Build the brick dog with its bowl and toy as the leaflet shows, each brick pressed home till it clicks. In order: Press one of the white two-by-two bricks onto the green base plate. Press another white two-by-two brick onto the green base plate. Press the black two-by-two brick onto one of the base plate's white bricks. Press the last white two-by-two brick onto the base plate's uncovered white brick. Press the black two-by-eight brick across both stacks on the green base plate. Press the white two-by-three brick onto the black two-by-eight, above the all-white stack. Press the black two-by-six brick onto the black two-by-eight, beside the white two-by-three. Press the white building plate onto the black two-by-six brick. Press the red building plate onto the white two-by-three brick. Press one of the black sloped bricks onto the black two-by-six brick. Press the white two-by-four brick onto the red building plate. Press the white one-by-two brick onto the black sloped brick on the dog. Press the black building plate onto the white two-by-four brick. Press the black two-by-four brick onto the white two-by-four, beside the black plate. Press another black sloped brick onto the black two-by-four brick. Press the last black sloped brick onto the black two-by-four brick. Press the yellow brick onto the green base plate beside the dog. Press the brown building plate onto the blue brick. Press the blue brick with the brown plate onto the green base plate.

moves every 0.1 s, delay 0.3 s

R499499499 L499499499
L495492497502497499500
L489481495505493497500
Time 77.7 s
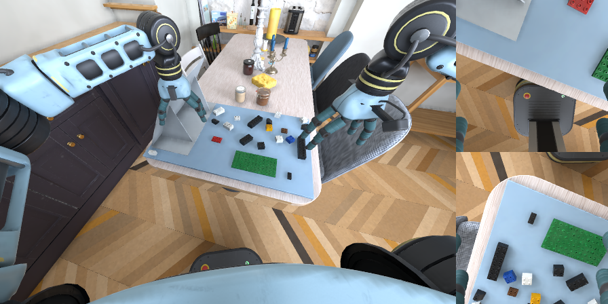C553 R568567319500600500401500488112t519434631i519566631m481566631r481434631e623529268 L466577351500600500599500512112t519566631i519434631m481434631r481566631e416532293 E493552

L478468489510487494500
L465458481515481491500
L458454477520475490500
L456453480522472491500
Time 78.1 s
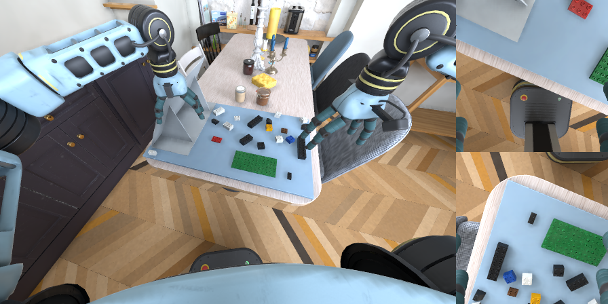C553 R568567319500600500401500488112t519434631i519566631m481566631r481434631e622529268 L462571350503600506598496519112t519566631i519434631m481434631r481566631e411530289 E493552

L464455493523471493500
L473457510523472495500
L483459528524472498500
L491460541524472500500
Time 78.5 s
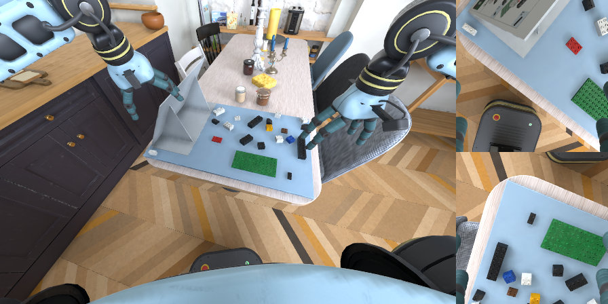C553 R568566319500600500401500488112t519434631i519566631m481566631r481434631e623529268 L448555345507594534586477546112t519566631i519434631m481434631r481566631e393527275 E494552

L495464542522475502500
L496470534519479503500
L496479520513486502500
L497489509
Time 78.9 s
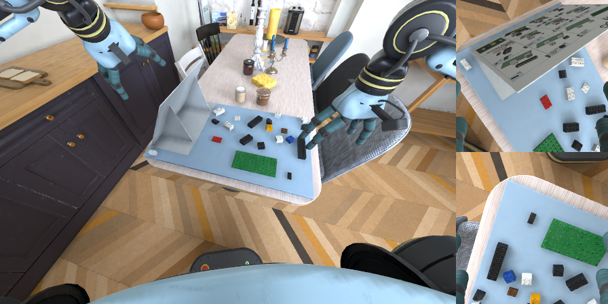C553 R568567319500600500401500488112t519434631i519566631m481566631r481434631e623529268 L443540358492580559566460563112t519566631i519434631m481434631r481566631e396523275 E494552

L498496502503498501500
hold
hold
hold
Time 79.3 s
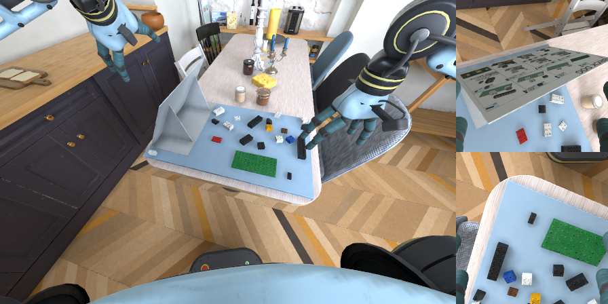C553 R568567319500600500401500488112t519434631i519566631m481566631r481434631e623529268 L442535363483573566559453566112t519566631i519434631m481434631r481566631e399521277 E493552

hold
hold
L499500497
hold
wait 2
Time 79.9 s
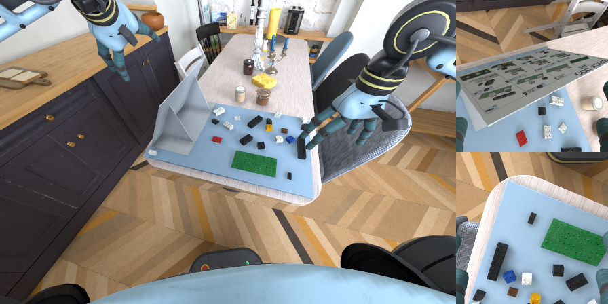C553 R568567319500600500401500488112t519434631i519566631m481566631r481434631e623529268 L442535363483572567559454566112t519566631i519434631m481434631r481566631e399521277 E493552

hold
B503497500
B510491501
B520482503
B530474504
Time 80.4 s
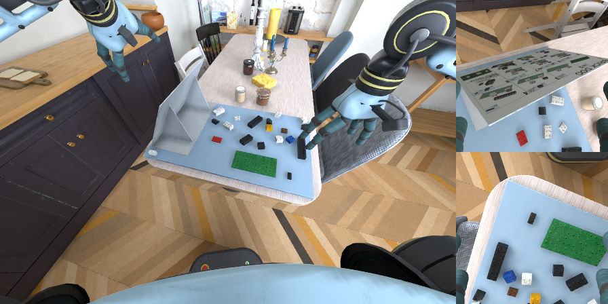C553 R568567319500600500401500488112t519434631i519566631m481566631r481434631e623529269 L442535363483572567559454566112t519566631i519434631m481434631r481566631e399521277 E493552

B538467505
R503502502 B544462506
B547459506
B547459506
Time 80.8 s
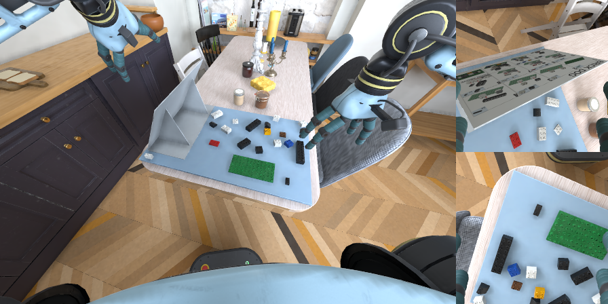C553 R568566319500600500401500488112t519434631i519566631m481566631r481434631e625529272 L442535364483572567559453565112t519566631i519434631m481434631r481566631e401521280 E494552

B544461506
B540465505
B534470504
B526478503
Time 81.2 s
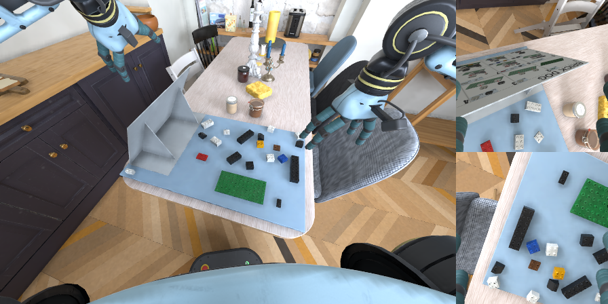C553 R568567319500600500401500488112t519434631i519566631m481566631r481434631e624529270 L442535363483573567559454566112t519566631i519434631m481434631r481566631e400521279 E493552

B516486502
hold
hold
hold
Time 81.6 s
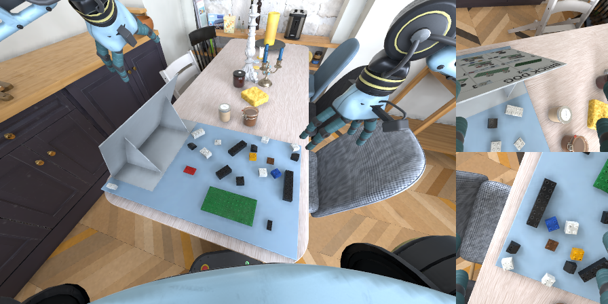C553 R568567318500600499401500488112t519434631i519566631m481566631r481434631e622529267 L441535362483573567560454566112t519566631i519434631m481434631r481566631e397521276 E493552

hold
hold
hold
hold
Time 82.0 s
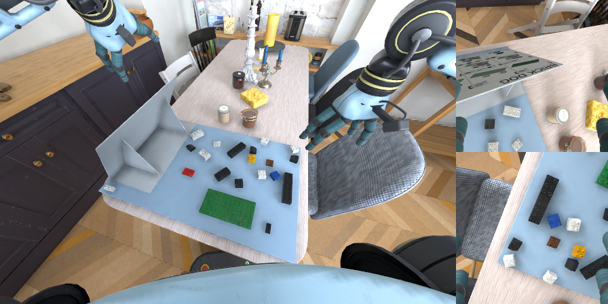C553 R568566319500600500401500488112t519434631i519566631m481566631r481434631e623529269 L442534363483572567559453566112t519566631i519434631m481434631r481566631e399521277 E494552

hold
hold
hold
hold
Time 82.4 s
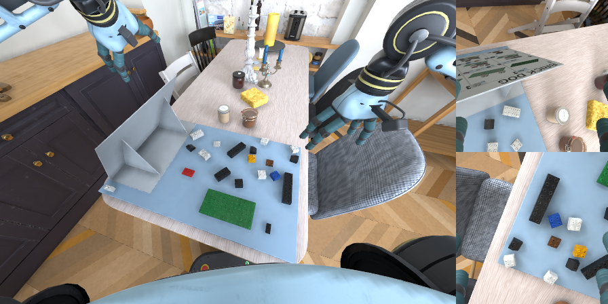C553 R568567319500600500401500488112t519434631i519566631m481566631r481434631e623529268 L442535363483573567559454566112t519566631i519434631m481434631r481566631e398521276 E493552

R493511502500491500500t500507500i500493500m500493500r500507500 Lt500493500i500507500m500507500r500493500
R485522504500482500500t500512500i500488500m500488500r500512500e496502512 Lt500488500i500512500m500512500r500488500
R478532506500474500500t500512500e493499517 Lt500488500i500512500m500512500r500488500
R475537508500470500500t500511499i500489499m500489499r500511499 Lt500489500i500511500m500511500r500489500
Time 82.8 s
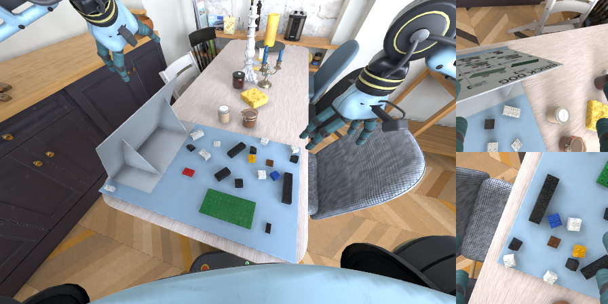C553 R568567319500600500401500488112t519434631i519566631m481566631r481434631e623529268 L442535363483573567559454566112t519566631i519434631m481434631r481566631e398521277 E494552

R473540509501467500500t500511500i500489500m500489500r500511500 Lt500489500i500511500m500511500r500489500
R472541509501466501500t500511500i500489500m500489500r500511500 Lt500489500i500511500m500511500r500489500
R472542509501465501500t500512500i500488500m500488500r500512500 Lt500489500i500511500m500511500r500489500
R472542509501465501500t500512500i500489500m500489500r500511500 Lt500489500i500511500m500511500r500489500
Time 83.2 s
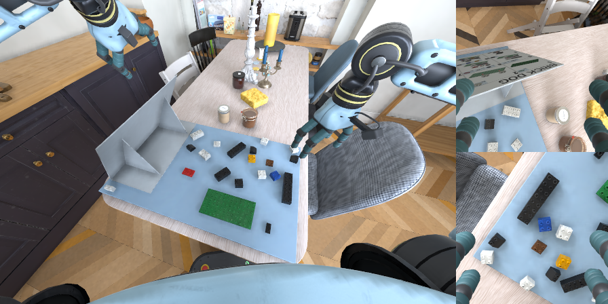C553 R561579322501600499410500457087t519449631i519552631m481552631r481448631e619528275 L442535363483573567559454566088t519552631i519447631m481447631r481553631e398521277 E493552

R472542509501465501500t500512500i500489500m500489500r500511500 Lt500489500i500511500m500511500r500489500
R472542509501466501500t500505500i500488500m500488500r500512500e475500530 Lt500490500i500511500m500511500r500489500
R472541509501467501500t500505500i500495500m500495500r500505500 Lt500495500i500505500m500505500r500495500
R474539509501468500500t500503500i500495500m500495500r500505500 Lt500496500i500505500m500505500r500495500
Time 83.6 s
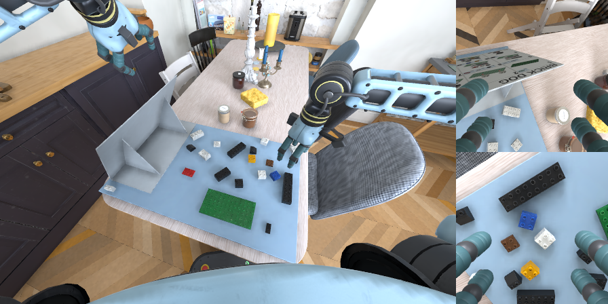C553 R551594325500600499436500423061t519463631i519540631m481540631r481460631e613528286 L442535363483572567559454566062t519538631i519460631m481460631r481540631e398521277 E493552

R476536508501470500500t500504499i500496499m500496499r500504499 Li500503499m500503499r500497499
R479532507501473501500t500508499i500489498m500489498r500511498 Lt500493498i500510498m500510498r500490498
R483526505501478501500t500503499i500496499m500496499r500504499 Lt500497499i500504499m500504499r500496499
R487520504501483501500t500499500i500501500m500501500r500499500 Lt500501500i500501500m500501500r500499500
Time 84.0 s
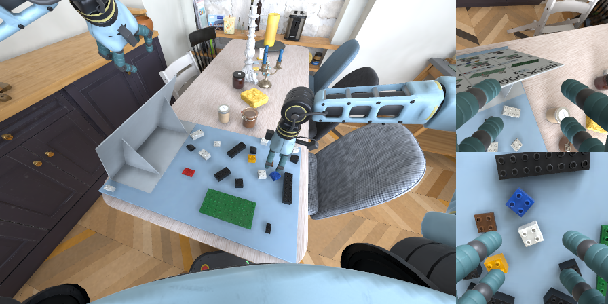C553 R541609329501600499472500404047t519469631i519532631m481532631r481468631e603529296 L442535363483572567559454566047t519531631i519467632m481467632r481533631e399521277 E493552

R492512502501490500500i500504501m500504501r500496501
Rt500497501
hold
hold
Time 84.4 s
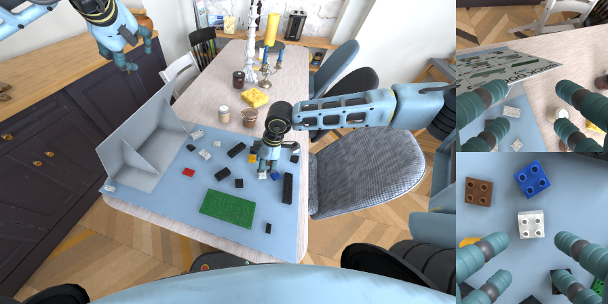C553 R535618331500600500498500400039t519472630i519527630m481527630r481473630e598532301 L442535363483573567559454566040t519528631i519472630m481472630r481528630e399521276 E493552

hold
hold
R500499499
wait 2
R498509498
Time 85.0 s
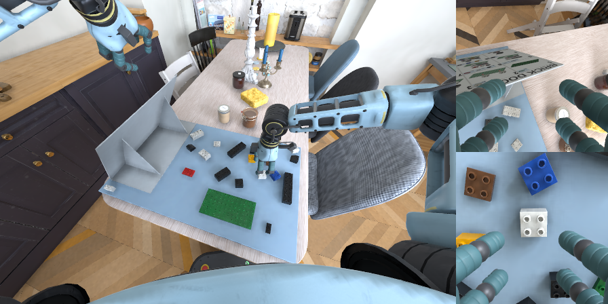C553 R534619331500600500500500400043t519470631i519530631m481530631r481470631e598532301 L442535363483573567559454566042t519530631i519471631m481471631r481529631e399521277 E493552

R496519498
R496526498
R496527498
R498524498500500501500
R499520498e499516503
R500514499e500515502
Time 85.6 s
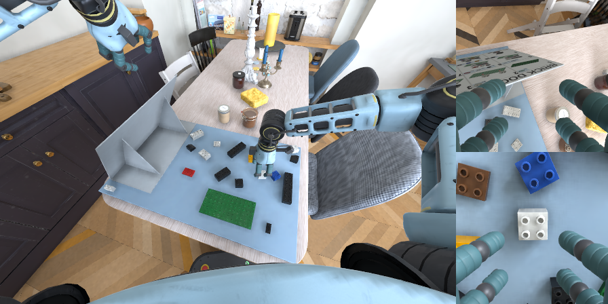C553 R533625331500600500500500400043t519470631i519530631m481530631r481470631e595536304 L442535363483573567559454566042t519530631i519471631m481471631r481529631e399521277 E493552

R501510499
hold
R500502499
hold
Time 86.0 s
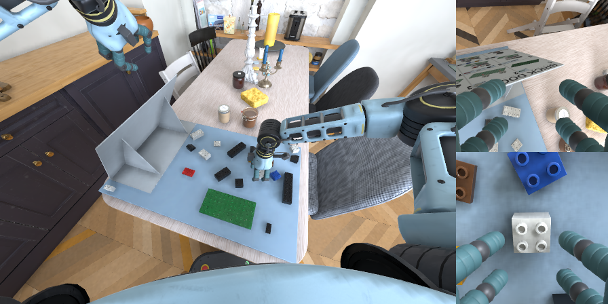C553 R533632331500600500500500400043t519470631i519530631m481530631r481470631e595540305 L442535363483572567559454566042t519530631i519471631m481471631r481529631e399521277 E493552

Rt500506500i500494500m500494500r500506500
Rt500512500i500488500m500488500r500512500
Rt500512500i500488500m500488500r500512500
Rt500503499i500496499m500496499r500504499
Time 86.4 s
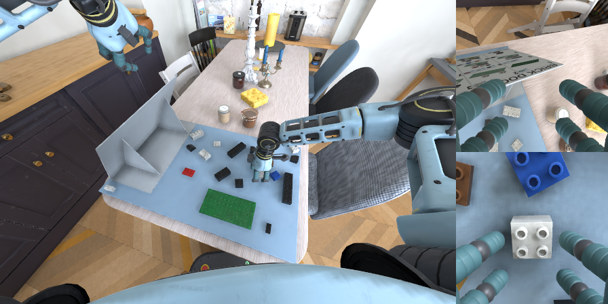C553 R533634331500600500500500400042t519471631i519529631m481529631r481471631e595541305 L442535363483573567559454566042t519530631i519471631m481471631r481529631e399521277 E493552

Rt500509497i500486495m500487496r500513496
Rt500517492i500473488m500477489r500523489
Rt500522491i500467484m500471485r500529485
Rt500521491m500479488r500521488
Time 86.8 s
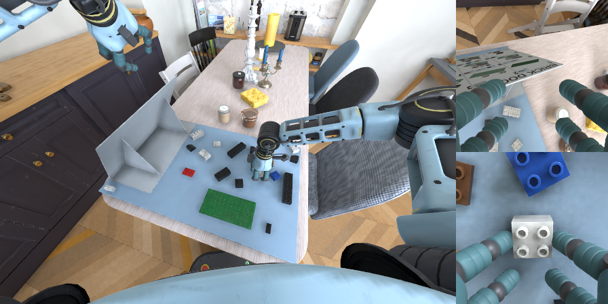C553 R533634331500600500500500400028t519478631i519522631m481518630r481481630e595541305 L442535363483573567559454566042t519530631i519471631m481471631r481529631e399521277 E493552

Rt500522491i500465483m500484491r500516491
hold
hold
R499490498500499500500
R497481497500497500500
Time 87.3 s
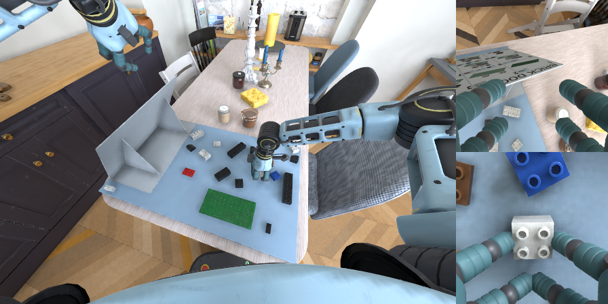C553 R533634331500600500500500400025t519480630i519521631m481505625r481495625e595541305 L442535363483573567559454566042t519530631i519471631m481471631r481529631e399521277 E493552

R488475491500491500500
R477475483500483500500
R463477473499472500500
R452482466499463499500
R445487462499458499500
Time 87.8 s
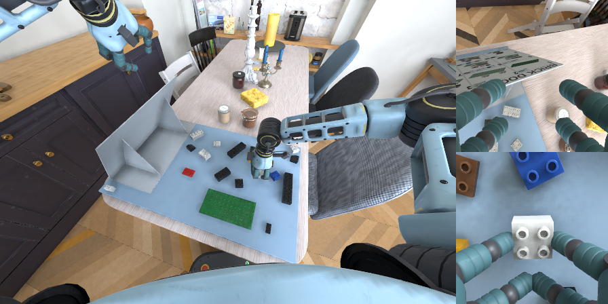C553 R530627329500600500507500400025t519480630i519521631m481505626r481495626e594538304 L442535363483573567559454566042t519530631i519471631m481471631r481529631e398521276 E493552

R443492460498456500500e448497517
R443497459498456500500
R443501460498456500500
R446507461499459500500
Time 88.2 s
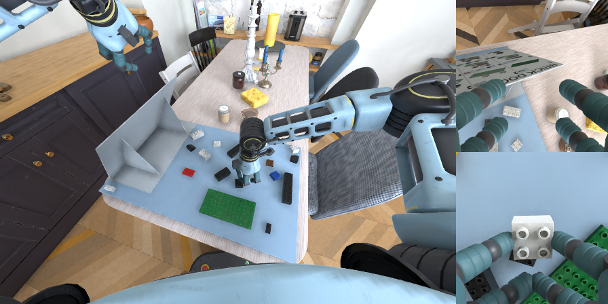C553 R513621317501600499550499413025t519480630i519521631m481505626r481495626e580535310 L442535363483573567559454566042t519530631i519471631m481471631r481529631e399521277 E493552

R452512466499464500500
R465516474499473500500
R478517484499483501500
R490513492500492501500
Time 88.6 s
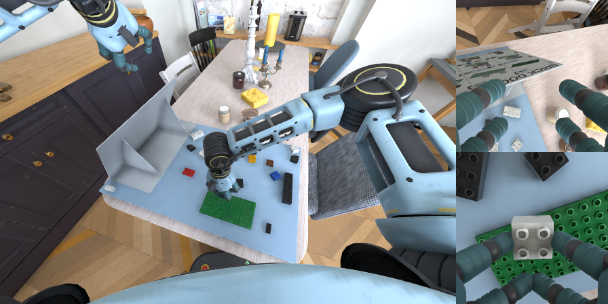C553 R493622303504600498587496451025t519480630i519521631m481505626r481495626e559538313 L442535363483573567559454566042t519530631i519471631m481471631r481529631e399521277 E493552

R497507497
hold
hold
hold
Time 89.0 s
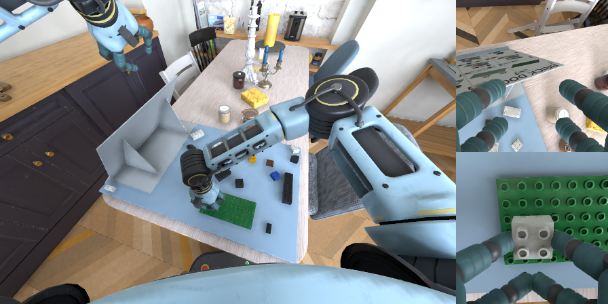C553 R485628298504600498595495470025t519480630i519521631m481505626r481495626e552542313 L442535363483573567559454566042t519530631i519471631m481471631r481529631e399521277 E494552

R502505499501500501500
R503509499501501502500
R503509499
R502506499
R501504499
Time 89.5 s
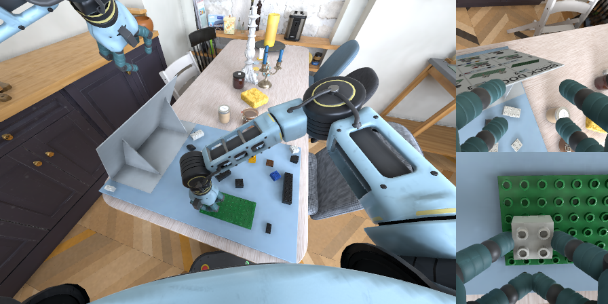C553 R486629298503600499595496470025t519480630i519521631m481505626r481495626e552542313 L442535363483573567559453566042t519530631i519471631m481471631r481529631e399521277 E493552

R501503499
hold
R501502500
R501503500
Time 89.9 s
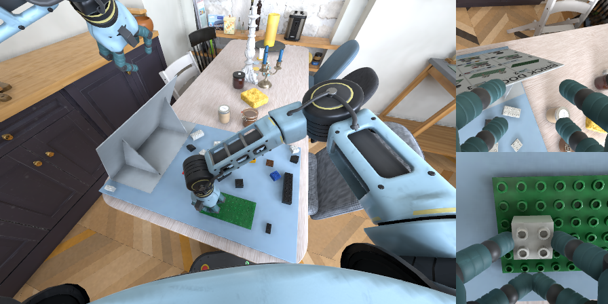C553 R486631298502600499595498469025t519480630i519521631m481505626r481495626e552543313 L442535363483573567559453566042t519530631i519471631m481471631r481529631e399521277 E493552

R501506499
R501508499
R501509500
R501508500
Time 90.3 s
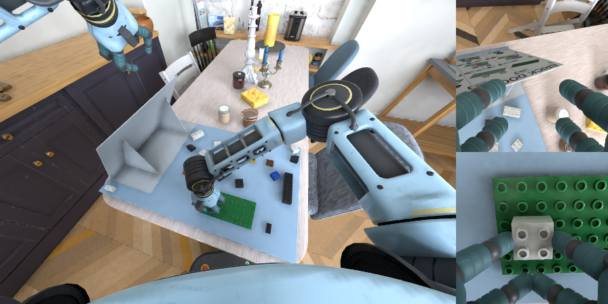C553 R486632298502600499595498469025t519480630i519521631m481505626r481495626e552544313 L442535363483572567559453566042t519530631i519471631m481471631r481529631e399521277 E493552

R501506500
R501503500
R501500500
R501499500
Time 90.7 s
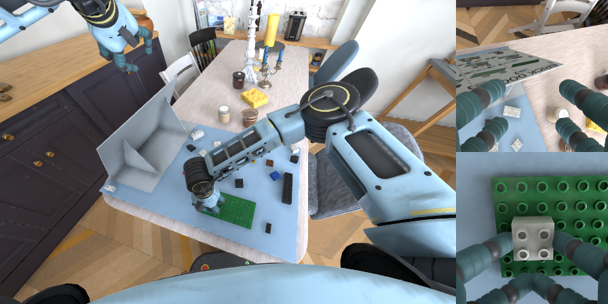C553 R486633298502600500595498469025t519481630i519521631m481505626r481495626e551544314 L442535363483572567559453566042t519530631i519471631m481471631r481529631e399521277 E493552

hold
R501500499
hold
hold
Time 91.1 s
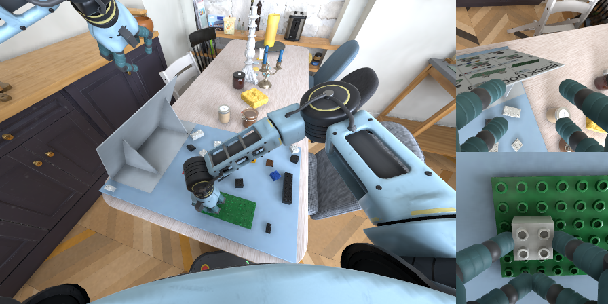C553 R486633298503600499595497469025t519480630i519521631m481505626r481495626e552544313 L442535363483573567559454566042t519530631i519471631m481471631r481529631e399521277 E493552

Rt500517494i500473489m500488494r500512494
Rt500506498i500490497m500496498r500504498
Rt500499500i500501500m500501500r500499500
Rt500497500i500503500m500503500r500497500
Rt500495500i500505500m500505500r500495500
Rt500492500i500507500m500514503r500486503
Rt500493501i500505500m500516504r500484504
Rt500498501i500502500m500515504r500485504
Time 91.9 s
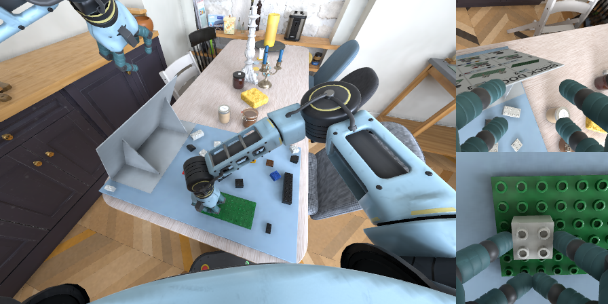C553 R486633298502600499595498469030t519478630i519524631m481508626r481492626e552544313 L442535363483573567559453566042t519530631i519471631m481471631r481529631e399521277 E493552

R501498500m500510503r500490503
R501489500i500499500
R502478501m500504501r500496501
R507473507
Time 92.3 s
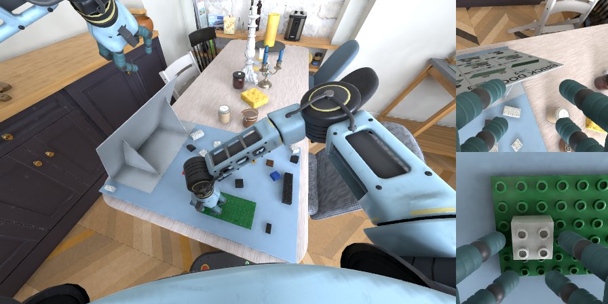C553 R486633298502600499595498469042t519471631i519529631m481523630r481477630e552544313 L442535363483573567559453566042t519530631i519471631m481471631r481529631e399521277 E493552

R515473516500501500500t500498500i500501500m500503500r500497500
R526477530500502500500
R535480542500503500500m500502500r500498500
R542484550500503500500e546488495
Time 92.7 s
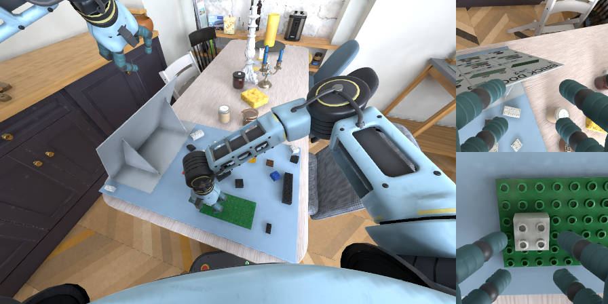C553 R487626300502600499595498469040t519473631i519528631m481527631r481473631e556540313 L442535363483573567559453566042t519530631i519471631m481471631r481529631e399521277 E493552

R544488554501503500500
R545491555501503500500
R545494555501504500500
R546497555501504500500
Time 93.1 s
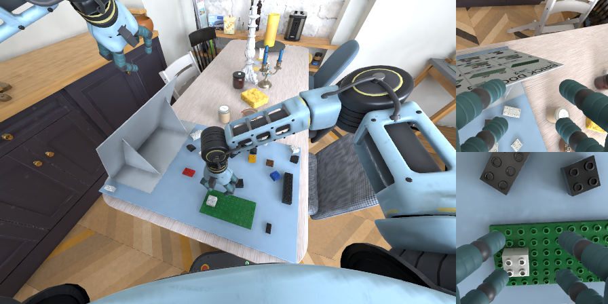C553 R499618315501600499594498466042t519471631i519529631m481529631r481471631e572535312 L442535363483573567559453566042t519530631i519471631m481471631r481529631e399521277 E493552

R546499555501504500500
R545501555501503500500
R545502555501503500500
R545505555501503500500
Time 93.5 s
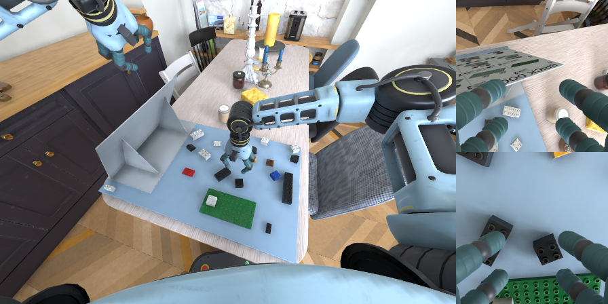C553 R515616335501600499592499462042t519471631i519529631m481529631r481471631e584536309 L442535363483572567559453566042t519530631i519471631m481471631r481529631e399521276 E493552

R544508554501503500500
R542513552501503500500
R538516546501503500500
R528519534
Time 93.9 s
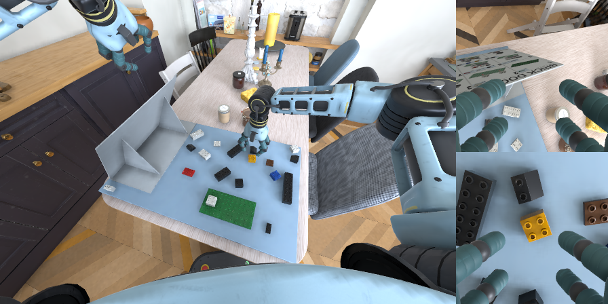C553 R532617355500600499591500458042t519471631i519529631m481529631r481471631e587540308 L442535363483572567559453566042t519530631i519471631m481471631r481529631e399521276 E493552

R517519522502502499500
R508513510
R502506503
hold
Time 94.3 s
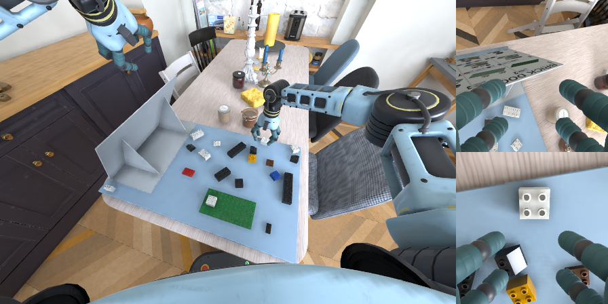C553 R544623371499600499589500455042t519471631i519529631m481529631r481471631e584546310 L442535363483573567559454566042t519530631i519471631m481471631r481529631e399521276 E493552

hold
hold
hold
R499505499
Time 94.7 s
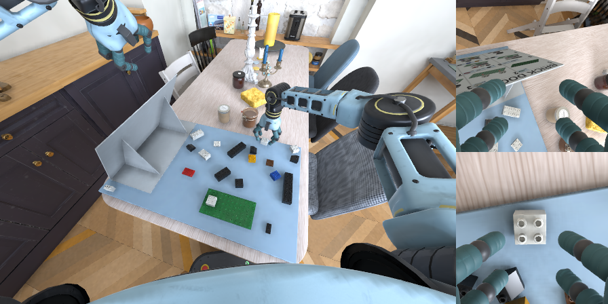C553 R546626373500600500589500454042t519471631i519529631m481529631r481471631e583547310 L442534363483572567559454566042t519530631i519471631m481471631r481529631e399521276 E493552

R498511498500499500500
R498515498
R499516498
R500513499
R500510499
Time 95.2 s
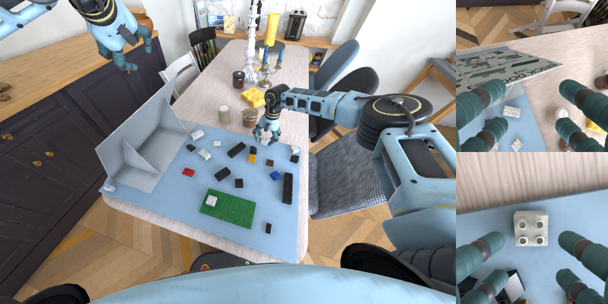C553 R545629373500600500589500455042t519471631i519529631m481529631r481471631e582549310 L442535363483573567559454566042t519530631i519471631m481471631r481529631e399521276 E493552

R500505499
hold
hold
Rt500506500i500494500m500494500r500506500
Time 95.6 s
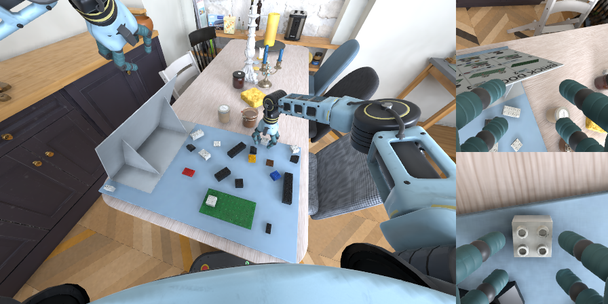C553 R545633373500600500589500455042t519471631i519529631m481529631r481471631e581551310 L442535363483573567559454566042t519530631i519471631m481471631r481529631e399521276 E493552

Rt500512500i500488500m500488500r500512500
Rt500512500i500488500m500488500r500512500
Rt500503499i500496499m500496499r500504499
Rt500509496i500484494m500487495r500513495
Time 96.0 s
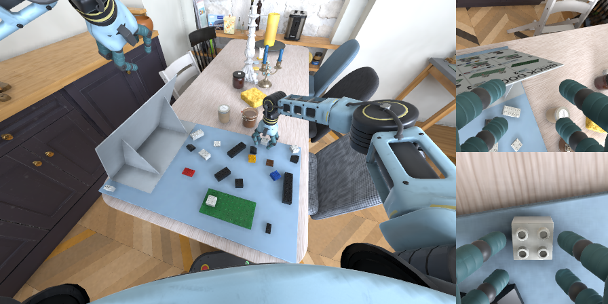C553 R545634373500600500589500455033t519476631i519525631m481525631r481475631e581551310 L442535363483573567559454566042t519530631i519471631m481471631r481529631e399521276 E493552

Rt500517492i500472487m500477489r500523489
Rt500521491i500468484m500472486r500528486
Rm500480489r500520489
Rt500522491i500466483m500484491r500516491
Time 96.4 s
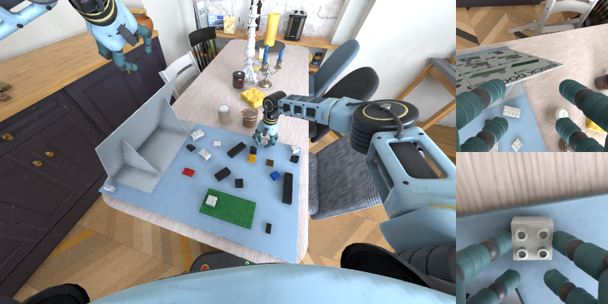C553 R545634373500600500589500455026t519479630i519521631m481511628r481489628e581551310 L442535363483573567559454566042t519530631i519471631m481471631r481529631e399521276 E493552

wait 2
R499489498
R498479494500497500500e505487499
R494472483500490500500e513481496
R489472469500481500500e519479493
R483475453500472500500e523478490
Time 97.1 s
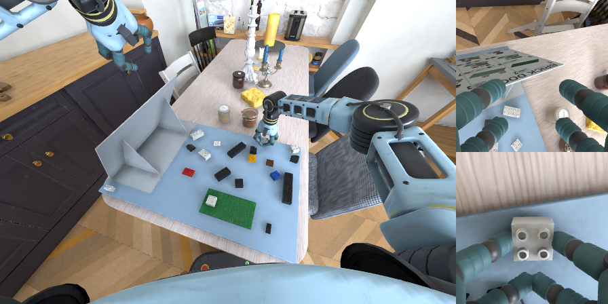C553 R545632372500600500589500455025t519480630i519521631m481505625r481495625e582549310 L442535363483573567559454566042t519530631i519471631m481471631r481529631e399521276 E493552

R478480441499464499500
R475485434499459499500
R474489431499457499500
R473493430499457499500
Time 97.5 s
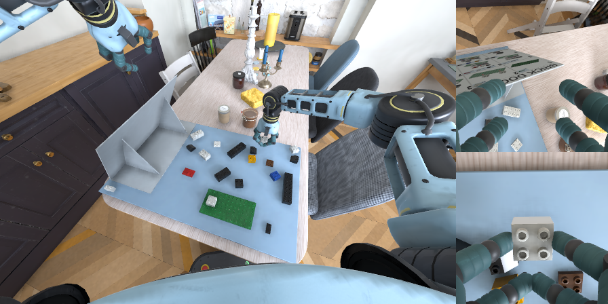C553 R540623361500600501598500479025t519480630i519521631m481505625r481495625e591541307 L442535363483573567559454566042t519530631i519471631m481471631r481529631e399521276 E493552

R473496429499457499500
R473499430499457499500
R473502430499456499500e490495505
R473505430499456500500e484497508
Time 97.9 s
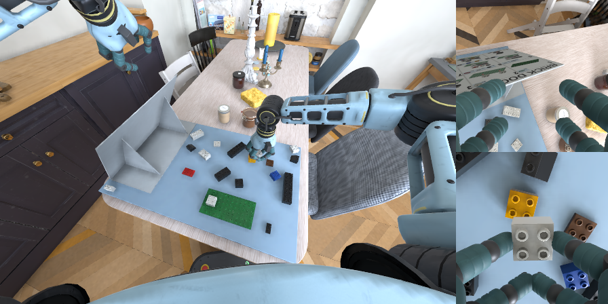C553 R531619337502600502595498531025t519480630i519521631m481505625r481495625e595538304 L442535363483573567559454566042t519530631i519471631m481471631r481529631e399521277 E493552

R474509431499457500500e478499511
R477514437499461500500
R480518445500467500500
R486521461500477500500
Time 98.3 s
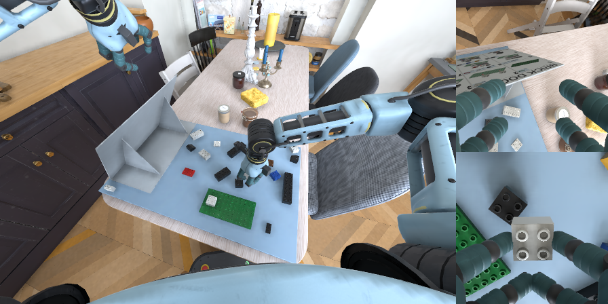C553 R521620312502600503565497576025t519480630i519521631m481505625r481495625e590536306 L442535363483573567559454566042t519530631i519471631m481471631r481529631e399521277 E493552

R492521477499487500500
R497515490499494500500
R499508496
hold
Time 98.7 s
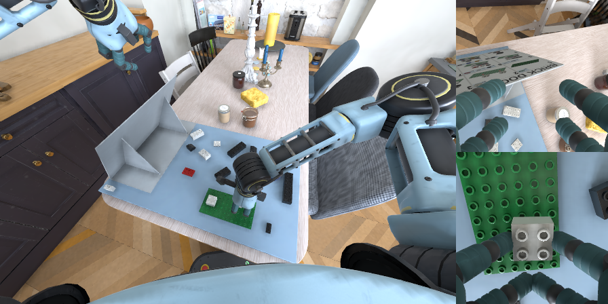C553 R515626295502600504533496594025t519480630i519521631m481505625r481495625e581540311 L442534363483573567559454566042t519530631i519471631m481471631r481529631e399520277 E493552

hold
hold
R500501500500500501500
R501502501499500501500
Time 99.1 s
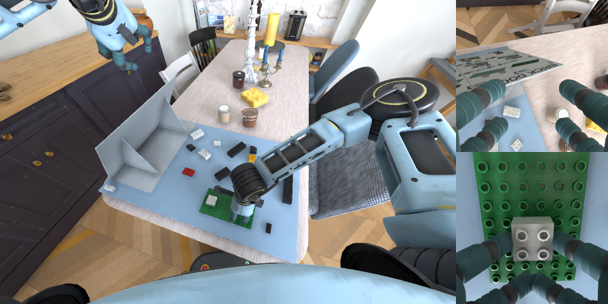C553 R514629293502600503530497595025t519480630i519521631m481505625r481495625e579541311 L442534363483573567559454566042t519530631i519471631m481471631r481529631e399520277 E493552

R501503501
R501504500
hold
R500503499
hold
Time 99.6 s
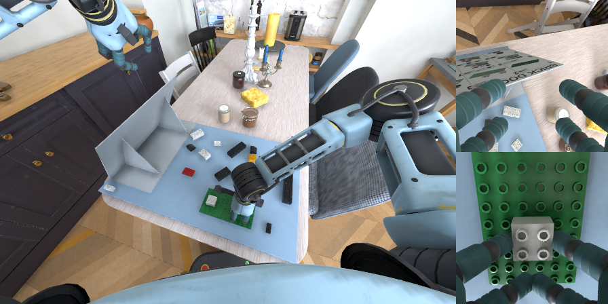C553 R515630294501600502530498595025t519480630i519521631m481505625r481495625e580542311 L442534363483573567559454566042t519530631i519471631m481471631r481529631e399521277 E493552

R501502499
R501503499
R501505499
R500507499
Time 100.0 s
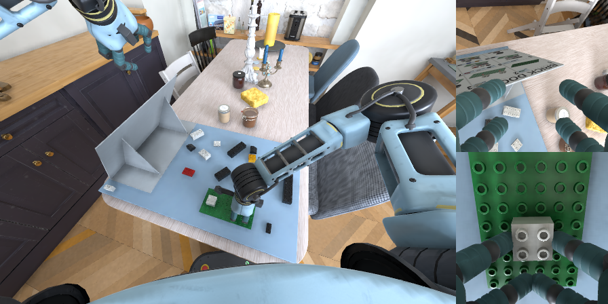C553 R514631294501600502530498595025t519480630i519521631m481505625r481495625e580542311 L442534363483573567559454566042t519530631i519471631m481471631r481529631e399520277 E493552

R501509499
hold
hold
R501502499t500521492i500465482
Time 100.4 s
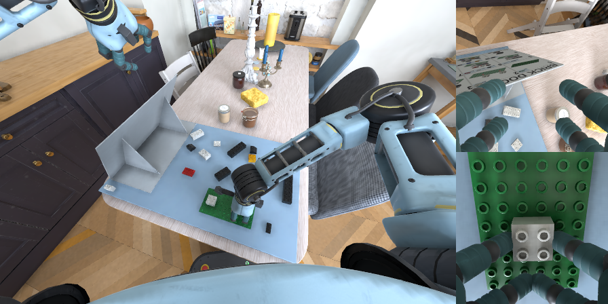C553 R514632294500600502530498595025t519480630i519521631m481505625r481495625e580543311 L442534363483572567559453566042t519530631i519471631m481471631r481529631e399521277 E493552

R501499499
hold
hold
hold
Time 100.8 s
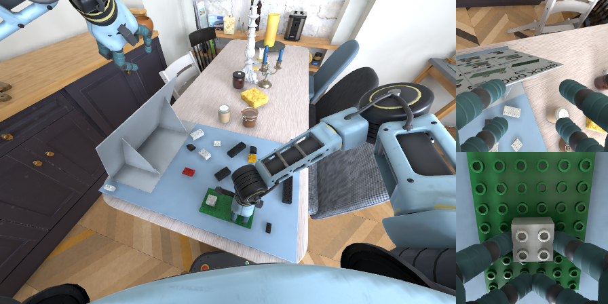C553 R515632294500600503530498595025t519480630i519521631m481505625r481495625e580543311 L442534363483573567559453566042t519530631i519471631m481471631r481529631e399521277 E493552

R500500499
hold
Rt500516495i500473488m500488494r500512494
Rt500506498i500490497m500496498r500504498
Rt500499500i500501500m500501500r500499500
Rt500497500i500503500m500503500r500497500
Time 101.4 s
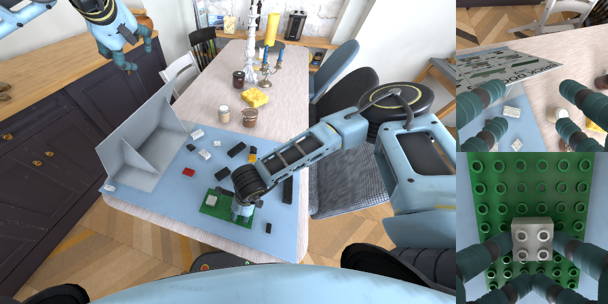C553 R514632294501600502530498595026t519479630i519522631m481506626r481494626e580543311 L442534363483573567559454566042t519530631i519471631m481471631r481529631e399521277 E493552

Rt500495500i500505500m500505500r500495500
Rt500492500i500507500m500514503r500486503
Rt500494500m500516504r500484504
Rt500498501i500502500m500515504r500485504
R501498499m500510503r500490503
R501489499m500506502r500494502
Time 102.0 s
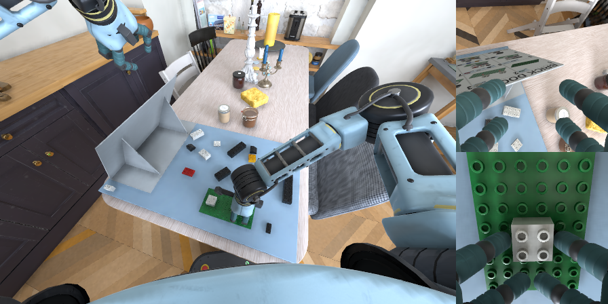C553 R514632294501600502530498595038t519473630i519527631m481514627r481486627e580543311 L442534363483573567559454566042t519530631i519471631m481471631r481529631e399520277 E493552

R501480501i500499500
R501476507500498500500m500502500
R502477516500494500500t500498500i500501500m500503500r500497500
R505482532499488500500
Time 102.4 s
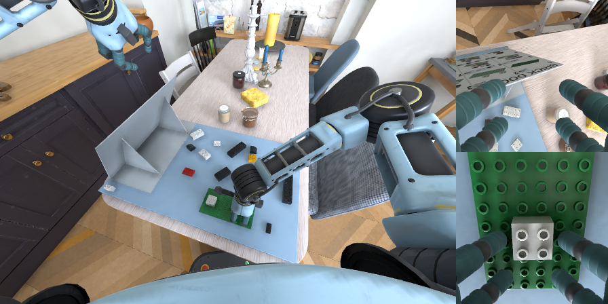C553 R515630294501600502530498595040t519472631i519529631m481526631r481474631e581541311 L442534363483573567559454566042t519530631i519471631m481471631r481529631e399520277 E493552

R507488547499483500500e516490493
R508497555499481500500e509496496
R507504553499482500500
R505511540499486500500
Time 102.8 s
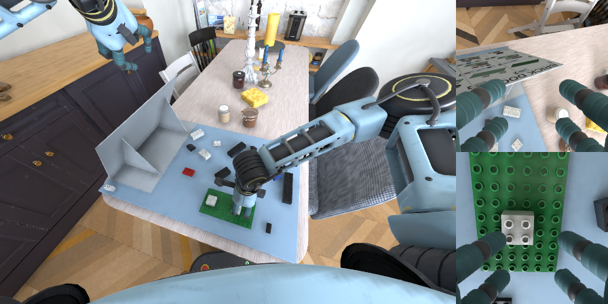C553 R516623302500600502521498598042t519471631i519529631m481528631r481471631e586537309 L442534363483572567559453566042t519530631i519471631m481471631r481529631e399521277 E494552

R504514526500490500500
R502511512
hold
hold
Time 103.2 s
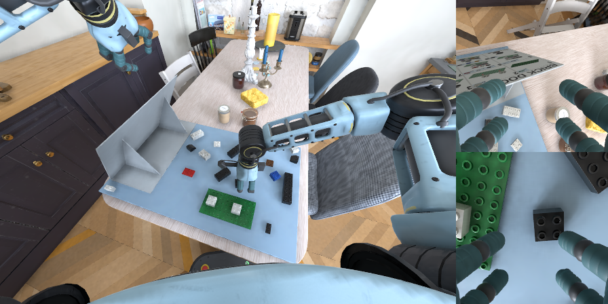C553 R518625319500600499501501600043t519471631i519529631m481529631r481471631e587539308 L442535363483573567559454566042t519530631i519471631m481471631r481529631e399521276 E493552

hold
hold
R501505499
R502510499
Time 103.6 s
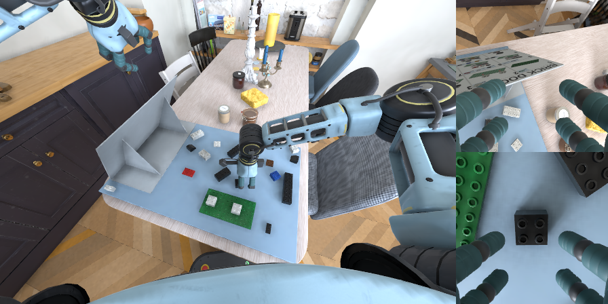C553 R518627321500600500497500600043t519471631i519529631m481529631r481471631e586540309 L442535363483572567559454566042t519530631i519471631m481471631r481529631e399521277 E493552

R502515499
R501516499
R500513499
R500510499
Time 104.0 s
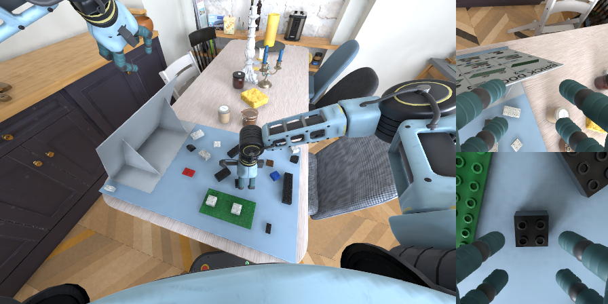C553 R518630321500600500498500600043t519471631i519529631m481529631r481471631e586541309 L442535363483573567559454566042t519530631i519471631m481471631r481529631e399521277 E493552

hold
hold
hold
R500500499t500506500i500495500m500494500r500506500
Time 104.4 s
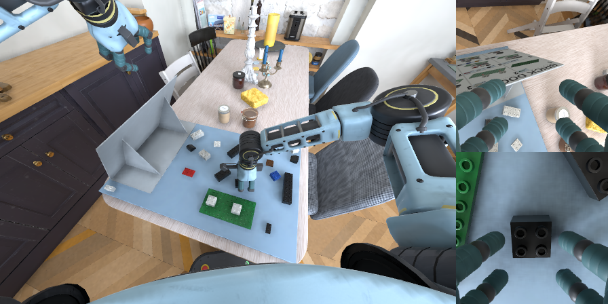C553 R518634321500600500498500600043t519471631i519529631m481529631r481471631e585544309 L442535363483573567559454566042t519530631i519471631m481471631r481529631e399521276 E493552

Rt500512500i500488500m500488500r500512500
Rt500512500m500488500r500512500
Rt500502500i500495500m500496500r500505500
Rt500506497i500491497m500492497r500508497
Rt500514494i500478491m500482492r500519492
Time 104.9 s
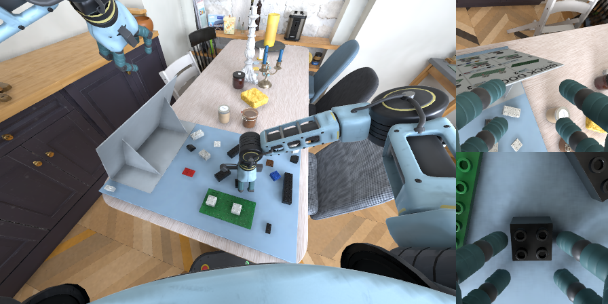C553 R518635321500600500498500600030t519478631i519524631m481523631r481477631e585544309 L442535363483573567559454566042t519530631i519471631m481471631r481529631e399521277 E493552

Rt500522490i500468484m500471485r500529485
Rm500476487r500524487
Rt500523490i500466483m500483490r500517490
Rt500522491m500484491r500516491
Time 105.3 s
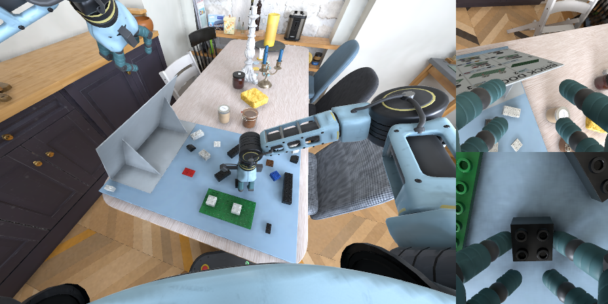C553 R518635321500600500498500600026t519479630i519522631m481510627r481490628e585544309 L442535363483573567559454566042t519530631i519471631m481471631r481529631e399521277 E493552

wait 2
R500488499
R497477496500501500500
R486469489501505500500
R474469479501510500500
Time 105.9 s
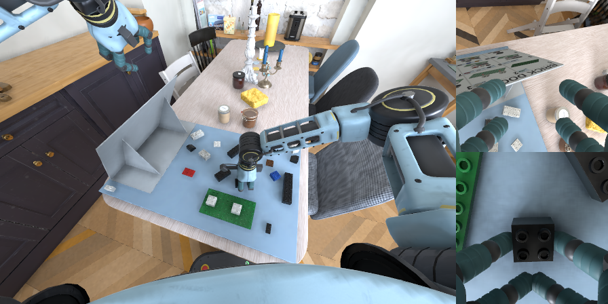C553 R518634321500600500498500600025t519480630i519522631m481505626r481495626e585543309 L442535363483573567559454566042t519530631i519471631m481471631r481529631e399521277 E493552

R459473468502515500500e467487509
R450480461502518500500e454490511
R448491460502518500500e446495510
R454501464502517500500
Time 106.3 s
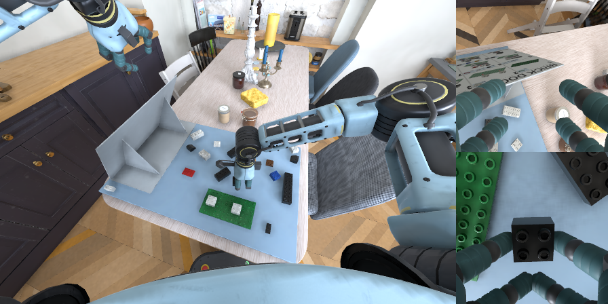C553 R512624316500600501505499600025t519480630i519522631m481505626r481495626e580538310 L442535363483572567559454566042t519530631i519471631m481471631r481529631e398521277 E493552

R468510474501512500500
R482514485501507501500
R493512493500503501500
R499507497
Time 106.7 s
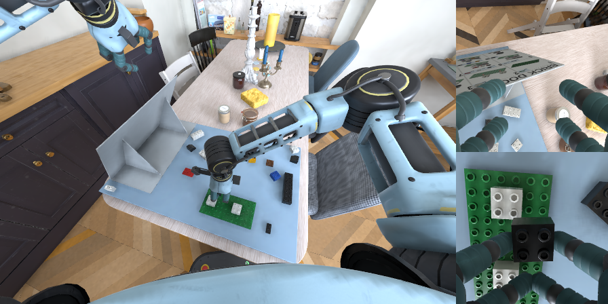C553 R495621303502600504527496596025t519480630i519522631m481505626r481495626e562538313 L442535363483573567559454566042t519530631i519471631m481471631r481529631e399521277 E493552

hold
hold
R501500500
hold
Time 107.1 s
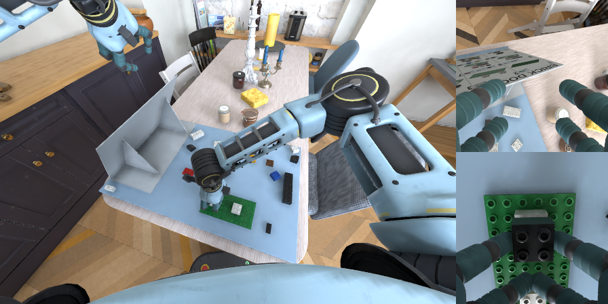C553 R492625301501600504531496595025t519480630i519522631m481505626r481495626e559540313 L442535363483573567559454566042t519530631i519471631m481471631r481529631e399521277 E493552

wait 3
R501501498
R501503498
R501504498
R501504499
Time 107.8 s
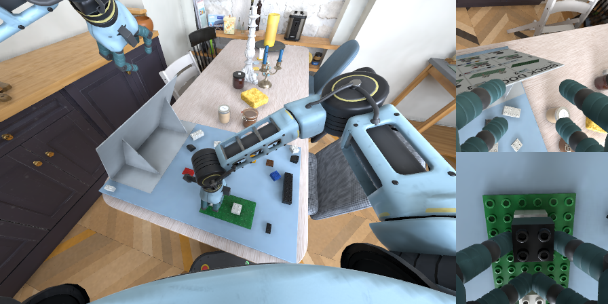C553 R492626301501600504531496595025t519480630i519522631m481505626r481495626e559540314 L442535363483573567559453566042t519530631i519471631m481471631r481529631e399521277 E493552

R501504499
R501503499
hold
R501501499500500501500
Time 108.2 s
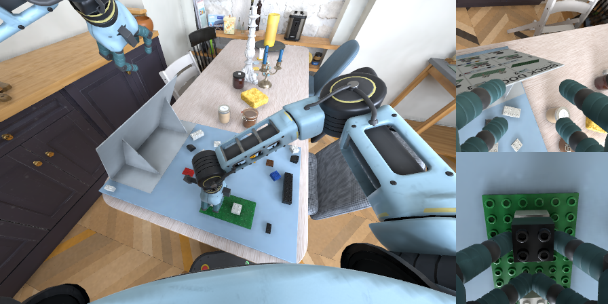C553 R492627301501600504531496595025t519480630i519522631m481505626r481495626e559541314 L442535363483573567559453566042t519530631i519471631m481471631r481529631e399521277 E493552

R501503499
R501505499
R501507499
R501509499t500521492i500465482
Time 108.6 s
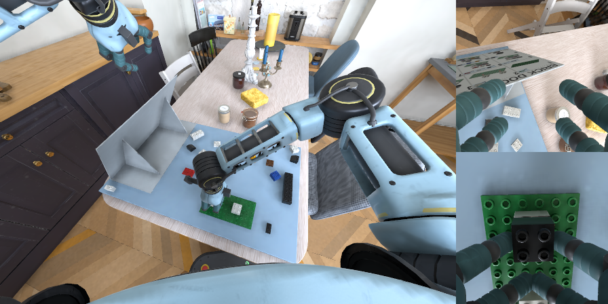C553 R492628301500600504531496595025t519480630i519522631m481505626r481495626e559541314 L442535363483573567559453566042t519530631i519471631m481471631r481529631e399521277 E494552

R500508499
hold
R501502499
R501499499t500522491i500466483
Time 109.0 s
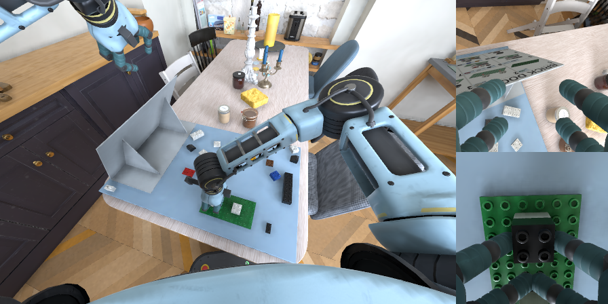C553 R492629301500600504531496595025t518481630i519522631m481505626r481495626e559542314 L442535363483572567559453566042t519530631i519471631m481471631r481529631e399521277 E494552

hold
hold
hold
hold
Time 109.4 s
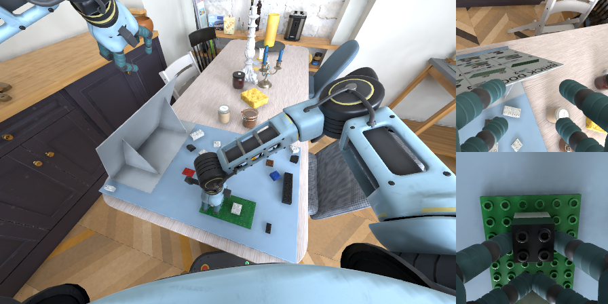C553 R492629301500600504531496595025t518481630i519522631m481505626r481495626e560542314 L442535363483573567559454566042t519530631i519471631m481471631r481529631e399521277 E494552

hold
Rt500517494i500473489m500488493r500512493
Rt500506498i500491497m500496498r500504498
Rt500499500i500501500m500501500r500499500
Rt500497500i500503500m500503500r500497500
Rt500495500i500504500m500505500r500495500
Rt500492501i500507500m500514503r500485503
Rt500493501m500516504r500484504
Rt500497501i500501500m500515504r500485504
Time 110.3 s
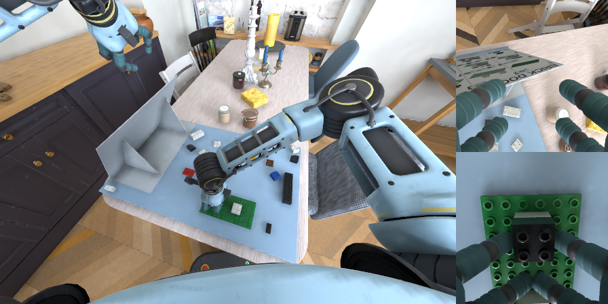C553 R492629301500600504531496595030t518478630i519525631m481508626r481492626e559542314 L442535363483573567559453566042t519530631i519471631m481471631r481529631e399521277 E493552

R500497499i500499500m500510503r500490503
R501488499
R502478500500501500500m500504501
R506474503500506500500r500498500
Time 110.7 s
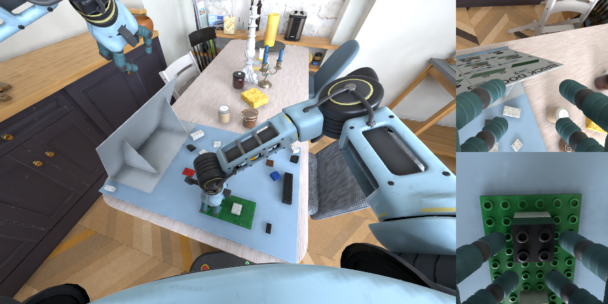C553 R492629301500600504531496595042t518472631i519529631m481523630r481477630e559542314 L442535363483573567559453566042t519530631i519471631m481471631r481529631e399521277 E493552

R511476508500514500500t500498500i500501500m500503500r500497500
R519481514499525500500
R526485520499534500500m500502500
R531488523499540500500i500501500
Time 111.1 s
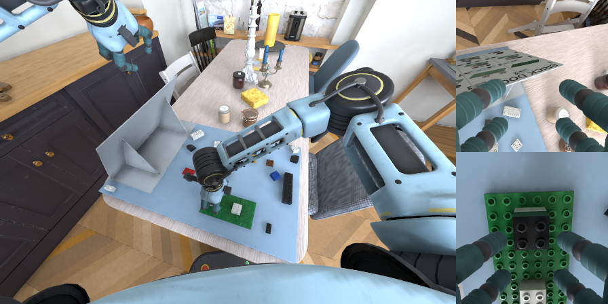C553 R493622301501600504535496594040t518472631i519528631m481527631r481473631e563537313 L442535363483573567559453566042t519530631i519471631m481471631r481529631e399521277 E493552

R533491524500543500500e532492493
R533493525500545500500
R533494525500545500500
R533495525500545500500
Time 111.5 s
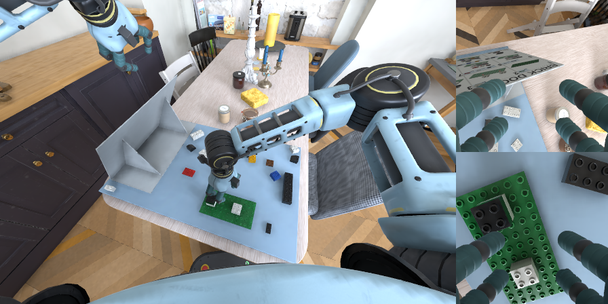C553 R502616308501600502570497571043t518470631i519529631m481529631r481471631e575535311 L442535363483573567559453566042t519530631i519471631m481471631r481529631e399521277 E494552

R534496526500545499500
R534498525500545499500
R534499525500545500500
R534499525500545500500e521499489
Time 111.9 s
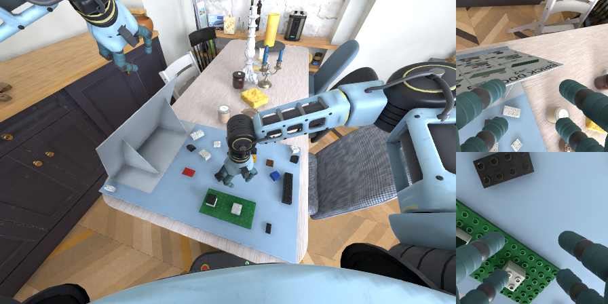C553 R514614318502600501598498522043t518470631i519529631m481529631r481471631e586534308 L442535363483572567559453566042t519530631i519471631m481471631r481529631e399521277 E494552

R534499526500545500500
R533499525500544500500
R533500525500544500500
R533501525501545500500
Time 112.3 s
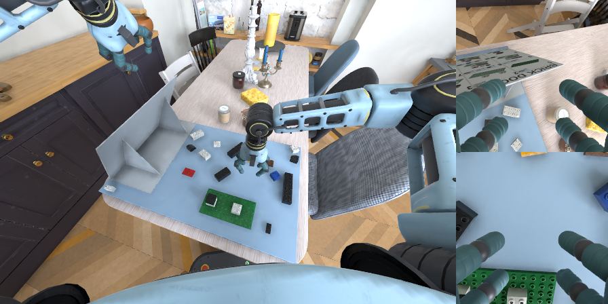C553 R526614328502600499594498466043t518470631i519529631m481529631r481471631e594534304 L442535363483573567559454566042t519530631i519471631m481471631r481529631e399521276 E493552

R534502525501545499500
R533502525501545499500
R533502525500545500500e508501494
R533503525500545500500
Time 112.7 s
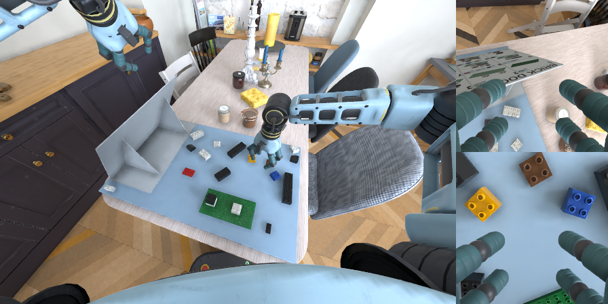C553 R538614337500600498561499421043t518470631i519529631m481529631r481471631e601536300 L442535363483573567559454566042t519530631i519471631m481471631r481529631e399521276 E493552

R533503525501545500500
R533504525501544499500
R533505525501544499500
R533506525501545499500
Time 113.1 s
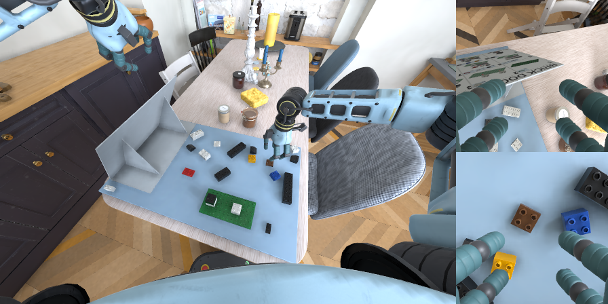C553 R550615347500600498508498400043t518470631i519529631m481529631r481471631e604536297 L442535363483573567559454566042t519530631i519471631m481471631r481529631e399521276 E493552

R533507525501545500500
R533508525501545500500
R533510524501544499500e493505507
R531512523501543499500e490506510
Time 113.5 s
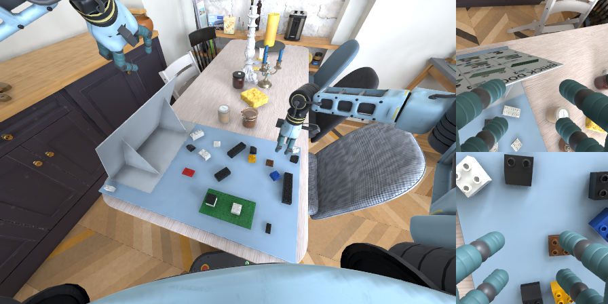C553 R562617356499600499453499412043t518470631i519529631m481529631r481471631e605539297 L442535363483572567559454566042t519530631i519471631m481471631r481529631e398521276 E493552

R529515521500539499500
R522518517501530499500
R515518512501521499500
R507512505501511499500
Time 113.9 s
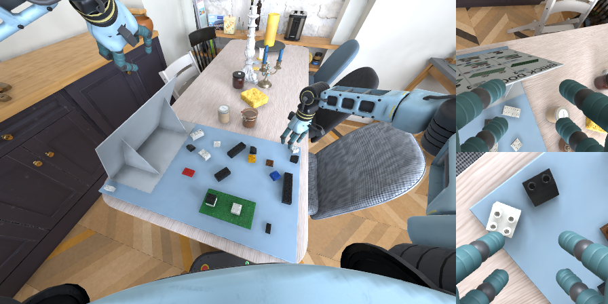C553 R574621365499600499414499449043t518470631i519529631m481529631r481471631e602541299 L442535363483572567559454566042t519530631i519471631m481471631r481529631e398521276 E493552

R503505501
R500500499501501500500
hold
hold
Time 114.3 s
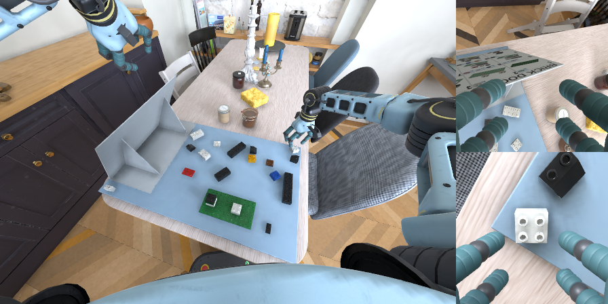C553 R579627369500600500404500472043t518470631i519529631m481529631r481471631e600544301 L442535363483573567559454566042t519530631i519471631m481471631r481529631e398521276 E493552

hold
hold
hold
R499499499
hold
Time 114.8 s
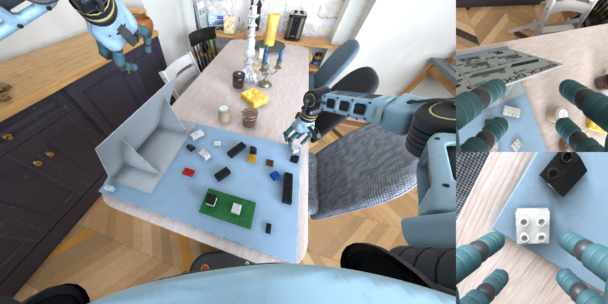C553 R579627370500600500404500472043t518470631i519529631m481529631r481471631e600544301 L442535363483573567559454566042t519530631i519471631m481471631r481529631e398521276 E493552

hold
R499504498
R499509498
R499514498
R500515498
R500513499500500500500
R500510498
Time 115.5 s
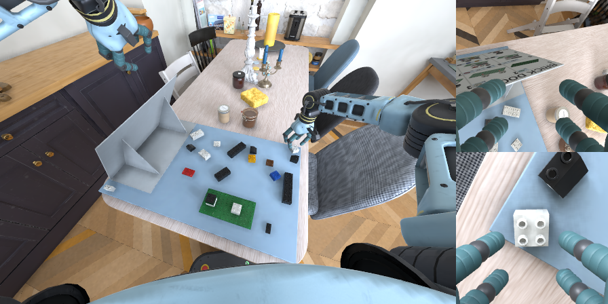C553 R579630369500600500404500472043t518470631i519529631m481529631r481471631e600545301 L442535363483573567559454566042t519530631i519471631m481471631r481529631e398521276 E493552

hold
hold
hold
Rt500512500i500488500m500488500r500512500
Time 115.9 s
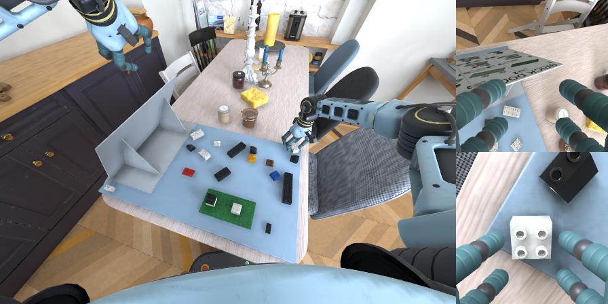C553 R579634369500600500404500472043t518470631i519529631m481529631r481471631e599547302 L442535363483573567559454566042t519530631i519471631m481471631r481529631e398521276 E493552

hold
Rt500512500i500488500m500488500r500512500
Rt500504499i500493498m500494498r500507498
Rt500512495i500480492m500484493r500516493
Rt500519491i500469485m500475487r500525487
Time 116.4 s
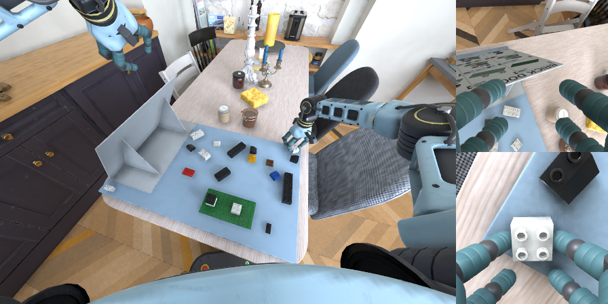C553 R579634369500600500404500472028t518479632i519523632m481519631r481481631e599547302 L442535363483573567559454566042t519530631i519471631m481471631r481529631e398521276 E493552

Rr500522488
Rt500522491i500467484m500483491r500517491
Ri500466483
Rt500522491
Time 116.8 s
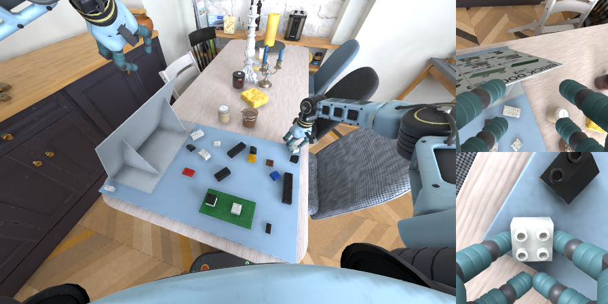C553 R579634369500600500404500472025t518480630i519521631m481506625r481495626e599547302 L442535363483573567559454566042t519530631i519471631m481471631r481529631e398521276 E493552

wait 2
R499489498500499500500
R496478495500496500500
R487471486500488500500t500521492i500467484m500485492
R478470475500478500500
R467473463500466500500
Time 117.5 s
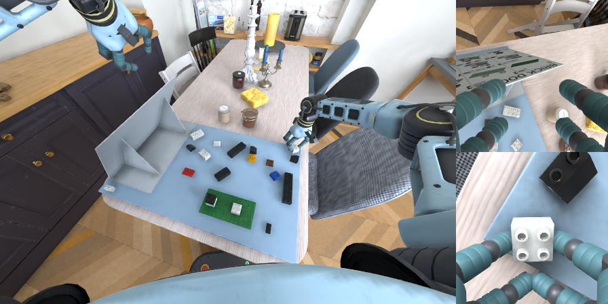C553 R578631369500600500404500471025t518480630i519521631m481506626r481495626e600545301 L442535363483573567559454566042t519530631i519471631m481471631r481529631e398521276 E493552

R460476454499458500500e514484486
R456481450499454501500e510486489
R454485448499453501500i500468484m500486492r500514492
R454489448498452501500
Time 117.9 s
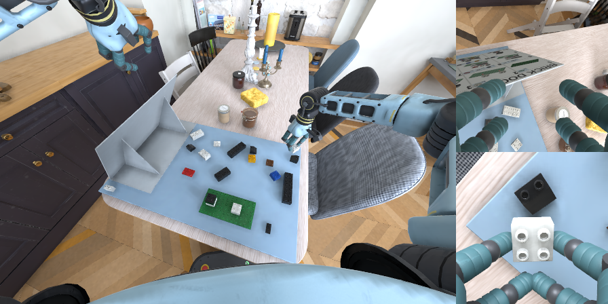C553 R568621358500600501421500439025t518480630i519521631m481506626r481495626e606539296 L442535363483573567559454566042t519530631i519471631m481471631r481529631e398521276 E493552

R454491448498452500500
R454493448498452500500
R453495448498452501500
R454497448498452501500e484494513
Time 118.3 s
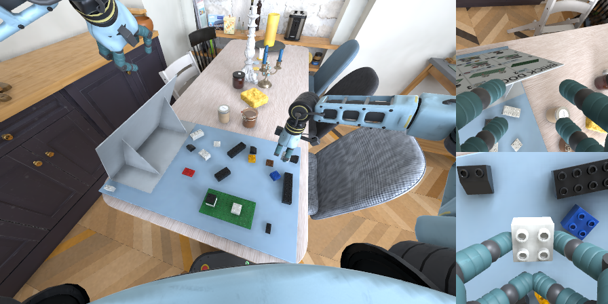C553 R552617340500600499468499405025t518480630i519521631m481506626r481495626e608536294 L442535363483573567559454566042t519530631i519471631m481471631r481529631e399521277 E493552

R454498448499452501500e476492517
R454499448499452500500
R454501447499452500500
R454505447498452500500
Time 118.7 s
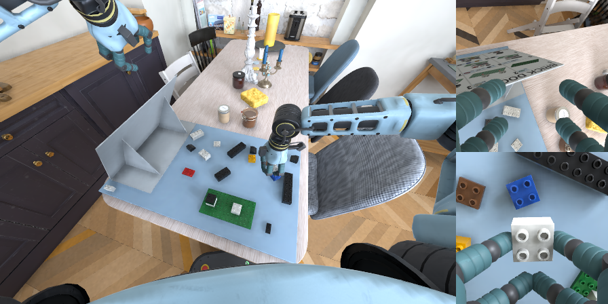C553 R536616321501600498527498404025t518480630i519521631m481506626r481495626e603534298 L442535363483573567559454566042t519530631i519471631m481471631r481529631e399521277 E493552

R454508448498453500500
R457512452498457500500
R462515458499462501500
R473518469499473501500e461509513
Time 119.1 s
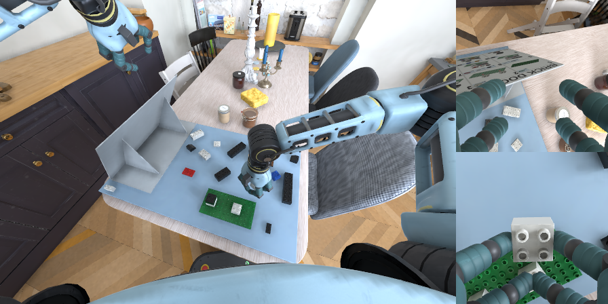C553 R519617303503600498576496435025t518480630i519521631m481506626r481495626e588533306 L442535363483573567559454566042t519530631i519471631m481471631r481529631e399521277 E493552

R484519481499483501500e474509508
R493514491t500520492
R498508496
hold
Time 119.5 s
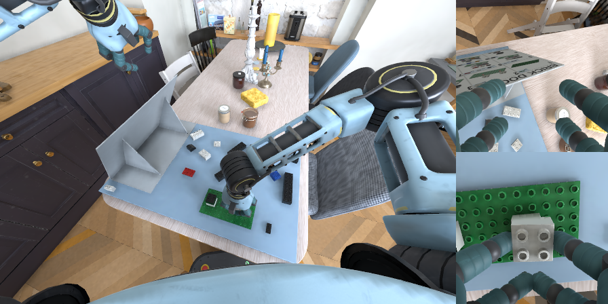C553 R509623292504600499594496467025t518480630i519521631m481506626r481495626e573536312 L442535363483573567559454566042t519530631i519471631m481471631r481529631e399521277 E494552

hold
R501500499
hold
hold
hold
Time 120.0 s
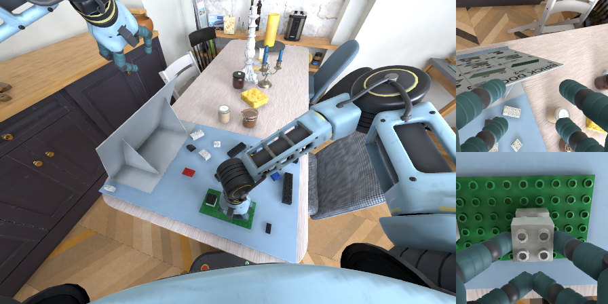C553 R508625291503600498595496469025t518480630i519521631m481506626r481495626e572537312 L442535363483573567559454566042t519530631i519471631m481471631r481529631e399521277 E493552

hold
R501500499
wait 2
R501502499501499500500
R501503499502499501500
R501504499
R501504499
R501504499
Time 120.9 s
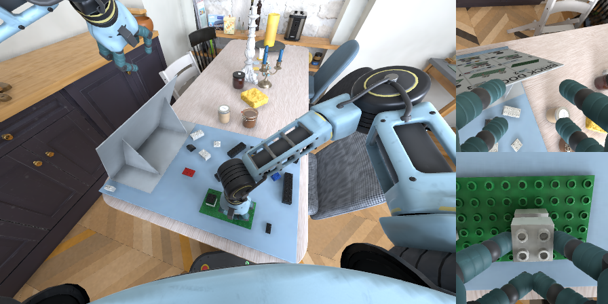C553 R509626291503600499595497470025t518480630i519521631m481506626r481495626e572537312 L442535363483573567559454566042t519530631i519471631m481471631r481529631e399521277 E493552

R501503499
hold
R500502499
R500503499
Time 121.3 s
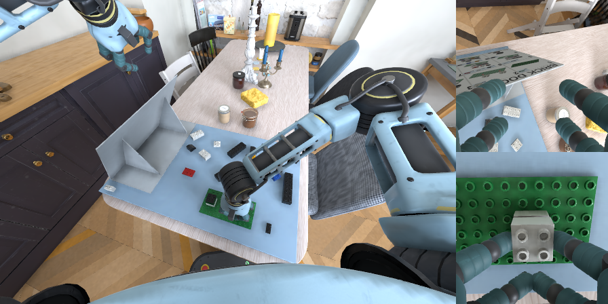C553 R509627291503600500595497470025t518480630i519521631m481506626r481495626e572538312 L442535363483573567559454566042t519530631i519471631m481471631r481529631e399521277 E493552

R500506499
R501508499
R501509500t500520493i500467483
R501507500
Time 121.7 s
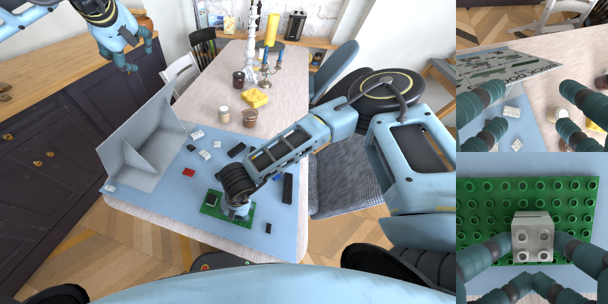C553 R509628291503600500595497470025t518480630i519521631m481506626r481495626e571538313 L442535363483572567559453566042t519530631i519471631m481471631r481529631e399521277 E493552

hold
R501503499t500522491i500467484m500485491r500515491
R501500499
R501499499
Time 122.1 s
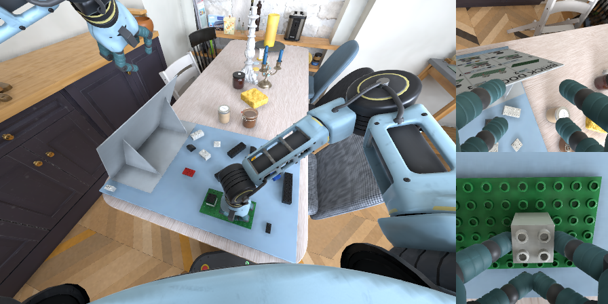C553 R509629291503600501595498470025t518480630i519521631m481506626r481495626e571539313 L442535363483572567559453566042t519530631i519471631m481471631r481529631e399521277 E493552

hold
hold
Rt500517494i500474489m500488493r500512493
Rt500506498i500491497m500496498r500504498
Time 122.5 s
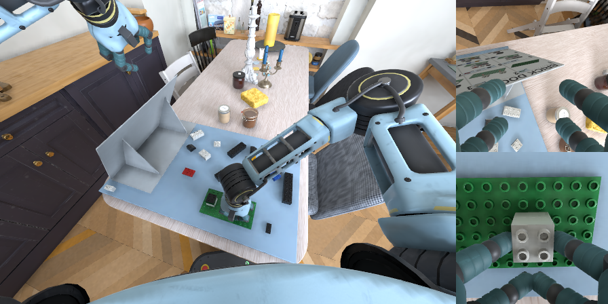C553 R509628291503600500595497470025t518480630i519521631m481506626r481495626e572538313 L442535363483573567559454566042t519530631i519471631m481471631r481529631e399521277 E493552

Rt500499500i500501500m500501500r500499500
Rt500497500i500503500m500503500r500497500
Rt500495500i500505500m500505500r500495500
Rt500492500i500507500m500515503r500485503
Rt500492501i500505500m500516504r500483504
Rt500497501i500501500m500515504r500485504
R500498500m500510502r500490502
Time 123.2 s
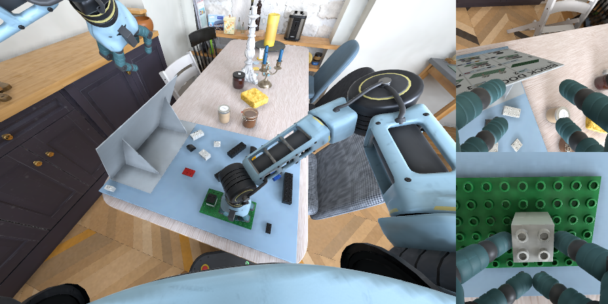C553 R509629291503600500595497470033t518476630i519526631m481509626r481491626e572539313 L442535363483573567559454566042t519530631i519471631m481471631r481529631e399521277 E493552

R500487500t500502500m500506501
R501474500r500497501
R507459501
R515450505t500499500i500502500m500503500r500497500
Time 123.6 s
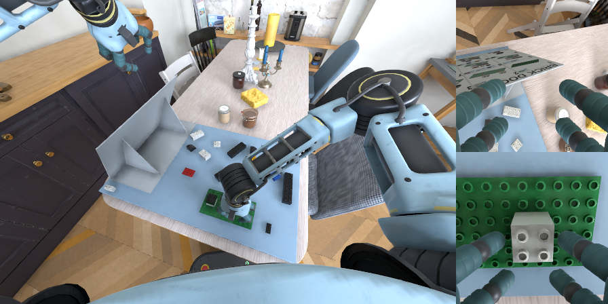C553 R509628291503600500595497470041t518471631i519528631m481525630r481475630e572538312 L442535363483573567559454566042t519530631i519471631m481471631r481529631e399521277 E493552

R527446509
R538448514r500498500
R547452517t500499500i500501500e563486464
R553458519500500500500e564492456
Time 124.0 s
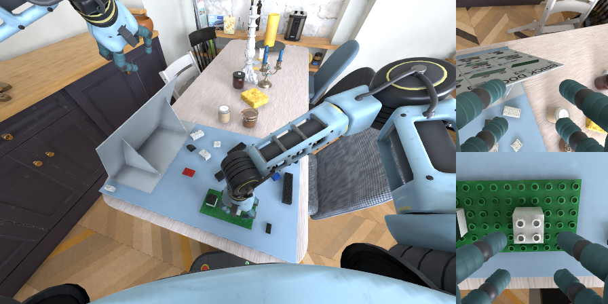C553 R512613292502600500595498470040t518472631i519528631m481528631r481472631e582530308 L442535363483573567559453566042t519530631i519471631m481471631r481529631e399521277 E494552

R557463521
R559467522
R561471523
R562474523500500499500
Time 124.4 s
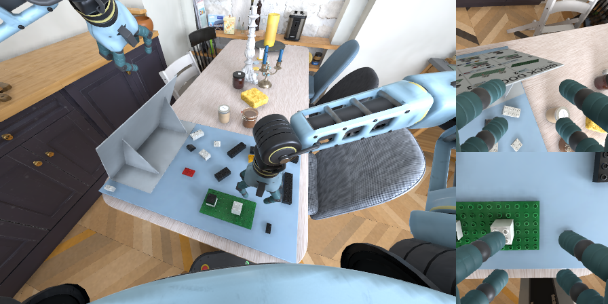C553 R528596299501600500595499470043t518471631i519529631m481529631r481471631e605526293 L442535363483572567559453566042t519530631i519471631m481471631r481529631e399521277 E493552

R563477523
R564480524500500500500
R565484524
R565488524
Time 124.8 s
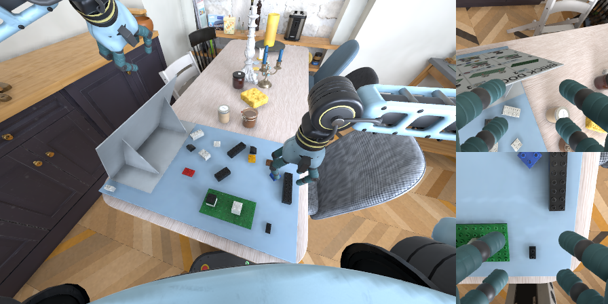C553 R550586307500600500595500470043t518471631i519530631m481530631r481471631e621535275 L442535363483573567559454566042t519530631i519471631m481471631r481529631e398521277 E493552

R562494523
R556501521
R542508515
R527513510
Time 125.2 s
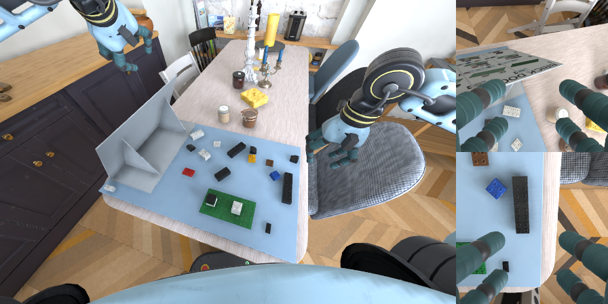C553 R573580317499600500595501470043t518471631i519530631m481530631r481471631e627543263 L442535363483572567559454566042t519530631i519471631m481471631r481529631e398521277 E493552

R514511504
hold
hold
hold
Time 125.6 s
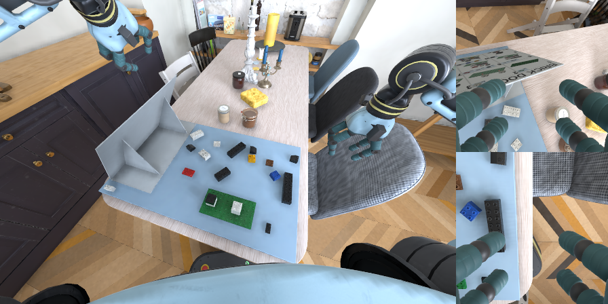C553 R587583322499600500595500470043t518471631i519530631m481530631r481471631e627546259 L442535363483573567559454566042t519530631i519471631m481471631r481529631e398521277 E493552

hold
hold
R499499499
R498499499
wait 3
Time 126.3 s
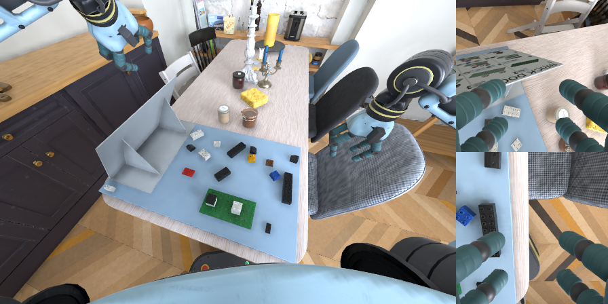C553 R588584322500600500595500470043t518471631i519530631m481530631r481471631e628546259 L442535363483573567559454566042t519530631i519471631m481471631r481529631e398521277 E493552

hold
B501504499
B502512496
B504521493
R496498499500500500500 B506530490
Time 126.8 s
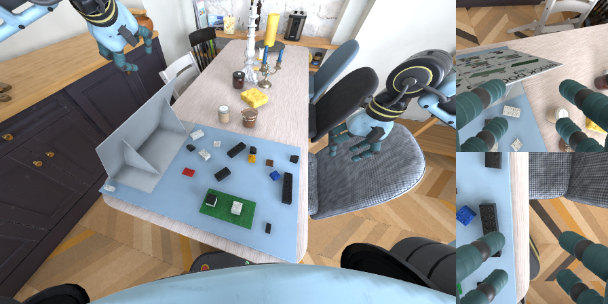C553 R587584322500600500595500470043t518471631i519530631m481530631r481471631e627546259 L442535363483572567559454566042t519530631i519471631m481471631r481529631e398521277 E494552

B508538488
B509544486
B510550484
B511556482
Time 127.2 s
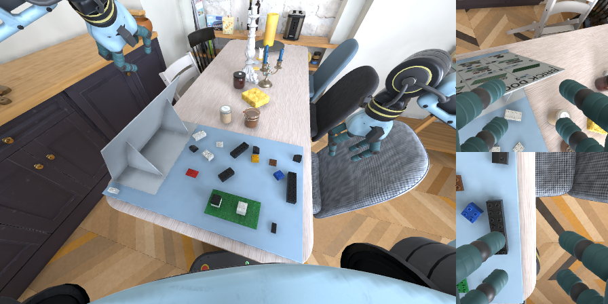C553 R587584322500600500595500470043t518471631i519530631m481530631r481471631e624545259 L441535363483572567559454566042t519530631i519471631m481471631r481529631e395521277 E493552

B512561480
B513564479
B514566478
B515568478
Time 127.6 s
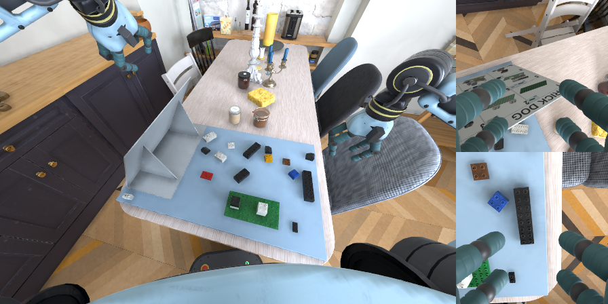C553 R587584322500600500595500470043t518471631i519530631m481530631r481471631e624546259 L441535363483572567560454566042t519530631i519471631m481471631r481529631e394521278 E493552

B514569478
B514568478
B514565478
B513562479
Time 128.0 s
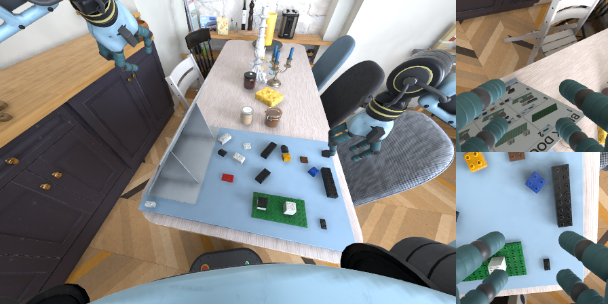C553 R587584322500600500595500470043t518471631i519530631m481530631r481471631e624546259 L442535363483573567559454566042t519530631i519471631m481471631r481529631e395521278 E493552

B512559481
B511554483
B510548484
B508541486
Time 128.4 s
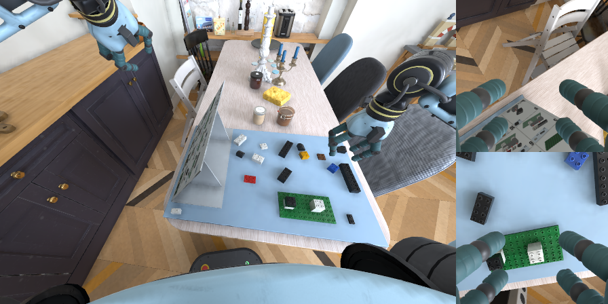C553 R588584322500600500595500470043t518471631i519530631m481530631r481471631e625546259 L442535363483573567559454566042t519530631i519471631m481471631r481529631e396521278 E494552

B507534489
B505526492
B503517495
B501508497
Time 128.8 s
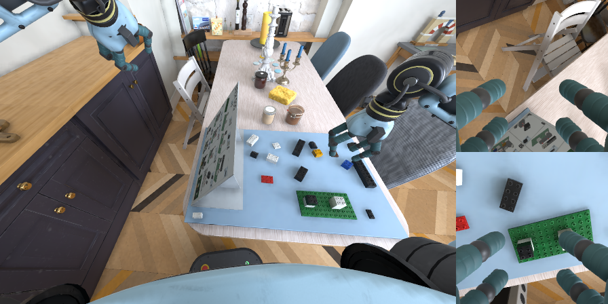C553 R588584322500600500595500470043t518471631i519530631m481530631r481471631e627546259 L442535363483573567559453566042t519530631i519471631m481471631r481529631e398521277 E494552

hold
hold
hold
hold
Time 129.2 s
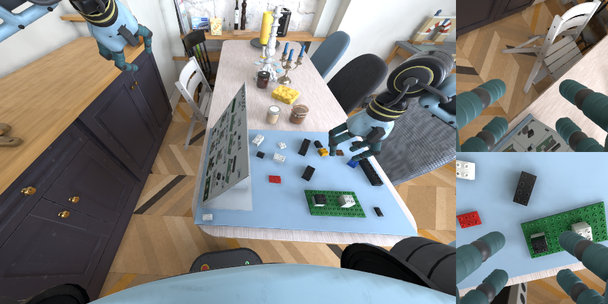C553 R588584322500600500595500470043t518471631i519530631m481530631r481471631e629546259 L442535363483573567559453566042t519530631i519471631m481471631r481529631e399521277 E494552

hold
hold
hold
hold
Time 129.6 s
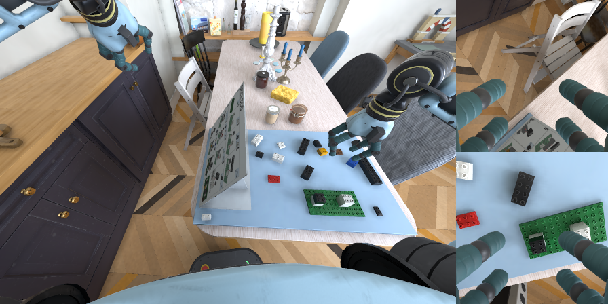C553 R587584322500600500595500470043t518471631i519530631m481530631r481471631e628546259 L442535363483573567559454566042t519530631i519471631m481471631r481529631e398521277 E493552

E490499
E466496
E433493
E402490
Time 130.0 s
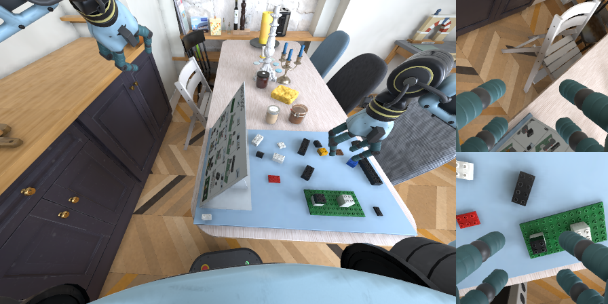C553 R587584322500600500595500470043t518471631i519530631m481530631r481471631e628546259 L441535363483573567559454566042t519530631i519471631m481471631r481529631e398521277 E493552

E382488
E378487
E392489
E422492
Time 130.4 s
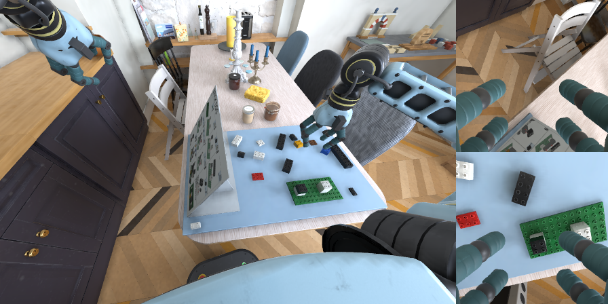C551 R558585343500600500600500499043t518471631i519530631m481530631r481471631e615546294 L407535339464573559538454580042t519530631i519471631m481471631r481529631e391521244 E477551

hold
hold
hold
hold
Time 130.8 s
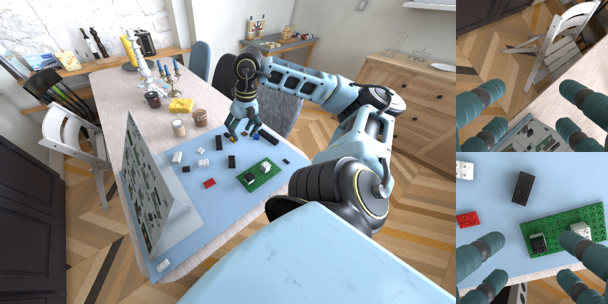C548 R507585355500600500591500542043t518471631i519530631m481530631r481471631e579547335 L371536288443573538500454589042t519530631i519471631m481471631r481529631e397522195 E452548

hold
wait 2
R504502504500509500500
R509504511500519500500
R515508519500530500500
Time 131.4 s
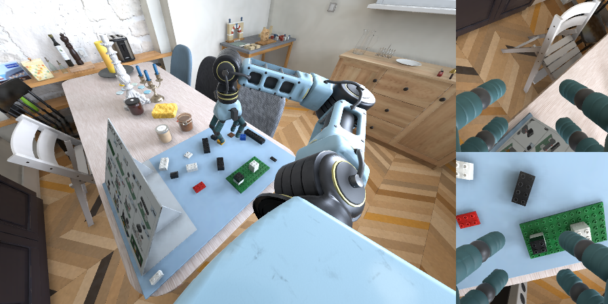C548 R502585355500600500589500545043t518471631i519530631m481530631r481471631e575547338 L369536283441573536497454589042t519530631i519471631m481471631r481529631e398522191 E449548

R518510525500538500500
R521512528500544500500
R522513529501547500500
R522514530501548500500
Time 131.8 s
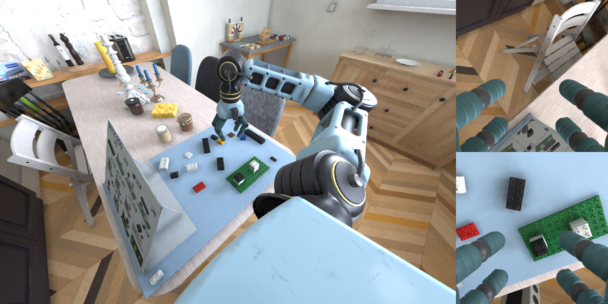C548 R505587360500600500598500521043t518471631i519530631m481530631r481471631e577549336 L369536283441573536497454589042t519530631i519471631m481471631r481529631e398522191 E449548

R522514530501547499500
R522515530501547499500
R522515530501547499500
R522516530501548500500
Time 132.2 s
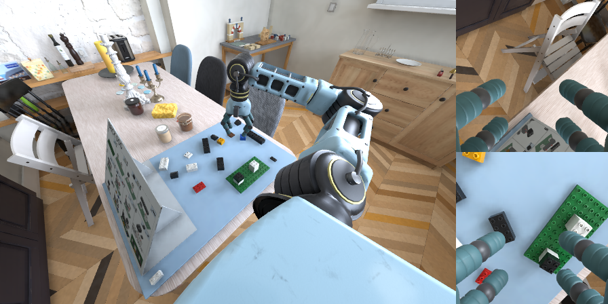C548 R513593371499600499593500463043t518471631i519530631m481530631r481471631e579550334 L369536283441572536497454589042t519530631i519471631m481471631r481529631e398522191 E449548

R522517529501548500500
R522519529501547500500
R522520529501547500500
R522521530501547500500
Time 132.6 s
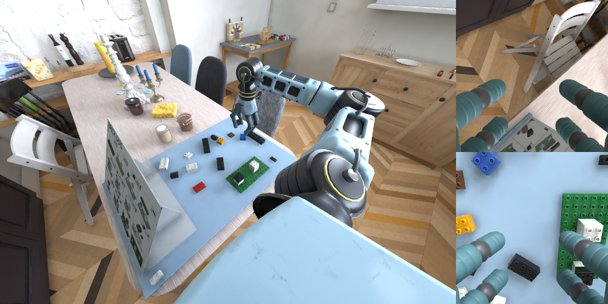C548 R521599383500600499556500417043t518471631i519530631m481530631r481471631e580550334 L369536283441573536497454589042t519530631i519471631m481471631r481529631e398522191 E449548

R522522530501547500500
R522525530500547499500
R521528530500547499500
R520534529501546500500
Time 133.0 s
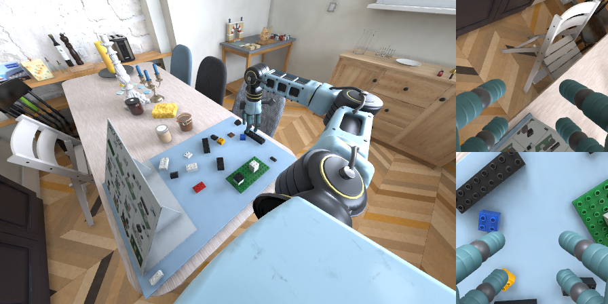C548 R529606394499600499500499400043t518471631i519530631m481530631r481471631e578550335 L369536283441572536497454589042t519530631i519471631m481471631r481529631e398522191 E449548

R519538526502542500500
R515537519502531500500
R509531511501519500500e483500510 Le500500502
R504519504
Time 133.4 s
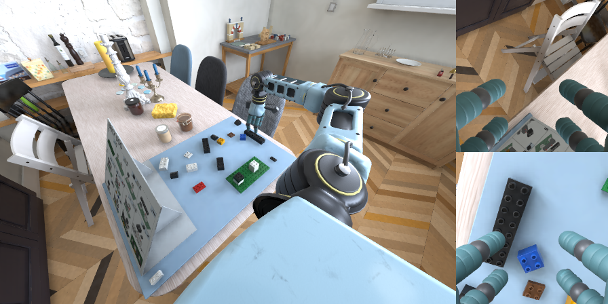C548 R537618405500600499445499417043t518471631i519530631m481530631r481471631e572549339 L369536283441572536497454589042t519530631i519471631m481471631r481529631e398522190 E449548

R501507501
R500501499
hold
hold
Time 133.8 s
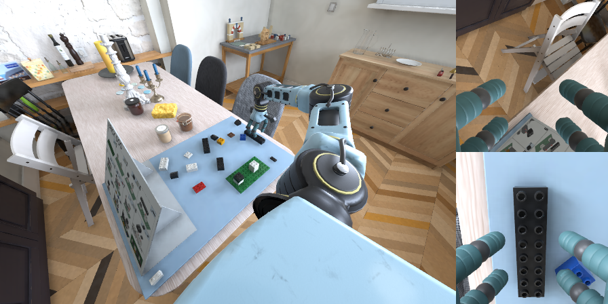C548 R540628409500600499427499432043t518471631i519530631m481530631r481471631e568550341 L369536283441573536497454589042t519530631i519471631m481471631r481529631e398522190 E449548

hold
hold
R499498498
hold
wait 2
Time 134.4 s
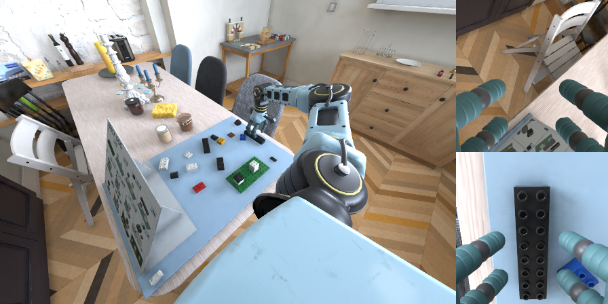C548 R540628409500600500427500431043t518471631i519530631m481530631r481471631e568550342 L369536283441573536497454589042t519530631i519471631m481471631r481529631e398522190 E449548

R500504499
R500510499
R501514499500501499500
R501515499
R500513499
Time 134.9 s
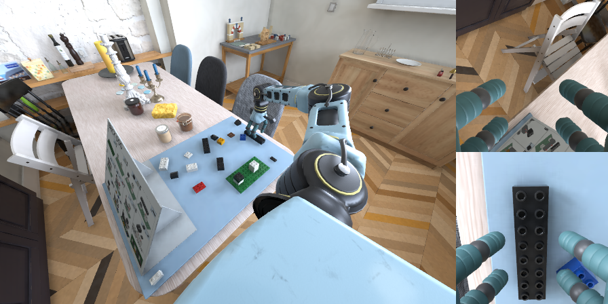C548 R539630409500600500427500431043t518471631i519530631m481530631r481471631e568550342 L369536283441572536497454589042t519530631i519471631m481471631r481529631e398522191 E449548

R500510499
hold
hold
R500499498
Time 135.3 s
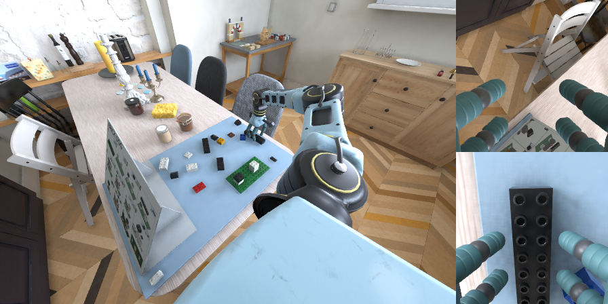C548 R540635409500600500427500432043t518471631i519530631m481530631r481471631e565551343 L369536283441573536497454589042t519530631i519471631m481471631r481529631e398522190 E449548

Rt500506500i500494500m500495500r500506500
Rt500512500i500488500m500489500r500512500
Rt500512500r500512500
Rt500505500i500490500m500489500r500507500
Rt500504498i500494498m500496499r500505498
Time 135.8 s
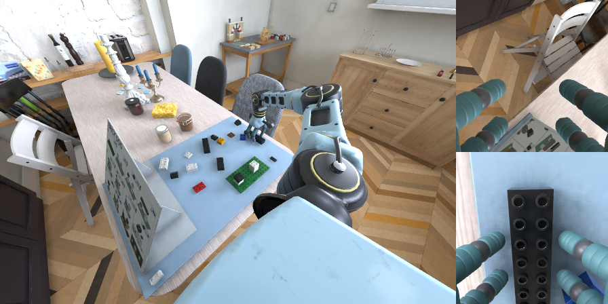C548 R540636409500600500427500432038t518473631i519528631m481528631r481473631e565551343 L369536283441572536497454589042t519530631i519471631m481471631r481529631e398522190 E449548

Rt500513495i500481493m500483494r500518493
Rt500521491i500470486m500472487r500530486
Rt500523490i500467483m500468484r500533483
Ri500467483
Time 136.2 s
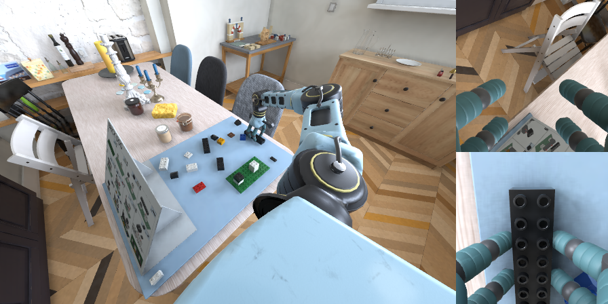C548 R540636409500600500427500432028t518478631i519522632m481522631r481478632e565551343 L369536283441573536497454589042t519530631i519471631m481471631r481529631e398522191 E449548

hold
Rr500531484
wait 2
R500488498501499500500
R499477495501497500500
R497468485500490500500
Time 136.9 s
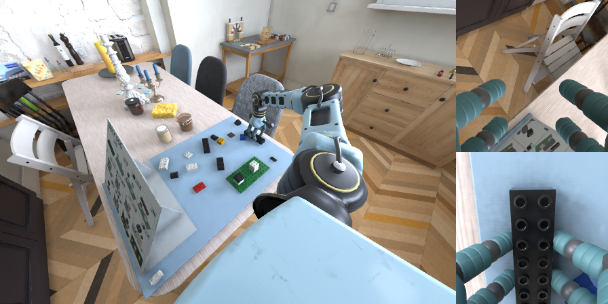C548 R540636409500600500427500432025t518480630i519521631m481521631r481480631e565551343 L369536283441573536497454589042t519530631i519471631m481471631r481529631e398522190 E449548

R493465474499482501500
R489467459499471501500
R486470448499463500500
R485476441499458500500
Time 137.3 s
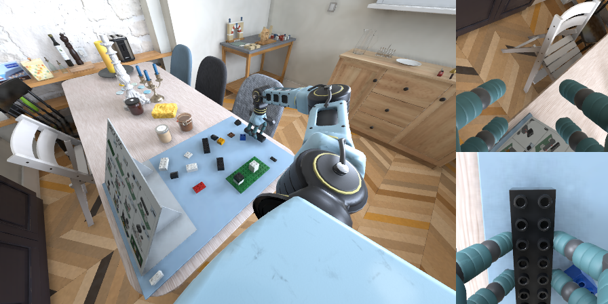C548 R539628406500600500432500427025t518480630i519521631m481521631r481480631e573550339 L369536283441573536497454589042t519530631i519471631m481471631r481529631e398522190 E449548

R484481439498456500500
R484486438498455500500
R483490438498455500500
R483494438498455500500e515505482
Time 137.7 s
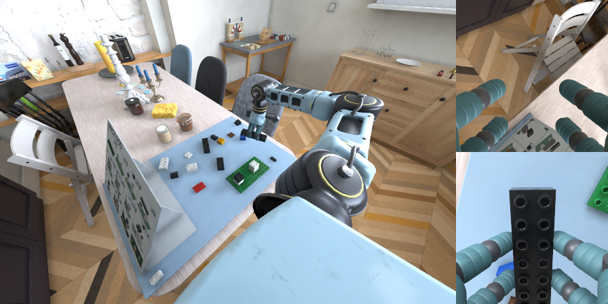C548 R534618389500600500471500404025t518480630i519521631m481521631r481480631e584553330 L369536283441573536497454589042t519530631i519471631m481471631r481529631e398522191 E449548

R483498439497456500500e511505486
R484503442497458499500e508504490
R486508448498463499500
R490513460498472500500
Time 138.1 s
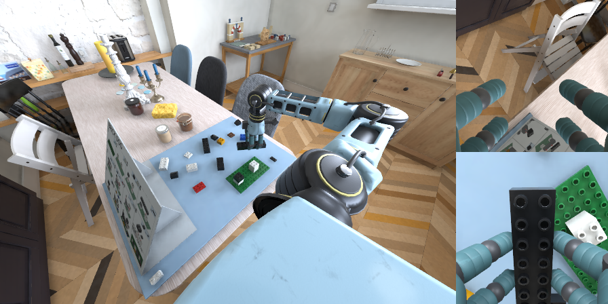C548 R528615367501600500526500403025t518480630i519521631m481521631r481480631e590554323 L369536283441573536497454589042t519530631i519471631m481471631r481529631e398522191 E449548

R494515474498482500500
R497512486498491500500
R499507494499496500500
Rt500521492m500468484
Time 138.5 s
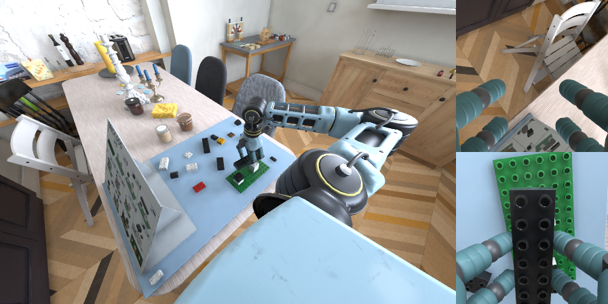C548 R523618351502600499563498422025t518480630i519521631m481521631r481480631e592554321 L369536283441573536497454589042t519530631i519471631m481471631r481529631e398522191 E449548

hold
hold
hold
hold
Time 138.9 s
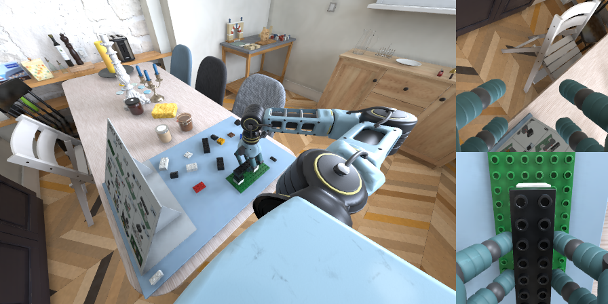C548 R523620349502600498567497426025t518480630i519521631m481521631r481480631e592554321 L369536283441573536497454589042t519530631i519471631m481471631r481529631e398522191 E449548

hold
R501500499
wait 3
R501503498501500501500
R501506498
R501507498
R501505499501500500500
R500504499
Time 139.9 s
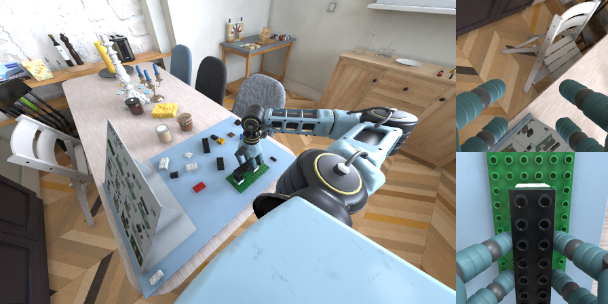C548 R523621349502600498567497426025t518480630i519521631m481521631r481480631e592554321 L369536283441573536497454589042t519530631i519471631m481471631r481529631e398522191 E449548

hold
R500501499
R500501499
R500504499
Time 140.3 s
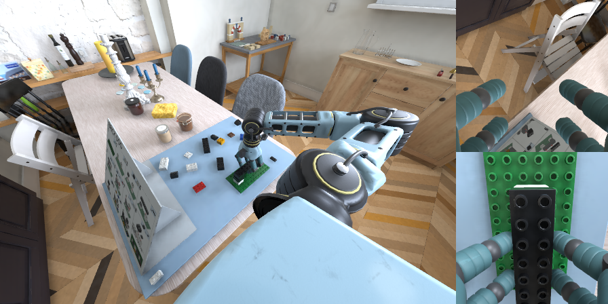C548 R523623348502600499567498426025t518480630i519521631m481521631r481480631e592554321 L369536283441573536497454589042t519530631i519471631m481471631r481529631e398522191 E449548

R501508499
R501511499
R501514499
R501514499t500522491r500532484
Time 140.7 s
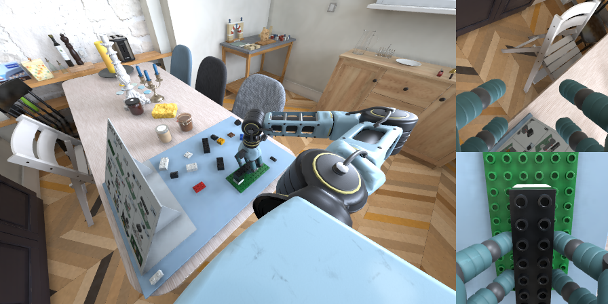C548 R523624349501600499567498426025t518480630i519521631m481521631r481480631e592553322 L369536283441572536497453588042t519530631i519471631m481471631r481529631e398522191 E449548

R501511499
R501505499
R501500499
R501499499
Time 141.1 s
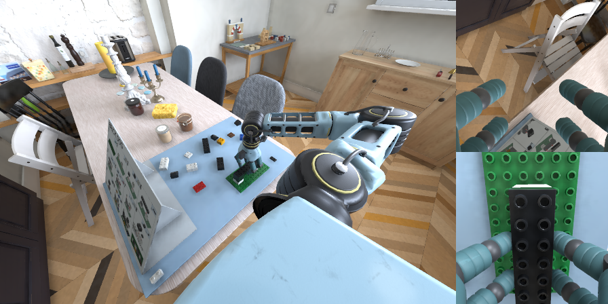C548 R523625350501600500567499426025t519480630i519521631m481521630r481480630e591553323 L369536283441572536497453588042t519530631i519471631m481471631r481529631e398522192 E449548

hold
hold
hold
hold
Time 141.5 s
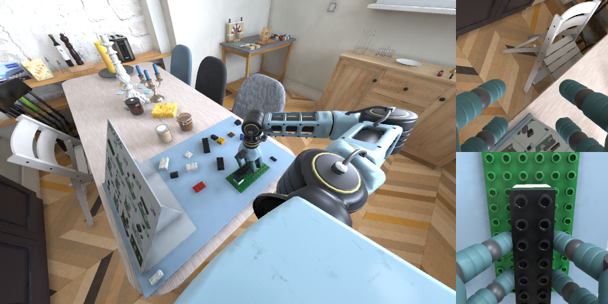C548 R523625348502600499567498426025t518480630i519521631m481521630r481480630e592553321 L369536283441573536497454589042t519530631i519471631m481471631r481529631e398522191 E449548

Rt500517494i500475490m500476490r500525490
Rt500506498i500491497m500491497r500509497
Rt500499500i500501500m500501500r500499500
Rt500497500i500503500m500503500r500497500
Rt500495500i500504500m500505500r500495500
hold
Rm500502500
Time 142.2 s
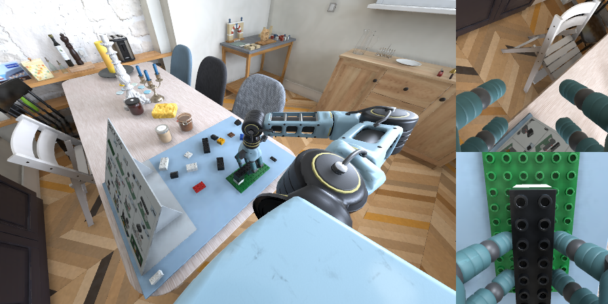C548 R523625348502600499567498426029t518478631i519524631m481524631r481478631e592553321 L369536283441573536497454589042t519530631i519471631m481471631r481529631e398522191 E449548

Rt500498500i500502500m500501500r500498500
R500497499r500498500
R500488499t500498500e501503498
R499478499e502504497
R493473500500501500500m500501500e498503503
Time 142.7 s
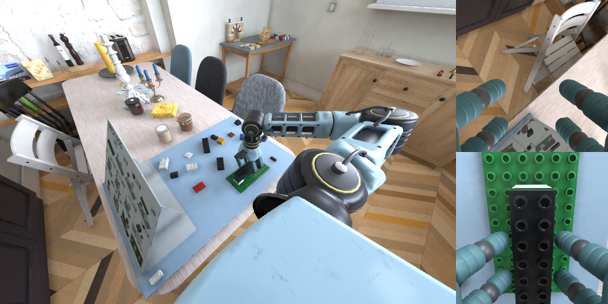C548 R523625348502600499567498426037t518474630i519527631m481527631r481474631e592553321 L369536283441573536497454589042t519530631i519471631m481471631r481529631e398522191 E449548

R485475501500503500500t500498500i500502500m500503500r500497500
R468480503500507500500
R453486505500510500500
R440492507500512500500
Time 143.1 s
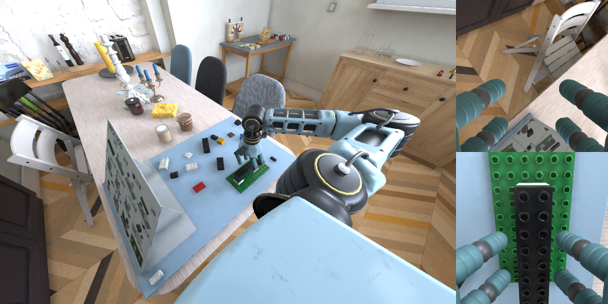C548 R522618349501600499566498425039t518472630i519527631m481527631r481473631e591554322 L369536283441572536497454589042t519530631i519471631m481471631r481529631e398522191 E449548

R434497508501513501500
R431502508501514501500
R431506507501514502500
R431511507501514502500e430489527
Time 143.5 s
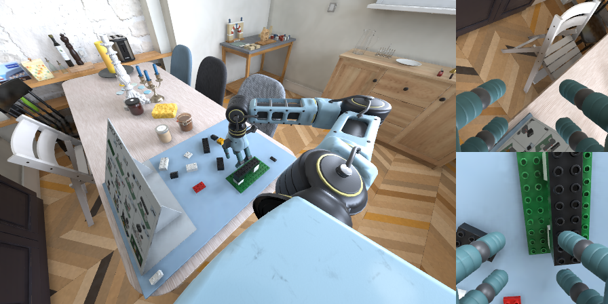C548 R505613351502600499557498418042t518471630i519529631m481529631r481470631e575549338 L369536283441572536497454589042t519530631i519471631m481471631r481529631e398522191 E449548

R433516507501514502500e430493520
R439522507501513501500e433499513
R447527506501511501500e443504506
R462528504501508502500
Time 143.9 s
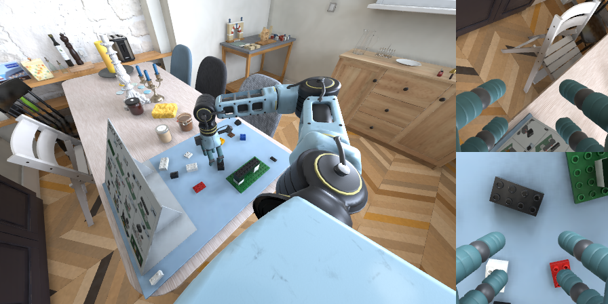C548 R480616354501600499542499409042t518471630i519529631m481530631r481470631e551546348 L369536283441572536497454589042t519530631i519471631m481471631r481529631e398522191 E449548

R478525503
R491516501501502501500
R498508500501501501500
hold
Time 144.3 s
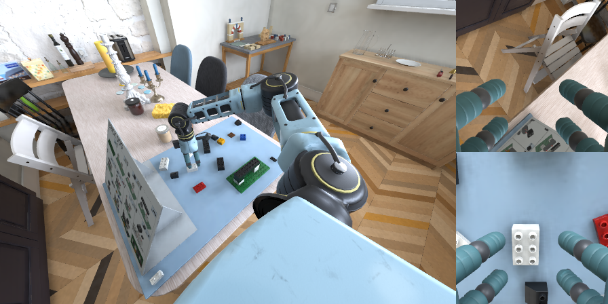C548 R462625356501600499530499404042t518471630i519529631m481530631r481470631e534547350 L369536283441573536497454588042t519530631i519471631m481471631r481529631e399522191 E449548

hold
hold
R502505500
R503510500
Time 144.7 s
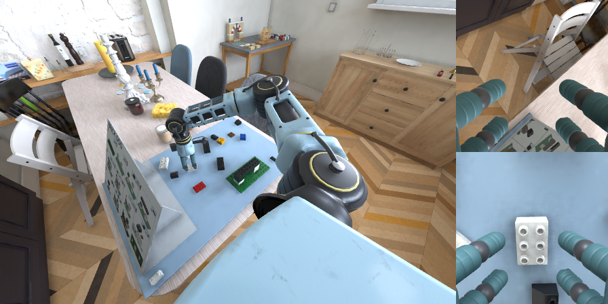C548 R461628356500600500528500404042t518471630i519529631m481530631r481470631e533548350 L369536283441572536497454588042t519530631i519471631m481471631r481529631e398522191 E449548

R502514500
R501515500
R501514499
R501510499
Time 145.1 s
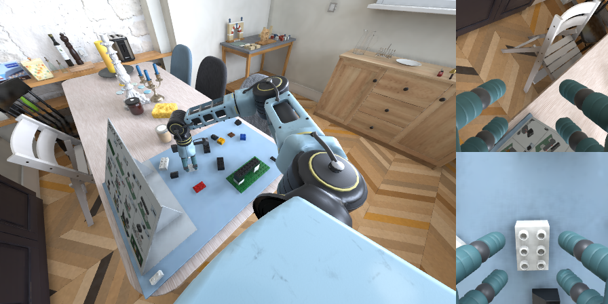C548 R461631357500600500528500404042t518471630i519529631m481530631r481470631e533549350 L369536283441573536497454589042t519530631i519471631m481471631r481529631e398522191 E449548

R501505499
hold
hold
Rt500505500i500494500m500495500r500505500
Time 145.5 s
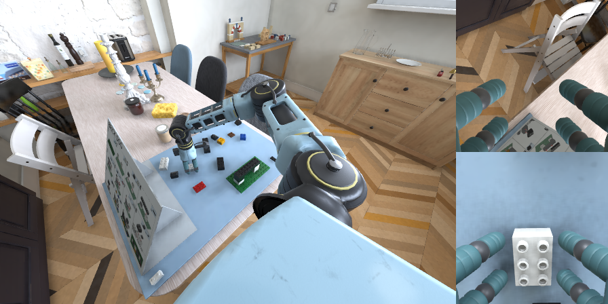C548 R461635357500600500528500404042t518471630i519529631m481530631r481470631e532551350 L369536283441573536497454589042t519530631i519471631m481471631r481529631e398522191 E449548

Rt500511500i500488500m500489500r500511500
Rr500511500
Rt500509500i500493500m500489500r500511500
Rt500504499i500491497m500493498r500507498
Rt500512495i500478491m500481492r500519492
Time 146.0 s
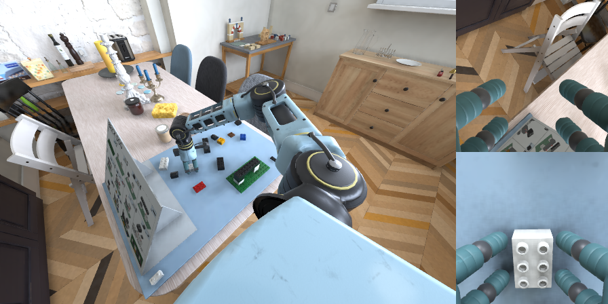C548 R461636357500600500528500404030t518477631i519523631m481524631r481476631e532551350 L369536283441573536497454589042t519530631i519471631m481471631r481529631e398522191 E449548

Rt500520491i500467483m500469485r500530485
Rt500520491m500470485r500530485
hold
hold
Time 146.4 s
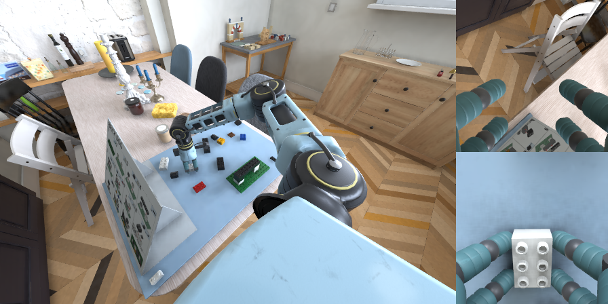C548 R461635357500600500528500404026t519479631i519521631m481521631r481479631e532551350 L369536283441573536497454589042t519530631i519471631m481471631r481529631e398522191 E449548

R501487499
R505475499500499500500
R517463499500497500500
R532459499500494500500
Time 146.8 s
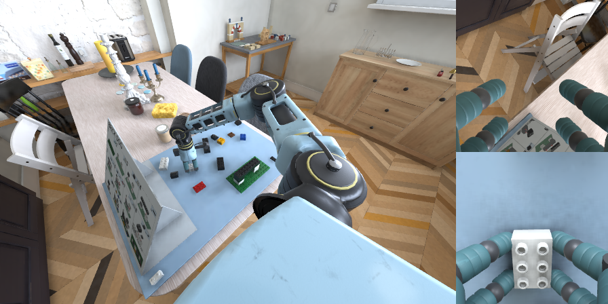C548 R461635357500600500528500404025t519479630i519521631m481521630r481480630e532550350 L369536283441573536497454589042t519530631i519471631m481471631r481529631e399522191 E449548

R549460500500492500500
R561465500499490500500
R569472500499488499500
R572477499499487499500
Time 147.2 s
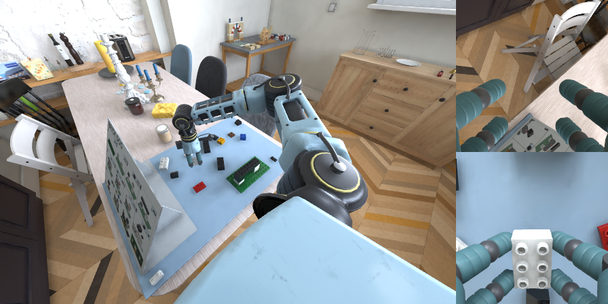C548 R471621357499600501534501406025t519479630i519521631m481521630r481480630e545546349 L369536283441573536497454588042t519530631i519471631m481471631r481529631e399522191 E449548

R574482499499487499500
R575486499499487499500
R576492499499487498500
R575497499499487498500e551518450
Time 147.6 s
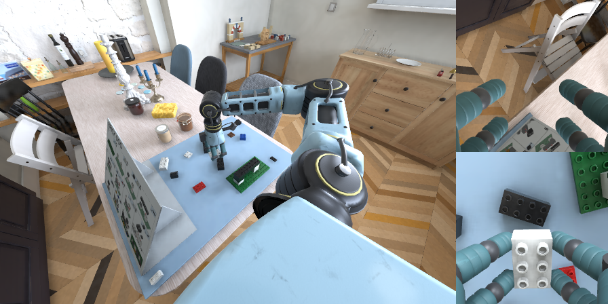C548 R496612357499600500548500412025t519479630i519521631m481521630r481480630e571548340 L369536283441573536497454589042t519530631i519471631m481471631r481529631e398522191 E449548

R569504499499488498500e542516451
R559510499500490499500e531513456
R542515499500493499500e519508469
R525517499500496499500
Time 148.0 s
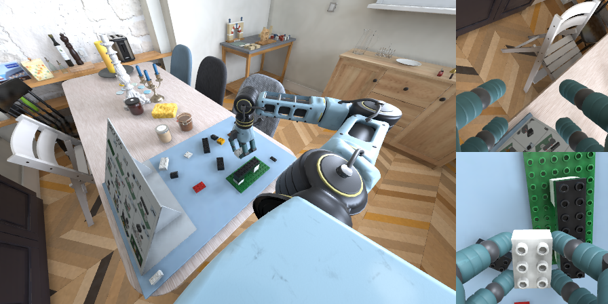C548 R522611357499600499561500421025t519479630i519521631m481521630r481480630e590554323 L369536283441573536497454589042t519530631i519471631m481471631r481529631e398522191 E449548

R510513499
R504508499
hold
hold
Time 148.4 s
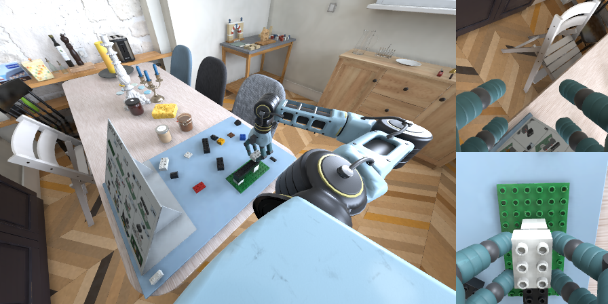C548 R533616357500600499566499425025t519479630i519521631m481521630r481480630e596557314 L369536283441573536497454589042t519530631i519471631m481471631r481529631e398522191 E449548

hold
hold
hold
R499501498
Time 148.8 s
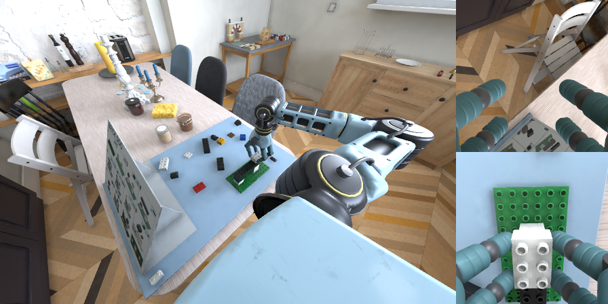C548 R533617357500600499566499425025t519479630i519521631m481521630r481480630e596557314 L369536283441572536497454589042t519530631i519471631m481471631r481529631e398522191 E449548

R498502498
R499503498
R500503498
R500503498
R500502499
R500501499
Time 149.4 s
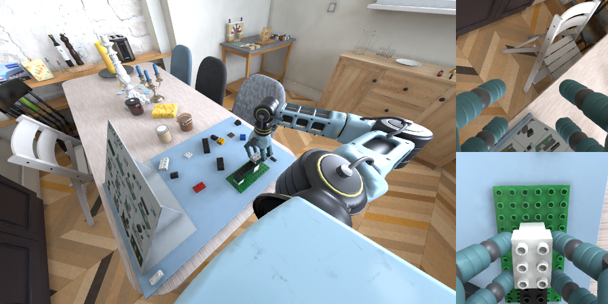C548 R533618357500600499566499425025t519479630i519521631m481521630r481480630e596557314 L369536283441573536497454589042t519530631i519471631m481471631r481529631e398522191 E449548

R501501499
R500503499
R500505499
R501508499
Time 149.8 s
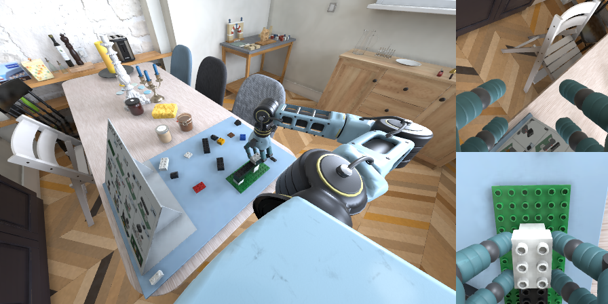C548 R533619357500600499566499425025t519479630i519521631m481521630r481480630e596556315 L369536283441573536497454589042t519530631i519471631m481471631r481529631e398522191 E449548

R501510499500499500500
hold
hold
R501506499
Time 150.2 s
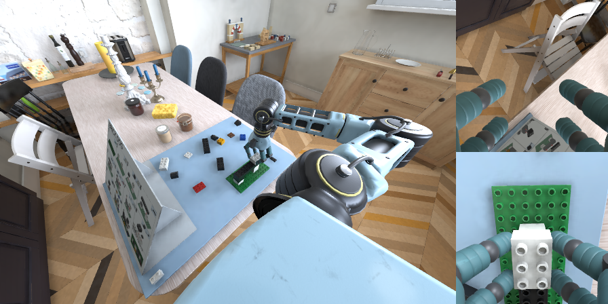C548 R533620358500600499566499425025t519479630i519520630m481521630r481479630e595556316 L369537283441572536497453588042t519530631i519471631m481471631r481529631e398522192 E449548

R501503499
hold
R500503499
hold
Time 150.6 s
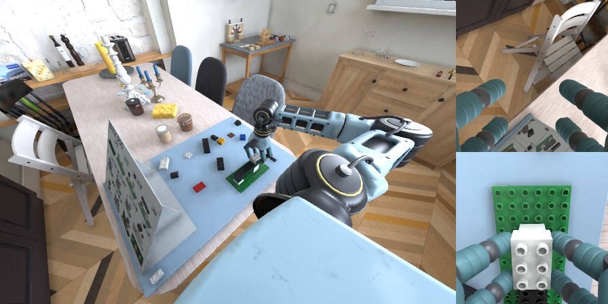C548 R533620358500600499567499426025t519479630i519520630m481520630r481479630e596556315 L369537283441573536497453588042t519530631i519471631m481471631r481529631e398522192 E449548

hold
hold
R500499499
R500496499
R500495499
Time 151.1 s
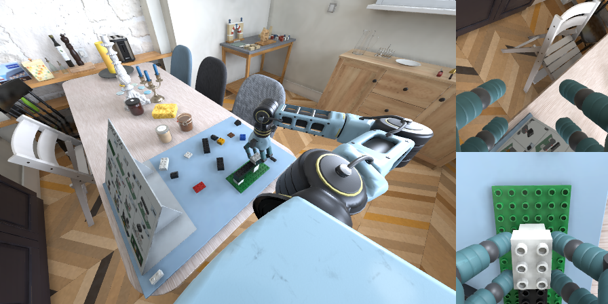C548 R533619357500600499567499426025t519479630i519520630m481520630r481479630e595556315 L369536283441572536497454588042t519530631i519471631m481471631r481529631e398522191 E449548

hold
hold
hold
hold
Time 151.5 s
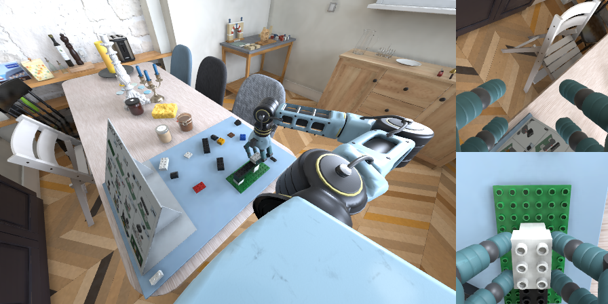C548 R533618357500600499567499426025t519479630i519520630m481521630r481479630e596556315 L369536283441573536497454589042t519530631i519471631m481471631r481529631e398522191 E449548

R501499499501501500500
hold
R501501499
R501502499501500500500
R501503499
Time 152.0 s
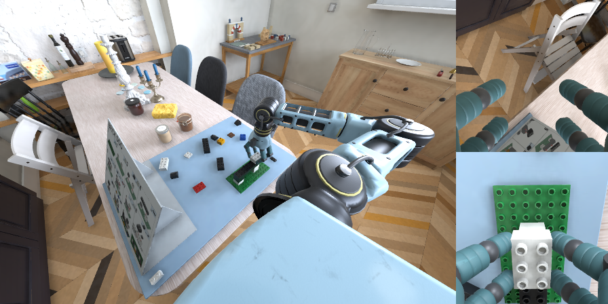C548 R533618357500600499566499425025t519479630i519520630m481521630r481479630e596556314 L369536283441573536497454589042t519530631i519471631m481471631r481529631e398522191 E449548

hold
R500501498
R500501498
R500503499
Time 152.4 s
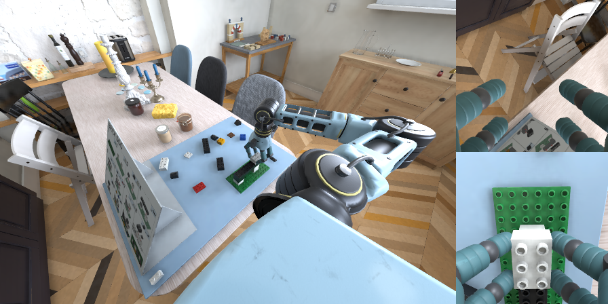C548 R533619357500600500566500425025t519479630i519520630m481521630r481479630e596556314 L369536283441573536497454589042t519530631i519471631m481471631r481529631e398522191 E449548

R500505499
R500507499e498504502
R500509499
R500508499
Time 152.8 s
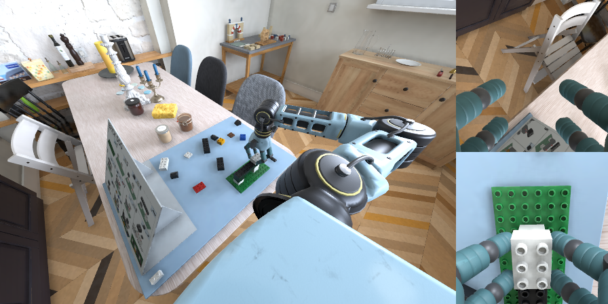C548 R533620357500600500566500425025t519479630i519520630m481521630r481479630e596556314 L369536283441572536497454588042t519530631i519471631m481471631r481529631e398522191 E449548

hold
R500503499
R501500499
R501499499
hold
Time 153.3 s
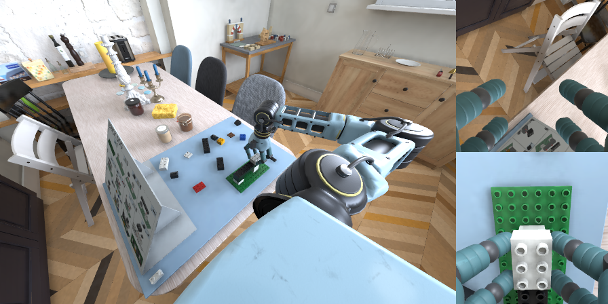C548 R533620358500600500566500425025t519479630i519520630m481521630r481479630e596557315 L369536283441572536497453588042t519530631i519471631m481471631r481529631e398522192 E449548

hold
Rt500515495i500476490m500477491r500523491
Rt500505499i500492498m500492498r500508498
Rt500499500i500501500m500501500r500499500
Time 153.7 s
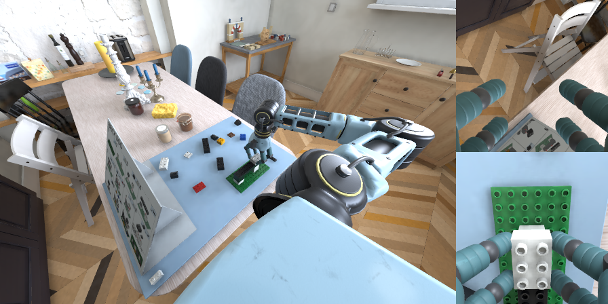C548 R533620357500600500566500425025t519479630i519520630m481521630r481479630e596556314 L369536283441573536497454589042t519530631i519471631m481471631r481529631e398522191 E449548

R500500499t500497500i500503500m500503500r500497500
Rt500497500i500503500m500503500r500497500
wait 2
Rt500499500i500503500m500502500r500498500
R500497499t500498500m500503500r500497500
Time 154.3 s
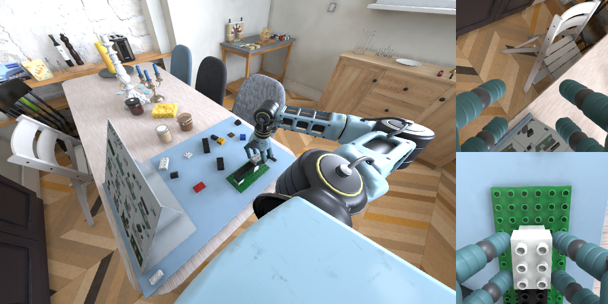C548 R533620357500600500566500425033t519475630i519524631m481524630r481475630e596556314 L369536283441573536497454589042t519530631i519471631m481471631r481529631e398522191 E449548

R500488499t500498501m500503501
R499479499t500498501
R495474502500498500500i500501501
R488475506500494500500t500497500i500503500m500502500r500498500
R475480514500487500500m500502500
R463486521500481500500t500498500i500502500r500498501
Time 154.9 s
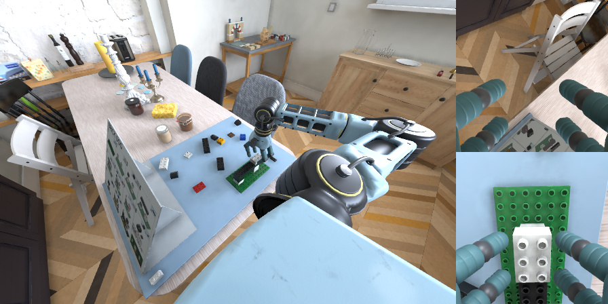C548 R533616357500600500566500425038t519473631i519527631m481527631r481473630e596556314 L369536283441573536497454589042t519530631i519471631m481471631r481529631e398522191 E449548

R452492527500476500500
R446497530500473500500
R443502532500471500500
R442506533501470501500
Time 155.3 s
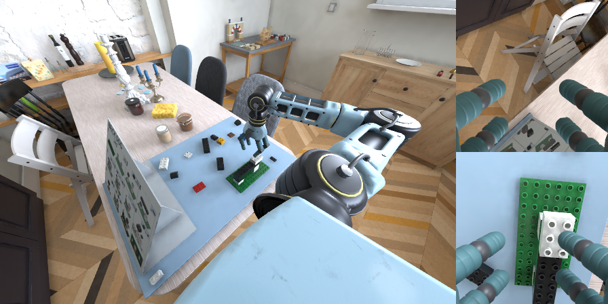C548 R523609363500600500578500438043t519470631i519529631m481529631r481471631e587553327 L369536283441572536497454589042t519530631i519471631m481471631r481529631e398522191 E449548

R443510533501471501500
R444514532501471501500e439489529 Le500500502
R444518532501471501500e437491523
R446521532502472501500
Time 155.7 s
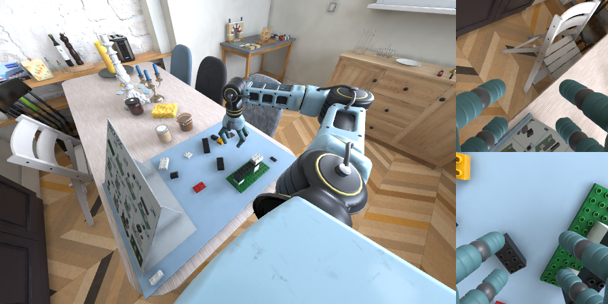C548 R503610375501600499595499469043t519470631i519529631m481529631r481470631e568548342 L369536283441572536497454589042t519530631i519471631m481471631r481529631e398522191 E449548

R452527528502475501500
R460531523502479501500
R473531516502486501500
R485526509502492501500
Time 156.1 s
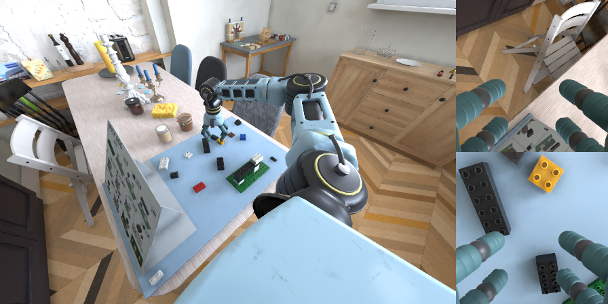C548 R483617387501600499600499504043t519470631i519529631m481529631r481470631e544546349 L369536283441572536497454589042t519530631i519471631m481471631r481529631e398522191 E449548

R495517504
hold
hold
hold
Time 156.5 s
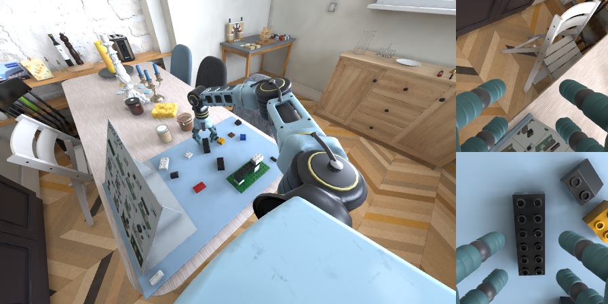C548 R474627392501600500598499521043t519470631i519529631m481529631r481470631e533551349 L369536283441573536497454589042t519530631i519471631m481471631r481529631e399522190 E449548

R500499499500500500500
hold
hold
R501504498
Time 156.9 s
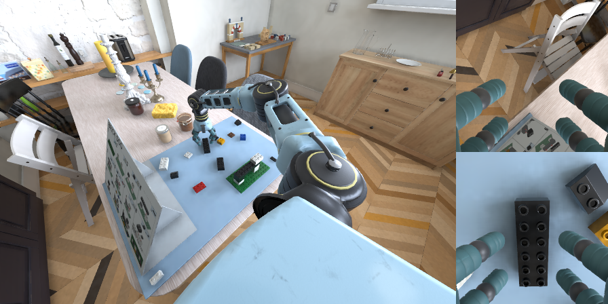C548 R473629392500600500598500521043t519470631i519529631m481529631r481470631e533551350 L369536283441572536497454589042t519530631i519471631m481471631r481529631e398522190 E449548

R502509498
R502513498
R502514498
R501513499
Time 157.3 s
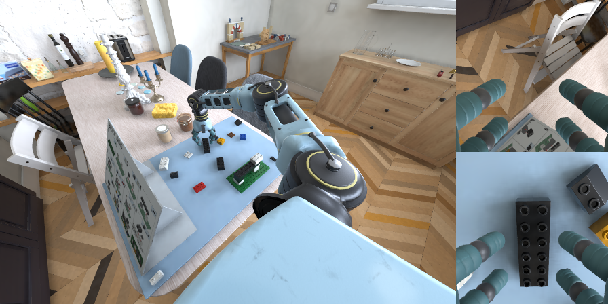C548 R473630392500600500598500521043t519470631i519529631m481529631r481470631e533551350 L369536283441573536497454589042t519530631i519471631m481471631r481529631e398522191 E449548

R500510499
hold
hold
hold
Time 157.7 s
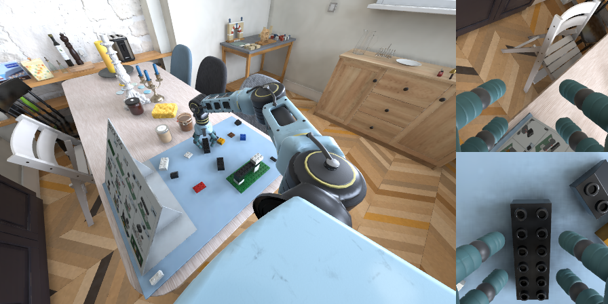C548 R474635392500600500598500521043t519470631i519529631m481529631r481470631e532554349 L369536283441573536497454589042t519530631i519471631m481471631r481529631e398522190 E449548

Rt500506500i500494500m500494500r500507500
Rt500512500i500488500m500488500r500513500
Rt500512500i500488500m500488500r500513500
Rt500502500i500496499m500496499r500505499
Rt500507497i500486495m500486495r500514495
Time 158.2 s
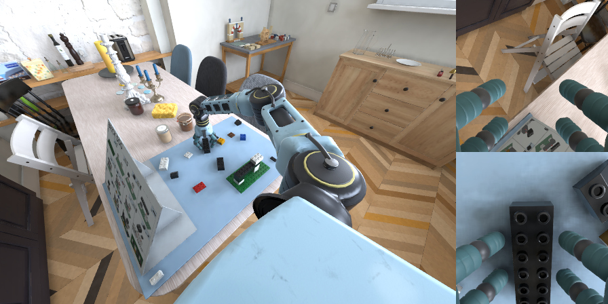C548 R474636392500600500598500521038t519473631i519527631m481527631r481473631e532554349 L369536283441573536497454589042t519530631i519471631m481471631r481529631e398522190 E449548

Rt500516493i500474488m500474488r500526488
Rt500521491i500468484m500467484r500533483
hold
hold
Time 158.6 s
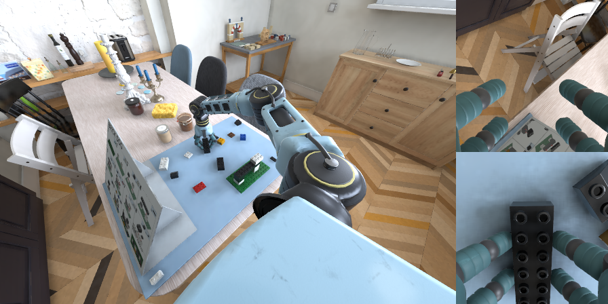C548 R474636392500600500598500521027t519478631i519522631m481522631r481479631e532554349 L369536283441573536497454589042t519530631i519471631m481471631r481529631e398522190 E449548

R502487498r500531484
R504474495500502500500
R512462487500507500500
R521457477500514500500
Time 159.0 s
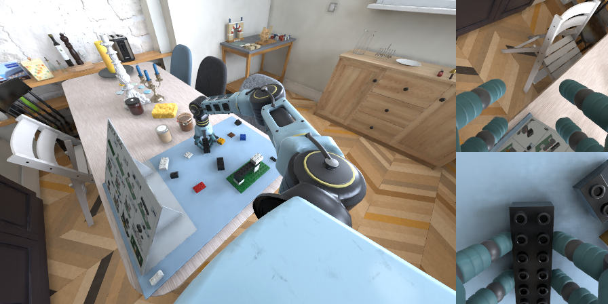C548 R474635392500600500598500521025t519480630i519521630m481521631r481480631e532553349 L369536283441573536497454589042t519530631i519471631m481471631r481529631e398522190 E449548

R532458465500521500500
R540463456499527500500
R546469450499531499500
R549475448498533499500
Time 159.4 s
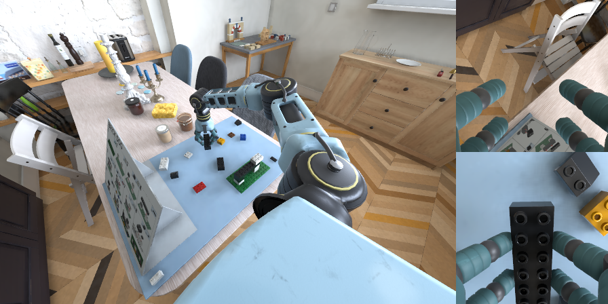C548 R478623387500600501599500511025t519480630i519521630m481521631r481480631e546547349 L369536283441573536497454589042t519530631i519471631m481471631r481529631e399522190 E449548

R550481446498533499500
R550486445498534499500
R550492445498534499500e551515462
R549497447498533499500e549518458
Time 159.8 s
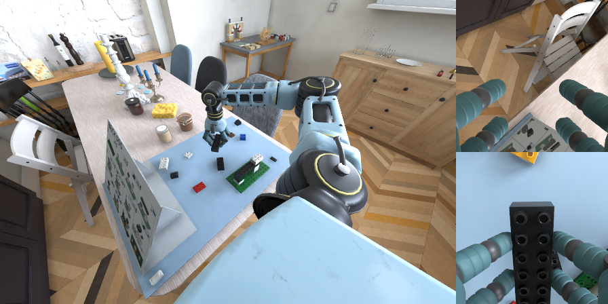C548 R494612370500600501596501473025t519480630i519521630m481521631r481480631e569548342 L369536283441573536497454589042t519530631i519471631m481471631r481529631e398522191 E449548

R541505454498528499500
R532512464498521499500
R519518478498513499500
R509520489
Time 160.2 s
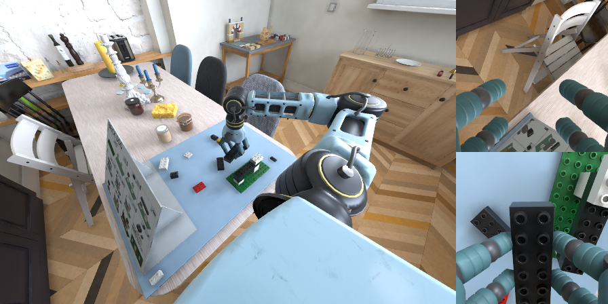C548 R512609351499600500578501437025t519480630i519521630m481521631r481480631e587554327 L369536283441573536497454589042t519530631i519471631m481471631r481529631e398522191 E449548

R503516496
hold
R501503499
R501500499
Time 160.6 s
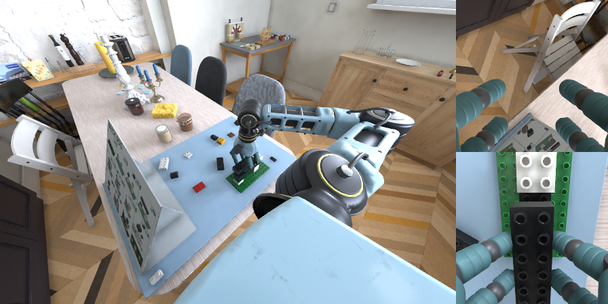C548 R518616344500600499567499426025t519480630i519521630m481521631r481480631e591554322 L369536283441573536497454589042t519530631i519471631m481471631r481529631e398522191 E449548

hold
hold
R502501501501501500500
R504502502502501500500
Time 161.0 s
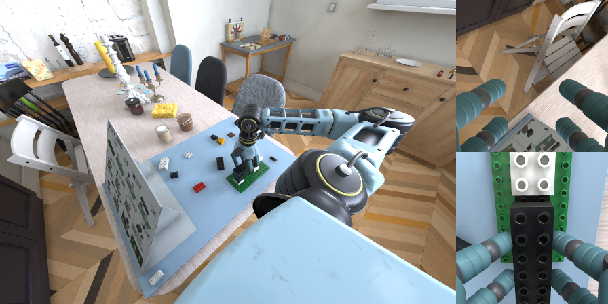C548 R518617344500600498567499426025t519480630i519521630m481521631r481480631e591554322 L369536283441572536497454589042t519530631i519471631m481471631r481529631e398522191 E449548

R504504502
R503504500
R501503499
R501502499
R500501499
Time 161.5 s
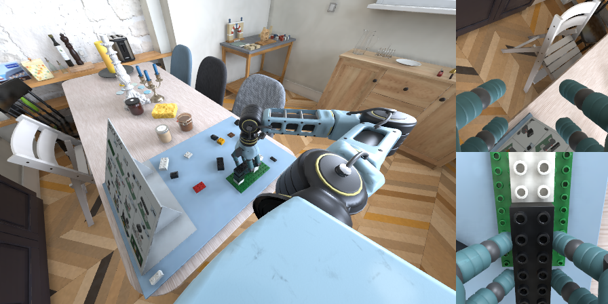C548 R519618345500600500566500425025t519480630i519521630m481521631r481480631e592554321 L369536283441573536497454589042t519530631i519471631m481471631r481529631e398522191 E449548

R500502499
R500505499
R500509499
R500513499
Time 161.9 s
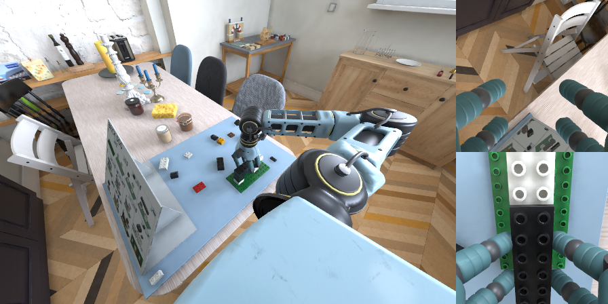C548 R520619345500600500566500425025t519480630i519521630m481521631r481480631e592554321 L369536283441573536497454589042t519530631i519471631m481471631r481529631e398522191 E449548

R501517499e498503502
hold
hold
R500506500
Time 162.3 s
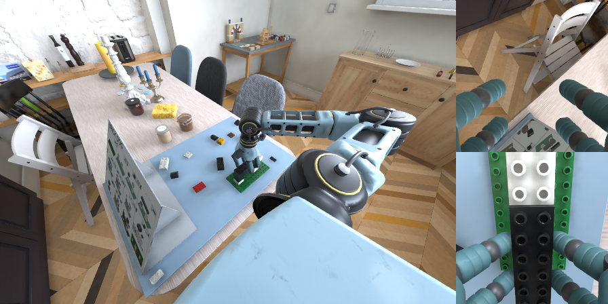C548 R519620346500600501566500425025t519480630i519521630m481521631r481480631e591554323 L369536283441572536497453588042t519530631i519471631m481471631r481529631e398522192 E449548

R500500500
R500499500
R500499499
hold
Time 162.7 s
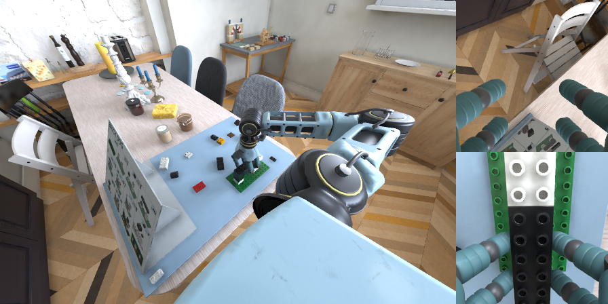C548 R520620346500600500566500425025t519479630i519520630m481521630r481480630e591555322 L369536283441572536497453588042t519530631i519471631m481471631r481529631e398522192 E449548

hold
hold
Rt500516494i500473488m500473488r500528488
Rt500511498i500478493m500478493r500519494
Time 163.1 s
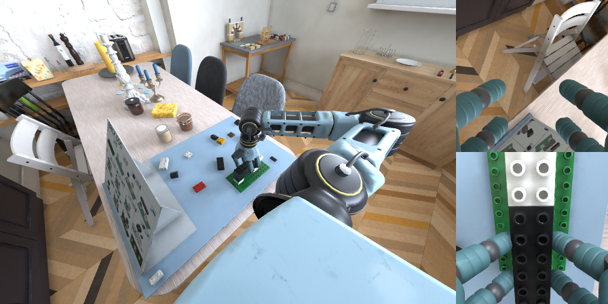C548 R520620345500600500566500425025t519479630i519521630m481521630r481479630e592555321 L369536283441573536497454589042t519530631i519471631m481471631r481529631e398522191 E449548

Rt500494503i500502503m500502503r500499503
Rt500472505i500529505m500529505r500472505
Rt500463503i500538502m500538502r500462502
Rt500465499i500541498m500541498r500459498
hold
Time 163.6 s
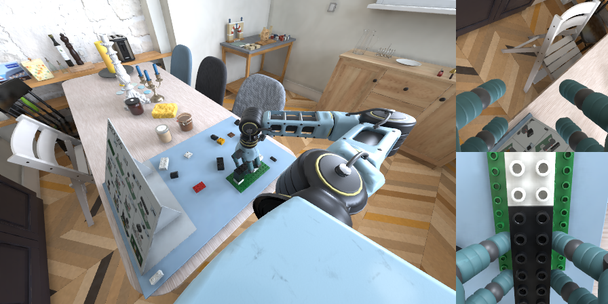C548 R520620345500600500566500425029t519476632i519522632m481522632r481477632e592555321 L369536283441572536497454588042t519530631i519471631m481471631r481529631e398522191 E449548

Rt500489496r500486496
Rt500494498
R500497499t500502499i500496499m500496499r500504499
R496488501t500512500i500489500m500489500r500511500
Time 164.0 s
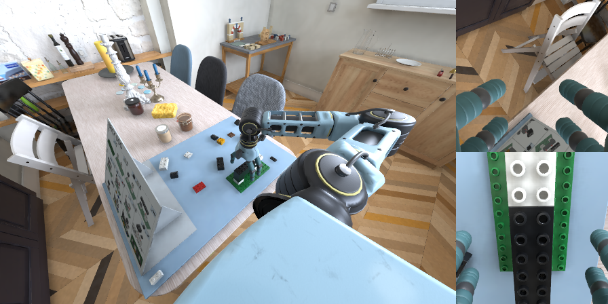C548 R520620345500600500566500425107t519439633i519562632m481562632r481437633e592555321 L369536283441573536497454589042t519530631i519471631m481471631r481529631e398522191 E449548

R491477503500499500500t500512500i500488500r500511500
R479472508499497501500t500511500i500489500m500489500r500511500
R467474513499495501500t500511499i500489499m500490499r500510499
R454482518498494502500t500511495i500489497m500490499r500510499
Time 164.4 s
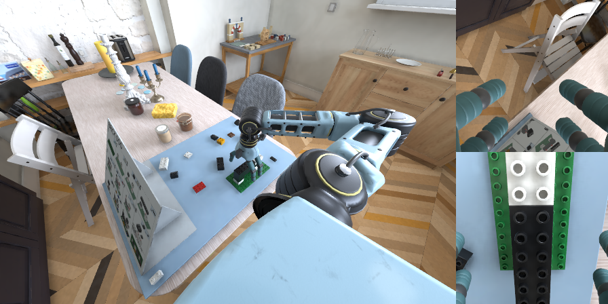C548 R519618345500600500566500425100t519443632i519558631m481558632r481441632e591554322 L369536283441572536497454589042t519530631i519471631m481471631r481529631e398522191 E449548

R446489521498493502500t500511490i500489491m500490494r500511494
R442496523498493502500t500517482i500485485m500488487r500512487
R440501523499492503500t500514484i500484483m500483482r500517482
R440507523499492503500t500511488i500487486m500486484r500514484e441485528
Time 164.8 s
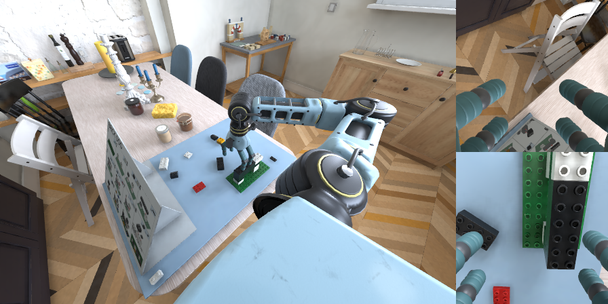C548 R506609351499600498571499429073t519457629i519545630m481547631r481453631e578550335 L369536283441572536497454589042t519530631i519471631m481471631r481529631e398522191 E449548

R441511523499492503500t500504495i500491490m500489488r500511488e440486523
R442515524499493503500t500503497i500497496m500496495r500504495
R443519523499493503500i500498497m500497497r500502497
R446525522499493503500i500499500m500499500r500501500
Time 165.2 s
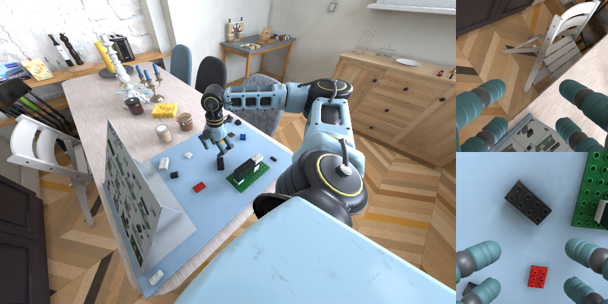C548 R485611359497600494577498437040t519473611i519528613m481530614r481470614e557545346 L369536283441572536497454589042t519530631i519471631m481471631r481529631e398522191 E449548

R449529521499493503500t500503499i500495498m500495498r500505498
R455533518499494503500t500501499i500498499m500498499r500502499
R462535515500495503500t500499500i500500499m500499499r500501499
R474533510500497502500i500502500
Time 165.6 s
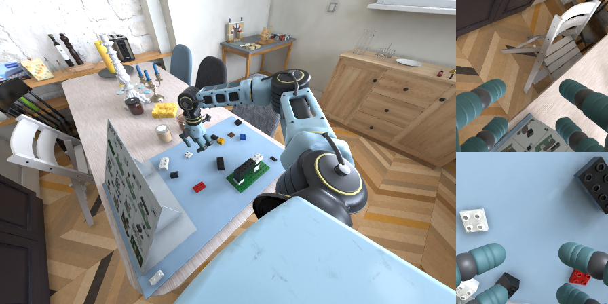C548 R464618367496600491583498444035t519475609i519526610m481526611r481474611e535546350 L369536283441572536497454589042t519530631i519471631m481471631r481529631e398522191 E449548

R485528506t500499501m500501500r500499500
R495518503501499501500
hold
hold
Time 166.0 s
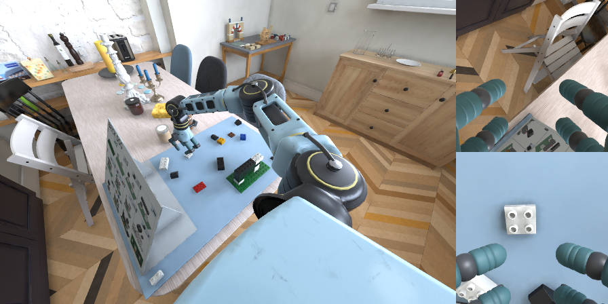C548 R451630372495599488586499449033t519475609i519525609m481524610r481476610e520552348 L369536283441573536497454589042t519530631i519471631m481471631r481529631e399522190 E449548

hold
hold
hold
hold
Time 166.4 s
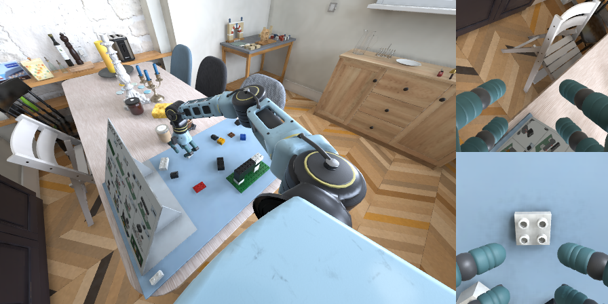C548 R450633373494599489586500450034t519475610i519525609m481525610r481475610e519554347 L369536282441572536497454588042t519530631i519471631m481471631r481529631e398522191 E449548

R501507499
R500514498501501500500
R500518497
R500515497t500504499i500495500m500497499r500504499
R500511498500500500500
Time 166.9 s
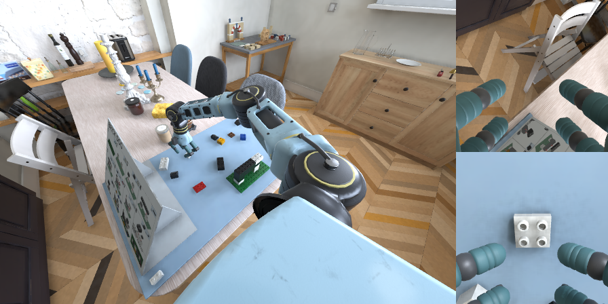C548 R450635373494599490586500449034t519475610i519525609m481525610r481475610e519555347 L369536283441572536497454589042t519530631i519471631m481471631r481529631e398522191 E449548

R500507498t500504499m500496499r500504499
Rt500505500i500495500m500495500r500505500
Rt500505500i500495500m500495500r500505500
Rt500505500i500495500m500495500r500505500
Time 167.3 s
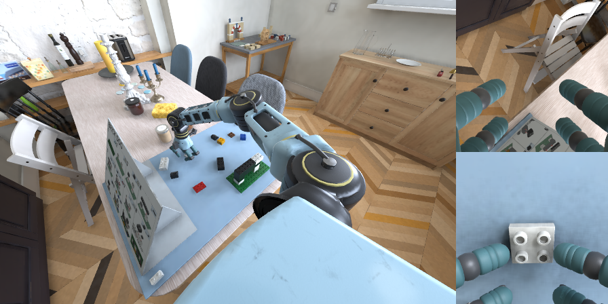C548 R450640373494599490586500449026t519478609i519521609m481522609r481478609e518557346 L369536283441573536497454589042t519530631i519471631m481471631r481529631e399522191 E449548

Rt500505500i500501500m500495500r500505500
Rt500500499i500501500m500495500r500505500
Rt500500499m500495500r500505500
Rm500495500r500505500
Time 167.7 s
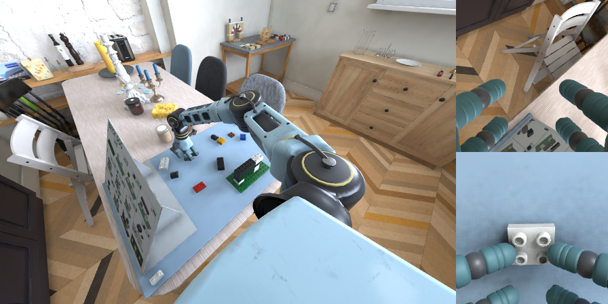C548 R450640373494599490586500449020t519482610i519518610m481517609r481484609e517557347 L369536283441572536497454588042t519530631i519471631m481471631r481529631e398522191 E449548

Rm500495500r500505500
Rm500495500r500505500
Rm500495500r500505500
Rm500495500r500505500
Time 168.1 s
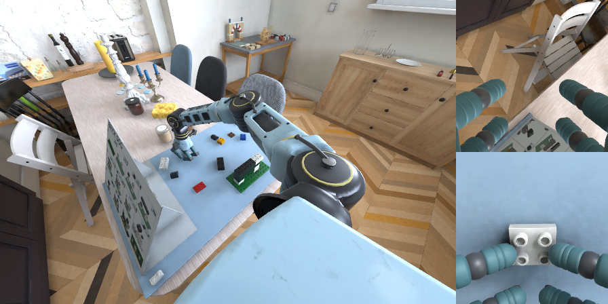C548 R450641372494599490586500449021t519482609i519519609m481511609r481489609e517557347 L369536283441573536497454588042t519530631i519471631m481471631r481529631e398522191 E449548

Ri500499500m500499500r500501500
Rt500503498i500495497m500497497r500503497
Rt500506497i500491495m500494494r500506494
Ri500490495m500493494r500507494
hold
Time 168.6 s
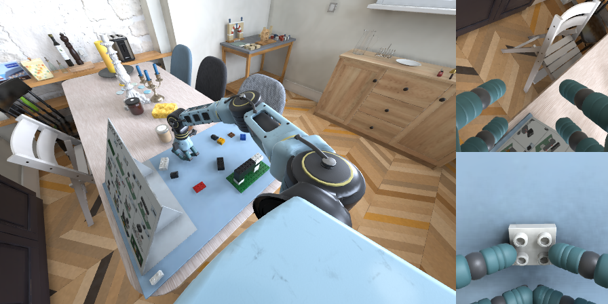C548 R450641372494599490586500449020t519482609i519518609m481506607r481495607e517557347 L369536283441573536497454588042t519530631i519471631m481471631r481529631e398522191 E449548

R501498500t500506497
R501496500t500507496i500490494
R501493499m500493496
R501488498i500489493m500493495r500507495
R504479497
R510469495500501500500
R524461490500503500500
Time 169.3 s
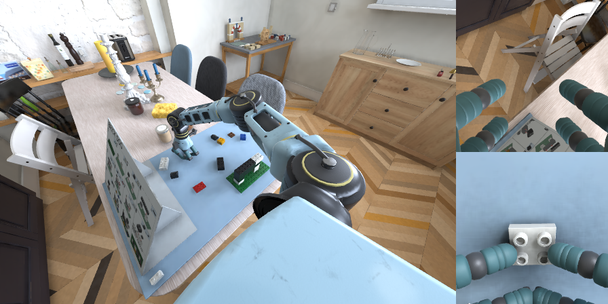C548 R450639372494599490586500449020t519482609i519518609m481506607r481495607e518556347 L369536283441573536497454589042t519530631i519471631m481471631r481529631e399522190 E449548

R538457484500505500500
R551459479499507500500e561477503
R559464475499508499500
R564471473499508499500
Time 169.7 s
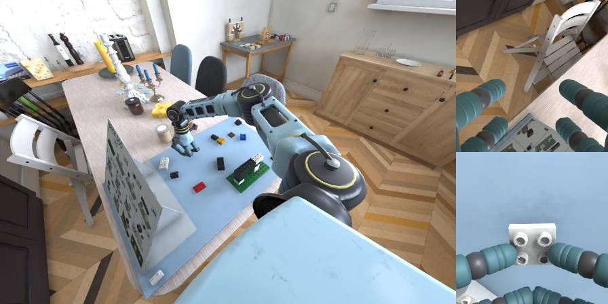C548 R455628370494599491585500447020t519482609i519518609m481506607r481495607e531549349 L369536283441573536497454589042t519530631i519471631m481471631r481529631e399522190 E449548

R566476472499508499500
R567481471498508499500
R568484471498508499500
R569489471498509498500
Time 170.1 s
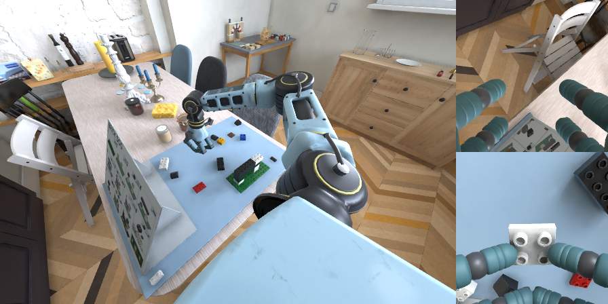C548 R476616362492599492579501439020t519482609i519518609m481506607r481495607e556546347 L369536283441573536497454589042t519530631i519471631m481471631r481529631e398522191 E449548

R568494471499509498500
R562501474499508498500e553520451
R553508477499506498500
R536514484499504499500
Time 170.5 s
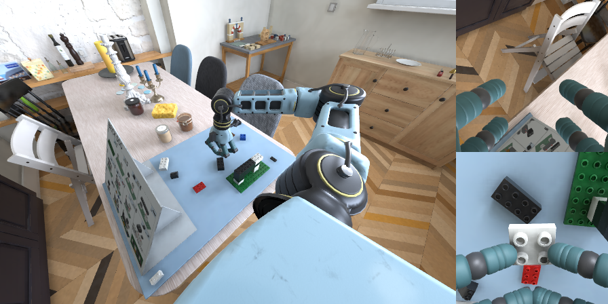C548 R500611352491599492572500431020t519482609i519518609m481506607r481495607e581551333 L369536283441573536497454589042t519530631i519471631m481471631r481529631e398522191 E449548

R521517491
R509513496499501499500
R503507498
hold
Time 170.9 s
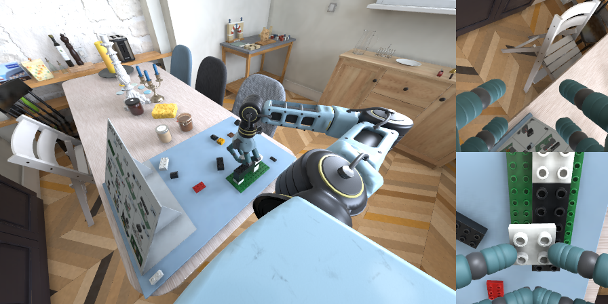C548 R517614345491599492567500426020t519482609i519518609m481506607r481495607e592556320 L369536283441572536497454589042t519530631i519471631m481471631r481529631e398522191 E449548

hold
R501500498
hold
hold
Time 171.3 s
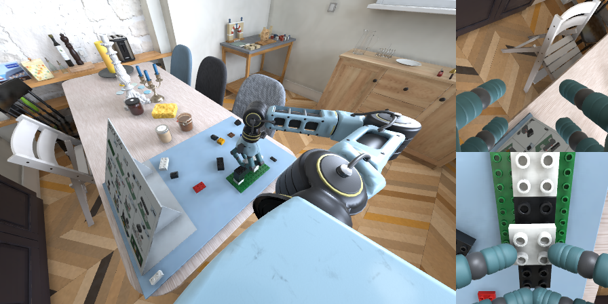C548 R518617345492599491567499425020t519482609i519518609m481506607r481495607e593555319 L369536283441573536497454589042t519530631i519471631m481471631r481529631e398522191 E449548

R500501498
R500503498501500499500
R501504498
R501504498
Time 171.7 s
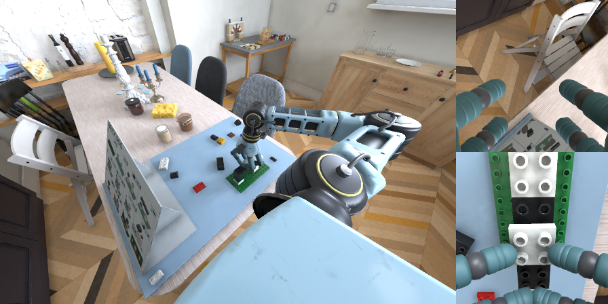C548 R518617345492599491567499425020t519482609i519518609m481506607r481495607e593555319 L369536283441573536497454589042t519530631i519471631m481471631r481529631e398522191 E449548

R500503498
R500502499
R500501499
R500501499
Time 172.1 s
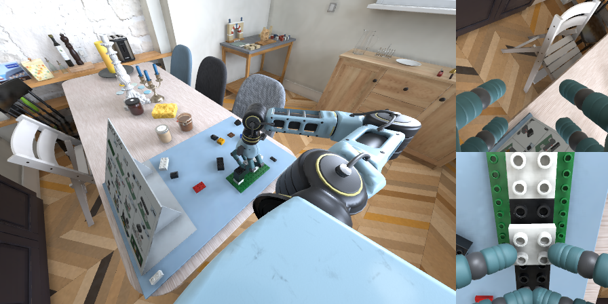C548 R519619344493599492567499425020t519482609i519518609m481506607r481495607e593555320 L369536283441573536497454589042t519530631i519471631m481471631r481529631e398522191 E449548

R500504499
R500506499
R501509499
R501511499
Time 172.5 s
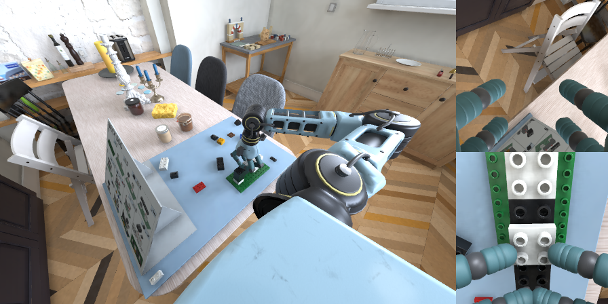C548 R518619344493599492567499425020t519483609i519519609m481506607r481495607e593555320 L369536283441572536497454589042t519530631i519471631m481471631r481529631e398522191 E449548

R501509499
hold
R501503499
R501499499
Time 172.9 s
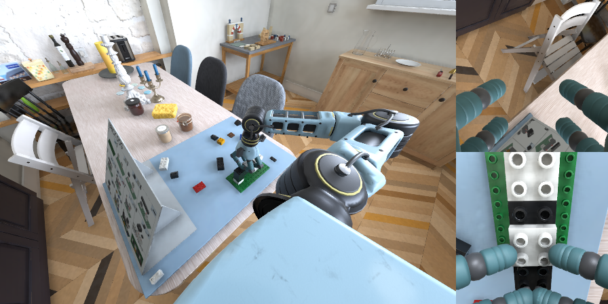C548 R519621345493600493567499425020t519483607i519519608m481506607r481495607e592555321 L369536283441572536497453588042t519530631i519471631m481471631r481529631e398522192 E449548

R501498499
hold
hold
hold
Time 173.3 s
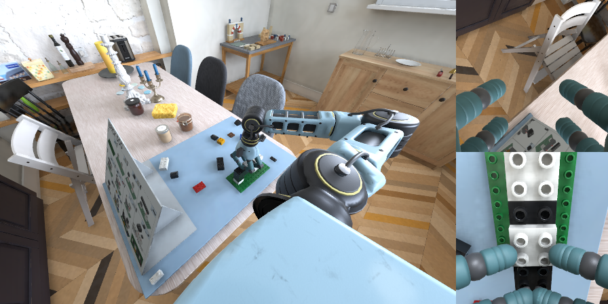C548 R519620344493599492567499425020t519483608i519519608m481506607r481495607e592554320 L369536283441573536497454589042t519530631i519471631m481471631r481529631e398522191 E449548

hold
Rt500505497i500491495m500495496r500505496
Rt500502499i500497499m500498499r500502499
Rt500499500i500501500m500501500r500499500
Rt500497500i500504500m500503500r500497500
Rt500494500i500506500m500505500r500495500
Rt500493501i500507501m500514500r500486500
Rt500496500i500503500m500515501r500485501
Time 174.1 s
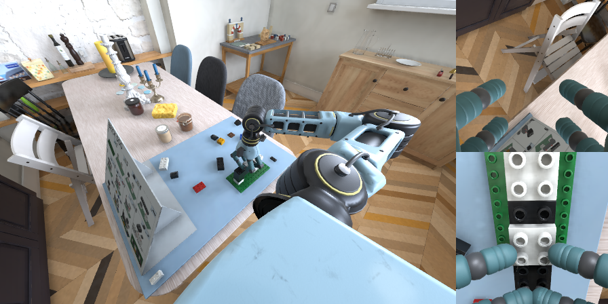C548 R519620344493599492567499425020t519482608i519519609m481507608r481494608e593555320 L369536283441573536497454589042t519530631i519471631m481471631r481529631e398522191 E449548

Rr500487501
hold
Rm500503500
R500498499
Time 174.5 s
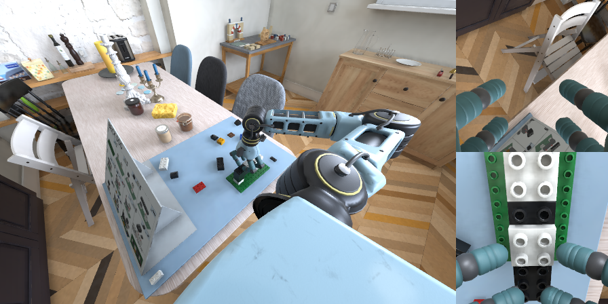C548 R519620344493599492567499425033t519476609i519525609m481519609r481481608e593555320 L369536283441573536497454589042t519530631i519471631m481471631r481529631e398522191 E449548

R499491499m500501500
R497483498t500499501i500501501m500502501r500498501e499503501
R488481495e493502509
R476484492501501499500
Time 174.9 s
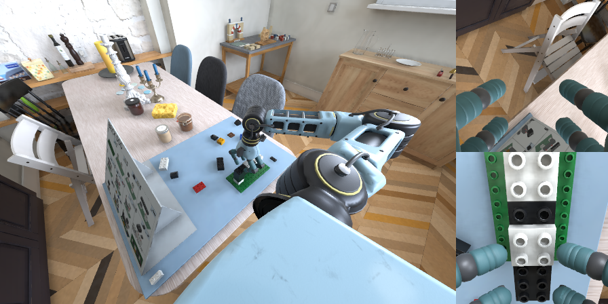C548 R519620344493599492567499425032t519476609i519524609m481523609r481476609e593555320 L369536283441573536497454589042t519530631i519471631m481471631r481529631e398522191 E449548

R460492489502501498500
R448499486503501498500
R441507483503501498500
R439513482503502498500
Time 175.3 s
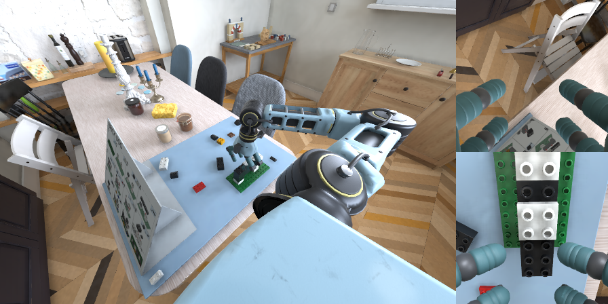C548 R513614343494600493566499425034t519475609i519525610m481525610r481475610e588554326 L369536283441572536497454589042t519530631i519471631m481471631r481529631e398522191 E449548

R439520482503502498500
R441525483503502498500e423489532
R448531485503501498500
R458535488
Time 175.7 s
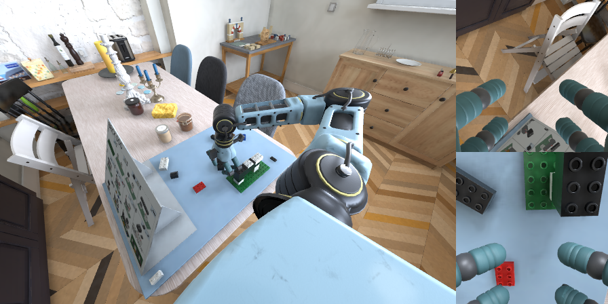C548 R492617338497600497565499424034t519475610i519525610m481525610r481475610e566548343 L369536283441572536497454589042t519530631i519471631m481471631r481529631e398522191 E449548

R472533491
R485528494501500501500
R495517498
R499508499
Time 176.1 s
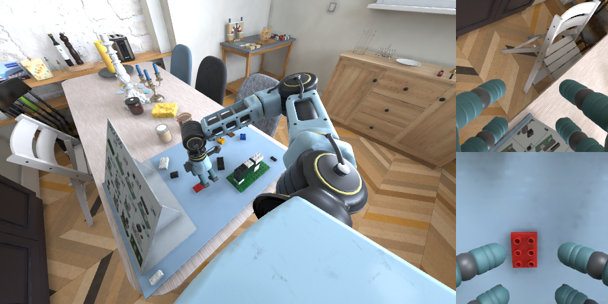C548 R475628333501600500564499423034t519475610i519525610m481525610r481475610e543547350 L369536283441573536497454589042t519530631i519471631m481471631r481529631e399522191 E449548

hold
hold
hold
R502507500
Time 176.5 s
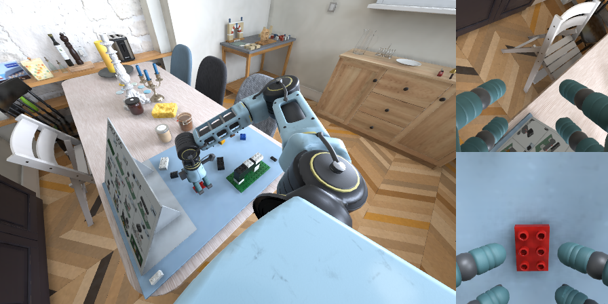C548 R472633332500600500564500423034t519475610i519525610m481525610r481475610e540549350 L369536283441572536497454588042t519530631i519471631m481471631r481529631e398522191 E449548

R502514500500501500500
R502518500
R501516499t500505499i500496499m500496499r500504499
R501511499
R500506499m500496499r500504499
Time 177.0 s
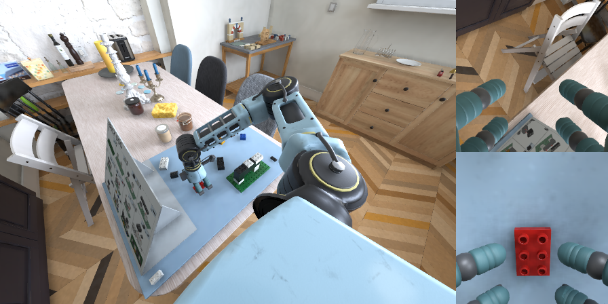C548 R472637332500600500563500423034t519475610i519525610m481525610r481475610e539550350 L369536283441573536497454589042t519530631i519471631m481471631r481529631e398522191 E449548

R500503499t500505500i500495500m500495500r500505500
Rt500505500i500495500m500495500r500505500
Ri500495500m500495500r500505500
Rt500499500i500500499m500501500r500505500
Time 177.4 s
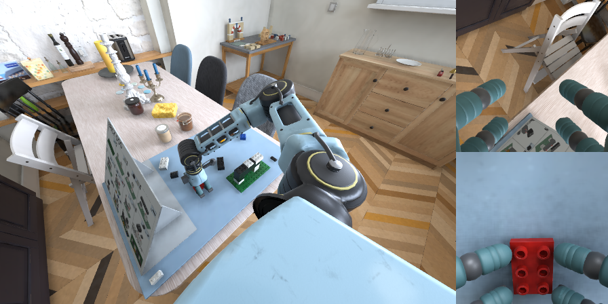C548 R472641332500600500563500422026t519480609i519522609m481522609r481478609e538551350 L369536283441573536497454589042t519530631i519471631m481471631r481529631e398522191 E449548

Ri500501500r500505500
Rt500503499i500496498m500496498r500503498
Rt500504498i500494497m500494497r500504497
Ri500493497m500493497r500504497
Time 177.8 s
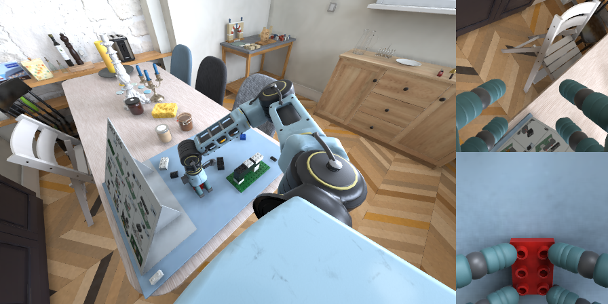C548 R472641332500600500563500422021t519482609i519519609m481519609r481483609e538551350 L369536283441572536497454588042t519530631i519471631m481471631r481529631e398522191 E449548

Rt500504498m500493497r500505497
Ri500493496r500506496
Rt500505497i500492496m500492496r500507496
Rr500508495
Rt500506497i500491495m500491495
hold
Rt500507496i500490494m500489494r500509494
hold
R501499499
R501497499
R501493500
R501488500
R503479500
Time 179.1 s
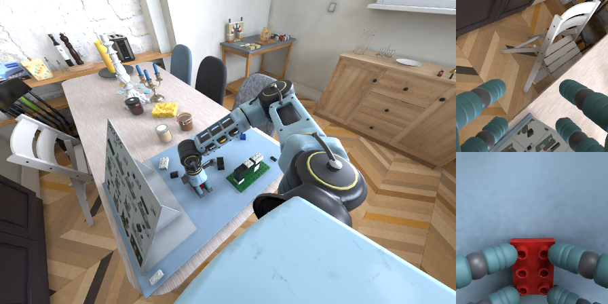C548 R472641332500600500563500422020t519483609i519519609m481519609r481483609e538551350 L369536283441573536497454589042t519530631i519471631m481471631r481529631e398522191 E449548

R507471502
R519464506e528486497 Le499500501
R531460512500499500500
R544461517
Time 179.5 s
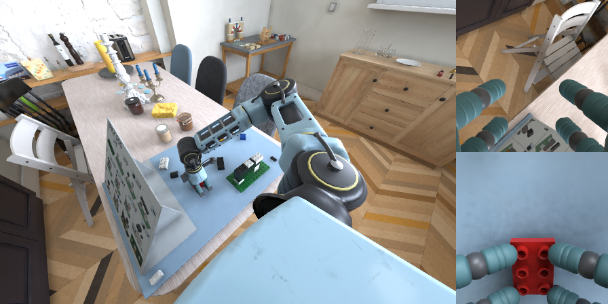C548 R473635332500600500563500422020t519483609i519519609m481519609r481483609e542549350 L369536283441573536497454589042t519530631i519471631m481471631r481529631e399522191 E449548

R552465520499499499500
R558470523
R560475524500499499500
R562480524500499499500
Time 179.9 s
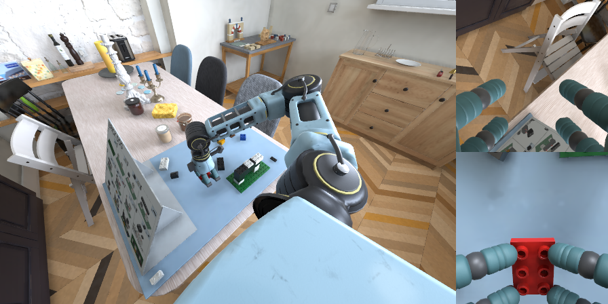C548 R484622337499600500564501423020t519483609i519519609m481519609r481483609e561547345 L369536283441573536497454588042t519530631i519471631m481471631r481529631e398523191 E449548

R563485524500499498500
R564490525500499498500e543517456
R563494525500499498500e537517456
R557501521e527514462
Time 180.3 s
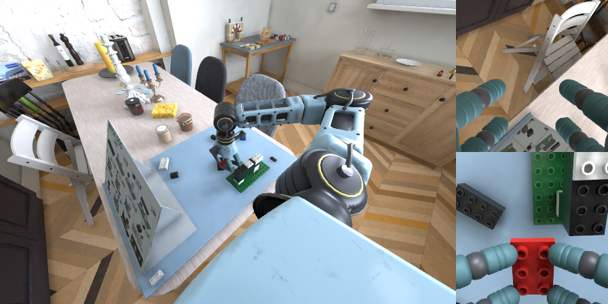C548 R505613346499600500565500424020t519483609i519519609m481519609r481483609e583552331 L369536283441573536497454589042t519530631i519471631m481471631r481529631e398523191 E449548

R547507517e518509471
R532513512
R518515507
R508512502500499499500
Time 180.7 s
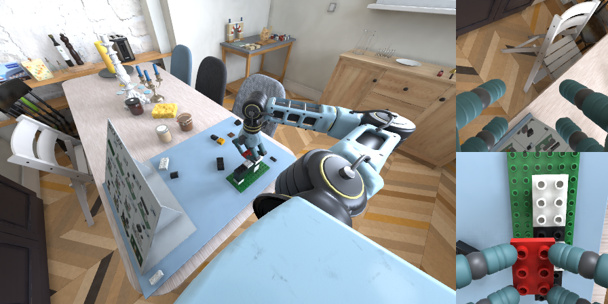C548 R526612355500600499565500424020t519483609i519519609m481519609r481483609e594557317 L369536283441573536497454589042t519530631i519471631m481471631r481529631e398523191 E449548

R503507500
hold
hold
hold
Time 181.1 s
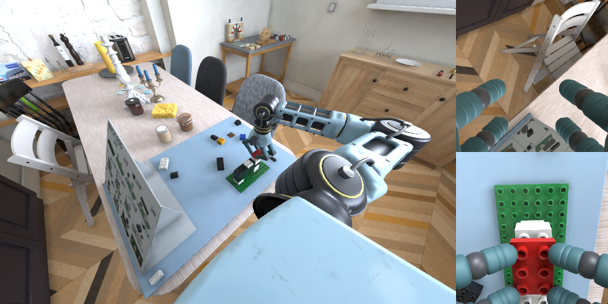C548 R533617357501600499566499425020t519483609i519519609m481519609r481483609e595557314 L369536283441573536497454589042t519530631i519471631m481471631r481529631e398523191 E449548

R500501498501500500500
R499502497502500501500
R499504497
R500504498
R500503499
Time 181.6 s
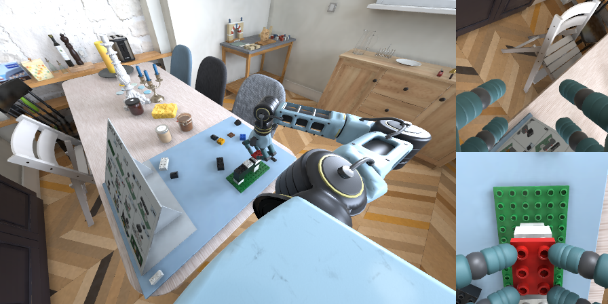C548 R533618357501600500566499425020t519483609i519519609m481519609r481483609e596557314 L369536283441573536497454589042t519530631i519471631m481471631r481529631e398523191 E449548

R500502499
R500501499
R500501499
R500504499
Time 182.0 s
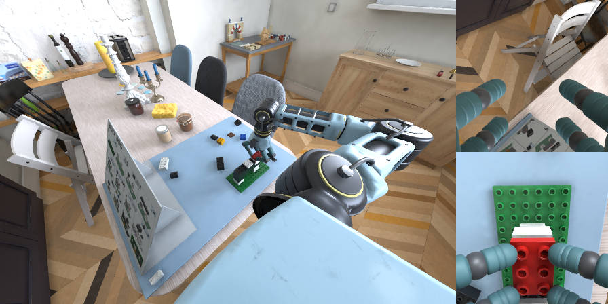C548 R533619357500600501566500425020t519483609i519519609m481519609r481483609e596557314 L369536283441573536497454589042t519530631i519471631m481471631r481529631e398523191 E449548

R500507499
R500511499
R500514498
hold
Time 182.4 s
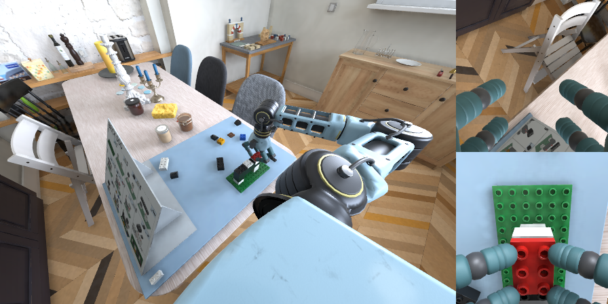C548 R533620357500600501566501425020t519483609i519519609m481519609r481483609e596557314 L369536283441572536497454588042t519530631i519471631m481471631r481529631e398523191 E449548

hold
R500505499
R500499499
R500498499
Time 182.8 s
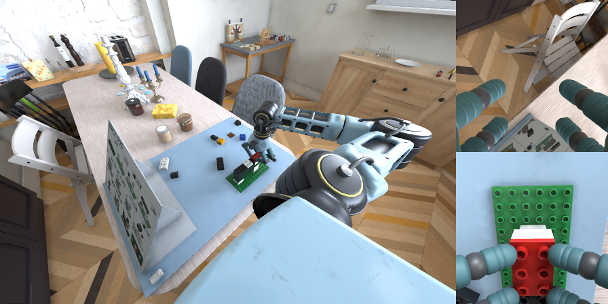C548 R532621358500600501566501425020t519482608i519518608m481518608r481482608e595557315 L369536283441572536497453588042t519530631i519471631m481471631r481529631e398523192 E449548

hold
hold
R501499498
hold
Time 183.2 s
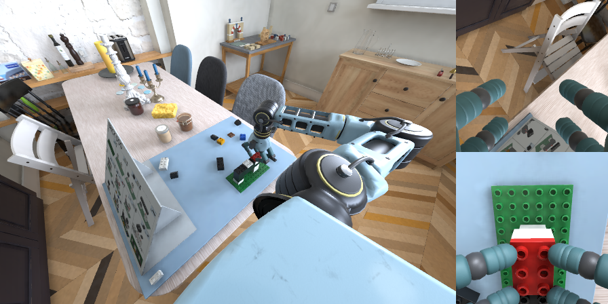C548 R532620357500600500566500425020t519482609i519519609m481519609r481483609e596557314 L369536283441573536497454589042t519530631i519471631m481471631r481529631e398523191 E449548

hold
Rt500505497i500492495m500492495r500508495
Rt500502499i500497499m500497499r500503499
Rt500499500i500501500m500501500r500499500
Rt500497500i500504500m500504500r500497500
Rt500494500i500506500m500506500r500494500
Rt500495500i500505500m500505500r500495500
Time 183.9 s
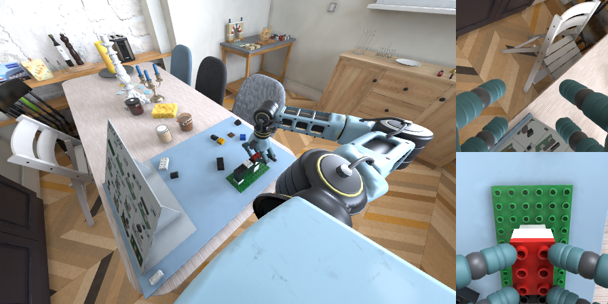C548 R533621357500600500566500425020t519482609i519519609m481519609r481482609e596557314 L369536283441573536497454589042t519530631i519471631m481471631r481529631e398523191 E449548

Rr500496500
Ri500501500
R500498499t500499500
R499490499e499502501
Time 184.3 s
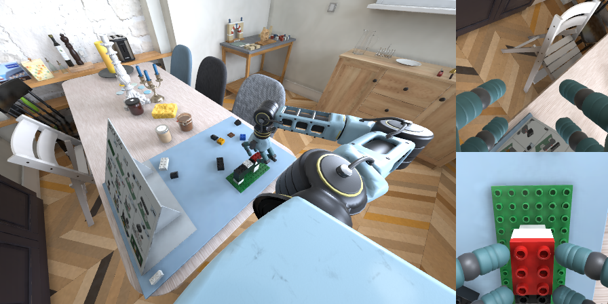C548 R533621357500600501566500425031t519477609i519524609m481524609r481477609e596557314 L369536283441573536497454589042t519530631i519471631m481471631r481529631e398523191 E449548

R496481498500498500500t500496503i500503503m500503503r500496503e498504502
R485478497499494501500i500504503m500504503
R472479495498490502500r500496503
R456484493496484504500
R444488491494479505500
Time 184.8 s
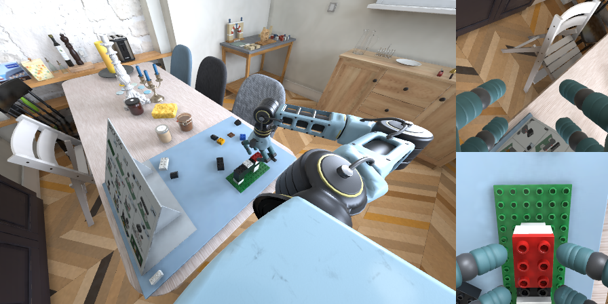C548 R532617357500600501567500426034t519474610i519525610m481525610r481475610e595558315 L369536283441572536497454589042t519530631i519471631m481471631r481529631e398522191 E449548

R437493490493476505500
R433497490493475505500
R432501489492475504500
R432504489492475504500
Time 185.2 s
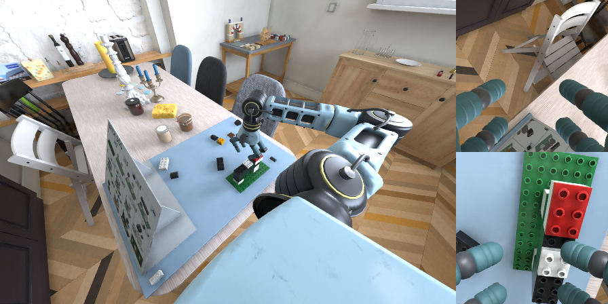C548 R515611355496600495581500441039t519473612i519527612m481528612r481472612e585553329 L369536283441572536497454589042t519530631i519471631m481471631r481529631e398523191 E449548

R432506489492475504500
R432508490492476504500
R432511490492476503500e425490521
R433515490492476502500e418496514
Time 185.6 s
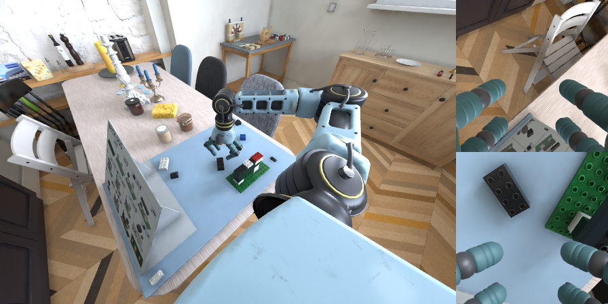C548 R491612351496599483595499470039t519473612i519528612m481528612r481472612e564546344 L369536283441572536497454589042t519530631i519471631m481471631r481529631e398523191 E449548

R434518490492476501500e418502505
R435522490492477501500 Le500500500
R441527491493479501500
R449531492495482501500
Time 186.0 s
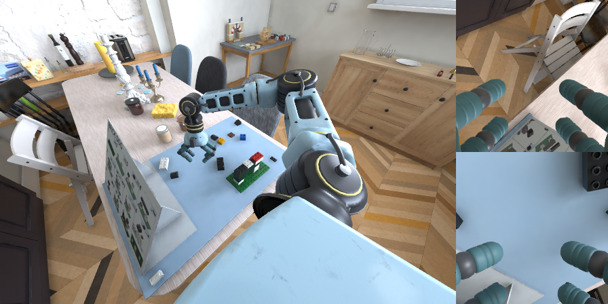C548 R467616347502596472600498500039t519473612i519528612m481528612r481472612e536544350 L369536283441572536497454589042t519530631i519471631m481471631r481529631e398523191 E449548

R466532493497487501500
R480527496498493501500
R492517498500497501500
R498508499
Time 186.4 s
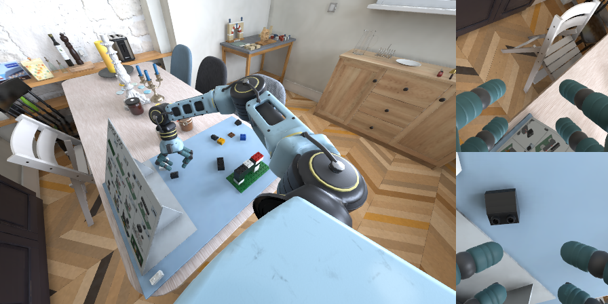C548 R447626344510593465597499525039t519473612i519528612m481528612r481472612e511551345 L369536283441572536497454589042t519530631i519471631m481471631r481529631e399522191 E449548

hold
hold
hold
hold
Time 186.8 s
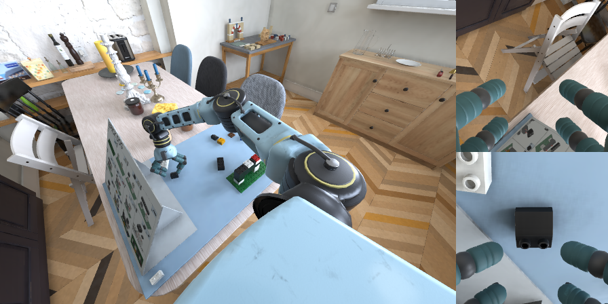C548 R444631344511593464595500530039t519473612i519528612m481528612r481472612e507554343 L369536282441572536497454588042t519530631i519471631m481471631r481529631e399522191 E449548

hold
R502499500
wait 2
R501500500
hold
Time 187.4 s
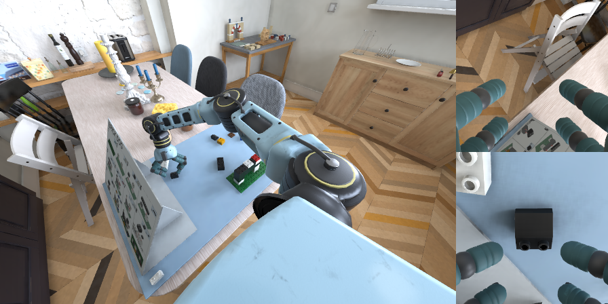C548 R444632344511593465596500530039t519473612i519528612m481528612r481472612e507554343 L369536283441573536497454588042t519530631i519471631m481471631r481529631e399522191 E449548

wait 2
R502504497500501500500
R503509494
R503514493
R503515493
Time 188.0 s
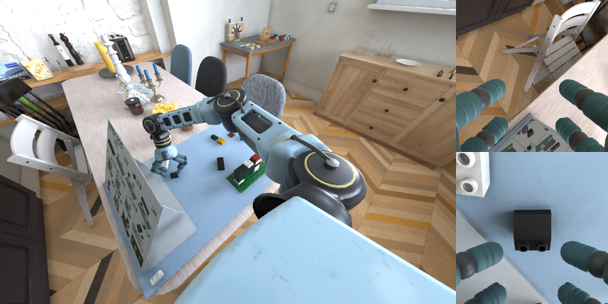C548 R444632344511593465596500529039t519473612i519528612m481528612r481472612e507554343 L369536283441573536497454588042t519530631i519471631m481471631r481529631e398522191 E449548

R502513494
R502510495
R502505496
hold
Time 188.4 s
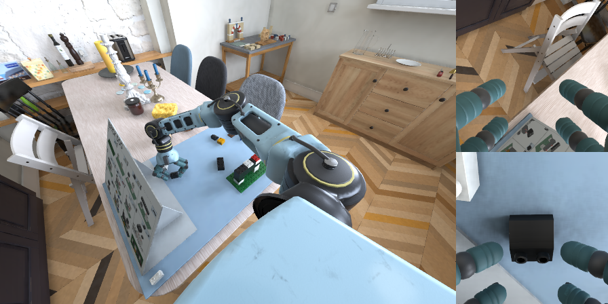C548 R445637342511593465596500529039t519473612i519528612m481528612r481472612e507557343 L369536283441573536497454588042t519530631i519471631m481471631r481529631e398522191 E449548

R501500499
Rt500503497i500497497m500497497r500503497
Rt500509497i500491497m500491497r500509497
Rt500510498i500490498m500490498r500509497
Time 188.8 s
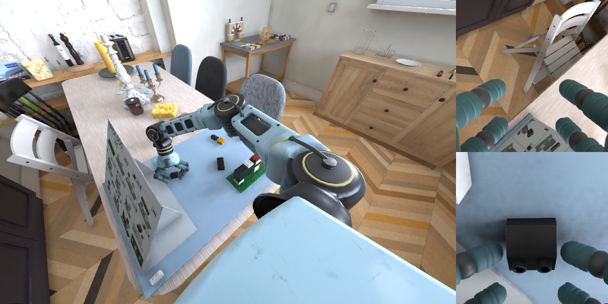C548 R445639341511593465596500529039t519473612i519527612m481528612r481472612e507557343 L369536283441573536497454588042t519530631i519471631m481471631r481529631e398522191 E449548

Rt500507499i500490499m500490499r500510498
Rt500499499i500500499m500494499r500506499
Rt500503497i500495496m500498498r500503498
Rt500508494i500488492m500493494r500507494
Rt500512493i500483489m500489491r500512491
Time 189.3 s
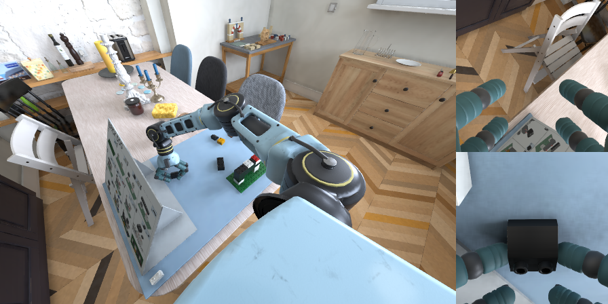C548 R445639341511593465596500529027t519479610i519522611m481518609r481482609e507557343 L369536283441573536497454588042t519530631i519471631m481471631r481529631e398522191 E449548

Rt500512493i500482488m500488491r500512491
Ri500481488m500492495r500508495
Rt500511494i500482488m500497499r500502499
Rt500510495i500483490m500500502r500499502
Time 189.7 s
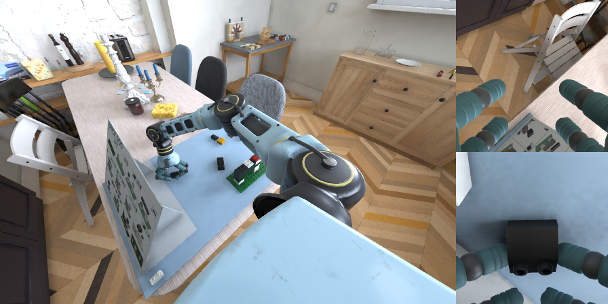C548 R445639341511593465596500529025t519480608i519522609m481510603r481490603e507557343 L369536283441573536497454588042t519530631i519471631m481471631r481529631e399522191 E449548

Ri500485490m500501502
Rt500509496i500485491m500502502r500498502
R501497499t500508496i500486492
R502488499500501500500i500487492m500502501r500498501
R504476499500502500500
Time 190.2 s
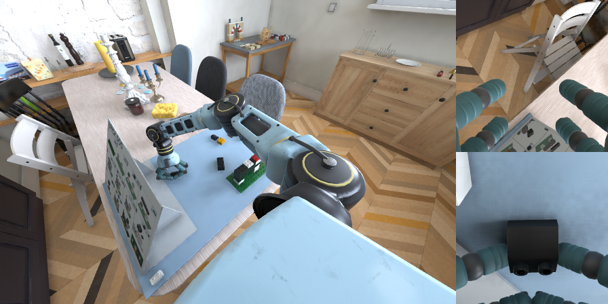C548 R445639341511593465596500529025t519480609i519522609m481507603r481492603e507557343 L369536283441573536497454588042t519530631i519471631m481471631r481529631e398522191 E449548

R514464498499507500500t500508496
R527458497499513500500
R542457497499520499500
R554460496499526499500
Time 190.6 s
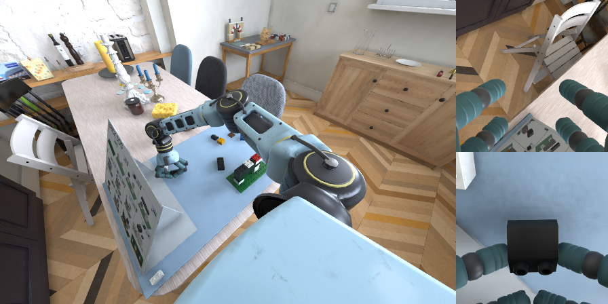C548 R446632341510593464597500526026t519480609i519522609m481509604r481491604e512553345 L369536283441573536497454588042t519530631i519471631m481471631r481529631e399522191 E449548

R562466495499530498500
R567472493499532498500
R569477493498533498500
R570482492498534498500
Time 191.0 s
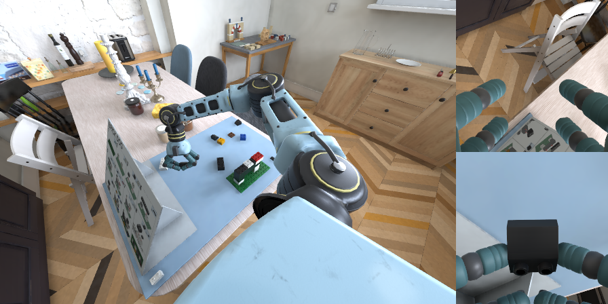C548 R463618340499593463600500496026t519480609i519522609m481509604r481491604e537546350 L369536283441573536497454588042t519530631i519471631m481471631r481529631e398522191 E449548

R571487492498535498500
R570492492498535498500
R563500493498531499500e567523444
R552507494498526499500e551519447
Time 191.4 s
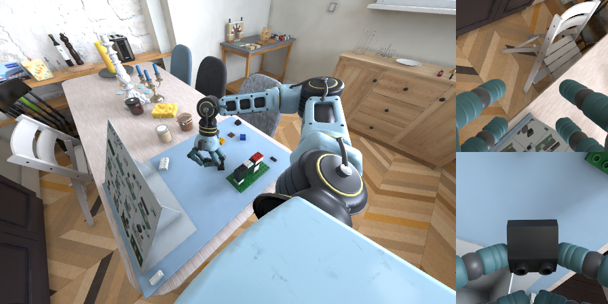C548 R487611338484593466590499456026t519480609i519522609m481509604r481491604e570548341 L369536283441573536497454589042t519530631i519471631m481471631r481529631e398522191 E449548

R535513496498517499500e530514463
R520516497499510498500e515505480
R509512499
R503507499
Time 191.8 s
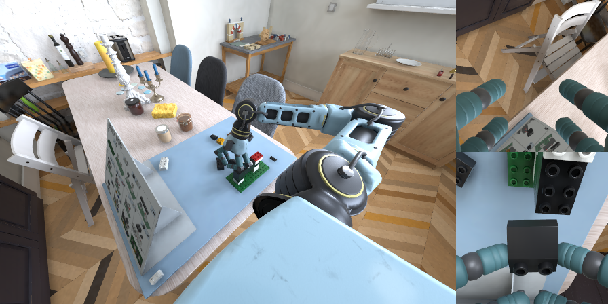C548 R506612336473592471570498428026t519480609i519522609m481509604r481491604e591556322 L369536283441572536497454588042t519530631i519471631m481471631r481529631e398522191 E449548

R501502499
hold
hold
hold
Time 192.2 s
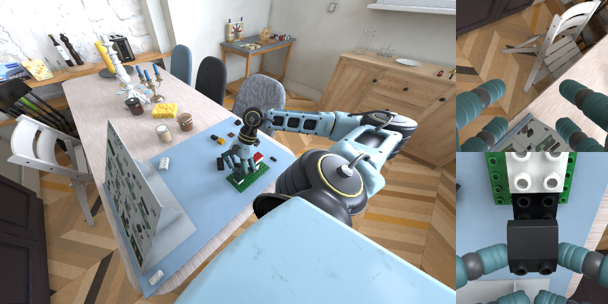C548 R508616336474592472567497426026t519480609i519522609m481509604r481491604e592556320 L369536283441573536497454589042t519530631i519471631m481471631r481529631e398522191 E449548

hold
hold
hold
R500499498
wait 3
R501502498501500501500
R501503498502501502500
R501504498
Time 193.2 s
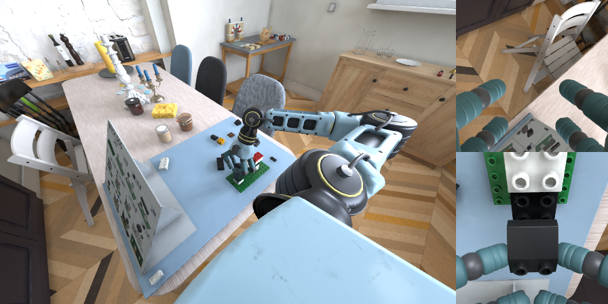C548 R508615336474592472567496426026t519480609i519522609m481509604r481491604e592556320 L369536283441573536497454589042t519530631i519471631m481471631r481529631e398522191 E449548

R500504498
R500504499
hold
R501501499
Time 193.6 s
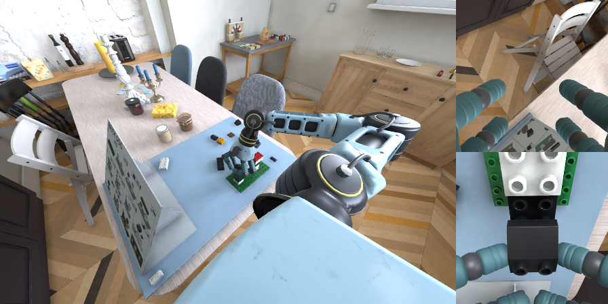C548 R508617335472592473567499425026t519480609i519522609m481509604r481491604e593556319 L369536283441572536497454589042t519530631i519471631m481471631r481529631e398522191 E449548

R501501499
R500504499
R500507499
R501509499
R501511499
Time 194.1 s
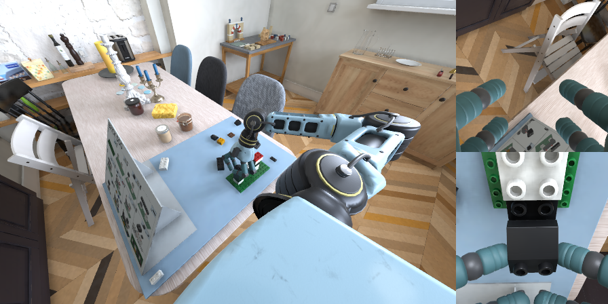C548 R508618336472592474567499425025t519480609i519522609m481509604r481491604e593556319 L369536283441573536497454588042t519530631i519471631m481471631r481529631e398522191 E449548

hold
R501507499t500509496i500486493m500499499r500501499
R501503499i500485493m500498499r500502499
R501498499t500510495i500484492m500497498r500503498
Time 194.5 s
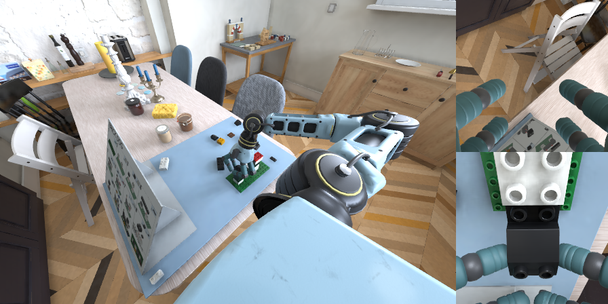C548 R508619336472593474567499425025t519480607i519521608m481509604r481491604e593555320 L369536283441572536497453588042t519530631i519471631m481471631r481529631e398523192 E449548

R501498499r500502499
Rt500510495m500499499
Ri500484491
Rt500509496i500485492m500501501r500499501
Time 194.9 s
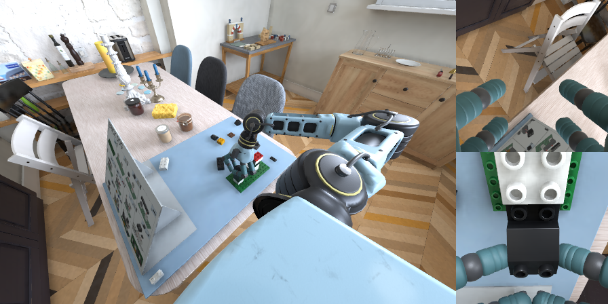C548 R508619336472593474567499425025t519480608i519522608m481507603r481493603e593555320 L369536283441573536497454589042t519530631i519471631m481471631r481529631e398522191 E449548

hold
Rt500507497i500489495
Rt500503499i500496498
Rt500499500i500501500m500500499r500500499
Rt500497500i500503500m500503500r500497500
Rt500496500i500503501m500505500r500495500
Rt500492504i500508506m500515506r500485506
Rt500493505m500515507r500485507
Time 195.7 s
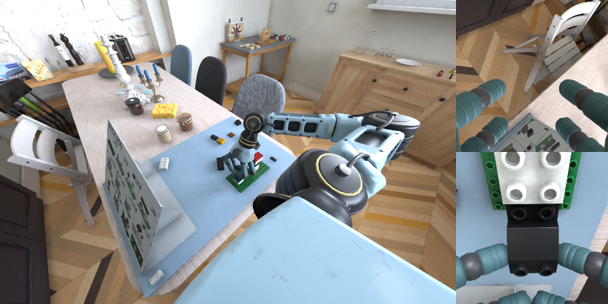C548 R508619336472592474567499425029t519478609i519523609m481508603r481491603e593555319 L369536283441573536497454589042t519530631i519471631m481471631r481529631e398522191 E449548

Rt500497503i500502502m500514507r500487507
Rt500500499i500499498r500492504
Rt500501498m500505502
R500497499t500501499
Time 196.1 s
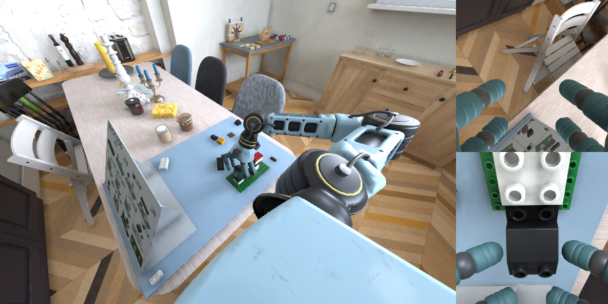C548 R508619335472592473567499425042t519471613i519530614m481522609r481478609e593555319 L369536283441573536497454589042t519530631i519471631m481471631r481529631e398522191 E449548

R500488499r500498501
R499477499
R493473502501498499500e496501507
R484475504501494498500t500499501i500501501m500501501r500499501e486497521
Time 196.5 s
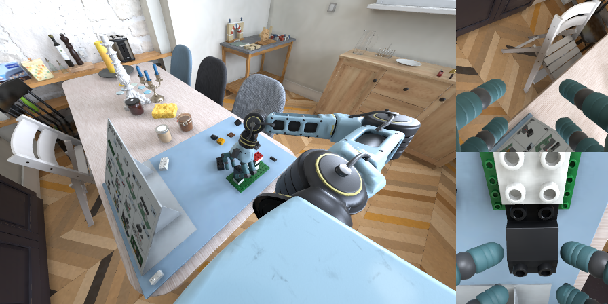C548 R508618335472592473567499425038t519473611i519527611m481527611r481474611e593555319 L369536283441573536497454589042t519530631i519471631m481471631r481529631e398522191 E449548

R468481510503489497500e467490541
R453486515505484496500
R441492519507480495500
R435497520508478495500
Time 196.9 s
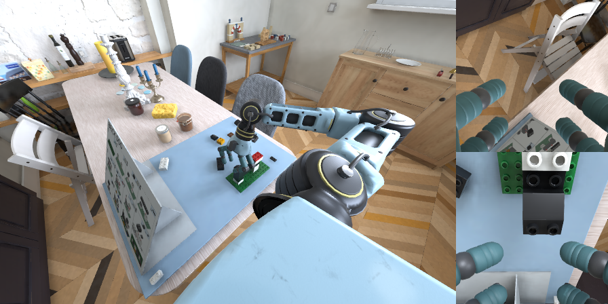C548 R503609337476593473571499430039t519472612i519527612m481527612r481472612e588554326 L369536283441572536497454588042t519530631i519471631m481471631r481529631e398522191 E449548

R432502521508478496500e417477542
R432506520509478497500e417480530
R433510520509478498500e418484519
R434513521510478499500e419492510
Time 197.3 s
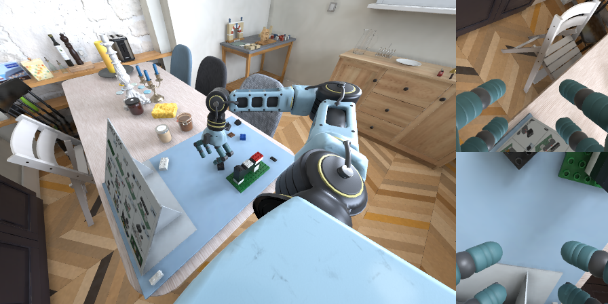C548 R481607345489596476587498451040t519472612i519528612m481528612r481472612e563546344 L369536283441572536497454589042t519530631i519471631m481471631r481529631e398522191 E449548

R434516521510478499500
R435519520510478500500
R437524519510478500500
R440529519510479501500
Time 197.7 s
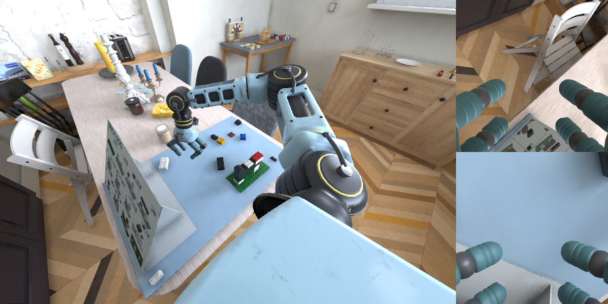C548 R457612353498599484597498476040t519472612i519528612m481528612r481472612e533542349 L369536283441572536497454589042t519530631i519471631m481471631r481529631e398522191 E449548

R447535517509482502500
R456538515508485502500
R470536510506489502500
R484531506505494502500
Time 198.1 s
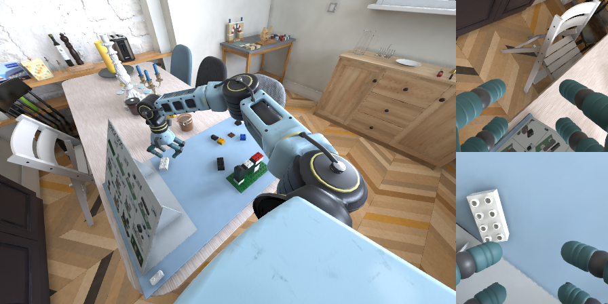C548 R436622360501600494600499502040t519472612i519528612m481528612r481472612e507548343 L369536283441572536497454589042t519530631i519471631m481471631r481529631e399522191 E449548

R495519503
R500509502502499501500
hold
hold
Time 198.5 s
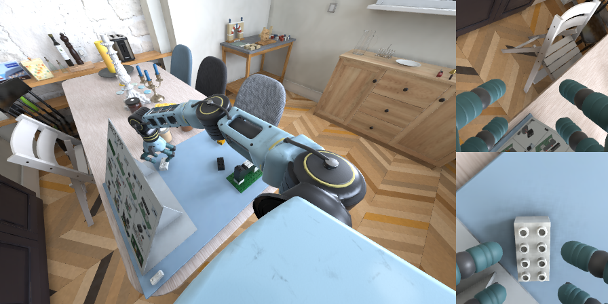C548 R427633363500600499599500512040t519472612i519528612m481528612r481472612e496556336 L369536282441573536497454588042t519530631i519471631m481471631r481529631e399522191 E449548

hold
hold
hold
R502499500
R503499500
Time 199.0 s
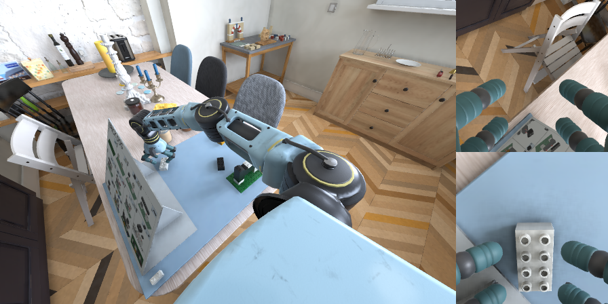C548 R427634363500600500599500512040t519472612i519528612m481528612r481472612e496557336 L369536283441573536497454588042t519530631i519471631m481471631r481529631e399522191 E449548

hold
hold
hold
R502505498
R502510498
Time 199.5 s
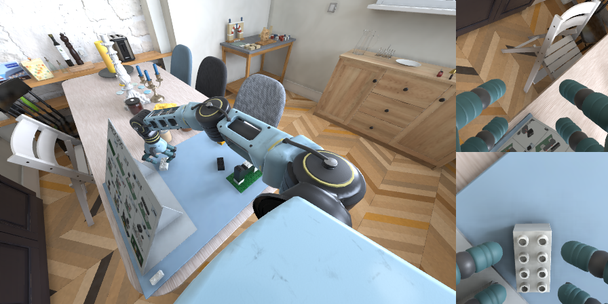C548 R427634363500600500599500512040t519472612i519528612m481528612r481472612e496556336 L369536283441573536497454588042t519530631i519471631m481471631r481529631e399522191 E449548

R502515498
R501515499
R501513499
R501510499
hold
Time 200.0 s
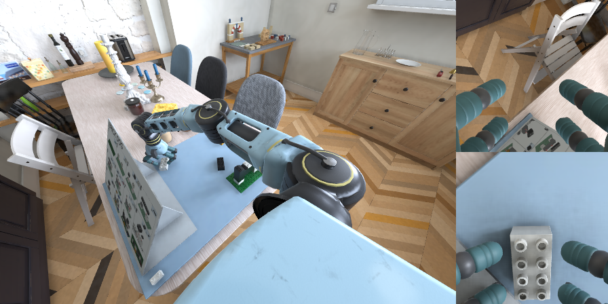C548 R427638363500600500599500513040t519472612i519528612m481528612r481472612e495559335 L369536283441573536497454588042t519530631i519471631m481471631r481529631e399522191 E449548

hold
hold
Rt500503497i500497497m500497497r500503497
Rt500509497i500491497m500491497r500509497
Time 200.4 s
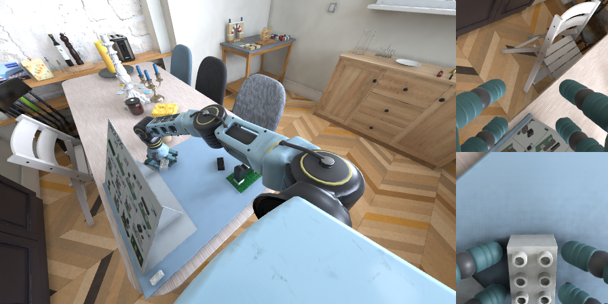C548 R427641363500600500599500513040t519472612i519528612m481528612r481472612e494561334 L369536283441573536497454588042t519530631i519471631m481471631r481529631e399522191 E449548

Rt500509497i500491497m500490497r500509497
Rt500509499i500490499m500490499r500510499
Rt500501498i500497497m500497497r500503497
Rt500505495i500490493m500491493r500509493
Rt500509491i500484487m500485487r500515487
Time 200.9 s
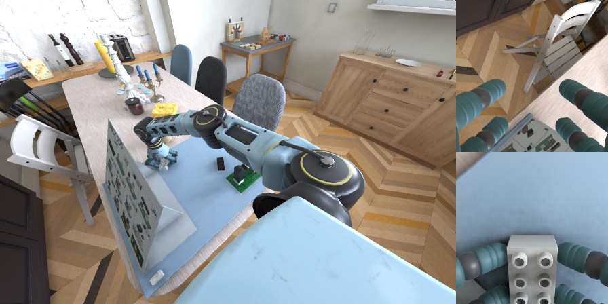C548 R427641363500600500599500512028t519479610i519522610m481522610r481478610e494561334 L369536283441573536497454588042t519530631i519471631m481471631r481529631e399522191 E449548

Rt500510492i500484488m500484488r500516488
Rt500510494
Rt500509495i500485490m500485490r500515490
hold
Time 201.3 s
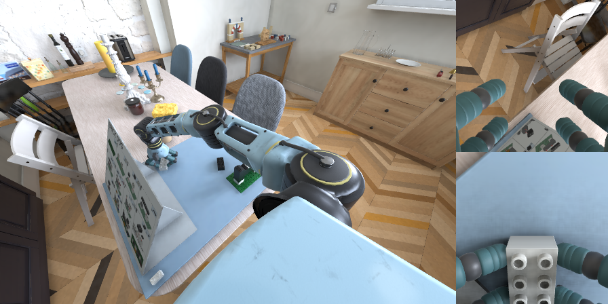C548 R427641363500600500599500512026t519479608i519521608m481521608r481479608e494561334 L369536283441573536497454588042t519530631i519471631m481471631r481529631e399522191 E449548

hold
R503488499
R506476499500498500500
R517464498500491500500
R530460498500483500500
R545460497500474500500
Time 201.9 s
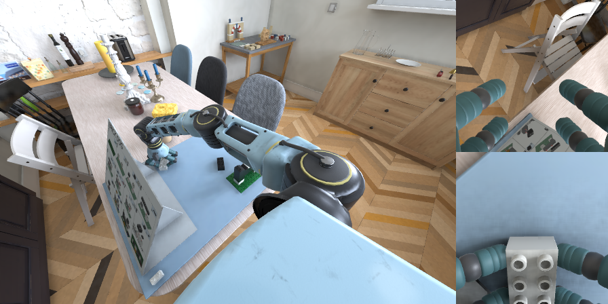C548 R428639363500600500599500513025t519479607i519521608m481521608r481479608e496558336 L369536283441573536497454588042t519530631i519471631m481471631r481529631e399522191 E449548

R557463496499467499500
R565468495499463499500e566476520
R569473495499461499500
R571478495499460498500
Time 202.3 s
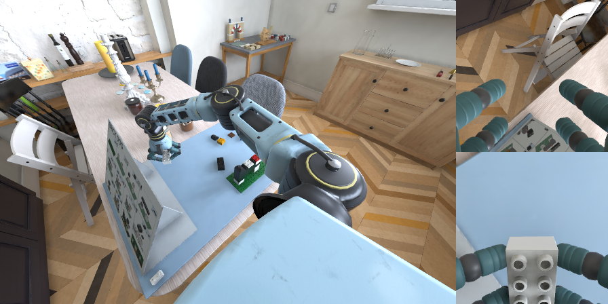C548 R439626362500600501594500535025t519479607i519521608m481521608r481479608e514548346 L369536282441573536497454588042t519530631i519471631m481471631r481529631e399522191 E449548

R571481495499459498500
R572484495500458498500
R572486495500458498500
R573488495500458498500
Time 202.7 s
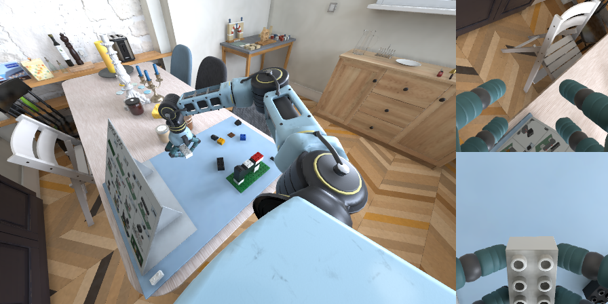C548 R463616361500600501567499575025t519479607i519521608m481521608r481479608e540543349 L369536283441573536497454588042t519530631i519471631m481471631r481529631e398522191 E449548

R573490496500457498500
R573493495500457498500
R573495495500457498500
R573497495500458498500e556524452
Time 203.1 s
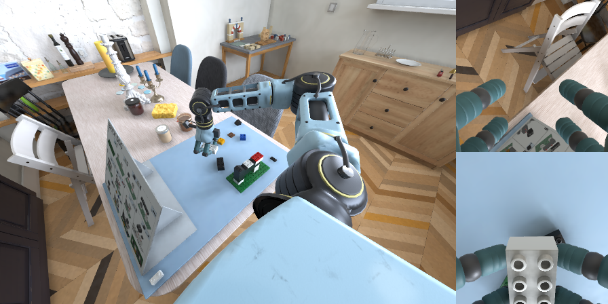C548 R489611360500600502521498598025t519479607i519521608m481520608r481479608e567547343 L369536283441573536497454589042t519530631i519471631m481471631r481529631e398522191 E449548

R572501495500458498500e550524447
R566506495500462498500e540522448
R556511496500467498500
R539515497500477499500
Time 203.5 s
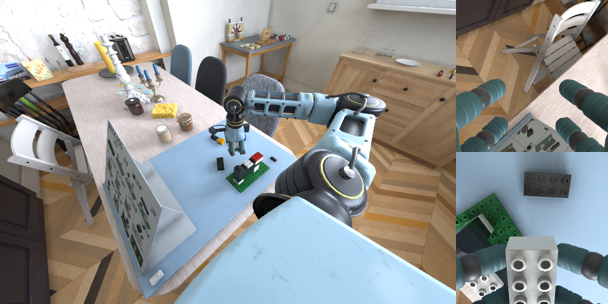C548 R514609358499600503468497595025t519479607i519521608m481520608r481479608e588555326 L369536283441573536497454589042t519530631i519471631m481471631r481529631e398522191 E449548

R523517498500487499500
R510513499
R504507499500498499500
hold
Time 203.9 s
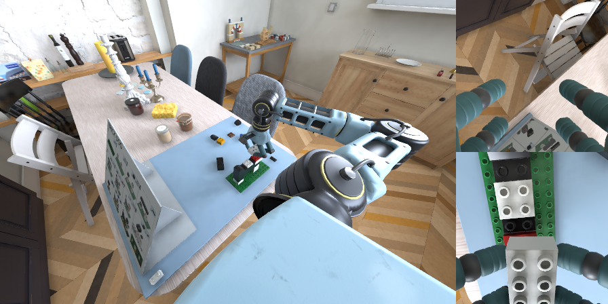C548 R532613358498600503436497577025t519479607i519521608m481520608r481479608e596559312 L369536283441572536497454589042t519530631i519471631m481471631r481529631e398522191 E449548

hold
hold
hold
hold
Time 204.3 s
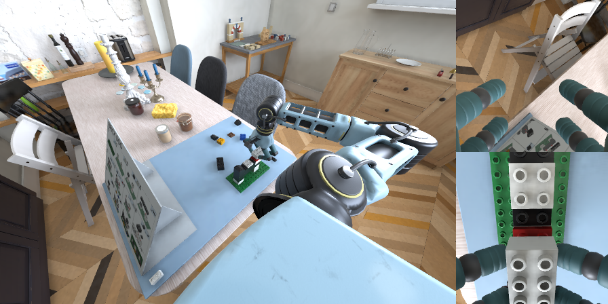C548 R534616358499600502433498575025t519479607i519521608m481520608r481479608e597558312 L369536283441573536497454589042t519530631i519471631m481471631r481529631e398522191 E449548

R499499498
hold
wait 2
R500501500500500499500
R499503500499500499500
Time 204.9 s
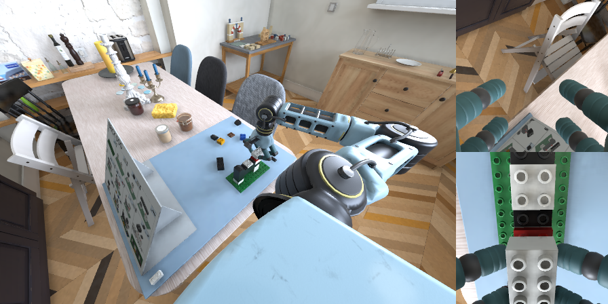C548 R534616357499600503434498575025t519479607i519521608m481520608r481479608e597558312 L369536283441573536497454589042t519530631i519471631m481471631r481529631e398522191 E449548

R499504500
R499504499
R500503499t500508496i500485489m500485489
R500502499
hold
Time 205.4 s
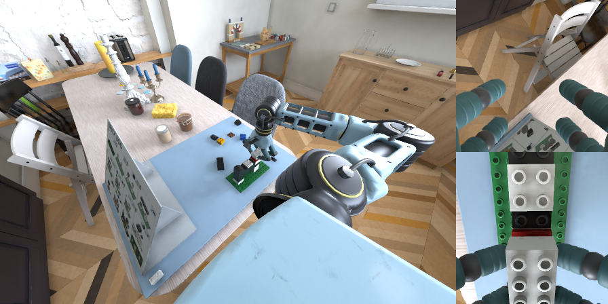C548 R533617358500600501433499575025t519479607i519521608m481520608r481479608e596558313 L369536283441573536497454589042t519530631i519471631m481471631r481529631e398522191 E449548

R500501499
R500504499
R500508498
R500511498e499502501
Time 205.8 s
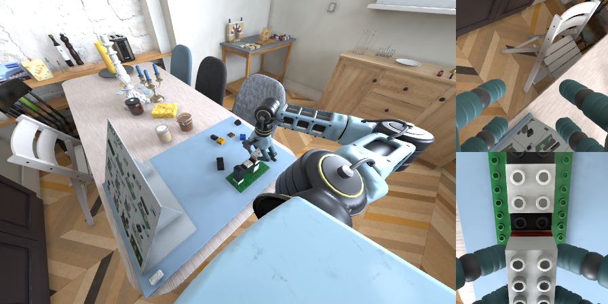C548 R533618358500600502433499575025t519479608i519521608m481520608r481479608e596558313 L369536283441572536497454589042t519530631i519471631m481471631r481529631e398522191 E449548

R500514498e499503501
R500512498t500510494i500486491m500486491
R500510498
R500505498
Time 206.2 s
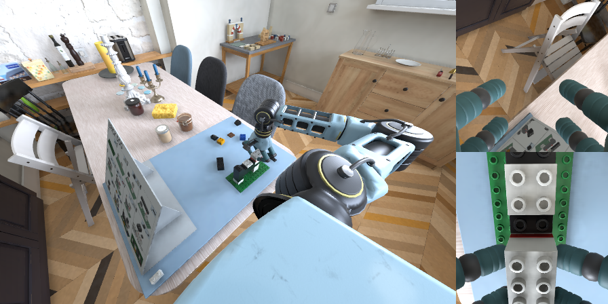C548 R533620358500600502433499575025t519479607i519520607m481520607r481479607e596558314 L369536283441572536497453588042t519530631i519471631m481471631r481529631e398523192 E449548

R500499498
R500498498
hold
hold
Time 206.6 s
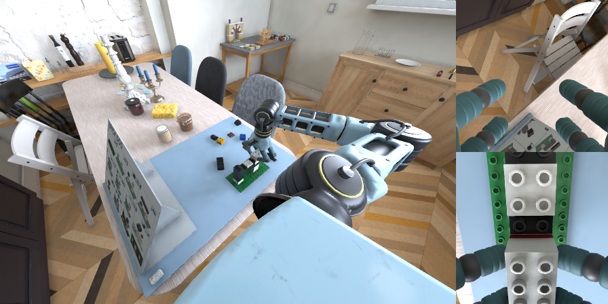C548 R533620358500600501434499575025t519479607i519521607m481520607r481479607e596558314 L369536283441573536497454589042t519530631i519471631m481471631r481529631e398522191 E449548

hold
hold
Rt500507496i500489494m500488494r500511494
Rt500502499i500496498m500496498r500504498
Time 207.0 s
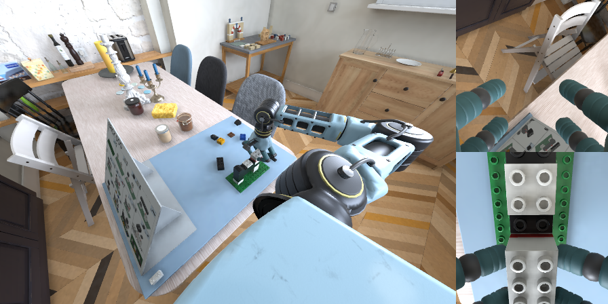C548 R533619357500600501433499575025t519479607i519521607m481521607r481479607e596558313 L369536283441572536497454589042t519530631i519471631m481471631r481529631e398522191 E449548

Rt500499500i500501500m500501500r500499500
Rt500497500i500502500m500502500r500498500
Rt500497502i500503502m500503502r500497502
Rt500496503i500504503m500504503r500496503
Rt500496503i500505504m500505504r500495504
Ri500503503r500497503
Rt500499501m500502501
hold
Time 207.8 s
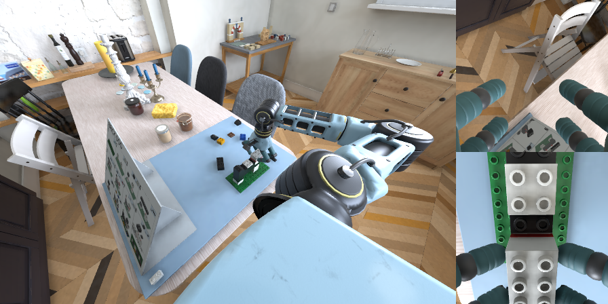C548 R533619357500600501433499575035t519474610i519526610m481525610r481474610e596558313 L369536283441573536497454589042t519530631i519471631m481471631r481529631e398522191 E449548

R500497499
R500487499
R500476499
R495469499e497500505
R487468498e492500513
R470470497e484496527
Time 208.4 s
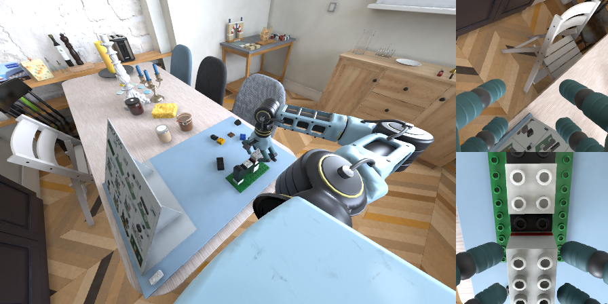C548 R533617357500600501433499575038t519473611i519527612m481527611r481473612e596558313 L369536283441573536497454589042t519530631i519471631m481471631r481529631e398522191 E449548

R455474496499500500500e475490539
R443479495
R440484495
R447490495
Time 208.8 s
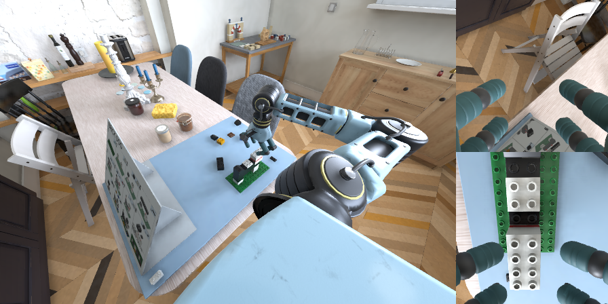C548 R526606357500600502434499575038t519473611i519527612m481527611r481473612e591556321 L369536283441572536497454589042t519530631i519471631m481471631r481529631e398522191 E449548

R459494496499500501500
R476497496
hold
hold
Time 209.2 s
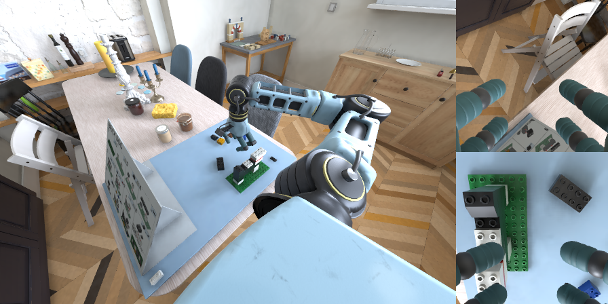C548 R507601356501600501434500575038t519473611i519527612m481527611r481473612e579550335 L369536283441573536497454589042t519530631i519471631m481471631r481529631e398522191 E449548

hold
hold
hold
R500495499e499495501 L500495499e500495501
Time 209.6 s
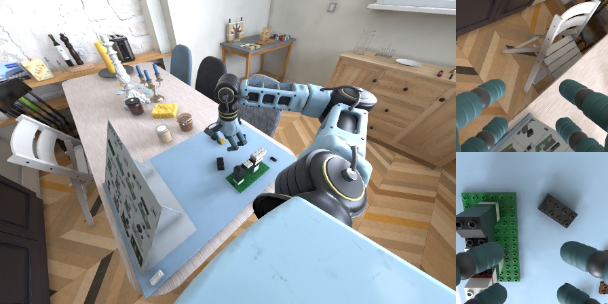C548 R502600355500600500434500575038t519473611i519527612m481527611r481473612e577549337 L369536283441572536497454589042t519530631i519471631m481471631r481529631e398522191 E449548

R500487499e499488501 L500487499e500487501
R500478499e499479501 L501478498e501478501
R501471499e499475501 L501471498e501474501
R501469499e498474501 L501469498e501473502
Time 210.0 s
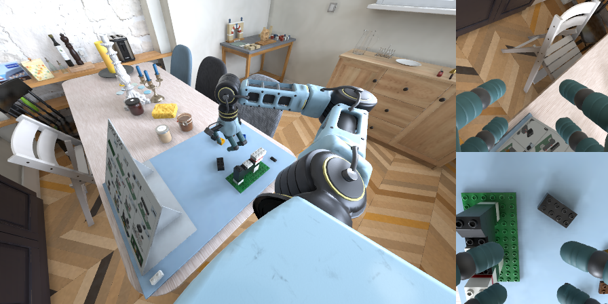C548 R502600355500600500434500575038t519473611i519527612m481527611r481473612e577549337 L369536283441573536497454589042t519530631i519471631m481471631r481529631e398522191 E449548

R500471499e498475501 L500471498e500475502
R500475499e498475501 L500475499e500476501
R500476499e499475501 L500477499e500476501
R500478499e499475501 L500479499e499477500
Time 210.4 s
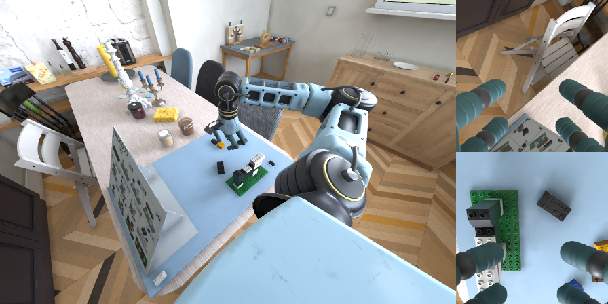C548 R502599355500600500434500575038t519473611i519527612m481527611r481473612e576549337 L369534283441573536497454589042t519530631i519471631m481471631r481529631e398521191 E449548

R500483498e499478501 L501484498e499480499
hold
hold
R501499499
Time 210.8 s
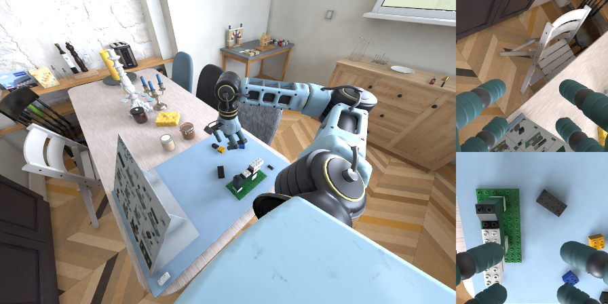C548 R502600355500600500434500575038t519473611i519527612m481527611r481473612e576549337 L369535283441572536497454589042t519530631i519471631m481471631r481529631e398522191 E449548

hold
hold
hold
B500499501
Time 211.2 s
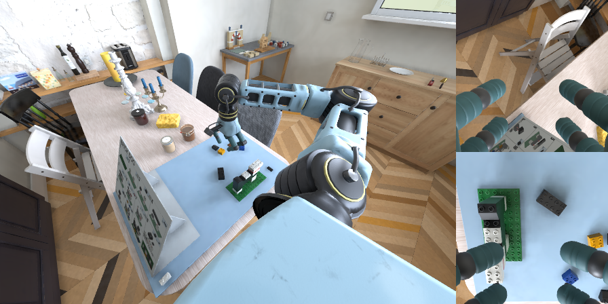C548 R502600355500600500434500575038t519473611i519527612m481527611r481473612e577549337 L369536283441573536497454589042t519530631i519471631m481471631r481529631e398522190 E449548

B498495503
L500499499 B495488506
B493480510
B490473514
B488466517
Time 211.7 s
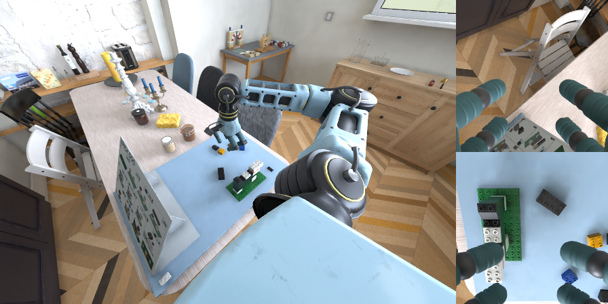C548 R503600355500600500434500575038t519473611i519527612m481527611r481473612e578549338 L369536283441573536497453588042t519530631i519471631m481471631r481529631e400522191 E449548

B486460520
B484455523
B482450526
B481445528
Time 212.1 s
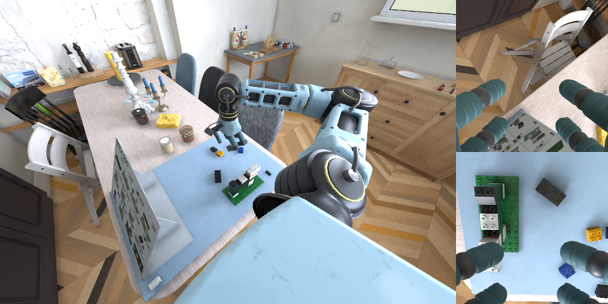C548 R503600355500600500434500575038t519473611i519527612m481527611r481473612e578549339 L369536283441572536497453588042t519530631i519471631m481471631r481529631e401522191 E449548

B480442530
B479439532
B478436533
B477435533
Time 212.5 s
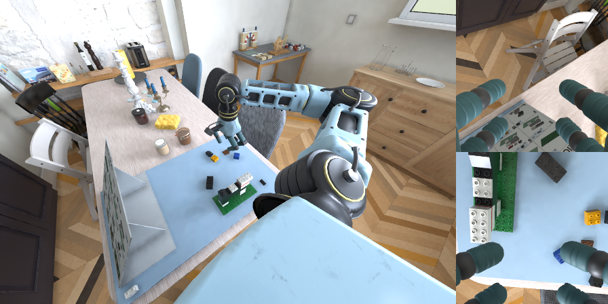C548 R502600355500600500434500575038t519473611i519527612m481527611r481473612e579549340 L369536283441573536497453588042t519530631i519471631m481471631r481529631e402522191 E449548

B477434533
B478434534
B478435534
B479438532
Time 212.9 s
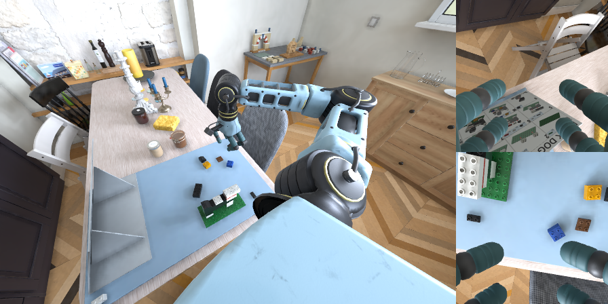C548 R502600355500600500434500575038t519473611i519527612m481527611r481473612e578549340 L369536283441573536497454589042t519530631i519471631m481471631r481529631e402522191 E449548

B480441530
B481444529
B481448527
B483453524
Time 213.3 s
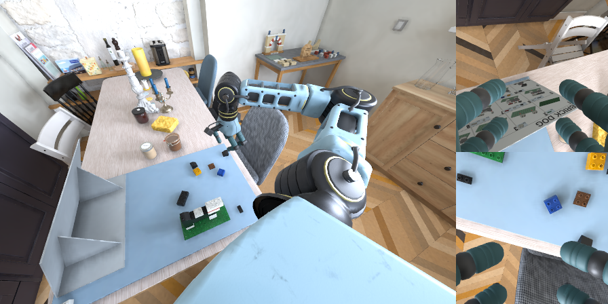C548 R502600355500600500434500575038t519473611i519527612m481527611r481473612e578549339 L369536283441572536497454589042t519530631i519471631m481471631r481529631e401522191 E449548

B485458521
B487464519
B490471515
B492478511
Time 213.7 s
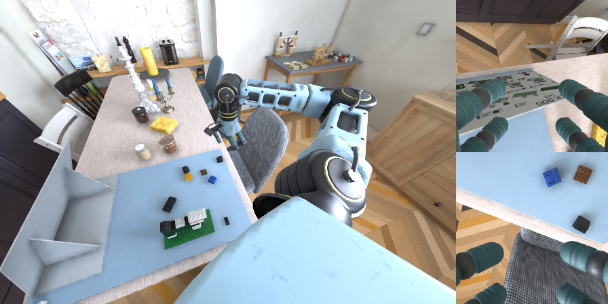C548 R502600355500600500434500575038t519473611i519527612m481527611r481473612e577549338 L369536283441572536497454589042t519530631i519471631m481471631r481529631e400522191 E449548

B494485508
R499499498 B497492505
hold
hold
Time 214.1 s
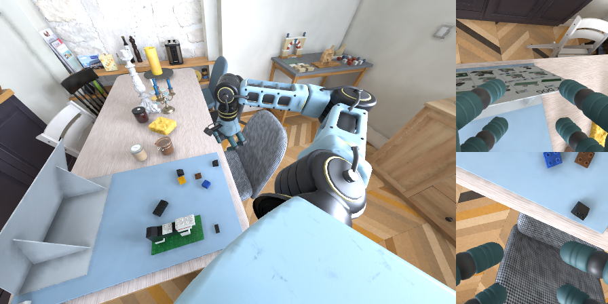C548 R502600355500600500434500575038t519473611i519527612m481527611r481473612e576549337 L368536282441573536497454589042t519530631i519471631m481471631r481529631e398522190 E449548

hold
hold
hold
hold
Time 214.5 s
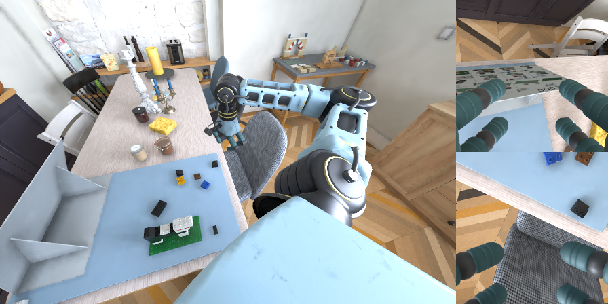C548 R502600355500600500434500575038t519473611i519527612m481527611r481473612e577549337 L369536283441573536497454589042t519530631i519471631m481471631r481529631e398522191 E449548

hold
hold
E502501
E518507
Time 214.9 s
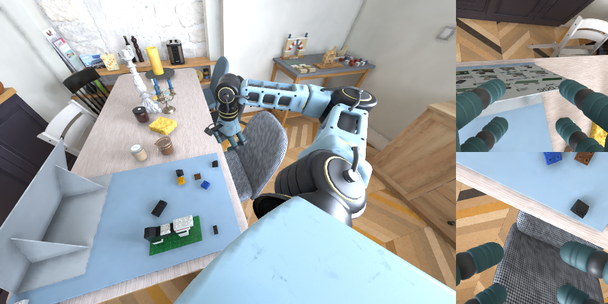C548 R502600355500600500434500575038t519473611i519527612m481527611r481473612e576549337 L369536283441572536497454589042t519530631i519471631m481471631r481529631e398522191 E449548

E548520
E579533
E600541
E600541
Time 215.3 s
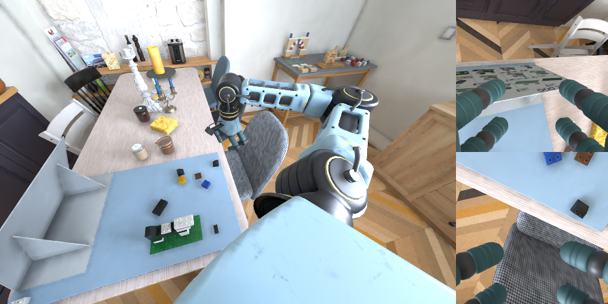C549 R507600355500600500436500577038t519473611i519527612m481527611r481473612e581549334 L371536288443573538500454589042t519530631i519471631m481471631r481529631e397522195 E451549

E579532
hold
hold
hold
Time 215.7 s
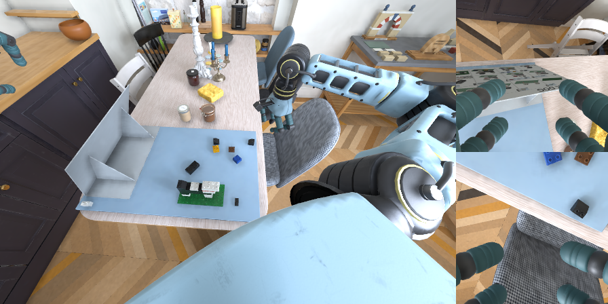C558 R554597347500600500471500596038t519473611i519527612m481527611r481473612e614546299 L403533338462573557535454582042t519530631i519471631m481471631r481529631e390519242 E474558

hold
hold
hold
hold
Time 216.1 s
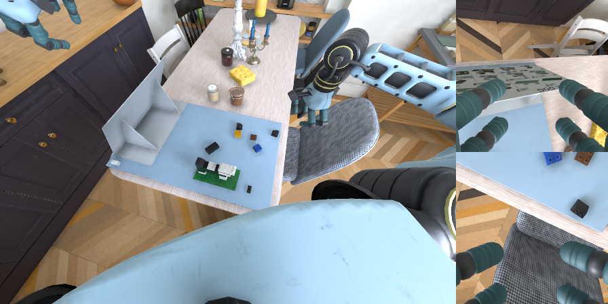C561 R566597342500600500482500598038t519473611i519527612m481527611r481473612e620546287 L415533349469573561544454577042t519530631i519471631m481471631r481529631e392518256 E481561

L495497495498504499500
L488497492496510498500
L478507486491519498500
L469522482487526497500
L463536478485531498500
L461546477483534499500
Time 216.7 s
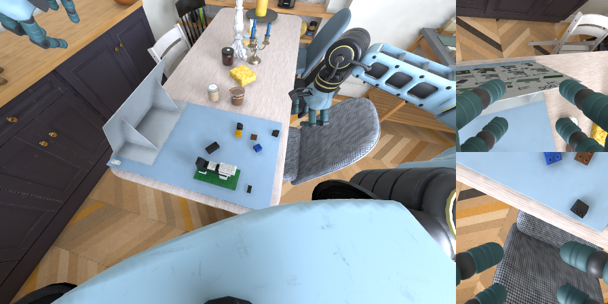C561 R566597341500600500482500598038t519473611i519527612m481527611r481473612e620546287 L412532348474575561549456575042t519530631i519471631m481471631r481529631e389520252 E481561

L462553478483534501500
L464556479484533502500
L467558480486530504500
L470559481487528505500
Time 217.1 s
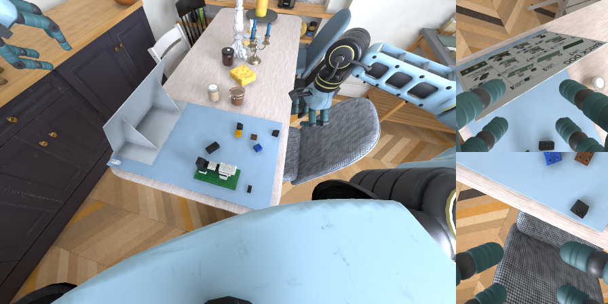C561 R566597342500600500482500598038t519473611i519527612m481527611r481473612e620546287 L400546341498586550574468559042t519530631i519471631m481471631r481529631e382529244 E481561

L472561483488526506500
L474562484489525507500
L476563485491523507500e499513502
L478564486492521507500
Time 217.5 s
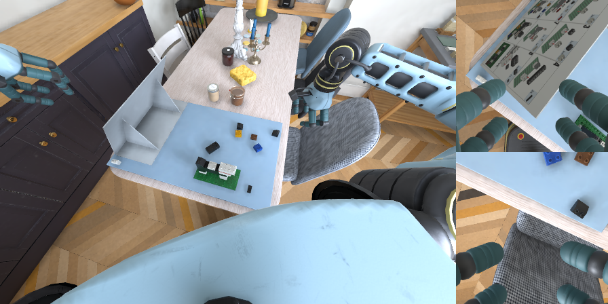C561 R566597342500600500482500598038t519473611i519527612m481527611r481473612e620546287 L389567334509594533593480532042t519530631i519471631m481471631r481529631e380537241 E481561

L480564487493519507500
L483565488494517507500
L485566489495515506500
L487567491496513505500
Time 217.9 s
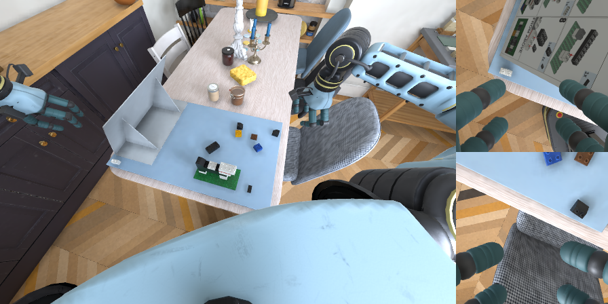C561 R566596342500600500482500598038t519473611i519527612m481527611r481473612e620546287 L380590328509598519599490506042t519530631i519471631m481471631r481529631e380542241 E481561

L488568492497511505500
L491568493498509504500
L494564495499507503500
L496559496500504502500
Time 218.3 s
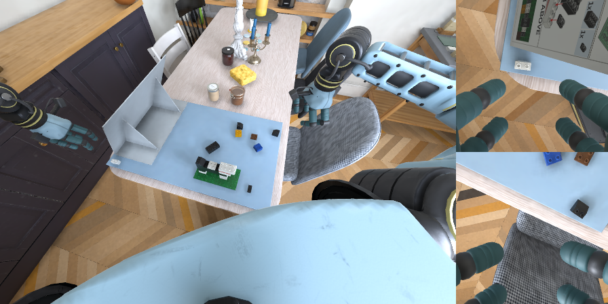C561 R566596342500600500482500598038t519473611i519527612m481527611r481473612e620546287 L374615325505599511599496488042t519530631i519471631m481471631r481529631e381549244 E481561

L497548498500502502500
L499536498
L500520499
hold
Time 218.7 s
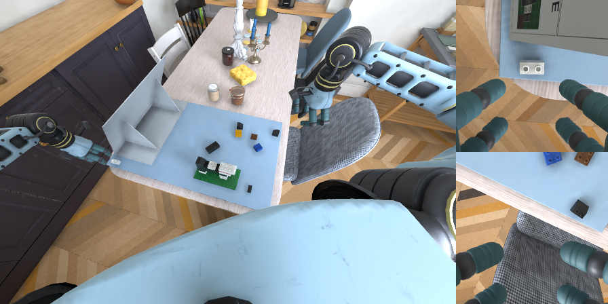C561 R566596342500600500482500598038t519473611i519527612m481527611r481473612e620546287 L372638323503600508598499479042t519530631i519471631m481471631r481529631e383558248 E481561

hold
L501499499
hold
L501500499
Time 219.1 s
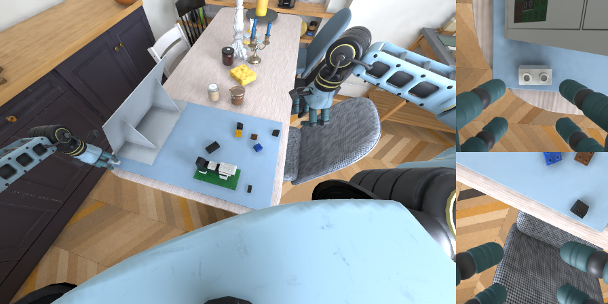C561 R566596341500600500482500598038t519473611i519527612m481527611r481473612e620546287 L372645323502600508598500479042t519530631i519471631m481471631r481529631e384560249 E481561

L501504500
L503508500
L503513500501499500500
L502515500
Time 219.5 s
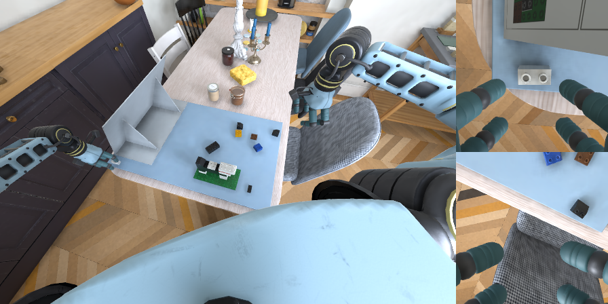C561 R566596342500600500482500598038t519473611i519527612m481527611r481473612e620546287 L372645323502600508598500479042t519530631i519471631m481471631r481529631e384560249 E481561

L500513500
L500509500
L500505499
L500502499
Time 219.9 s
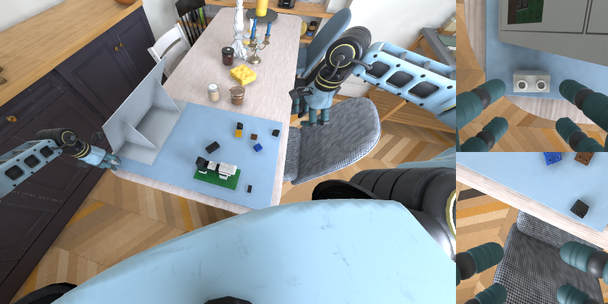C561 R566596342500600500482500598038t519473611i519527612m481527611r481473612e620546287 L372650323502600509598500480042t519530631i519471631m481471631r481529631e386563251 E481561

hold
Lt500494500i500505500m500505500r500495500
Lt500488500i500512500m500512500r500489500
Lt500488500r500489500
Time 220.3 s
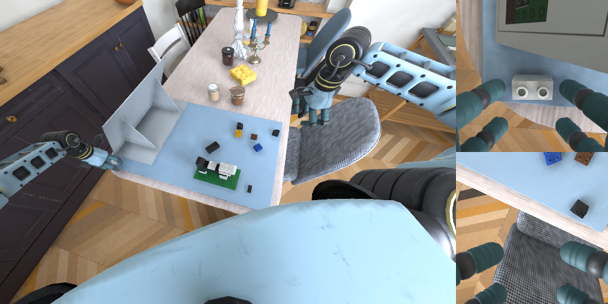C561 R566596342500600500482500598038t519473611i519527612m481527611r481473612e620546287 L372652324502600509598500480042t519530631i519471631m481471631r481529631e386563251 E481561

Lt500497500i500502500m500502500r500498500
Lt500494497i500510496m500508497r500492497
Lt500486494i500523491m500519492r500481492
Lt500478490i500533484m500530485r500470485
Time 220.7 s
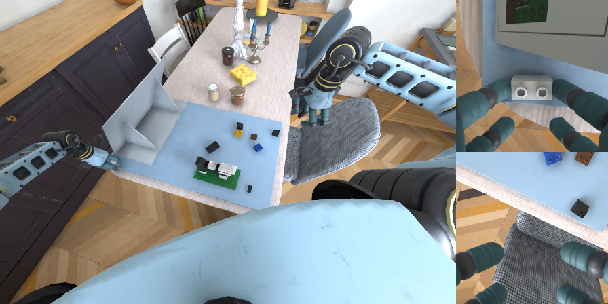C561 R566596342500600500482500598038t519473611i519527612m481527611r481473612e620546287 L372652324502600509598500480028t519521632i519477632m481480631r481520631e386563251 E481561

Lt500480491m500524487r500476487
Lt500478491i500534483m500516491r500484491
Li500535483m500515492r500485492
hold
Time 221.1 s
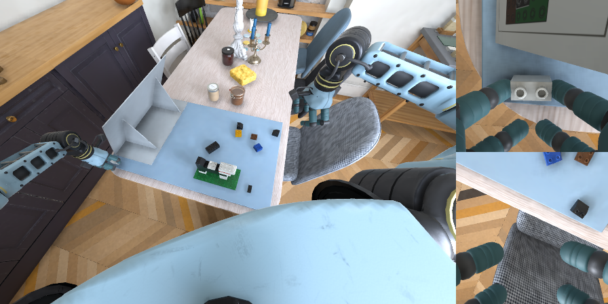C561 R566596342500600500482500598038t519473611i519527612m481527611r481473612e620546287 L372652324502600509598500480025t519520630i519478631m481495625r481506625e386563251 E481561

hold
L501487499
L501473499500501500500e494485496
L503457498500502500500
L506447497500503500500
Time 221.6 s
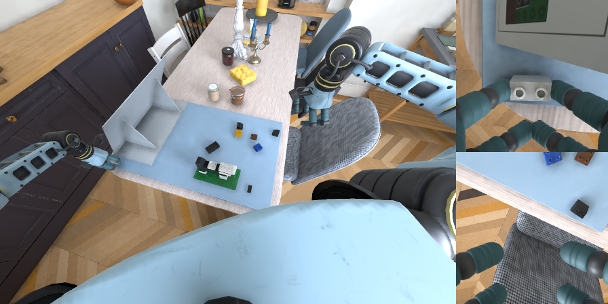C561 R566596341500600500482500598038t519473611i519527612m481527611r481473612e620546287 L373651324502600509598500480025t519519630i519478631m481495625r481506625e386563251 E481561

L511440496500505500500
L517436493500508500500
L525437488499512500500
L532441482499516500500
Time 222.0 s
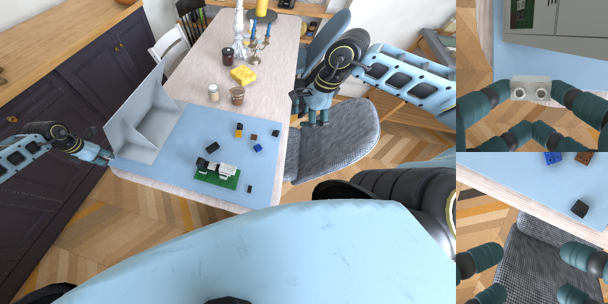C561 R566597341500600500482500598038t519473611i519527612m481527611r481473612e620546287 L374635323501600510597501477025t519519630i519478631m481495626r481506625e382555245 E481561

L539448476499520500500
L544456471499523500500
L550464468499525499500
L554471467500527499500
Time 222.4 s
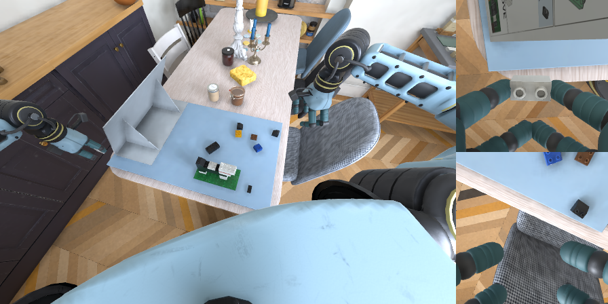C561 R566597342500600500482500598038t519473611i519527612m481527611r481473612e620546287 L385613318502600509591502460025t519519630i519478631m481495626r481506625e378548237 E481561

L559480469500530500500
Re501500501 L563486473500532500500e500494500
L566494482499533500500e502496516
L568499492499534500500e505496530
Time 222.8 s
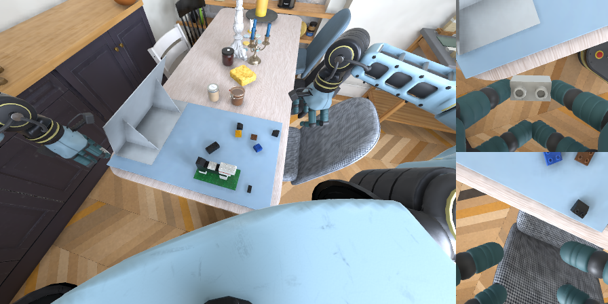C561 R566597342500600500482500598038t519473611i519527612m481527611r481473612e620546287 L404602307504599509573503432025t519519630i519478631m481495626r481506625e377545229 E481561

L568505503499534499500
L568510513500533499500
L565514521500531499500
L563518526501530499500
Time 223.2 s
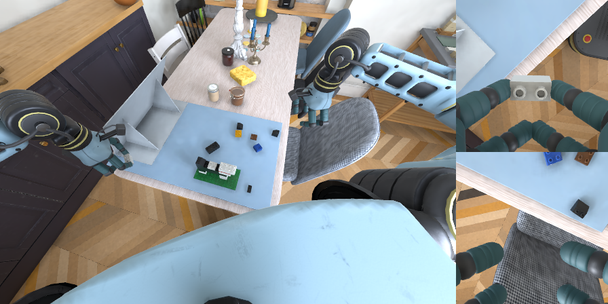C561 R566597342500600500482500598038t519473611i519527612m481527611r481473612e620546287 L427601303506600507540504408025t519519630i519478631m481495626r481506625e378543238 E481561

L561522529501529499500
L558527528501528499500
L553531524501526499500e540513546
L546534518501522499500
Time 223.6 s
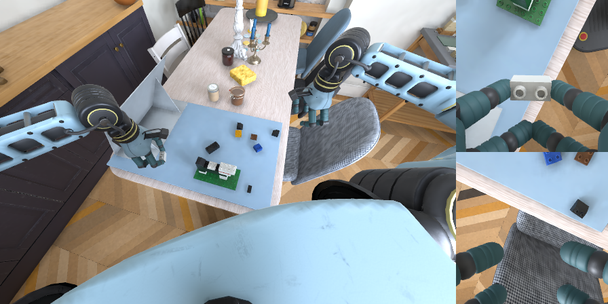C561 R566597342500600500482500598038t519473611i519527612m481527611r481473612e620546287 L450607312508600504504503400025t519519630i519478631m481495626r481506625e388546259 E481561

L533532510502516499500
L520528504502510499500
L509518500
L502509499
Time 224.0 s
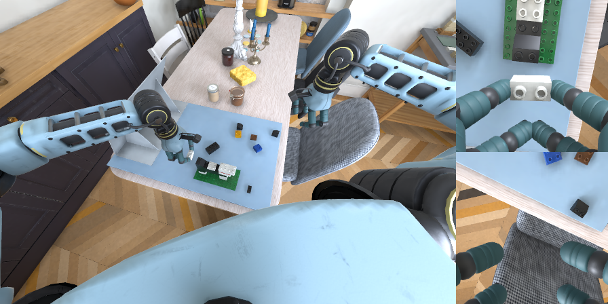C561 R566598341500600500482500598038t519473611i519527612m481527611r481473612e620546287 L466619319509600501476503403025t519519630i519478631m481495626r481506625e400552273 E481561

hold
L500501499
hold
Lt500479492i500535482
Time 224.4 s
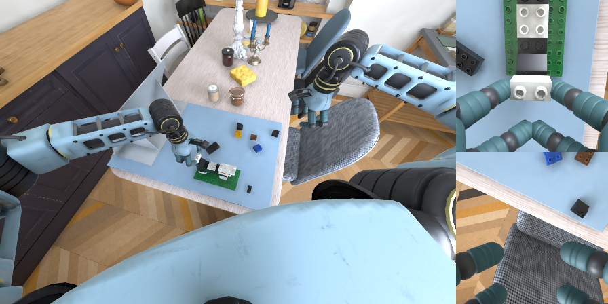C561 R566598341500600500482500598038t519473611i519527612m481527611r481473612e620546287 L469624320510600502472505404025t519519630i519478631m481495626r481506625e402554274 E481561

hold
L499500499
L498503499499500499500
L498507499499499499500
L498508499
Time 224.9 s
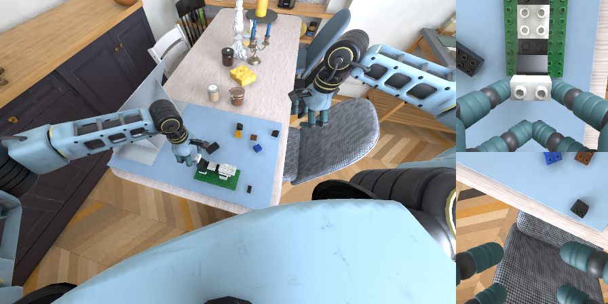C561 R566598341500600500482500598038t519473611i519527612m481527611r481473612e620546287 L469624320510599502472505404025t519520630i519478631m481495626r481506625e402554274 E481561

L499506499
L499504499
hold
L499502499
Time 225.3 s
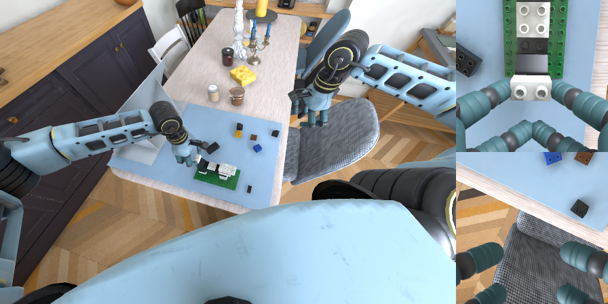C561 R566598341500600500482500598038t519473611i519527612m481527611r481473612e620546287 L468626320511599501473504404025t519520630i519478631m481495626r481506625e403556274 E481561

hold
L500502499
L500504499
L500505499
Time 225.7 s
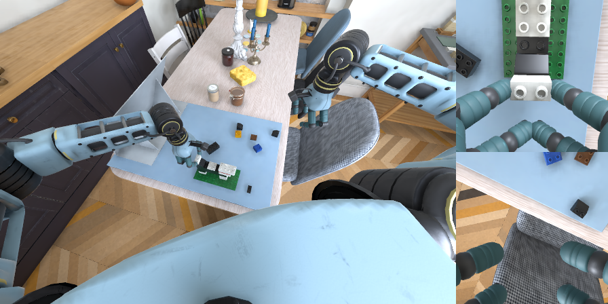C561 R566598341500600500482500598038t519473611i519527612m481527611r481473612e620546287 L468627320511599501473504404025t519520630i519478631m481495626r481506625e403556274 E481561

L499506499
L499505499
hold
L499501499
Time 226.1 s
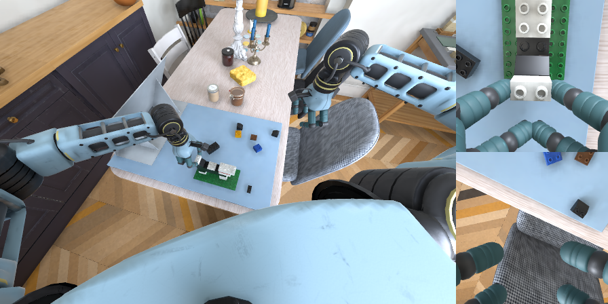C561 R566598342500600500482500598038t519473611i519527612m481527611r481473612e620546287 L468628320511599501473504404025t519520630i519478631m481495626r481506625e403557274 E481561

L499499499
hold
hold
hold
L500500499500500500500t500489497i500519493m500508496r500492496
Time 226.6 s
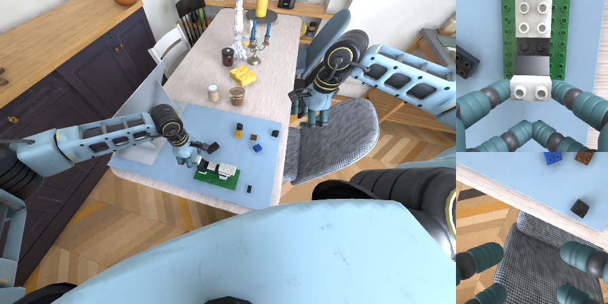C561 R566598342500600500482500598038t519473611i519527612m481527611r481473612e620546287 L468628320511599501473504404025t519520630i519478631m481495626r481506625e403556274 E481561

Lt500501500i500501500m500501500r500501500
Lt500502500i500498500m500498500r500502500
Lt500504500i500496500m500496500r500504500
L499500498t500507500i500493500m500487502r500512502
Lt500508501i500493500m500484504r500515504
Lt500504500i500497500m500484504r500515504
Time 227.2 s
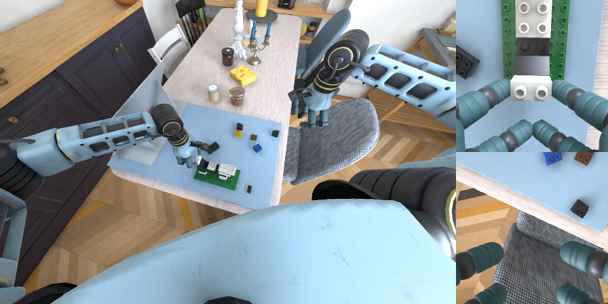C561 R566598342500600500482500598038t519473611i519527612m481527611r481473612e620546287 L468628320511599501473504404030t519522630i519476631m481493626r481508626e403556274 E481561

Lt500501500i500501500m500488503r500511503
R496503494500497500500t500509498i500491497m500491498r500509497 L500493499t500499500i500502500r500507502
R490510487500491500500t500502499i500497499m500497499r500503499 L500482499i500501500m500496501
R482519478500484500500t500505497i500491496m500491496r500509496 L496474497
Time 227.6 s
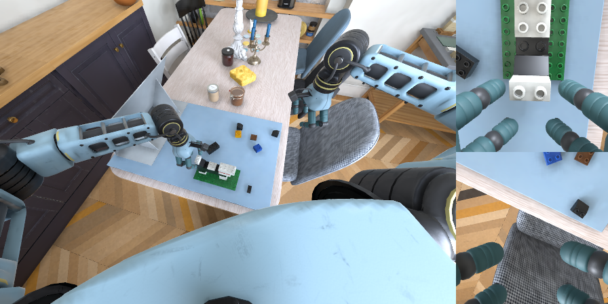C561 R566598341500600500482500598038t519473611i519527612m481527611r481473612e620546287 L468628320511599501473504404041t519529631i519471631m481477630r481523630e403556274 E481561

R474528469500477500500t500504499i500496499m500495499r500504499 L488474494500500501500r500502500
R467534463500472500500t500505497i500493496m500494496r500507496 L474480488500500503500t500502500i500498500m500497500r500503500
R464538459500469500500t500508495i500490493m500490494r500510493 L458488481499500504500
R463540458500468500500t500501500i500497499m500498500r500503499 L445495476499500505500
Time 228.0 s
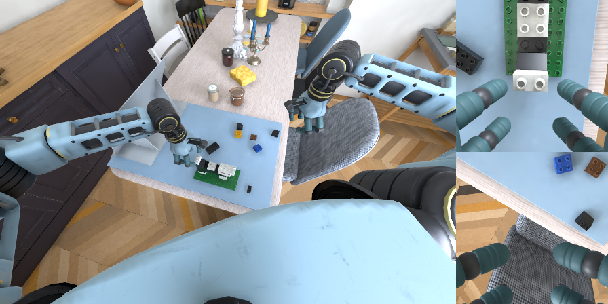C561 R561604335500600500466500594025t519479609i519520609m481520609r481480609e620546287 L467621319510599501473504404040t519528631i519472631m481473631r481527631e400553273 E481561

R463541458500467501500t500503499i500495498m500495498r500505498 L438502473499500506500
R463542459500468501500t500498503i500504504m500505504r500496504 L442505474499500506500
R464543460500469501500i500504503r500496503 L452506478499500505500
R464544461500470501500t500498502 L468505485
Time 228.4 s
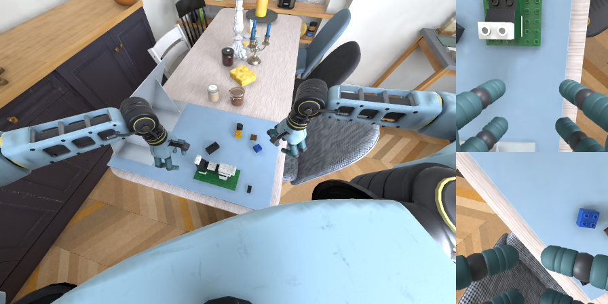C561 R548618321501600500432500573014t519484607i519514606m481514606r481486606e617546293 L449618312505600501473502404043t519530631i519471631m481471631r481529631e390550262 E481561

R465545464499471501500m500502501e456512548 L483503492
R469544470499476501500 Le498497497
R475540479500483500500 L499500499500500501500
R482535488500490501500 L500499499
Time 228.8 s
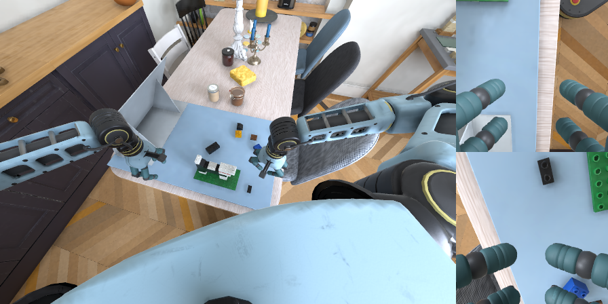C561 R535634307500600500410500543019t519482609i519517609m481518609r481483609e605549309 L436620306501600500472501404043t519530631i519470631m481471631r481529631e384549252 E481561

R487530495500495501500
R492522499
hold
R499504500
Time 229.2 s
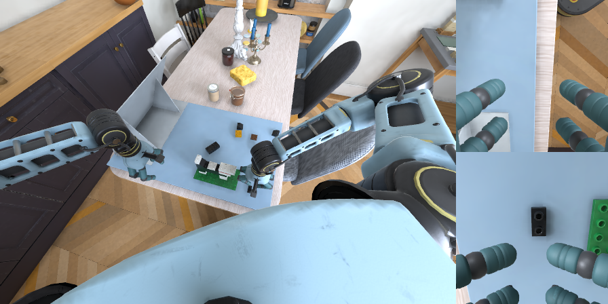C561 R528647302500600500404500527019t519482609i519518609m481518609r481482609e592555319 L436620306500600500472500404043t519530631i519470631m481471631r481529631e384548252 E481561

hold
hold
hold
hold
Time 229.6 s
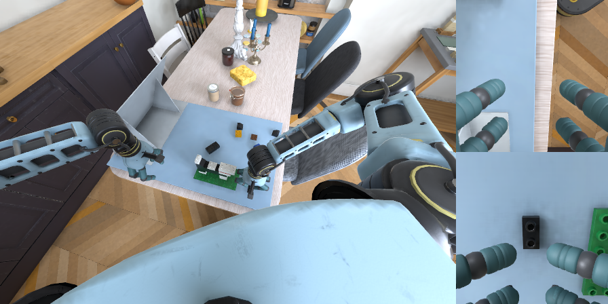C561 R526651302500600500404500527019t519482609i519518609m481518609r481482609e590557320 L436620306500600500472500404043t519530631i519470631m481471631r481529631e384548252 E481561

hold
R501500500
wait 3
R501508499
R501515500
R501519500
R500516499t500505500i500495500m500495500r500505500
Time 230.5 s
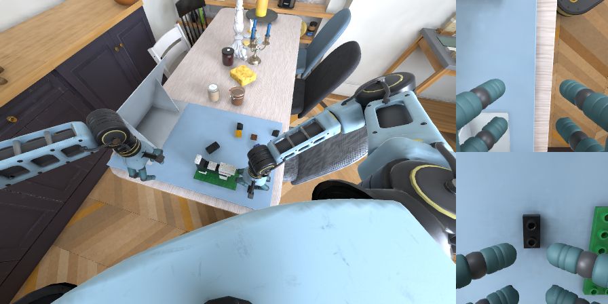C561 R527651302500600500404500527019t519482609i519518609m481518609r481482609e590557320 L436620306500600500472500404043t519530631i519470631m481471631r481529631e384548252 E481561

R500511499
R500507499t500505500i500495500m500495500r500505500
Rt500505500i500495500m500495500r500505500
Rt500505500i500495500m500495500r500505500
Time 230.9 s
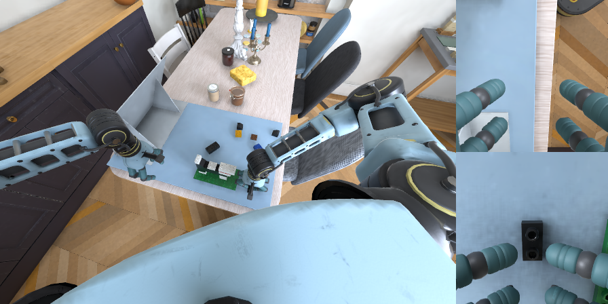C561 R527657302500600500404500527013t519485609i519515609m481515609r481485609e588560320 L436620306500600500472500404043t519530631i519470631m481471631r481529631e384548252 E481561

R500500499t500505500i500495500m500495500r500505500
Rt500500499i500499500m500495500r500505500
Rt500500499i500500499m500495500r500505500
Rt500502498i500498498m500499499r500501499
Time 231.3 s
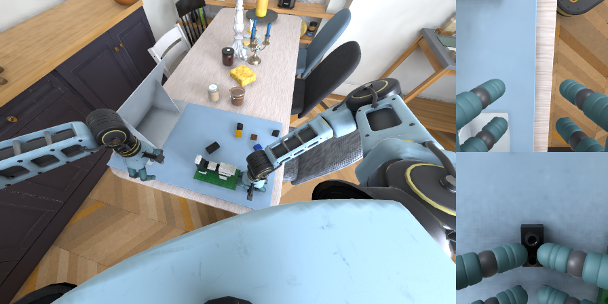C561 R527658302500600500404500527005t519490610i519511610m481510609r481490609e588560320 L436620306500600500472500404043t519530631i519470631m481471631r481529631e384548252 E481561

Rt500505498i500494497m500497497r500503497
Rt500507496i500491494m500494494r500506494
Rt500507495i500489493m500492493r500508493
Rt500507495m500493495r500507495
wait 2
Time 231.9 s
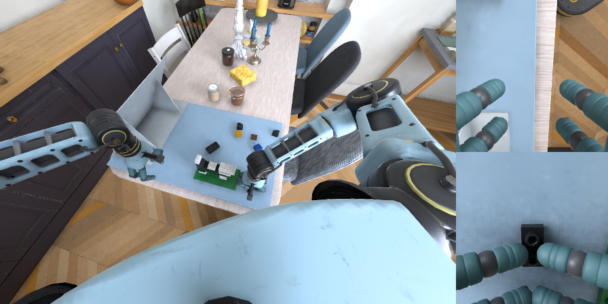C561 R527658302500600500404500527005t519490609i519511609m481506607r481494607e588560320 L436620306500600500472500404043t519530631i519470631m481471631r481529631e384548252 E481561

R500499499
R500497498
R500493497
R500489496
R504482493498500498500
R511476491496500495500
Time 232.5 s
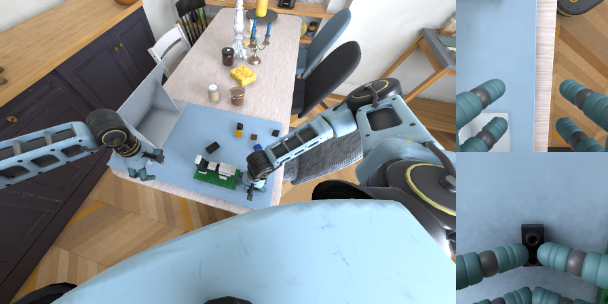C561 R527657302500600500404500527005t519490609i519511610m481506607r481494607e588560320 L436620306500600500472500404043t519530631i519470631m481471631r481529631e384548252 E481561

R521467486492500492500
R527461482490500490500
R525459481489500489500
R516461485490500490500
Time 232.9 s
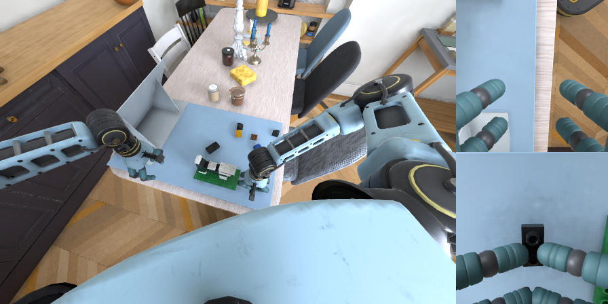C561 R530649299505600495404506527005t519490609i519511610m481506607r481494607e592556319 L436620306500600500472500404043t519530631i519470631m481471631r481529631e384548252 E481561

R499464494493500493500
R483468505496500496500
R466472517499500499500
R454475527502500502500
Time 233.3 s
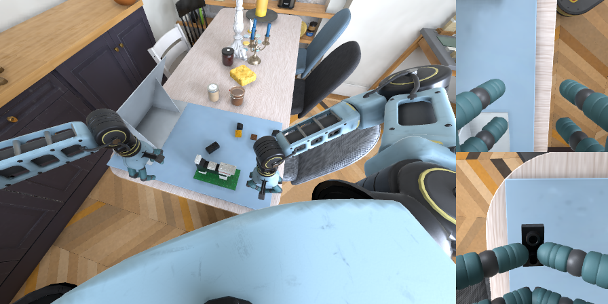C561 R536635294515598484405519526005t519490609i519511610m481506607r481494607e596550317 L436619306500600500472500404043t519530631i519470631m481471631r481529631e384548252 E481561

R448479534505500506500e464488519
R449482535508500508500e467489514
R459488532510500511500e481493508
R471495526511500511500e492496503
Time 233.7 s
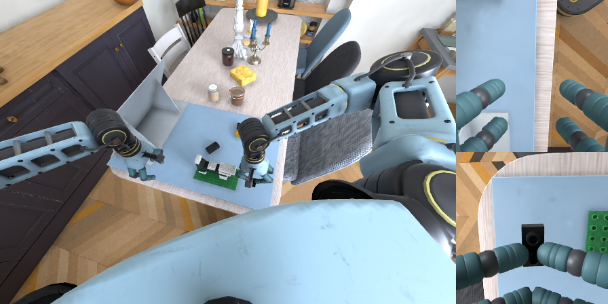C561 R522626302514598485405518526005t519490609i519511610m481506607r481494607e585546323 L436620306500600500472500404043t519530631i519470631m481471631r481529631e384548252 E481561

R485506516509500510500t500507496i500488491
R495514508507500507500
R500513502
R501508500
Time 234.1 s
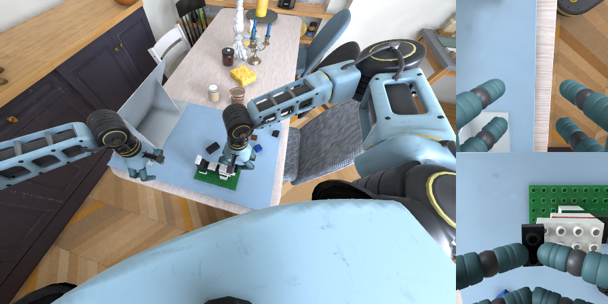C561 R510624313503600497404503527005t519490609i519511610m481506607r481494607e580544325 L436620306500600500472500404043t519530631i519470631m481471631r481529631e384548252 E481561

hold
hold
hold
R501503500
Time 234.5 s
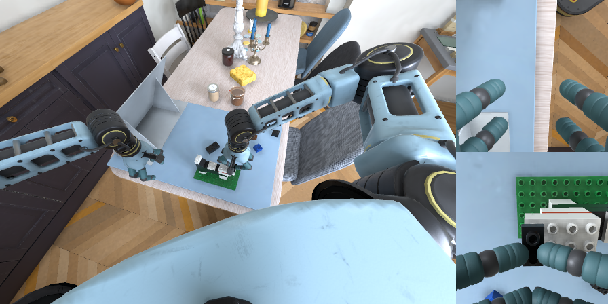C561 R509627313499600500404500527005t519490610i519511610m481506607r481494607e580545325 L436620306500600500472500404043t519530631i519470631m481471631r481529631e384548252 E481561

R501506500499500501500
R501507500
R501506499
R501504499
R500502499
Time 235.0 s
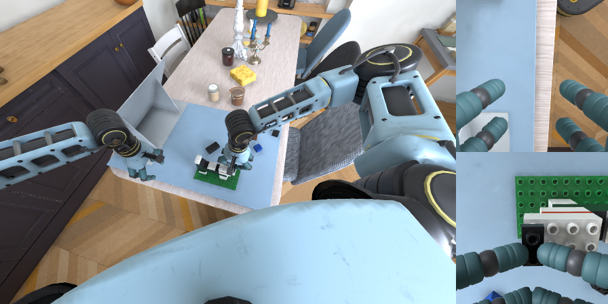C561 R510629314499600499404499527005t519490610i519511610m481506607r481494607e581546325 L436620306500600500472500404043t519530631i519470631m481471631r481529631e384548252 E481561

R500501499
R500501499
R500502499
hold
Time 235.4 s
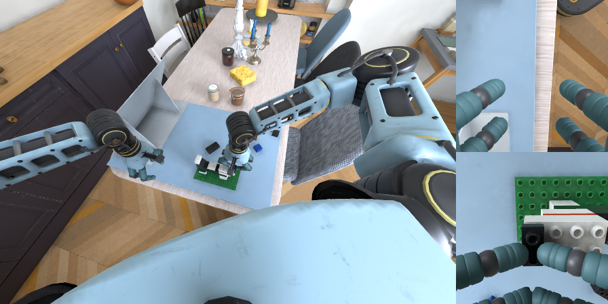C561 R510630314499600499404499527005t519490610i519511610m481506607r481494607e581547325 L436620306500600500472500404043t519530631i519470631m481471631r481529631e384548252 E481561

R499503499
R499503500
R498504500
R498504500
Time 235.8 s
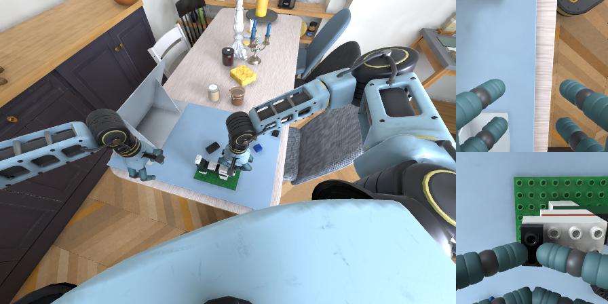C561 R510630314498600499404499527005t519490610i519511609m481506607r481494607e580547325 L436620306500600500472500404043t519530631i519470631m481471631r481529631e384548252 E481561

R497504500
R497505500
R498505500
hold
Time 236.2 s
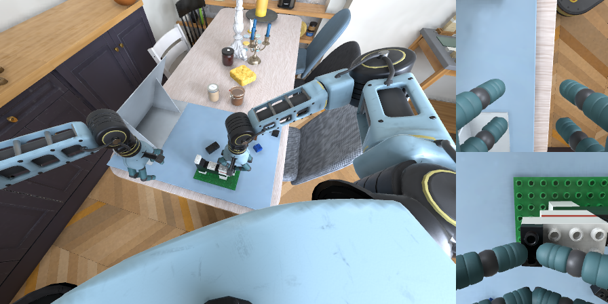C561 R509631314498600499404499527005t519490610i519511609m481506607r481494607e579548326 L436620306500600500472500404043t519530631i519470631m481471631r481529631e384548252 E481561

R500502500
R501500500
hold
R502500499
R501500499
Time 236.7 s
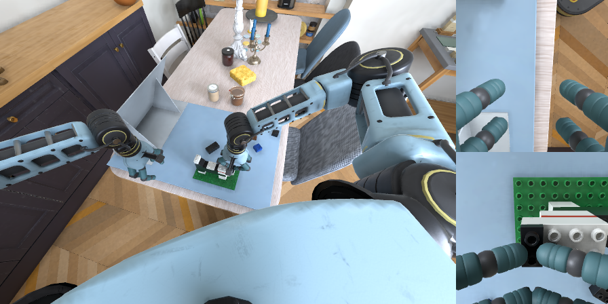C561 R508631314498600498404499527005t519489609i519511609m481506607r481494607e579548326 L436620306500600500472500404043t519530631i519470631m481471631r481529631e384548252 E481561

R501500499
hold
Rt500505497i500491494m500496497r500505497
Rt500502499i500497498m500498499r500502499
Rt500499500i500501500m500501500r500499500
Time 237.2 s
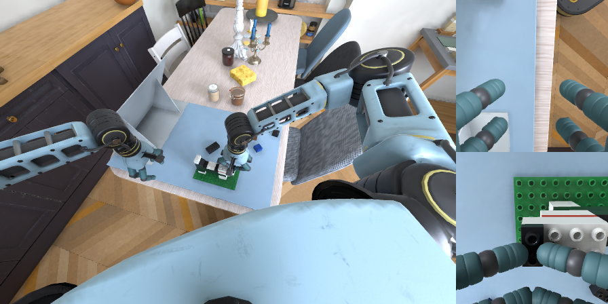C561 R509631314499600499404499527006t519490610i519511610m481506608r481494608e580548325 L436620306500600500472500404043t519530631i519470631m481471631r481529631e384548252 E481561

Rt500496500i500504500m500503500r500497500
Rt500494500i500506500m500505500r500495500
Rt500494500i500508500m500508501r500492501
Ri500503500m500508501r500492501
hold
R500498499
R501491499
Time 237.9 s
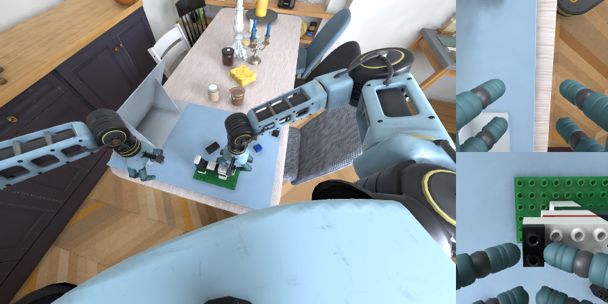C561 R509631314499600499404499527018t519484610i519517609m481513608r481487608e580548325 L436620306500600500472500404043t519530631i519470631m481471631r481529631e384548252 E481561

R501484499
R501479500
R500480499
R500486499
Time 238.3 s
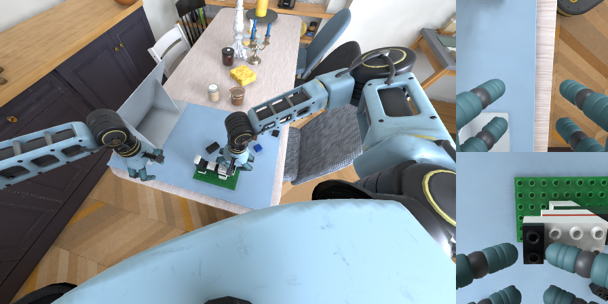C561 R509629314498600499404499527018t519483610i519517610m481516609r481484609e581546325 L436620306500600500472500404043t519530631i519470631m481471631r481529631e384548252 E481561

hold
hold
hold
Rm500501501r500499501
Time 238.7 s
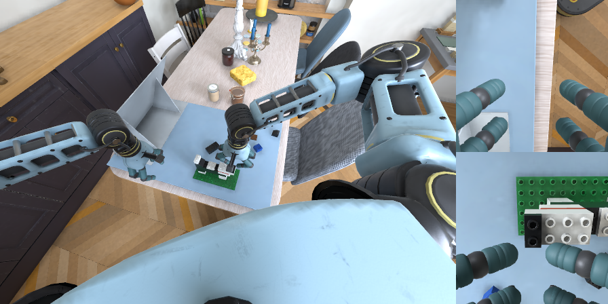C561 R509623314498600499404499527018t519483610i519517610m481516609r481484609e582544325 L436620306500600500472500404043t519530631i519470631m481471631r481529631e384548252 E481561

Rt500495507i500505507m500506508r500494508
Rt500481518i500520518m500521519r500479519
Rt500464521i500538522m500538522r500462522
Rt500458514i500540516m500540516r500460516
Rt500471505i500534506m500533506r500466506
Ri500519500m500519500
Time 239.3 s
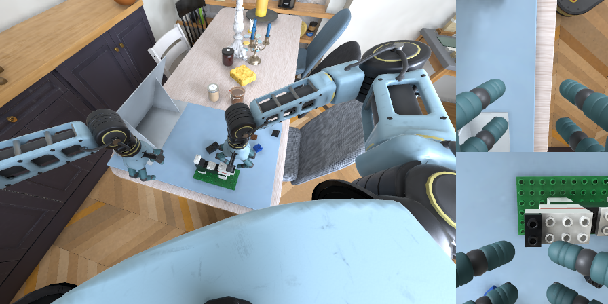C561 R509623314499600499404499527038t519472622i519526620m481526620r481474621e581544325 L436620306500600500472500404043t519530631i519470631m481471631r481529631e384548252 E481561

Rt500494499r500491499
hold
R500498500500501500500t500504500i500494500m500494500r500506500
R496492505500503500500t500513500i500488500m500488500r500512500
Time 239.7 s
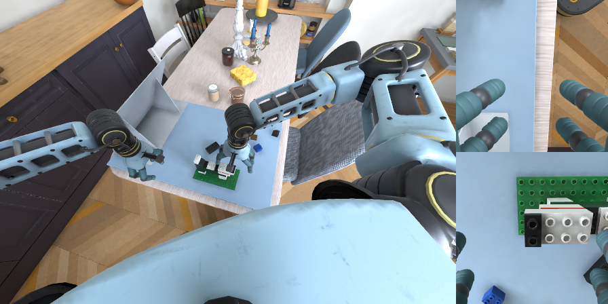C561 R509623314499600499404499527111t519437631i519564631m481564631r481435631e581544325 L436620306500600500472500404043t519530631i519470631m481471631r481529631e384548252 E481561

R491486511500506500500m500488500
R484486521500511500500t500511500i500489500m500489500r500511500
R478491528500515499500t500512500i500489500m500489500r500511500
R474498534501518499500t500512500i500489500m500489500r500511500
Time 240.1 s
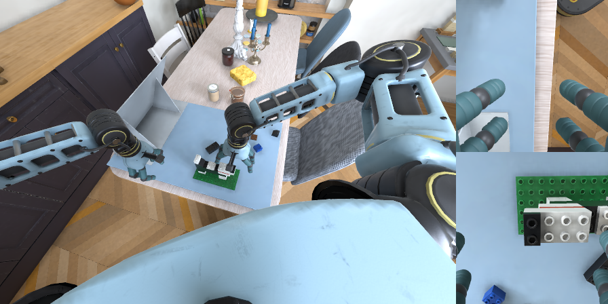C561 R508622315499600499404499530099t519443631i519558632m481558631r481441632e581543325 L436620306500600500472500404043t519530631i519470631m481471631r481529631e384548252 E481561

R472503536501519500500t500512500i500489500m500489500r500511500
R472508536501520500500t500512500i500489500m500489500r500511500
R473514536501520500500t500512500i500489500m500489500r500511500e468507506
R474520534501519500500t500505500i500489500m500489500r500511500
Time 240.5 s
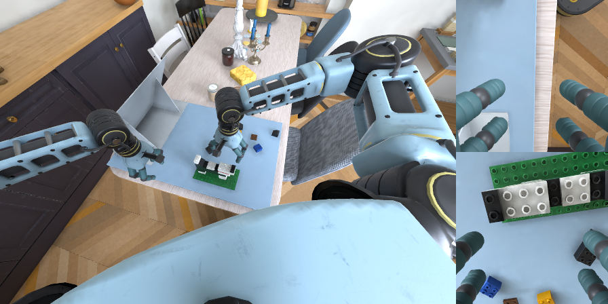C561 R500619326500600499412500547073t519457631i519546631m481546631r481454632e573543327 L436620306500600500472500404043t519530631i519470631m481471631r481529631e384548252 E481561

R476527531501517500500t500504500i500495500m500495500r500505500
R481532526501514500500t500502500i500495500m500495500r500505500
R485536520502511501500i500497499m500497499r500503499
R490535514502508501500t500507499i500490498m500490498r500510498
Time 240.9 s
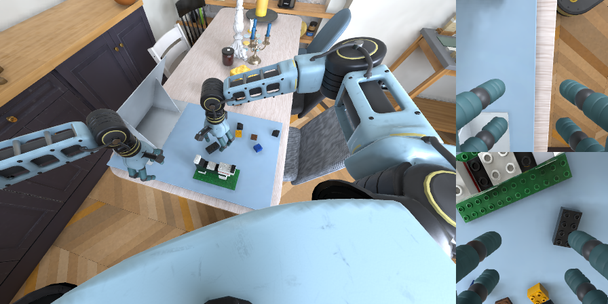C561 R490625338501600499426501567050t519468631i519534632m481534631r481465632e561547329 L436619306500600500472500404043t519530631i519470631m481471631r481529631e384548252 E481561

R493533510501505501500t500503499i500496499m500496499r500504499
R496528506501503500500t500499500i500499500m500499500r500501500
R498523503
R500515501
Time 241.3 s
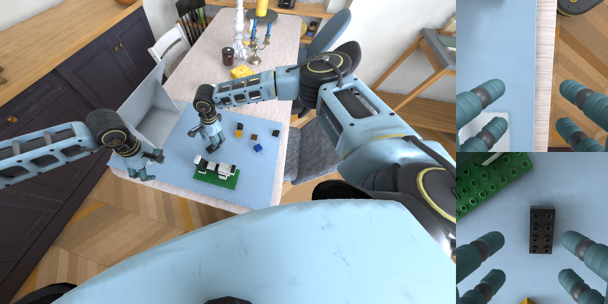C561 R485637346500600499435501576040t519473631i519529631m481528630r481471631e553554328 L436619306500600500472500404043t519530631i519470631m481471631r481529631e384548252 E481561

Rt500499500
hold
hold
hold
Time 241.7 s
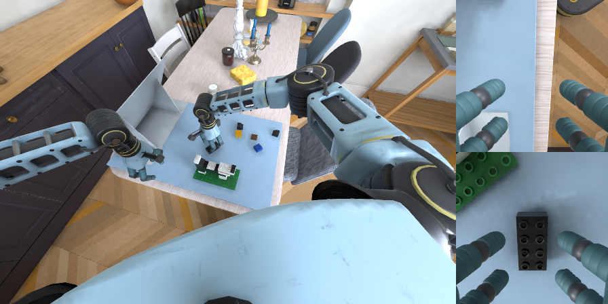C561 R484644347501600500437501578042t519470631i519529631m481529631r481471631e550558328 L436619306500600500472500404043t519530631i519470631m481471631r481529631e384548252 E481561

hold
R502505499
R502510500
R502515500
R501515500
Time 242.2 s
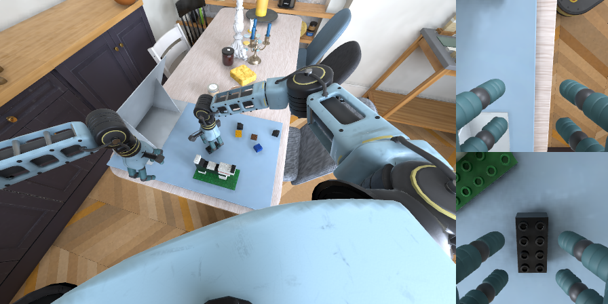C561 R484645347501600500437500577043t519470631i519529631m481529631r481471631e550558328 L436619306500600500472500404043t519530631i519470631m481471631r481529631e384548252 E481561

R501513499
R501510499
hold
R501502499500500501500
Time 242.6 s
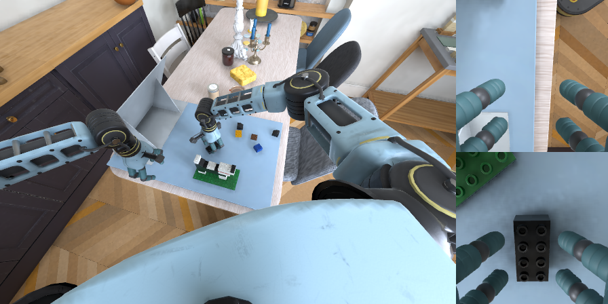C561 R484650347501600500437501578043t519470631i519529631m481529631r481471631e549561327 L436619306500600500472500404043t519530631i519470631m481471631r481529631e384548252 E481561

hold
Rt500506500i500494500m500495500r500506500
Rt500512500i500488500m500489500r500512500
Rt500512500m500489500
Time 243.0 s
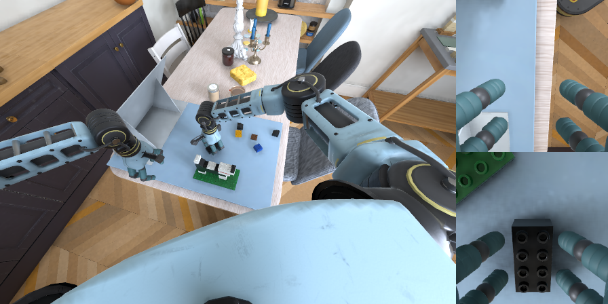C561 R484652347500600500437500577043t519470631i519529631m481529631r481471631e549562327 L436619306500600500472500404043t519530631i519470631m481471631r481529631e384548252 E481561

Rt500503500i500498500m500498500r500502500
Rt500505498i500490497m500491497r500509497
Rt500513494i500477490m500478491r500522491
Rt500521490i500467483m500468484r500532484
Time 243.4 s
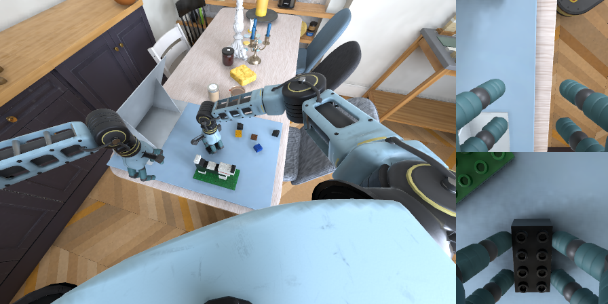C561 R484652347500600500437500577028t519478632i519523632m481523631r481478631e549562327 L436619306500600500472500404043t519530631i519470631m481471631r481529631e384548252 E481561

Rt500520491i500468484m500469485
Ri500469485
hold
hold
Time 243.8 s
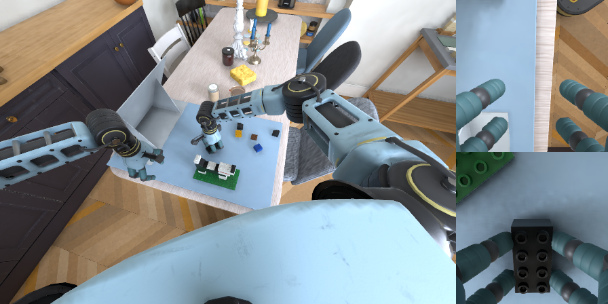C561 R484652347500600500437500577025t519480630i519521630m481521630r481480630e549562327 L436619306500600500472500404043t519530631i519470631m481471631r481529631e384548252 E481561

R500489499
R501476498
R502461495500498500500
R505450490501495500500
R508445480501491500500
R512444471500486500500
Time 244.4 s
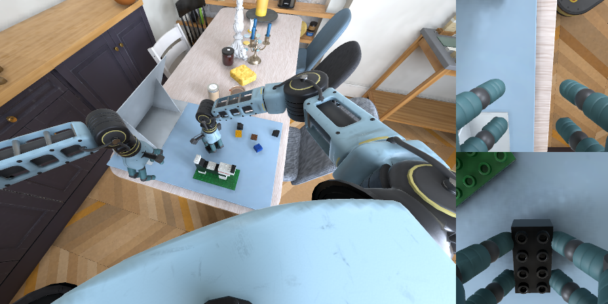C561 R484647347500600500437500577025t519480630i519521630m481521630r481480630e552558328 L436619306500600500472500404043t519530631i519470631m481471631r481529631e384548252 E481561

R516450461500481500500e526470501
R519458453500477500500
R522469446500474500500
R523480444500473500500
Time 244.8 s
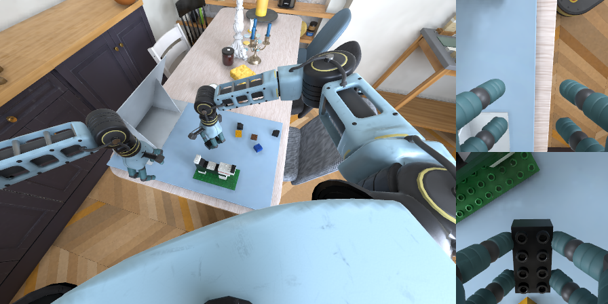C561 R487628340499600501427499569025t519480630i519521630m481521630r481480630e561547329 L436619306500600500472500404043t519530631i519470631m481471631r481529631e384548252 E481561

R521492449500476500500
R517503458499480499500
R511511472499487499500
R506515484499492499500
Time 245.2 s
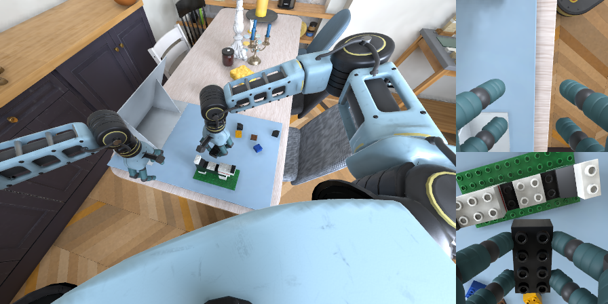C561 R494618321498600502410497543025t519480630i519521630m481521630r481480630e569542328 L436620306500600500472500404043t519530631i519470631m481471631r481529631e384548252 E481561

R503512493
R501507497
R501503499
hold
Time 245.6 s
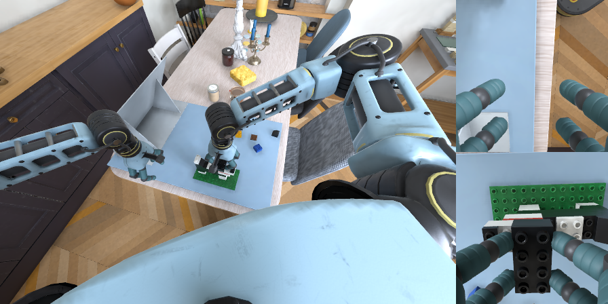C561 R498622312498600501404498528025t519480630i519521630m481521630r481480630e570544328 L436620306500600500472500404043t519530631i519470631m481471631r481529631e384548252 E481561

hold
hold
R500500499
R499501500
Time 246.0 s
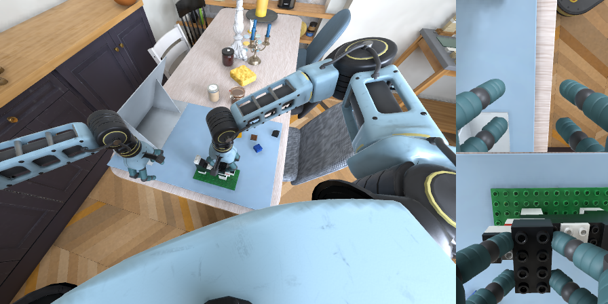C561 R498623312498600501404498528025t519480630i519521630m481521630r481480630e570545328 L436620306500600500472500404043t519530631i519470631m481471631r481529631e384548252 E481561

R499503500
R500504500
R501503499t500518493i500469484
R501502499
hold
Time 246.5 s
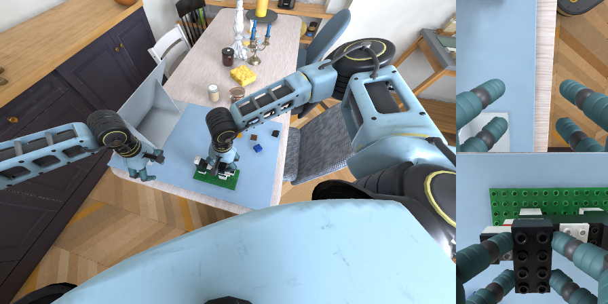C561 R498624312498600501404498528025t519480630i519521630m481521630r481480630e569545328 L436620306500600500472500404043t519530631i519470631m481471631r481529631e384548252 E481561

R500502499
R500503499
R501505499
R501507499
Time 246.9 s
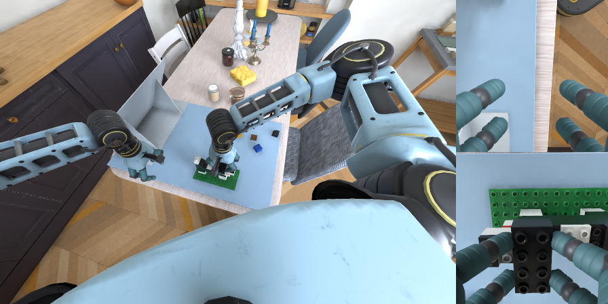C561 R498625312498600501404498528025t519480630i519521630m481521630r481480630e569546328 L436620306500600500472500404043t519530631i519470631m481471631r481529631e384548252 E481561

R501509499
R501508499
R501506499
R501503499
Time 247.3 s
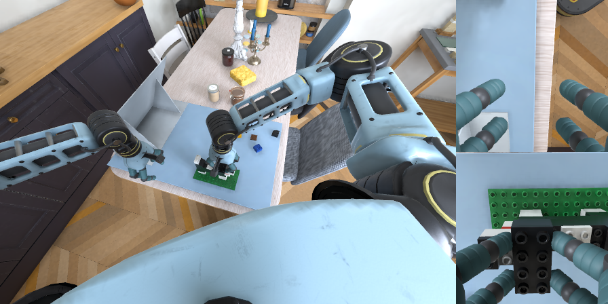C561 R498626312498600501404498528025t519480630i519521630m481521630r481480630e569546328 L436620306500600500472500404043t519530631i519470631m481471631r481529631e384548252 E481561

R501500499
R501499499
hold
Rt500519492i500469485
hold
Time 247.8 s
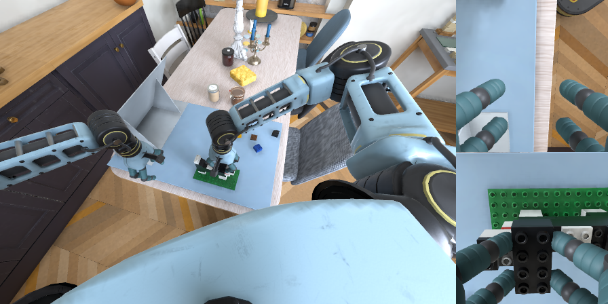C561 R498626312499600501404498528025t519480630i519521630m481521630r481480630e569546328 L436620306500600500472500404043t519530631i519470631m481471631r481529631e384548252 E481561

hold
Rt500510497i500484494m500484494r500516494
Rt500499500i500500499m500499500r500499500
Rt500498500i500502500m500502500r500498500
Rt500496500i500504500m500504500r500496500
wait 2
Rt500498500i500502500m500502500r500497500
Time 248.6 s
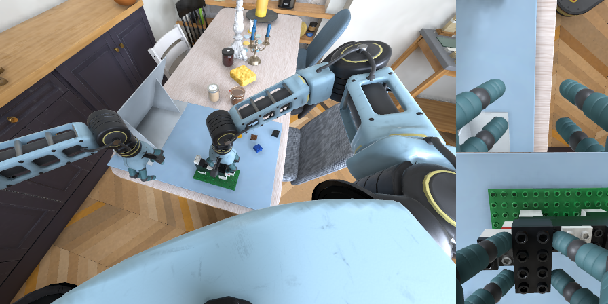C561 R498626312498600501404498528031t519477630i519524630m481524631r481477630e569546328 L436620306500600500472500404043t519530631i519470631m481471631r481529631e384548252 E481561

Rt500498501
R500493499t500498501i500502501r500497501
R501482499t500498501m500501501
R504474502500503500500e506485498
R511474507500507500500
R522479517501515499500t500498500i500502500m500502500r500498500
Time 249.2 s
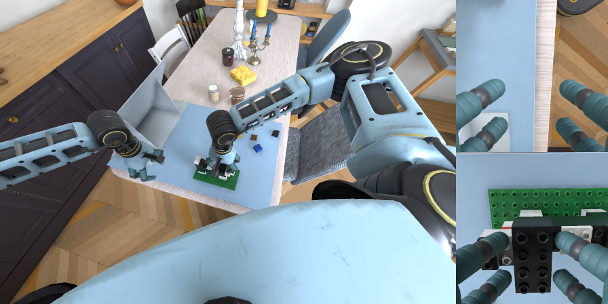C561 R498625312498600501404498528038t519473631i519527631m481526630r481473631e569545328 L436620306500600500472500404043t519530631i519470631m481471631r481529631e384548252 E481561

R536485528501525499500m500502500
R548492537502533498500t500498500
R555499541502537498500
R558504543502539497500
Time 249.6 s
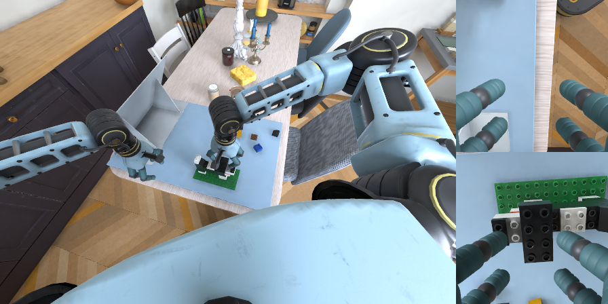C561 R503615316499600502408498539040t519472631i519528631m481528631r481472631e579540326 L436619306500600500472500404043t519530631i519470631m481471631r481529631e384548252 E481561

R558508544502540497500
R557512545501540497500e530504479
R557515545501540496500
R557518544501539496500
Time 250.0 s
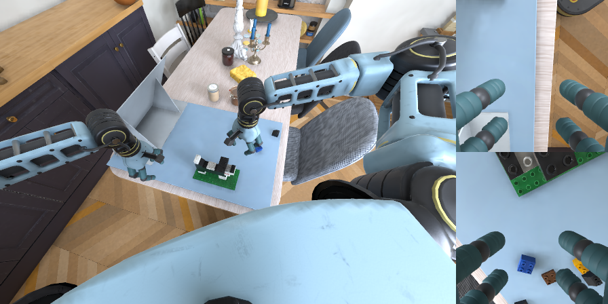C561 R522615331502600503435499576043t519471631i519530631m481529631r481470631e595541317 L436619306500600500472500404043t519530631i519470631m481471631r481529631e384548252 E481561

R556521543501539496500
R555525542501538496500
R554530542501537497500
R550535539500534497500
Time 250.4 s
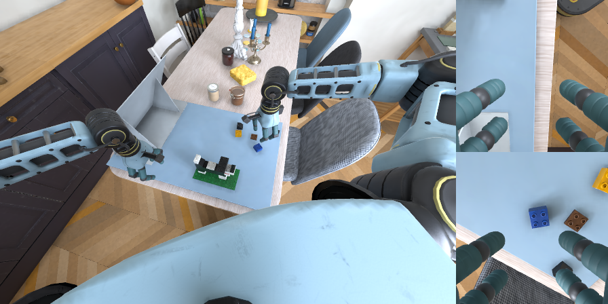C561 R542620348507600501479500598043t519471631i519530631m481529631r481470631e603543311 L436619306500600500472500404043t519530631i519470631m481471631r481529631e384548252 E481561

R543540534500530497500
R533541525501523497500e485511512
R520537515501514498500
R510527507501507499500
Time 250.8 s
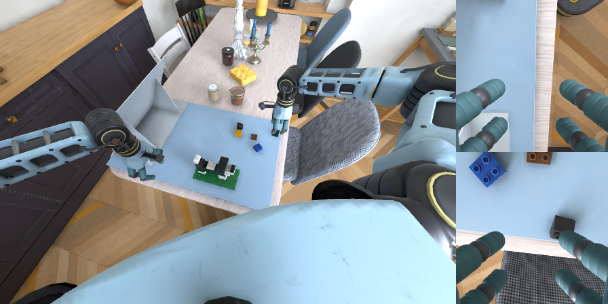C561 R561631362510599496524501597043t519471631i519530631m481529631r481470631e602547312 L436619306500600500472500404043t519530631i519470631m481471631r481529631e384548252 E481561

hold
hold
hold
hold
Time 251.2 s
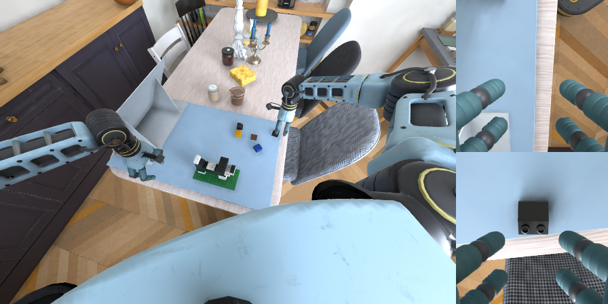C561 R568644368511599494540501592043t519471631i519530631m481529631r481470631e598551315 L436619306500600500472500404043t519530631i519470631m481471631r481529631e384548252 E481561

hold
hold
hold
R499499499
hold
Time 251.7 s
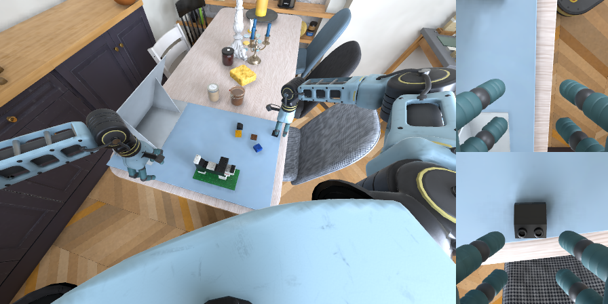C561 R568644368511599495540500591043t519471631i519530631m481529631r481470631e598551315 L436619306500600500472500404043t519530631i519470631m481471631r481529631e384548252 E481561

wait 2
R499506498
R499511497500499500500
R499516497
R501516498
R501513499
R501509498
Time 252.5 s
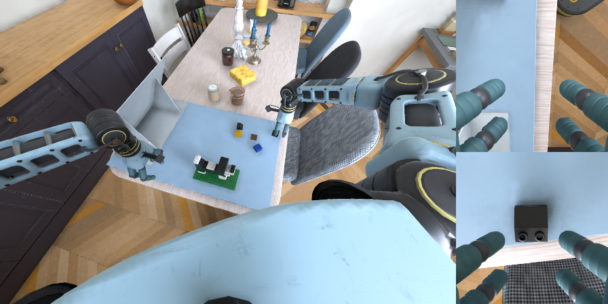C561 R568647368511599495540500592043t519471631i519530631m481529631r481470631e597552316 L436619306500600500472500404043t519530631i519470631m481471631r481529631e384548252 E481561

R500505498501500500500
hold
hold
Rt500506500i500494500m500494500r500506500
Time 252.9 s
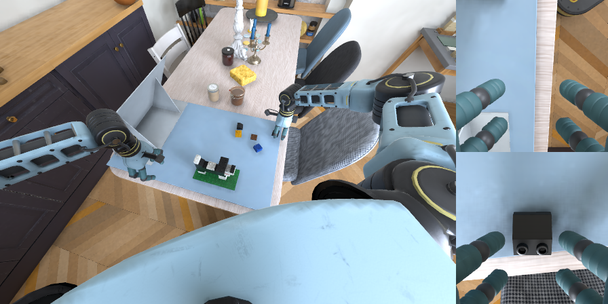C561 R568652367511599495540501592043t519471631i519530631m481529631r481470631e595554316 L436619306500600500472500404043t519530631i519470631m481471631r481529631e384548252 E481561

Rt500512500i500488500m500488500r500512500
Rt500512500i500488500m500488500r500512500
Rt500502499i500496499m500496499r500503499
Rt500508497i500486495m500488496r500512496
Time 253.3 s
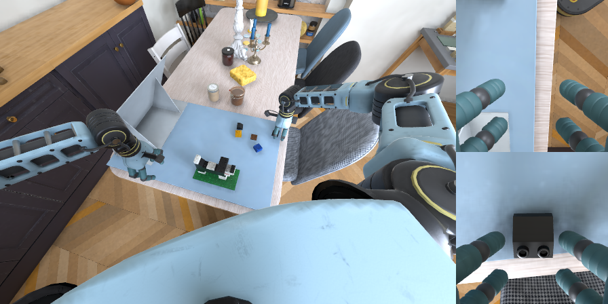C561 R568652367511599495540500592038t519473631i519528631m481527631r481472631e596554316 L436619306500600500472500404043t519530631i519470631m481471631r481529631e384548252 E481561

Rt500516493i500473488m500478489r500522490
Rt500522491i500467484m500471485r500529485
R500499499m500479488r500522488
Rt500523491i500466483m500484491r500516491
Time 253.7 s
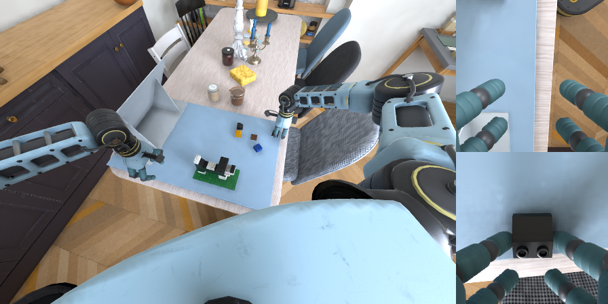C561 R568652367511599495540500592027t519479631i519522631m481516630r481483630e596554316 L436619306500600500472500404043t519530631i519470631m481471631r481529631e384548252 E481561

Rt500522491
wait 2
R499487499
R497474497500498500500
R490460491500493500500
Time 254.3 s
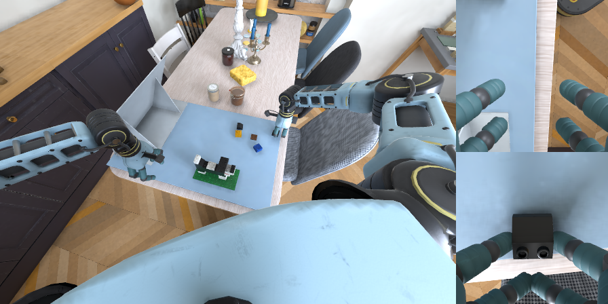C561 R568652367511599495540500592025t519480630i519521631m481505625r481494626e596554316 L436619306500600500472500404043t519530631i519470631m481471631r481529631e384548252 E481561

R481453483500487500500
R470451475500479500500
R461453468500473500500
R454459463500468500500e503486499
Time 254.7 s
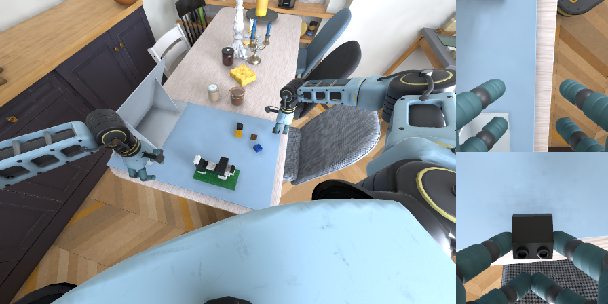C561 R565640365511599497533500595025t519480630i519521631m481505625r481494626e600549313 L436619306500600500472500404043t519530631i519470631m481471631r481529631e384548252 E481561

R450464460500466500500e496487503
R448469458500464500500e490488508
R447473457499463500500
R446477456499462500500
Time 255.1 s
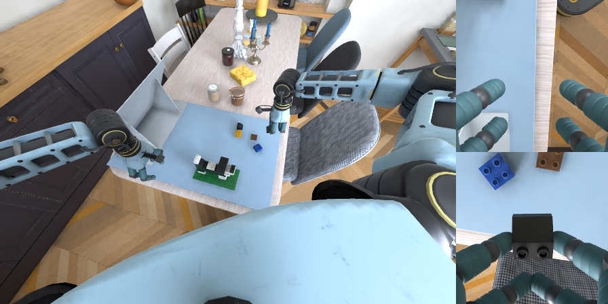C561 R550626353511599502496498600025t519480630i519521631m481505625r481494626e603545311 L436620306500600500472500404043t519530631i519470631m481471631r481529631e384548252 E481561

R445479455499462500500
R445483455500461500500
R444486454500461501500e460489523
R444490454499460501500
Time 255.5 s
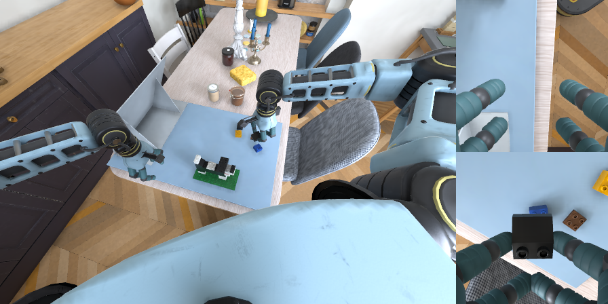C561 R531616338510599507452498588025t519480630i519521631m481505625r481494626e597541316 L436620306500600500472500404043t519530631i519470631m481471631r481529631e384548252 E481561

R445494454499461501500
R450501458499465501500
R458507465499470501500
R471513476499479501500
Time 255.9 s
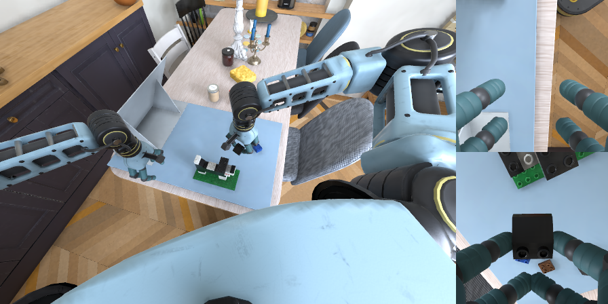C561 R511613323505599511417498555025t519480630i519521631m481505625r481494626e581538324 L436620306500600500472500404043t519530631i519470631m481471631r481529631e384548252 E481561

R483516486499488501500
R493513493
hold
R501502498
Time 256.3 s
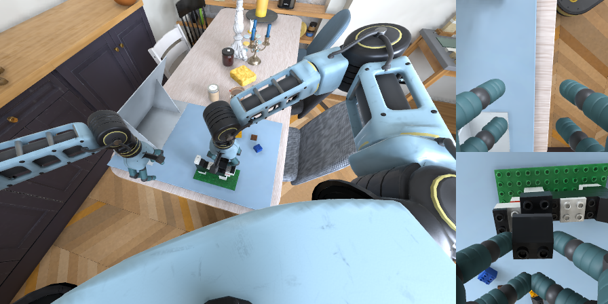C561 R499617313502599512404498529025t519480630i519521631m481505625r481494626e568540328 L436620306500600500472500404043t519530631i519470631m481471631r481529631e384548252 E481561

hold
hold
hold
hold
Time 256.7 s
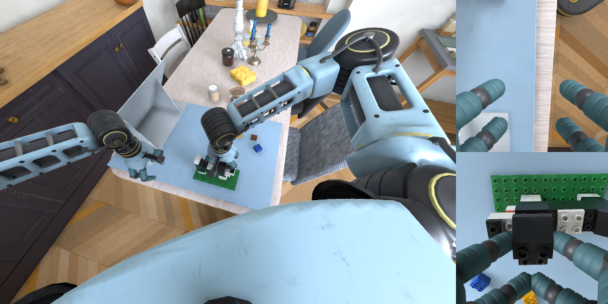C561 R498619313501599511404498528025t519480630i519521631m481505625r481494626e567541328 L436620306500600500472500404043t519530631i519470631m481471631r481529631e384548252 E481561

hold
R501500499
R502500499
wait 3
R499501500501499500500
R499502501
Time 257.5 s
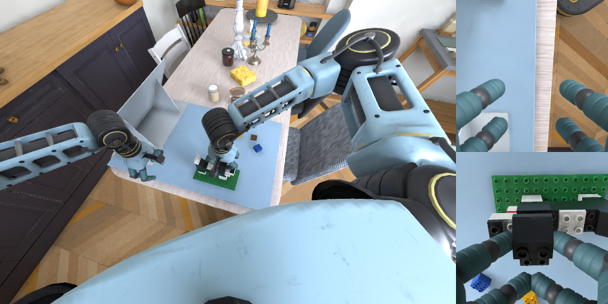C561 R499619313501599511404498528025t519480630i519521631m481505625r481494626e567541328 L436620306500600500472500404043t519530631i519470631m481471631r481529631e384548252 E481561

R499503501501499500500
R500504500501499500500
hold
R501503499
hold
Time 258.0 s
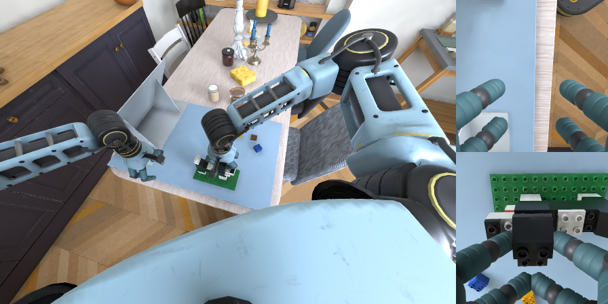C561 R498620313501599512404498527025t519480630i519521631m481505625r481494626e567542328 L436620306500600500472500404043t519530631i519470631m481471631r481529631e384548252 E481561

R500502499
R500503500
R501506500
R501508500
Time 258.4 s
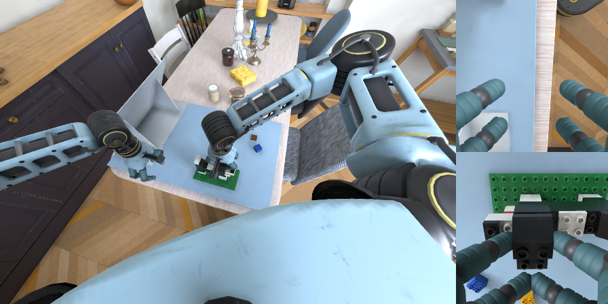C561 R498621313501599513404498527025t519480630i519521631m481505625r481494626e566542329 L436620306500600500472500404043t519530631i519470631m481471631r481529631e384548252 E481561

R501509500
R501508500
R501506501
R501503501
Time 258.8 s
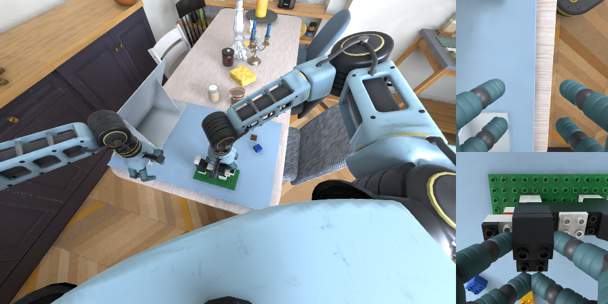C561 R498622313501599512404497526025t519480630i519521631m481505625r481494626e566543329 L436620306500600500472500404043t519530631i519470631m481471631r481529631e384548253 E481561

R501500500
R501499500
hold
hold
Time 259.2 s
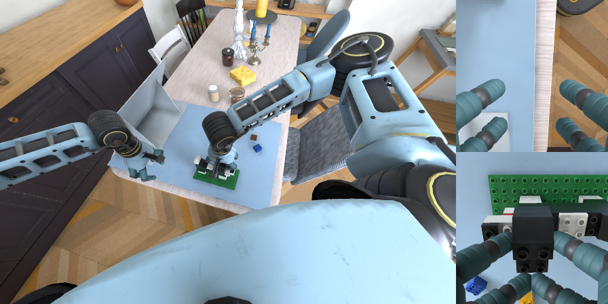C561 R498622313501599512404498526025t519480630i519521631m481505625r481494626e567543329 L436620306500600500472500404043t519530631i519470631m481471631r481529631e384548253 E481561

hold
Rt500517494i500473489m500488494r500512494
Rt500506498i500490497m500496498r500504498
Rt500499500i500501500m500501500r500499500
Rt500497500i500503500m500503500r500497500
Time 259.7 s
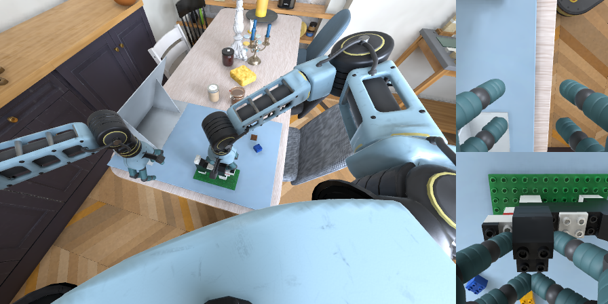C561 R498621313501599513404498526027t519479630i519523631m481506626r481493626e566543329 L436620306500600500472500404043t519530631i519470631m481471631r481529631e384548252 E481561

Rt500495500i500505500m500505500r500495500
Rt500492501i500506500m500515503r500486503
Rm500517504r500484504
Rt500497501i500501500m500515504r500486504
R500498499m500510503r500490503
R500489499t500501500i500499500m500506502
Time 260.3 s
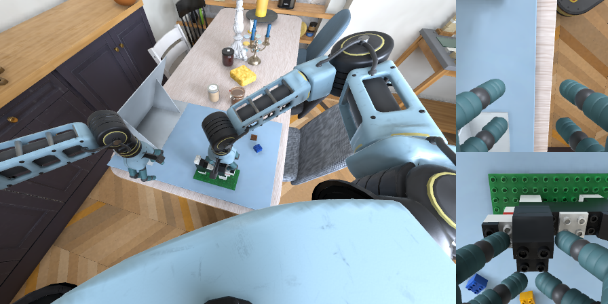C561 R498622313501599513404498527040t519472631i519528631m481517628r481483628e566543328 L436620306500600500472500404043t519530631i519470631m481471631r481529631e384548252 E481561

R501479500
R503475505502500500500e504484497
R505478512504499499500t500499500i500502500m500503500r500497500
R509485526508498497500
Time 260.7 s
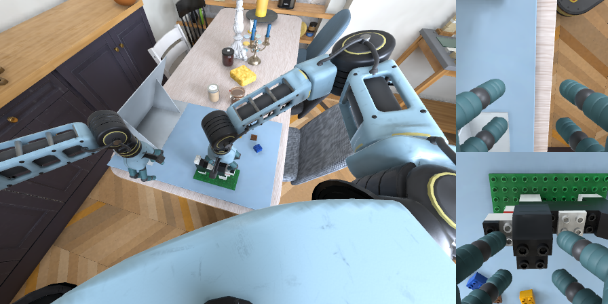C561 R498618313501599513404498526040t519472631i519528631m481526631r481473631e567541328 L436620306500600500472500404043t519530631i519470631m481471631r481529631e384548252 E481561

R514492540511498496500
R518501552515497495500t500499500
R520508558518497495500
R521514561519496495500
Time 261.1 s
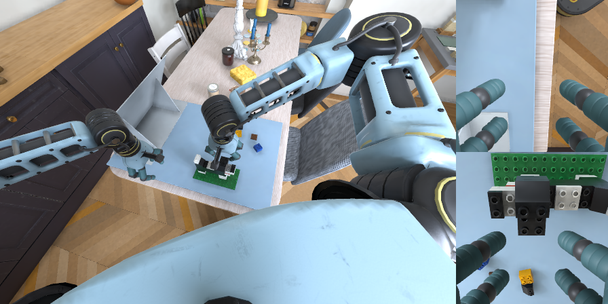C561 R501611322503598521403498525042t519471631i519529631m481529631r481471631e570535327 L436619306500600500472500404043t519530631i519470631m481471631r481529631e384548252 E481561

R521519561519496496500
R521524560519496496500
R520528558518496496500
R519532555518496496500
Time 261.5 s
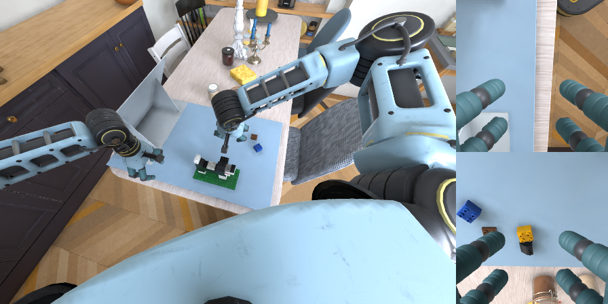C561 R508615344507591541402499520043t519471631i519530631m481529631r481471631e574536326 L436619306500600500472500404043t519530631i519470631m481471631r481529631e384548252 E481561

R518537552517497497500
R515542544515497497500
R512545535512497498500
R508540522508498499500
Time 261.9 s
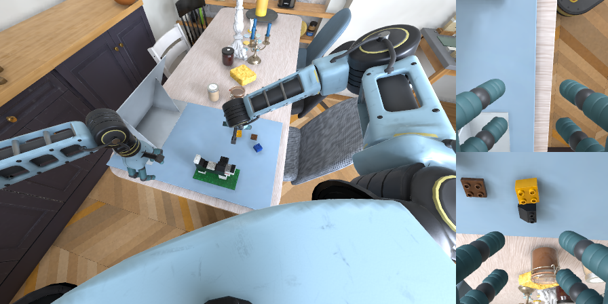C561 R515626365509580560401500516043t519471631i519530631m481529631r481471631e574542327 L436619306500600500472500404043t519530631i519470631m481471631r481529631e384548252 E481561

R505532511
R502519503502499500500
hold
hold
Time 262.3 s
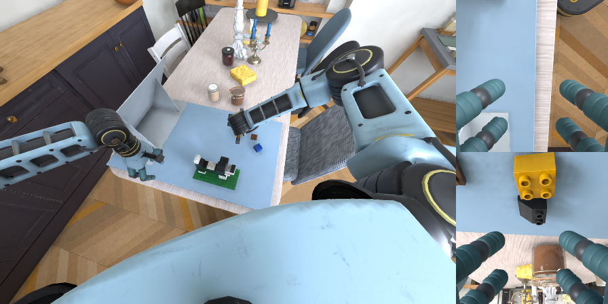C561 R518640376510572568401500514043t519471631i519530631m481529631r481471631e570550328 L436619306500600500472500404043t519530631i519470631m481471631r481529631e384548252 E481561

hold
R500506504
R500512509500501500500
R501516513
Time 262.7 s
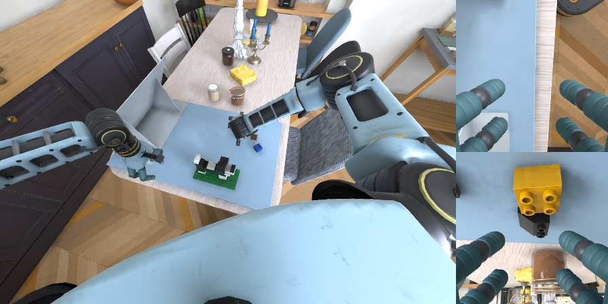C561 R518643376509572569401500513043t519471631i519530631m481529631r481471631e569552328 L436619306500600500472500404043t519530631i519470631m481471631r481529631e384548252 E481561

R502516514
R502513512
R502509509
R502505505
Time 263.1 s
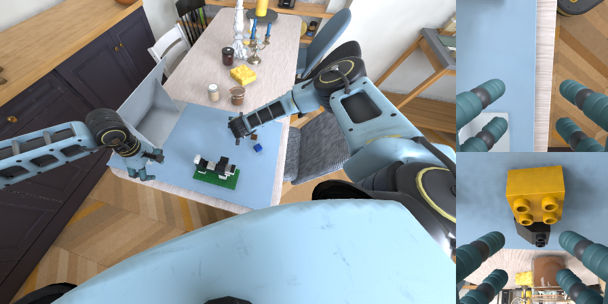C561 R518648380510572569401500514043t519471631i519530631m481529631r481471631e566555328 L436619306500600500472500404043t519530631i519470631m481471631r481529631e384548252 E481561

hold
hold
Rt500506500i500494500m500494500r500506500
R500499499t500502500i500498500m500498500r500502500
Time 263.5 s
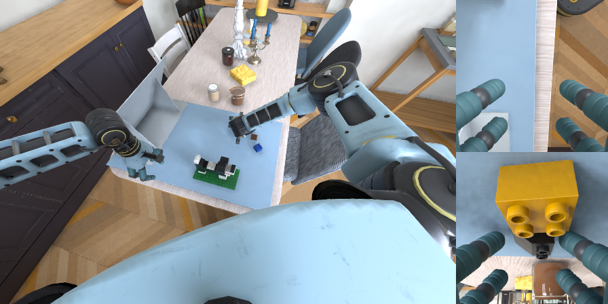C561 R519650383510572569401500514043t519471631i519530631m481529631r481471631e565557327 L436619306500600500472500404043t519530631i519470631m481471631r481529631e384548252 E481561

Rt500505499i500491498m500491498r500509498
Rt500505500i500495500m500495500r500505500
Rr500505500
Ri500497501m500497501r500503501
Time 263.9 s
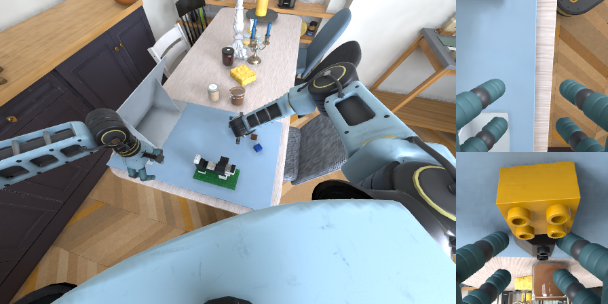C561 R519650383510572569401500514036t519474631i519526631m481526631r481474631e565557328 L436619306500600500472500404043t519530631i519470631m481471631r481529631e384548252 E481561

Rt500499500i500496500m500496500r500504500
Rt500502499i500497499m500498499r500502499
Rt500506499i500492498m500493498r500507498
Rt500507499m500493498r500507498
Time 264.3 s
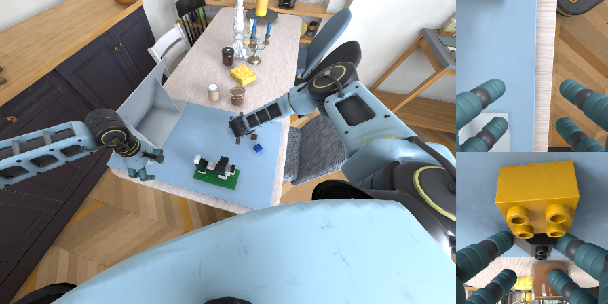C561 R519650383510572569401500514029t519478631i519522631m481521631r481479631e565557328 L436619306500600500472500404043t519530631i519470631m481471631r481529631e384548252 E481561

Rt500507498i500492497
Rt500507498i500491497m500495498r500505498
Rt500508498i500489497m500496499r500504499
Ri500488497m500496499r500504499
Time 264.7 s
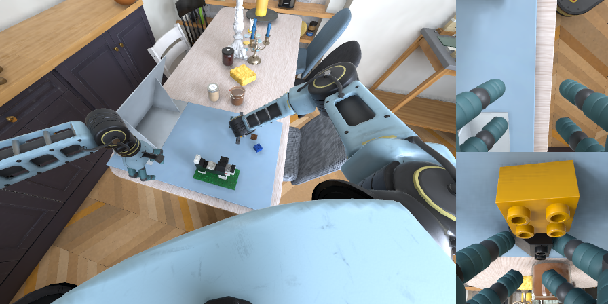C561 R519650383510572569401500514026t519479631i519521631m481514629r481486629e565557328 L436619306500600500472500404043t519530631i519470631m481471631r481529631e384548252 E481561

Rt500509498i500486496m500495499r500505499
Rt500510497i500485495m500495498r500506498
R501500500i500483494m500494497r500506497
R506501503t500510497m500496498
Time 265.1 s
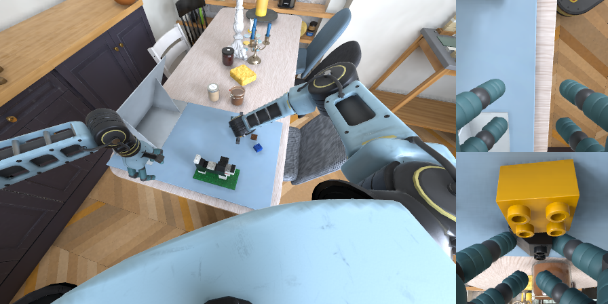C561 R519650383510572569401500514024t518480631i519520631m481510628r481490628e565557328 L436619306500600500472500404043t519530631i519470631m481471631r481529631e384548252 E481561

R511501507t500509497i500485495m500498499r500501499
R517501511t500508498i500486495m500500501
R521501513t501507498i500487496r500499501
R521501513m500501501
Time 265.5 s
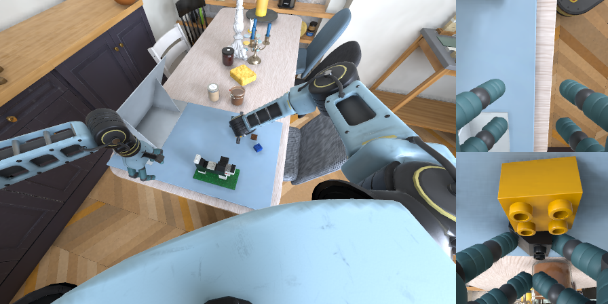C561 R520650384510572569401500514022t518481630i519520631m481507627r481493626e566557328 L436619306500600500472500404043t519530631i519470631m481471631r481529631e384548252 E481561

R518500512t500505499i500490497
R512501508t500502500i500497499
Rt499499500i500501500r500500499
Rt500497500i500503500m500503500r500497500
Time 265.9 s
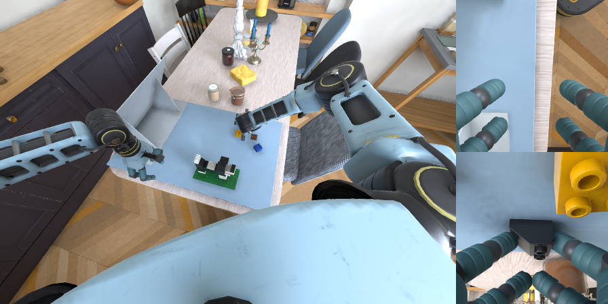C561 R526650389510572568401500514023t519481630i519520631m481508628r481492627e570556327 L436619306500600500472500404043t519530631i519470631m481471631r481529631e384548252 E481561

Rt500494500i500504500m500505500r500495500
R502500500t501488500i500510499m500517502r500484502
Rt501488500i500510499m500517502r500483503
Rt500494501i500511500m500515503r500485503
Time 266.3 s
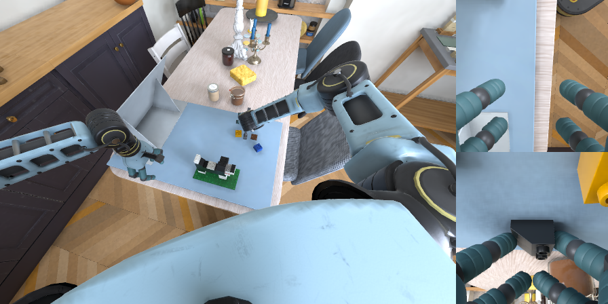C561 R528650389510572568401500514029t518478630i519524631m481510628r481490627e570556327 L436619306500600500472500404043t519530631i519470631m481471631r481529631e384548252 E481561

Rt500500501i500503500m500509501r500490502
Ri500498500m500505501
Rm500503501
hold
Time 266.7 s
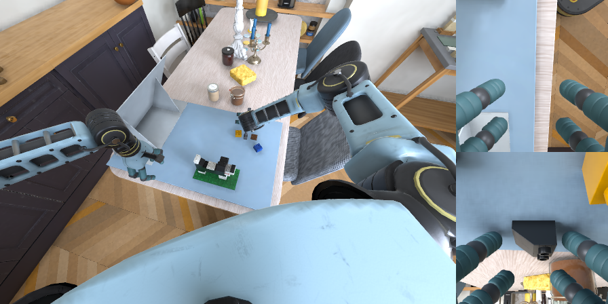C561 R528650389510572569401500514049t518469631i519534631m481526630r481474630e570556327 L436619306500600500472500404043t519530631i519470631m481471631r481529631e384548252 E481561

hold
R500486499500501500500
R500475499499503501500i500499501
R501474500493514502500
R502481499487526504500
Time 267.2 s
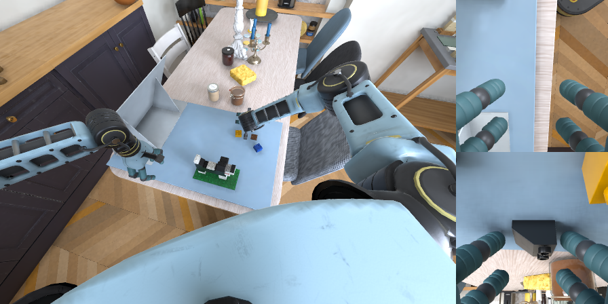C561 R528650389510572569401500514044t518471631i519531631m481529631r481471631e571555327 L436619306500600500472500404043t519530631i519470631m481471631r481529631e384548252 E481561

R502488499482535507500
R502493498480539510500
R502496497481540512500
R503497497483540514500
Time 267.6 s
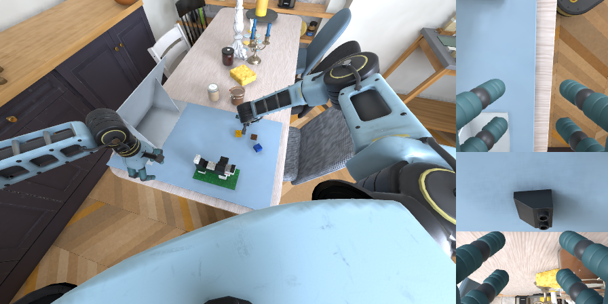C561 R529642389520579558406499534043t518471631i519530631m481529631r481471631e569551328 L436619306500600500472500404043t519530631i519470631m481471631r481529631e384548252 E481561

R504499497485539516500
R505500498487540518500
R506501497490540520500
R506502497492539521500
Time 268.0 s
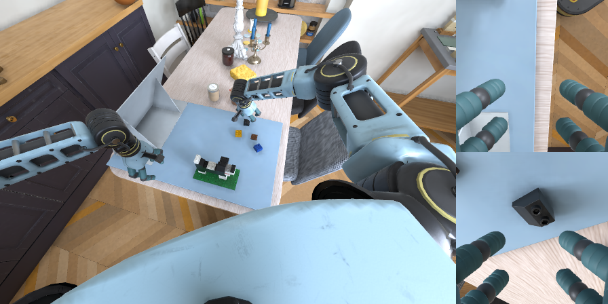C561 R530641388528593525434499575043t518471631i519530631m481529631r481471631e564554328 L436619306500600500472500404043t519530631i519470631m481471631r481529631e384548252 E481561

R506503497495538521500
R506505497497535519500
R505507497499528516500
R504508498500520511500
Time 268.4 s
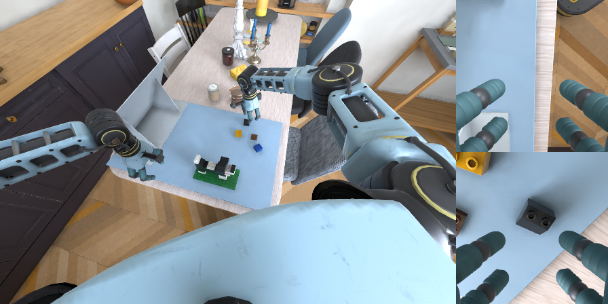C561 R531642387510599503478500598043t518471631i519530631m481529631r481471631e567558327 L436619306500600500472500404043t519530631i519470631m481471631r481529631e384548252 E481561

R503506498501512506500
hold
hold
hold
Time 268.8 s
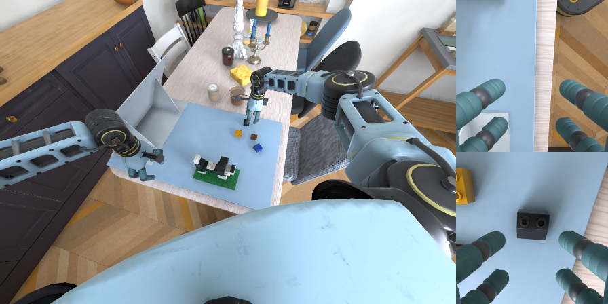C561 R532645386493600500512500599043t518471631i519530631m481529631r481471631e573560325 L436619306500600500472500404043t519530631i519470631m481471631r481529631e384548252 E481561

R500499499
hold
R499502499
R498507498500501501500
R497512497
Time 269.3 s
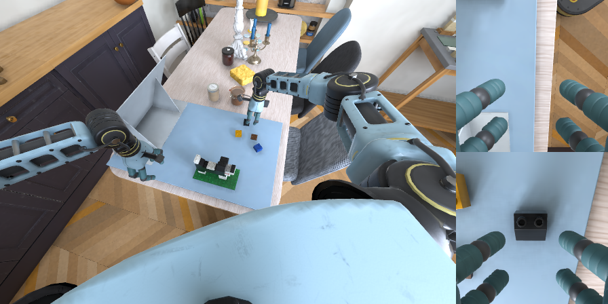C561 R532645386492600501514500599043t518471631i519530631m481529631r481471631e574560325 L436619306500600500472500404043t519530631i519470631m481471631r481529631e384548252 E481561

R498515498500501500500
R499514498
R499511499
R499508499
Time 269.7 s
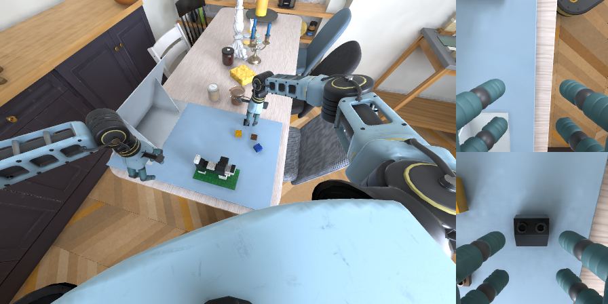C561 R532649386491600501515500599043t518471631i519530631m481529631r481471631e572562325 L436619306500600500472500404043t519530631i519470631m481471631r481529631e384548252 E481561

hold
hold
hold
Rt500513500i500487500m500488500r500511501
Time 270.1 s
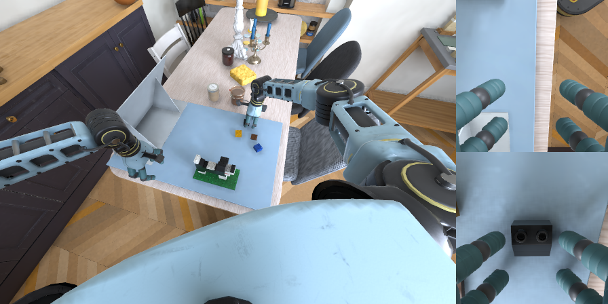C561 R531653386491600501515500599043t518471631i519530631m481529631r481471631e570564325 L436619306500600500472500404043t519530631i519470631m481471631r481529631e384548252 E481561

hold
Rt500512499i500487499m500488499r500512500
Rt500501499i500499499r500506499
Rt500507498i500491497m500494498r500506498
Rt500514495i500479492m500485494r500515494
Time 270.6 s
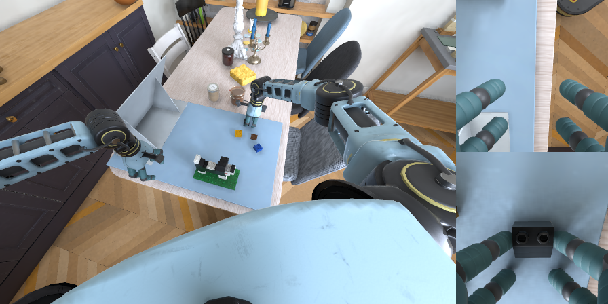C561 R531653386491600501515500599028t518479632i519523632m481519631r481481631e570564325 L436619306500600500472500404043t519530631i519470631m481471631r481529631e384548252 E481561

Rt500521492i500469486m500476488r500524488
Ri500468486r500522489
Ri500469487m500487493r500513493
Rt500518493i500471488m500490495r500510495
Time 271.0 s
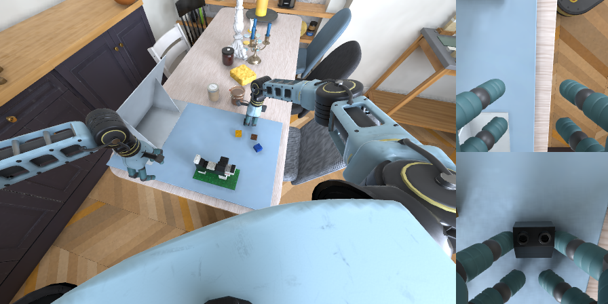C561 R531653386491600501515500599026t518481631i519523632m481506627r481493627e570564325 L436619306500600500472500404043t519530631i519470631m481471631r481529631e384548252 E481561

Rt500517494i500473489m500491496r500509496
Rt500516494m500492496r500508496
Ri500474490
Rm500493497r500507497
Rt500515495i500475491
Rm500494497
R500498498
Ri500476491m500494497r500506497
Rt500514495
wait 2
R500487498
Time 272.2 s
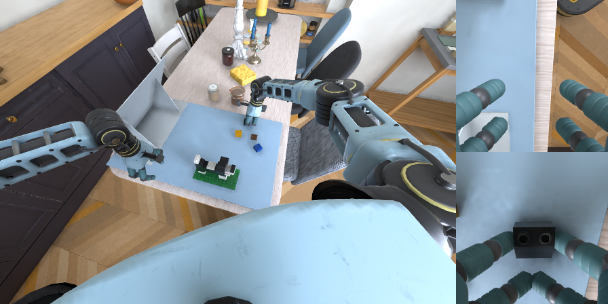C561 R531653386491600501515500599026t518481631i519523632m481506627r481494627e570564325 L436619306500600500472500404043t519530631i519470631m481471631r481529631e384548252 E481561

R499473496500499500500
R495457488500493500500
R491448477500486500500e526469498
R485446464500478500500
R480449454500472501500
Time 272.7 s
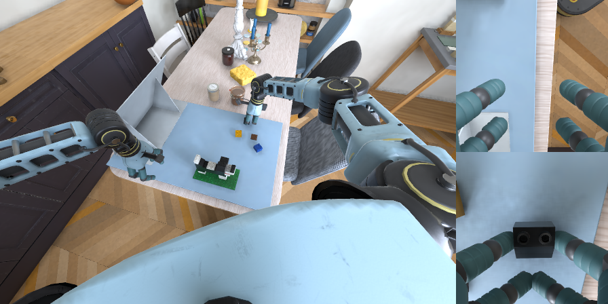C561 R531647385491600501515500599026t518481631i519523632m481506627r481494627e575559325 L436619306500600500472500404043t519530631i519470631m481471631r481529631e384548252 E481561

R476455447500467500500
R474460443500464500500
R472465440500462500500
R471470437499461500500
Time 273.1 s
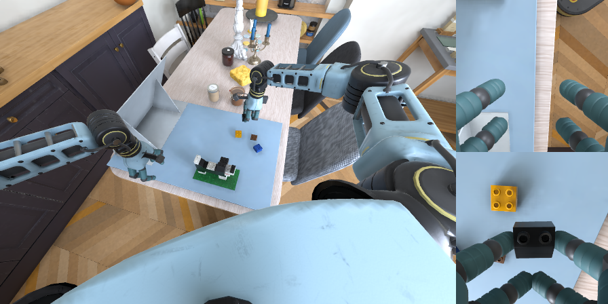C561 R525629373491600500487499599026t518481631i519523632m481506627r481494627e585550323 L436620306500600500472500404043t519530631i519470631m481471631r481529631e384548252 E481561

R471474436499459500500
R470479435499458500500
R470484435499458501500e485492506
R471490437499460501500e479494509
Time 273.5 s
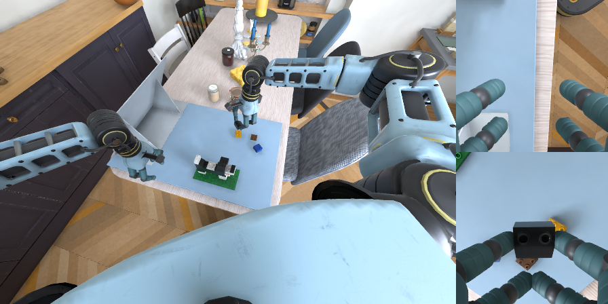C561 R515617352492600497444497583026t518481631i519523632m481506627r481494627e588545322 L436620306500600500472500404043t519530631i519470631m481471631r481529631e384548252 E481561

R476499446499466501500e478498509
R482507459499474500500 Le500501500
R489516475499485500500
R495519488499493500500
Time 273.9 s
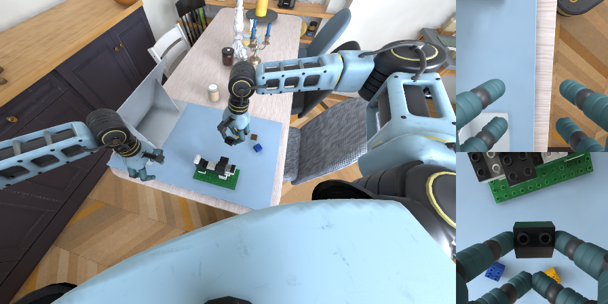C561 R505612329494600494411497545026t518481631i519523632m481506627r481494627e582543324 L436620306500600500472500404043t519530631i519470631m481471631r481529631e384548252 E481561

R499515495
R500508498
hold
hold
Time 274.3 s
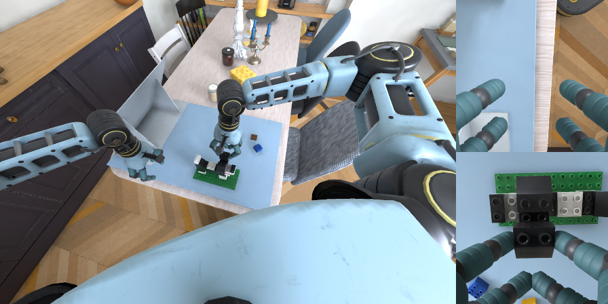C561 R501617321495600492404498528026t518481631i519523632m481506627r481494627e578546326 L436620306500600500472500404043t519530631i519470631m481471631r481529631e384548252 E481561

hold
R499502497
R498504495
R498505495e493498502
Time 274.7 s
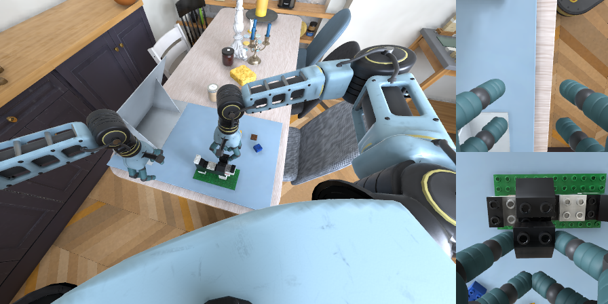C561 R501618321495600492404498528026t518481631i519523632m481506627r481494627e578546326 L436620306500600500472500404043t519530631i519470631m481471631r481529631e384548252 E481561

R499504497e495499501
R500503499
R501502499
R501502499
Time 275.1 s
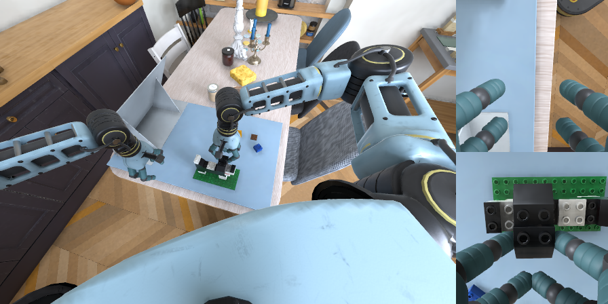C561 R500620319495600492404498528026t518481631i519523632m481506627r481494627e577546326 L436619306500600500472500404043t519530631i519470631m481471631r481529631e384548252 E481561

R501502499
R500503499
R500505499
R500508499
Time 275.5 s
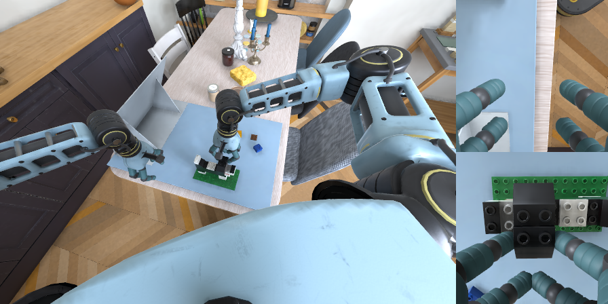C561 R500621319495600492404498528026t518481631i519523632m481506627r481494627e577547326 L436620306500600500472500404043t519530631i519470631m481471631r481529631e384549252 E481561

R500509498
R500508498
R500506498501500499500i500475491m500493497r500507497
R501502498t500516495i500474490m500492496r500508496
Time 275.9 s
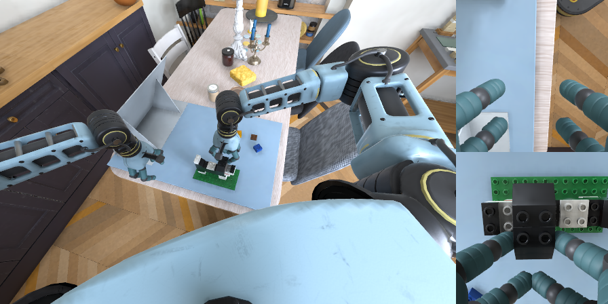C561 R500622320495599491404497528025t518481631i519522631m481506627r481494627e576548327 L436620306500600500472500404043t519530631i519470631m481471631r481529631e384549252 E481561

R501499499t500517494m500491496r500509495
Ri500473490
hold
Ri500474490m500492496
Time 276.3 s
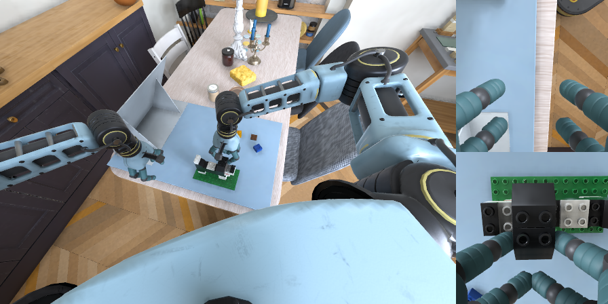C561 R500622319495600492404498528025t518481631i519522631m481506627r481494627e576547326 L436620306500600500472500404043t519530631i519470631m481471631r481529631e384549252 E481561

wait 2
Rt500508498i500486496m500496498r500504498
Rt500501500i500500501m500499500r500499500
Rt500498500i500502500m500502500r500498500
Rt500496500i500504500m500504500r500496500
R500500499t500491500i500508499m500515502r500487502
Rt500491500i500508499m500517503r500484503
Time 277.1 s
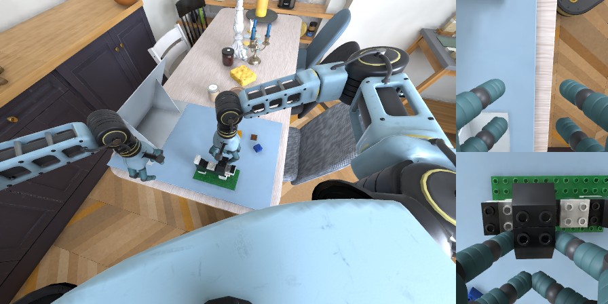C561 R500622319496600492404498528028t518480631i519524632m481506627r481493627e576547326 L436620306500600500472500404043t519530631i519470631m481471631r481529631e384549252 E481561

Rt500495500i500503499m500516503r500485503
Rt500499500i500498499m500511502r500490502
R501493499t500501500r500494501
R501483499i500497500r500496501
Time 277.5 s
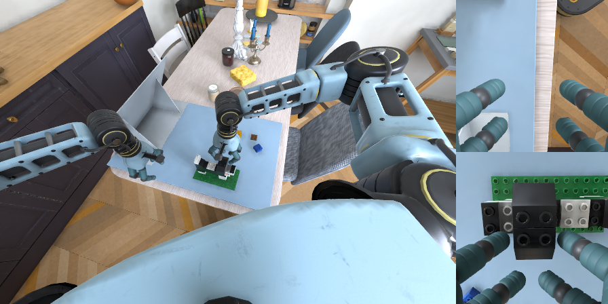C561 R500622319496600492404498528043t518472631i519531631m481519629r481481629e576547326 L436620306500600500472500404043t519530631i519470631m481471631r481529631e384549252 E481561

R502477501500504500500
R504478504499512500500
R509485509499522500500t500499500i500501500m500503500r500497500
R514492513499531500500
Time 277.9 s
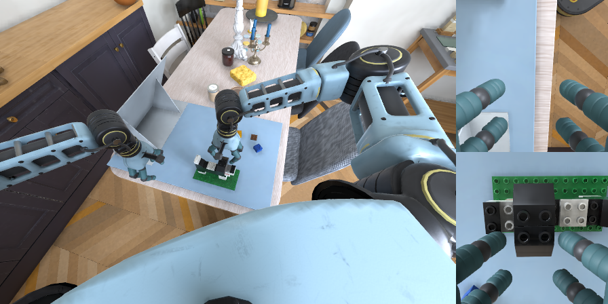C561 R500619319496600492404498528041t518472631i519528631m481527630r481473631e577545326 L436620306500600500472500404043t519530631i519470631m481471631r481529631e384549252 E481561

R519498515499538500500
R522501516499542501500t500499500i500501500
R523504516499544501500e524500488 Le500499501
R522506517499544501500m500500501
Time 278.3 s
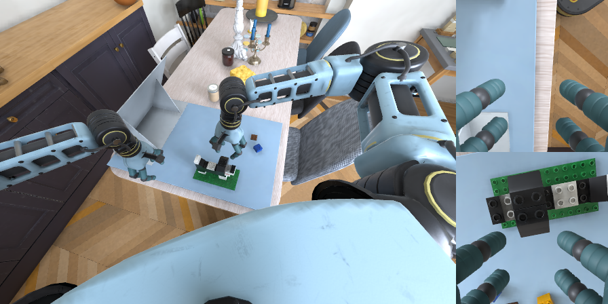C561 R504614323493600493416498554042t518471631i519529631m481529630r481471631e584544324 L436620306500600500472500404043t519530631i519470631m481471631r481529631e384549252 E481561

R520507517499544500500
R518508518499544500500
R516509519500544501500
R514510519500544501500
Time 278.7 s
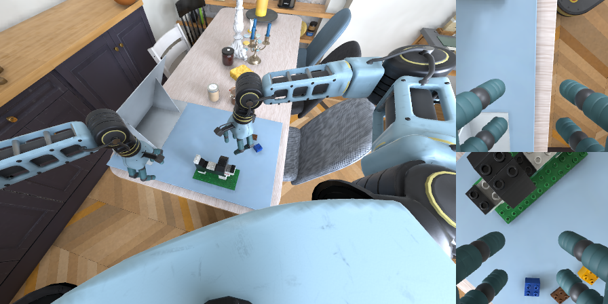C561 R511614330489599496457499590043t518471631i519529631m481530631r481470631e592544319 L436619306500600500472500404043t519530631i519470631m481471631r481529631e384547252 E481561

R510511520500544501500
R507512522500544501500e498503501
R503513523501544501500e494501504
R500514524501544501500
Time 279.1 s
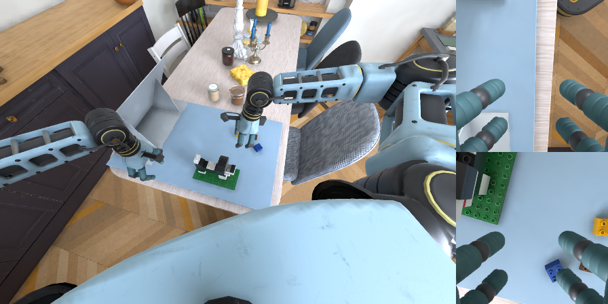C561 R517618337487599502511500599043t518470631i519529631m481529631r481470631e596546317 L436619306500600500472500404043t519530631i519470631m481471631r481529631e384547252 E481561

R497516524501544501500
R496518525501544501500
R494520526501544501500
R493523526501544500500
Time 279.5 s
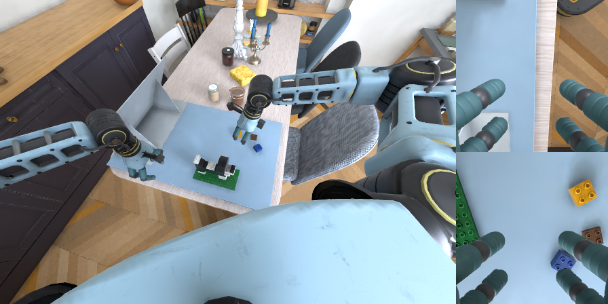C561 R518624346489599508562500579043t518470631i519529631m481529631r481470631e593548319 L436620306500600500472500404043t519530631i519470631m481471631r481529631e384548252 E481561

R494527525501543500500
R496533523502540500500
R498534518502533501500
R499532511502522501500
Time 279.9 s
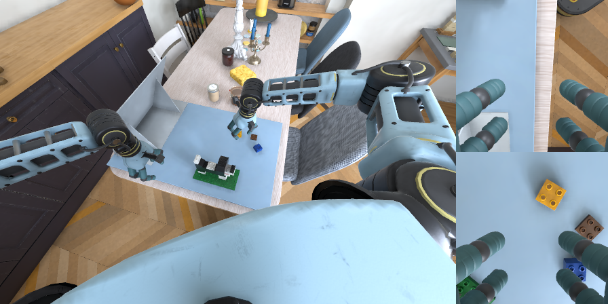C561 R516631356495599513594500535043t518470631i519529631m481529631r481470631e585553323 L436620306500600500472500404043t519530631i519470631m481471631r481529631e384548252 E481561

R500523505501512500500
R500512501
R500504499
hold
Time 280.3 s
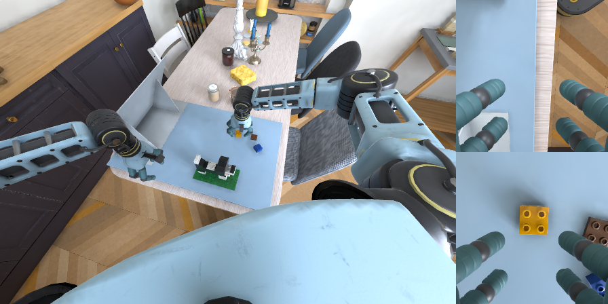C561 R515643362500599515600500497043t518470631i519529631m481529631r481470631e579558324 L436620306500600500472500404043t519530631i519470631m481471631r481529631e384547252 E481561

hold
R500505500501499500500
R501511501
R501515502500499500500
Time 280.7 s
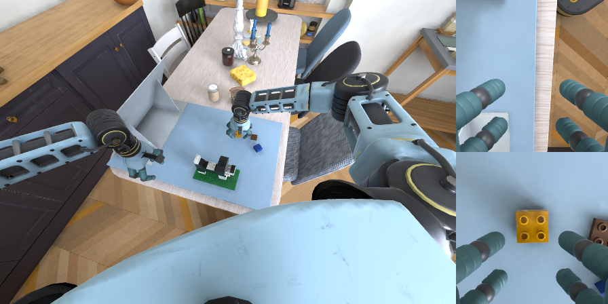C561 R515645362501599515600500495043t518470631i519529631m481529631r481470631e578559324 L436620306500600500472500404043t519530631i519470631m481471631r481529631e384548252 E481561

R501516502
R500513501
R500510501
hold
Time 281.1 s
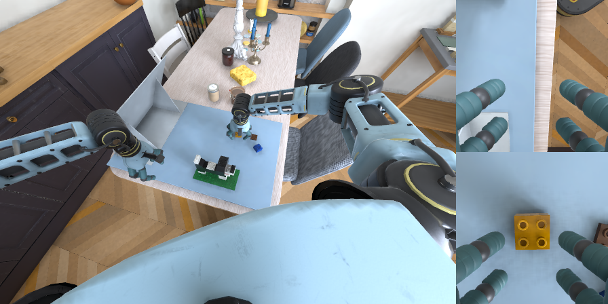C561 R515650363501599515600500496043t518470631i519529631m481529631r481470631e576561324 L436620306500600500472500404043t519530631i519470631m481471631r481529631e384548252 E481561

hold
hold
Rt500506500i500494500m500493500r500506500
Rt500512500i500488500m500487500r500512500
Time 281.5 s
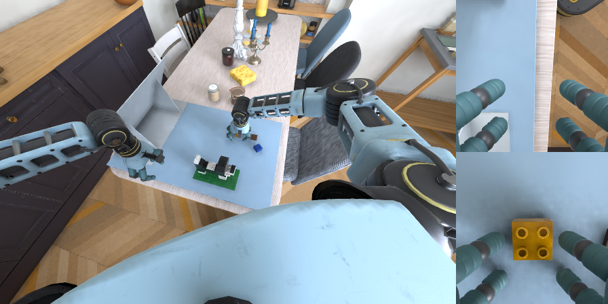C561 R515653364501599516600500496043t518470631i519529631m481529631r481470631e575563324 L436620306500600500472500404043t519530631i519470631m481471631r481529631e384548252 E481561

Rt500512500m500487500
Rt500503500i500498500m500497499r500503500
Rt500505497i500490496m500491496r500508497
Rt500514494i500477491m500481491r500519492
Rt500521490i500467483m500471484r500529485
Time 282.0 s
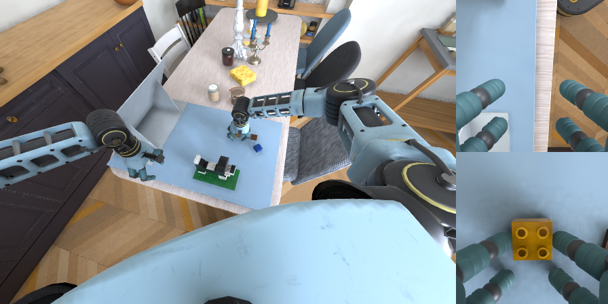C561 R515653364501599516600500496028t518479632i519523632m481519632r481480631e575563324 L436620306500600500472500404043t519530631i519470631m481471631r481529631e384548252 E481561

Ri500468485m500477488r500524488
Rt500522491i500466483m500484491r500516491
hold
hold
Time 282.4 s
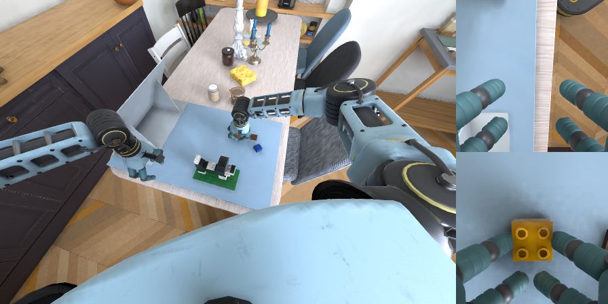C561 R515653364501599516600500496025t518480630i519521630m481505625r481494625e575563324 L436620306500600500472500404043t519530631i519470631m481471631r481529631e384547252 E481561

R500488498e501492502
R499474496
R495459488
R491449479500501500500
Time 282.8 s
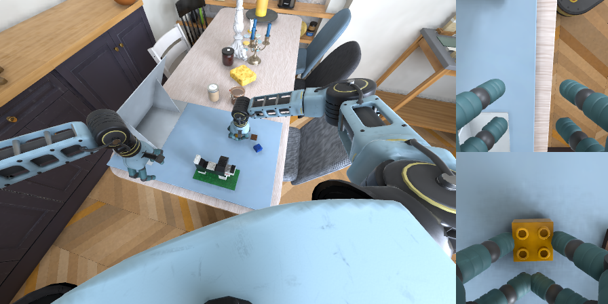C561 R515652363501599516600500496025t518480630i519521631m481504625r481494626e576562324 L436620306500600500472500404043t519530631i519470631m481471631r481529631e384547252 E481561

R486445468500503500500
R482445461500503499500
R480447455499504499500
R478450452499504499500
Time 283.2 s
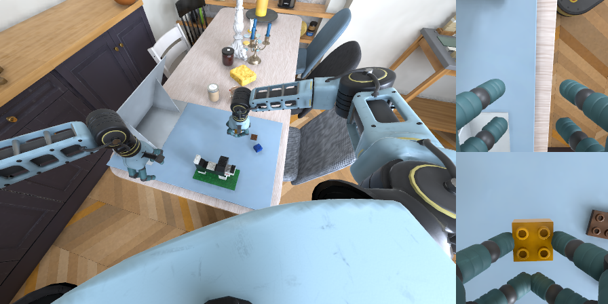C561 R512635357500599516600501495025t518480630i519521631m481504625r481494626e580554324 L436620306500600500472500404043t519530631i519470631m481471631r481529631e384547252 E481561

R477453449499504499500e486482506
R475456447499504498500e478482508
R474460445499505498500e471483508 Le501502501
R473464443499505499500
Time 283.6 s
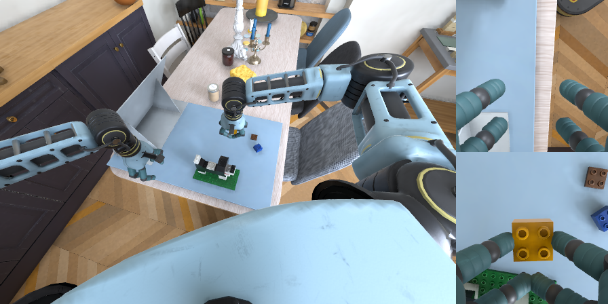C561 R505617341502599516600500490025t518480630i519521631m481504625r481494626e579548325 L436620306500600500472500404043t519530631i519470631m481471631r481529631e384547252 E481561

R472470440499506499500
R471476439499506498500
R471487440499506498500
R472499445498506499500
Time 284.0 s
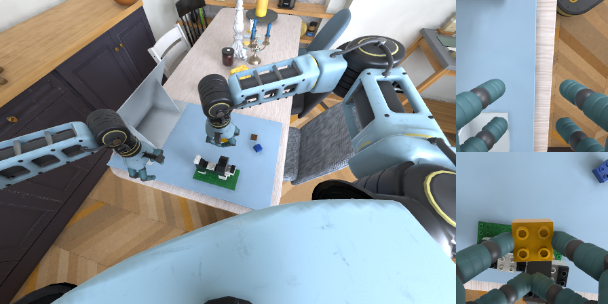C561 R495604321504599516599498484025t518480630i519521631m481504625r481494626e567542328 L436620306500600500472500404043t519530631i519470631m481471631r481529631e384548252 E481561

R476515454498505499500
R480528464499505500500
R485545476499504500500
R490557487499503500500
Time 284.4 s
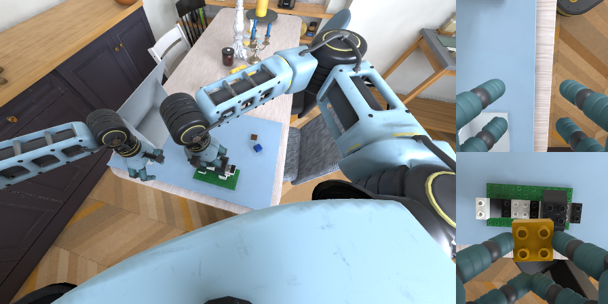C561 R486603302508599515597496477025t518480630i519521631m481504625r481494626e549542329 L436620306500600500472500404043t519530631i519470631m481471631r481529631e384548252 E481561

R496565498499502500500
R500568505
R503566511500501501500
R505560513
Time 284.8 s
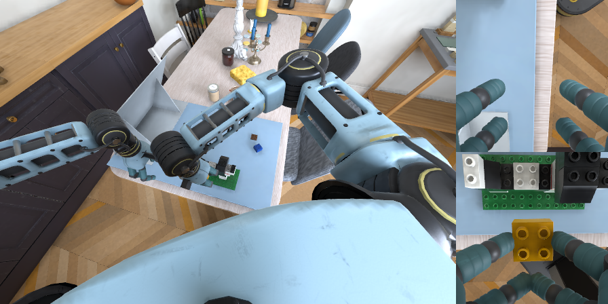C561 R481621296510599514596494472025t518480630i519521631m481504625r481494626e540552327 L436620306500600500472500404043t519530631i519470631m481471631r481529631e384548252 E481561

R505548513e503518497
R505535510
R503520506
R502510502
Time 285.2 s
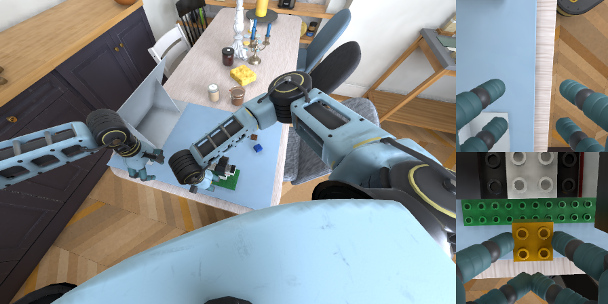C561 R482643300510599513596494471025t518480630i519521631m481504625r481494626e540562325 L436620306500600500472500404043t519530631i519470631m481471631r481529631e384548252 E481561

Rt500521492
hold
hold
hold
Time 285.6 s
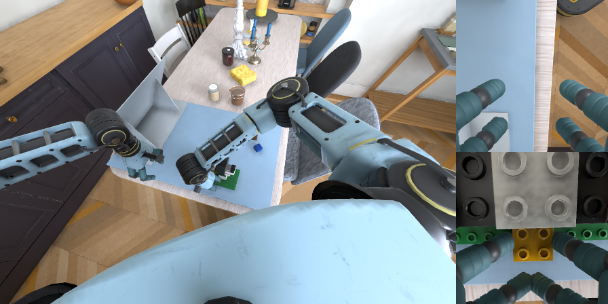C561 R482648302509599513596495472025t518480630i519521631m481504625r481494626e540563325 L436619306500600500472500404043t519530631i519470631m481471631r481529631e384548252 E481561

hold
R501499500
hold
R501500500
R501500500
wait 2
R502501502499499500500t500521492i500465482
R502502504498499500500
R502503503
R501503501
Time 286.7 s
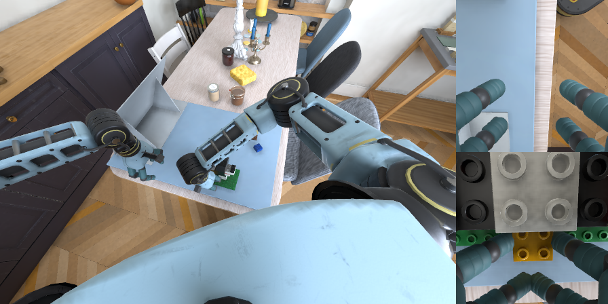C561 R482649302509599513596495472025t518480630i519521631m481504625r481494626e541563325 L436619306500600500472500404043t519530631i519470631m481471631r481529631e384548252 E481561

R501503500
R501503499
R501502499
R501502499
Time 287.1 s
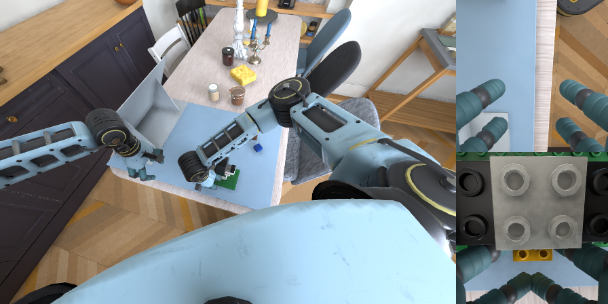C561 R483650303509599512596495472025t518480630i519521631m481504625r481494626e541564325 L436619306500600500472500404043t519530631i519470631m481471631r481529631e384548252 E481561

R501504499
R501506499
R501509499
R501511499
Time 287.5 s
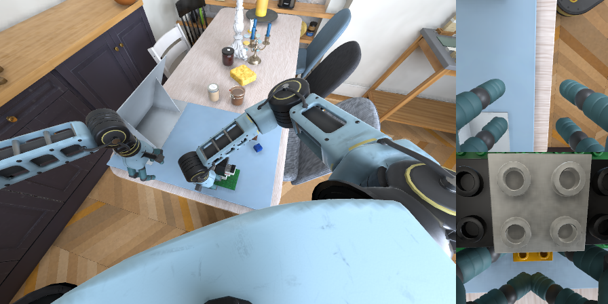C561 R483650303509599512596495472025t518480630i519521631m481504625r481494626e541564325 L436619306500600500472500404043t519530631i519470631m481471631r481529631e384548252 E481561

Rt500521491i500466483
hold
R502506500
R502499500
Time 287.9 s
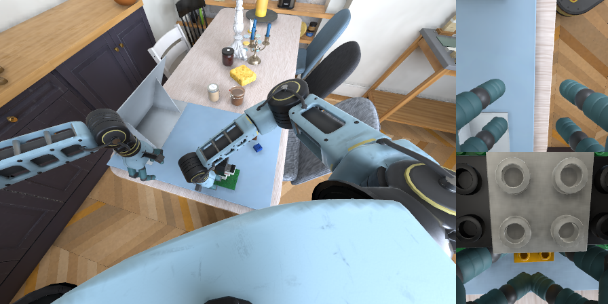C561 R482651304509599513596495472025t518481629i519522631m481504625r481494626e540565325 L436619306500600500472500404043t519530631i519470631m481471631r481529631e384548253 E481561

R502498499
hold
hold
R501499499
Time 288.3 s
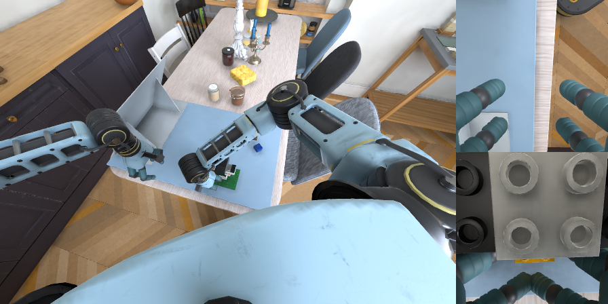C561 R483652303509599512596495472025t518481629i519522631m481504625r481494626e541565324 L436619306500600500472500404043t519530631i519470631m481471631r481529631e384548252 E481561

hold
Rt500516494i500473489m500488494r500512494
Rt500505498i500490497m500496498r500504498
Rt500499500i500501500m500501500r500499500
Rt500497500i500503500m500503500r500497500
Rt500495500i500505500m500505500r500495500
Rt500492501i500506500m500515503r500487503
Rm500517504r500485504
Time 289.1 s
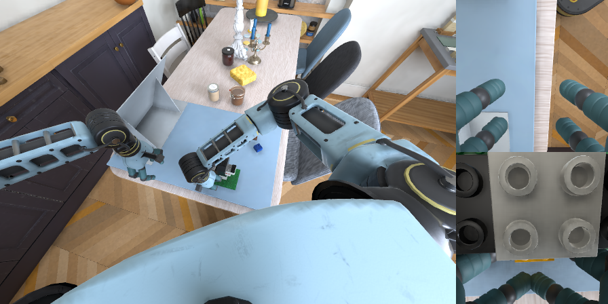C561 R483652303509599512596495472028t518480629i519524631m481506626r481492626e541565324 L436619306500600500472500404043t519530631i519470631m481471631r481529631e384548252 E481561

Rt500497501i500501500m500516504r500486504
R501499499i500499500m500511503r500490503
R500494496
R499488492m500504501
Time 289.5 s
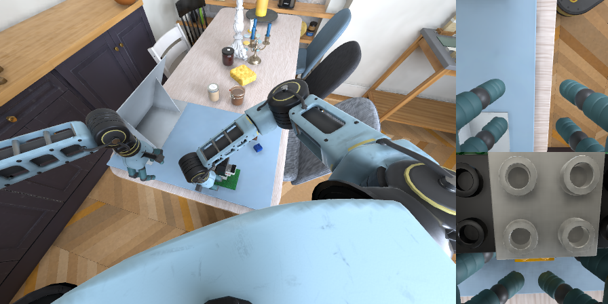C561 R483651303509599512596495472041t518472630i519529631m481519628r481480629e541565324 L436619306500600500472500404043t519530631i519470631m481471631r481529631e384548252 E481561

R498485489
R498485489r500499500
R498490493
R500495497r500499500
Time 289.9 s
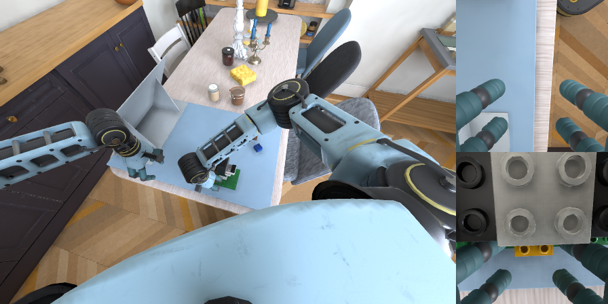C561 R482649301509599512596495472040t518472631i519528631m481527631r481473631e541564325 L436619306500600500472500404043t519530631i519470631m481471631r481529631e384548252 E481561

hold
hold
hold
Rt500494502i500505502m500506502r500494502
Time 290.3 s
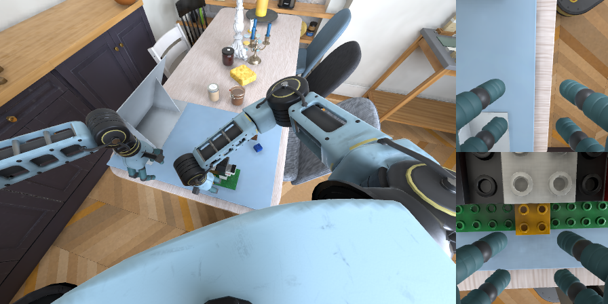C561 R482646299509599512596495472040t518473631i519528631m481527631r481472631e540563325 L436619306500600500472500404043t519530631i519470631m481471631r481529631e384548252 E481561

Rt500483503i500518503m500518503r500482503
Rt500473502i500527502m500527502r500470501
Rt500468499i500533499m500533499r500468499
Ri500525497m500525497r500475497
Rt500487497
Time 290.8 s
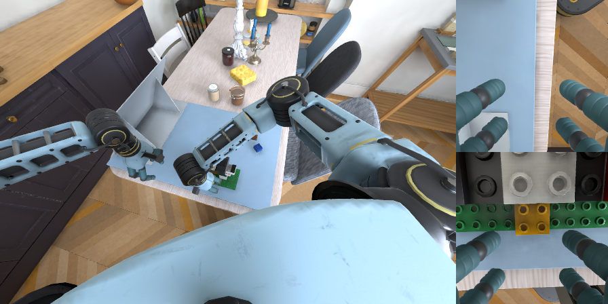C561 R482646299509599512596495472067t518458634i519541634m481541634r481459634e540563325 L436619306500600500472500404043t519530631i519470631m481471631r481529631e384548252 E481561

hold
hold
R498487498t500505500i500494500m500494500r500505500
R495472497500501500500t500513500i500488500m500487500r500512500
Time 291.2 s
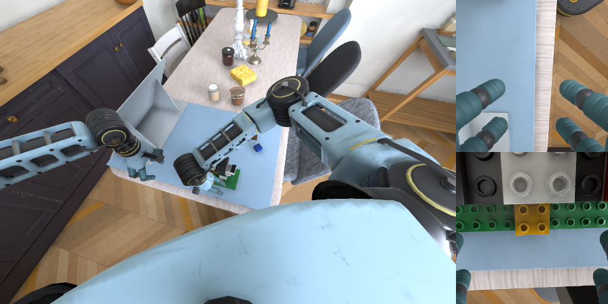C561 R482646299509599512596495472112t518435631i519565631m481565631r481435631e540563325 L436619306500600500472500404043t519530631i519470631m481471631r481529631e384548252 E481561

R493454497500503500500t500513500i500488500
R494443499499505500500t500512500i500489500m500488500r500511500
R501435504499510500500t500512497i500489499m500489499r500511499
R509433509499514501500t500513491i500489497m500488494r500511498
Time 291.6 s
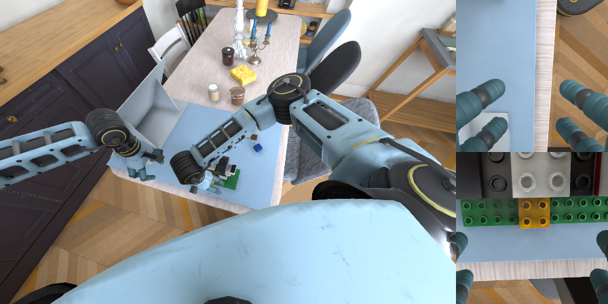C561 R480637299509599512596495471095t518445631i519556631m481555631r481443632e540559325 L436619306500600500472500404043t519530631i519470631m481471631r481529631e384548252 E481561

R522436517499520501500t500515486i500489492m500488489r500511493
R533442523498524501500t500516484i500485485m500483483r500514486
R543452530498529502500t500513487i500484483m500486485r500516483
R549462535498532502500t500509491i500487486m500488488r500513485
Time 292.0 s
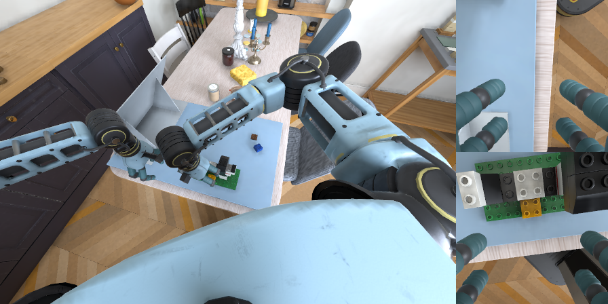C561 R482614302509599509590496456067t518461623i519544629m481542627r481456630e546549328 L436619306500600500472500404043t519530631i519470631m481471631r481529631e384548252 E481561

R552474541498533502500t500503497i500491490m500495495r500510489e566487492
R553483546499534502500t500501498i500497496m500497497r500504496
R549494552499535502500i500498497m500498497r500502497
R545503556500535502500t500501499i500499500m500499499r500501500
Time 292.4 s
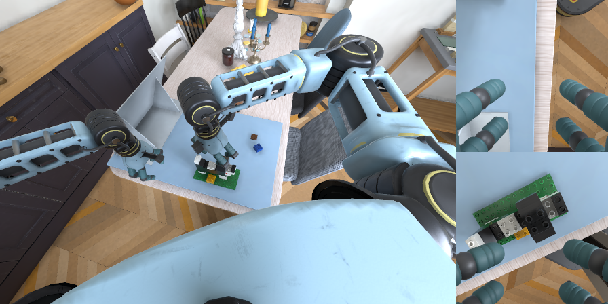C561 R498599314508600503568497427037t518475610i519528612m481527612r481472613e568542328 L436619306500600500472500404043t519530631i519470631m481471631r481529631e384548252 E481561

R540514558500534502500t500504498i500495498m500495498r500505498
R536523559501532502500t500501499i500498499m500499499r500502499
R531532557501529502500t500499500i500500499m500500499r500500499
R528540554502527502500t500498501
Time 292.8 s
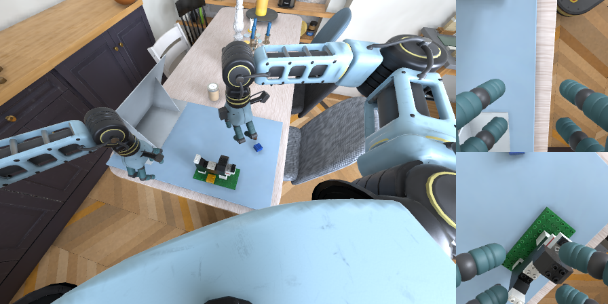C561 R514598333505600499531498405034t518476609i519525610m481525610r481475611e587542322 L436618306500600500472500404043t519530631i519470631m481471631r481529631e384548252 E481561

R524547549502524501500
R522554543502522501500e496515501
R519560535502518501500
R517564527502514501500
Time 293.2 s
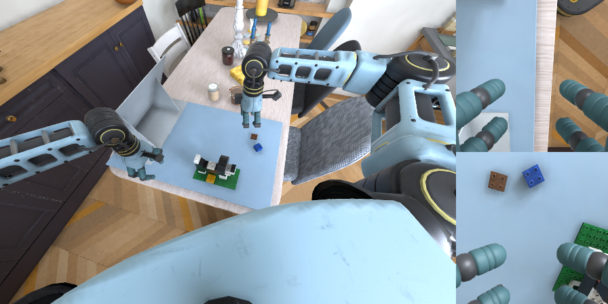C561 R523612353502600498498498400034t518475609i519525609m481525609r481475610e591548320 L436618306500600500472500404043t519530631i519470631m481471631r481529631e384548252 E481561

R514565519502510501500
R511562512502507500500
R507551506502504500500
R503539502502502500500
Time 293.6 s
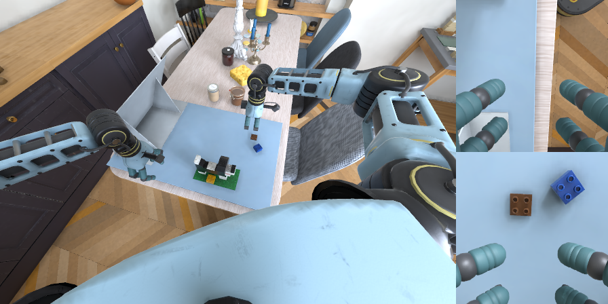C561 R529635364500600498479498402034t518475609i519525609m481525609r481475610e587556321 L436620306500600500472500404043t519530631i519470631m481471631r481529631e384548252 E481561

R502523500
hold
hold
hold
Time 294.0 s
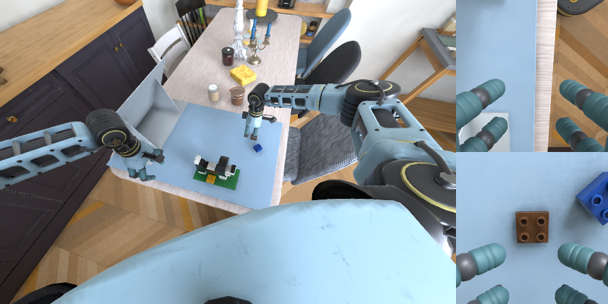C561 R531650366500600499475499403034t518475609i519525609m481525609r481475610e584562321 L436619306500600500472500404043t519530631i519470631m481471631r481529631e384548252 E481561

R500508499
R499515499
R500519498
R500516498t500505500i500495500m500495500r500504500
R500511499
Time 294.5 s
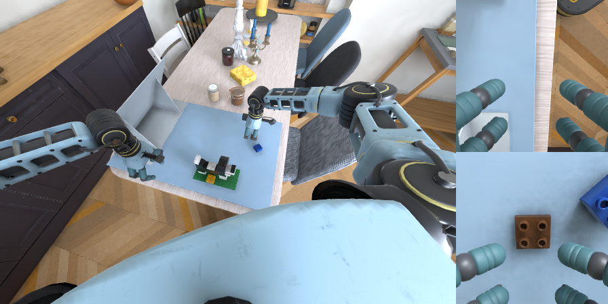C561 R531652366500600500475500403034t518475609i519525609m481525609r481475610e583564321 L436619306500600500472500404043t519530631i519470631m481471631r481529631e384548252 E481561

R500507499
Rt500505500i500495500m500495500r500506500
Rt500505500i500495500m500495500
Rt500503500i500499500m500495500r500506500
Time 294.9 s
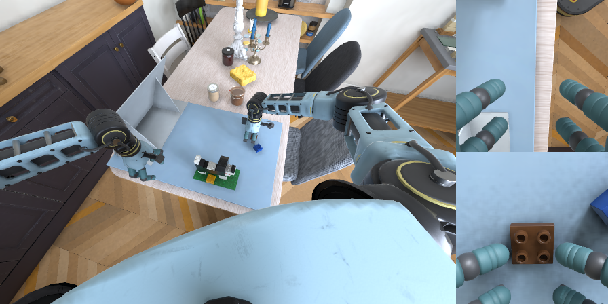C561 R531658366500600500475500403027t518479609i519522609m481521609r481477610e581566321 L436619306500600500472500404043t519530631i519470631m481471631r481529631e384548252 E481561

Rt500499500m500495500r500506500
Rm500495500r500506500
Ri500501500m500495500r500506500
Rt500499500m500495500r500506499
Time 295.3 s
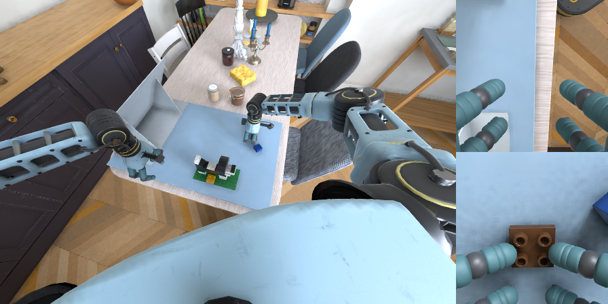C561 R531658366500600500475500403020t518482610i519519609m481516609r481483610e581566321 L436619306500600500472500404043t519530631i519470631m481471631r481529631e384548252 E481561

Rm500495500r500506499
Rm500495500r500505500
Rm500495500r500505500
Rt500501500i500499500m500499500r500500499
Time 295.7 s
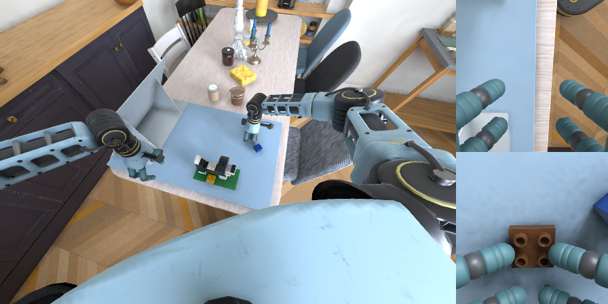C561 R531658366500600500475500403022t518481609i519519609m481511609r481490609e581566321 L436620306500600500472500404043t519530631i519470631m481471631r481529631e384548252 E481561

Rt500503498i500496498m500497497r500503497
hold
Rt500503498i500495498m500497497
Rt500503499i500495498m500497498r500504498
Ri500494497m500496497
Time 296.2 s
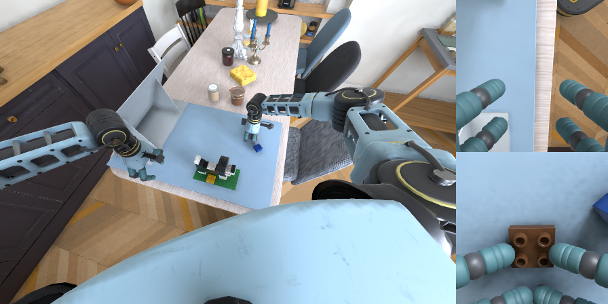C561 R531658366500600500475500403020t518482609i519518608m481507609r481493608e581566321 L436619306500600500472500404043t519530631i519470631m481471631r481529631e384548252 E481561

R500498499t500504498r500505497
R500496499t500505498i500493497m500495497
R500492499
R500488498t500506497i500491495m500494496r500506496
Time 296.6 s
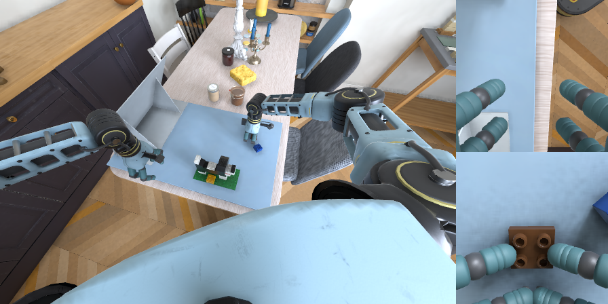C561 R531658366500600500475500403020t518482609i519518608m481507608r481494608e581566321 L436619306500600500472500404043t519530631i519470631m481471631r481529631e384548252 E481561

R501483496500497500500i500490494m500493495r500507495
R502478492500492500500
R504477484500483500500t500507496i500489493m500492494
R505478476499475500500
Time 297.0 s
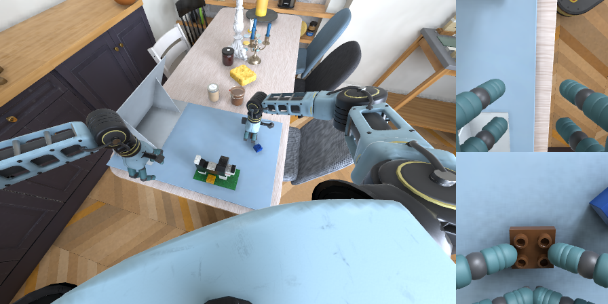C561 R531655365500600500475500403020t518483609i519519609m481506608r481495608e583564321 L436619306500600500472500404043t519530631i519470631m481471631r481529631e384548252 E481561

R506484469499467500500
R507488466499463500500e519488492
R507495466499464500500
R506500470498468500500
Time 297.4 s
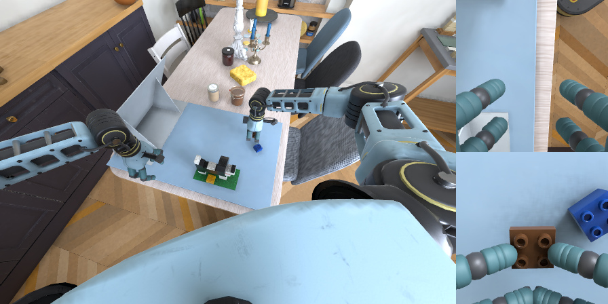C561 R532648360500600500498500400020t519483609i519519609m481506608r481495608e590560319 L436619306500600500472500404043t519530631i519470631m481471631r481529631e384548252 E481561

R505507477498476500500
R503510484499484500500
R501509491499492500500
R501505496
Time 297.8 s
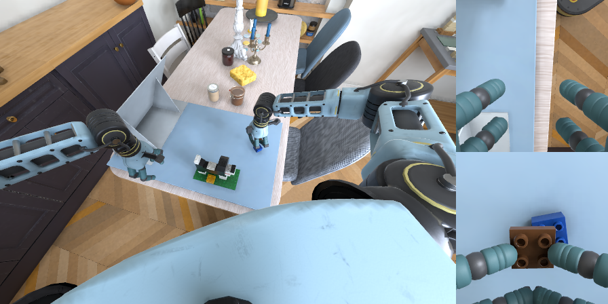C561 R534646348500600499540499408020t519483609i519519609m481506608r481495608e595558316 L436619306500600500472500404043t519530631i519470631m481471631r481529631e384548252 E481561

hold
R500500499
hold
hold
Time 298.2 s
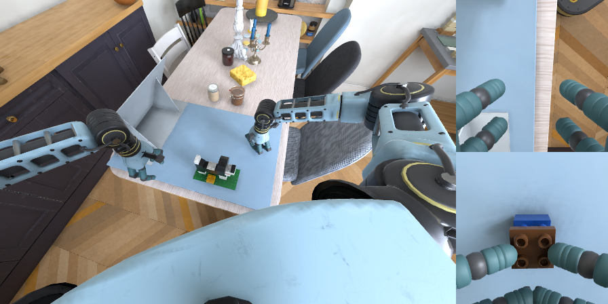C561 R535649345500600498549498413020t519483609i519519609m481506608r481495608e595559316 L436619306500600500472500404043t519530631i519470631m481471631r481529631e384548252 E481561

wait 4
R499504499501500499500
R498508498500500498500
R498509498
R498507499500500499500
R500504499
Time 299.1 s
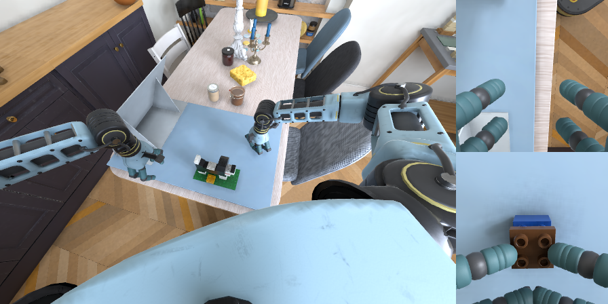C561 R534651345501600498549498413020t519483609i519519609m481506608r481495608e594559316 L436619306500600500472500404043t519530631i519470631m481471631r481529631e384548252 E481561

R500502499
hold
R500502499
R500505499
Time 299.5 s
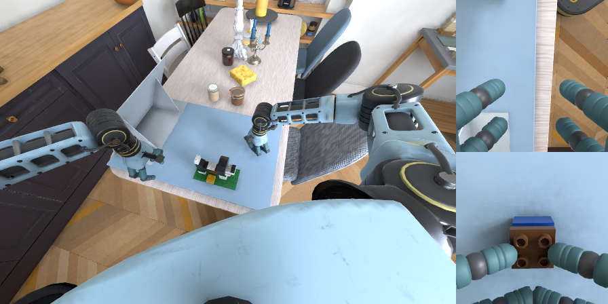C561 R534652345502600498549497413020t519483609i519519609m481506608r481495608e593560317 L436619306500600500472500404043t519530631i519470631m481471631r481529631e384548252 E481561

R500508499
R500511499
R500513499t500506498r500507495
R501513499
R501512498
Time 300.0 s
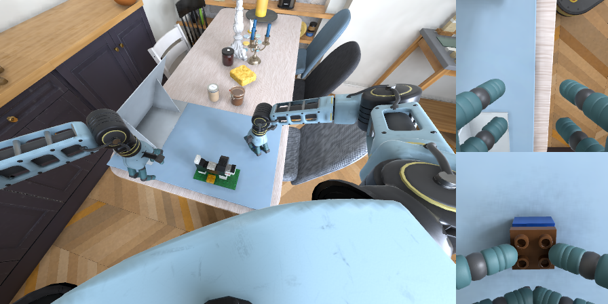C561 R534653346503600499549498413020t519483607i519519608m481506608r481495608e593561318 L436620306500600500472500404043t519530631i519470631m481471631r481529631e384548253 E481561

R501508498
R501504498
R501503498
hold
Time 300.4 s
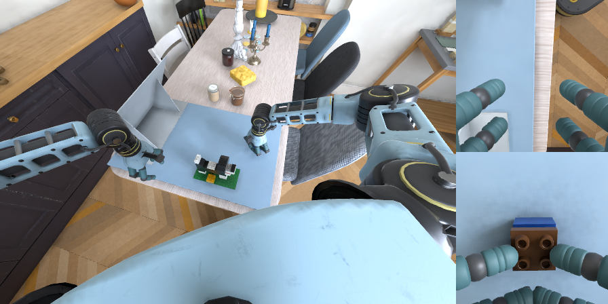C561 R534653347503600500549498413020t519483607i519520607m481506608r481495608e592561318 L436620307500600500473500404043t519530631i519470631m481471631r481529631e384548253 E481561

hold
hold
hold
R500501499
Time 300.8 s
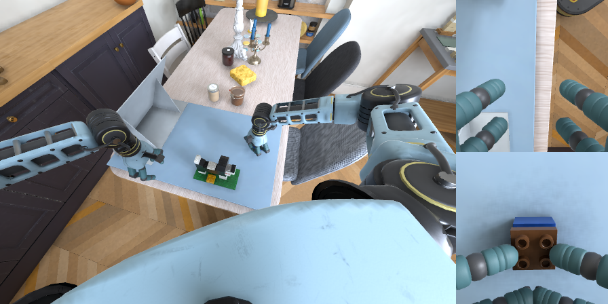C561 R534653346503600499549498413020t519483608i519519608m481506608r481495608e593561317 L436619306500600500472500404043t519530631i519470631m481471631r481529631e384548253 E481561

R500498499
R499497499t500506497
R499497499
R500497499t500505497i500491495m500492494r500508494
hold
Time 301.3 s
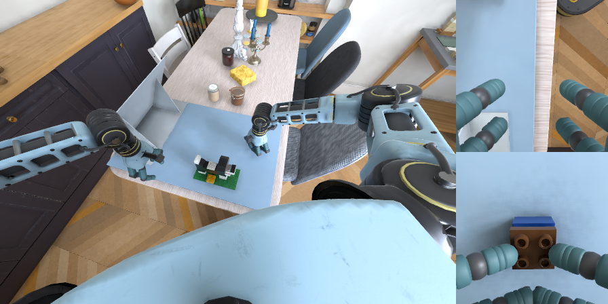C561 R534652345502600498549497413018t519484608i519517608m481506608r481495608e593560317 L436619306500600500472500404043t519530631i519470631m481471631r481529631e384548252 E481561

hold
hold
R501500498501500501500
R502500497502499501500
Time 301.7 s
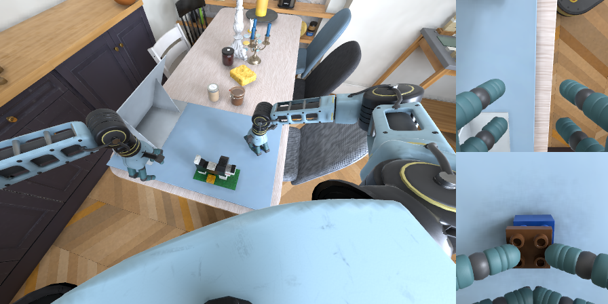C561 R534652345502600498549497413016t519485608i519516608m481506608r481495608e593560317 L436619306500600500472500404043t519530631i519470631m481471631r481529631e384548252 E481561

R502501497
R501502498
R500503498
R500503499
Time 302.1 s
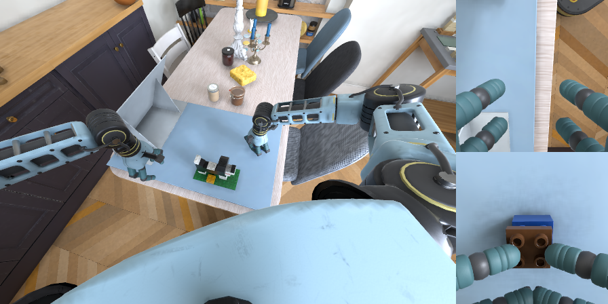C561 R534652345501600499550499413016t519485608i519516608m481506608r481495608e594560316 L436619306500600500472500404043t519530631i519470631m481471631r481529631e384548252 E481561

hold
R500502499
R500505499
R500508499
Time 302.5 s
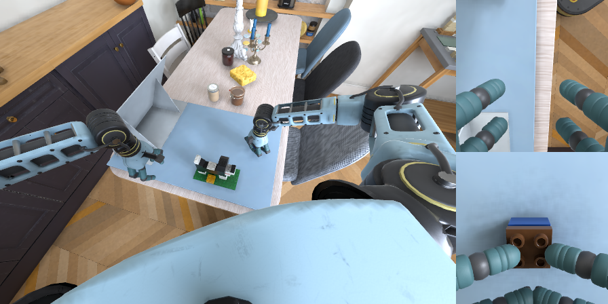C561 R535653345501600500550499413016t519485608i519517608m481506608r481495608e594560316 L436619306500600500472500404043t519530631i519470631m481471631r481529631e384548252 E481561

R500510499
R500511499
hold
hold
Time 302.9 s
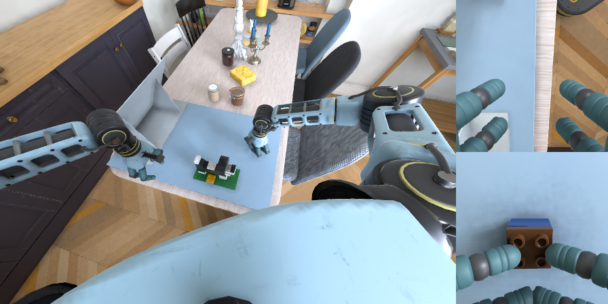C561 R534654345501600500550499413016t519485607i519517608m481506608r481495608e594561317 L436619306500600500472500404043t519530631i519470631m481471631r481529631e384548252 E481561

R501505498
R501501498
hold
hold
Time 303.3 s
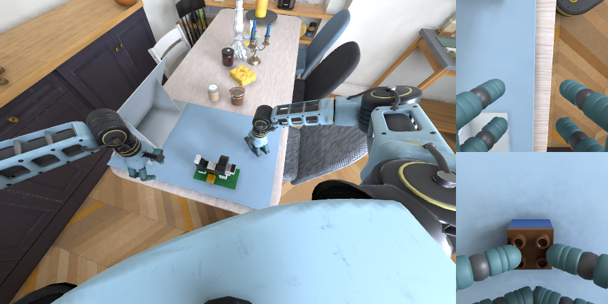C561 R534654346502600501550500413016t519485606i519517608m481506608r481495608e593561317 L436620307500600500472500404043t519530631i519470631m481471631r481529631e384548253 E481561

R500501498
hold
hold
R500500499
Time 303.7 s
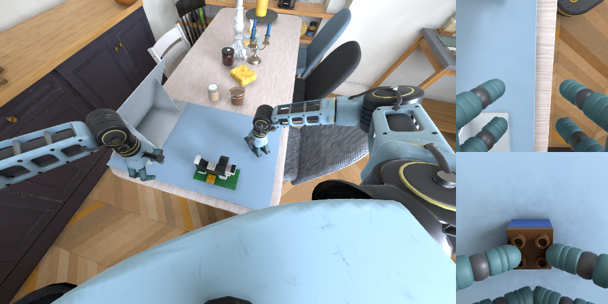C561 R534654345501600500550499413016t519485607i519517608m481506608r481495608e594561316 L436619306500600500472500404043t519530631i519470631m481471631r481529631e384548252 E481561

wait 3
R500499499
hold
hold
Rm500493494r500507494
Ri500490494
Rt500503498i500492495m500496496r500503496
Rt500498500i500498497m500507499r500492499
Rt500493501i500505499m500518501r500482501
Rt500491502i500508500m500520502r500480502
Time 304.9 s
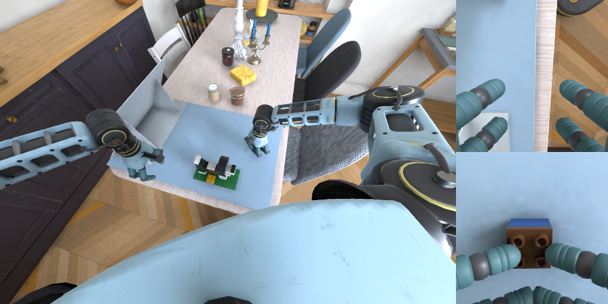C561 R534653345501600500550499413016t519485607i519517609m481506608r481495607e594561316 L436619306500600500472500404043t519530631i519470631m481471631r481529631e384548252 E481561

Rt500491502
Rt500493502m500508501r500492501
Rt500494502i500502501m500502500
hold
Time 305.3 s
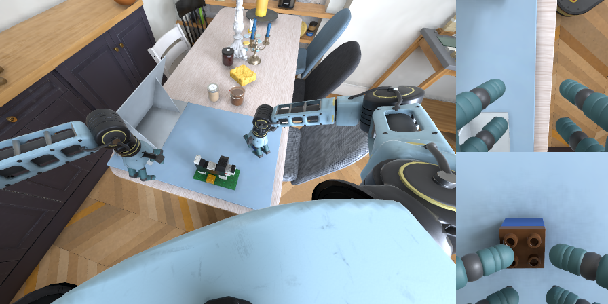C561 R534653345501600500550499413028t519478608i519522608m481523609r481477609e594561316 L436619306500600500472500404043t519530631i519470631m481471631r481529631e384548252 E481561

R500497499t500496502r500499500
R501491499r500500501
R501489499t500497501r500500501
R500491499t500501500m500499500r500501500
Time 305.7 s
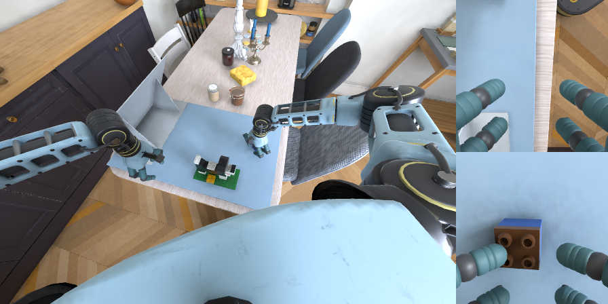C561 R534653345501600500550499413033t519475609i519524609m481525609r481475609e594561316 L436619306500600500472500404043t519530631i519470631m481471631r481529631e384548252 E481561

Rt500501499
Rt500502499
hold
hold
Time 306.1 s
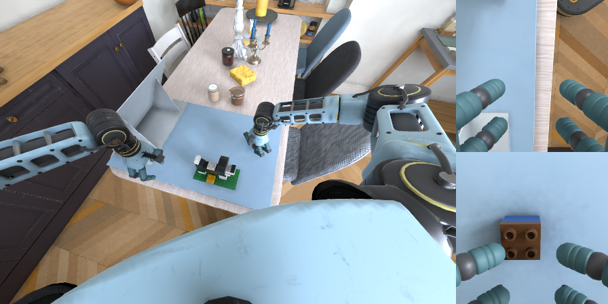C561 R534650345501600500550499413033t519475610i519524609m481524609r481476609e595559316 L436619306500600500472500404043t519530631i519470631m481471631r481529631e384548252 E481561

Rt500498503i500502503m500502503r500498503
Rt500488514i500512514m500512514r500488514
Rt500474520i500527521m500528521r500473521
Rt500466519i500536519m500537519r500464519
Rt500472510i500532511m500532511r500468511
Ri500520503m500520503r500480503
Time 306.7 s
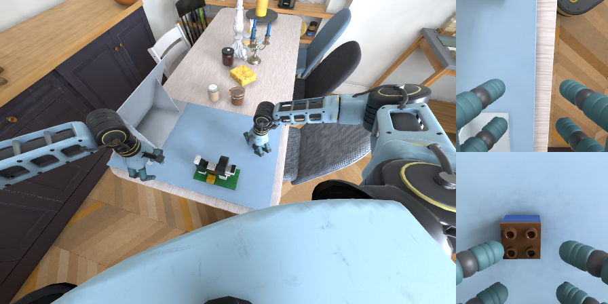C561 R534650345501600500550499413053t519465622i519534621m481534621r481466621e595559316 L436619306500600500472500404043t519530631i519470631m481471631r481529631e384548252 E481561

Rt500492500
Rt500496499
Rt500498500i500499500m500499500r500501500
R499494498502501497500t500511500i500488500m500488500r500512500
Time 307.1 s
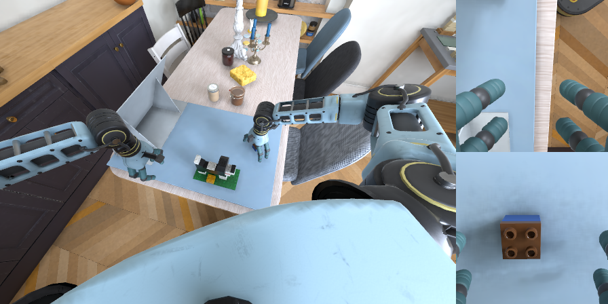C561 R534650345501600500550499413112t519435632i519565631m481566631r481435631e595559316 L436619306500600500472500404043t519530631i519470631m481471631r481529631e384548252 E481561

R496485497505501492500
R493482497508500488500t500510499i500489499m500489499r500511499
R492486497509500486500t500509499i500490499m500490499r500510499
R494492497507500488500t500510500i500489500m500489500r500511500
R497496498504501493500t500512500i500488500m500488500r500512500
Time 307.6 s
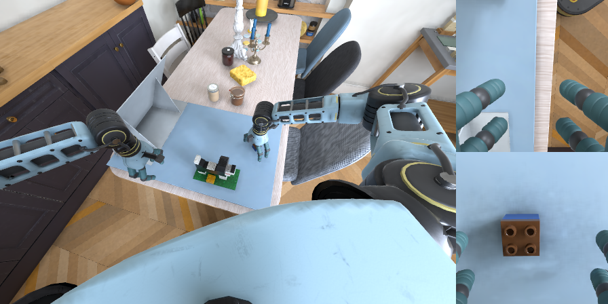C561 R534647344507600503549499413095t519444632i519556632m481556632r481444632e593559317 L436619306500600500472500404043t519530631i519470631m481471631r481529631e384548252 E481561

R499498499t500512500i500488500m500488500r500512500
Rt500511500i500488500m500488500r500512500
Rt500511500i500488500m500488500r500512500
Rt500502500i500497500m500497500r500503500
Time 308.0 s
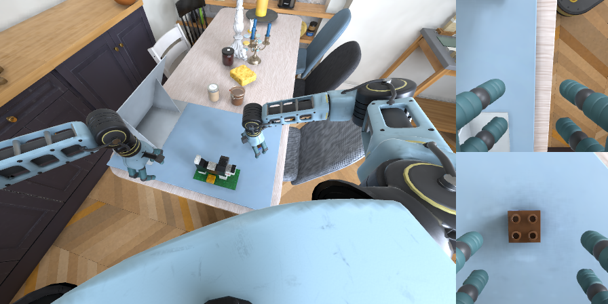C561 R532644344519598511549500413072t519456631i519544631m481544631r481456631e589559320 L436620306500600500472500404043t519530631i519470631m481471631r481529631e384548252 E481561

Rt500501500i500499500m500499500r500501500
Rt500502500i500497500m500497500r500503500
Rt500509498i500488498m500488498r500512498
Rt500503500i500497500m500497500r500503500
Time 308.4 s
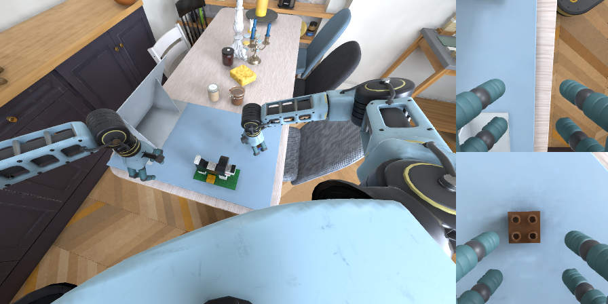C561 R532644344520597511548500412053t519465631i519535631m481535631r481466631e589559320 L436619306500600500472500404043t519530631i519470631m481471631r481529631e384548252 E481561

R500500499t500504499i500494499m500495499r500506499
R500504502t500499501i500502501m500501501r500498501
R499509506500499500500
R500514506
R502516504i500501500m500501500r500499500
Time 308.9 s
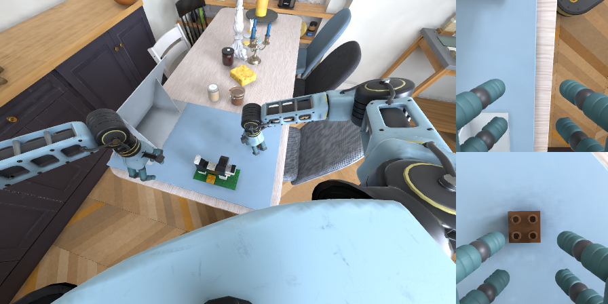C561 R532644344519597511548500412041t519470631i519528631m481529631r481472631e589559320 L436619306500600500472500404043t519530631i519470631m481471631r481529631e384548252 E481561

R503514502
R503510500
R502506500
hold
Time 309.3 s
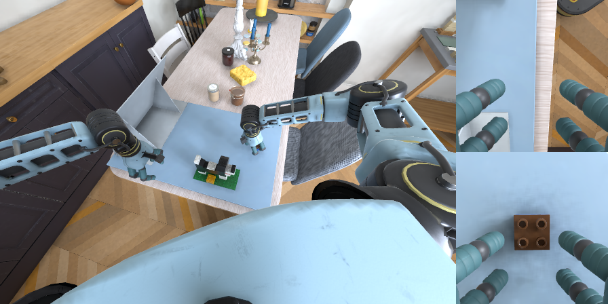C561 R532649346520598511549500413044t519470631i519530631m481529631r481471631e587561320 L436619306500600500472500404043t519530631i519470631m481471631r481529631e384548252 E481561

hold
Rt500504500i500496500m500497500r500504500
Rt500513500i500488500m500488500r500512500
Rr500512500
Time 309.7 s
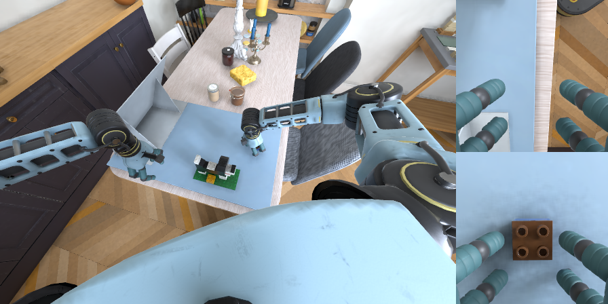C561 R533652347519597511549500413044t519470631i519530631m481530631r481471631e587562320 L436619306500600500472500404043t519530631i519470631m481471631r481529631e384548252 E481561

Rt500508500i500489500m500488500r500511500
Rt500504498i500493498m500494498r500506498
Rt500512494i500480492m500485493r500516493
R500500499t500519491i500470485m500477487r500524487
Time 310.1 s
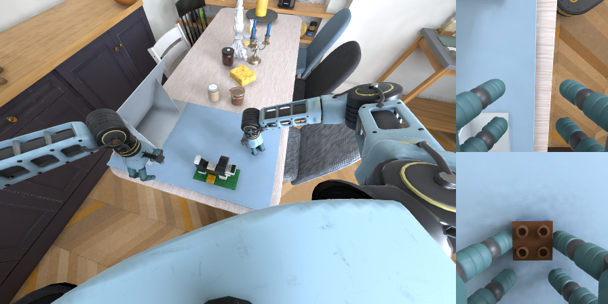C561 R533652347519597511549500413028t519479632i519523632m481519631r481481631e587562320 L436619306500600500472500404043t519530631i519470631m481471631r481529631e384548252 E481561

Rt500520491i500470485m500478488r500522488
Ri500469484m500485492
Rt500520492m500487493
Ri500468484
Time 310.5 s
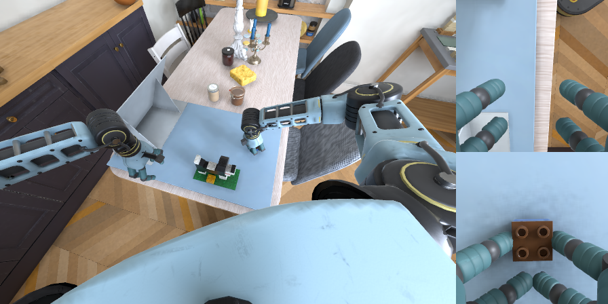C561 R533652346519597511549500413025t519480630i519521631m481506625r481495625e587562320 L436619306500600500472500404043t519530631i519470631m481471631r481529631e384548252 E481561

hold
R500498499
R500489499
R499477497
R494462491500497500500
R489450483500494500500e506480501
R480444474500491499500
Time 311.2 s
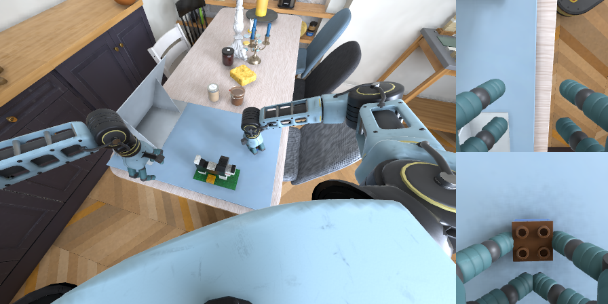C561 R533648346519598511549500413025t519480630i519521631m481506625r481495625e588561320 L436619306500600500472500404043t519530631i519470631m481471631r481529631e384548252 E481561

R472444467499488499500
R465449462499486499500
R461453459499484499500
R460458454499482499500
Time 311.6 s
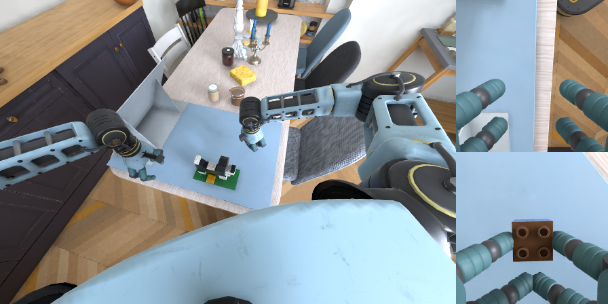C561 R526630339518597513558500418025t519480630i519521631m481506625r481495625e589554321 L436620306500600500472500404043t519530631i519470631m481471631r481529631e384548252 E481561

R462463449498481499500e461488515
R468470443498479499500e460490513
R475477437498478499500e460493511
R485490436498478499500e460499507
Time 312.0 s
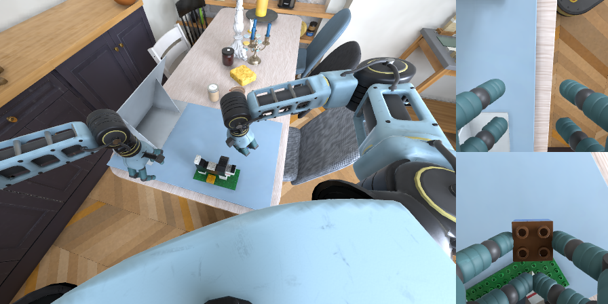C561 R513614323516597516574499432025t519480630i519521631m481506625r481495625e578550325 L436620306500600500472500404043t519530631i519470631m481471631r481529631e384548252 E481561

R493503440499479499500
R498519451499482499500
R501532462498484499500
R502547477498488499500
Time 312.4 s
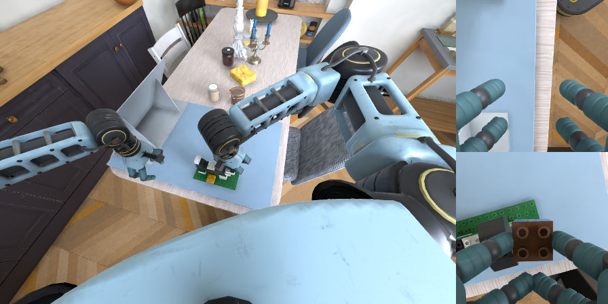C561 R506609302513597519589497454025t519480630i519521631m481506625r481495625e564548329 L436619306500600500472500404043t519530631i519470631m481471631r481529631e384548252 E481561

R503559490499491500500
R503564502500494500500
R504563509
R505552512
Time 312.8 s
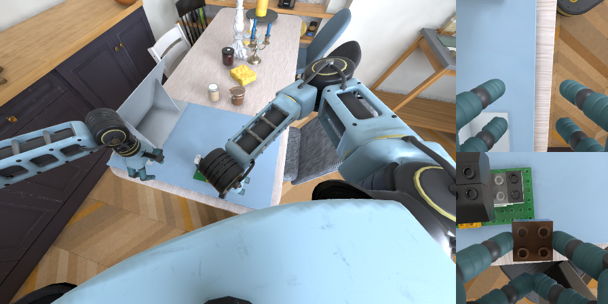C561 R506624292511597520595495470025t519480630i519521631m481506625r481495625e558556328 L436619306500600500472500404043t519530631i519470631m481471631r481529631e384548252 E481561

R505539511500499501500t500519493i500468483
R503523507
R501511503
hold
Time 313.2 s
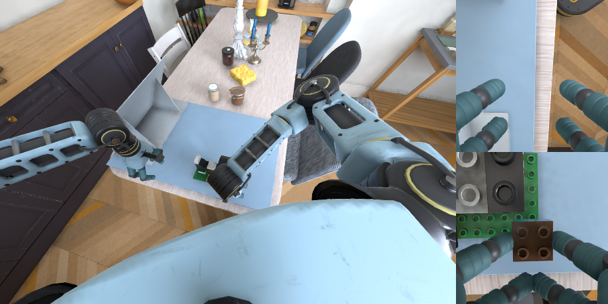C561 R507644295511597520596495473025t519480630i519521631m481506625r481495625e559564326 L436619306500600500472500404043t519530631i519470631m481471631r481529631e384548252 E481561

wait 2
R499501500500500501500
R497503500
R497504500501500501500
R498504499
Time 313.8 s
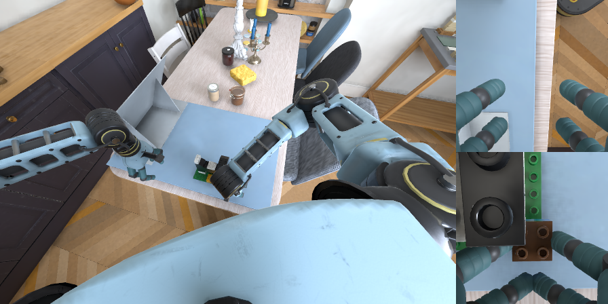C561 R507647296510597520596496473025t519480630i519521631m481506625r481495625e559565326 L436619306500600500472500404043t519530631i519470631m481471631r481529631e384548252 E481561

R500503499
R501502499
R501502499
hold
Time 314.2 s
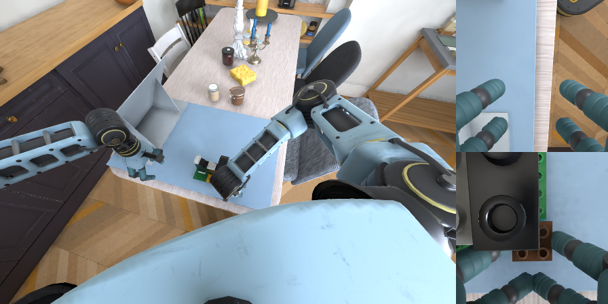C561 R506648297509597521596497473025t519480630i519521631m481506625r481495625e559566326 L436619306500600500472500404043t519530631i519470631m481471631r481529631e384548252 E481561

R500503499
R501505499
R501508499
R501509500
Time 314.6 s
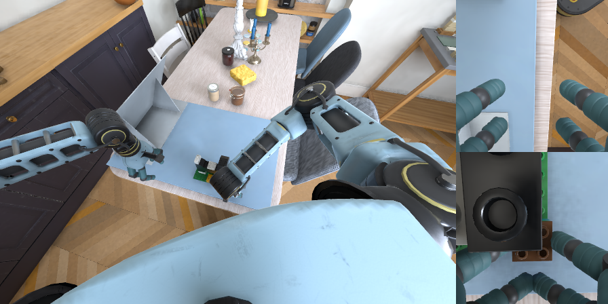C561 R506649297509597521596497473025t519480630i519521631m481506625r481495625e559567326 L436619306500600500472500404043t519530631i519470631m481471631r481529631e384548252 E481561

hold
hold
R501502499
R501499499
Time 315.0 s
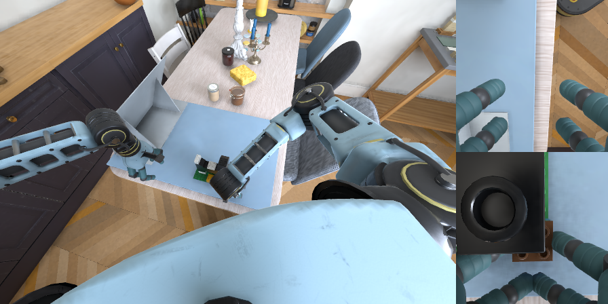C561 R506651297509597522596497473025t519480630i519521630m481506625r481495625e558568326 L436619306500600500472500404043t519530631i519470631m481471631r481529631e384548252 E481561

R501498499
hold
hold
Rt500514495i500475489m500490495r500510495
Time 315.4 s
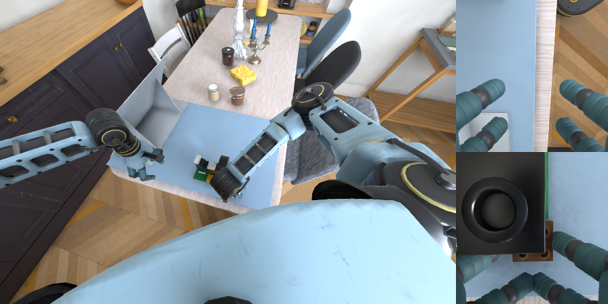C561 R506650296509597521596497473025t519480630i519521630m481506625r481495625e558567325 L436619306500600500472500404043t519530631i519470631m481471631r481529631e384548252 E481561

Rt500505498i500491497m500497498r500503498
R501500500t500499500i500501500m500501500r500499500
Rt500497500i500503500m500503500r500497500
Rt500495500i500505500m500505500r500495500
Rt500493500i500507500m500513503r500486503
Rt500494501m500515505r500484505
Rt500498501i500502501m500514505r500485505
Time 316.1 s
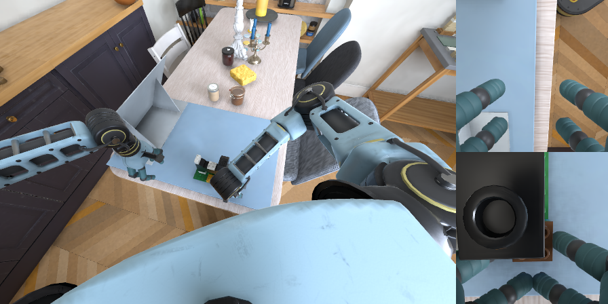C561 R506650296509597521596497473030t519477630i519524630m481508625r481493626e559567326 L436619306500600500472500404043t519530631i519470631m481471631r481529631e384548252 E481561

R500497499m500510503r500490503
R499487495r500494501e499492503
R498473491i500499500m500504501r500496501e497487504
R497457486e496482506
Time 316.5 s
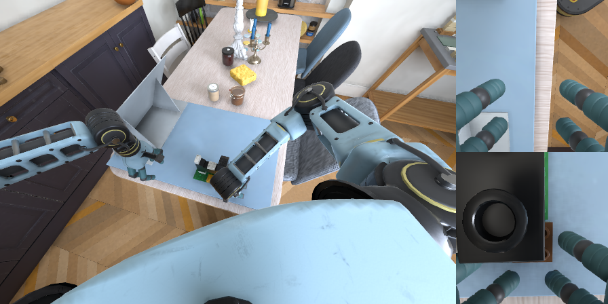C561 R506650297509597521596497473041t519471631i519529631m481522630r481478630e559567326 L436619306500600500472500404043t519530631i519470631m481471631r481529631e384548252 E481561

R496445484500500500500t500494500i500505500m500507501r500493501e493479506
R495435483499500500500t500492500i500507500m500509500r500491500
R494431485i500507500
R494428489499500500500
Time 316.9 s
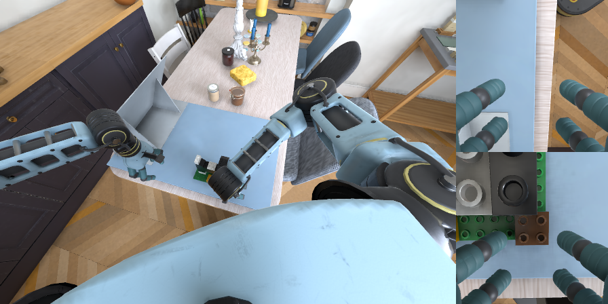C561 R505640293509597521596497473040t519472631i519528631m481527631r481473631e557562327 L436620306500600500472500404043t519530631i519470631m481471631r481529631e384548252 E481561

R494428494499500500500e494461505
R495432503498500500500e503454503 Le500500500
R495438512497500501500e513458501
R495451525496500501500
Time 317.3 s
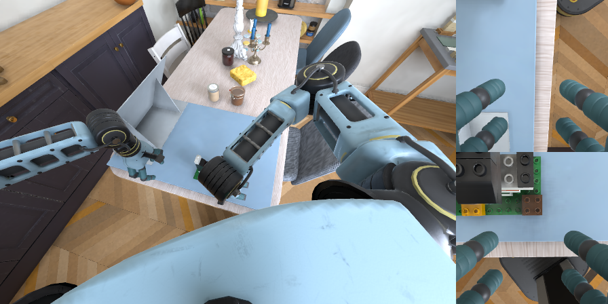C561 R503615289508598520596498473054t519465631i519535631m481535631r481465631e554551329 L436619306500600500472500404043t519530631i519470631m481471631r481529631e384548252 E481561

R496466536495500502500
R497484549494500502500
R499500559494500502500
R500515564495500502500
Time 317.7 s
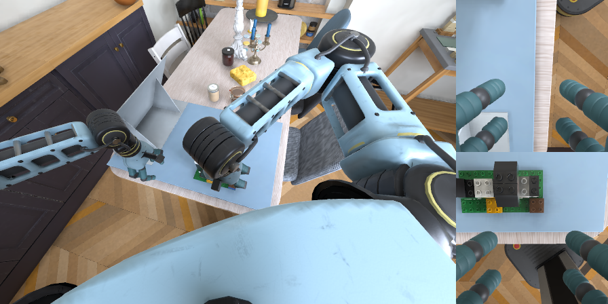C561 R501594294507598516596498473055t519464631i519535631m481536631r481464631e561540329 L436619306500600500472500404043t519530631i519470631m481471631r481529631e384548252 E481561

R501526566496500502500
R502535564496500503500
R502541561497500503500
R502547557497500503500
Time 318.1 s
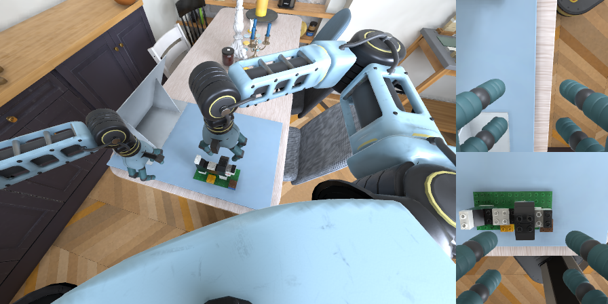C561 R499595315504600508596498473055t519464631i519535631m481536631r481464631e572544327 L436619306500600500472500404043t519530631i519470631m481471631r481529631e384548252 E481561

R503551553498500502500
R503554547498500502500
R503553540
R502547528500500501500
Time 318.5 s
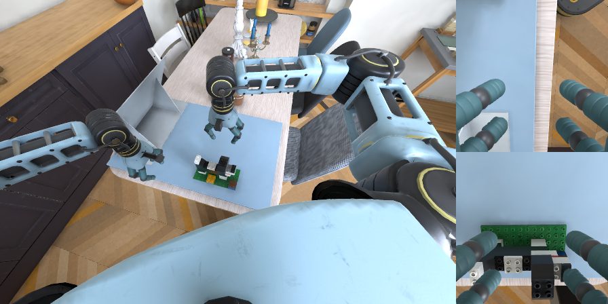C561 R500610337501600502596499474055t519464631i519535631m481536631r481464631e574551327 L436619306500600500472500404043t519530631i519470631m481471631r481529631e384548252 E481561

R501538516
R501523507
hold
hold
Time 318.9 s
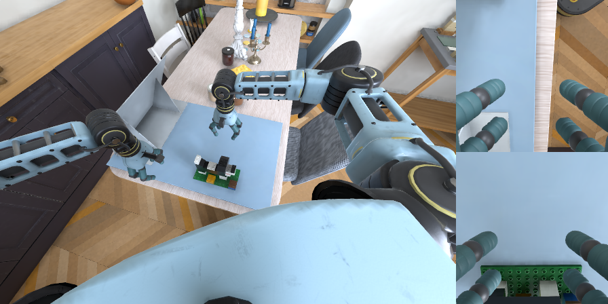C561 R500628350501600499596499474055t519464631i519535631m481536631r481464631e571558326 L436619306500600500472500404043t519530631i519470631m481471631r481529631e384548252 E481561

R500500499
R500500499
hold
hold
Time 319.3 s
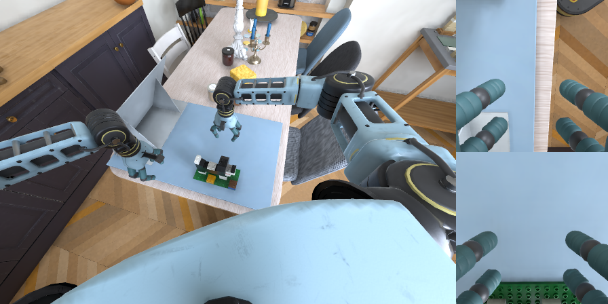C561 R500632351500600500596500474055t519464631i519535631m481536631r481464631e571559326 L436619306500600500472500404043t519530631i519470631m481471631r481529631e384548252 E481561

hold
hold
hold
hold
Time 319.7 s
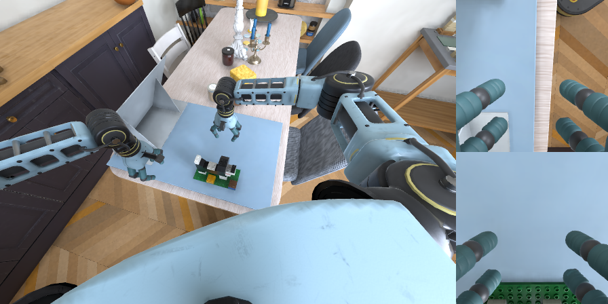C561 R500632351500600500596500474055t519464631i519535631m481536631r481464631e571559326 L436619306500600500472500404043t519530631i519470631m481471631r481529631e384548252 E481561

hold
hold
hold
hold
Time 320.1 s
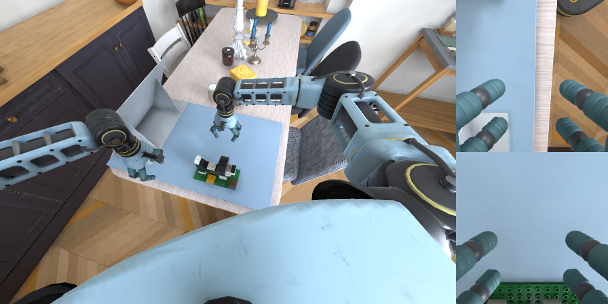C561 R500632351500600500596500474055t519464631i519535631m481536631r481464631e571559326 L436619306500600500472500404043t519530631i519470631m481471631r481529631e384548252 E481561

done
